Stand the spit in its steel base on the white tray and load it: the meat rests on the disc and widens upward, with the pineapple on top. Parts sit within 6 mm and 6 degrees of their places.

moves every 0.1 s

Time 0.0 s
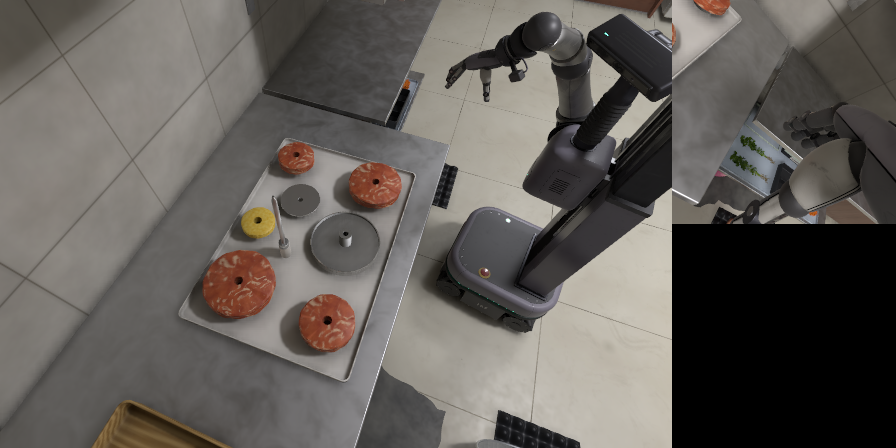C558 R584655441500600500415500553081t513490603i518589604m503590605r489590602e656652467

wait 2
Ri501500500r500491501
Rm501500500r500464495
Ri502500500m502500500r502446473
Rr502456456
Rr502479460
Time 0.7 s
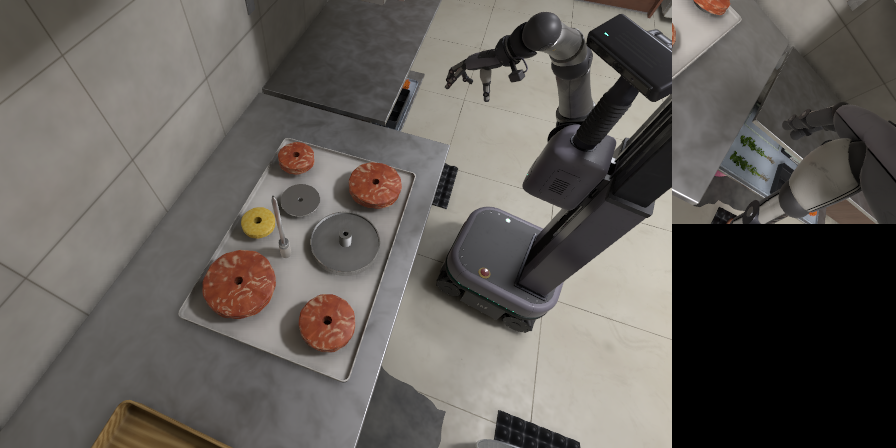C558 R584655441500600500415500553081t513490603i520589604m505590605r491537579e656652467

hold
hold
Rr500500497
R500498500
R500494500e500495500
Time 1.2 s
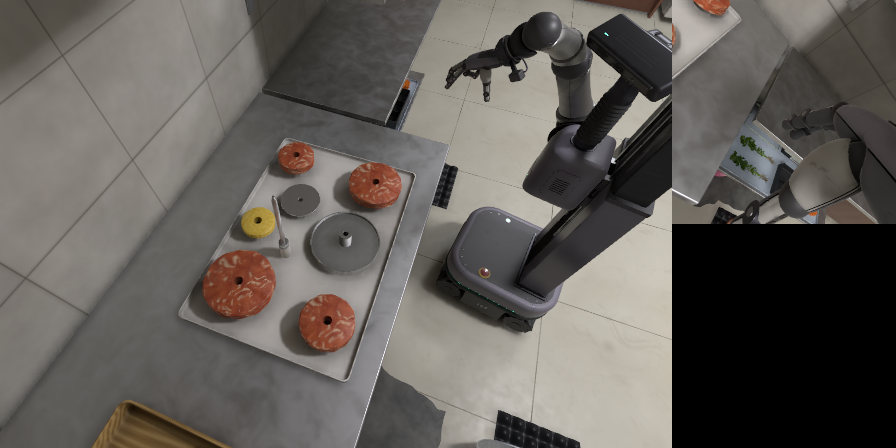C558 R584655441500600500415500553081t513489603i520589604m505590605r491533556e656652467

R500489500e500489500
R500482499e500481501
R500475500e500476500
R500469500e499473496
R500465500e498473493
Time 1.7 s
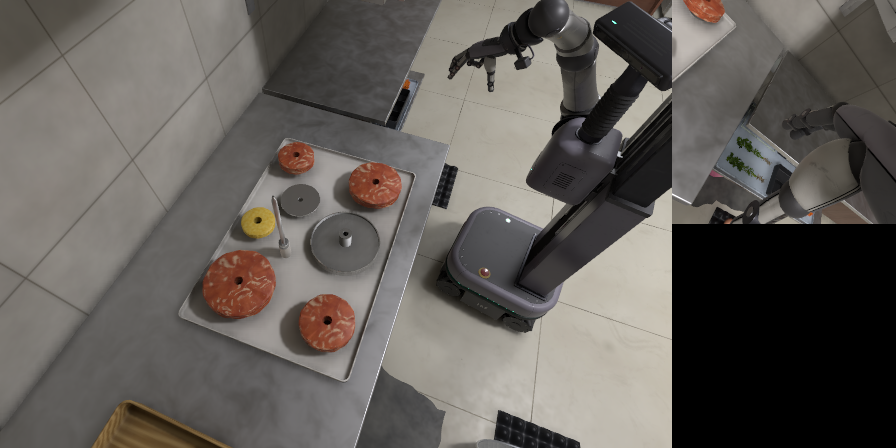C558 R584647441500600500415500553081t513489603i520589604m505590605r491533555e655646466

R500466499e498473494
R500468499e499472497
R500470500e500471500
R500471500e500471500
R500472500e500471501
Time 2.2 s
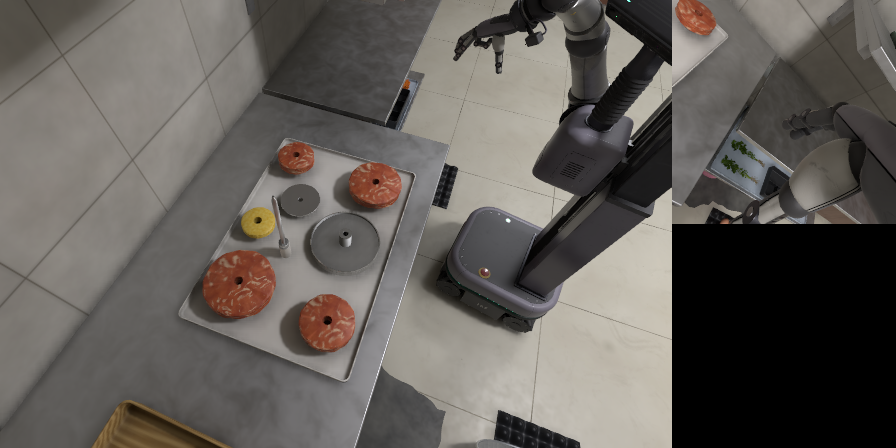C558 R584635441500600500415500553081t513489603i520589604m505590605r491533555e655635465

R500471500e500471500
R500470500e500471500
R500471500e500470501
R500471500e500470501
R500471500e500470501
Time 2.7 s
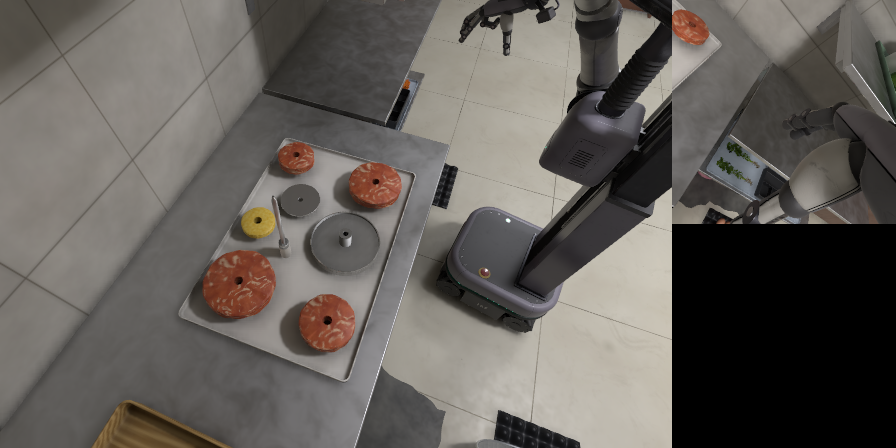C558 R584623441500600500415500553081t513489603i520589604m505590605r491533555e655623465

R500471500e500470501
R500470500e500471499
R500471500e500471500
R500471500e500471500
R500471499e500471500
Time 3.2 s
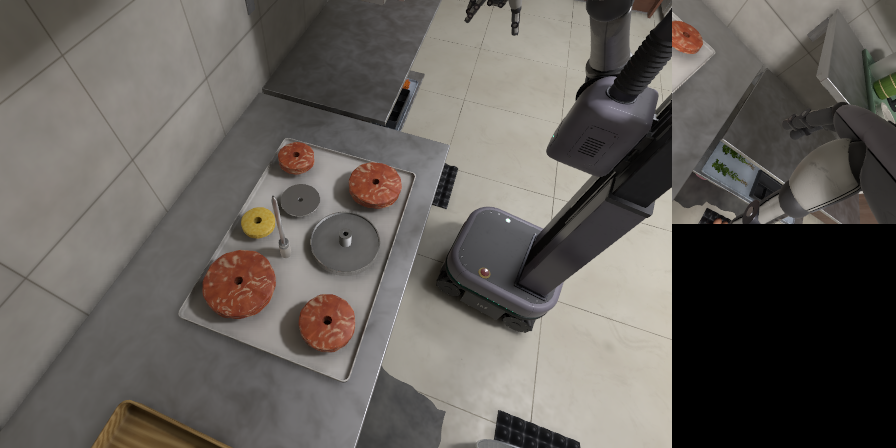C558 R584612441500600500415500553081t513489603i520589604m505590605r491533555e655612465

R500471500e500470501
R500472500e501470502
R500475500e502469506
R501480500e502473507
R501487500e502481505
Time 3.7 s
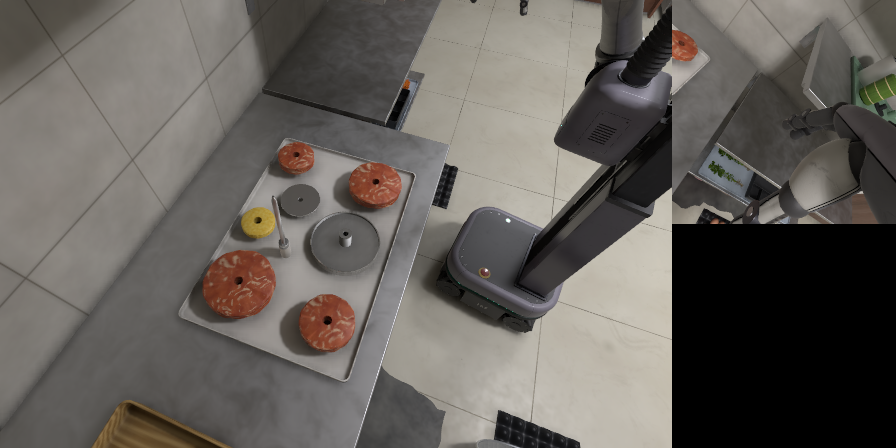C558 R584602441500600500415500553081t513489603i520589604m505590605r491533555e655600466

Re501491503
R500497500
hold
hold
hold
hold
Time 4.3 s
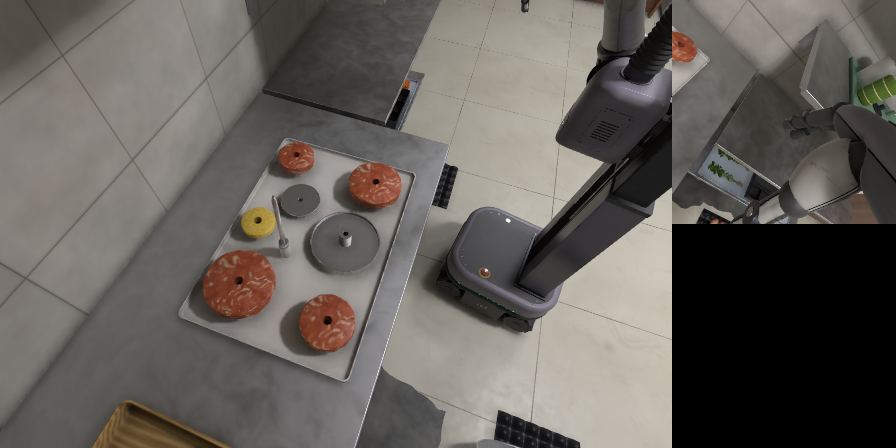C558 R584601441500600500415500553081t513489603i520589604m505590605r491533555e655598467

B501502505
B503505515
B505508526
B506511537
B508515547
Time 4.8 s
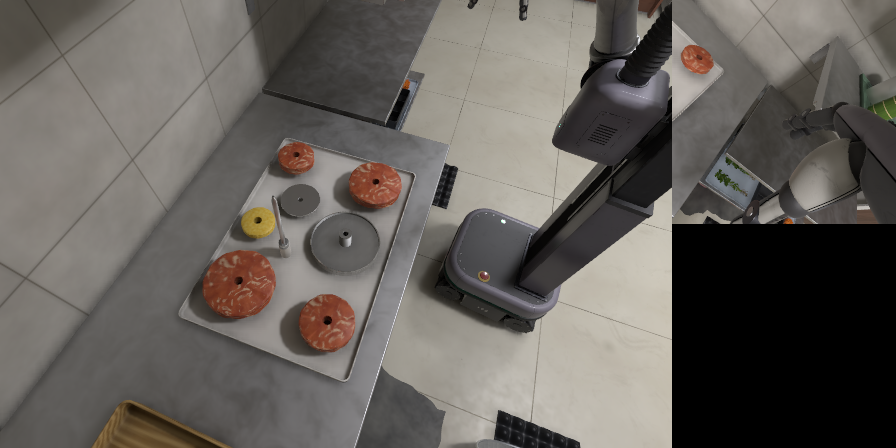C558 R580601431500600500411500546081t513489603i520589604m505590605r491533555e650598463

B510518556
B511521564
B512523571
B512525577
B513526581
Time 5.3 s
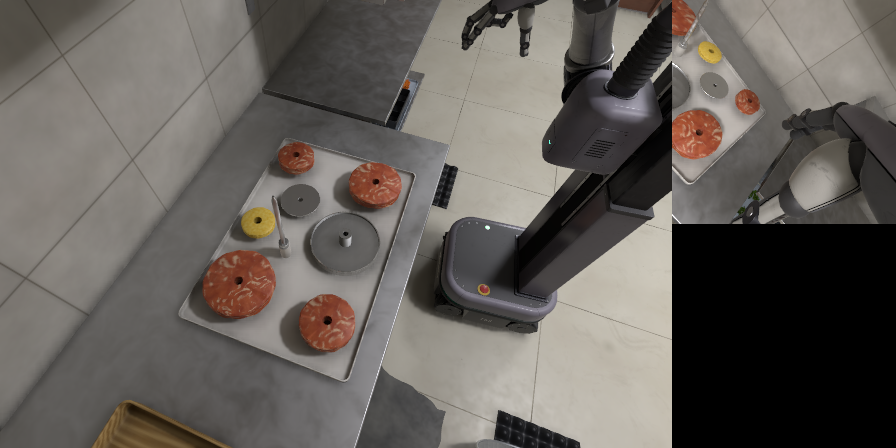C558 R572601398500600500403500523081t513489603i520589604m505590605r491533555e633598447

B513527584
B514527585
B514527585
B514526583
B513525579
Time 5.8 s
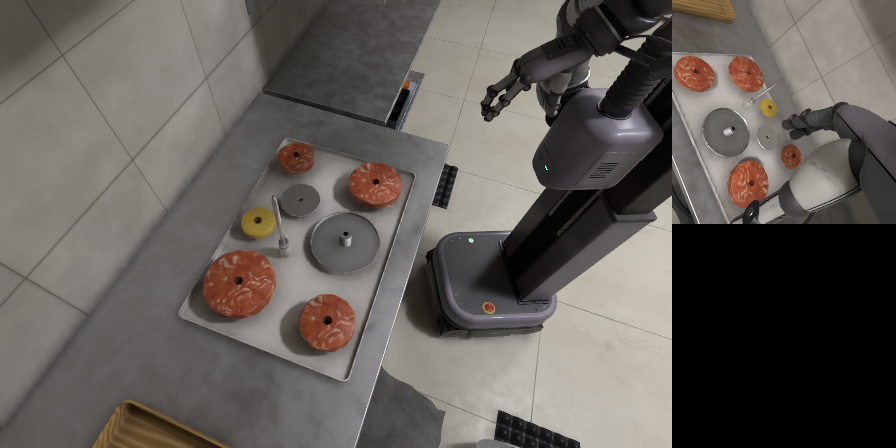C558 R574601356500600500400500493081t513489603i520589604m505590605r491533555e618598422

B512524574
B511522568
B510519561
B509516552
B507513543
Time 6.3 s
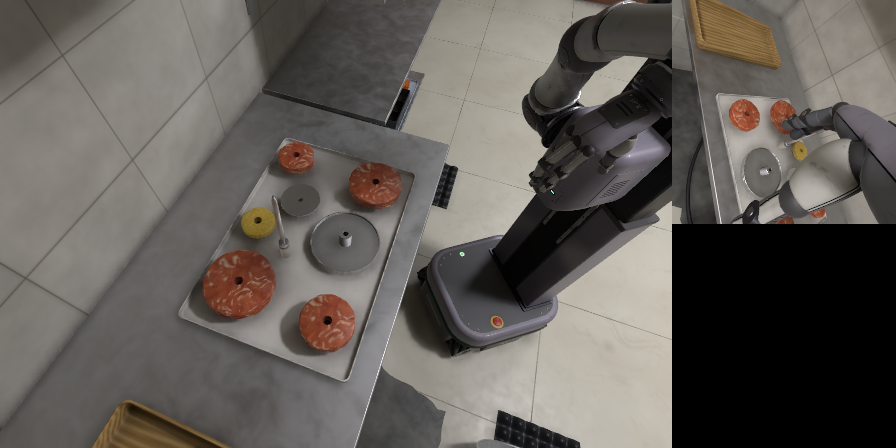C558 R583601327500600500404500471081t513489603i520589604m505590605r491533555e611598399

B505510532
B504507521
B502504510
hold
hold
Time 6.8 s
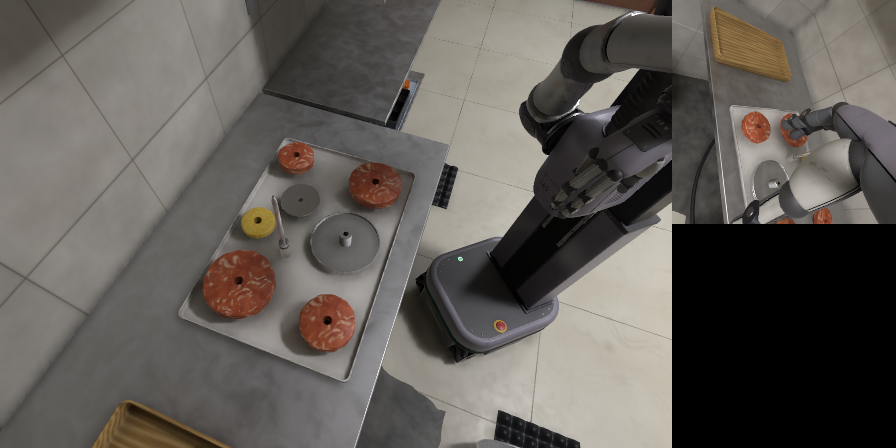C558 R586601320500600500406500466081t513489603i520589604m505590605r491533555e611598392

hold
hold
hold
R500498500
R500492500e500493500
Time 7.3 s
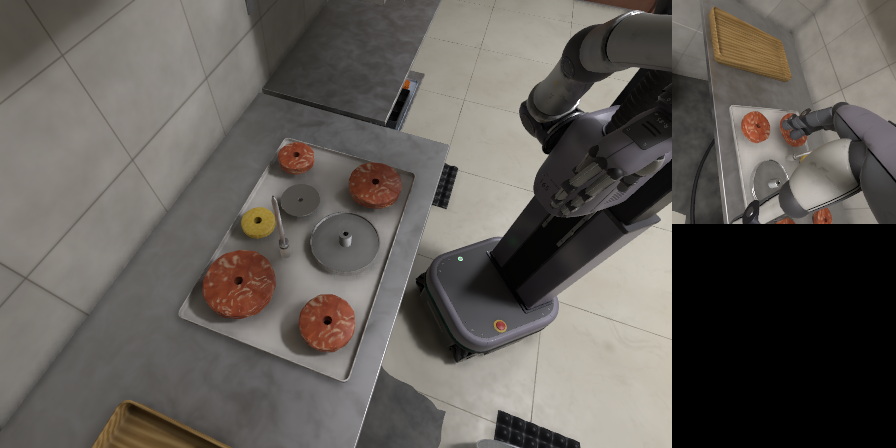C558 R586601321500600500406500466081t513489603i520589604m505590605r491533555e611598392

R500483500e500484500
R501474500e501476499
R501470500e502473498
R501470500e501472498
R500476500e498473502
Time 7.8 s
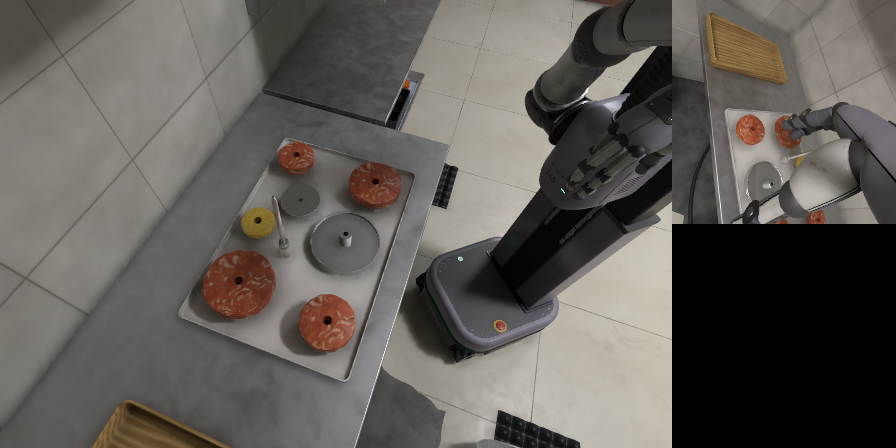C558 R586591321500600500406500466081t513489603i520589604m505590605r491533555e611591392

Re498481503
hold
R500498500
hold
hold
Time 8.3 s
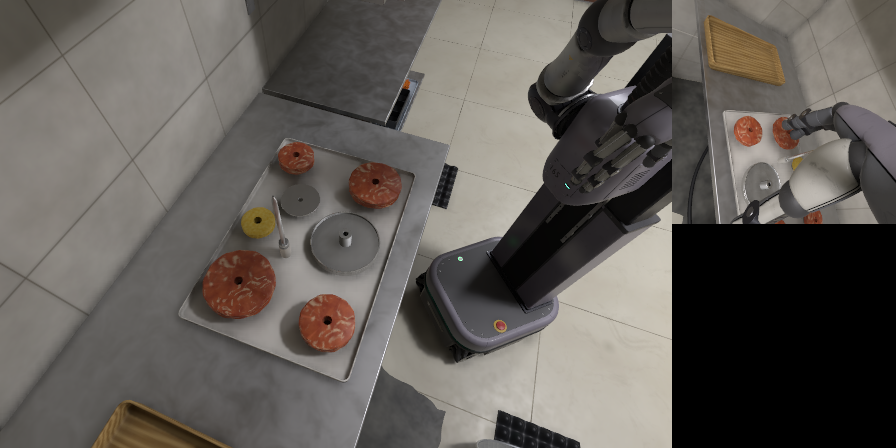C558 R586589320500600500406500466081t513489603i520589604m505590605r491533555e611586392

hold
R500499500t500501500i500499500m500499500
R496499502t500509501i500488501m500491500
R491500504t500511501i500485501m500488500
R480503509499501500500t500515501i500487500m500488500
R470508514499502500500t500513500i500489500m500488500
R459514520498504501500t500512500i500488500m500488500
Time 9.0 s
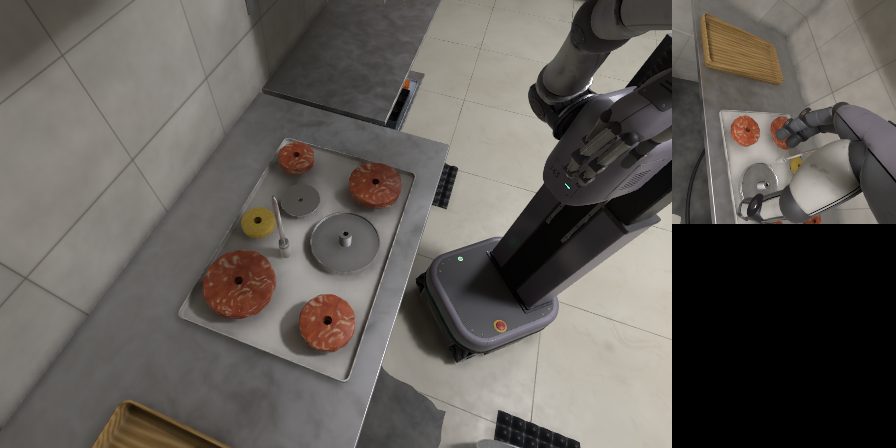C558 R582589322500600500406500467057t513505605i520572605m505575605r491533555e608586395

R452521524497505501500t500513500i500488500m500488500
R448528526496506501500t500512500i500493500m500488500
R446532527496506501500t500503500i500495500m500495500
R446535526496507501500t500503500i500497500m500495500
R447536526496507501500t500502500
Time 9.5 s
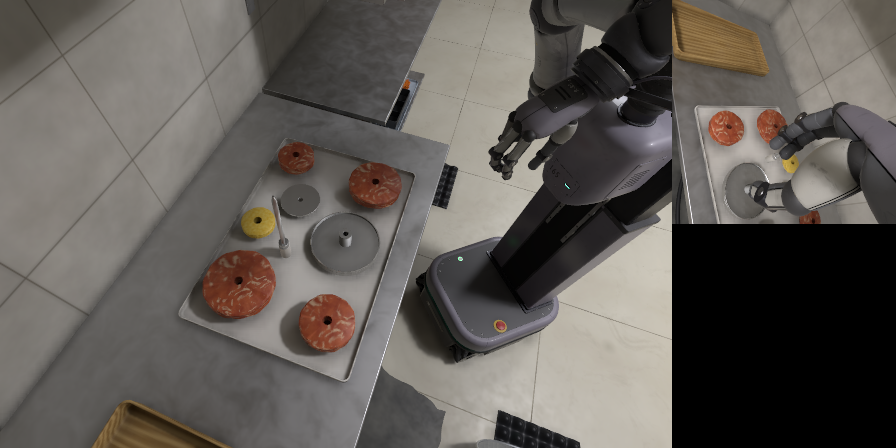C558 R562600332499600495403497474032t513517605i520560605m505562605r491533555e595586409

R448537525496507501500t501514497i499493499m500492498r500501498
R448538525496507501500t500503499i500498499m500498499r500501500
R448538525496507501500t500499500i500501500m500501500
R448538525495507502500m500503501r500500501
R449539525496507502500
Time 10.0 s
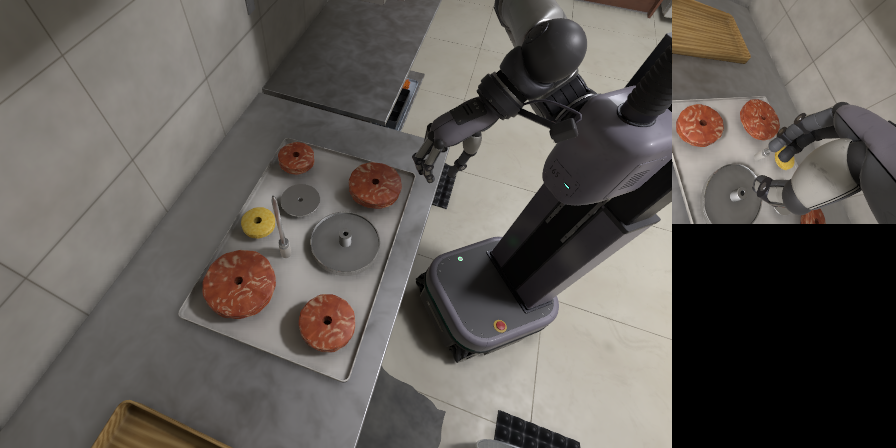C558 R541614341497599489401495484025t513521604i520558605m505559605r491534555e584592421

R449540525496507502500
R450540524496507501500
R450540523496507501500
R450540523496507501500
R450541523496507502500
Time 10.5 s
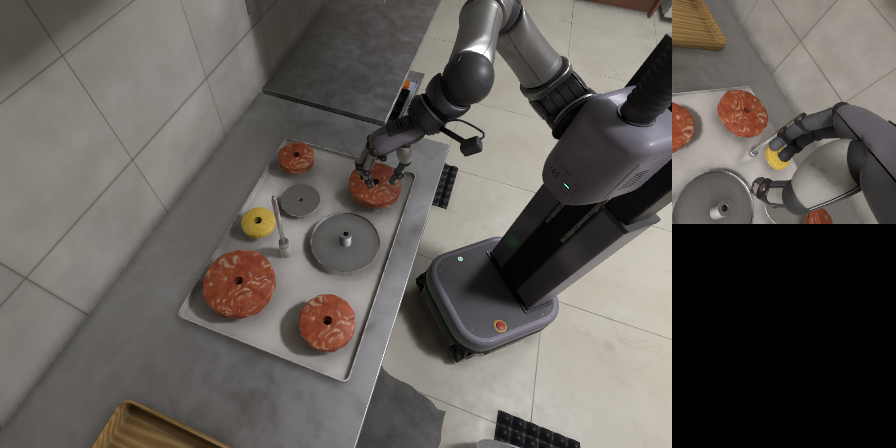C558 R520630350494599484400493494027t513520604i520559605m505559605r491534555e576600428

R450541523495507502500
R451542523495507502500
R451542523496507501500
R452543522496507501500
R452543521496507502500
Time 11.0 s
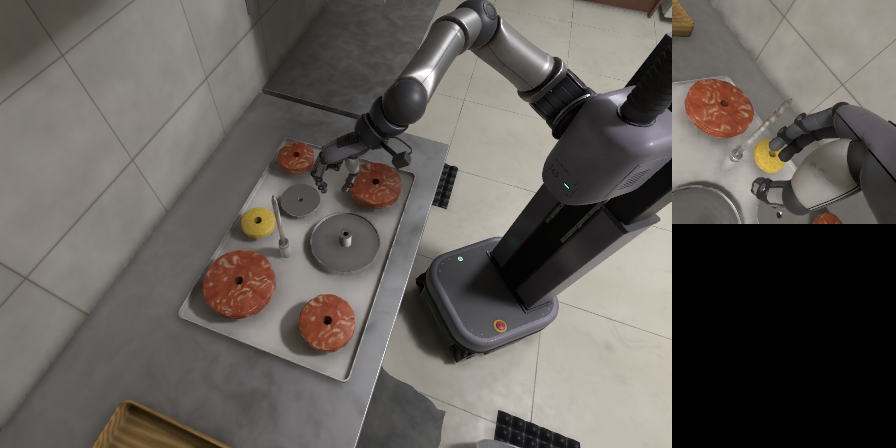C558 R500647359491597479400492503027t513520604i520559605m505559605r491534555e570609431

R452544521496507502500
R453545520496507502500
R455546518496506502500
R460544515496506502500
R467540511497505502500
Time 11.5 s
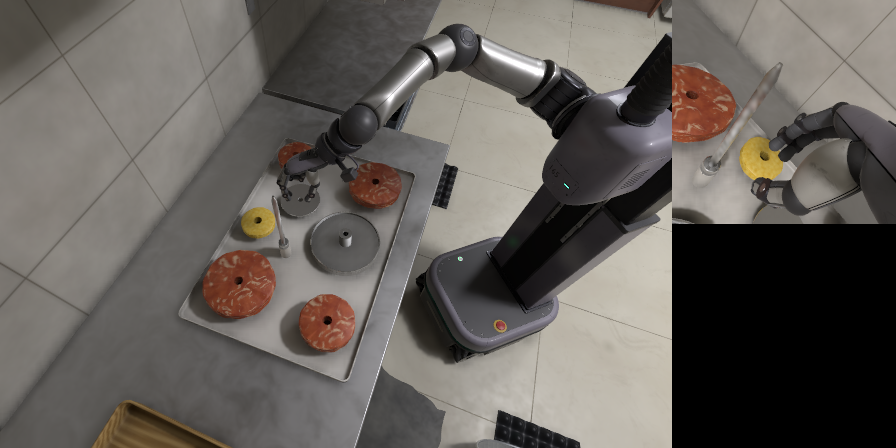C558 R482665366487596475401490513027t513520604i520559605m505559605r491534555e564620428

R476531508497504501500
R484522504498503501500
R492512502
hold
hold
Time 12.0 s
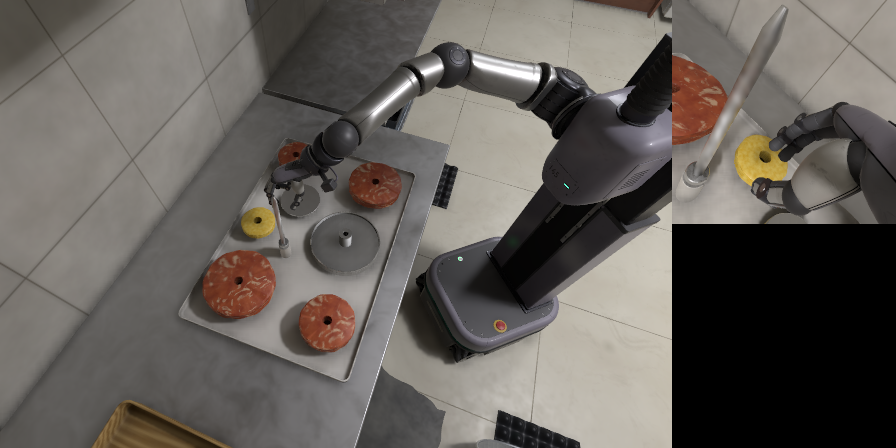C558 R474674368485595472402490517027t513520604i520559605m505559605r491534555e562627425

hold
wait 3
R502497498
hold
hold
hold
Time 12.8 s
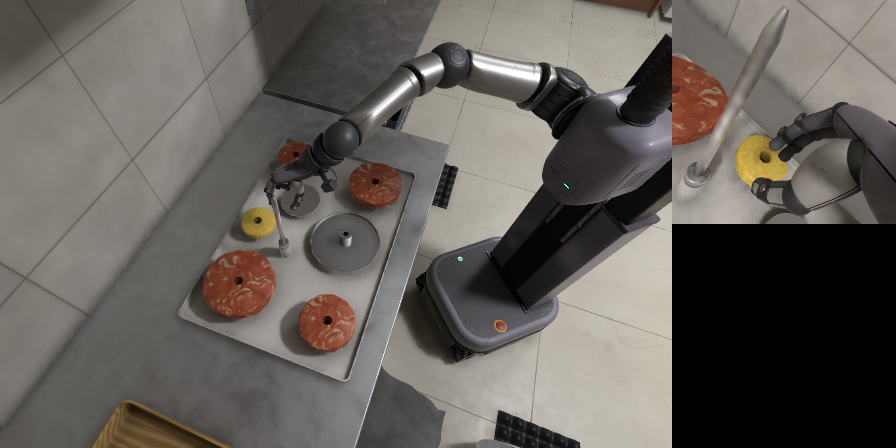C558 R474673367485595472402490517027t513520604i520559605m505559605r491534555e562627425

hold
R502499498
R502500495
R501502490
R500503486
R499504481
R499505478
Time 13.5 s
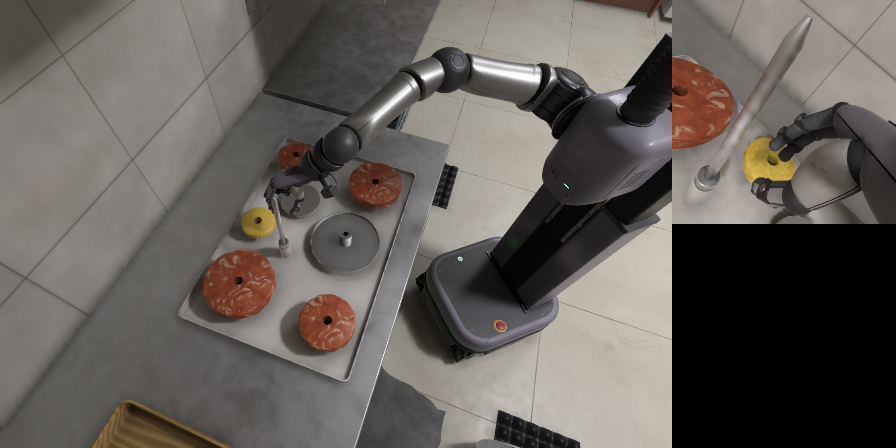C558 R474674364485595472402490517027t513520604i520559605m505559605r491534555e562628421

R499505477
R499504478
R499502482
R499501485
R499500490
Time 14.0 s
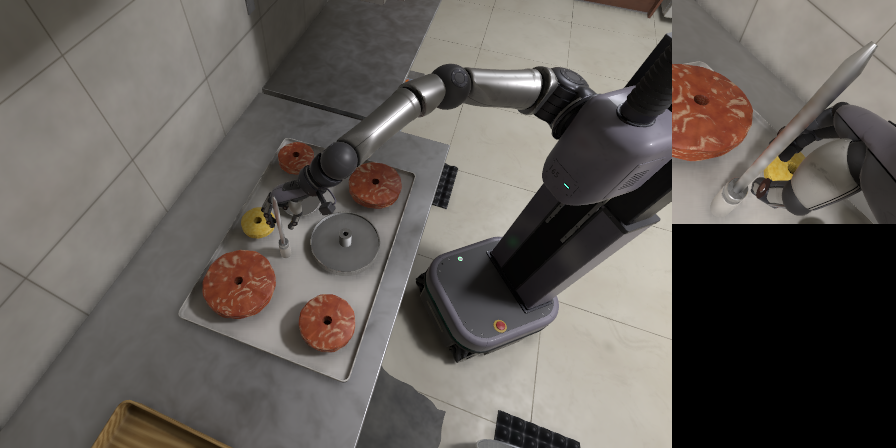C558 R474676356485595473402490517027t513520604i520559605m505559605r491534555e562631413

R500500493
hold
hold
hold
Rt500504500i500496500m500496500
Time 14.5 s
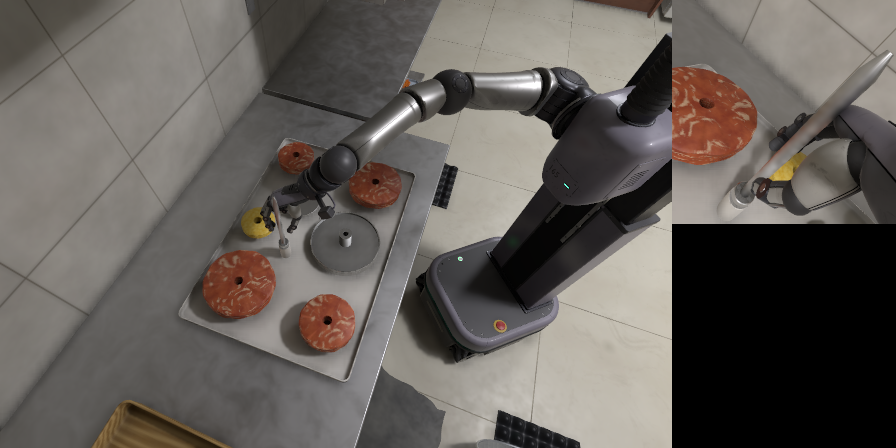C558 R473677355485595472402490517026t513520604i520559605m505559605r491534555e562632410

Rt500505500m500495500
Ri500495500m500495500
Rt500504500i500495500m500495500
Rt500503500i500495500m500495500
Rt500503500i500495500m500495500
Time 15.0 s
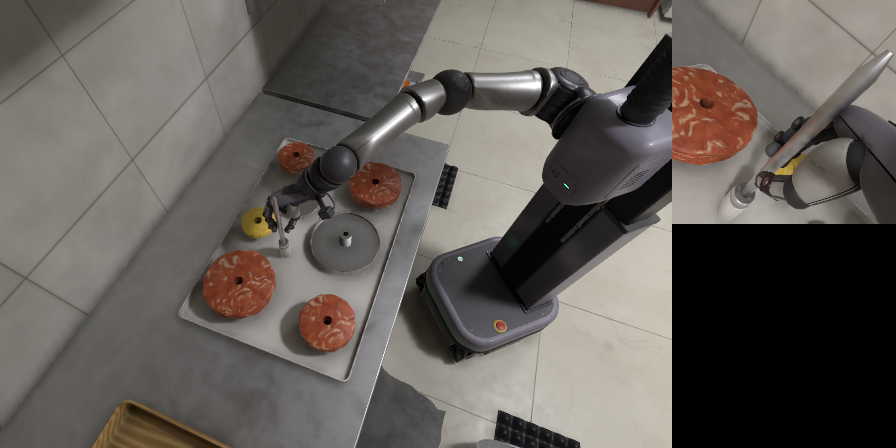C558 R473677354485595472402490517013t513526604i520551605m505551605r491534555e562632410

Rt500504500i500495500m500495500
Ri500495500m500495500
Rt500504500i500495500m500495500
Rt500499500i500494500m500499500
Rt500502499i500498499m500498499
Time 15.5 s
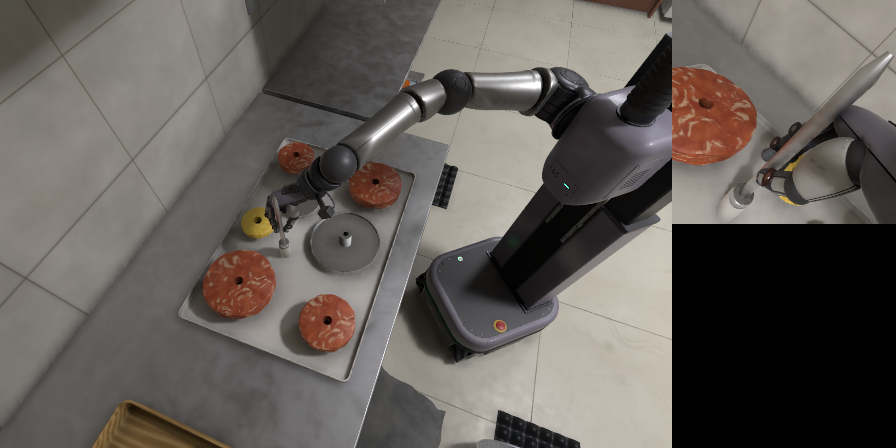C558 R473677355485595472402490517006t513528605i520545606m505547606r491534555e562632410

Rt500507498i499497498m500496498r500500499
Rt501511497i499497498m500495498r500500497
Rt501509498i499498499m500496498
Rt500507498
Rr500500498
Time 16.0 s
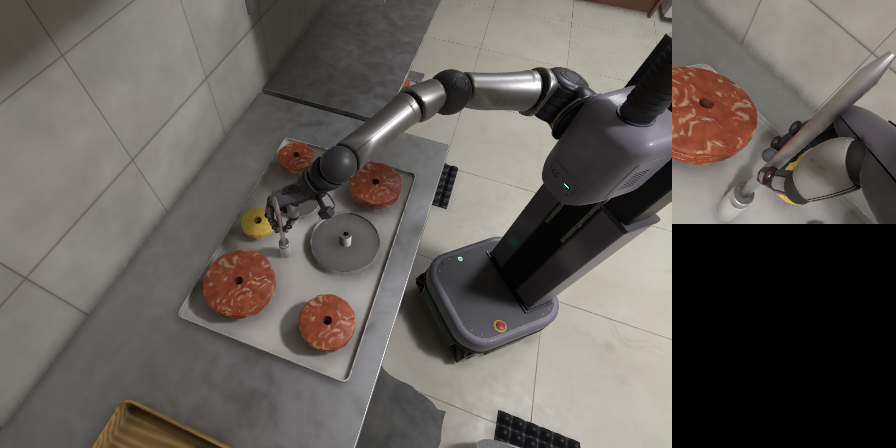C558 R473677355485595473402490517004t513530604i520546605m506547606r491534552e562632410

Rr500500498
R501497500
R501495500r500500498
R501492500
R501488499
R501484499r500501498
R501481499
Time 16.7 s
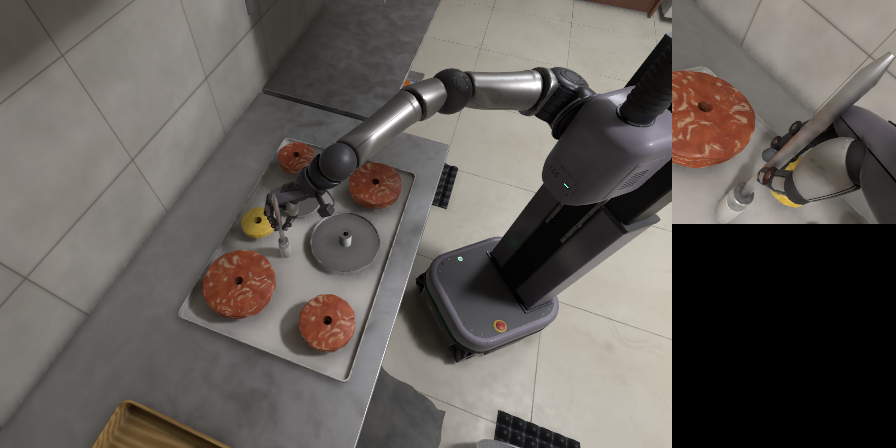C558 R473674354485595473402490517004t513530604i520546605m506547606r491535549e562632410

R502477500500501500500
R503474500500502500500t501509497i499496498m499495497r500501499
R506470500500504500500t501510497m499494497r500501499
R510468501500507500500
R517468502500510500500
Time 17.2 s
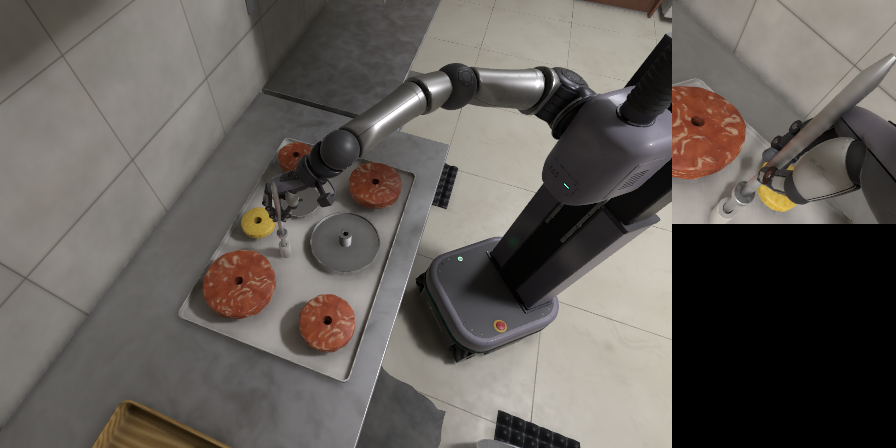C558 R474665354485595473403490520004t513530604i520545605m505547605r491536547e563627409

R523469503501513500500
R530472504501517500500
R537475504500520500500
R543481505500522501500
R547487506500523501500
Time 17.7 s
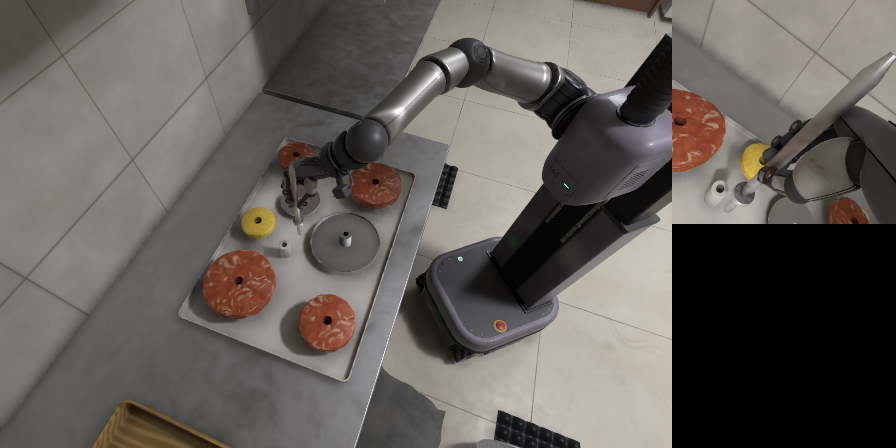C558 R485655356479595477410490541003t513530604i520546605m505547605r491536547e567616413

R549495507500524500500
R548502507500524500500
R544508506500522500500
R540512505501520500500
R533514504501516499500t499510496
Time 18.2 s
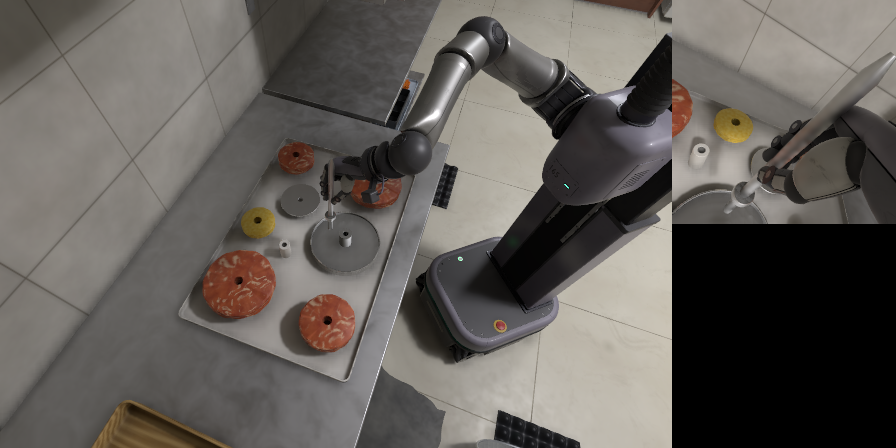C558 R502655359472595484426489567003t513530604i520546605m505547605r491536547e571608415

R526514503501513499500
R518511502500510500500
R512509501500507500500
R508505500
hold
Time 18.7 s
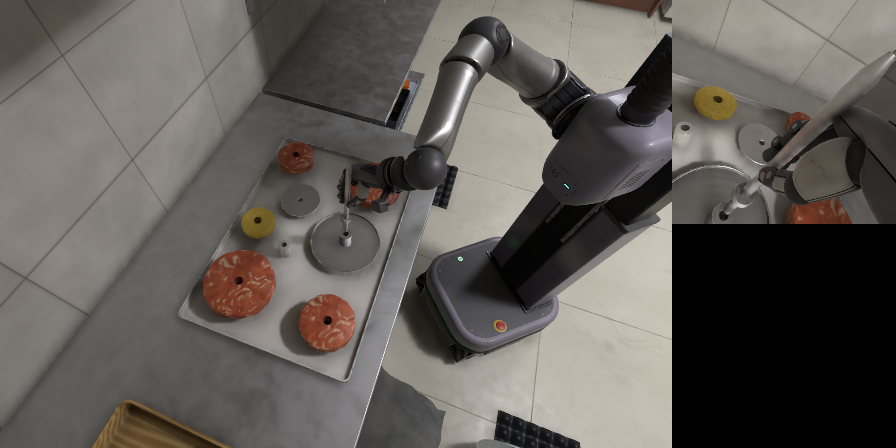C558 R509660361471595489436489576003t513530604i520545605m505547605r491536547e572607414

hold
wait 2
R501500500
R501501500
R501503500
R501505500
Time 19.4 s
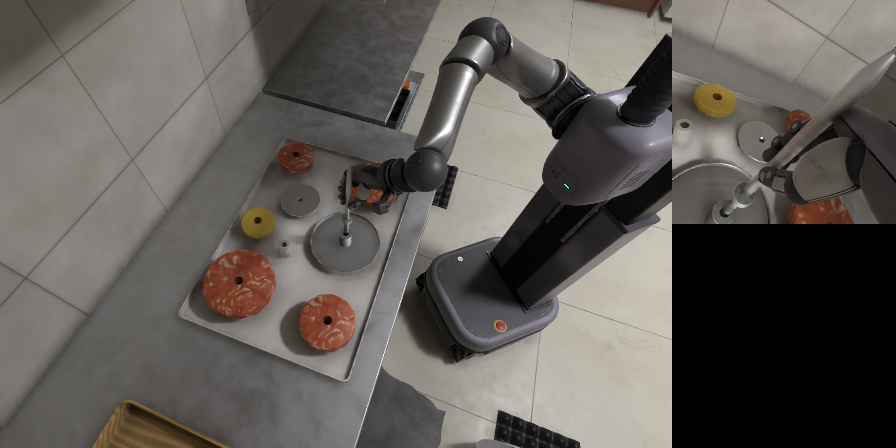C558 R509661361471595489436489576003t513530604i520545605m505547605r491536547e572607413

R501507500
R501509500
R501512500
R501514500
R501517500
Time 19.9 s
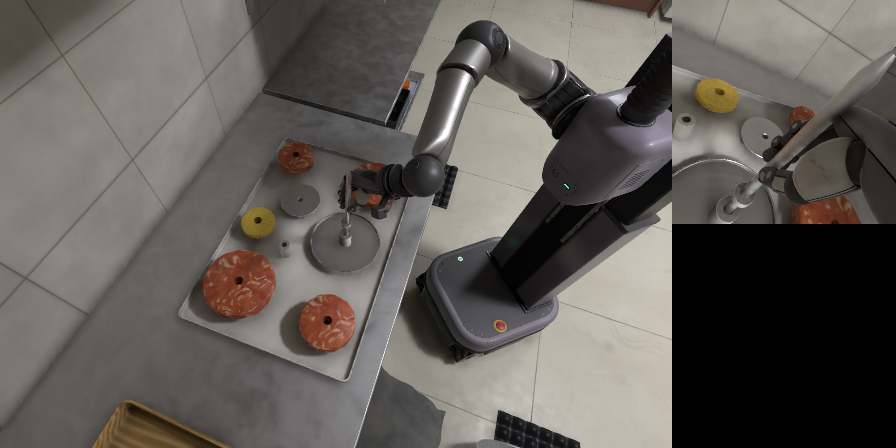C558 R509665361471595489436489576003t513530604i520545605m505547605r491536547e571609413

R501518500
R501517500
R501515499
R502510499
R502506500
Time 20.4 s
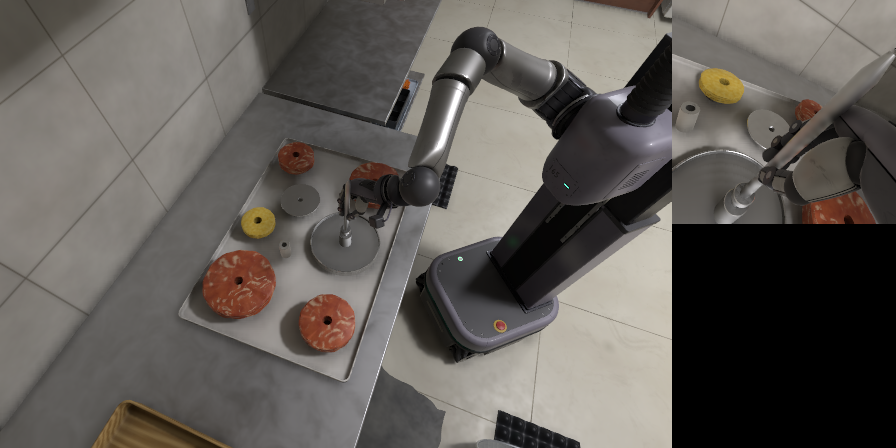C558 R509672361471595489436489576003t513530604i520545605m505547605r491536547e569611412

hold
hold
R501499500
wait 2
R501499499t500505499i500498500m500497499
Rt500499500i500499500m500499500
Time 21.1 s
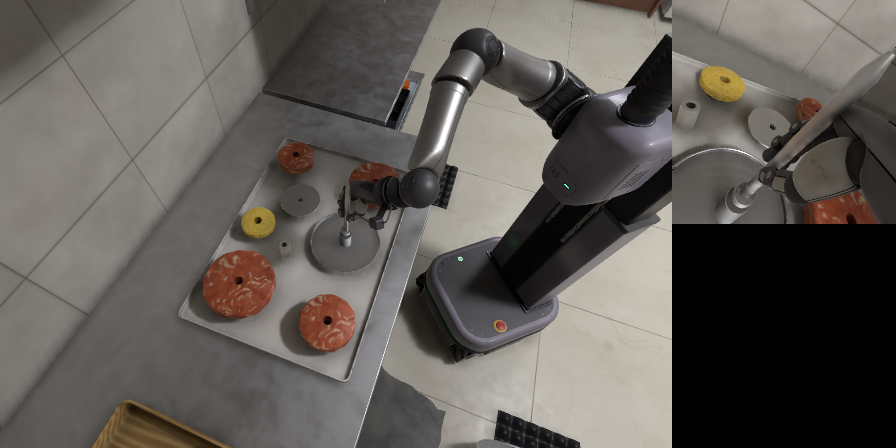C558 R509673361471595489436489576004t513530604i520546605m505547605r491536547e569612412

Rt500498500i500501500m500502500
Rt500498500i500503500m500503500
Rt500497500i500505500m500504500
Rt500493500i500510500m500510500r500499502
Rt500493500i500510500m500509500r500498505
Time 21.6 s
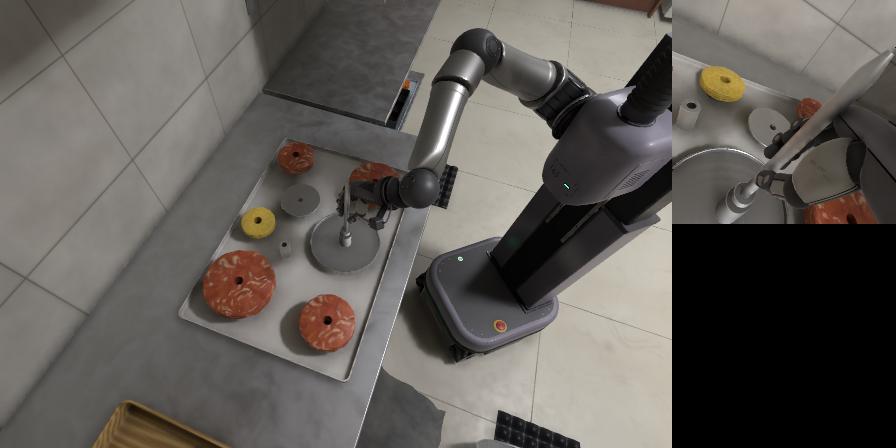C558 R509673360471595489436489576013t513526604i520551605m505552606r491536547e569612412

Rr500498506
Rt500497500i500504500r500499505
Rm501501500r500500504
hold
hold
R502499501
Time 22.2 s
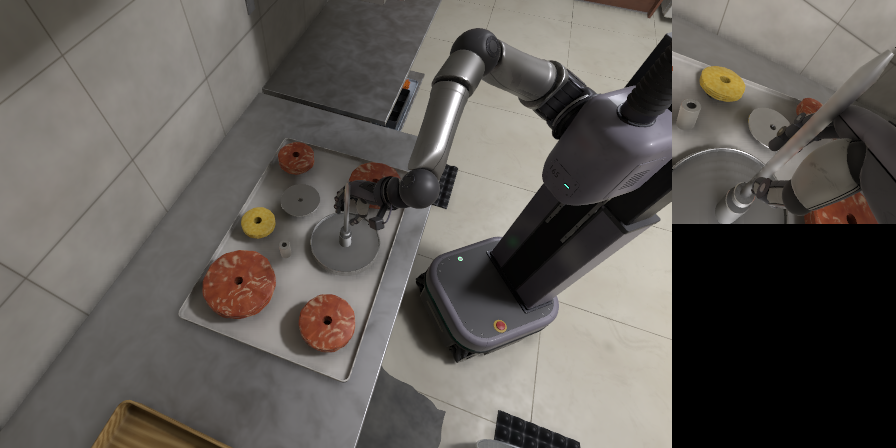C558 R509673360471595489436489576026t513520604i520559605m506559606r491534555e569612412

R504499502
R508498505
R512496509
R518494513
R524491517498502499500
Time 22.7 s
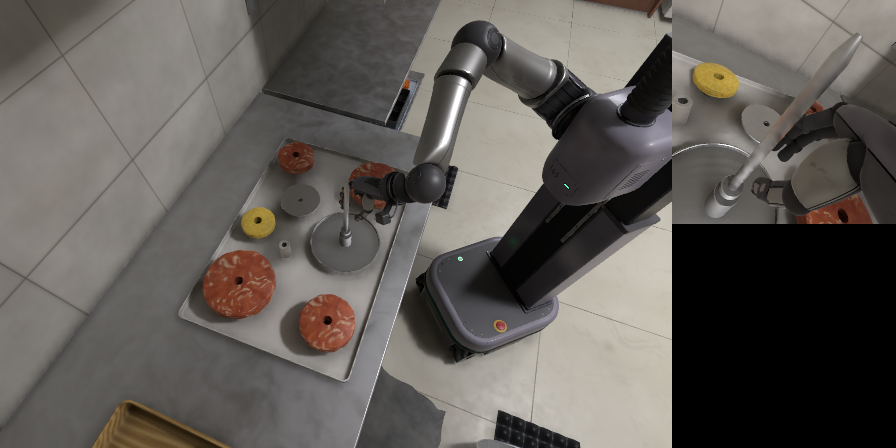C558 R513672364471595489436489576026t513520604i520559605m506559606r491534555e570610415

R528490520496505498500
R529488522493509497500
R526489525490513497500
R519490529487516496500
R511494531485518495500
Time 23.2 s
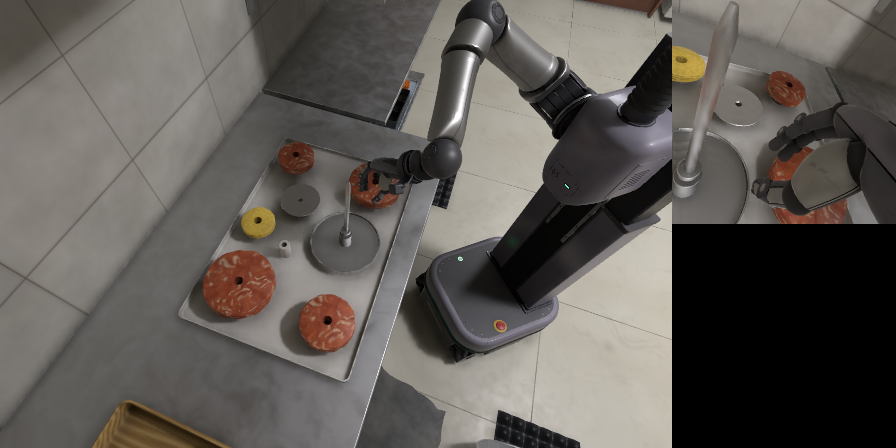C558 R522668373472594482448501585026t513520604i520559605m506559606r491534555e572605426

R502498533484520495500
R494502533484520495500
R487506532485520495500
R482508530485520495500
R479510528485520495500
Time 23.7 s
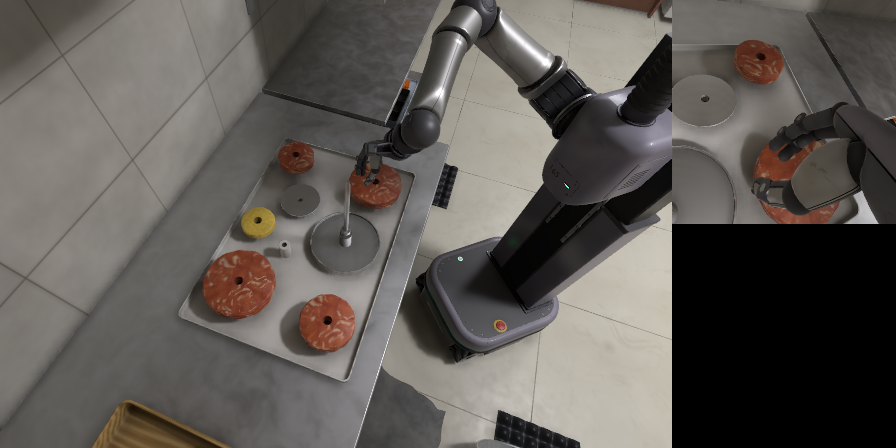C558 R518670385472591469473523593026t513520604i520559605m506559606r491534555e572608439

R477512527484520495500
R476513525484520495500
R475514524484520495500
R474515522484520495500
R474515521484520495500
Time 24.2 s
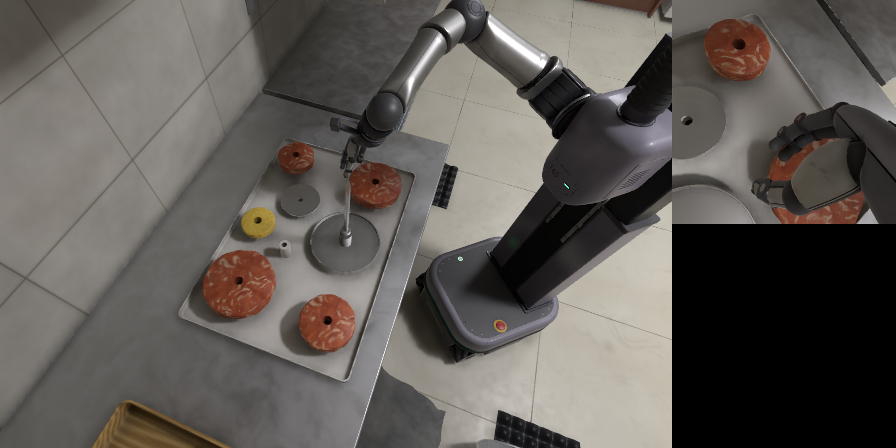C558 R508675394469585458501544590026t513520604i520559605m506559606r491534555e570614446

R474516520485520495500
R474517519485520496500
R474518517485520496500
R475520515484520496500
R476522514484520495500
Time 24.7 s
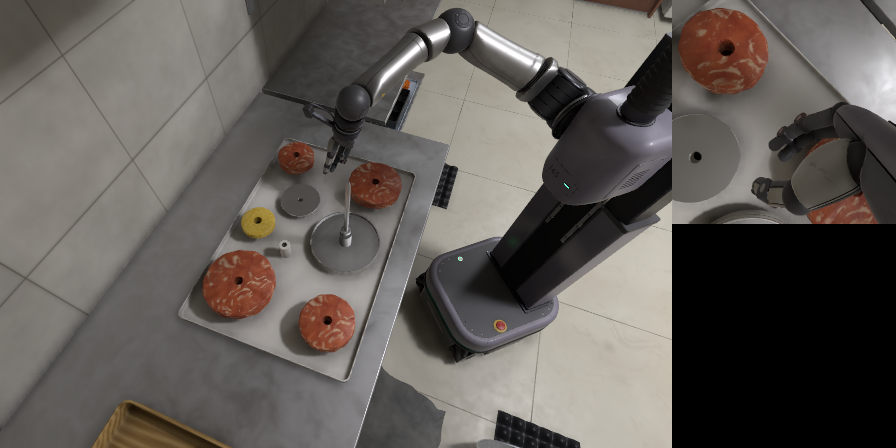C558 R497682401462578450527561575026t513520604i520559605m506559606r491534555e568622448

R478523512485519496500
R481523509486517496500
R485519505489514497500
R490515502491511498500
R495509501
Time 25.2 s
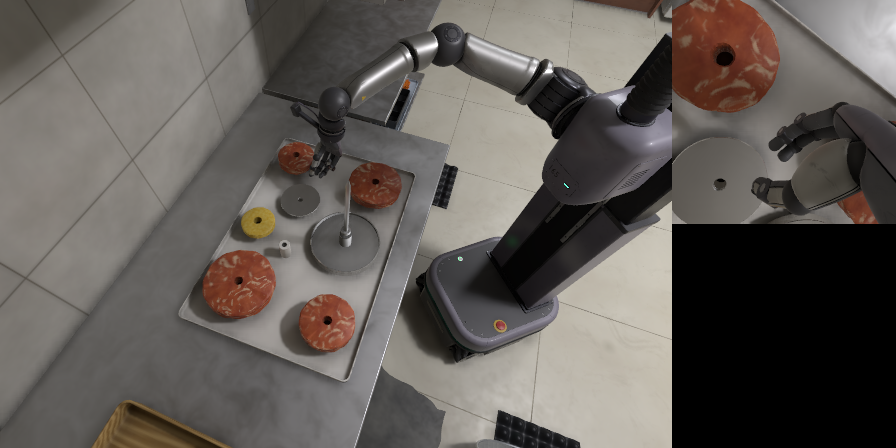C558 R490690404456572446544570556026t513520604i520559605m506559606r491534555e565629447

R498505500
hold
hold
hold
R501501499m500499500
R501504498t500501500i500499500
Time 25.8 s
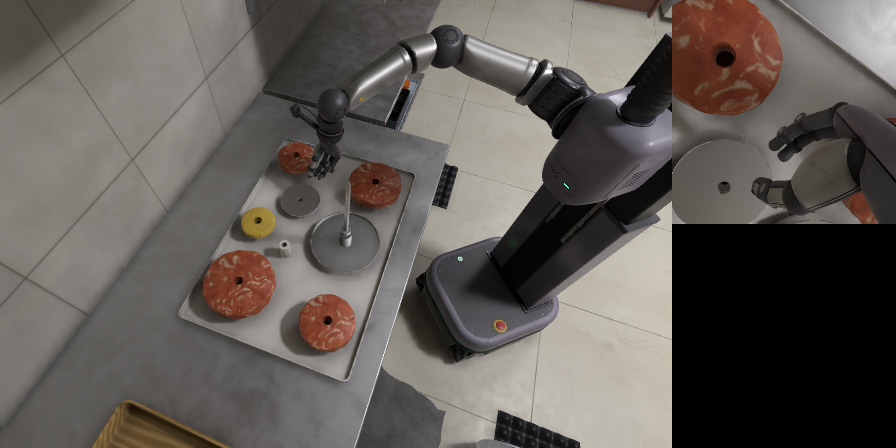C558 R490691404455571446545571555026t513520604i520559605m506558606r491534555e565630447

R500510497
R499515496
R498520495500501500500
R497521494
R496520492
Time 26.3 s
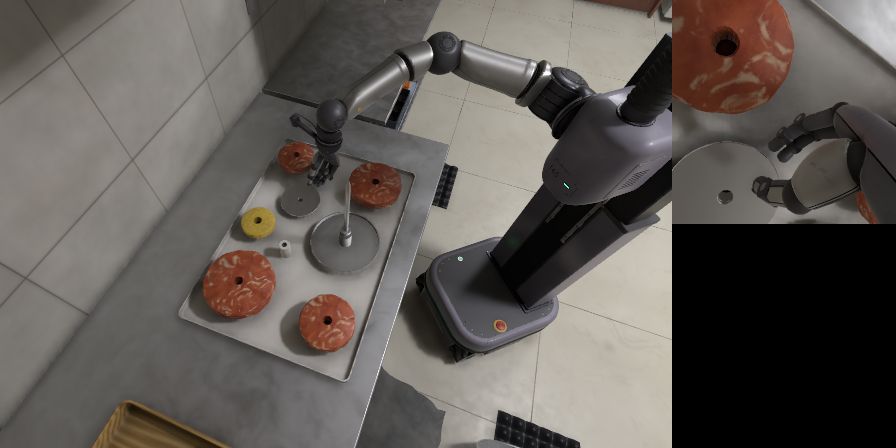C558 R489698402454571446545571554024t513521604i520558605m506558605r491534555e564633445

R494515491
R494509491
R494504491
R496501493500500500500
R497500495
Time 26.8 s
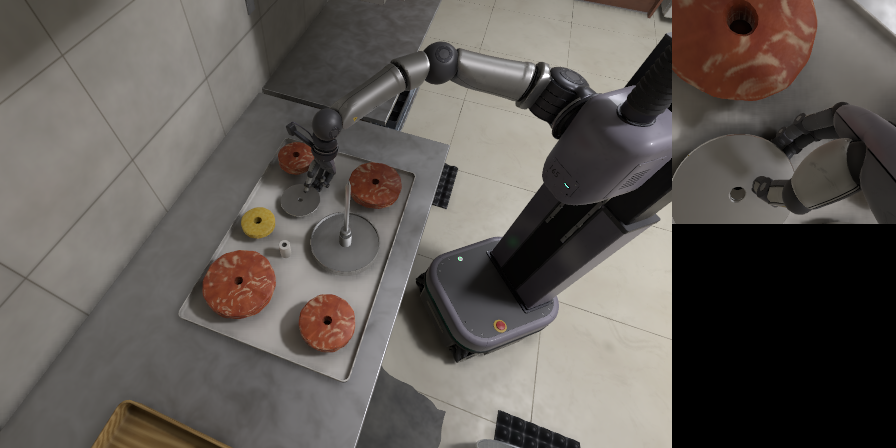C558 R486701399454571446546571554024t513521604i520558605m506557605r491534555e562636440

hold
R499500498
Rm499501500
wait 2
Rm500502500
Rt500503500i500496500m500497500
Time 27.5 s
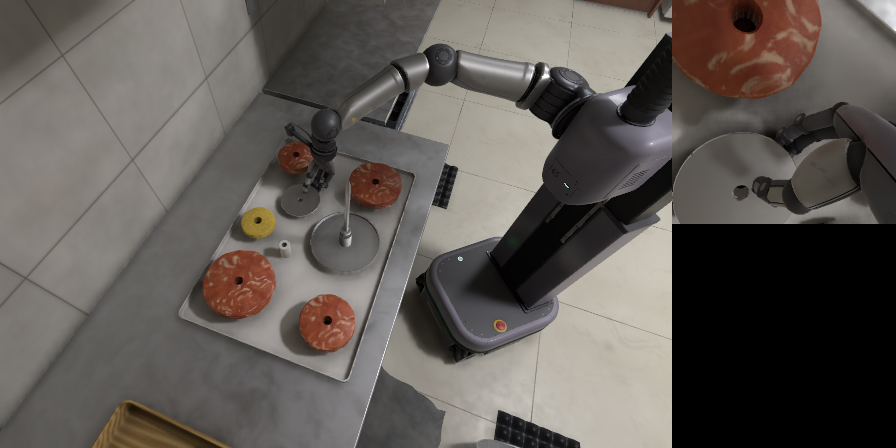C558 R486701399455571446546570554024t513521604i520558605m505557605r491534555e561637439

Rt500504500i500495500m500496500
Rt500504500i500495500
Rt500504500i500495500m500496500
Rt500503500i500499500m500496500
Rt500503500i500501500m500496500
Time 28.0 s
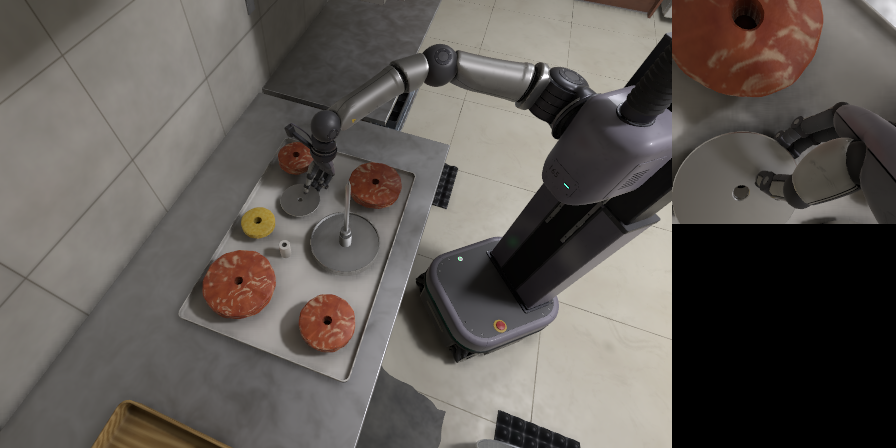C558 R486702399455571446546571554013t513526604i520553606m505551605r491534555e561637439

Rt500504500m500495500
Ri500501500m501500500
Rt500504500m500501500
Rt500504500
hold
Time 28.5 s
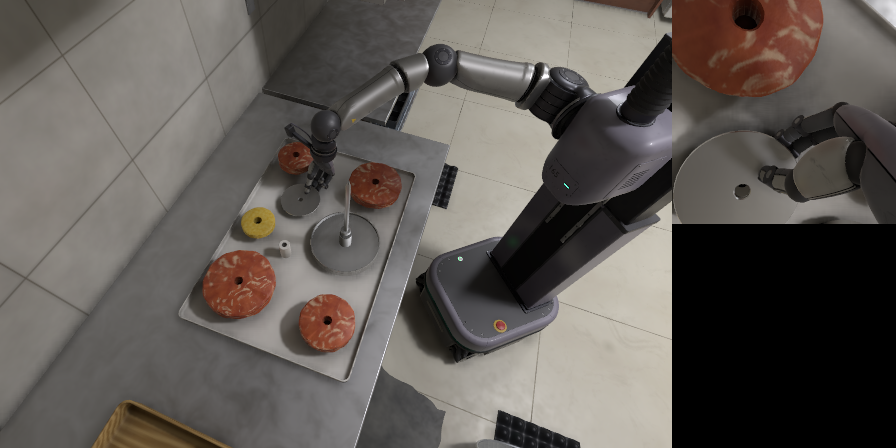C558 R486702399455571446546571554009t513532604i520554606m505552606r491534555e561637439

Rt500504500
Rt499504500
hold
Rt500503499i499496499m500496499
Rt501510496i499492498m500492497r500500498
Rt502517492i498489496m500489495
Rt502518491r500500498
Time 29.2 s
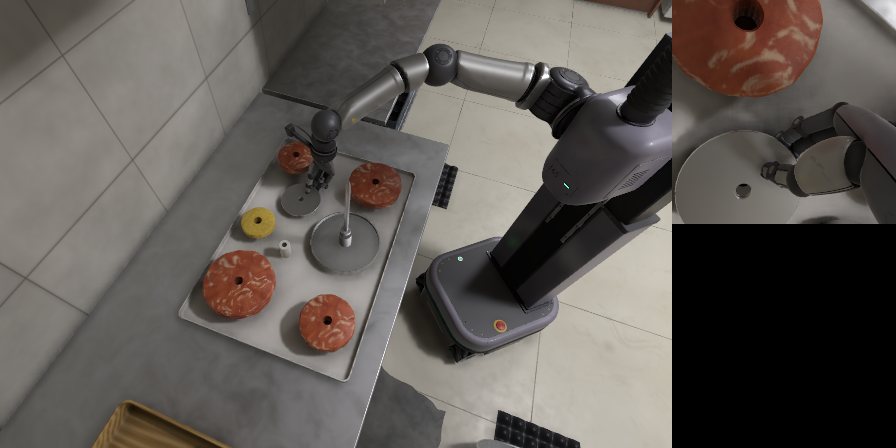C558 R486702399454571446546571554003t513535604i520551605m505550605r491534554e561637439

Ri499491498m499490496r500500498
Rr500500498
Ri499492498r500500498
R501498499499500501500m500491495r500500498
R501495498497500502500
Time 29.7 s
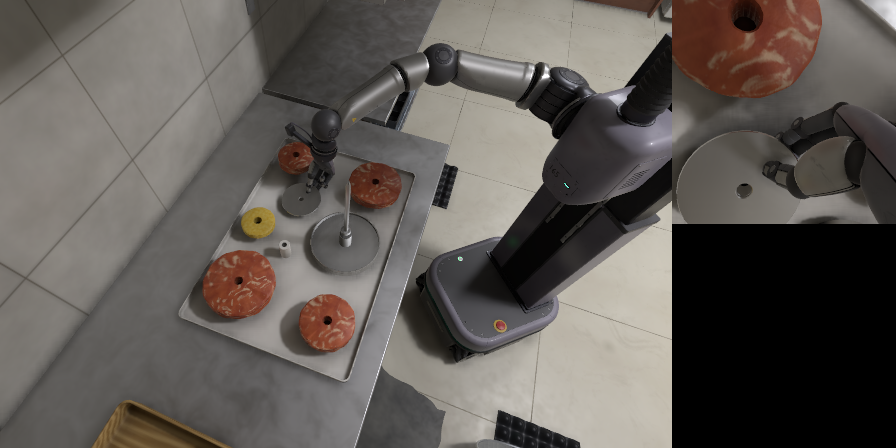C558 R486701399454570446545571554000t513536603i519550605m505549605r491534551e562637439

R500490498494500505500t503516493r500500498
R500484498491500508500
R501475497489501512500r500501498
R502465497488504514500
R505453495488507516500
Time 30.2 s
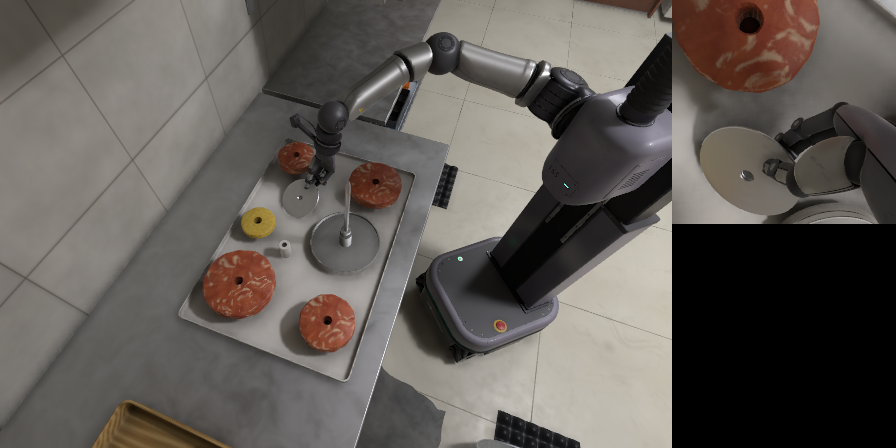C558 R485695398446558439538581545000t514538603i519549605m506548604r491535548e564634448

R508444492488510517500r500501498
R512437488488512518500
R516434485489513519500
R519434482490514519500
R521434480490514519500
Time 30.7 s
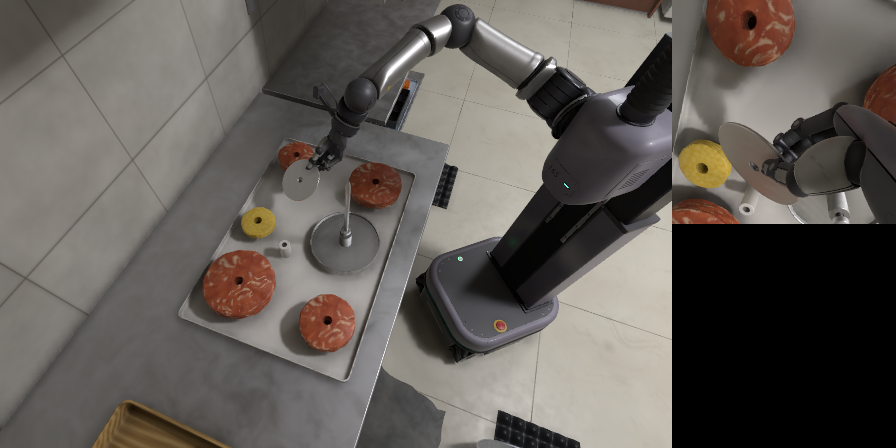C558 R488671394426534442522594527000t514537603i519549605m506548604r491536547e572624459

R523436477490514519500
R525437474489515519500
R527440471489515519500
R529442468489515518500t500516493i500494498
R532447465490515518500
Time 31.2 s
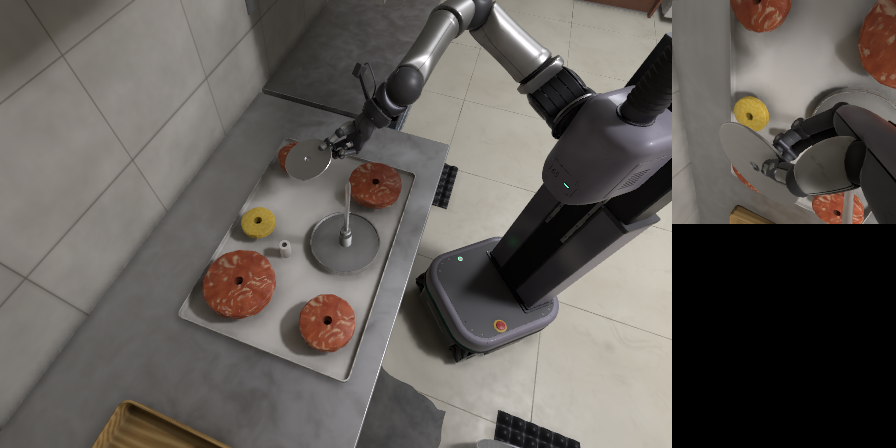C558 R497647385411506455501599511000t514537603i519549605m506548604r491536546e578614460

R535453462490515519500
R539465458490515519500
R541477455490514519500e493480461
R539492456490513517500
R535504461492511514500
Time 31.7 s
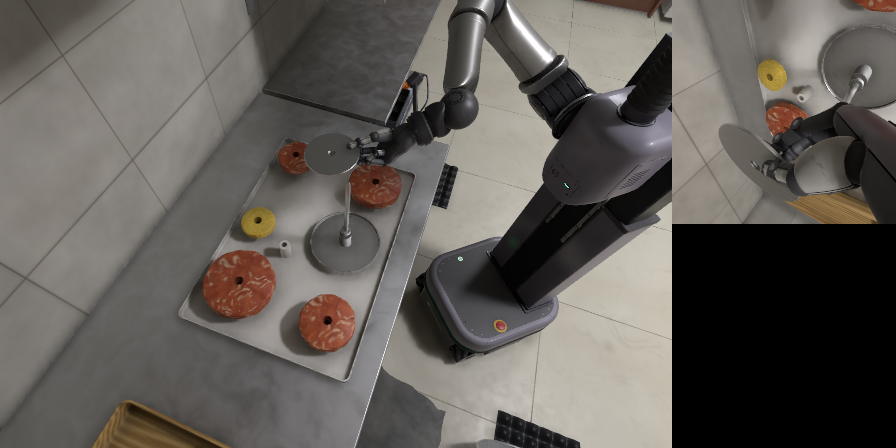C558 R512633370405479475479598500000t514537604i520549604m506548604r491536546e577605448

R527510470494508510500
R520511479496505507500
R512507488
hold
R502501498
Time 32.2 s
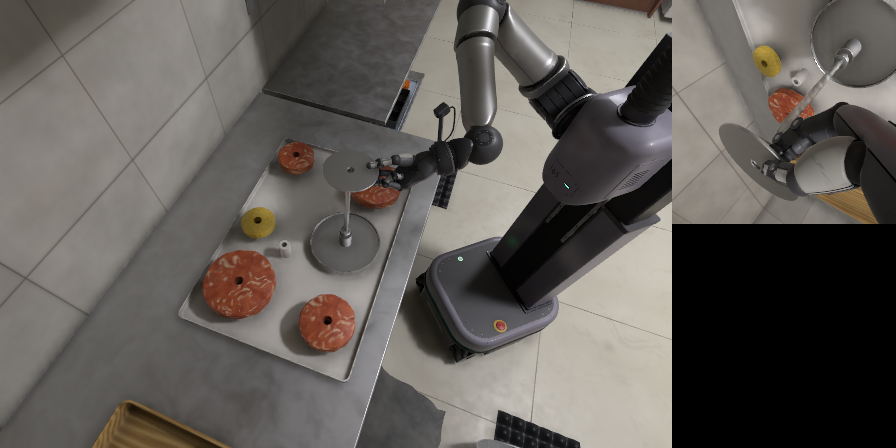C558 R519636362406469483469595497000t514537604i520548604m506548604r491536546e574603437

hold
hold
hold
Ri499496498m499492497
hold
R501499500
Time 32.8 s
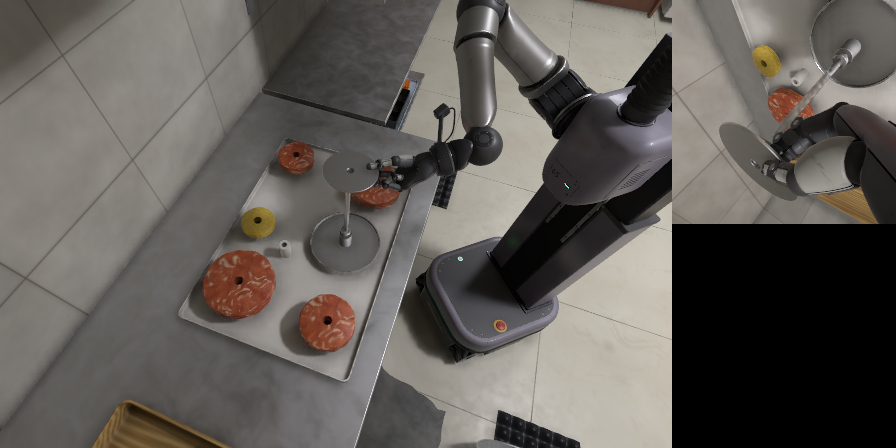C558 R519637362406469483469595497000t514537604i520549604m506548604r491536546e574604436

hold
hold
R501501500501501500500
R500503500503501499500
R500507500505502499500
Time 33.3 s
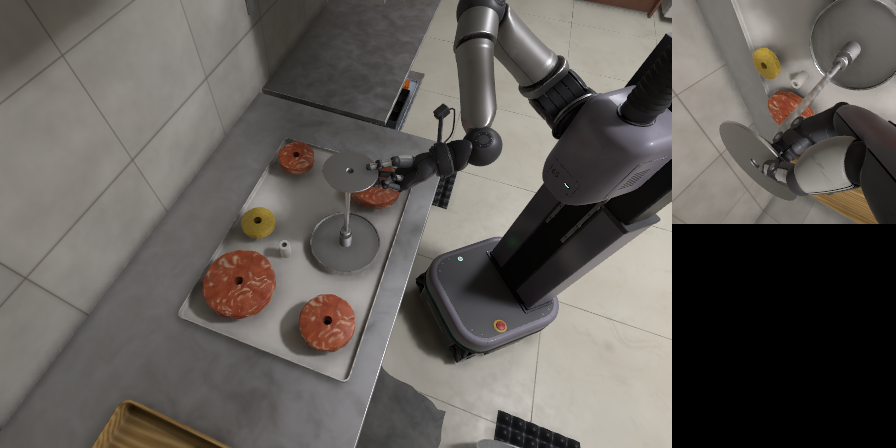C558 R519637362406470483470595498000t514537604i520549604m506548605r491536546e574604436

R499510500506502498500
R500515500
R500518499503501499500
R501523499
R501526499
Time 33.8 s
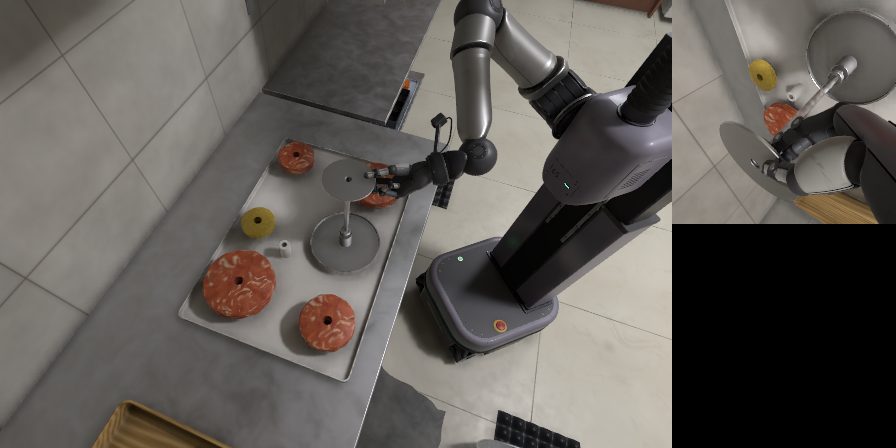C558 R518644362405473484472596504000t514537604i520549604m506548605r491536546e573605433

R501529499
R502532499
R502533499
R502534500
R501534500
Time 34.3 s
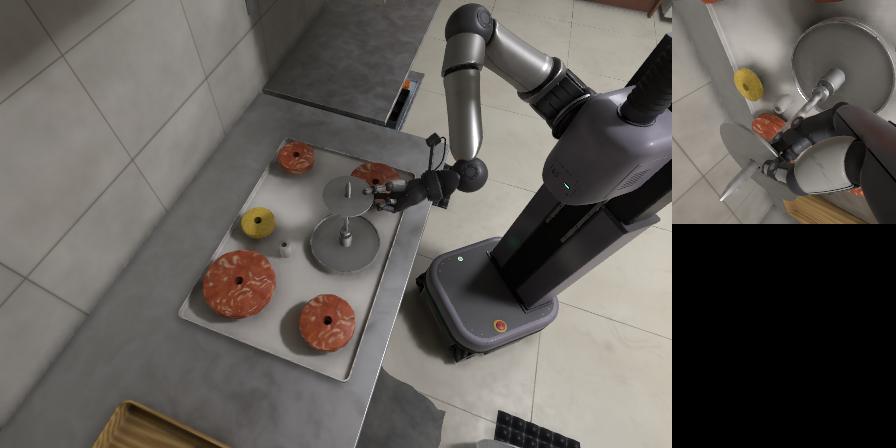C558 R519657362405473484472596504000t514537604i520549604m506548605r491536546e569610430

R501534500
R501534499
R501534499
R501534500
R501534500
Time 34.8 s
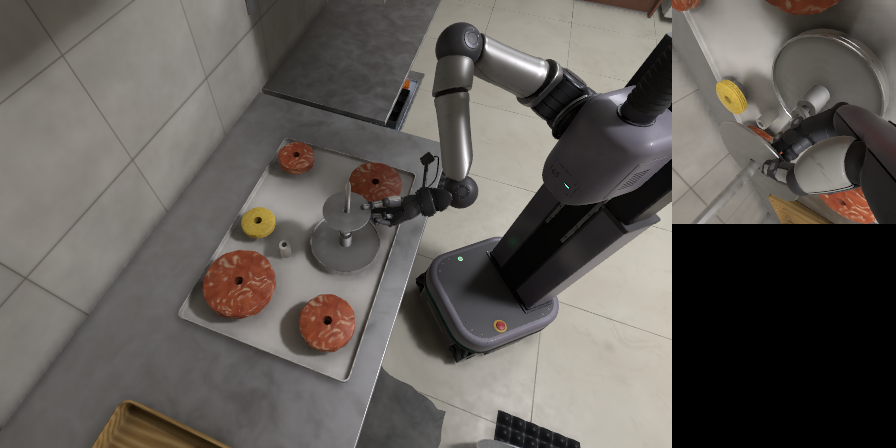C558 R518671362405473484472596504000t514537604i520549604m506548605r491536546e565617426

R501533499
R501532499
R501528499
R502524500
R502517500
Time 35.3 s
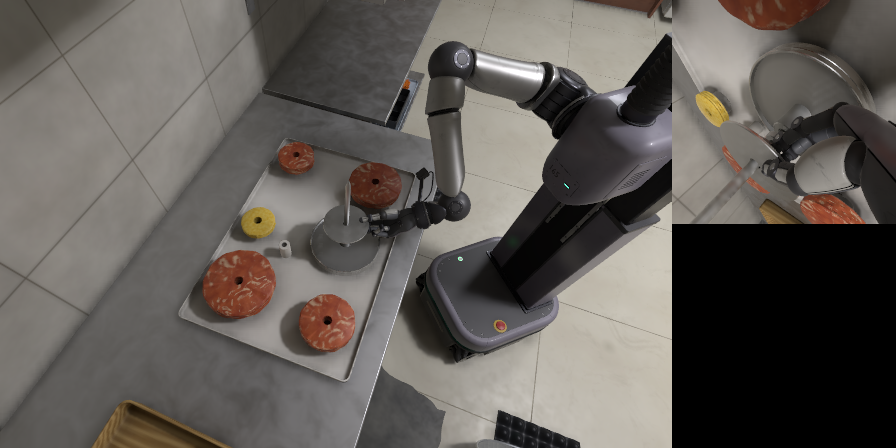C558 R519683362405473484472596504000t514537604i520549604m506548605r491536546e563624422

R501510500t500517492i500496499
hold
hold
hold
R501500500t500512494i499497499m499493497
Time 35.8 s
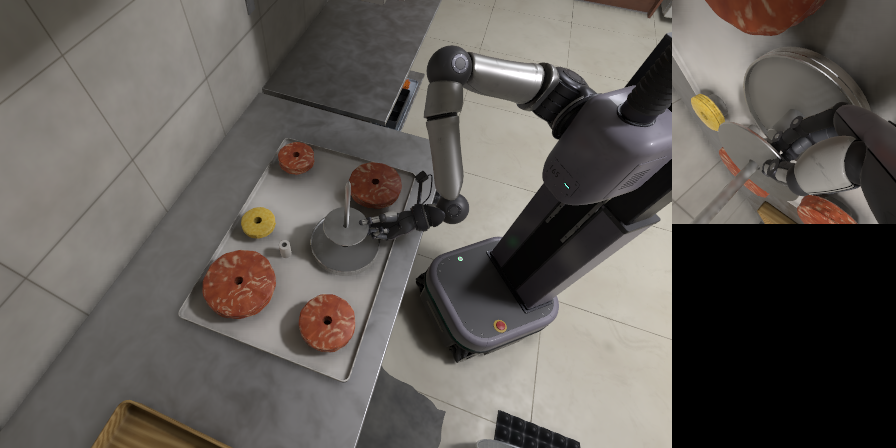C558 R519685362405473484472596504000t513537603i520549604m506548605r491536546e562626421

Rt500504498i500499500m499498499
Rt500499500i500501500m500501500
Rt500498500i500502500m500503500
Rt500497500i500504500m501504500
Rt500497500i500505500m501505500
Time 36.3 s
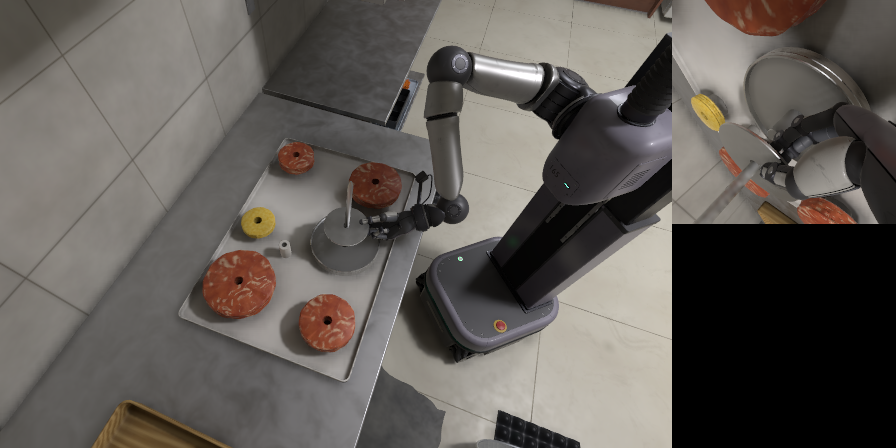C558 R518685362405473484472596504005t513534604i520552604m506551604r491536546e562626421

Rt500487501i500510501m500509501r500499504
Rt500487501i500507501m499507501
Ri500503500r500499504
R501499499t499495500r500499505
Ri500499500
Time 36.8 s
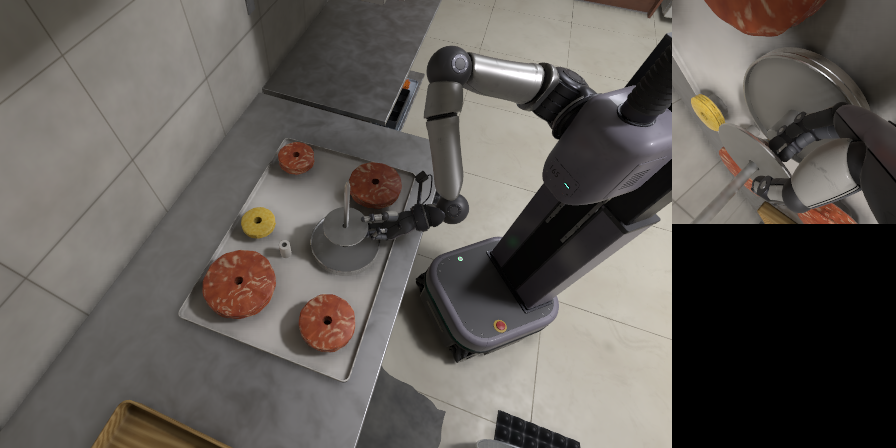C558 R519685362405473484472596504025t513521605i520559605m505559605r491534553e562626421

Rr500499504
Rt500499500
R503499500
R506499501
R512499501
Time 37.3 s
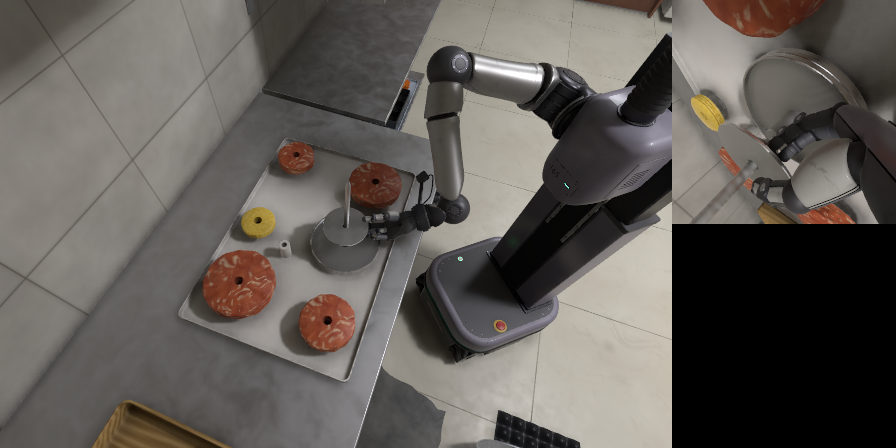C558 R519685362405473484472596504026t513520605i520559605m505559605r491534555e562626421

R516497502
R521491505500500499500
R522483508500501497500
R519472515499504494500
R512464522498506491500
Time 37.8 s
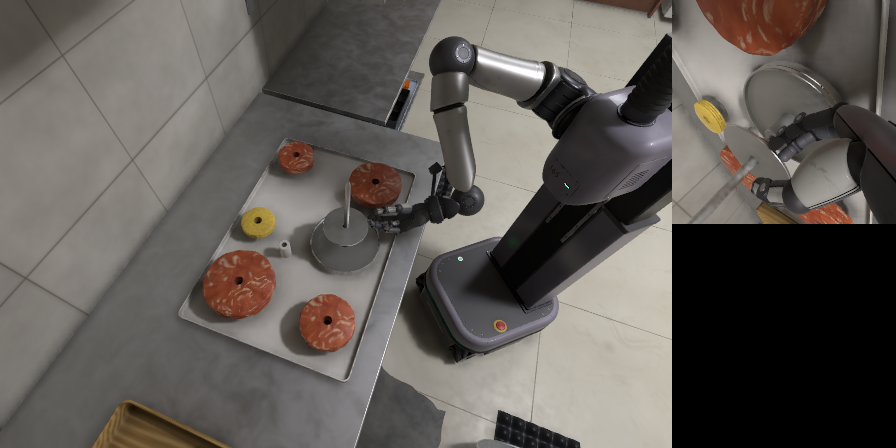C558 R526680366404476485475597504026t513520605i520559605m505559605r491534555e563623424

R501459531497508487500
R491460539496510484500
R481465546496511483500
R474473550496512482500
R468482552496512482500
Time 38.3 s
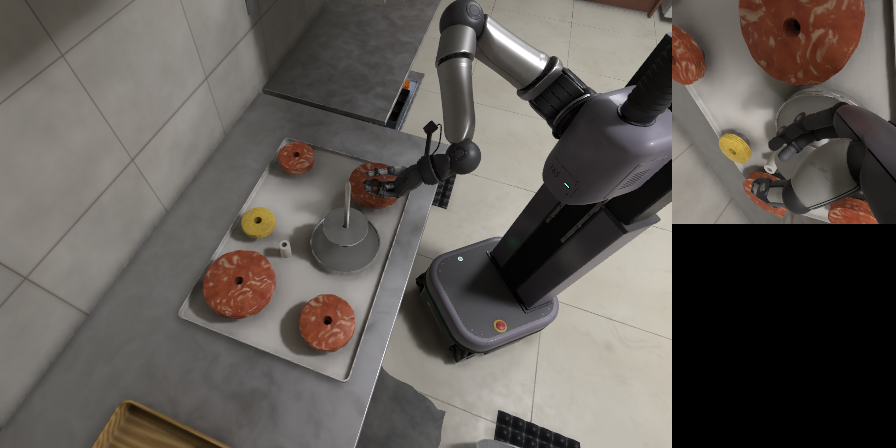C558 R521667383400497500497600502026t513520605i520559605m505559605r491534555e569615444

R464489553496512481500
R461497553496512481500
R460504552496512481500
R460512550496512482500
R460519548496512482500
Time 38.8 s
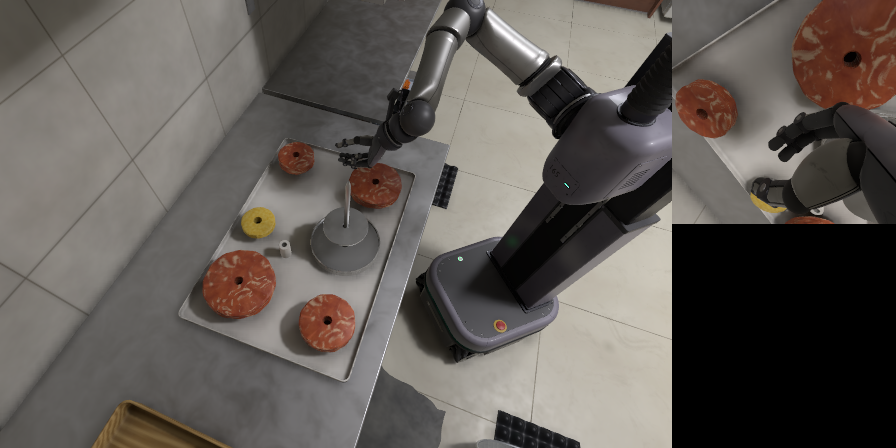C558 R505669403404523515523597495026t513520605i520559605m505559605r491534555e574618458

R462527543496512482500
R465534539496512482500
R471537530496511483500
R477537523497510485500
R484531514497507489500
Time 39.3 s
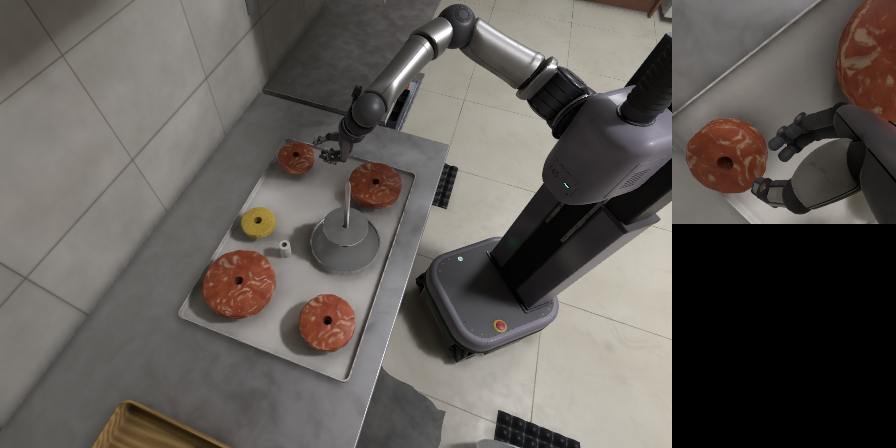C558 R492683417415546527543589486026t513520605i520559605m505559605r491534555e570624456

R490523508498505493500
R496514504499503496500
R499506501
hold
hold
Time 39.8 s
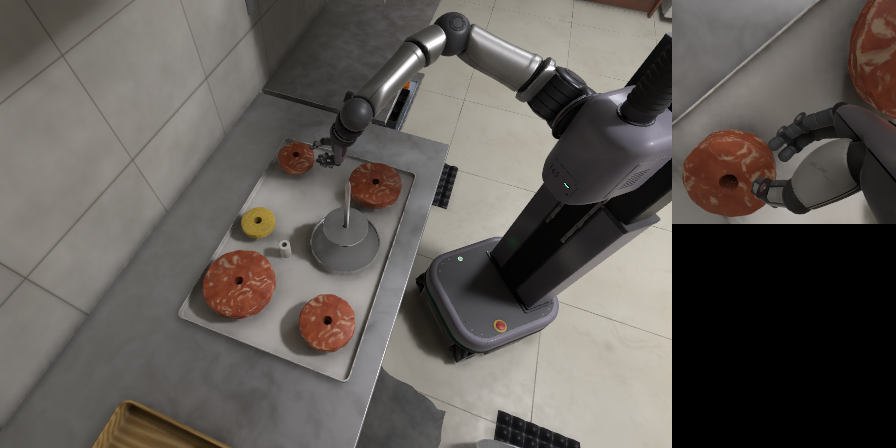C558 R491688419419550530547587483026t513520605i520559605m505559605r491534555e568627453

hold
R500501500t500496500i500504500m500504500
R499504500t500491500i500509500m500509500
R498509501
R496514501
R494519502
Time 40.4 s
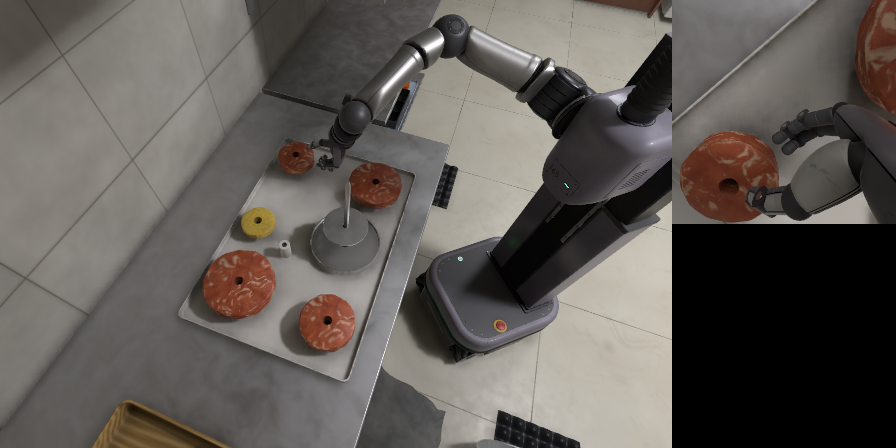C558 R490691419419550530547587483043t512512605i520567605m505568605r491534555e568628453

R492521503501500501500
R491520503501500502500
R491516503501500503500
R492510503501500503500
R492505503501500503500
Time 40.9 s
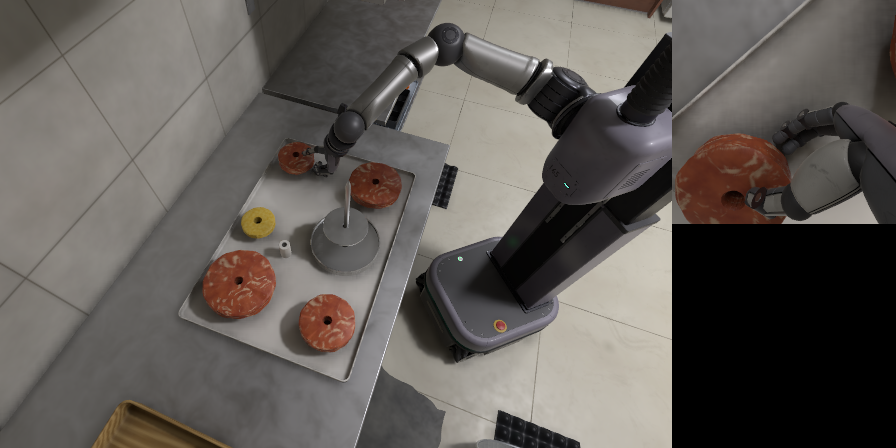C558 R486698420417548530545588484044t513511605i520567605m505568605r491534555e566631450

R494501502501499503500
R496500501
hold
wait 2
Rt500505500i500496500m500496500
Rt500506500i500495500m500495500
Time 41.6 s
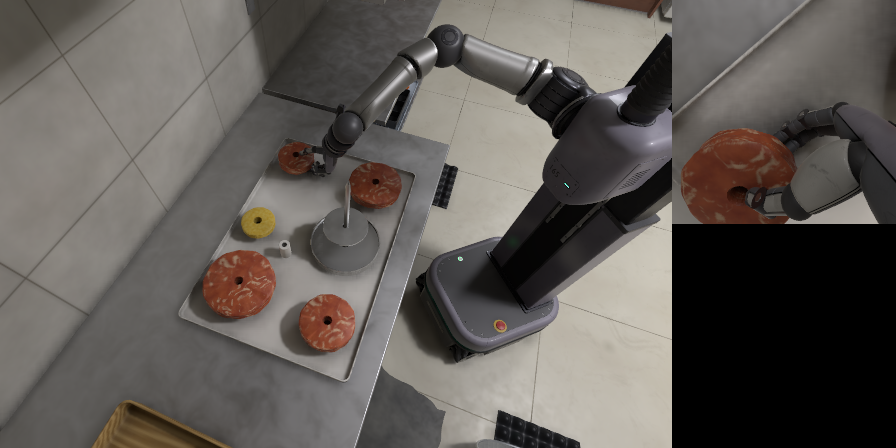C558 R484698421416546530543589485043t513512605i520567605m505567605r491534555e565632450

Ri500495500m500495500
Rt500505500i500495500m500495500
Rt500504500i500495500m500495500
Rt500504500i500495500m500495500
Rt500503499i499498499m500498499
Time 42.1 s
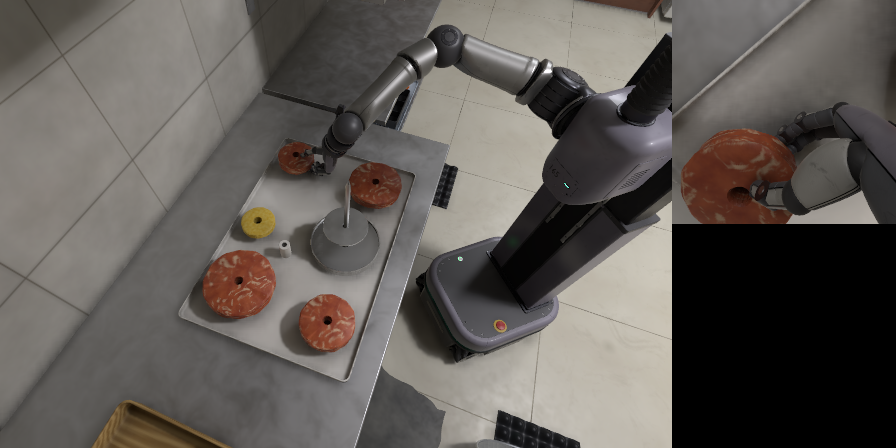C558 R484698421416546530543589485030t513518605i521560605m505560606r491534555e565632450

Rt501512497i499495499m500495498r500500498
Rt502521494i499492498m500492497
Rt502523493i499490497m500490496r500500497
Ri499488497m499488496
Rr500500498
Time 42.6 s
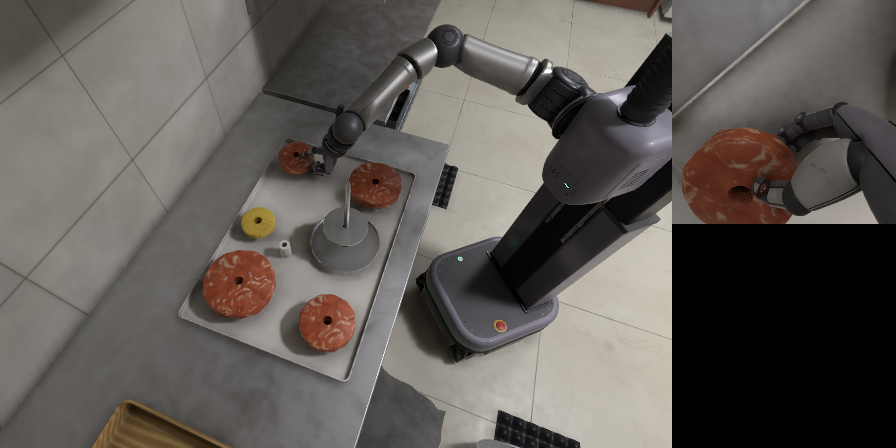C558 R484698421416545530543589485026t513520604i520559605m506559605r491534553e565632450

Rr500500498
R501498500500501501500r500500498
R500497500501501502500
R500494500502500504500t502522493r500501498
R501489500502500506500
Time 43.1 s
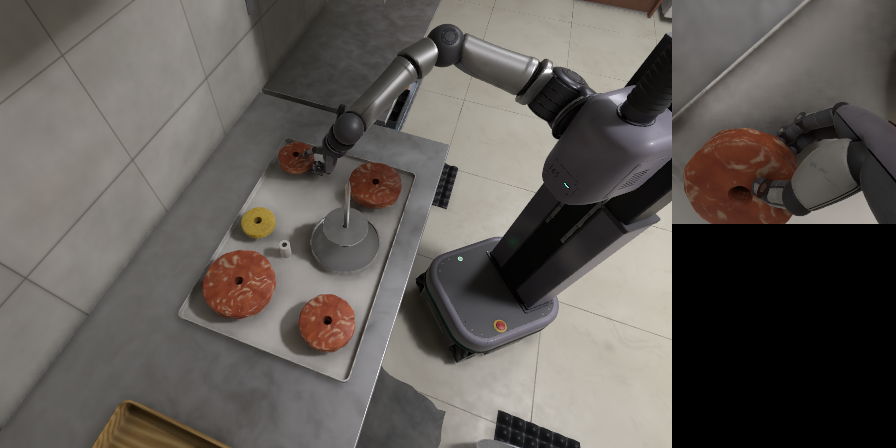C558 R484697421415544531541590485026t513520604i520558605m505558605r491534550e565631450

R502480499502498507500
R503470498502497508500r500501498
R504458495502495507500
R506448493502493506500
R509440488501491505500
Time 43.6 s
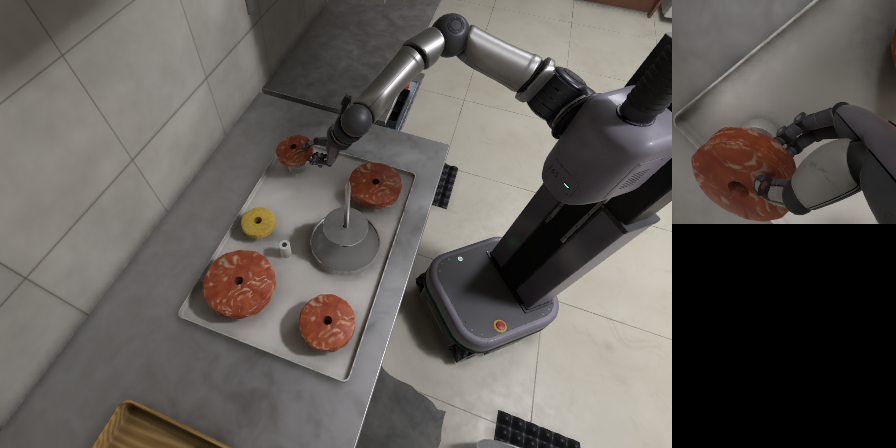C558 R485686420411535528533594489023t513522604i520558605m505558605r491535547e568626453

R511436484501490504500
R514437479501490504500
R517439473501490504500
R520443467501489504500
R523446463501489504500
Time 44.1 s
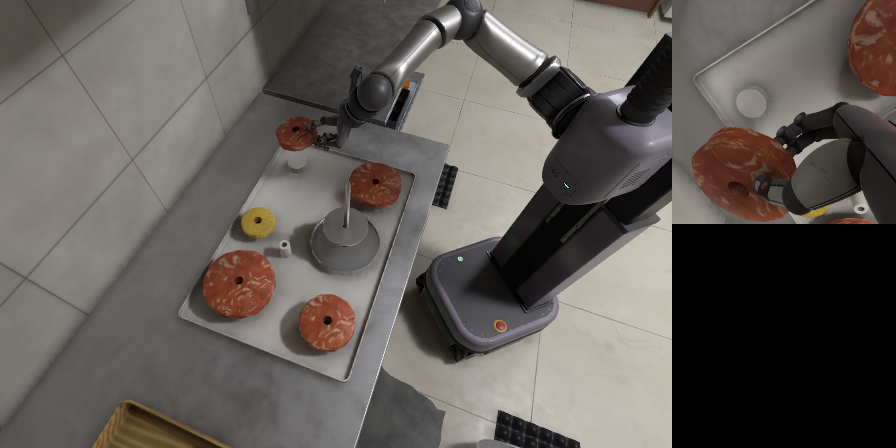C558 R490662412406530515530595494023t513522604i520558605m505558605r491535547e573618456

R525450459500489504500
R527454456500489504500
R529460452500490504500
R530465450501490504500t501519494r500501499
R532470447501490504500
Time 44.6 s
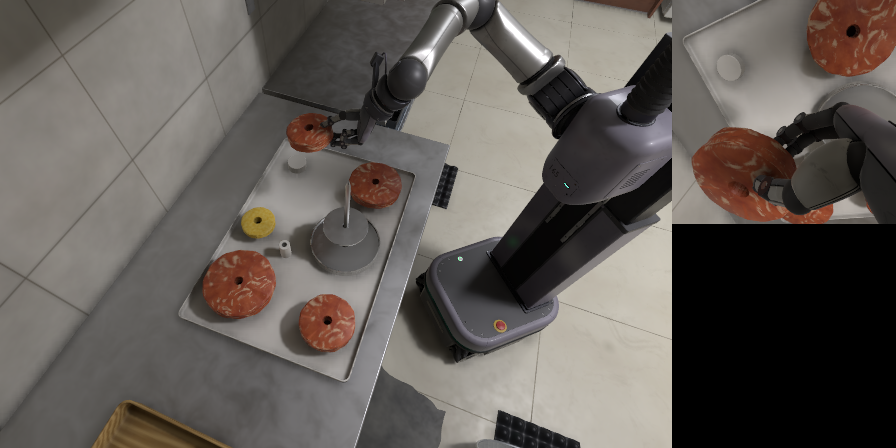C558 R500645394403526502526597498023t513522604i520558605m505558605r491536547e576610452

R532475445501489504500
R533480443500489504500
R533486444500489503500
R531491447500491503500
R528496454500492502500
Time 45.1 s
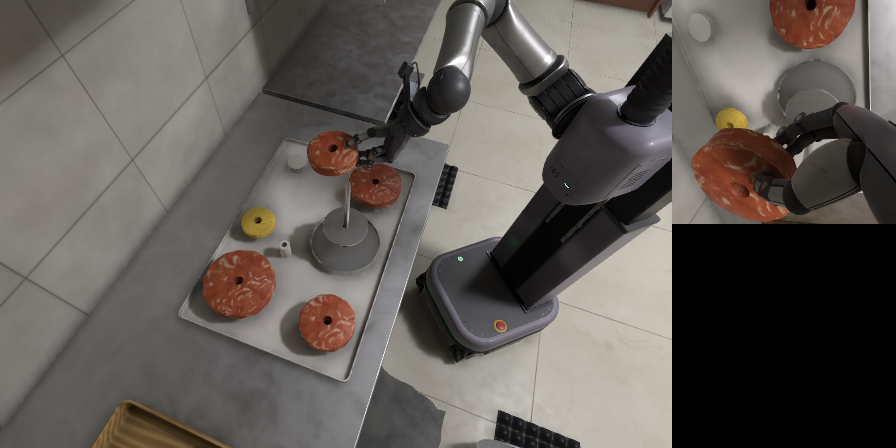C558 R512638373403521488521598502023t513522604i520558605m505558605r491536546e576603443

R522499464500495502500
R516500474500496501500
R509500485500498501500
hold
hold
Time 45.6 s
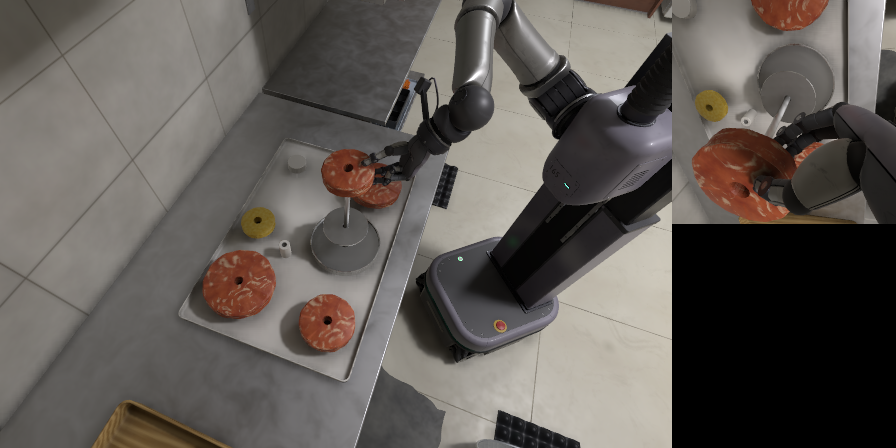C558 R518638363404520483520598504023t513522604i520558605m505558605r491536546e576601437

R502499499
hold
hold
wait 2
R501501500500500502500
R501503500500500503500
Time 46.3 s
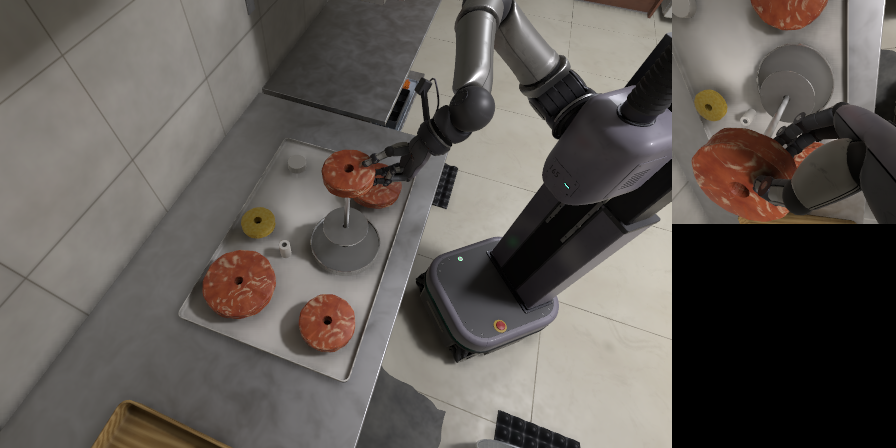C558 R518638363403520483520598503023t513522604i520558605m505558605r491536546e576601437

R501508500499500505500
R501513500499500505500
R502520499499500504500
R502525499
R502533499e491512499
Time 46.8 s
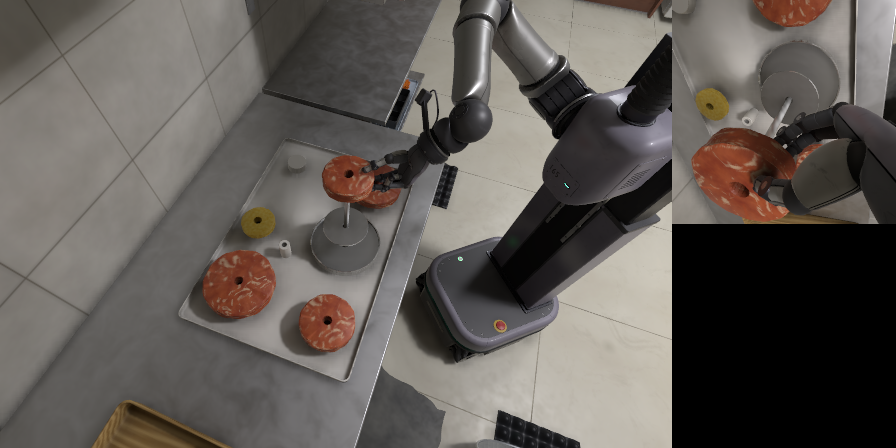C558 R518644363403515483515599502023t513522604i520558605m505558605r491536546e575602437

R501539499
R501546500
R500549500
R501550499
R501549499501500499500
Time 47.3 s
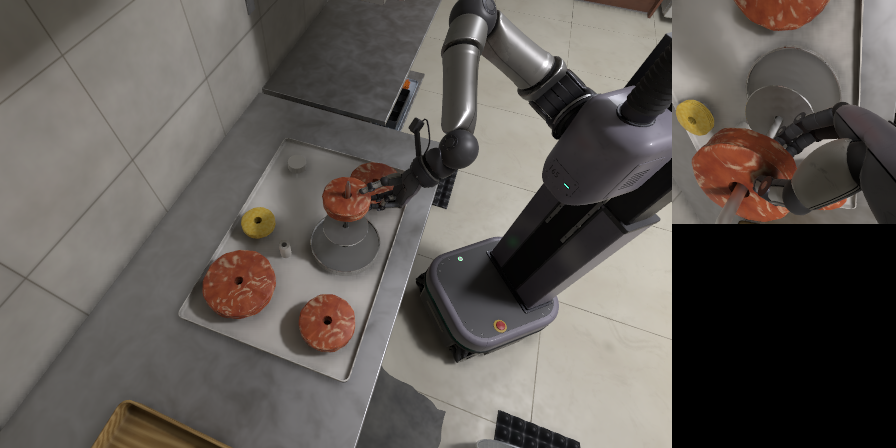C558 R518661363403514483514599502023t513522604i520558605m505558605r491536546e571608435

R501542499501500495500
R499533500502500490500
R498522499502500485500
R498514499503500481500
R498508499503500479500
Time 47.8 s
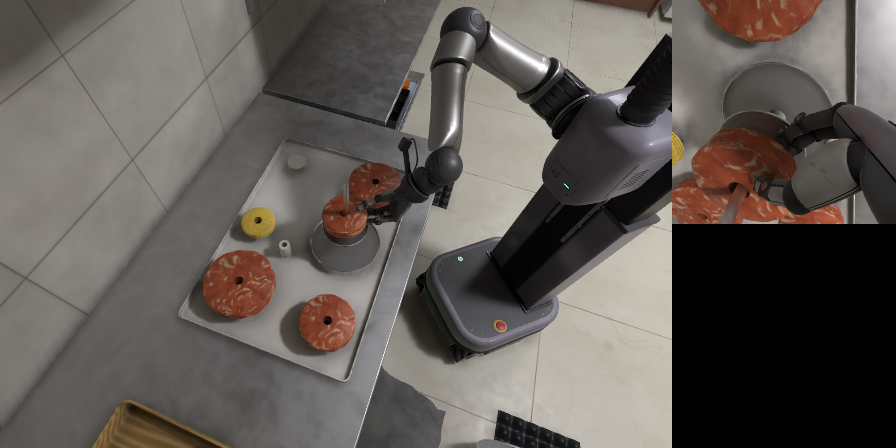C558 R518675363405528484528596505023t513522604i520558605m505558605r491536546e568613433

R497505499503500479500
R498503499503499483500
R498502498502499487500
hold
hold
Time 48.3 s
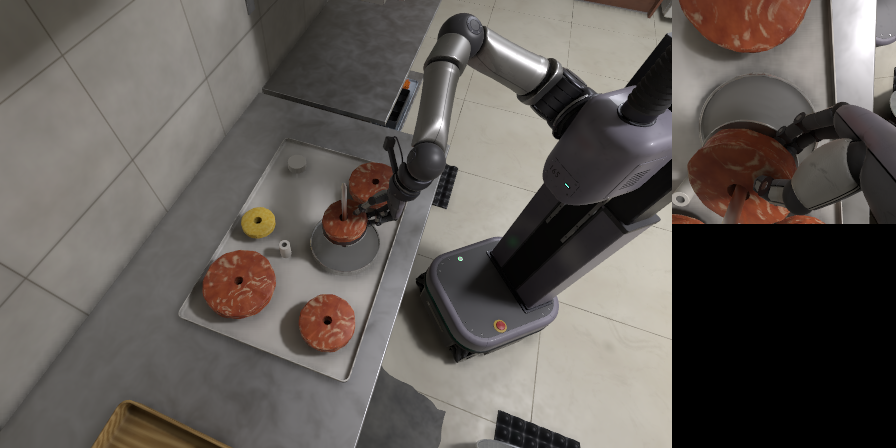C558 R517677362414548484548588509024t512522604i520558605m505558605r491536546e566616431

Rt500519494i498489497m500490496
hold
hold
Rt500509498i500494499m500495498
Rt501500500i501500500m500499500
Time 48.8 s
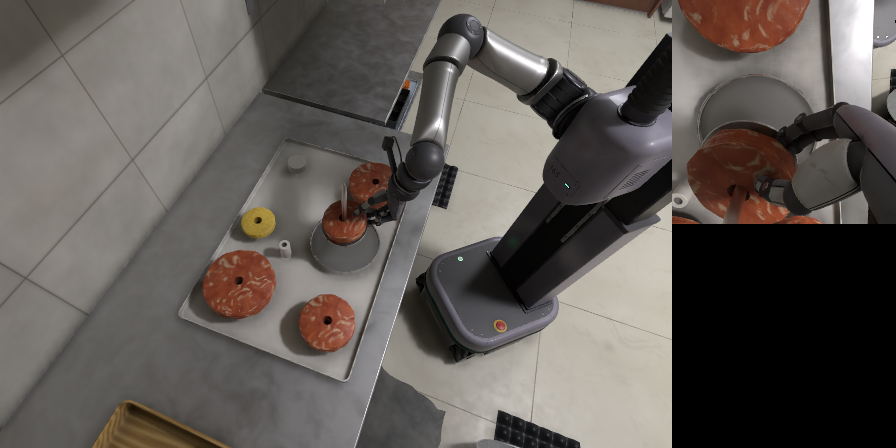C558 R517677362414549484548587509024t512522604i520558605m505558605r491536546e566616431

Rt501498500i500501500m500501500
Rt500497500i500503500m500503500
Rt500497500i500504500m500504500
R500500500
Rm500503500
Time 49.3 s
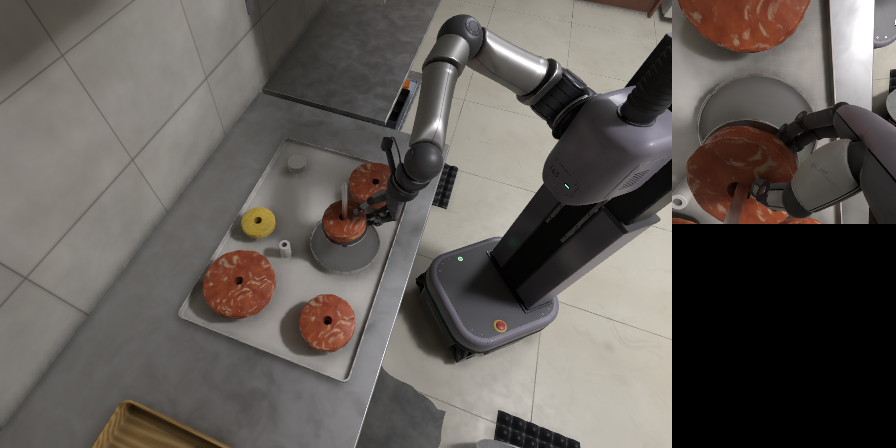C558 R517677362415550484549587509032t512518604i520563605m505561605r491536546e566616431

Rm500503500
Ri500499500
R500500500500501499500
R501499500501501498500
R502498500501501497500i500499500m499503501
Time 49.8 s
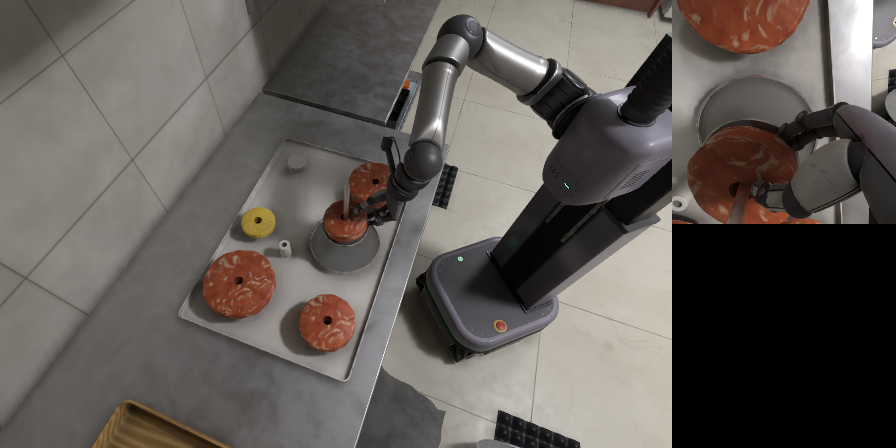C558 R517677362415551485550586509033t512518604i520563605m505563605r491536546e566616431

R505498500501500497500i500498500
R509498501501500497500
R515498499500499497500i499498499m500501500
R521497495500497498500
R524497486500494499500m501498500
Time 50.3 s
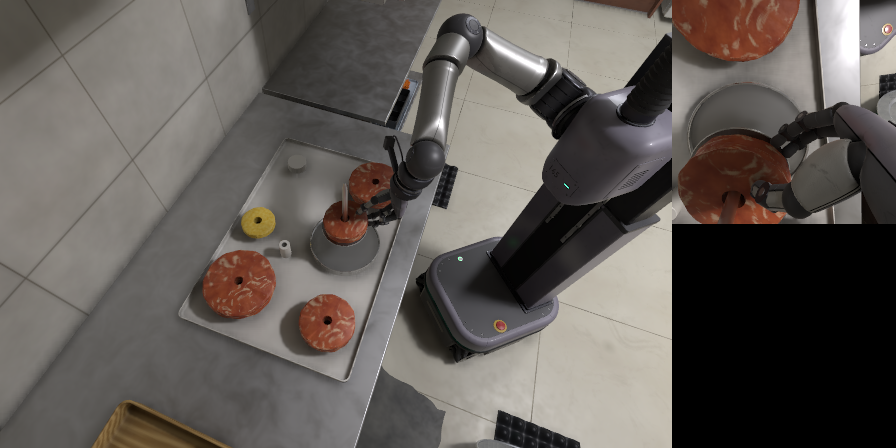C558 R520677362417554485553584510033t512517604i520562605m504565605r491536546e566615431

R523497475500491500500t500499500r500499502
R518500463500488501500i500501501r500498505
R509503452499485502500t500498501i500502501r500498506
R499508445499482502500r500498505
R490512442499481502500r500499504
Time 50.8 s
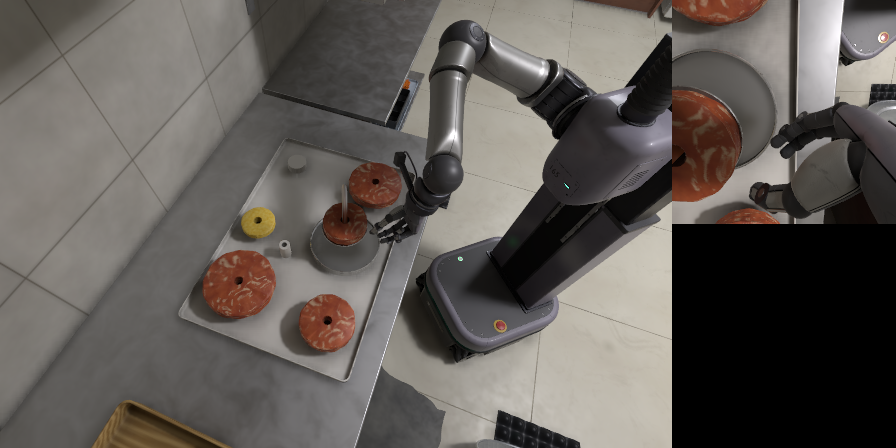C558 R526677348420553472550585518035t512516604i520563605m505563606r491534552e566616423

R481516443499480502500r500500503
R475519446499480502500
R471520452499481502500
R471519459499483502500
R475517469499486502500
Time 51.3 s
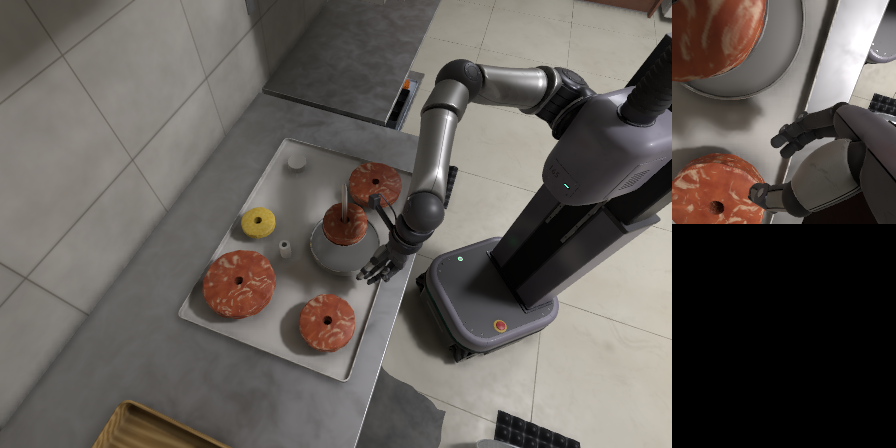C558 R518684327429552452543586529035t512515605i520563605m505563606r491534555e564626407

R481512478499490502500
R487508487499494501500
hold
hold
R500500499500499500500
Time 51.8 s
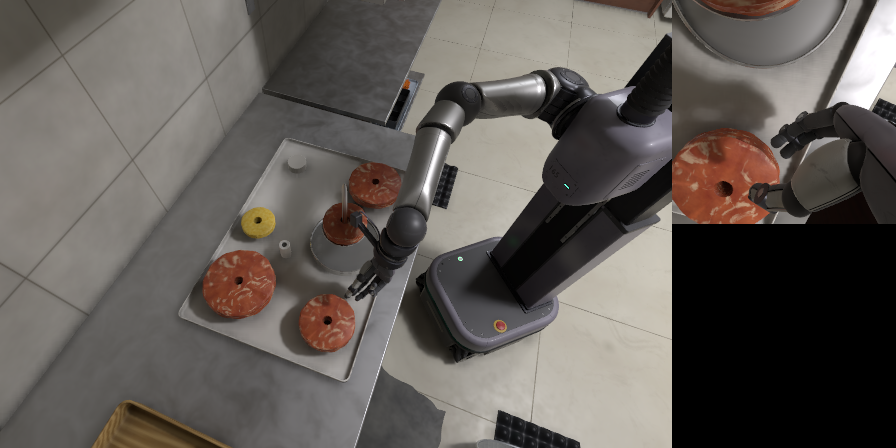C558 R512688321433550445539586532035t512515605i520563605m505563606r491534555e565632401

hold
hold
hold
R501501500t501496500i500505500m500505500
R500504499
R499509498
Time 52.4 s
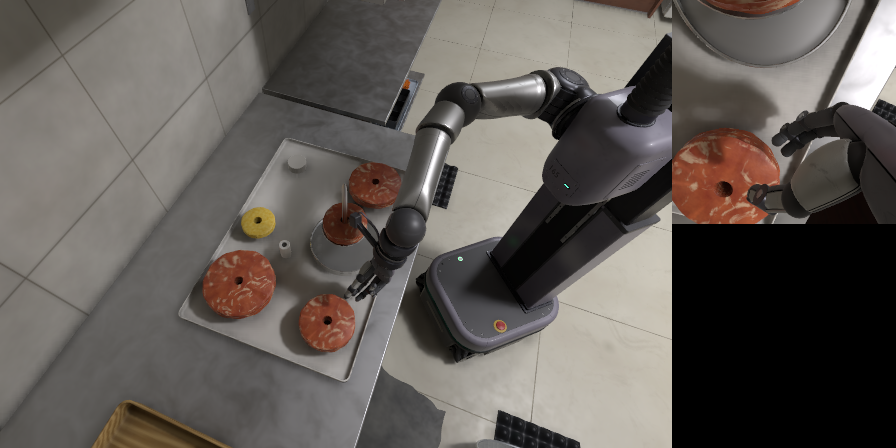C558 R512689321434550445539586532041t513513605i520566605m505567606r491534555e565633401

R497514496500500501500
R496519495
R495521494t500499500
R494520493499500502500
R493515493498500503500
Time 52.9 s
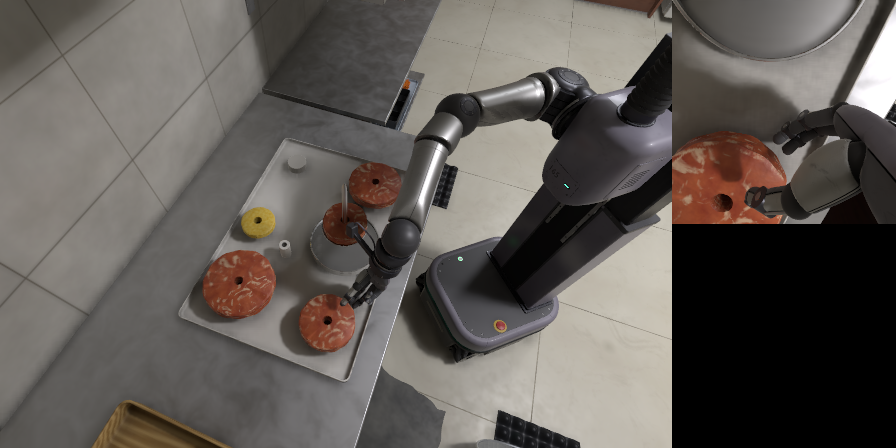C558 R510695319433550444538587532044t513511605i520568605m505568606r491534555e565638397

R493510493497500503500
R494505494498500503500
R495502496498500502500
R497500497
R498500498499500501500
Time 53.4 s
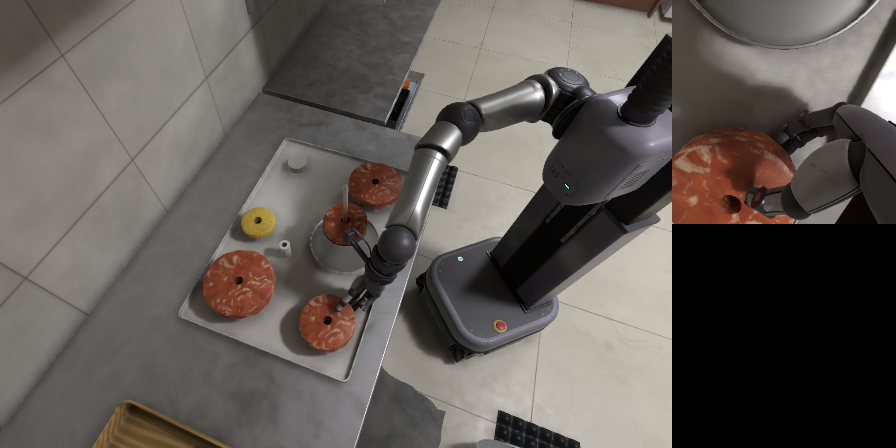C558 R508698317432546443535589530044t513511605i520568605m505567605r491534555e566641395

hold
hold
Rm501500500
hold
hold
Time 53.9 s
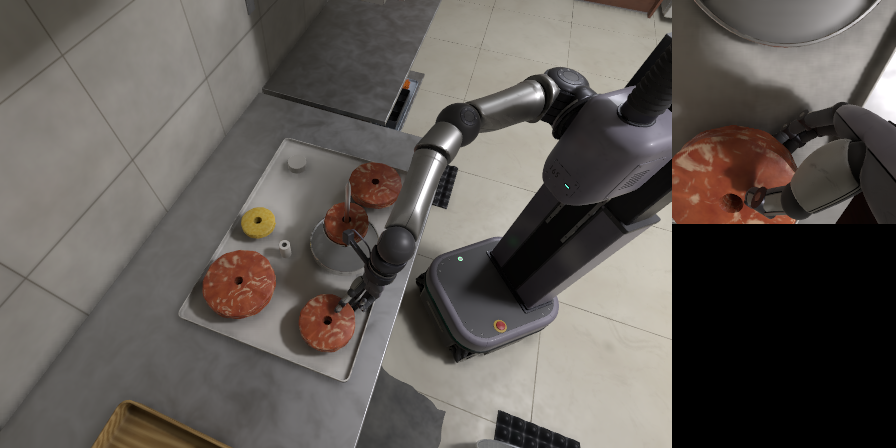C558 R508698317432546443535589529044t513511605i520568605m505567605r491534555e566641395

Rm500501500
hold
hold
Rm500502500
hold
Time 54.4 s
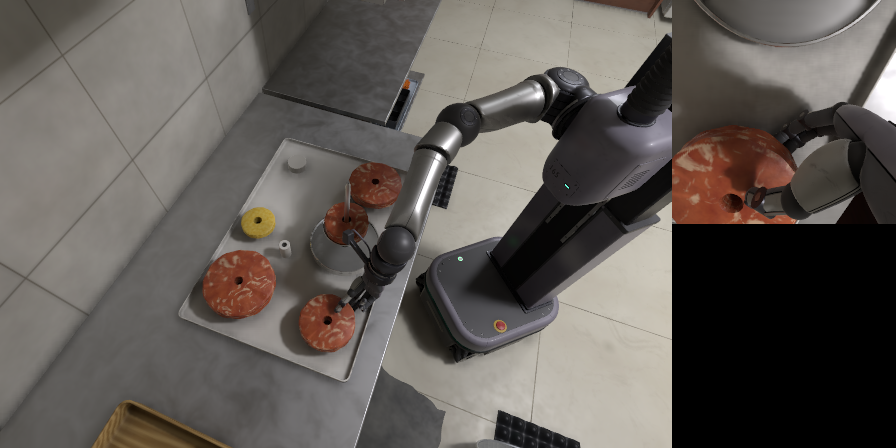C558 R508698317432546443535589529044t513511605i520568605m505567605r491534555e566641395

hold
Rt500505500i500495500m500495500
hold
Rt500505500i500495500m500495500
Rt500505500i500495500m500495500
Rt500505500i500495500m500495500
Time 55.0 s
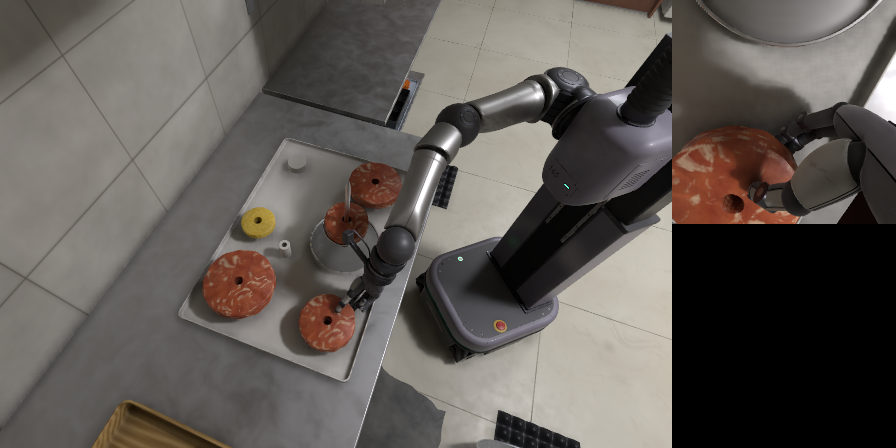C558 R507698317432546443535589529033t513516605i520562605m505561605r491534555e566641395

Rt500505500i500495500m500495500
Rt500501500i500499500m500499500
Rt500510498i500496499m500496499
Rt501518495i499492498m499492497r500500498
Rt502524492i499488496m499489495
Ri499489497r500500498
Rt502523493i499487497m500488496r500500498
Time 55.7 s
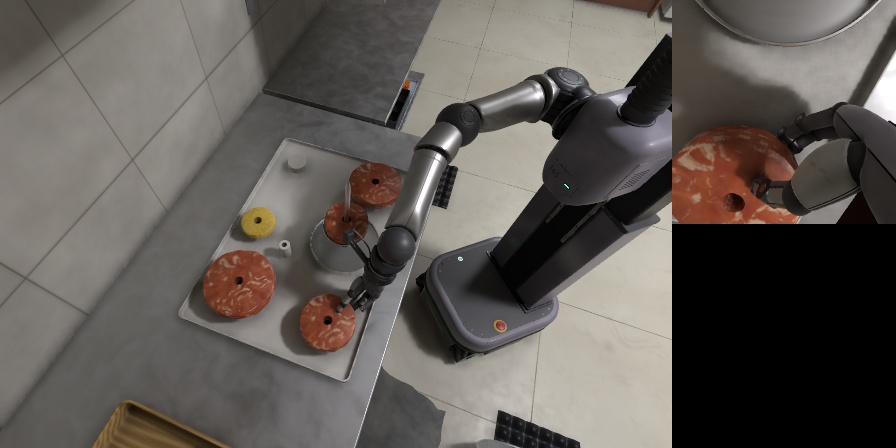C558 R507698316432545443535589529026t513520604i520558605m505559605r491534553e566641395

R501499500i499488497r500500498
R501498500500500501500r500500498
R501495500498500503500
R501492500497500504500r500500498
R501485500496502506500
R502477500496505507500
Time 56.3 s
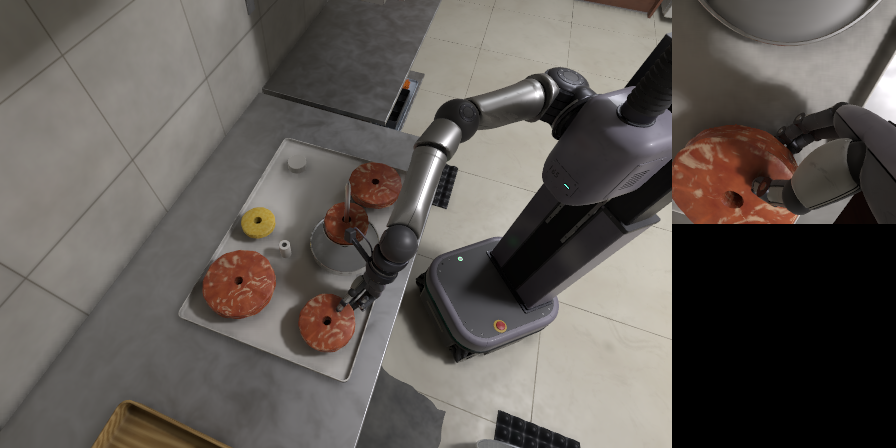C558 R507696316430541442532591526024t513521604i520558605m506558605r491534550e565639397

R503466500496509508500r500501498
R504454500496514509500
R504444501497518509500
R505437502498521509500
R506435504498523508500r500501499
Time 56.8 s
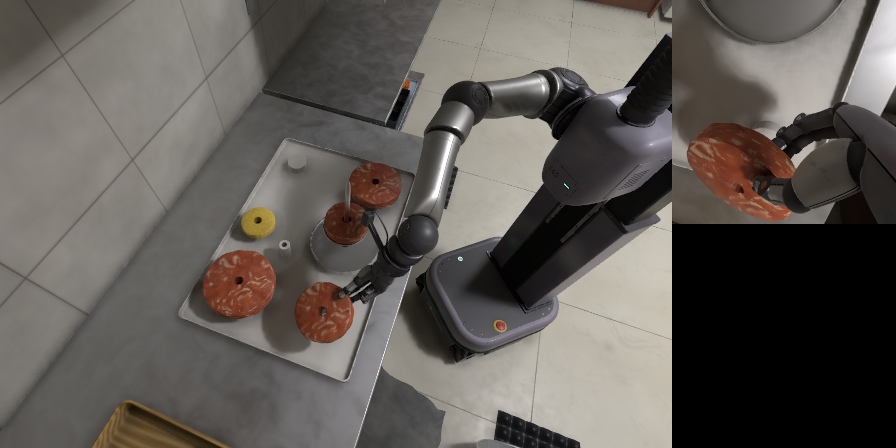C558 R508679317416531454525595517023t513522604i520557605m506557605r491535548e568628397

R506434506498524508500
R507435510498524508500
R509436514499524508500
R511439520499524508500
R512443527499524509500
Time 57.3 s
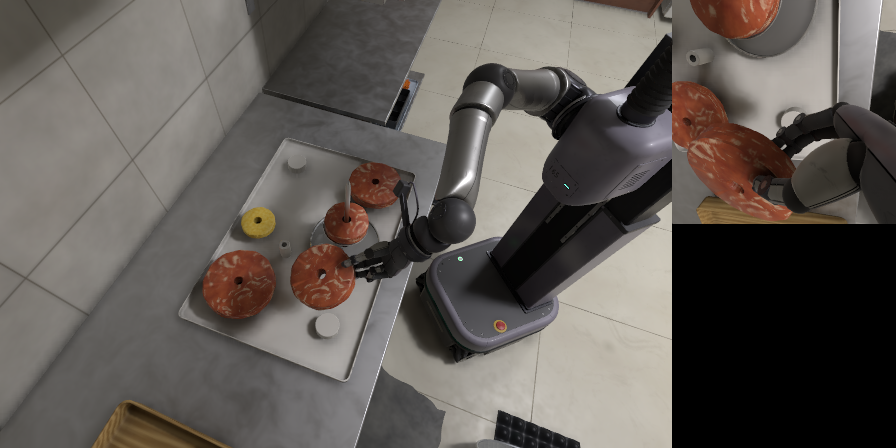C558 R510654322404521483520598508023t513522604i520557605m506557605r491536547e574616393

R514449533499524509500
R516456540499524509500
R518465546498524508500
R520475552498523508500
R520484553499522508500
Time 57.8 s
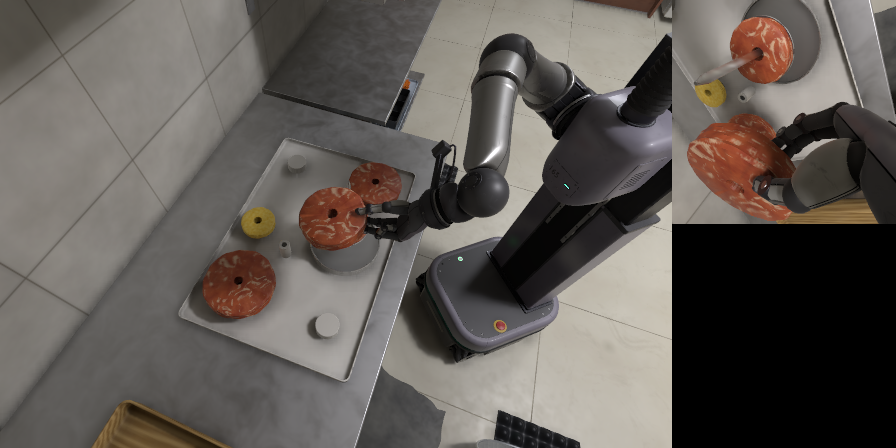C558 R515638338402511514511599501023t513522604i520557605m506557605r491536547e579604399

R519492551499519507500
R516496542500515505500
R513499532500511504500
R509500520
hold
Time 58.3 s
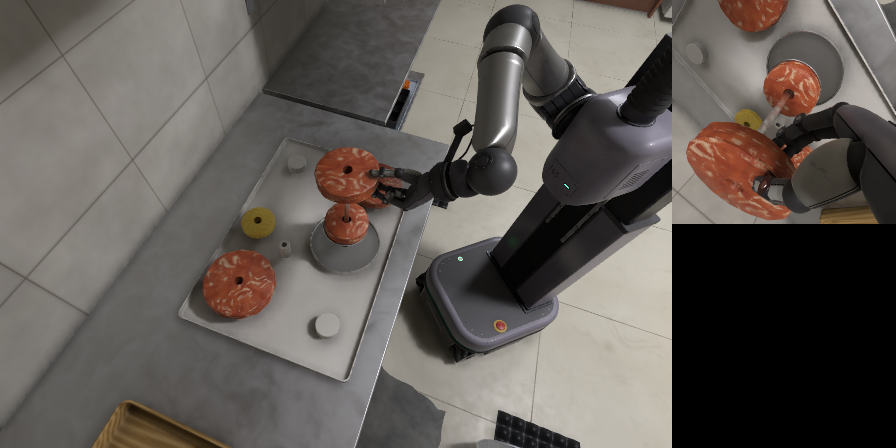C558 R521636355406504533504600499023t513522604i520557605m506557605r491536547e580598408

R503500504
hold
hold
hold
R501500500500500502500
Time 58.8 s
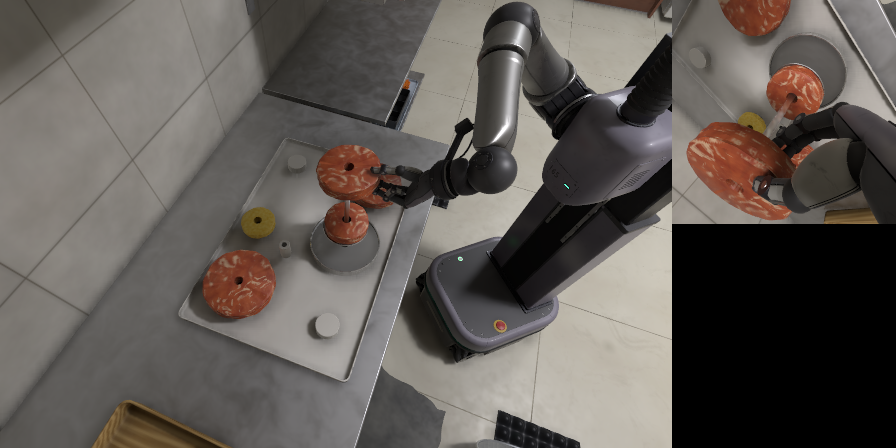C558 R521636356406504534504600499023t513522604i520557605m506557605r491536547e580598408

R501503500501500503500
R501507500501500505500
R502512501502500506500
R502516501502500506500
R502519501
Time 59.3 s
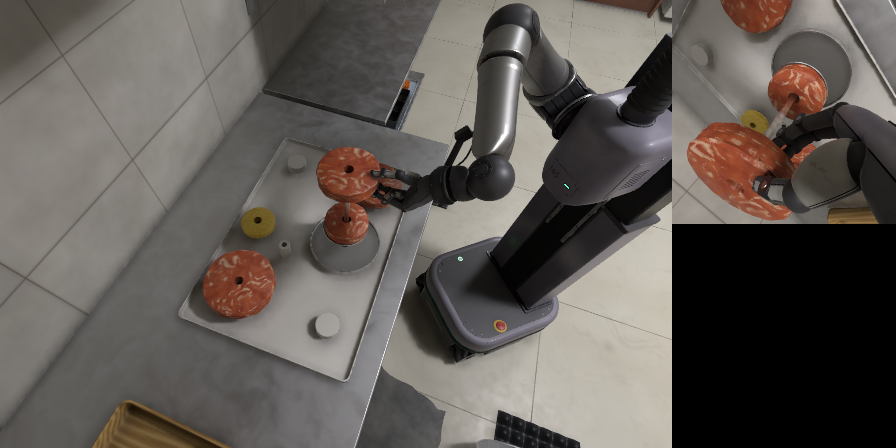C558 R521640357406499534499600500023t513522604i520557605m506557605r491536547e580598408

R501525500
R501531500
R501538500500500501500
R500543500
R500546500500500500500
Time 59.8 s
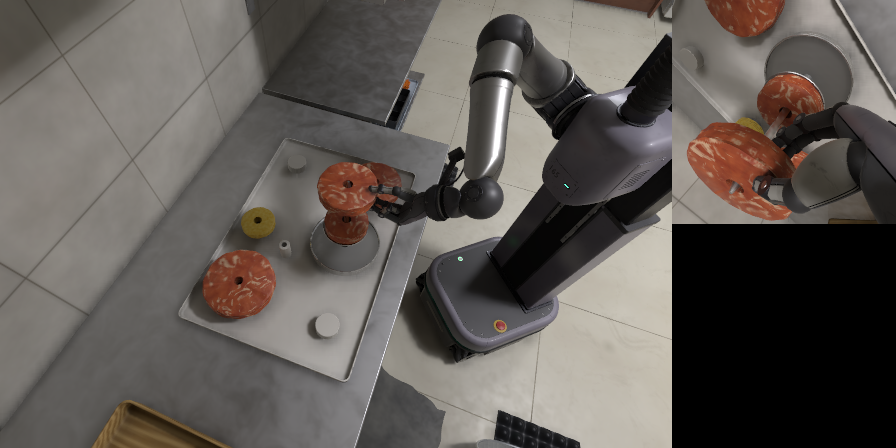C558 R521652357406497534497600501023t513522604i520557605m506557605r491536547e578602405

R500545500499500498500
R500537500497500494500
R499527501496500489500
R499517501494500485500
R498510502493500481500
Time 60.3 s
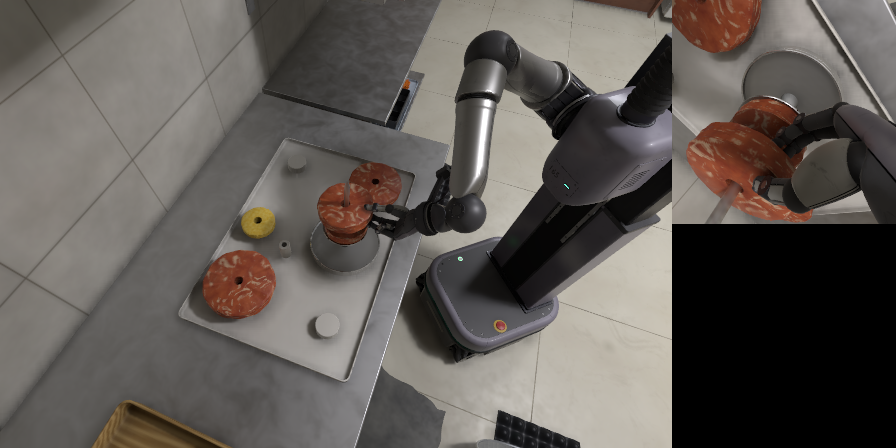C558 R520667357406507534506600497023t513522604i520557605m506557605r491536547e573608405

R498505501492500480500t503521493i498489497
R498503501492500481500
R498502501494500484500
R499501501495500489500
R500501501497500493500
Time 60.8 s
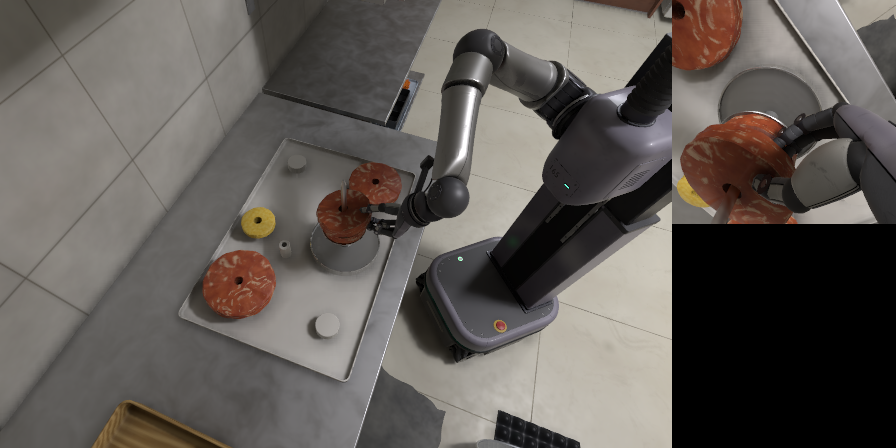C558 R519670357411532533530595488023t514523604i519558605m505558605r491536547e570611410

hold
Rt502519494i499487496m499488495
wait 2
R500500500500500499500t501510498i499493499m500494498
Rt500501500i499500500m501500500
Rt500499500i500502500m500502500
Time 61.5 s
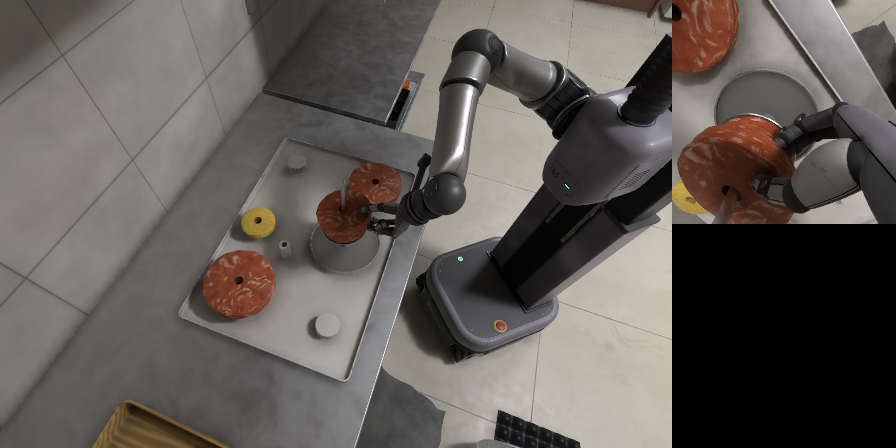C558 R519670357412535532533594487024t514522604i520559606m505559606r491536547e570612411

Rt500497500i500503500m500503500
Rt500496500i500503500m500503500
Rt500495500i500503500m500504500r500499502
Ri500503499r500499504
Rt499497500m500503499r500498505
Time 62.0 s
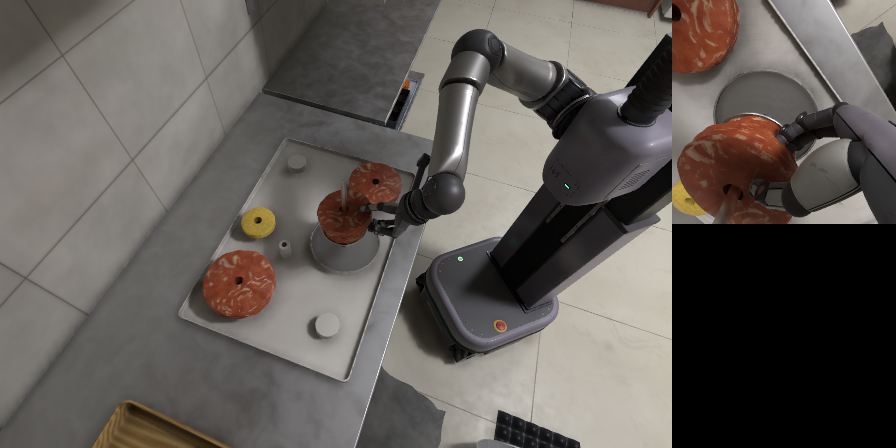C558 R519670357412536532533593487033t513517604i520563606m505563606r491535549e569612411

Rr500499505
Rr500499504
Rr500500503
R501500500500500499500
R502499499499500498500r500500501
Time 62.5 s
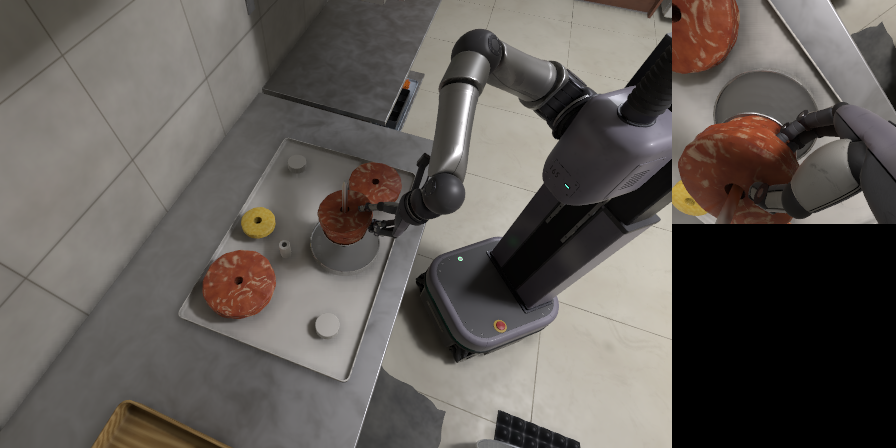C558 R519670357412536532533593487036t513516604i520565605m505564605r491534555e569612411

R503499499499500496500i501501501m500501501
R506499497498500495500
R510499496498500494500
R516499494497501494500
R523498492498504495500i500499500m500499500
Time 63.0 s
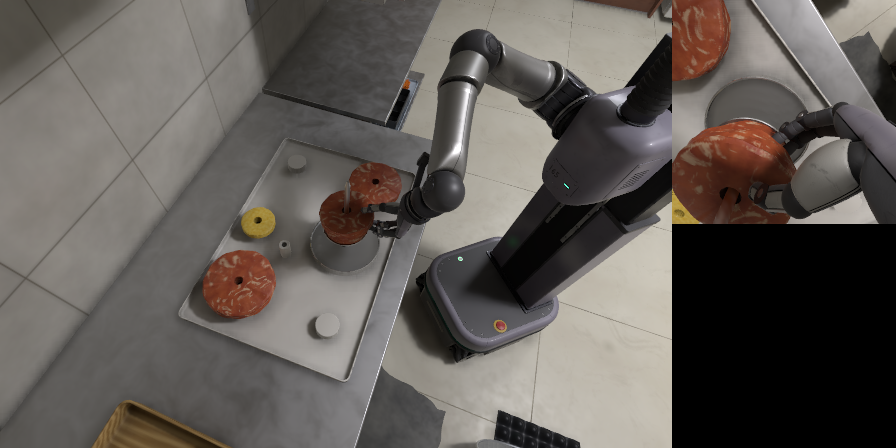C558 R522670356415542531540591485038t513516604i521566606m505566606r491534555e569612412

R530497491498509496500m500498500
R535498490499514497500i499498499
R537499493499518498500
R536502500499521499500
R531505509499523499500
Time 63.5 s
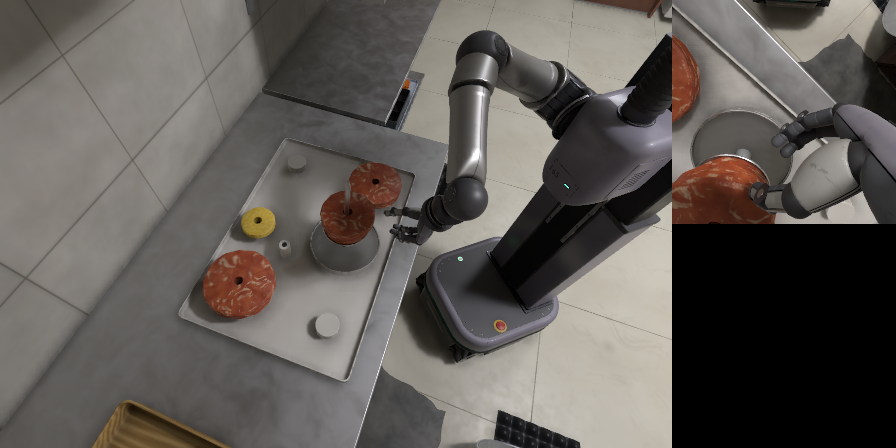C558 R534670354424546545540589476036t513516604i520564605m505564606r491534555e571610408

R524508518499524499500
R514511526499525499500
R504513531499525499500
R497516534499525499500
R491518535499525498500
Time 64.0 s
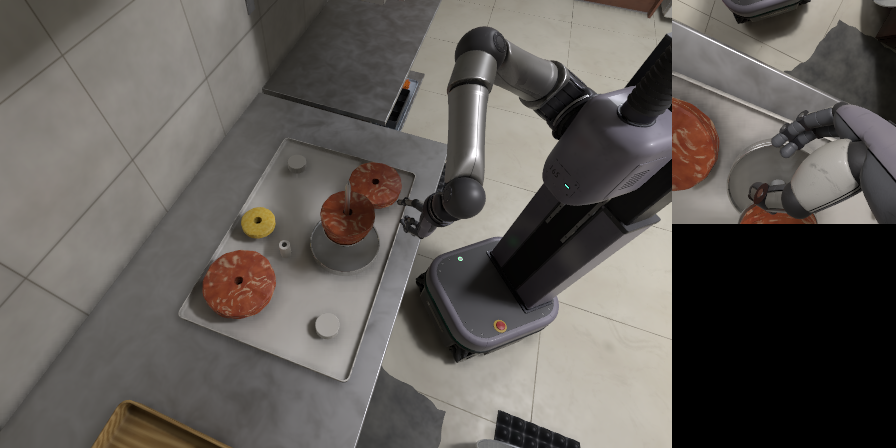C558 R540675364443548566530588463036t513516604i520564605m505564606r491534555e570610411

R488520534499525498500
R486522532499525499500
R487523528500523499500
R488523524500521499500
R491520519500517499500
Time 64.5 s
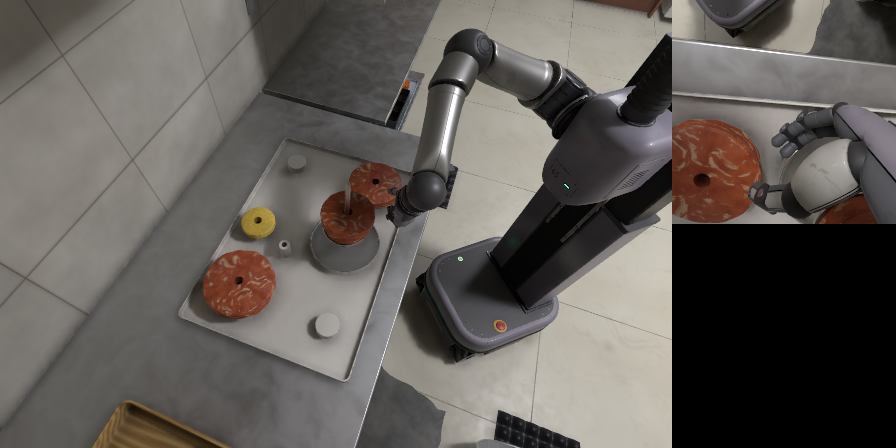C558 R536683377468550581519587454036t513516604i520564605m505564606r491534555e567615416

R493515513499513500500
R497510508
R499505503500504500500
hold
hold
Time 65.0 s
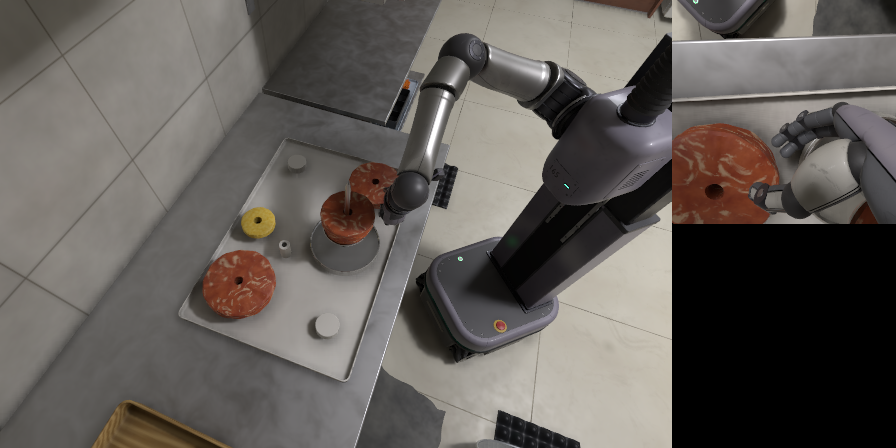C558 R534688381478550584513587452036t513516604i520564605m505564606r491534555e566618417

hold
R501502501t500495500i500504500m500504499
R500504502
R500510503
R500515505m500501500
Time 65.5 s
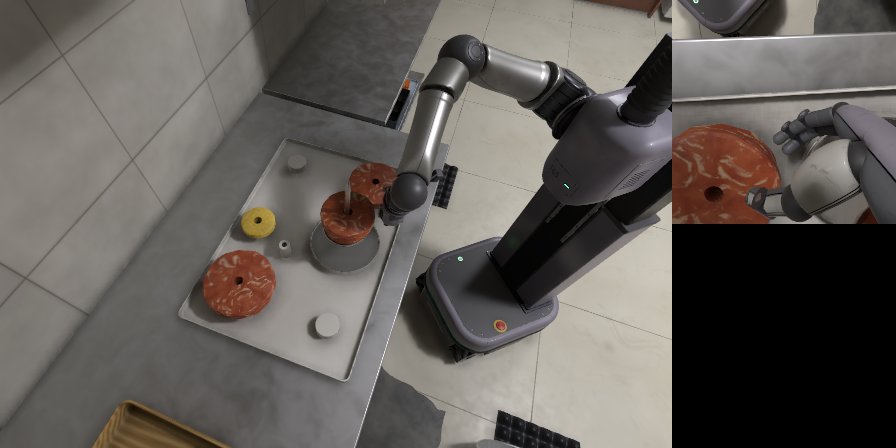C558 R534689381478550584513587452044t513511604i520567605m505567605r491534555e565618417

R499520507
R499522509501500501500
R498520510
R499516510502500501500
R498510510503500501500
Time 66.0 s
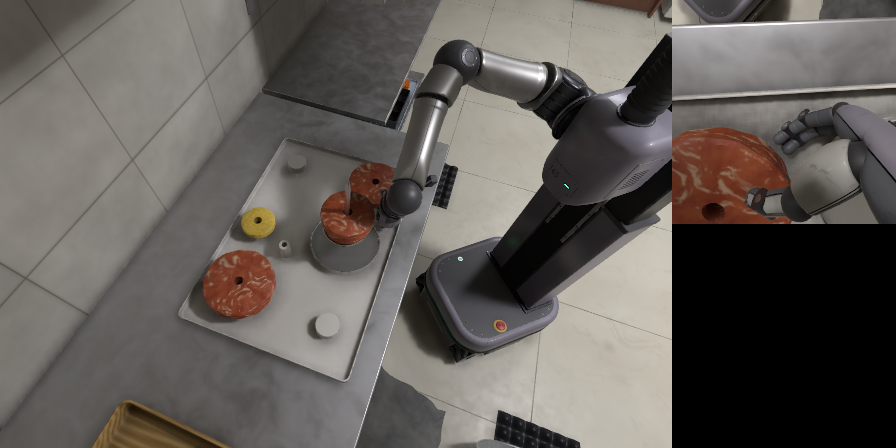C558 R533697385478549584513587453044t513511604i520567605m505567605r491534555e564621418

R499505509503500501500
R499501507503500501500
R500500505
hold
hold
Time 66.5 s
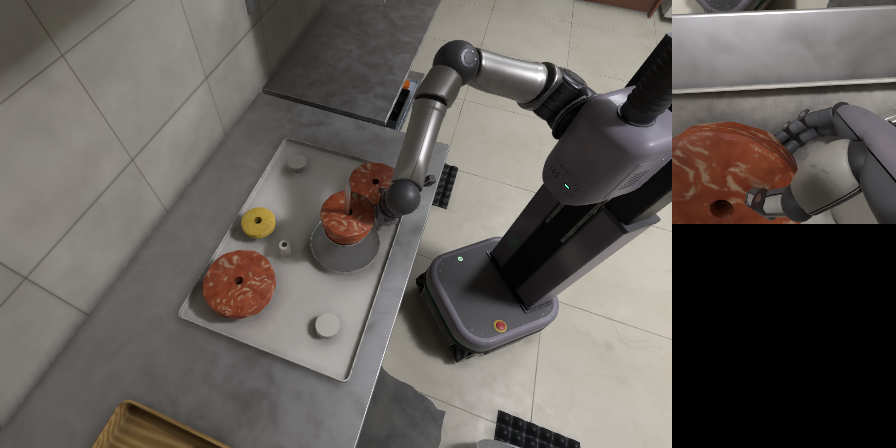C558 R532698387477546586512589456044t513511604i520567605m505567605r491534555e564622419

Rm500501500
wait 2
Rt500505500i500495500m500496500
hold
Rt500505500m500496500
Rt500504500i500496500m500496500
Rt500504500i500496500m500496500
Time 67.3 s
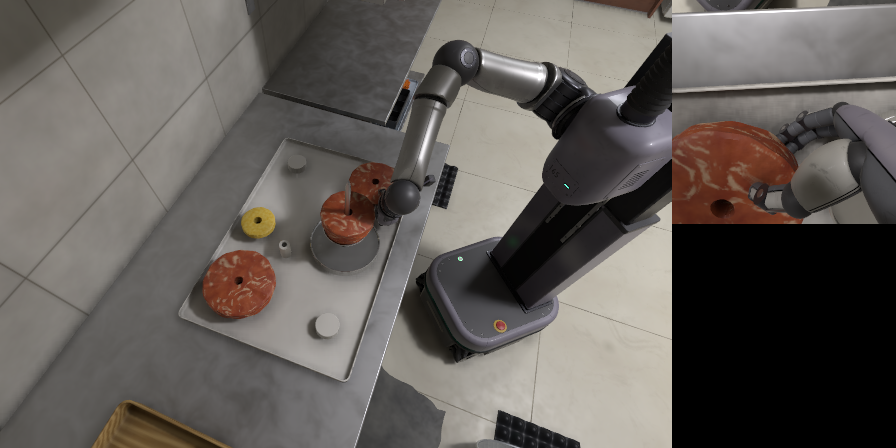C558 R532698388477546586512589456034t513516604i520562605m505562605r491534555e564622419

Rt500504500m500496500
Rt500504500i500499500m500498500
Rt501509499i500497500m500496499r500500499
Rt502519495i499492498m500492497r500500498
Rt502527491i499487497m499487495
Rr500500498
Rt502526491i499485496m499485495r500500498
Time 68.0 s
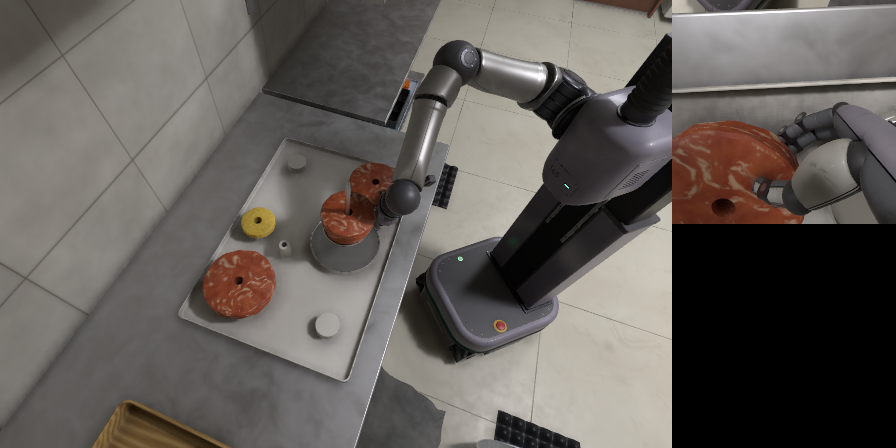C558 R532698387477545586512589456026t513521604i520559605m505560605r491534553e564622418

R500499499501500500500r500500498
R500498500t503526491m500486495r500500498
R500496500503500501500i498487496r500500498
R501493500504499502500
R501487500507498503500t503527490r500501498
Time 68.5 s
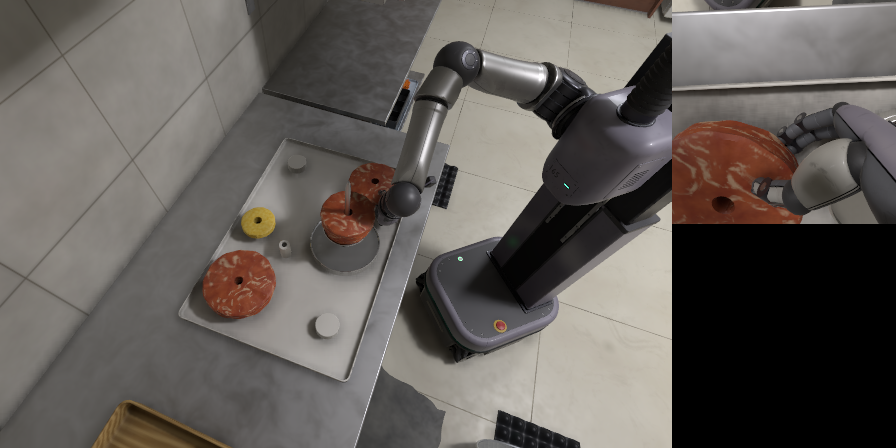C558 R532697388476542587511591459025t513520604i520558605m505558604r492534550e564621417

R502478499508496504500
R502467499509492504500
R503456499509488505500t502525491r500501498
R503447498509484506500
R504440498509481507500
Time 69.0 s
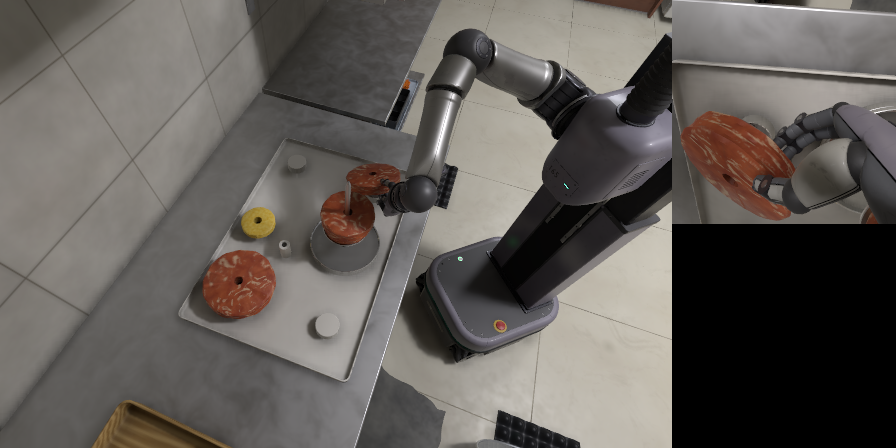C558 R532683387462531587510595470023t513522604i519558604m505557604r491535547e567614416

R504436497509479508500
R504434497510479508500
R503434495510478508500
R502434493510478508500
R501436489509478508500
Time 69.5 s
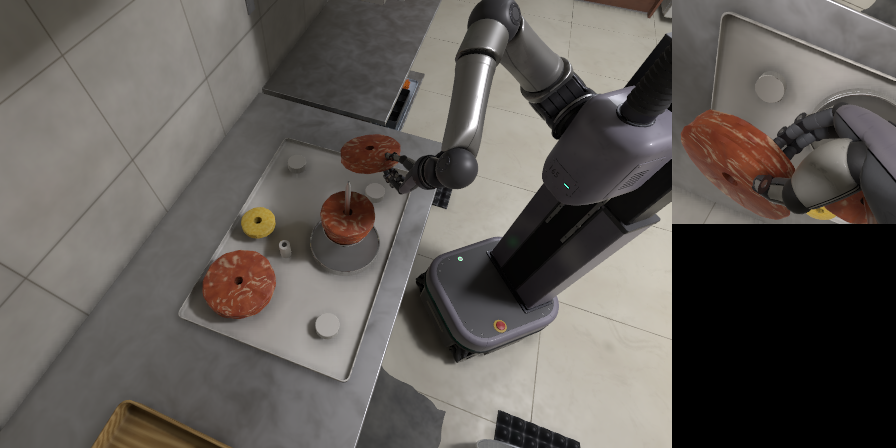C558 R532657385435516574507598484023t513522604i519558604m505557604r491535547e576600419

R499438485509479508500
R497444477509479508500
R494452469509479508500
R491463460509478508500
R489476452509478508500
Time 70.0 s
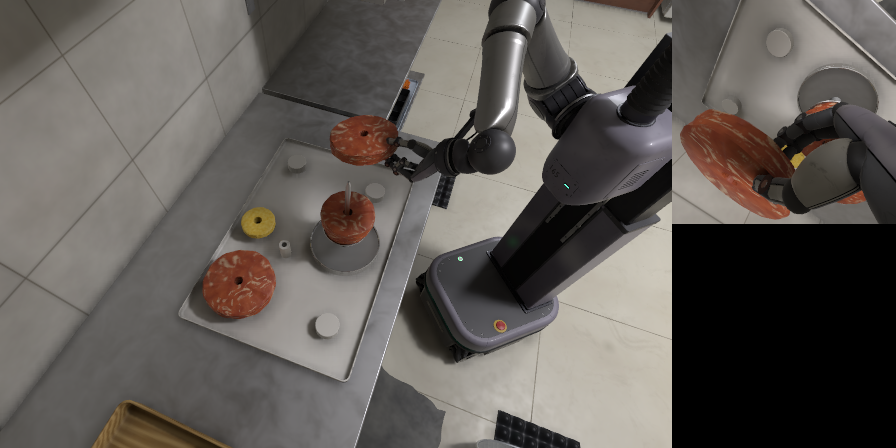C558 R529638374416502554500600496023t513522604i519558604m505557604r491535547e583593418

R488487449508480508500
R488497451507483507500
R490501459505487506500
R493503469504490504500
R496502480
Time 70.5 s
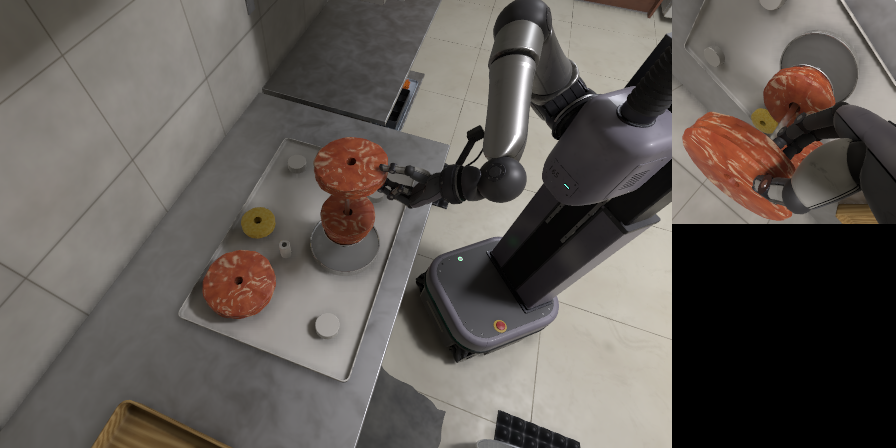C558 R524637357407493536493600503023t513522604i519558604m505557604r491535547e584595407

hold
hold
Rt500524491m500489497r500501500
R501499500501500502500
hold
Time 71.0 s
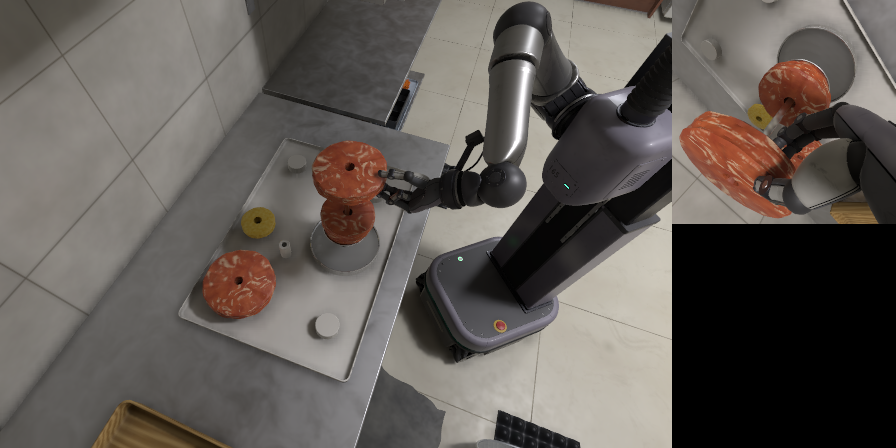C558 R524637355406492534492600503023t512522604i519557604m506558604r491536547e584596405

hold
hold
R502500500500500502500
R501502500500500503500
R501506500500500505500
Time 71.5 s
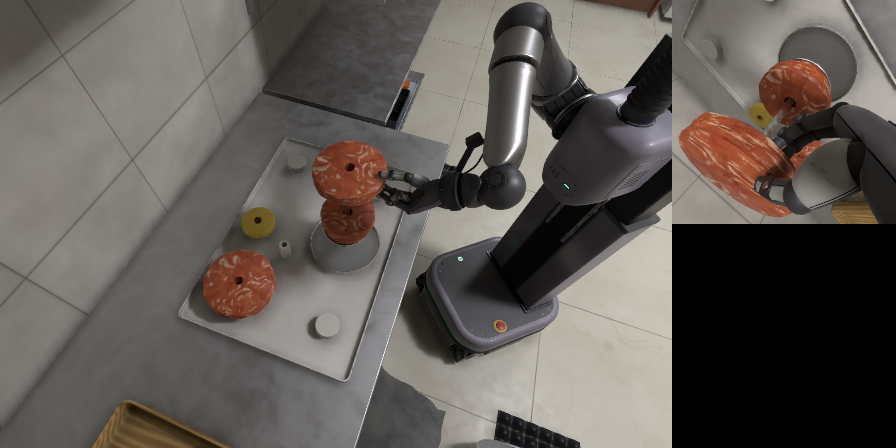C558 R524638355406490534491600503023t512522604i519557604m506558605r491536547e584596405

R501511499501500505500
R501515499501500505500
R501520499t503524491i499488497m499488496
R500526500
R500531501
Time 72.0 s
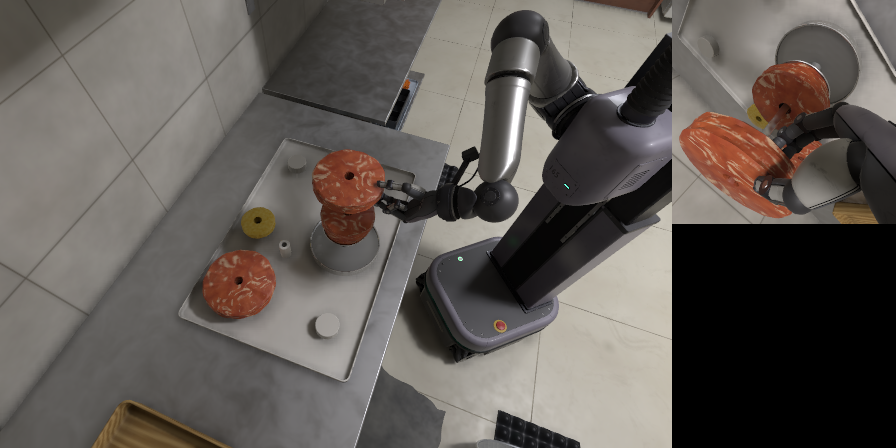C558 R524645355407486534487599504023t512522604i520558604m506558604r491536547e583598402

R500536501
R500539501499499499500
R499534501498500495500
R499527501496500490500
R498516501494500485500
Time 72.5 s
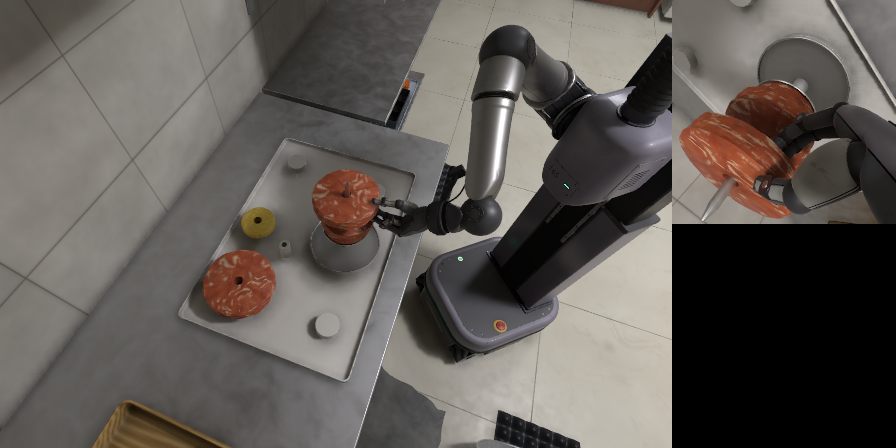C558 R523659355406493534493600501023t513522604i520558604m506558604r491536547e579603401

R498509501493500482500
R498504502492500481500
R498502502493500482500
R499500501494500485500
R500500500496499489500
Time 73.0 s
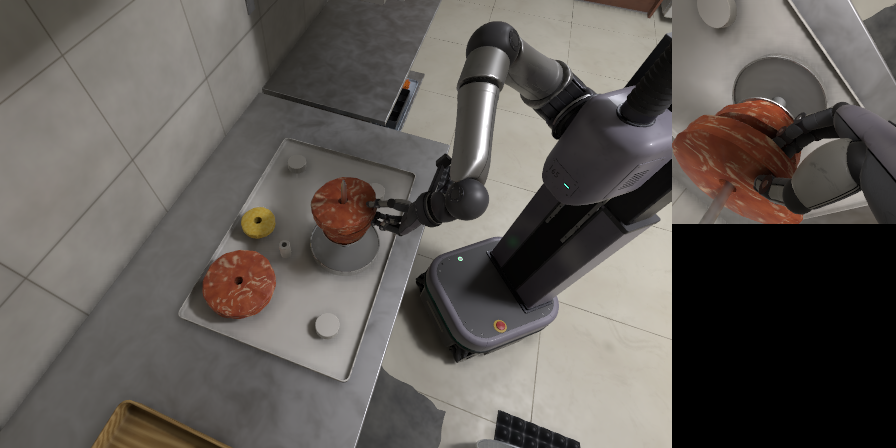C558 R522662356408519534517598492023t513523604i520558605m506558605r491536547e574606407

R500500500
hold
Ri498486496m499486494
hold
hold
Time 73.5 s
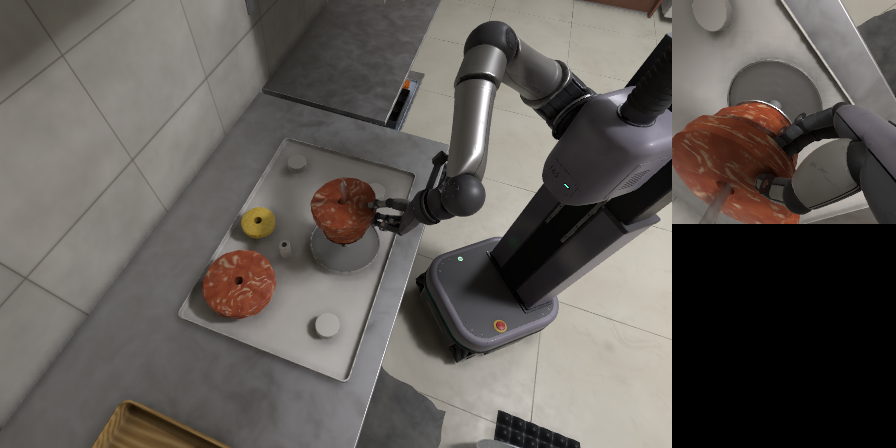C558 R521662356408523533521597491022t513524603i519559605m505559605r491536547e574606408

R501500500499501499500t501511497i500493499m500493498
Rt499500500i501500500m501500500
Rt500498500i500501500m500501500
R501499500t500497500i500502500m500502500
Rt500496500i500503500m500503500
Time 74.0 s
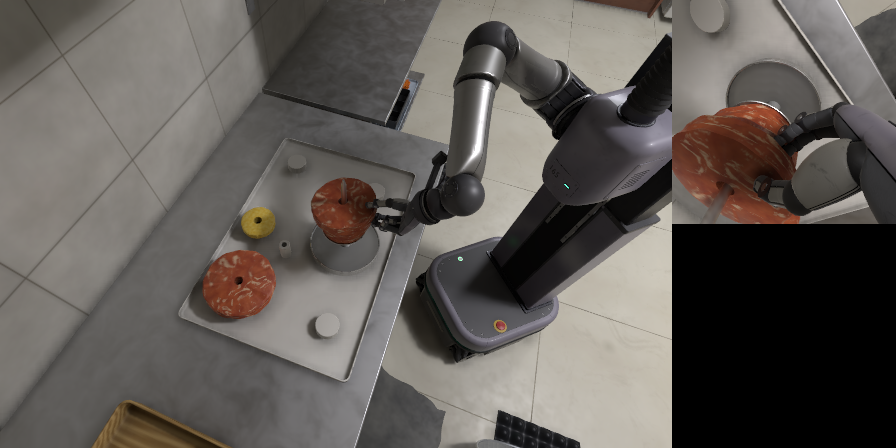C558 R522663356409524533522597490028t512521604i520561606m506562606r491536547e573606408

Rt500494500i500504499m500504499r500499502
Ri500504499r500498505
Rt500496501i500504500r500498506
R500499500500500499500r500499505
R500499500499500497500i500504501r500499504
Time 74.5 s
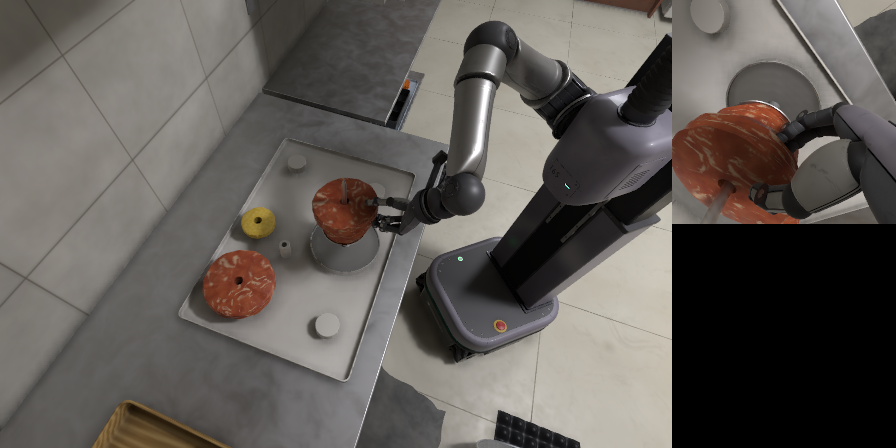C558 R522662356409524533522597490037t512515604i520565605m506565605r492534553e574606408

R500499500498500494500
R500499500497500491500
R501499500496500489500i500503500
R504499498495500488500m499499500
R507498497495500489500
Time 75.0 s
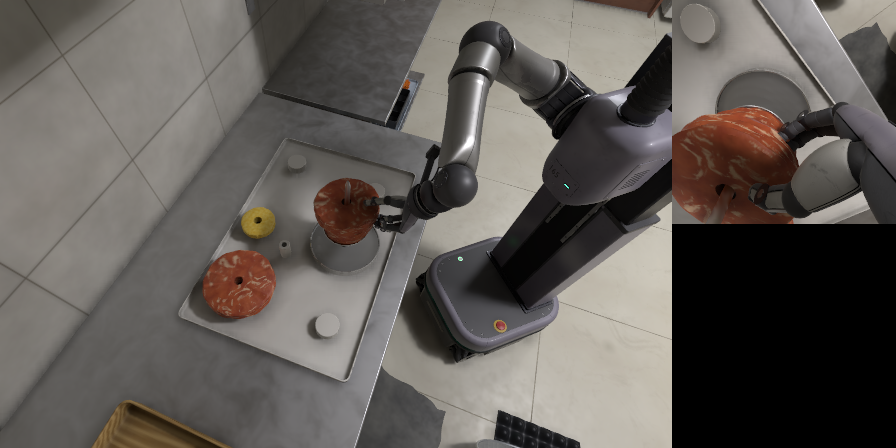C558 R522663356413537532535593486039t512515605i520566605m505566605r492533555e572608411

R511495495496500491500m499498500
R515487494497500493500m500497500
R517477493i500499500
R518464494499500497500i500497500m501496500
R517454494i500495500
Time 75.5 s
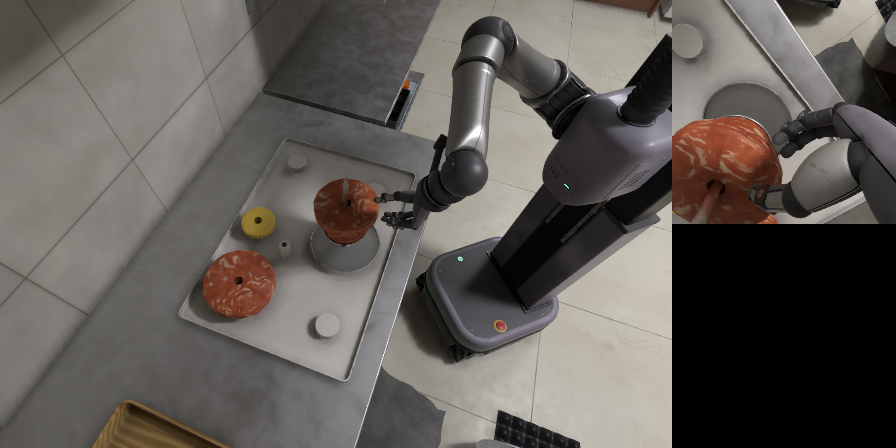C558 R528656354416546531542589483037t512515605i520566605m505563606r492533555e573606411

R516446494
R515442494i500498500
R514443495
R513447496
R511456496
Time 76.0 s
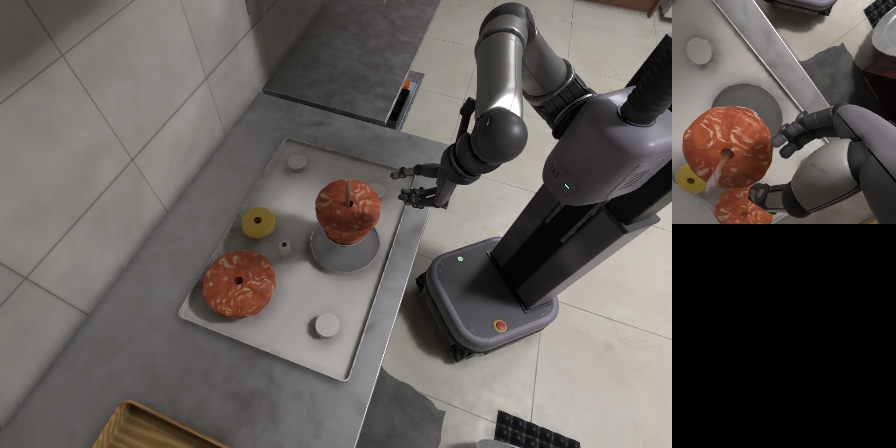C558 R533635352417546530543589483036t512515605i520563605m506563606r492533555e579599410

R509467497
R506479498
hold
R502495499
hold
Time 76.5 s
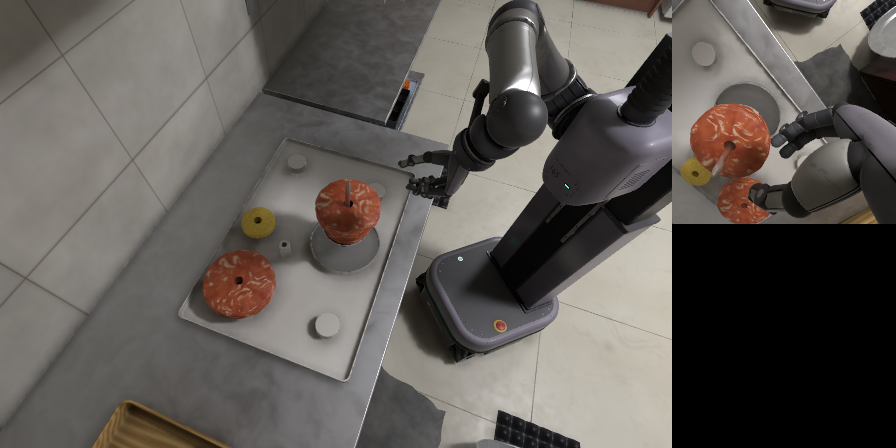C558 R535628351417546531543589483036t512515605i520563605m506563606r492533555e582597408

hold
hold
B500500501
B505502509
B512506524
B521510542
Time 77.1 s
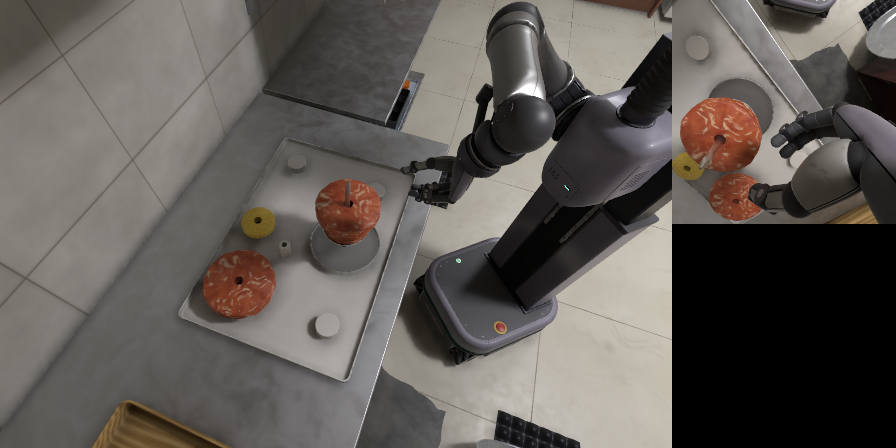C558 R535627345415546527543589484036t512515605i520563605m506563606r492533555e580597405

B528514557
B533517567
B535518570
B534517568
B530515561
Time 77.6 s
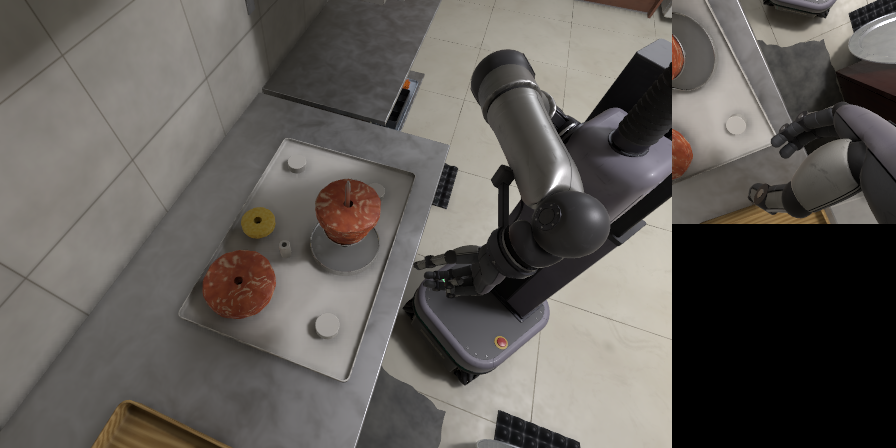C558 R537628301411546507546589495036t512515605i520563605m506563606r492533555e568597373

B524512549
B516508533
hold
hold
hold
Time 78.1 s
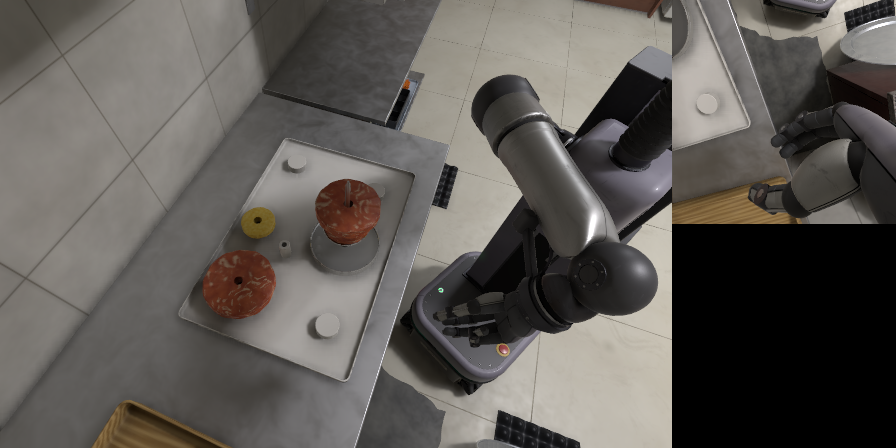C558 R541628288411546500546589498036t512515605i520563605m506563606r492533555e565597358

hold
hold
hold
hold
R501499501
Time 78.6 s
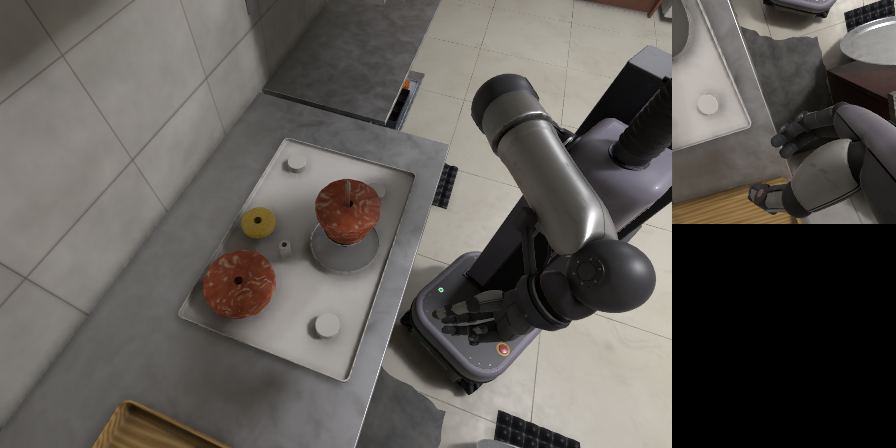C558 R540628288411546500546589498036t512515605i520563605m506563606r492533555e565597358

hold
hold
R499502502t500496500i500504500m500504500
R497506506500501500500m500505500
R490513512500502500500
R481521517500503500500
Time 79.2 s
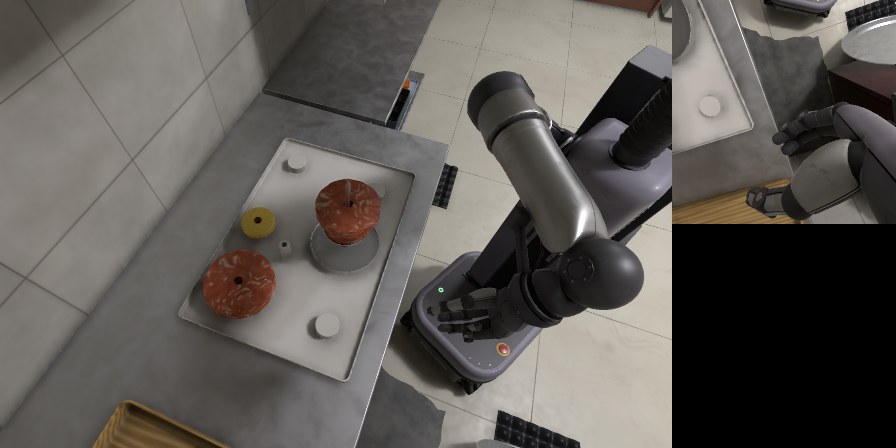C558 R539630290411546501546589498043t512512605i520567605m506567606r492533555e563597359

R470529522500504499500
R460535525500506499500
R454538527500507499500
R450539527500507499500
R449540527500507499500
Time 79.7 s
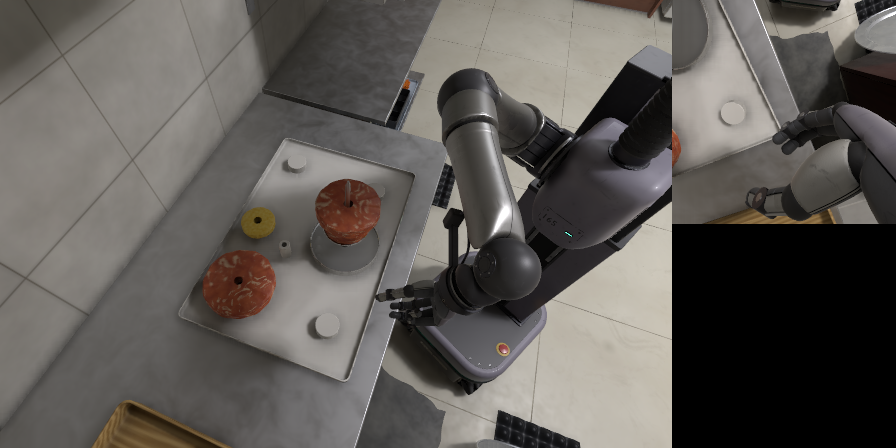C558 R522644300412547508547588494044t512511605i520567605m506568606r492533555e554601367

R449540526500507499500
R449540526500507499500
R448540525500507499500
R448540525501507499500
R448540525501507499500
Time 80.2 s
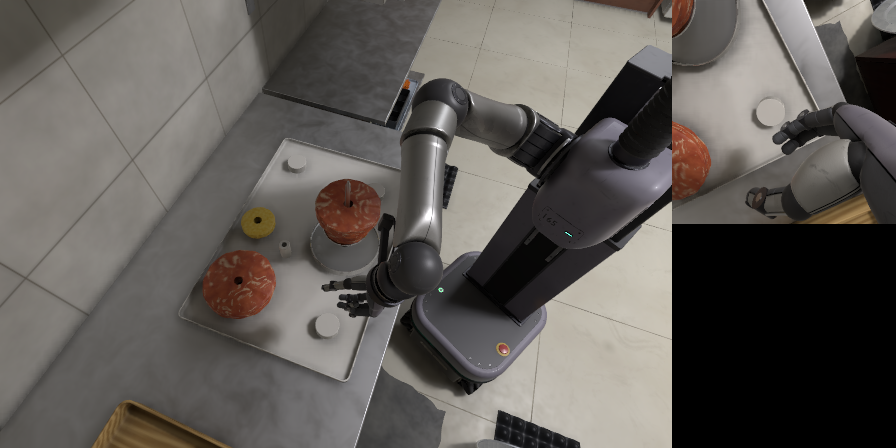C558 R501660310414549516547587490044t512511605i520567605m506568606r492533555e546610372

R449541525500507499500
R449542524500507500500
R450543524500508500500
R452543522500507500500
R457541520500507499500
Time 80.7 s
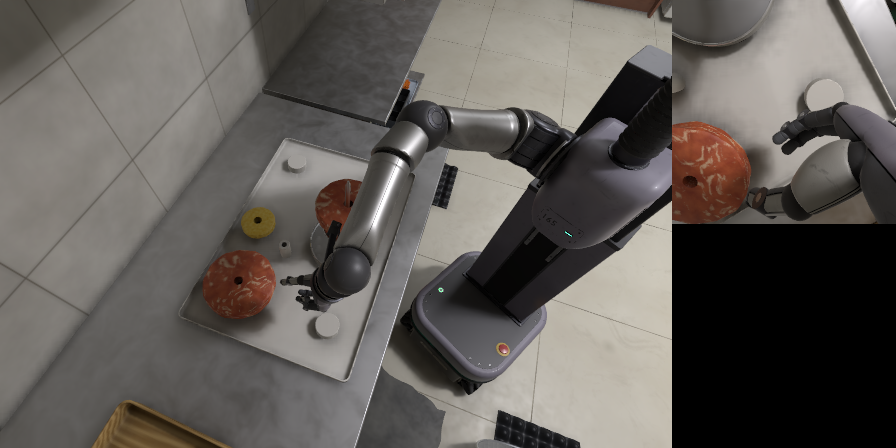C558 R481677319417550525547587485044t512511605i520567605m506568606r492533555e541621372

R463538517500506500500
R473530512500504500500
R482522508500503500500
hold
R497505502
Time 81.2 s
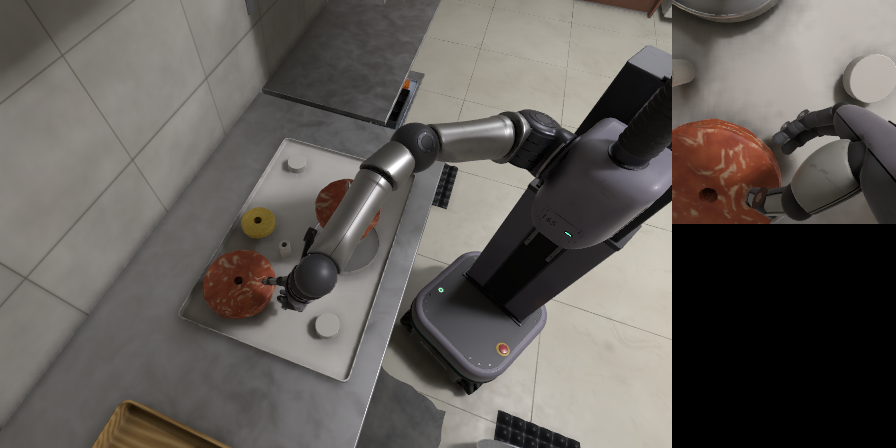C558 R471687323419550530547586483044t512511605i520567605m506568606r492533555e539630369

hold
hold
hold
R501501500
R500504500
R498509501
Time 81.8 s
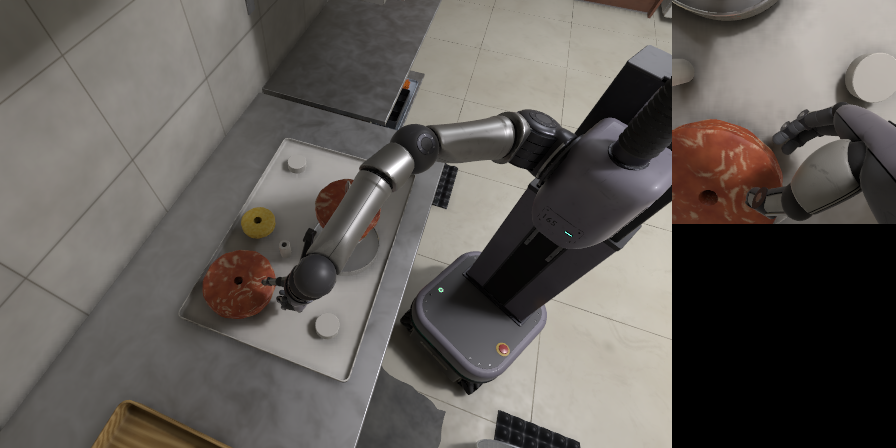C558 R471688323419550530547586483044t512511605i520567605m506568606r492533555e539631369

R496514502
R494519503501500501500
R493521503
R492519503501500502500
R491515503501500503500
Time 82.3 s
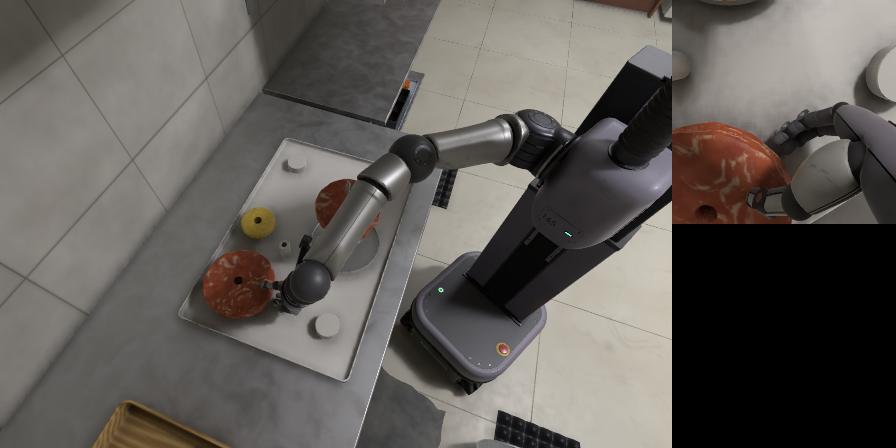C558 R468696324418549530546587483044t512511605i520567605m506568606r492533555e539635367

R491510503501500504500
R492505503501500504500
R495502503
R497500502
hold
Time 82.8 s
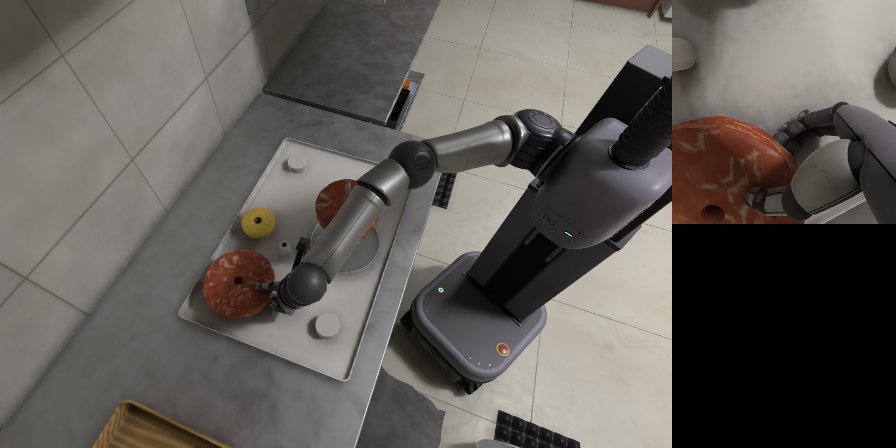C558 R465698325417546531543589484044t512511605i520567605m506568606r492533555e539638365

hold
hold
Rt501505500i500496500m500495500
Rt501506500i500495500
Ri500495500m500494500
R501498500t500505500i500495500m500494500
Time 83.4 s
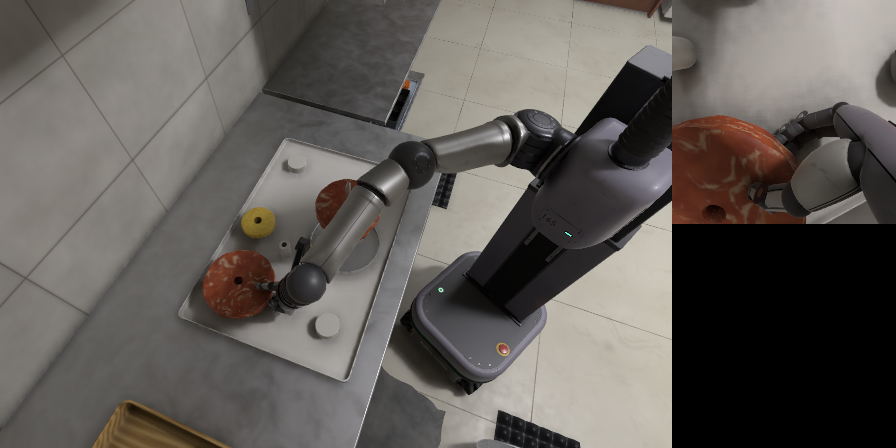C558 R465698325417546531543589484034t513516605i520563605m506563606r492533555e539638365

Rt500504500i500495500m500494500
Rt500504500i500495500m500497500
Rt500505499i500497500m500496499
R501498500500500501500t501517495i499492498m499491496r500501498
Rt503528490i498487496m499486494r500500497
Rt503529489i498485495m499485493
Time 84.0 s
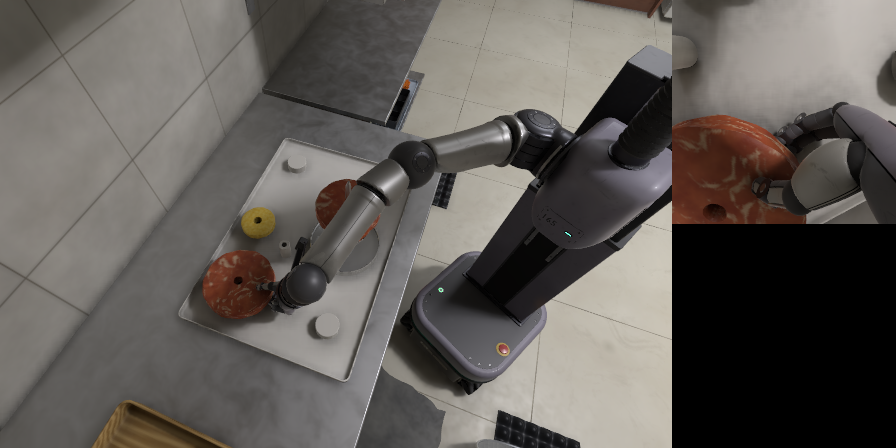C558 R465698325416545531542589484026t513521604i520559605m505559605r492534553e539638365

Rt503529489i498484495m499483493r500500498
Rr500500498
Rr500500498
R501498500501500500500m500484494r500500498
R501497500501500502500
R502493500502500504500r500501498
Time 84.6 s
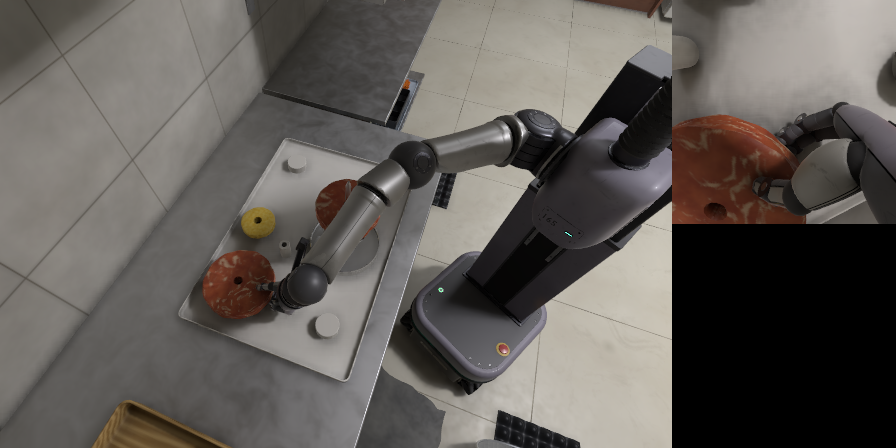C558 R465697325416544531541590485025t512521604i519559605m505558605r492534550e539638365

R502489500502500506500
R503479500503500508500
R503468500504501509500t503529489r500501498
R505455501504503510500
R508445501505504511500
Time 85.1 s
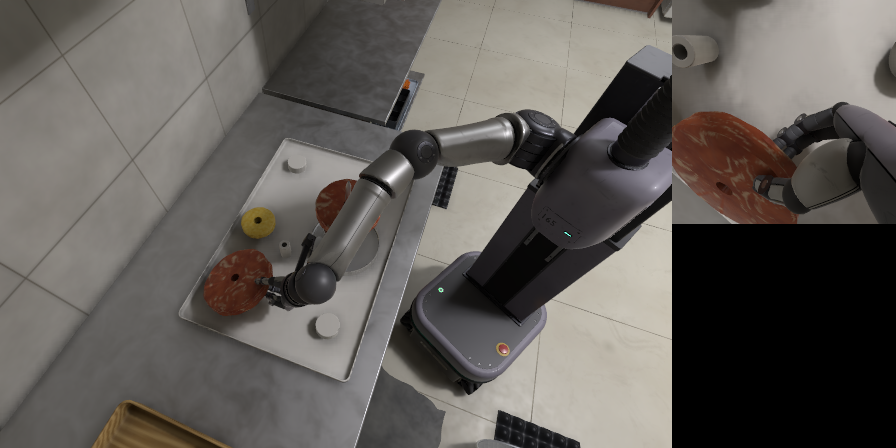C558 R465688326412533534531594489022t513522604i519557605m505557605r491535547e539632367

R512436502505505511500
R516432504506505511500
R520431507506505511500
R524433508506505511500
R530435510506505511500
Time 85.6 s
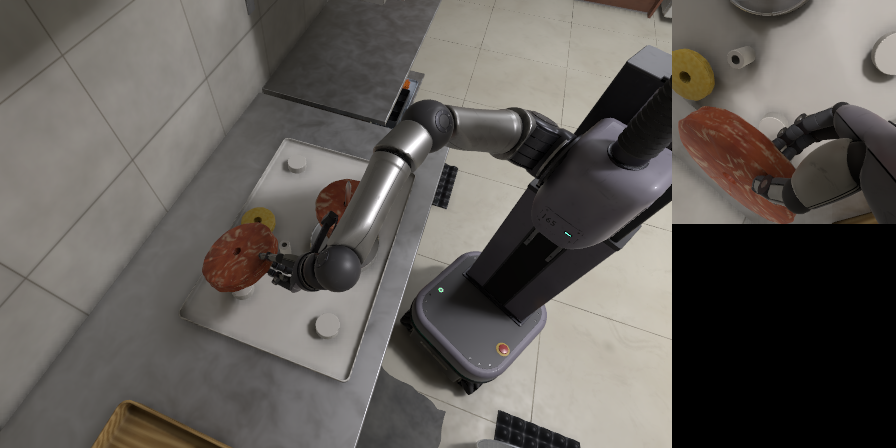C558 R471662328411519541518598494023t513522604i519557605m505557605r491536547e543618370

R535438512506506511500
R540443515506506511500
R545448517506506511500
R550455519506505511500t501528488m500486495r500501500
R554461521506505511500
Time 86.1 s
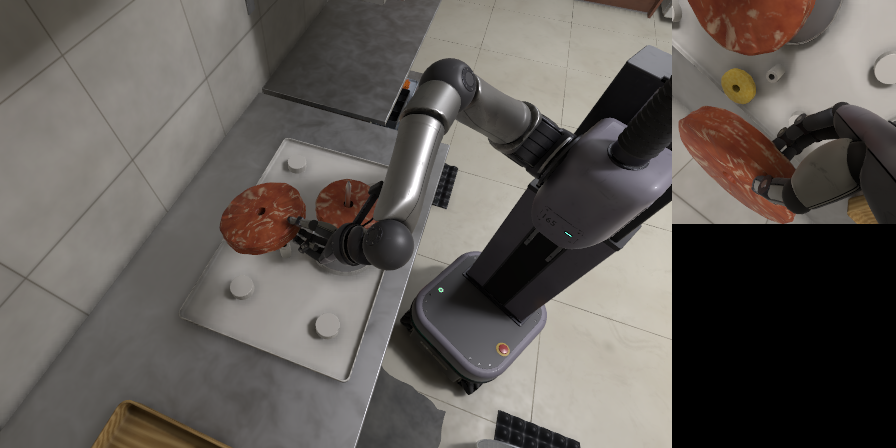C558 R487642335412504548505600500023t513522604i519557605m505557605r491536547e549604377

R559469522506505512500
R562477524506506511500
R564486524506506511500
R564494524506506511500e525476511
R560501523505505510500e525478506
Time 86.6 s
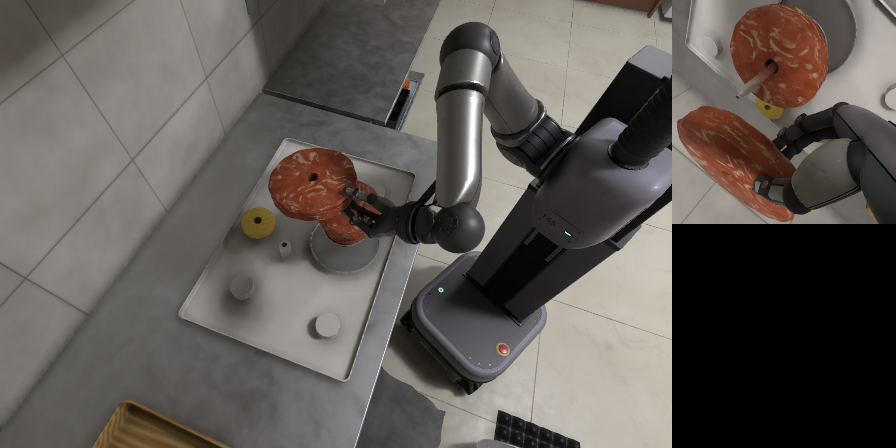C558 R511634344416489554491599506023t513522604i519557605m505557605r491536547e556594386

R553505521505504508500
R541507517504503506500
R529506512503503504500
R517504506
hold
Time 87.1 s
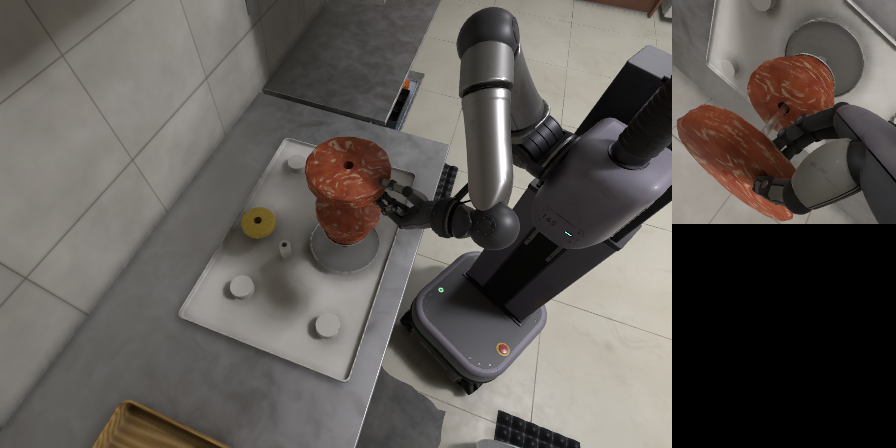C558 R524637350419482556486598510023t513522604i519557605m505557605r491536547e562589387

hold
hold
hold
R502498500501500502500
R502499500
R502500500502500502500
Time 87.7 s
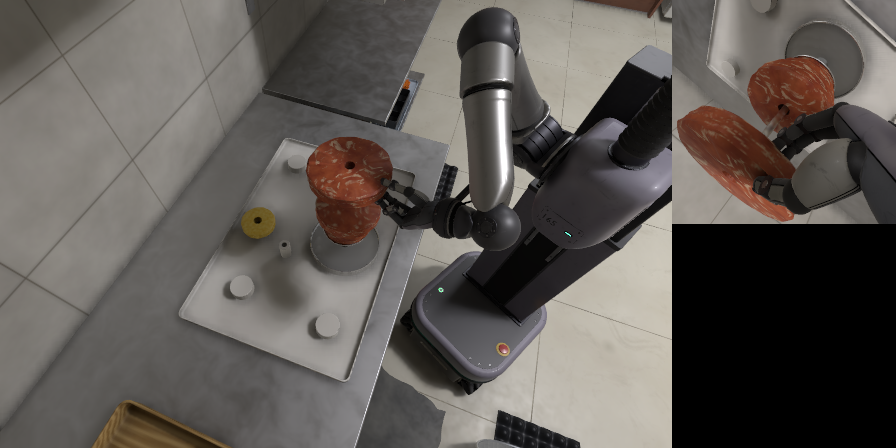C558 R524637350420482557485598510023t513522604i519557605m505557605r491536547e562589387

R501503499502500502500
R501507499503500503500
R501512499504500503500e503498487
R502516499504500503500e506497483
R501520499503500503500e505498482
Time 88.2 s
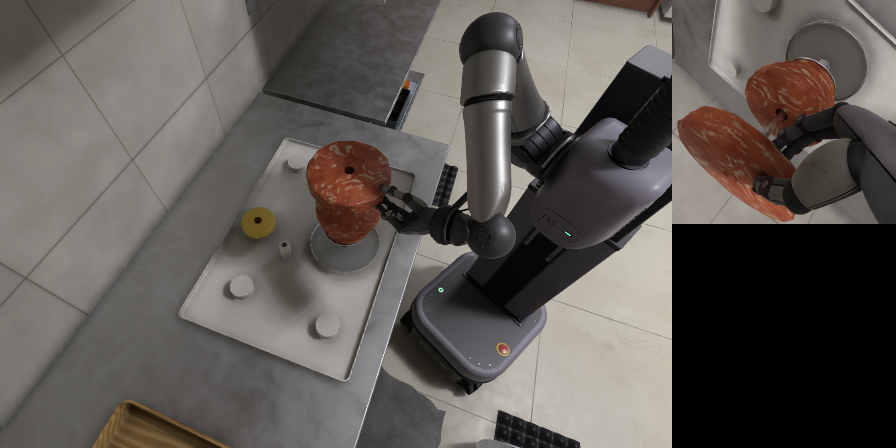C558 R524641350420479556483598513023t513522604i519557605m505557605r491536547e563589383

R501524500e499503484
R499528501500500500500e493507487
R498528502498500496500e489509495
R498524502495500492500e488508505
R498517503491500488500e489506517
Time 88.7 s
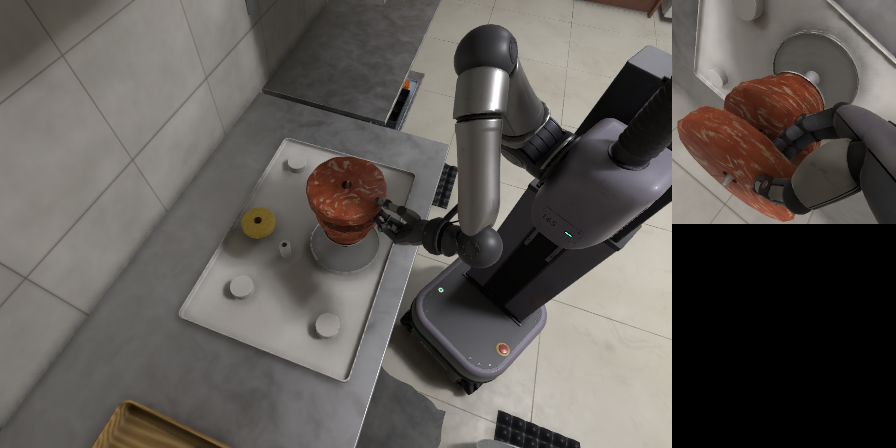C558 R523652350419484556488599511023t513522604i519557605m505557605r491536547e561591379

R498509502489500485500
R498504502487500483500
R499502502488500484500e487510535
R499501502490500487500
R500501501493500490500
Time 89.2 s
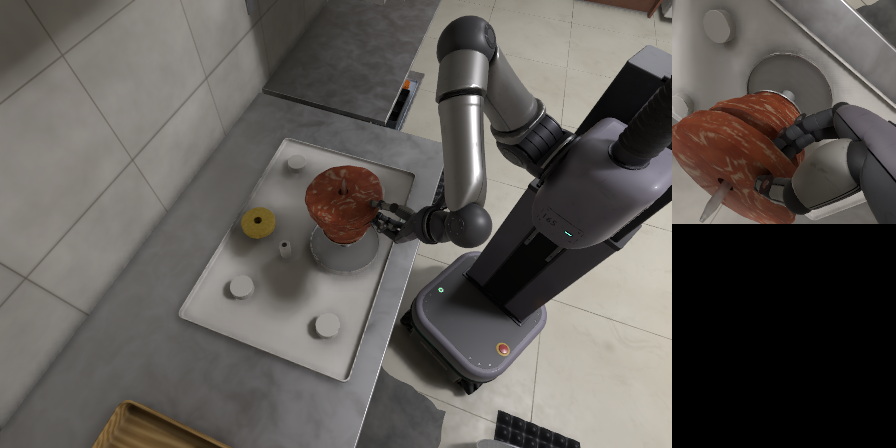C558 R522655352418511557510599495022t512523604i519558605m505558606r491536547e556594391

R500500500496500494500
Rt501526489
hold
Rt502525490i499484495m499483493
hold
hold
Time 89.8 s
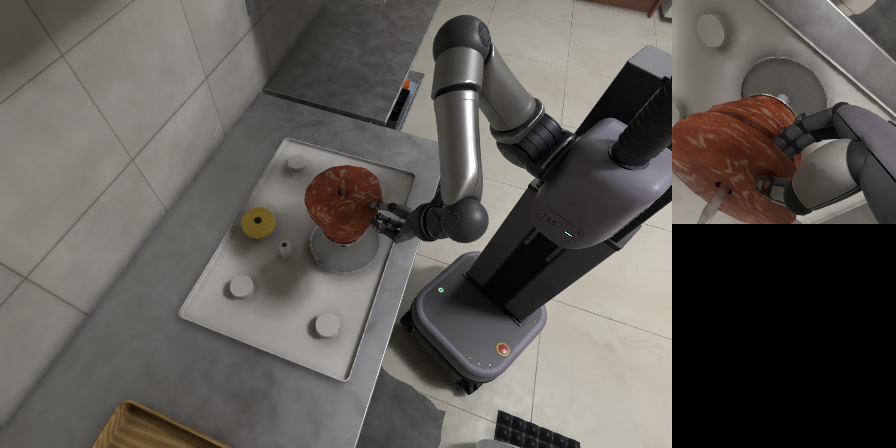C558 R522656352419515556513599493022t511524603i520558605m504559606r491536547e555596393

R501499500499500499500t501513496i499492498m500491497
Rt499500500i499500500m501500500
Rt500499500i500502500m501501500
Rt500497500i500502500m500502500
Rt500496500i500503500m500503500
Rt500494500i500504499m500504499r500499502
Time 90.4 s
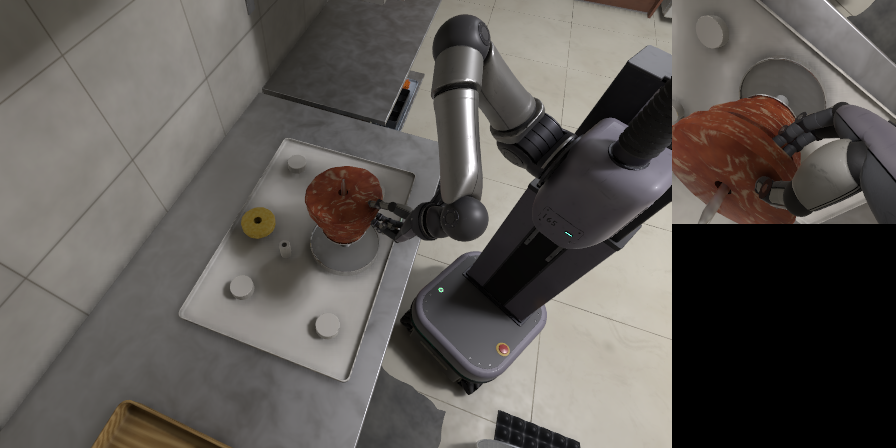C558 R522655352419516556514599492028t511521603i520562606m505562606r491536547e555596394

R501500499t501495501i500504500r500498505
Rt501496501i500504500m500502499r500498506
R500500500499500499500t501498501i500504500r500499505
R499500501498500497500r500499504
R499499501496500494500i501504500
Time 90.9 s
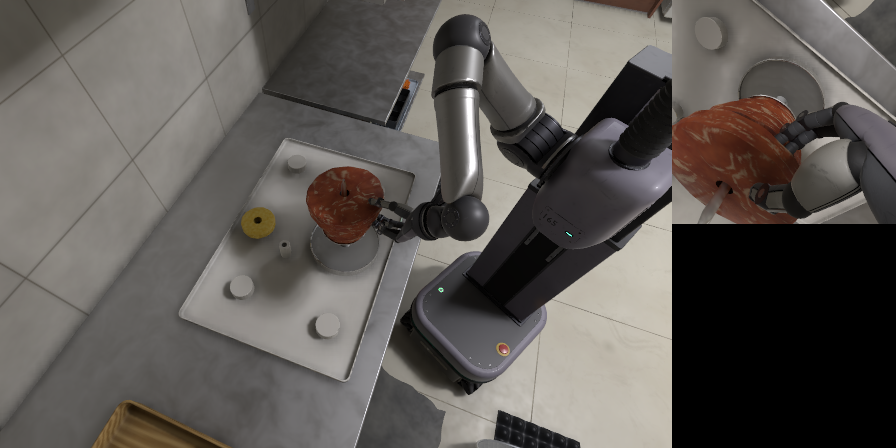C558 R522655351419518556515598491036t512516604i519564605m505564605r492534554e555596394

R498497501494500491500t501500500
R499497500492500488500m501500500
R500497500490500487500
R503498498490500487500i500504501
R506498495491500489500m500498499
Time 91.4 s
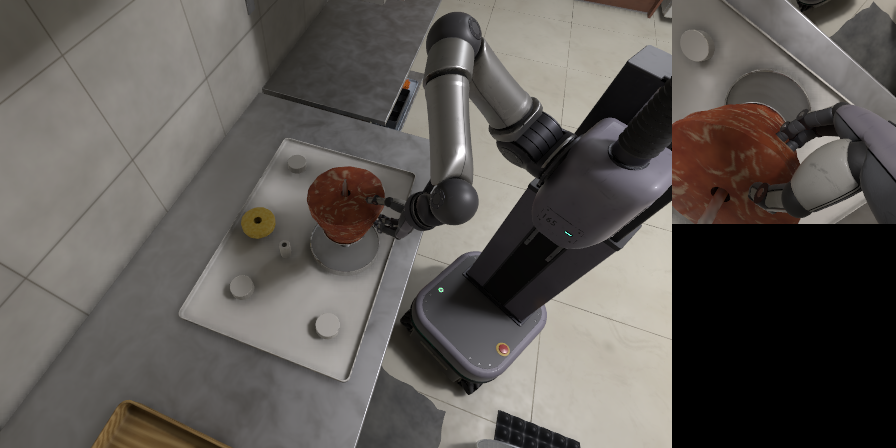C558 R522655352423535554530594481038t513516604i520566605m506566605r492533555e553598401

R509495493493500492500
R511487491494501494500i500501500m500496499
R511474491494502497500i500499500m499495499
R509458492492504498500i500495500m499494499
R502445496489506499500
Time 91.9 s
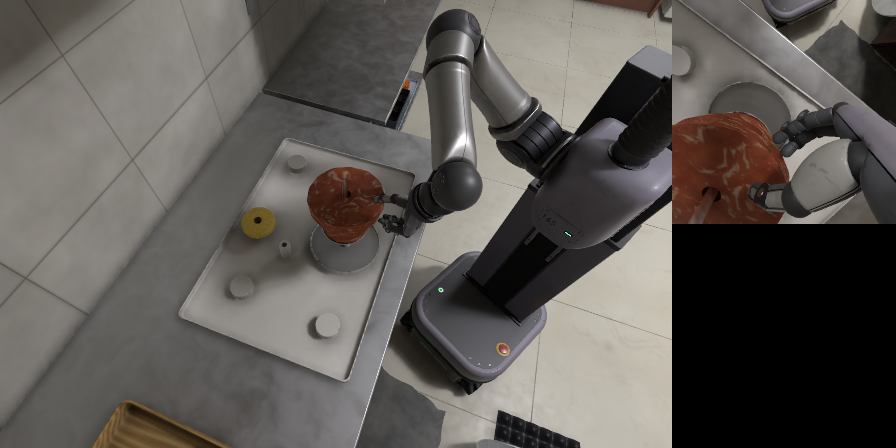C558 R525650349428546551537589472037t513516604i520567606m505563605r492533555e554598403

R493438500486508500500m500499500
R482436504483510500500m500502501
R472439508482511501500
R461447513481511501500
R451459518482511501500
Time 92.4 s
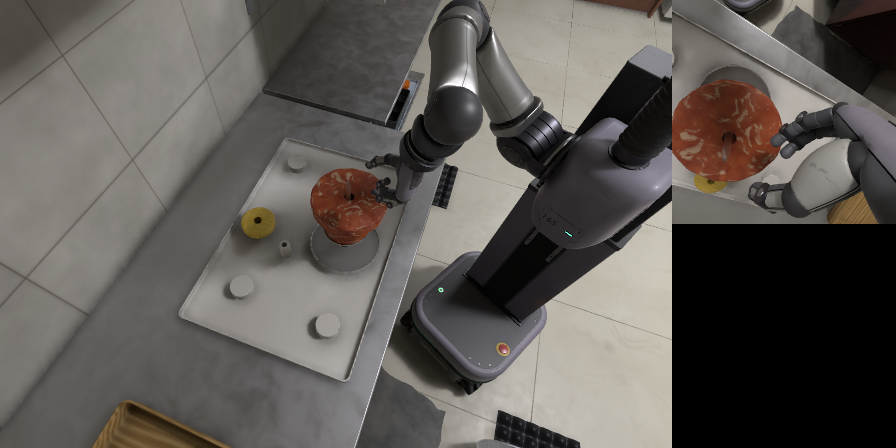C558 R518627350434558548533580449035t513516604i520564606m505563605r492533555e558596408

R444473522482511501500
R439487524482512501500
R437501524482512502500
R437514524482512502500
R440525523481511502500
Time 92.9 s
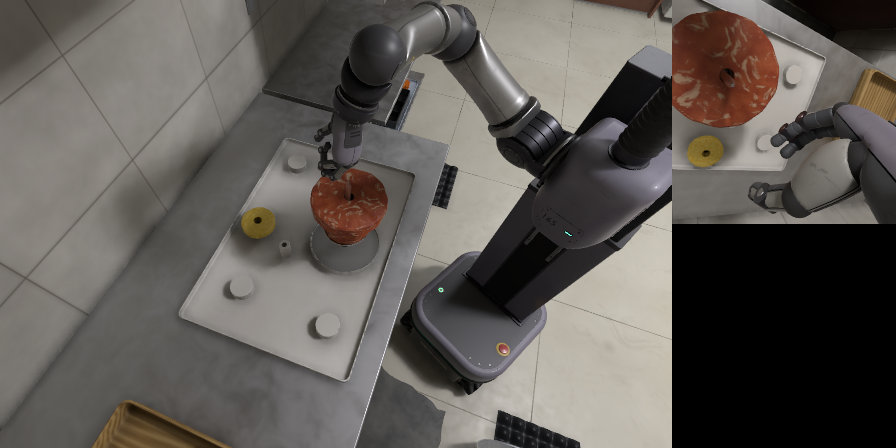C558 R495622359441569542522564426035t513516604i520564606m505563606r492533555e554601411

R443535522481511502500
R448542521481511502500
R452548519482511501500
R457553517482512501500
R461557515482512501500
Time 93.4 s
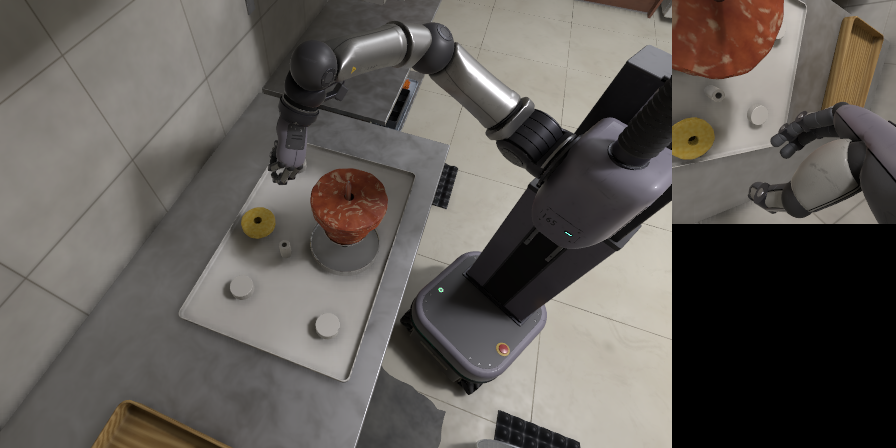C558 R474639366447578532509543410035t513516604i520564606m505563606r492533555e548613417

R465560513481512501500
R469562512481511501500
R473564510481511502500
R477566509481511502500
R481564508482511501500
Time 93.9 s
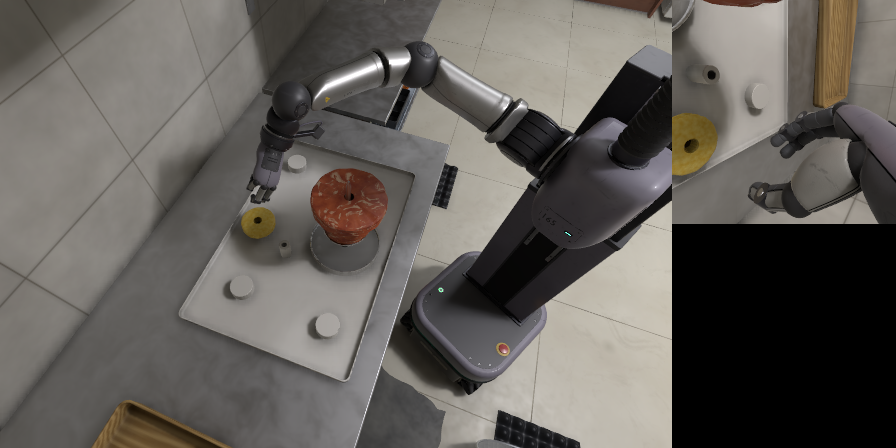C558 R461663370450584519494519402035t513516604i520564606m505563606r492533555e545626423

R485560507483510501500
R489550505486508501500
R492537503490506501500
R496523502494504501500
hold
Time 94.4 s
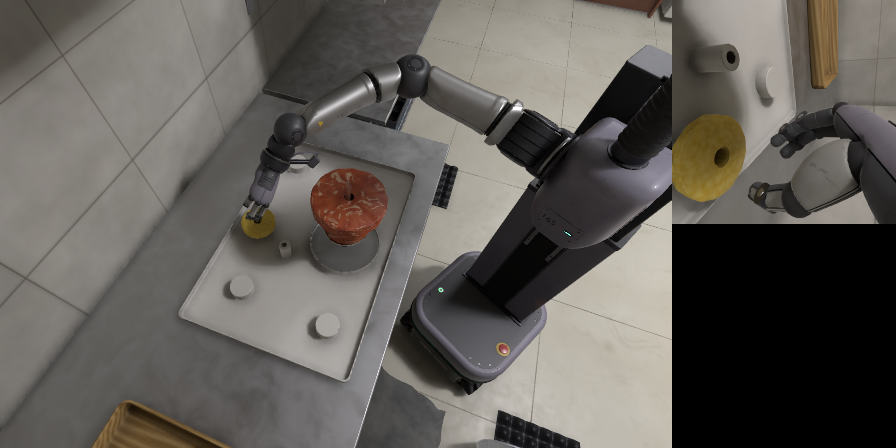C558 R456683372451587509484501401035t513516604i520564606m505563606r492533555e544634425

R500504500
hold
hold
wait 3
R501499498
hold
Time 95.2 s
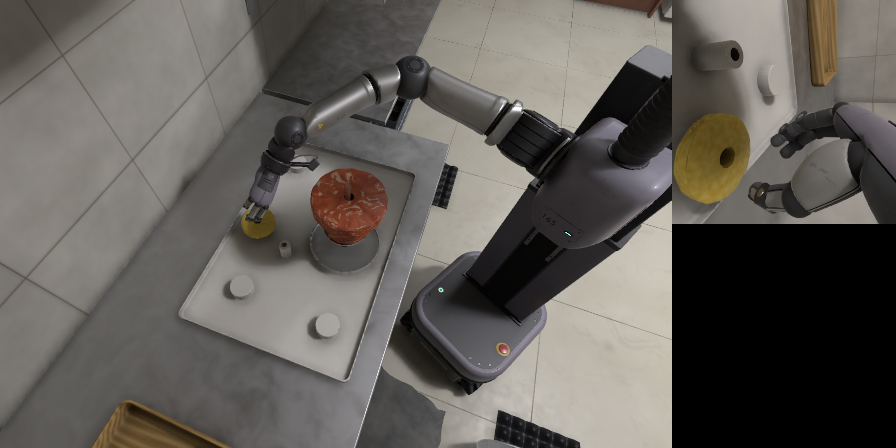C558 R456684372451587509483500401035t513516604i520564606m505563606r492533555e544635425

hold
R501499499499500500500
hold
hold
R501499500500500500500
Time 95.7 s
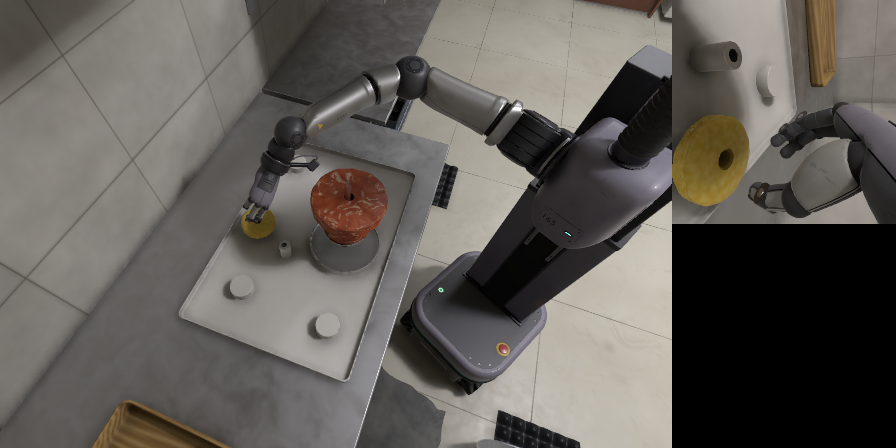C558 R456684371451587508483500401035t513516604i520564606m505563606r492533555e544635425

hold
Rt500494501i500507500m500503500r500500501
Rt500479500i500523497m500516499r500500511
Rt500464493i498536490m499529495r498522536
Rt500462485i497534487m499540487r497553540
Rt499472485i498523488m498530488r496576519
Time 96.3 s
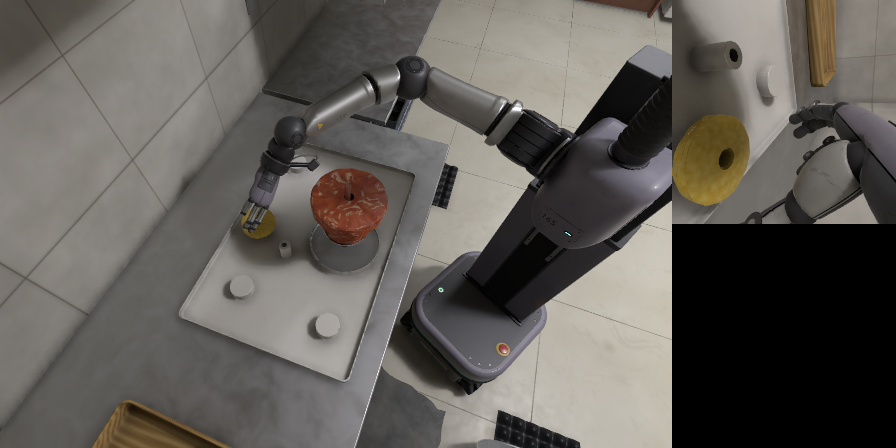C558 R456684371451587508483500401081t513479597i518601596m504597599r489564597e544635425

Rt500485489i499514491r500560498
Ri500507495m499508495
Rr501510494
Rt500502502i500496503m500496503r500496504
R502500499t500510508i500488509m500489509r500488509
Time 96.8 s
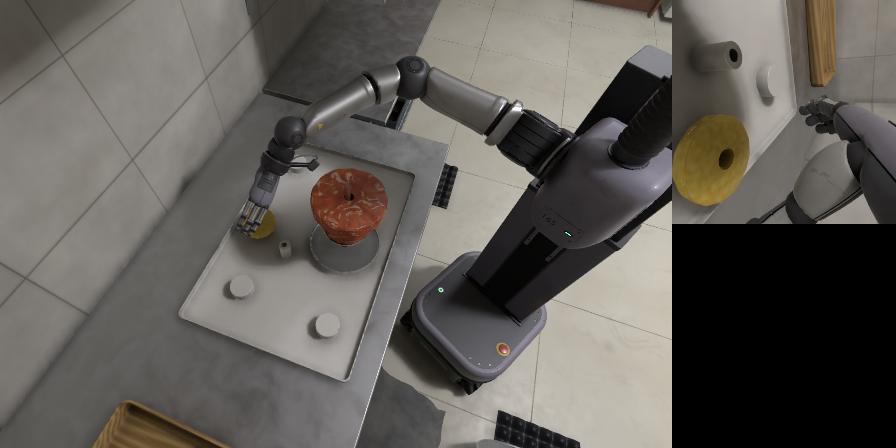C558 R456684371451587508483500401081t513470591i518608591m503607594r489608591e544635425

R502502499t500511509
R501506500t500508506i500499500m500500499r500496503
R501510500t500509504i500496501m500498499r500498501
R501514500t500498498i500497502m500498501r500499501
R501517500t500498499i500498502m500497503
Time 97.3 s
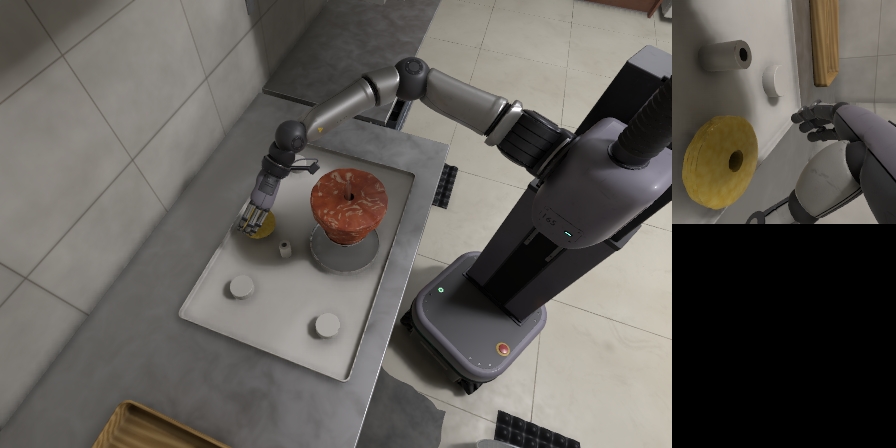C558 R456687371451587508483500401081t513481598i518598598m503599599r489599597e544636425

R501518500t500499500i500499502m500498503
R501519501t500504502i500501500m501500500
R501518500t500515505i500492503m500495501
R501518500t501500500i500499501m500499500
R501515499t500503501i500497501m500498500
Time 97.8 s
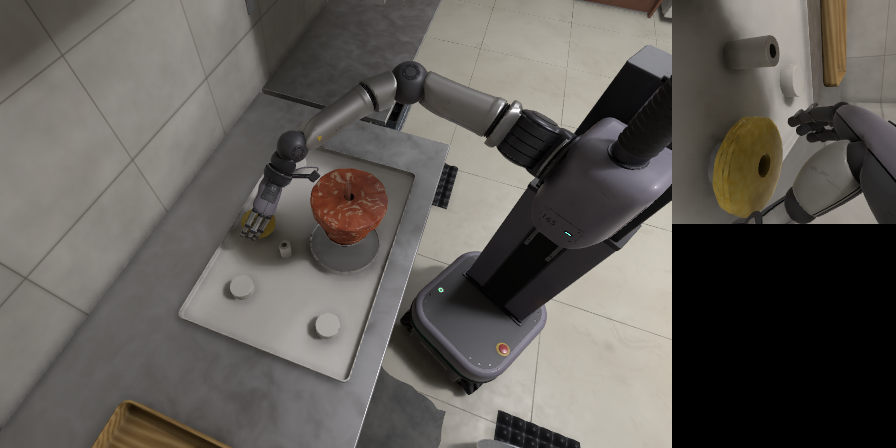C558 R456695372451587508483500401081t513486601i518595600m503596600r489598598e543638424

R501513499t500510503i500494502m500497501
R502510499t500496498i500501499m500501500
R502507500t500494498
Rm500503500
R501501500
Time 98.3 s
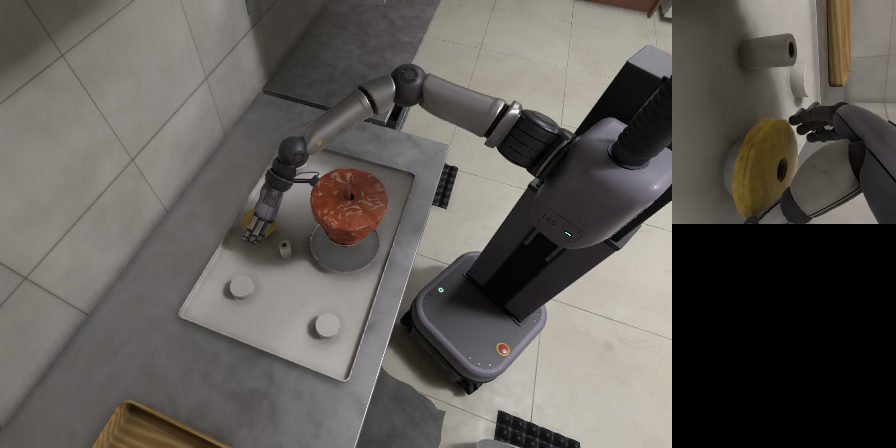C558 R456699372451587508483500401081t513483600i518596599m503598601r489598598e543639424

Ri500501500
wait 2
Rt500505503i500496503m500495503r500494503
hold
Rt500505503i500495503m500494503r500494503
Rt500508503i500493503m500494502r500495502
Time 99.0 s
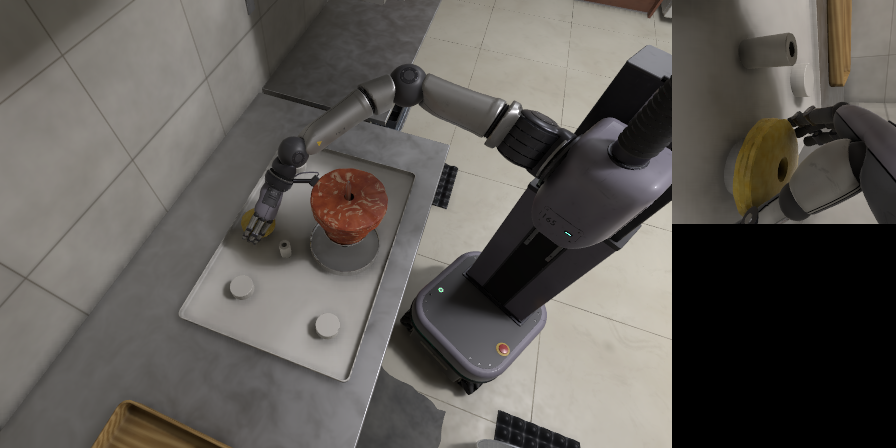C558 R456699372451587508483500401081t513486602i518594602m503593604r489593601e543639424

Ri500494503m500495502r500496502
Rt500506502i500495502m500495501r500496501
Rt500499500i500501500m500495501r500494500
Rm500495500
Rm500495500r500495500
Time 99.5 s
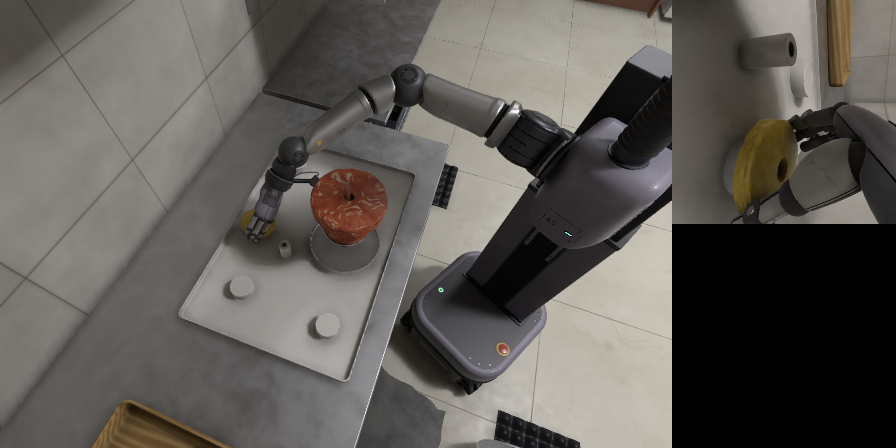C558 R456699372451587508483500401081t513489603i518591603m504586605r490584602e543639424

Rt500506502i500497501m500501500r500499500
Rt500513503i500494502m500500501
Rt500519504i500491503m500498501
Rt500516503m500495500
Ri499490503m500493500r500499500
R501498499
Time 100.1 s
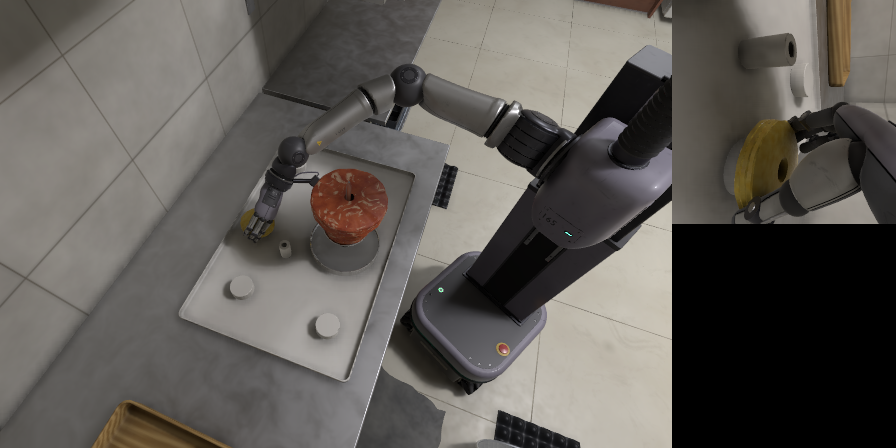C558 R456699372451587508483500401080t513494605i518588604m503585605r490583602e543639424

R501496500
R501490500i500492502
R501482500500499500500
R503470499500497500500
R505458499500493500500
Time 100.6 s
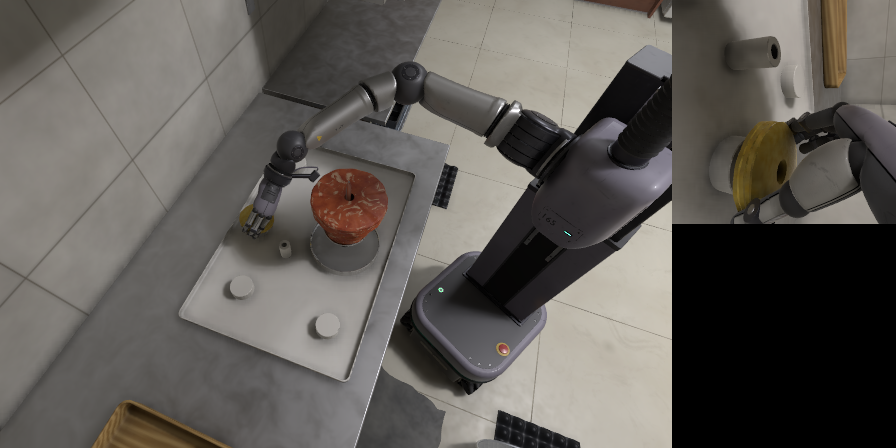C558 R456693372451587507484500401080t513492604i518587605m503583606r490583602e543638424

R508447498501490500500
R511438498501487500500
R516433497500485500500
R522431496500484500500
R528433495500483500500
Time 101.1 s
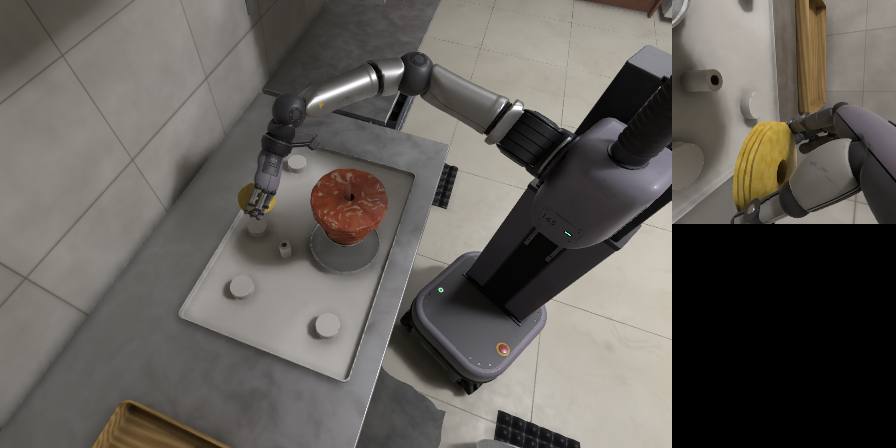C558 R461669370450587499503500400080t513492604i518587605m503583606r490583602e546634427

R534435494500483500500
R540439493500483500500
R545444491500483500500
R551450490500483500500
R556457489500483500500
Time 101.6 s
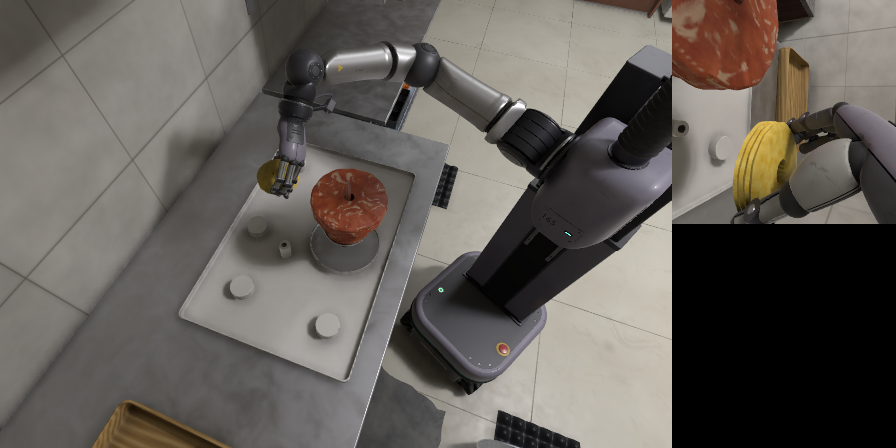C558 R478647367452587487526500403080t513492604i518587605m504583606r490583602e549631431

R561465488500483500500
R565473487500483500500
R565481486500484500500
R561489487500486500500
R552494489500489499500
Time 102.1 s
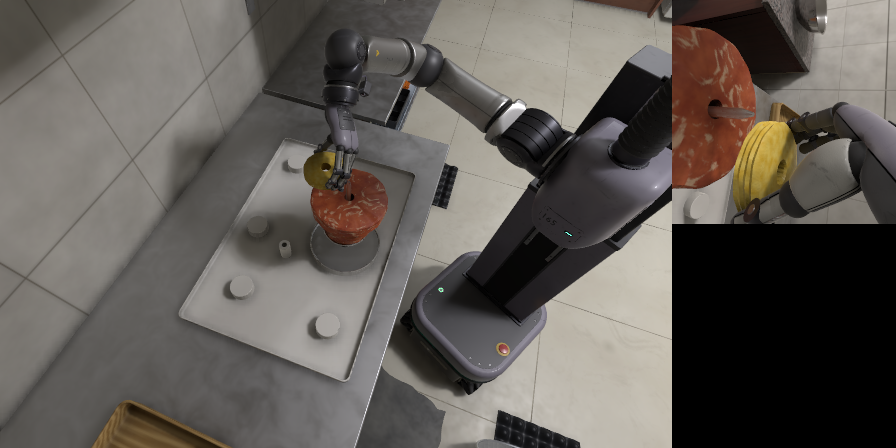C558 R502638363455586477545500411080t513492604i518587605m504583606r490583602e553635437

R539498491500493499500
R526499494500496499500
R514500496t500516503i499494502m500497500
hold
R502500498500499500500
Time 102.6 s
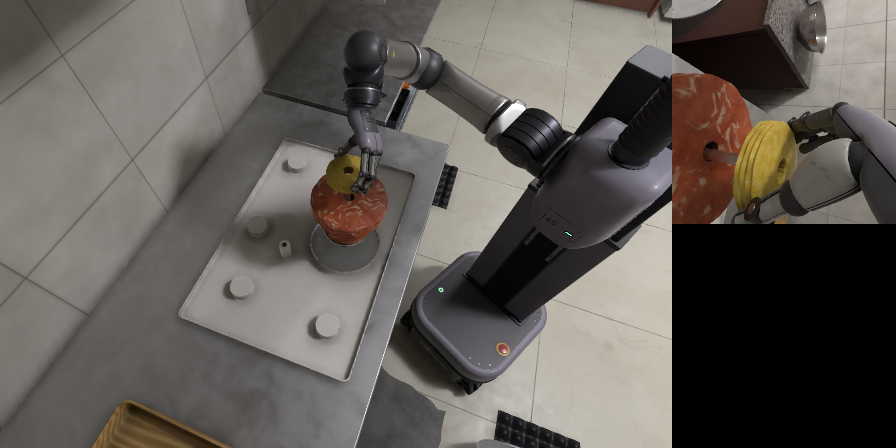C558 R510638361457587475550500413080t513493604i518587605m503584605r490583602e554639439

R501500499
hold
hold
R501501500
R502502500499500501500
R502506500
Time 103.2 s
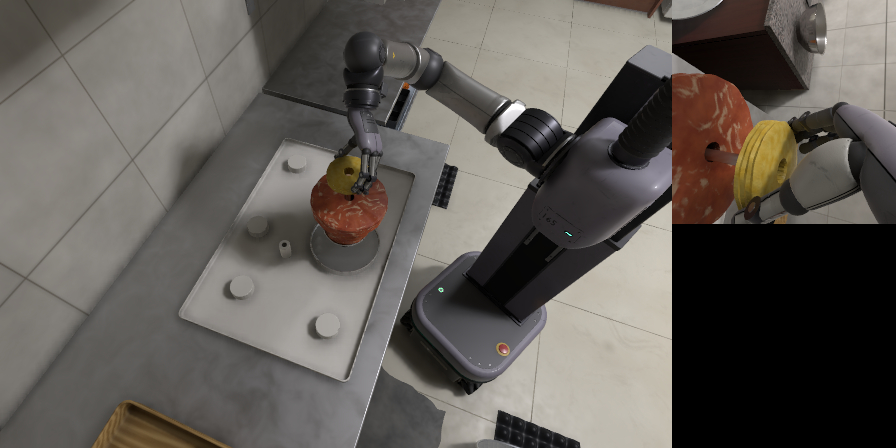C558 R510639361456586474550500413080t513494605i518588605m503584605r490583602e554639439

R503510500498500502500
R502514500
R502517500
R501519500
R501521500
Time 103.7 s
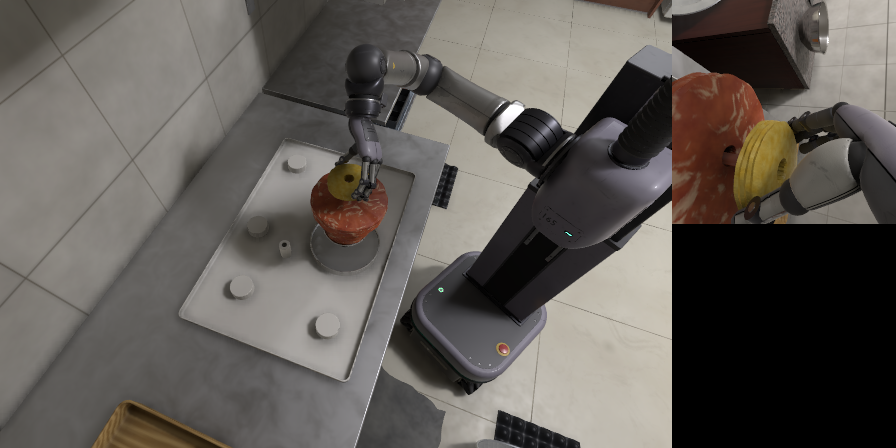C558 R510645362455585473550499413080t513494605i518588605m503584605r490583602e555644440

R501521499
R500520499
R500517499
R500514500t499514503m500495501e504505504
R501509500
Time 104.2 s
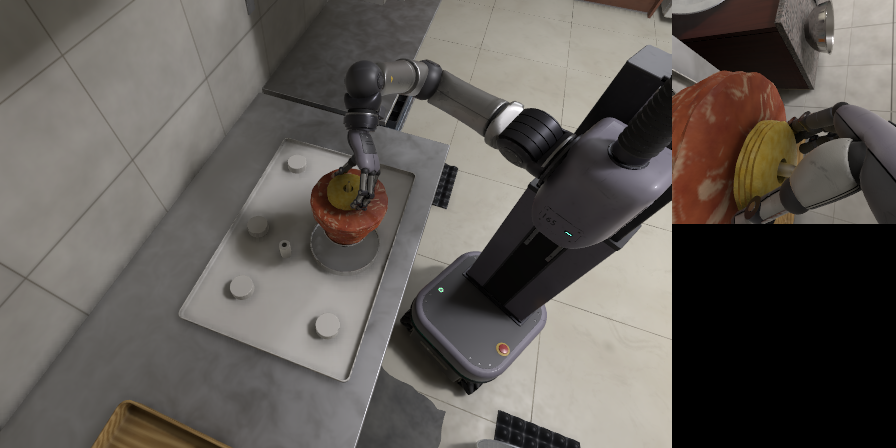C558 R510652362455585473550499414080t512493604i518587605m503585606r490583602e557649442

R501505500
R501502499
hold
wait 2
Rt501513502
hold
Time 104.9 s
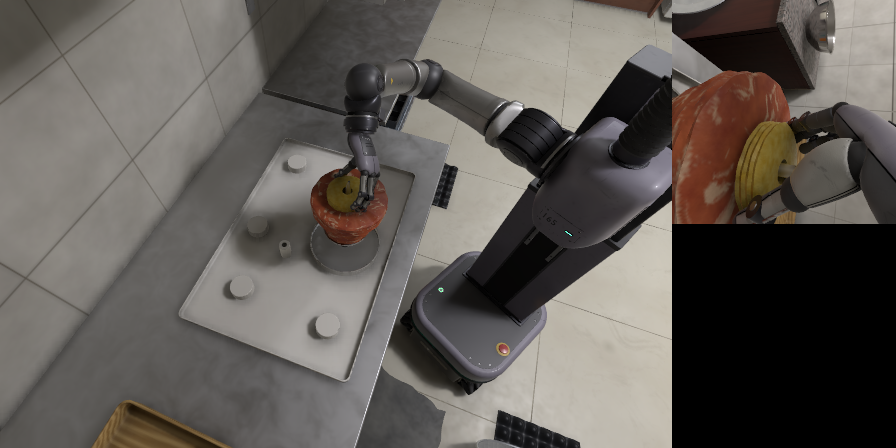C558 R510653362455585473550499413080t512494605i517587605m504585606r490583602e557649442

R500501500
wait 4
Rt500506502i500497501m500497500
Rt501500500i501500500m501500500
Rt500499500i500501500m500502500r500502500
Rt500498500i500503499m500503500r500503500
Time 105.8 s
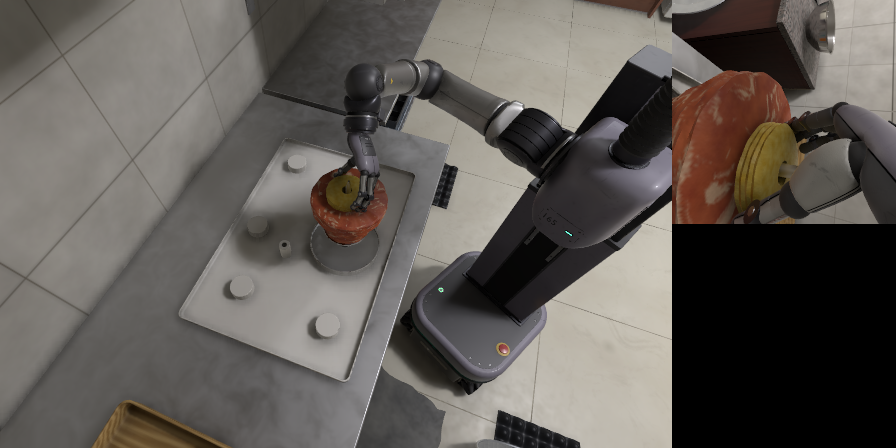C558 R510653362455585473550499414081t512491604i518588604m504586606r490583602e557649442

Rt500498499i500504498m500504499r500505500
Rt500494497i500508495m500508496r500512497
Rt500490495i500509494m500510495r500513495
hold
Ri500503497r500504498
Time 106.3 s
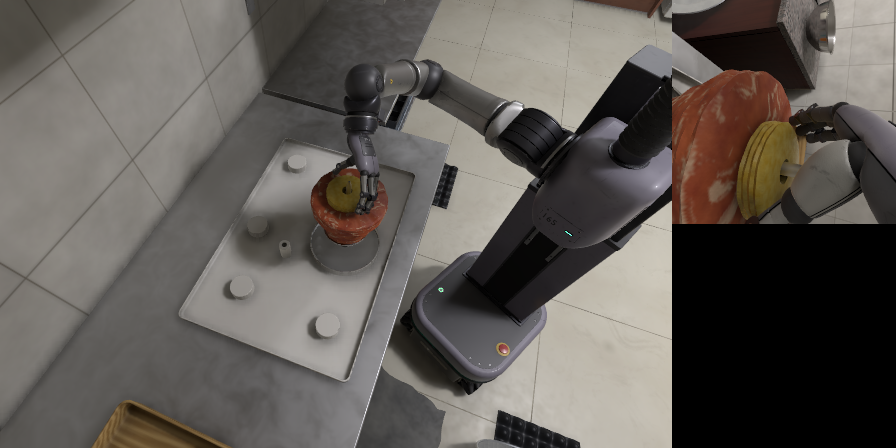C558 R510654362455585473550499413081t512482599i517597599m503597601r490598598e557649442

Rt501498499
hold
hold
R501498499
R501496499
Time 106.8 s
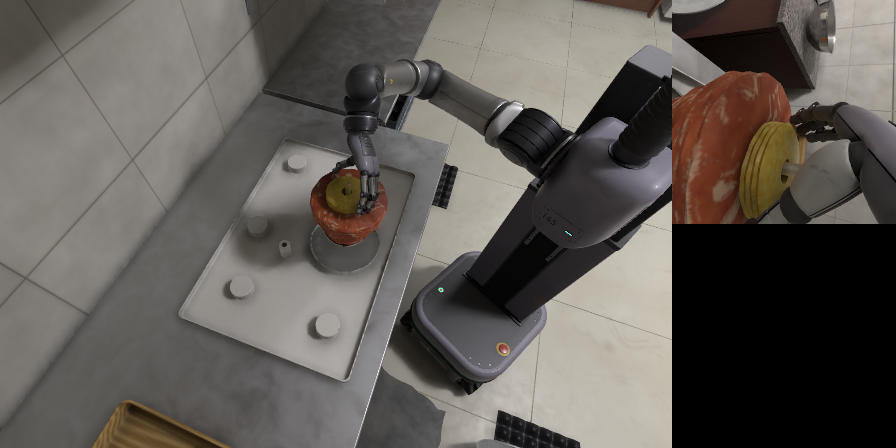C558 R510653362455585473550499414081t513481599i517597599m503597601r489598598e557649442

R501492499
R501487499
R501481499
R500476499
R501472499
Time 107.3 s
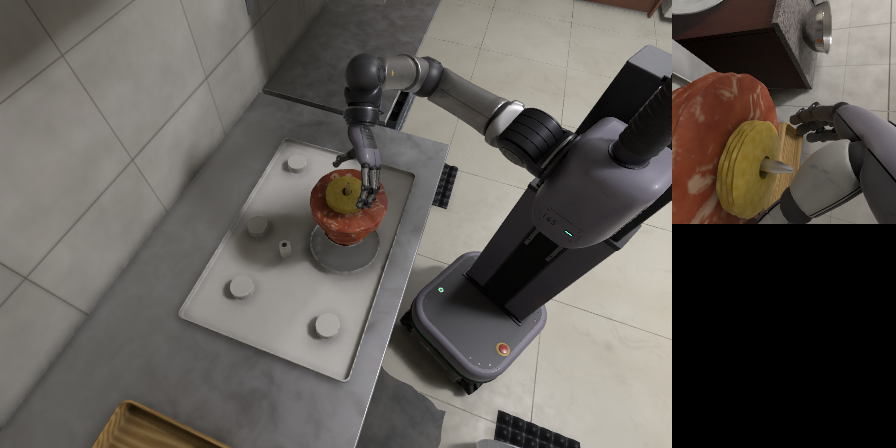C558 R510647362455585473550499414081t513481599i517597599m503597601r489598598e556646441

R503470499
R505467499
R508464499
R510464499
R512465499
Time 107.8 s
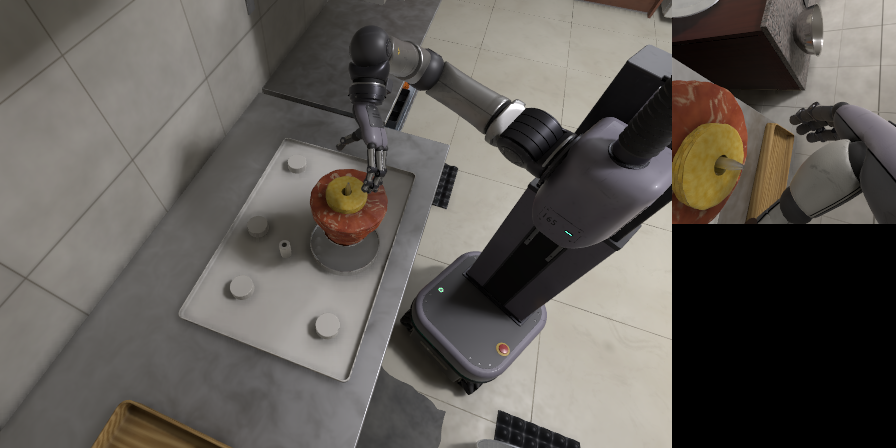C558 R512635362455585473550499414081t513481599i517597599m503597601r489598598e554640439

R511470500
R509478500
R507486500
R504492499
hold
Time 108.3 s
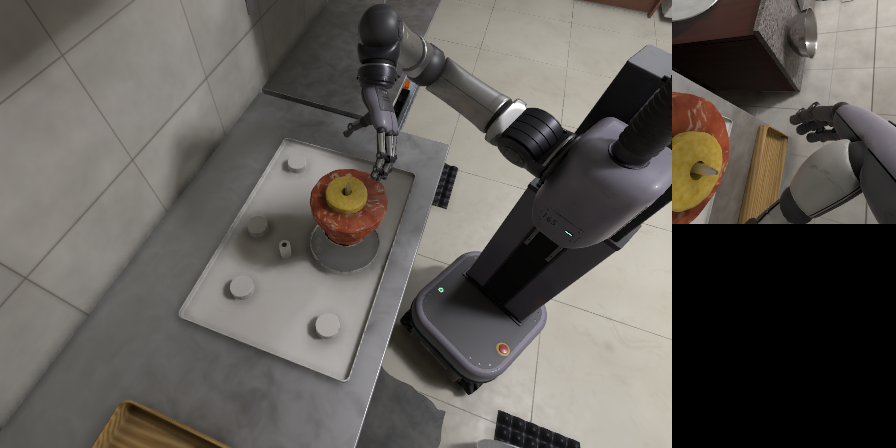C558 R515627362455585473550499414081t513481599i517597599m503597601r489598598e554636438

hold
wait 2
R499503499
R498506499
R495513498501500500500
R493519498
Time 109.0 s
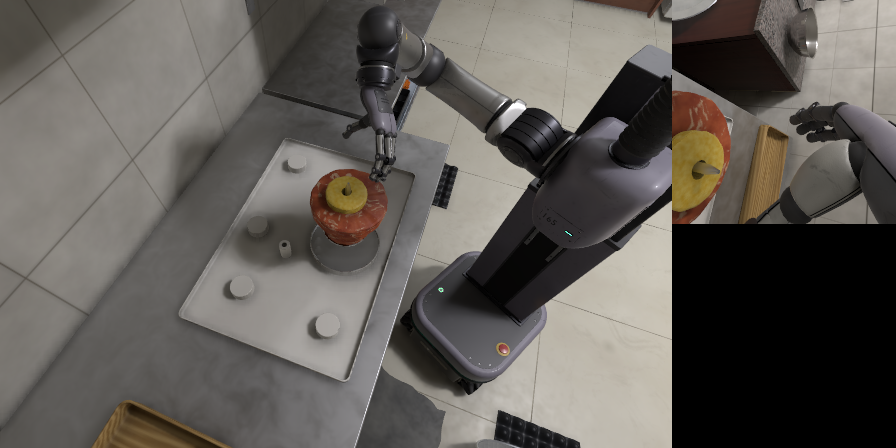C558 R514629362455585473550499413081t513481599i517597599m503597601r489598598e554636438

R490526497501500499500
R488531496501500499500
R489532496
R490531497501500499500
R494528498
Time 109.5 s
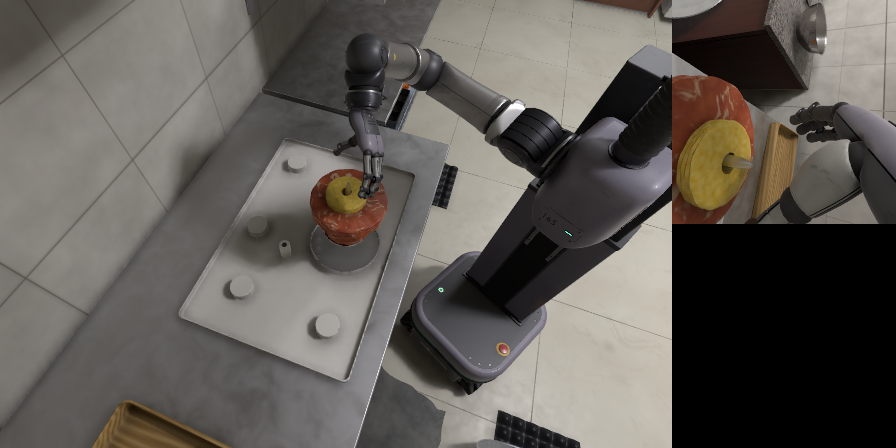C558 R510640361456586474550500414081t513481599i517597599m503597601r489598598e554640439

R496526498501500499500
R499524499
R500522499
R501519499
R501516499
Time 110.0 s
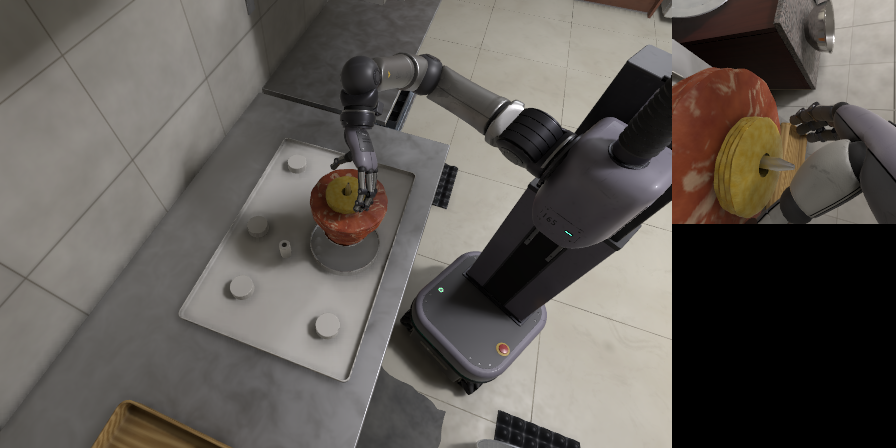C558 R509650361457587475550500414081t513481599i517597599m503597601r489598598e555644441

R501512499
R500509499
hold
hold
hold
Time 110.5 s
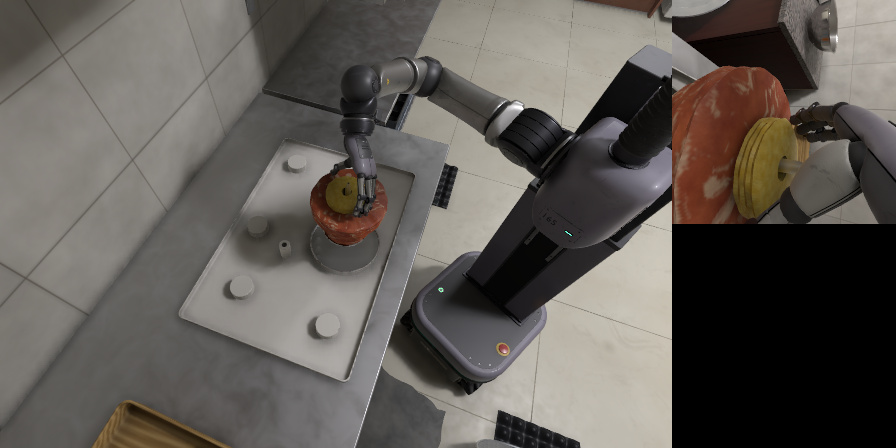C558 R509653361457587475550500414081t513481599i517597599m503597601r489598598e556646441

hold
Rt500505503i500498502m500496503r500496503
Ri500497502m500495503r500495503
Rt500505503i500496503m500495503r500494503
Rt500506502i500494503m500494502r500493502
Rt500506502i500494503m500495501
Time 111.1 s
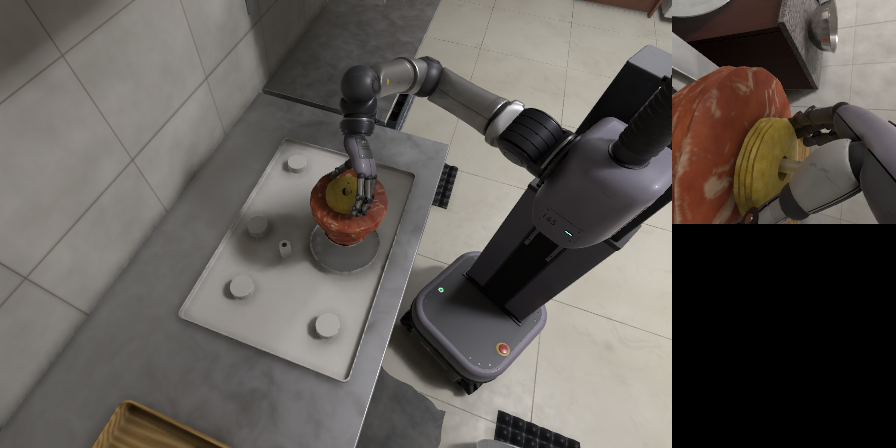C558 R509653361457587475550500414081t513487602i517593602m503592604r490592601e556646441

Rt500505502i500494503m500495501r500496501
Rr500494501
Ri500496502m500494501r500494500
R501500500t500498499i500501499r500495500
Rm500495500r500495500
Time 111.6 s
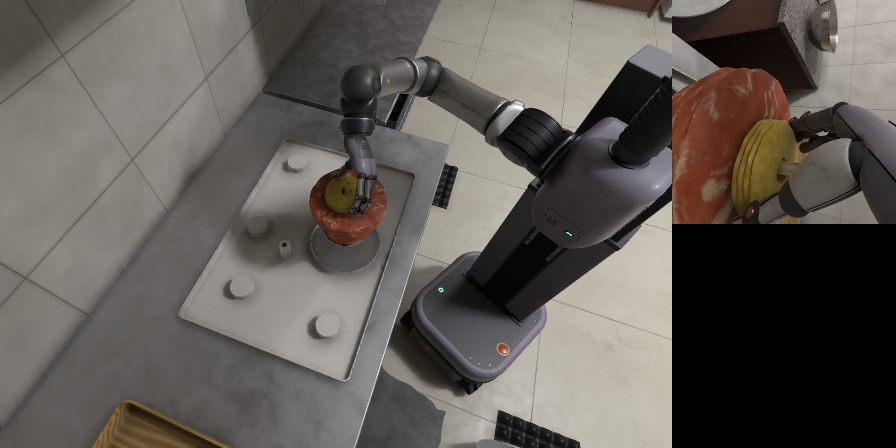C558 R509653361457587475550500414081t513489603i517588605m504585606r490583602e556646441

Rt500504502i500499501m500501500r500499500
Rt500511503i500496501m500501500
Rt499517504i500493502m500499500
Rt500516503m500496500
Rt502516503i500492502m500492500r500498500
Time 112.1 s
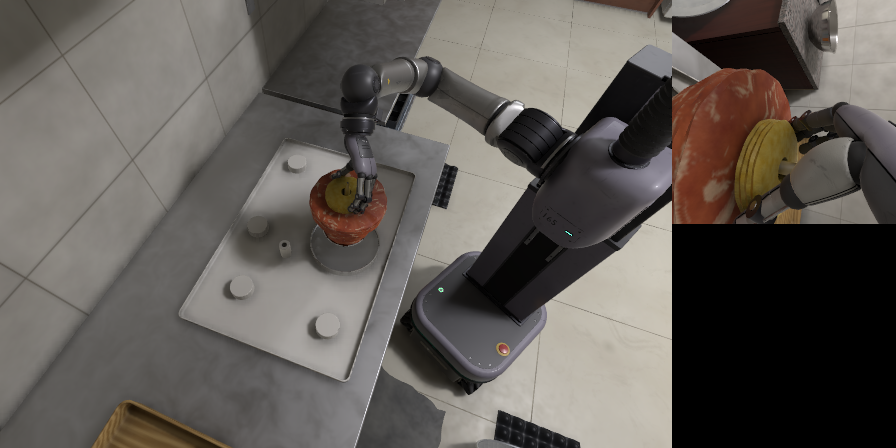C558 R509653361457587475550500414081t511492603i517588605m503586605r490582602e556646441

Rt503514503i500490502
hold
R500498499t500513502
R500497499
R501493499
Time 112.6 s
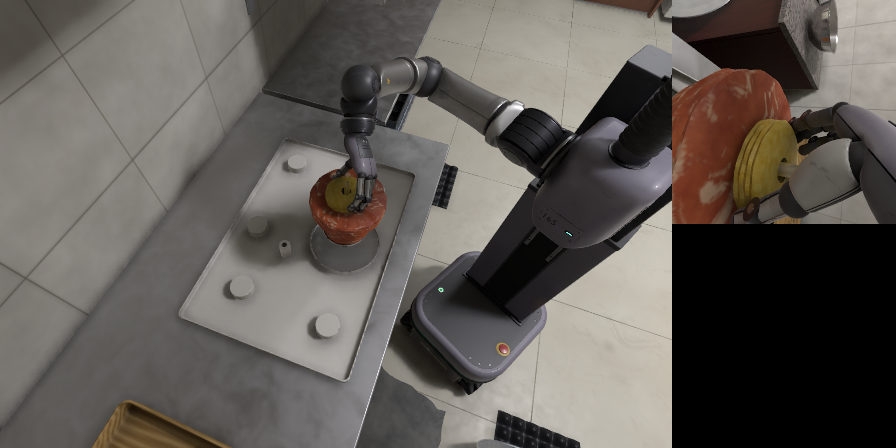C558 R509653361457587475550500414078t514494604i518584605m503584605r490580602e556646441

R501491499i500495502
R501490499
R501492499
R501494499
hold
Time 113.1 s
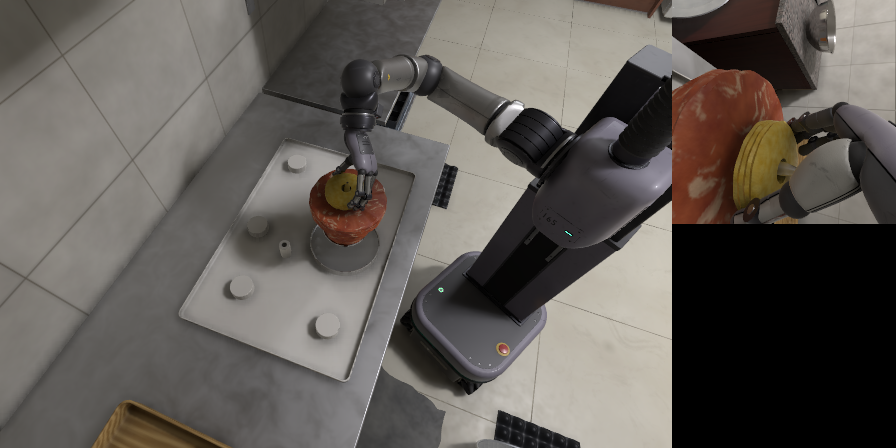C558 R509651361457587475550500414079t513493604i518586605m503584605r490580602e555645441

hold
hold
hold
R501501500
R502503500t498513503
R502506500
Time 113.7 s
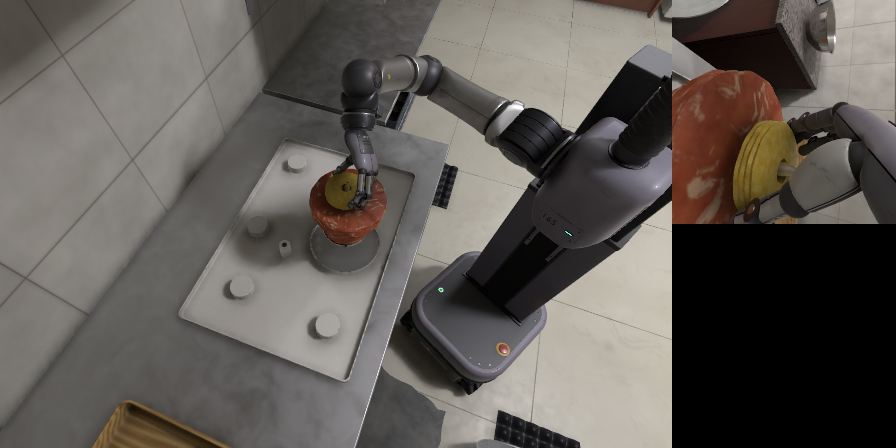C558 R509651361457587475550500414080t512493604i518586605m503583605r490580602e555645441

R503507500
R502507500
hold
R501502499500500499500t501514503i499493502
R501501499
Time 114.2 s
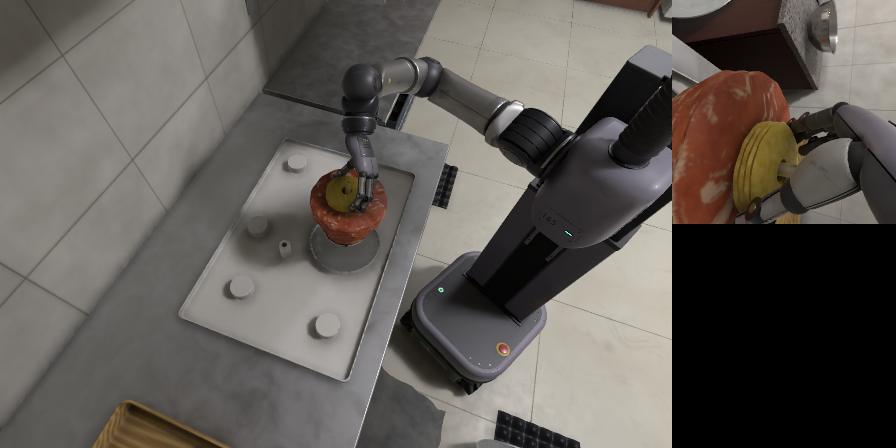C558 R510653361457587475550500414080t512492604i518586605m503584605r490580602e556646441

hold
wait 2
Rt500507502i500497501m500497501
Rt501500500i501500500m500500501
Rt500499500i500501500m500501500r500502500
Rt500498499i500503499m500503499r500503500
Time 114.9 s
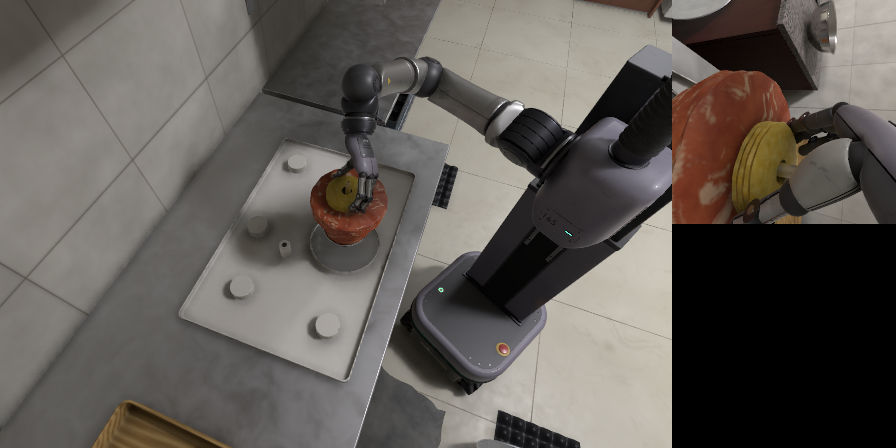C558 R510653361458587475550500414081t513490604i518587605m503584606r490580602e556646441

Rt499497498i500504498m500504499r500505500
Rt500493496i500508495m500511496r500512498
Rt499490494i500512493m500511496r500515496
Rt500492496i500513492r500512496
Rt500497499i500507496
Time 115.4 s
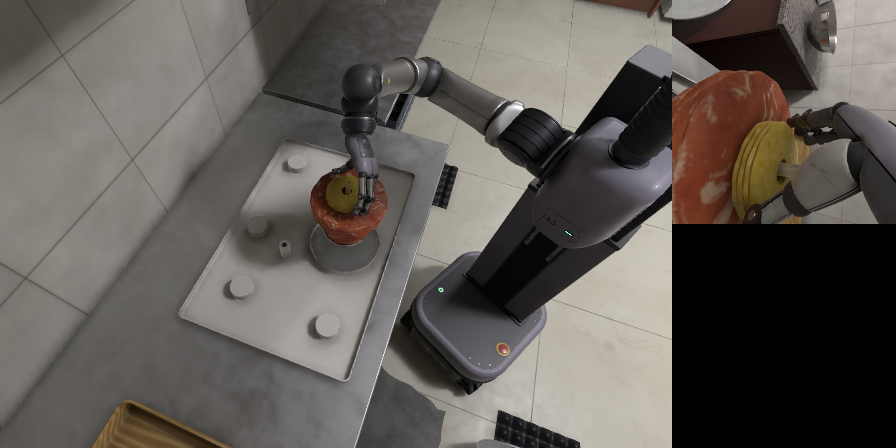C558 R510653361458587475550500414081t512480598i518596601m503596602r490596599e556646441

hold
hold
Rt500501500
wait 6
R501498499
R501496499
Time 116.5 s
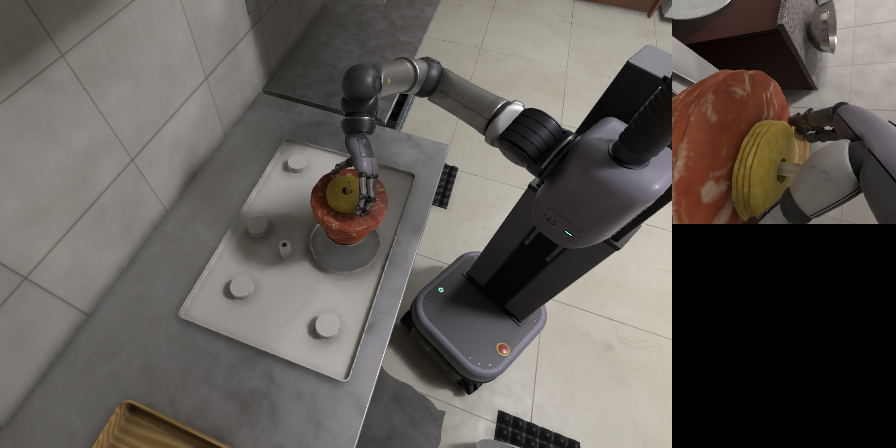C558 R510653361458587475550500414081t512482599i517596601m503597601r490598598e556646441

R501492499
R501487500
R501481500
R500476500
R501472499
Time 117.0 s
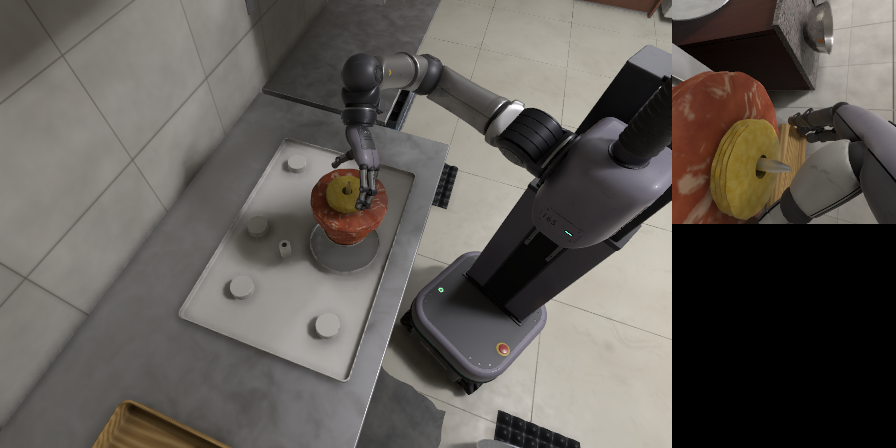C558 R510647361458587475550500413081t512482599i517596601m503597601r490598598e555644440

R503470499
R505467499
R509465500
R511464500
R512465500
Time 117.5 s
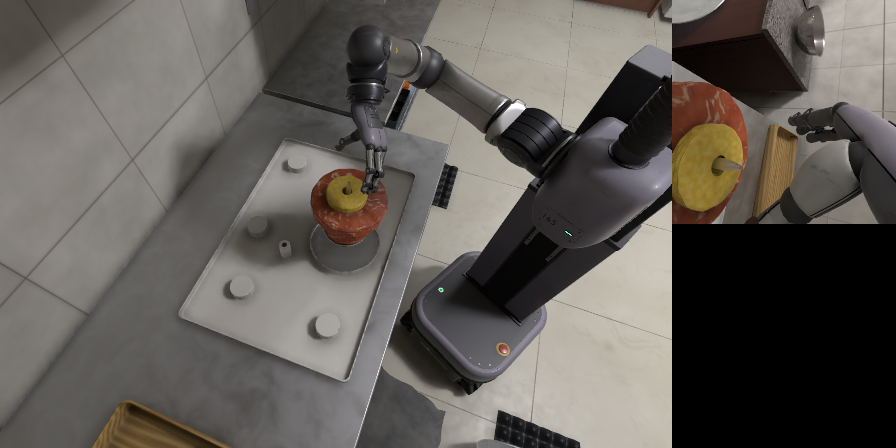C558 R512634361458587475550500414081t512482599i517597601m503597601r490598598e554638438

R511470500
R509477499
R506486499
R504492499
hold
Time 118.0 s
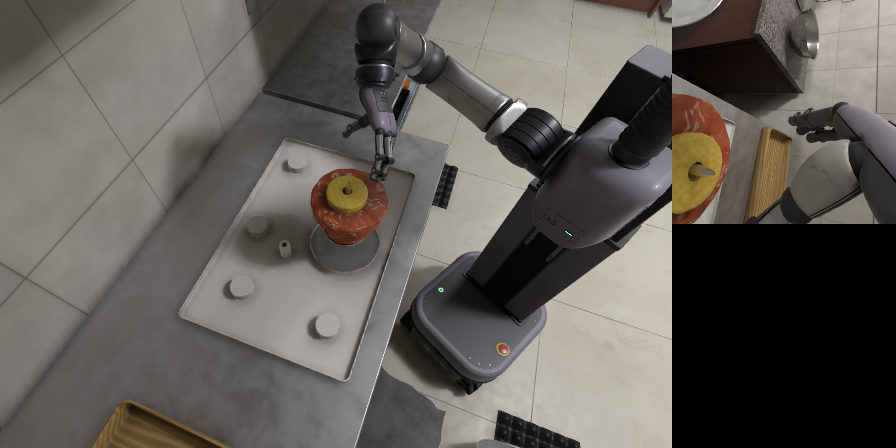C558 R515627361458587475550500414081t512482599i518597601m503597601r490598598e553634437

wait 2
Ri500502498
hold
R500502499
R499504499
R497510499500500501500
R494516499
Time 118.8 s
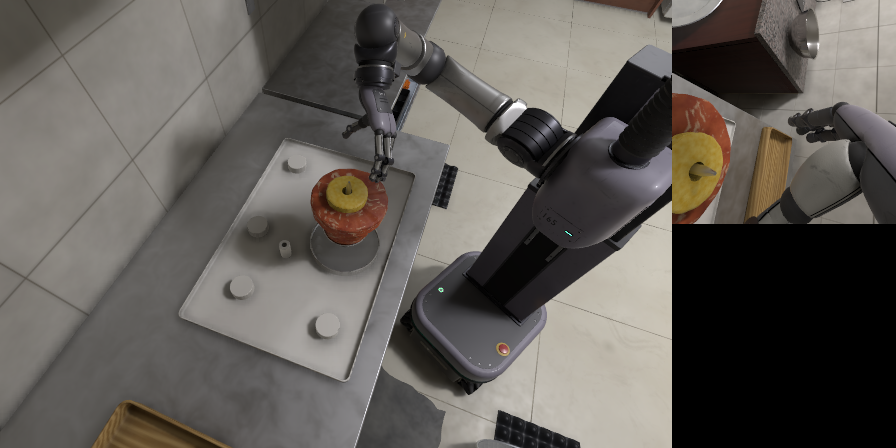C558 R514628361458587475550500413081t512482599i517596601m503597601r490598598e553634437

R492523499
R490529498
R490532498
R491533498
R493531499
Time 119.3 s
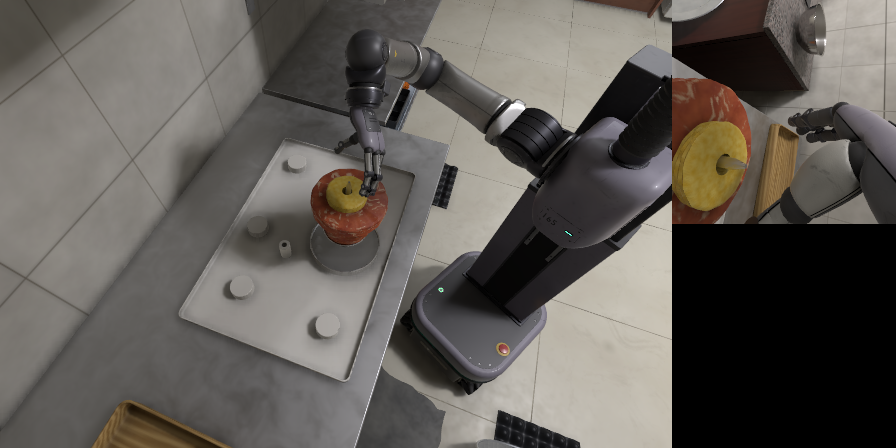C558 R511639361457587475550500413081t512482599i517596601m503597601r490598598e554639439

R495527499500500501500
R498524499
R499523499
R500520499
R501518499
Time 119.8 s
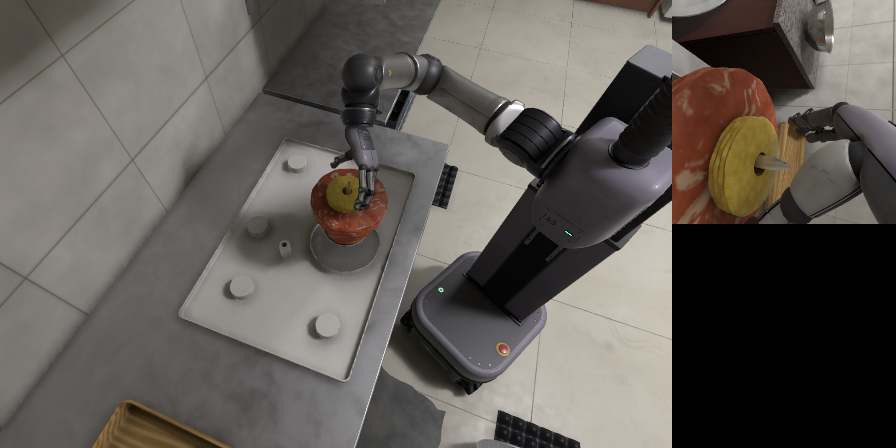C558 R509649361456586475550500413081t512482599i517596601m503597601r490598598e555644441

R501515499
R501511499
R501507499
hold
hold
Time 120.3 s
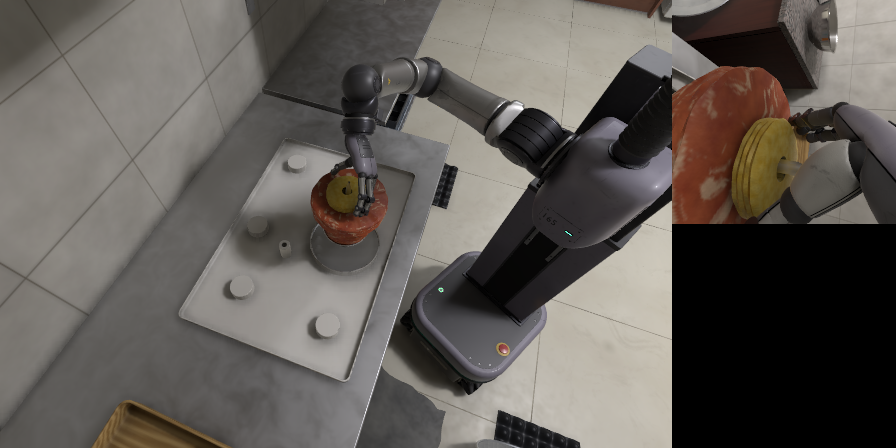C558 R509653361456586475550500413081t512482599i517596601m503597601r490598598e556647441

hold
hold
Rt501506503i500488505m500495503r500494503
hold
Rm500494503r500495503
R500499500t500505502i500501500m500494502r500496502
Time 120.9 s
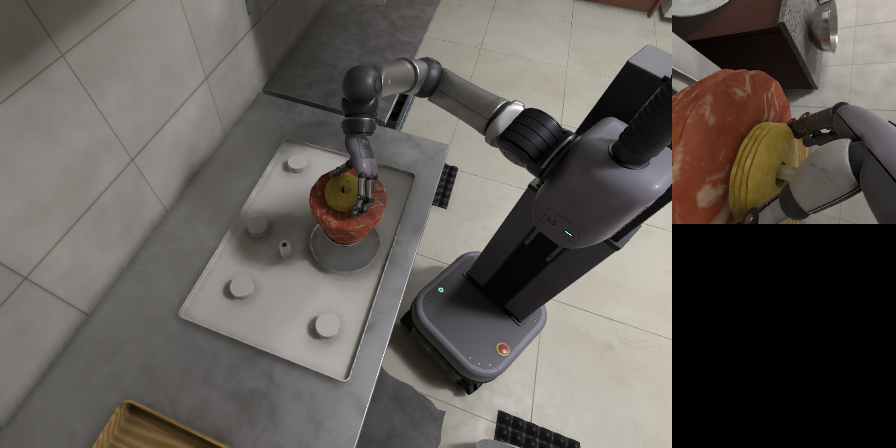C558 R509653361456586475550500413081t513487602i517585605m503592604r490592601e556647441

Rt500503501m500495501r500496501
Rt499500500m500495501r500495501
Rt500499499m500494500r500495500
Rm500494500r500494500
Rt500499500m500495500r500495500
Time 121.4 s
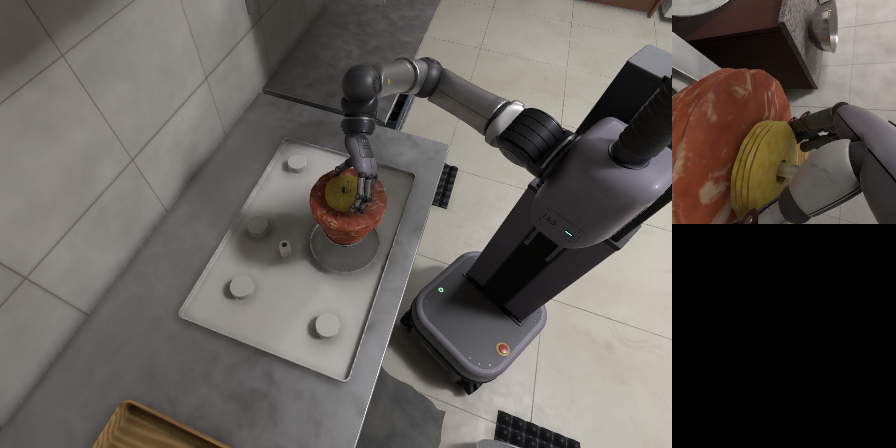C558 R509653361456586475550500413081t513488602i517588605m503583605r490584602e556647441

Rt500498500m500494501r500494500
Rm500494500r500494500
Rt500503501i500499500m500499500r500498500
Rt500510503i500496501
Rt500516504i500493502m500499500r500501500
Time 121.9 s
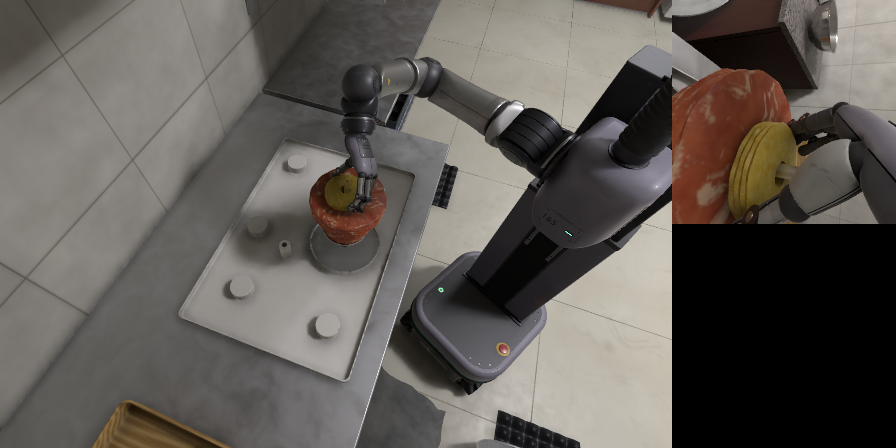C558 R509653361456586475550500413081t512488603i517585606m503581605r490579602e556647441

Rt500516503i500494501m500495500
Rt501514503
Rt501516504i500491501m500491500r500496500
Ri500492501
R501499499t501517504i500493501
R501498499
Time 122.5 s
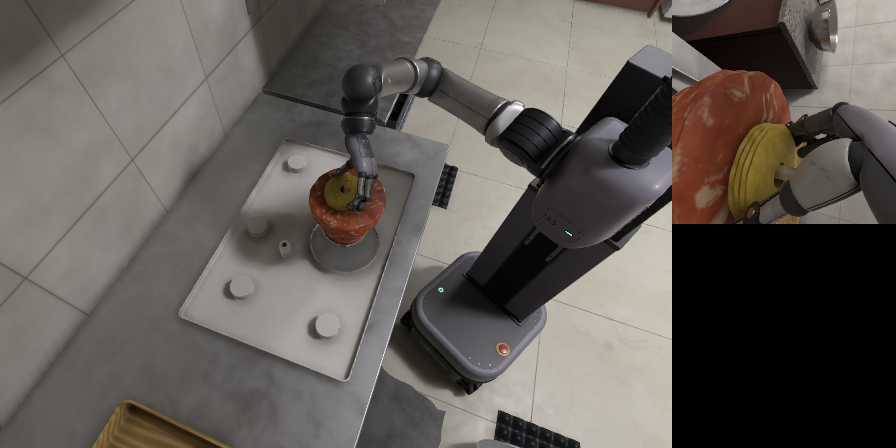C558 R509653361456586475550500413079t512488603i518581607m503579605r490576602e556647441

R501495499i500496500m500495499
R501492499
R500490499
R501491499m500493500
R500493500
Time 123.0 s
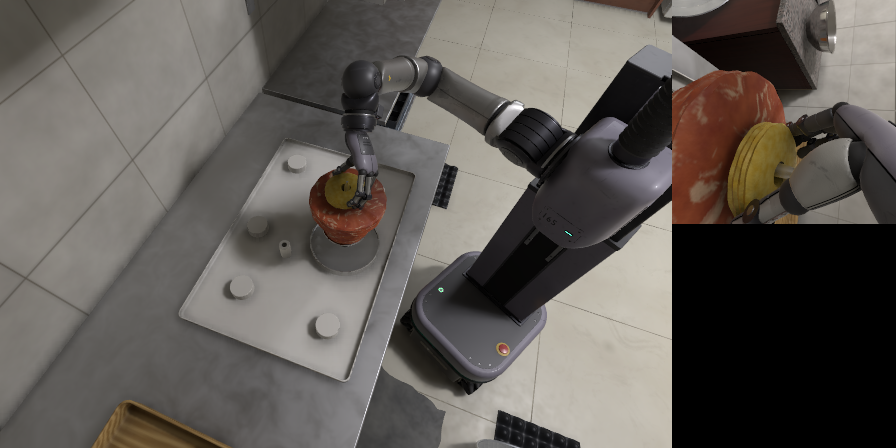C558 R509651361457586475550500414078t513489603i518581607m503579605r490576602e556645441

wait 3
R501499499
hold
hold
R500499500
R498499501t499517504i499497500m501493500
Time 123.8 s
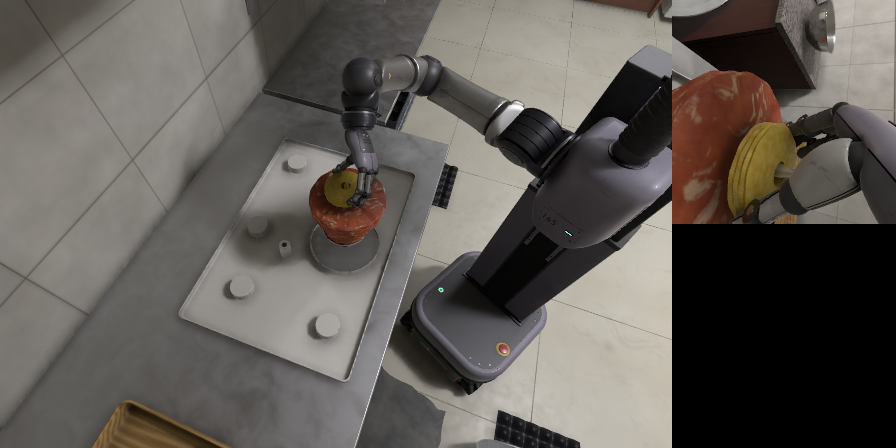C558 R509650361456586475550500413078t513489603i518581607m503579605r490576602e556645441

R496499502501501501500
R494500503
R495501502502501502500
R496502502
R498503501
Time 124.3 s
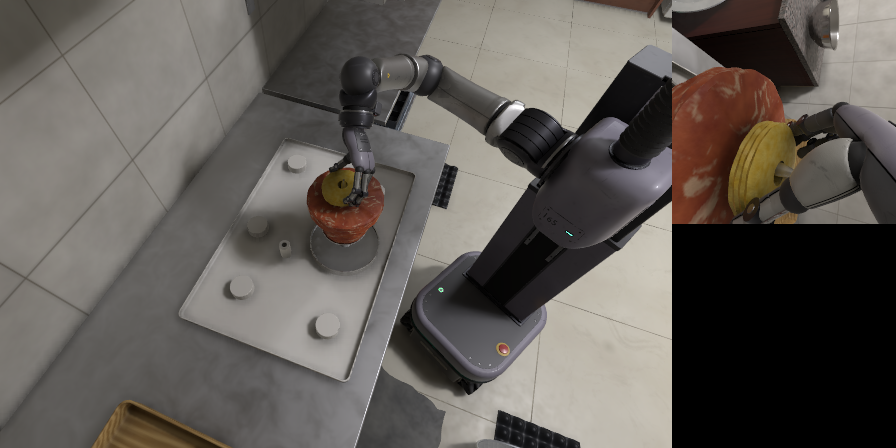C558 R507650362455586477549502413078t513490603i517581607m504580605r490576602e555645441

R501504499
R503504498
R506503497
R508501496
R509500495
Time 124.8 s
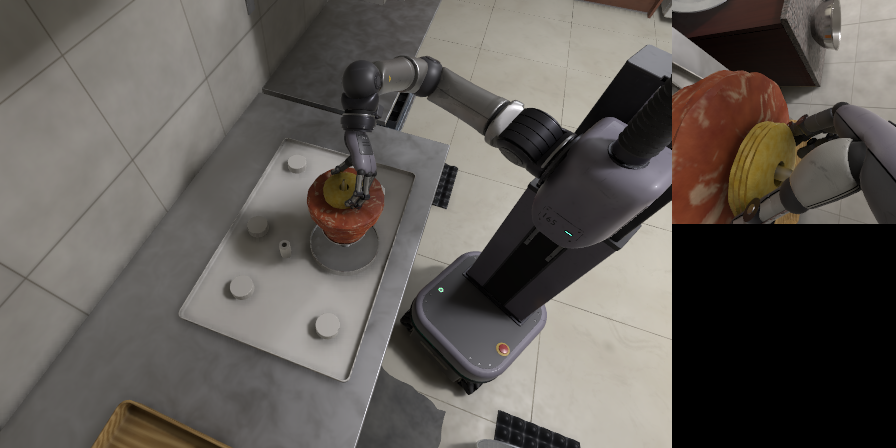C558 R509652362455586477549502413078t513490603i517581607m504580605r490576602e556646441

R509500495
R507501496
R504502497
R502502499
R501503499t498516503m500492500
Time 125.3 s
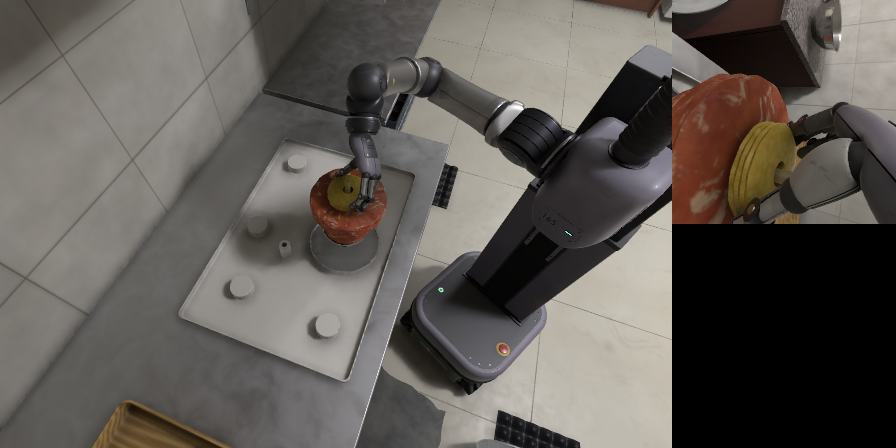C558 R510652361455586477549503413078t513490603i517581607m504580605r490576602e556646441

hold
hold
hold
hold
R500500500t500508502i500499500m500496500
Rt501500500i500501500m500500501
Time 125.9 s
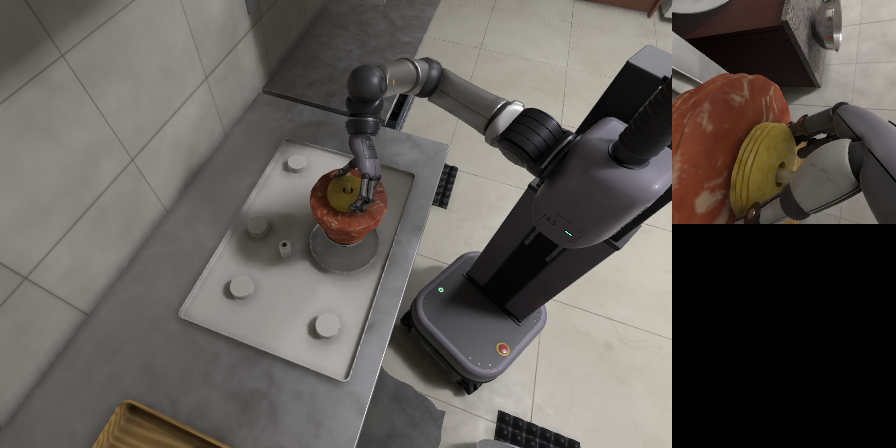C558 R510653361455586477549502413078t511490603i517581607m503580606r490576602e556647442

Rt500499499i500502500m500502500r500502500
Rt500498499i500503499m500503500r500503500
R501499499t499497498i500504499m500504500r500505500
Rt500493496i500510495m500512497r500512500
Rt501490494i500516492m500514495r500518496
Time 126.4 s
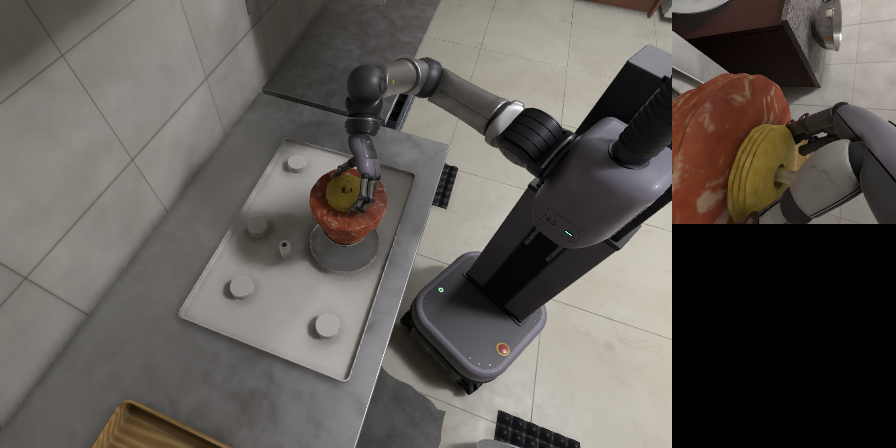C558 R510653361455586477549502413081t512485601i517585605m503586606r490582602e556647442

Rt501494497i500513494r500515496
Rt500499500m500506497r500510496
Rt502502502i501506497
Rt502502501
Rt500501500
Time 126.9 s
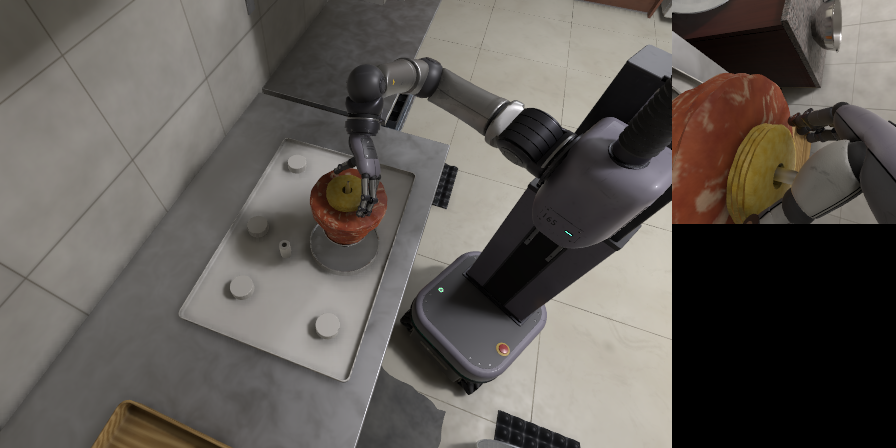C558 R510653361455586477549502413081t514481599i518597601m503598601r490598598e556647442

R501499499i500503498
R501497499
R501492499
R500487499
R500481500
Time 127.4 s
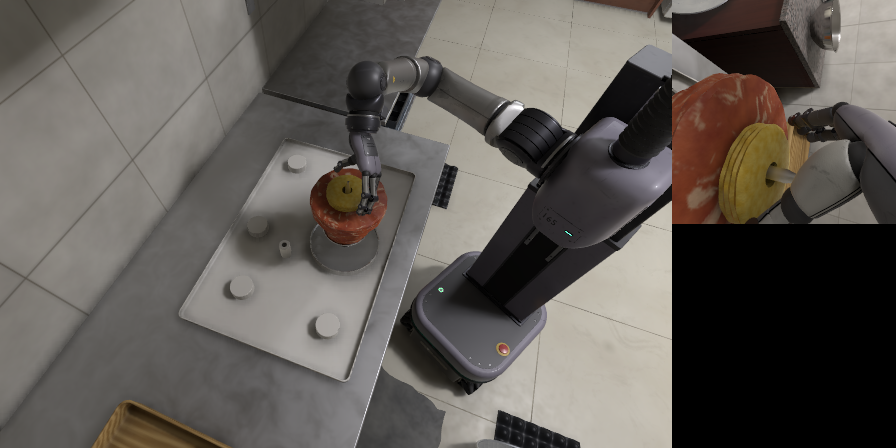C558 R510651361455586477549502413081t513482599i518596601m503598601r490598598e556646441

R500477500
R501472500
R503469499
R505466499
R508465500
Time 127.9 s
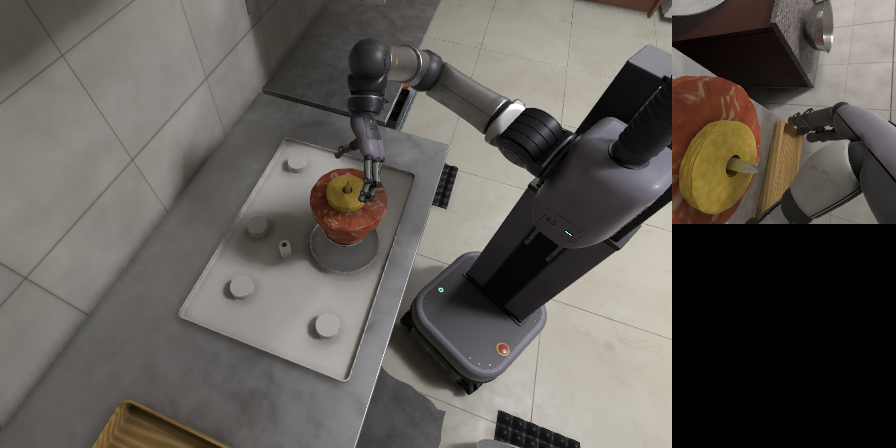C558 R511640361455586477549503413081t513482599i518596601m503598601r490598598e554641439

R510464500
R512465500
R511471500
R509478500
R506486500
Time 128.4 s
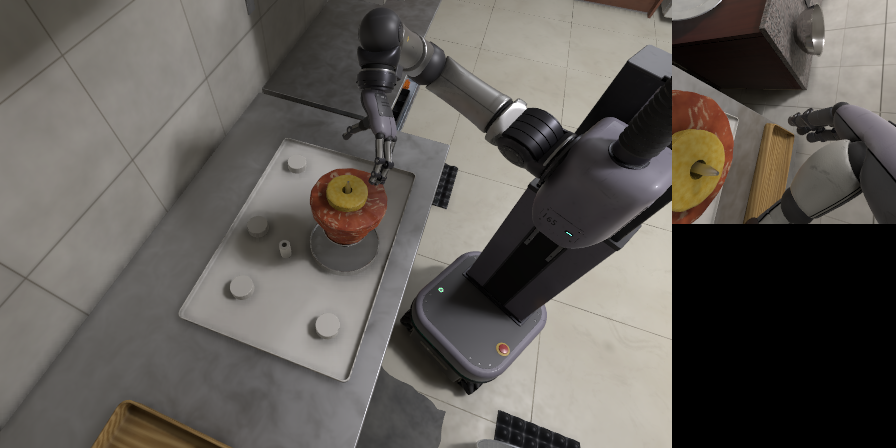C558 R515628361455586477549503413081t513482599i518596601m503598601r490598598e553635438

R504492499
R502496499
hold
hold
hold
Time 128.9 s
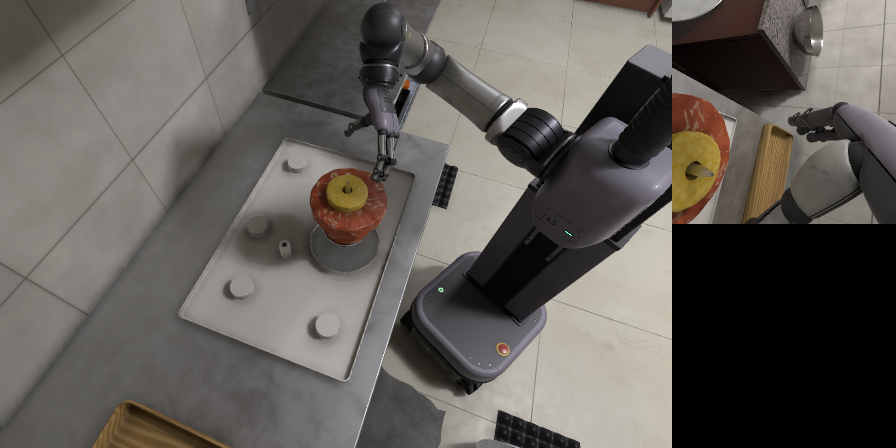C558 R515627361455586477549502413081t513482599i518596601m503598601r490598598e553634437

hold
hold
hold
hold
hold
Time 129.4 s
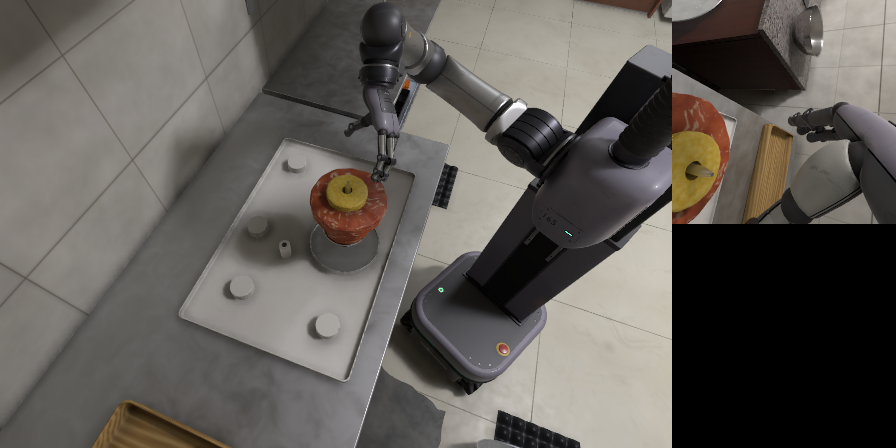C558 R515627361455586477549502413081t513482599i518596601m503598601r490598598e553634437

done
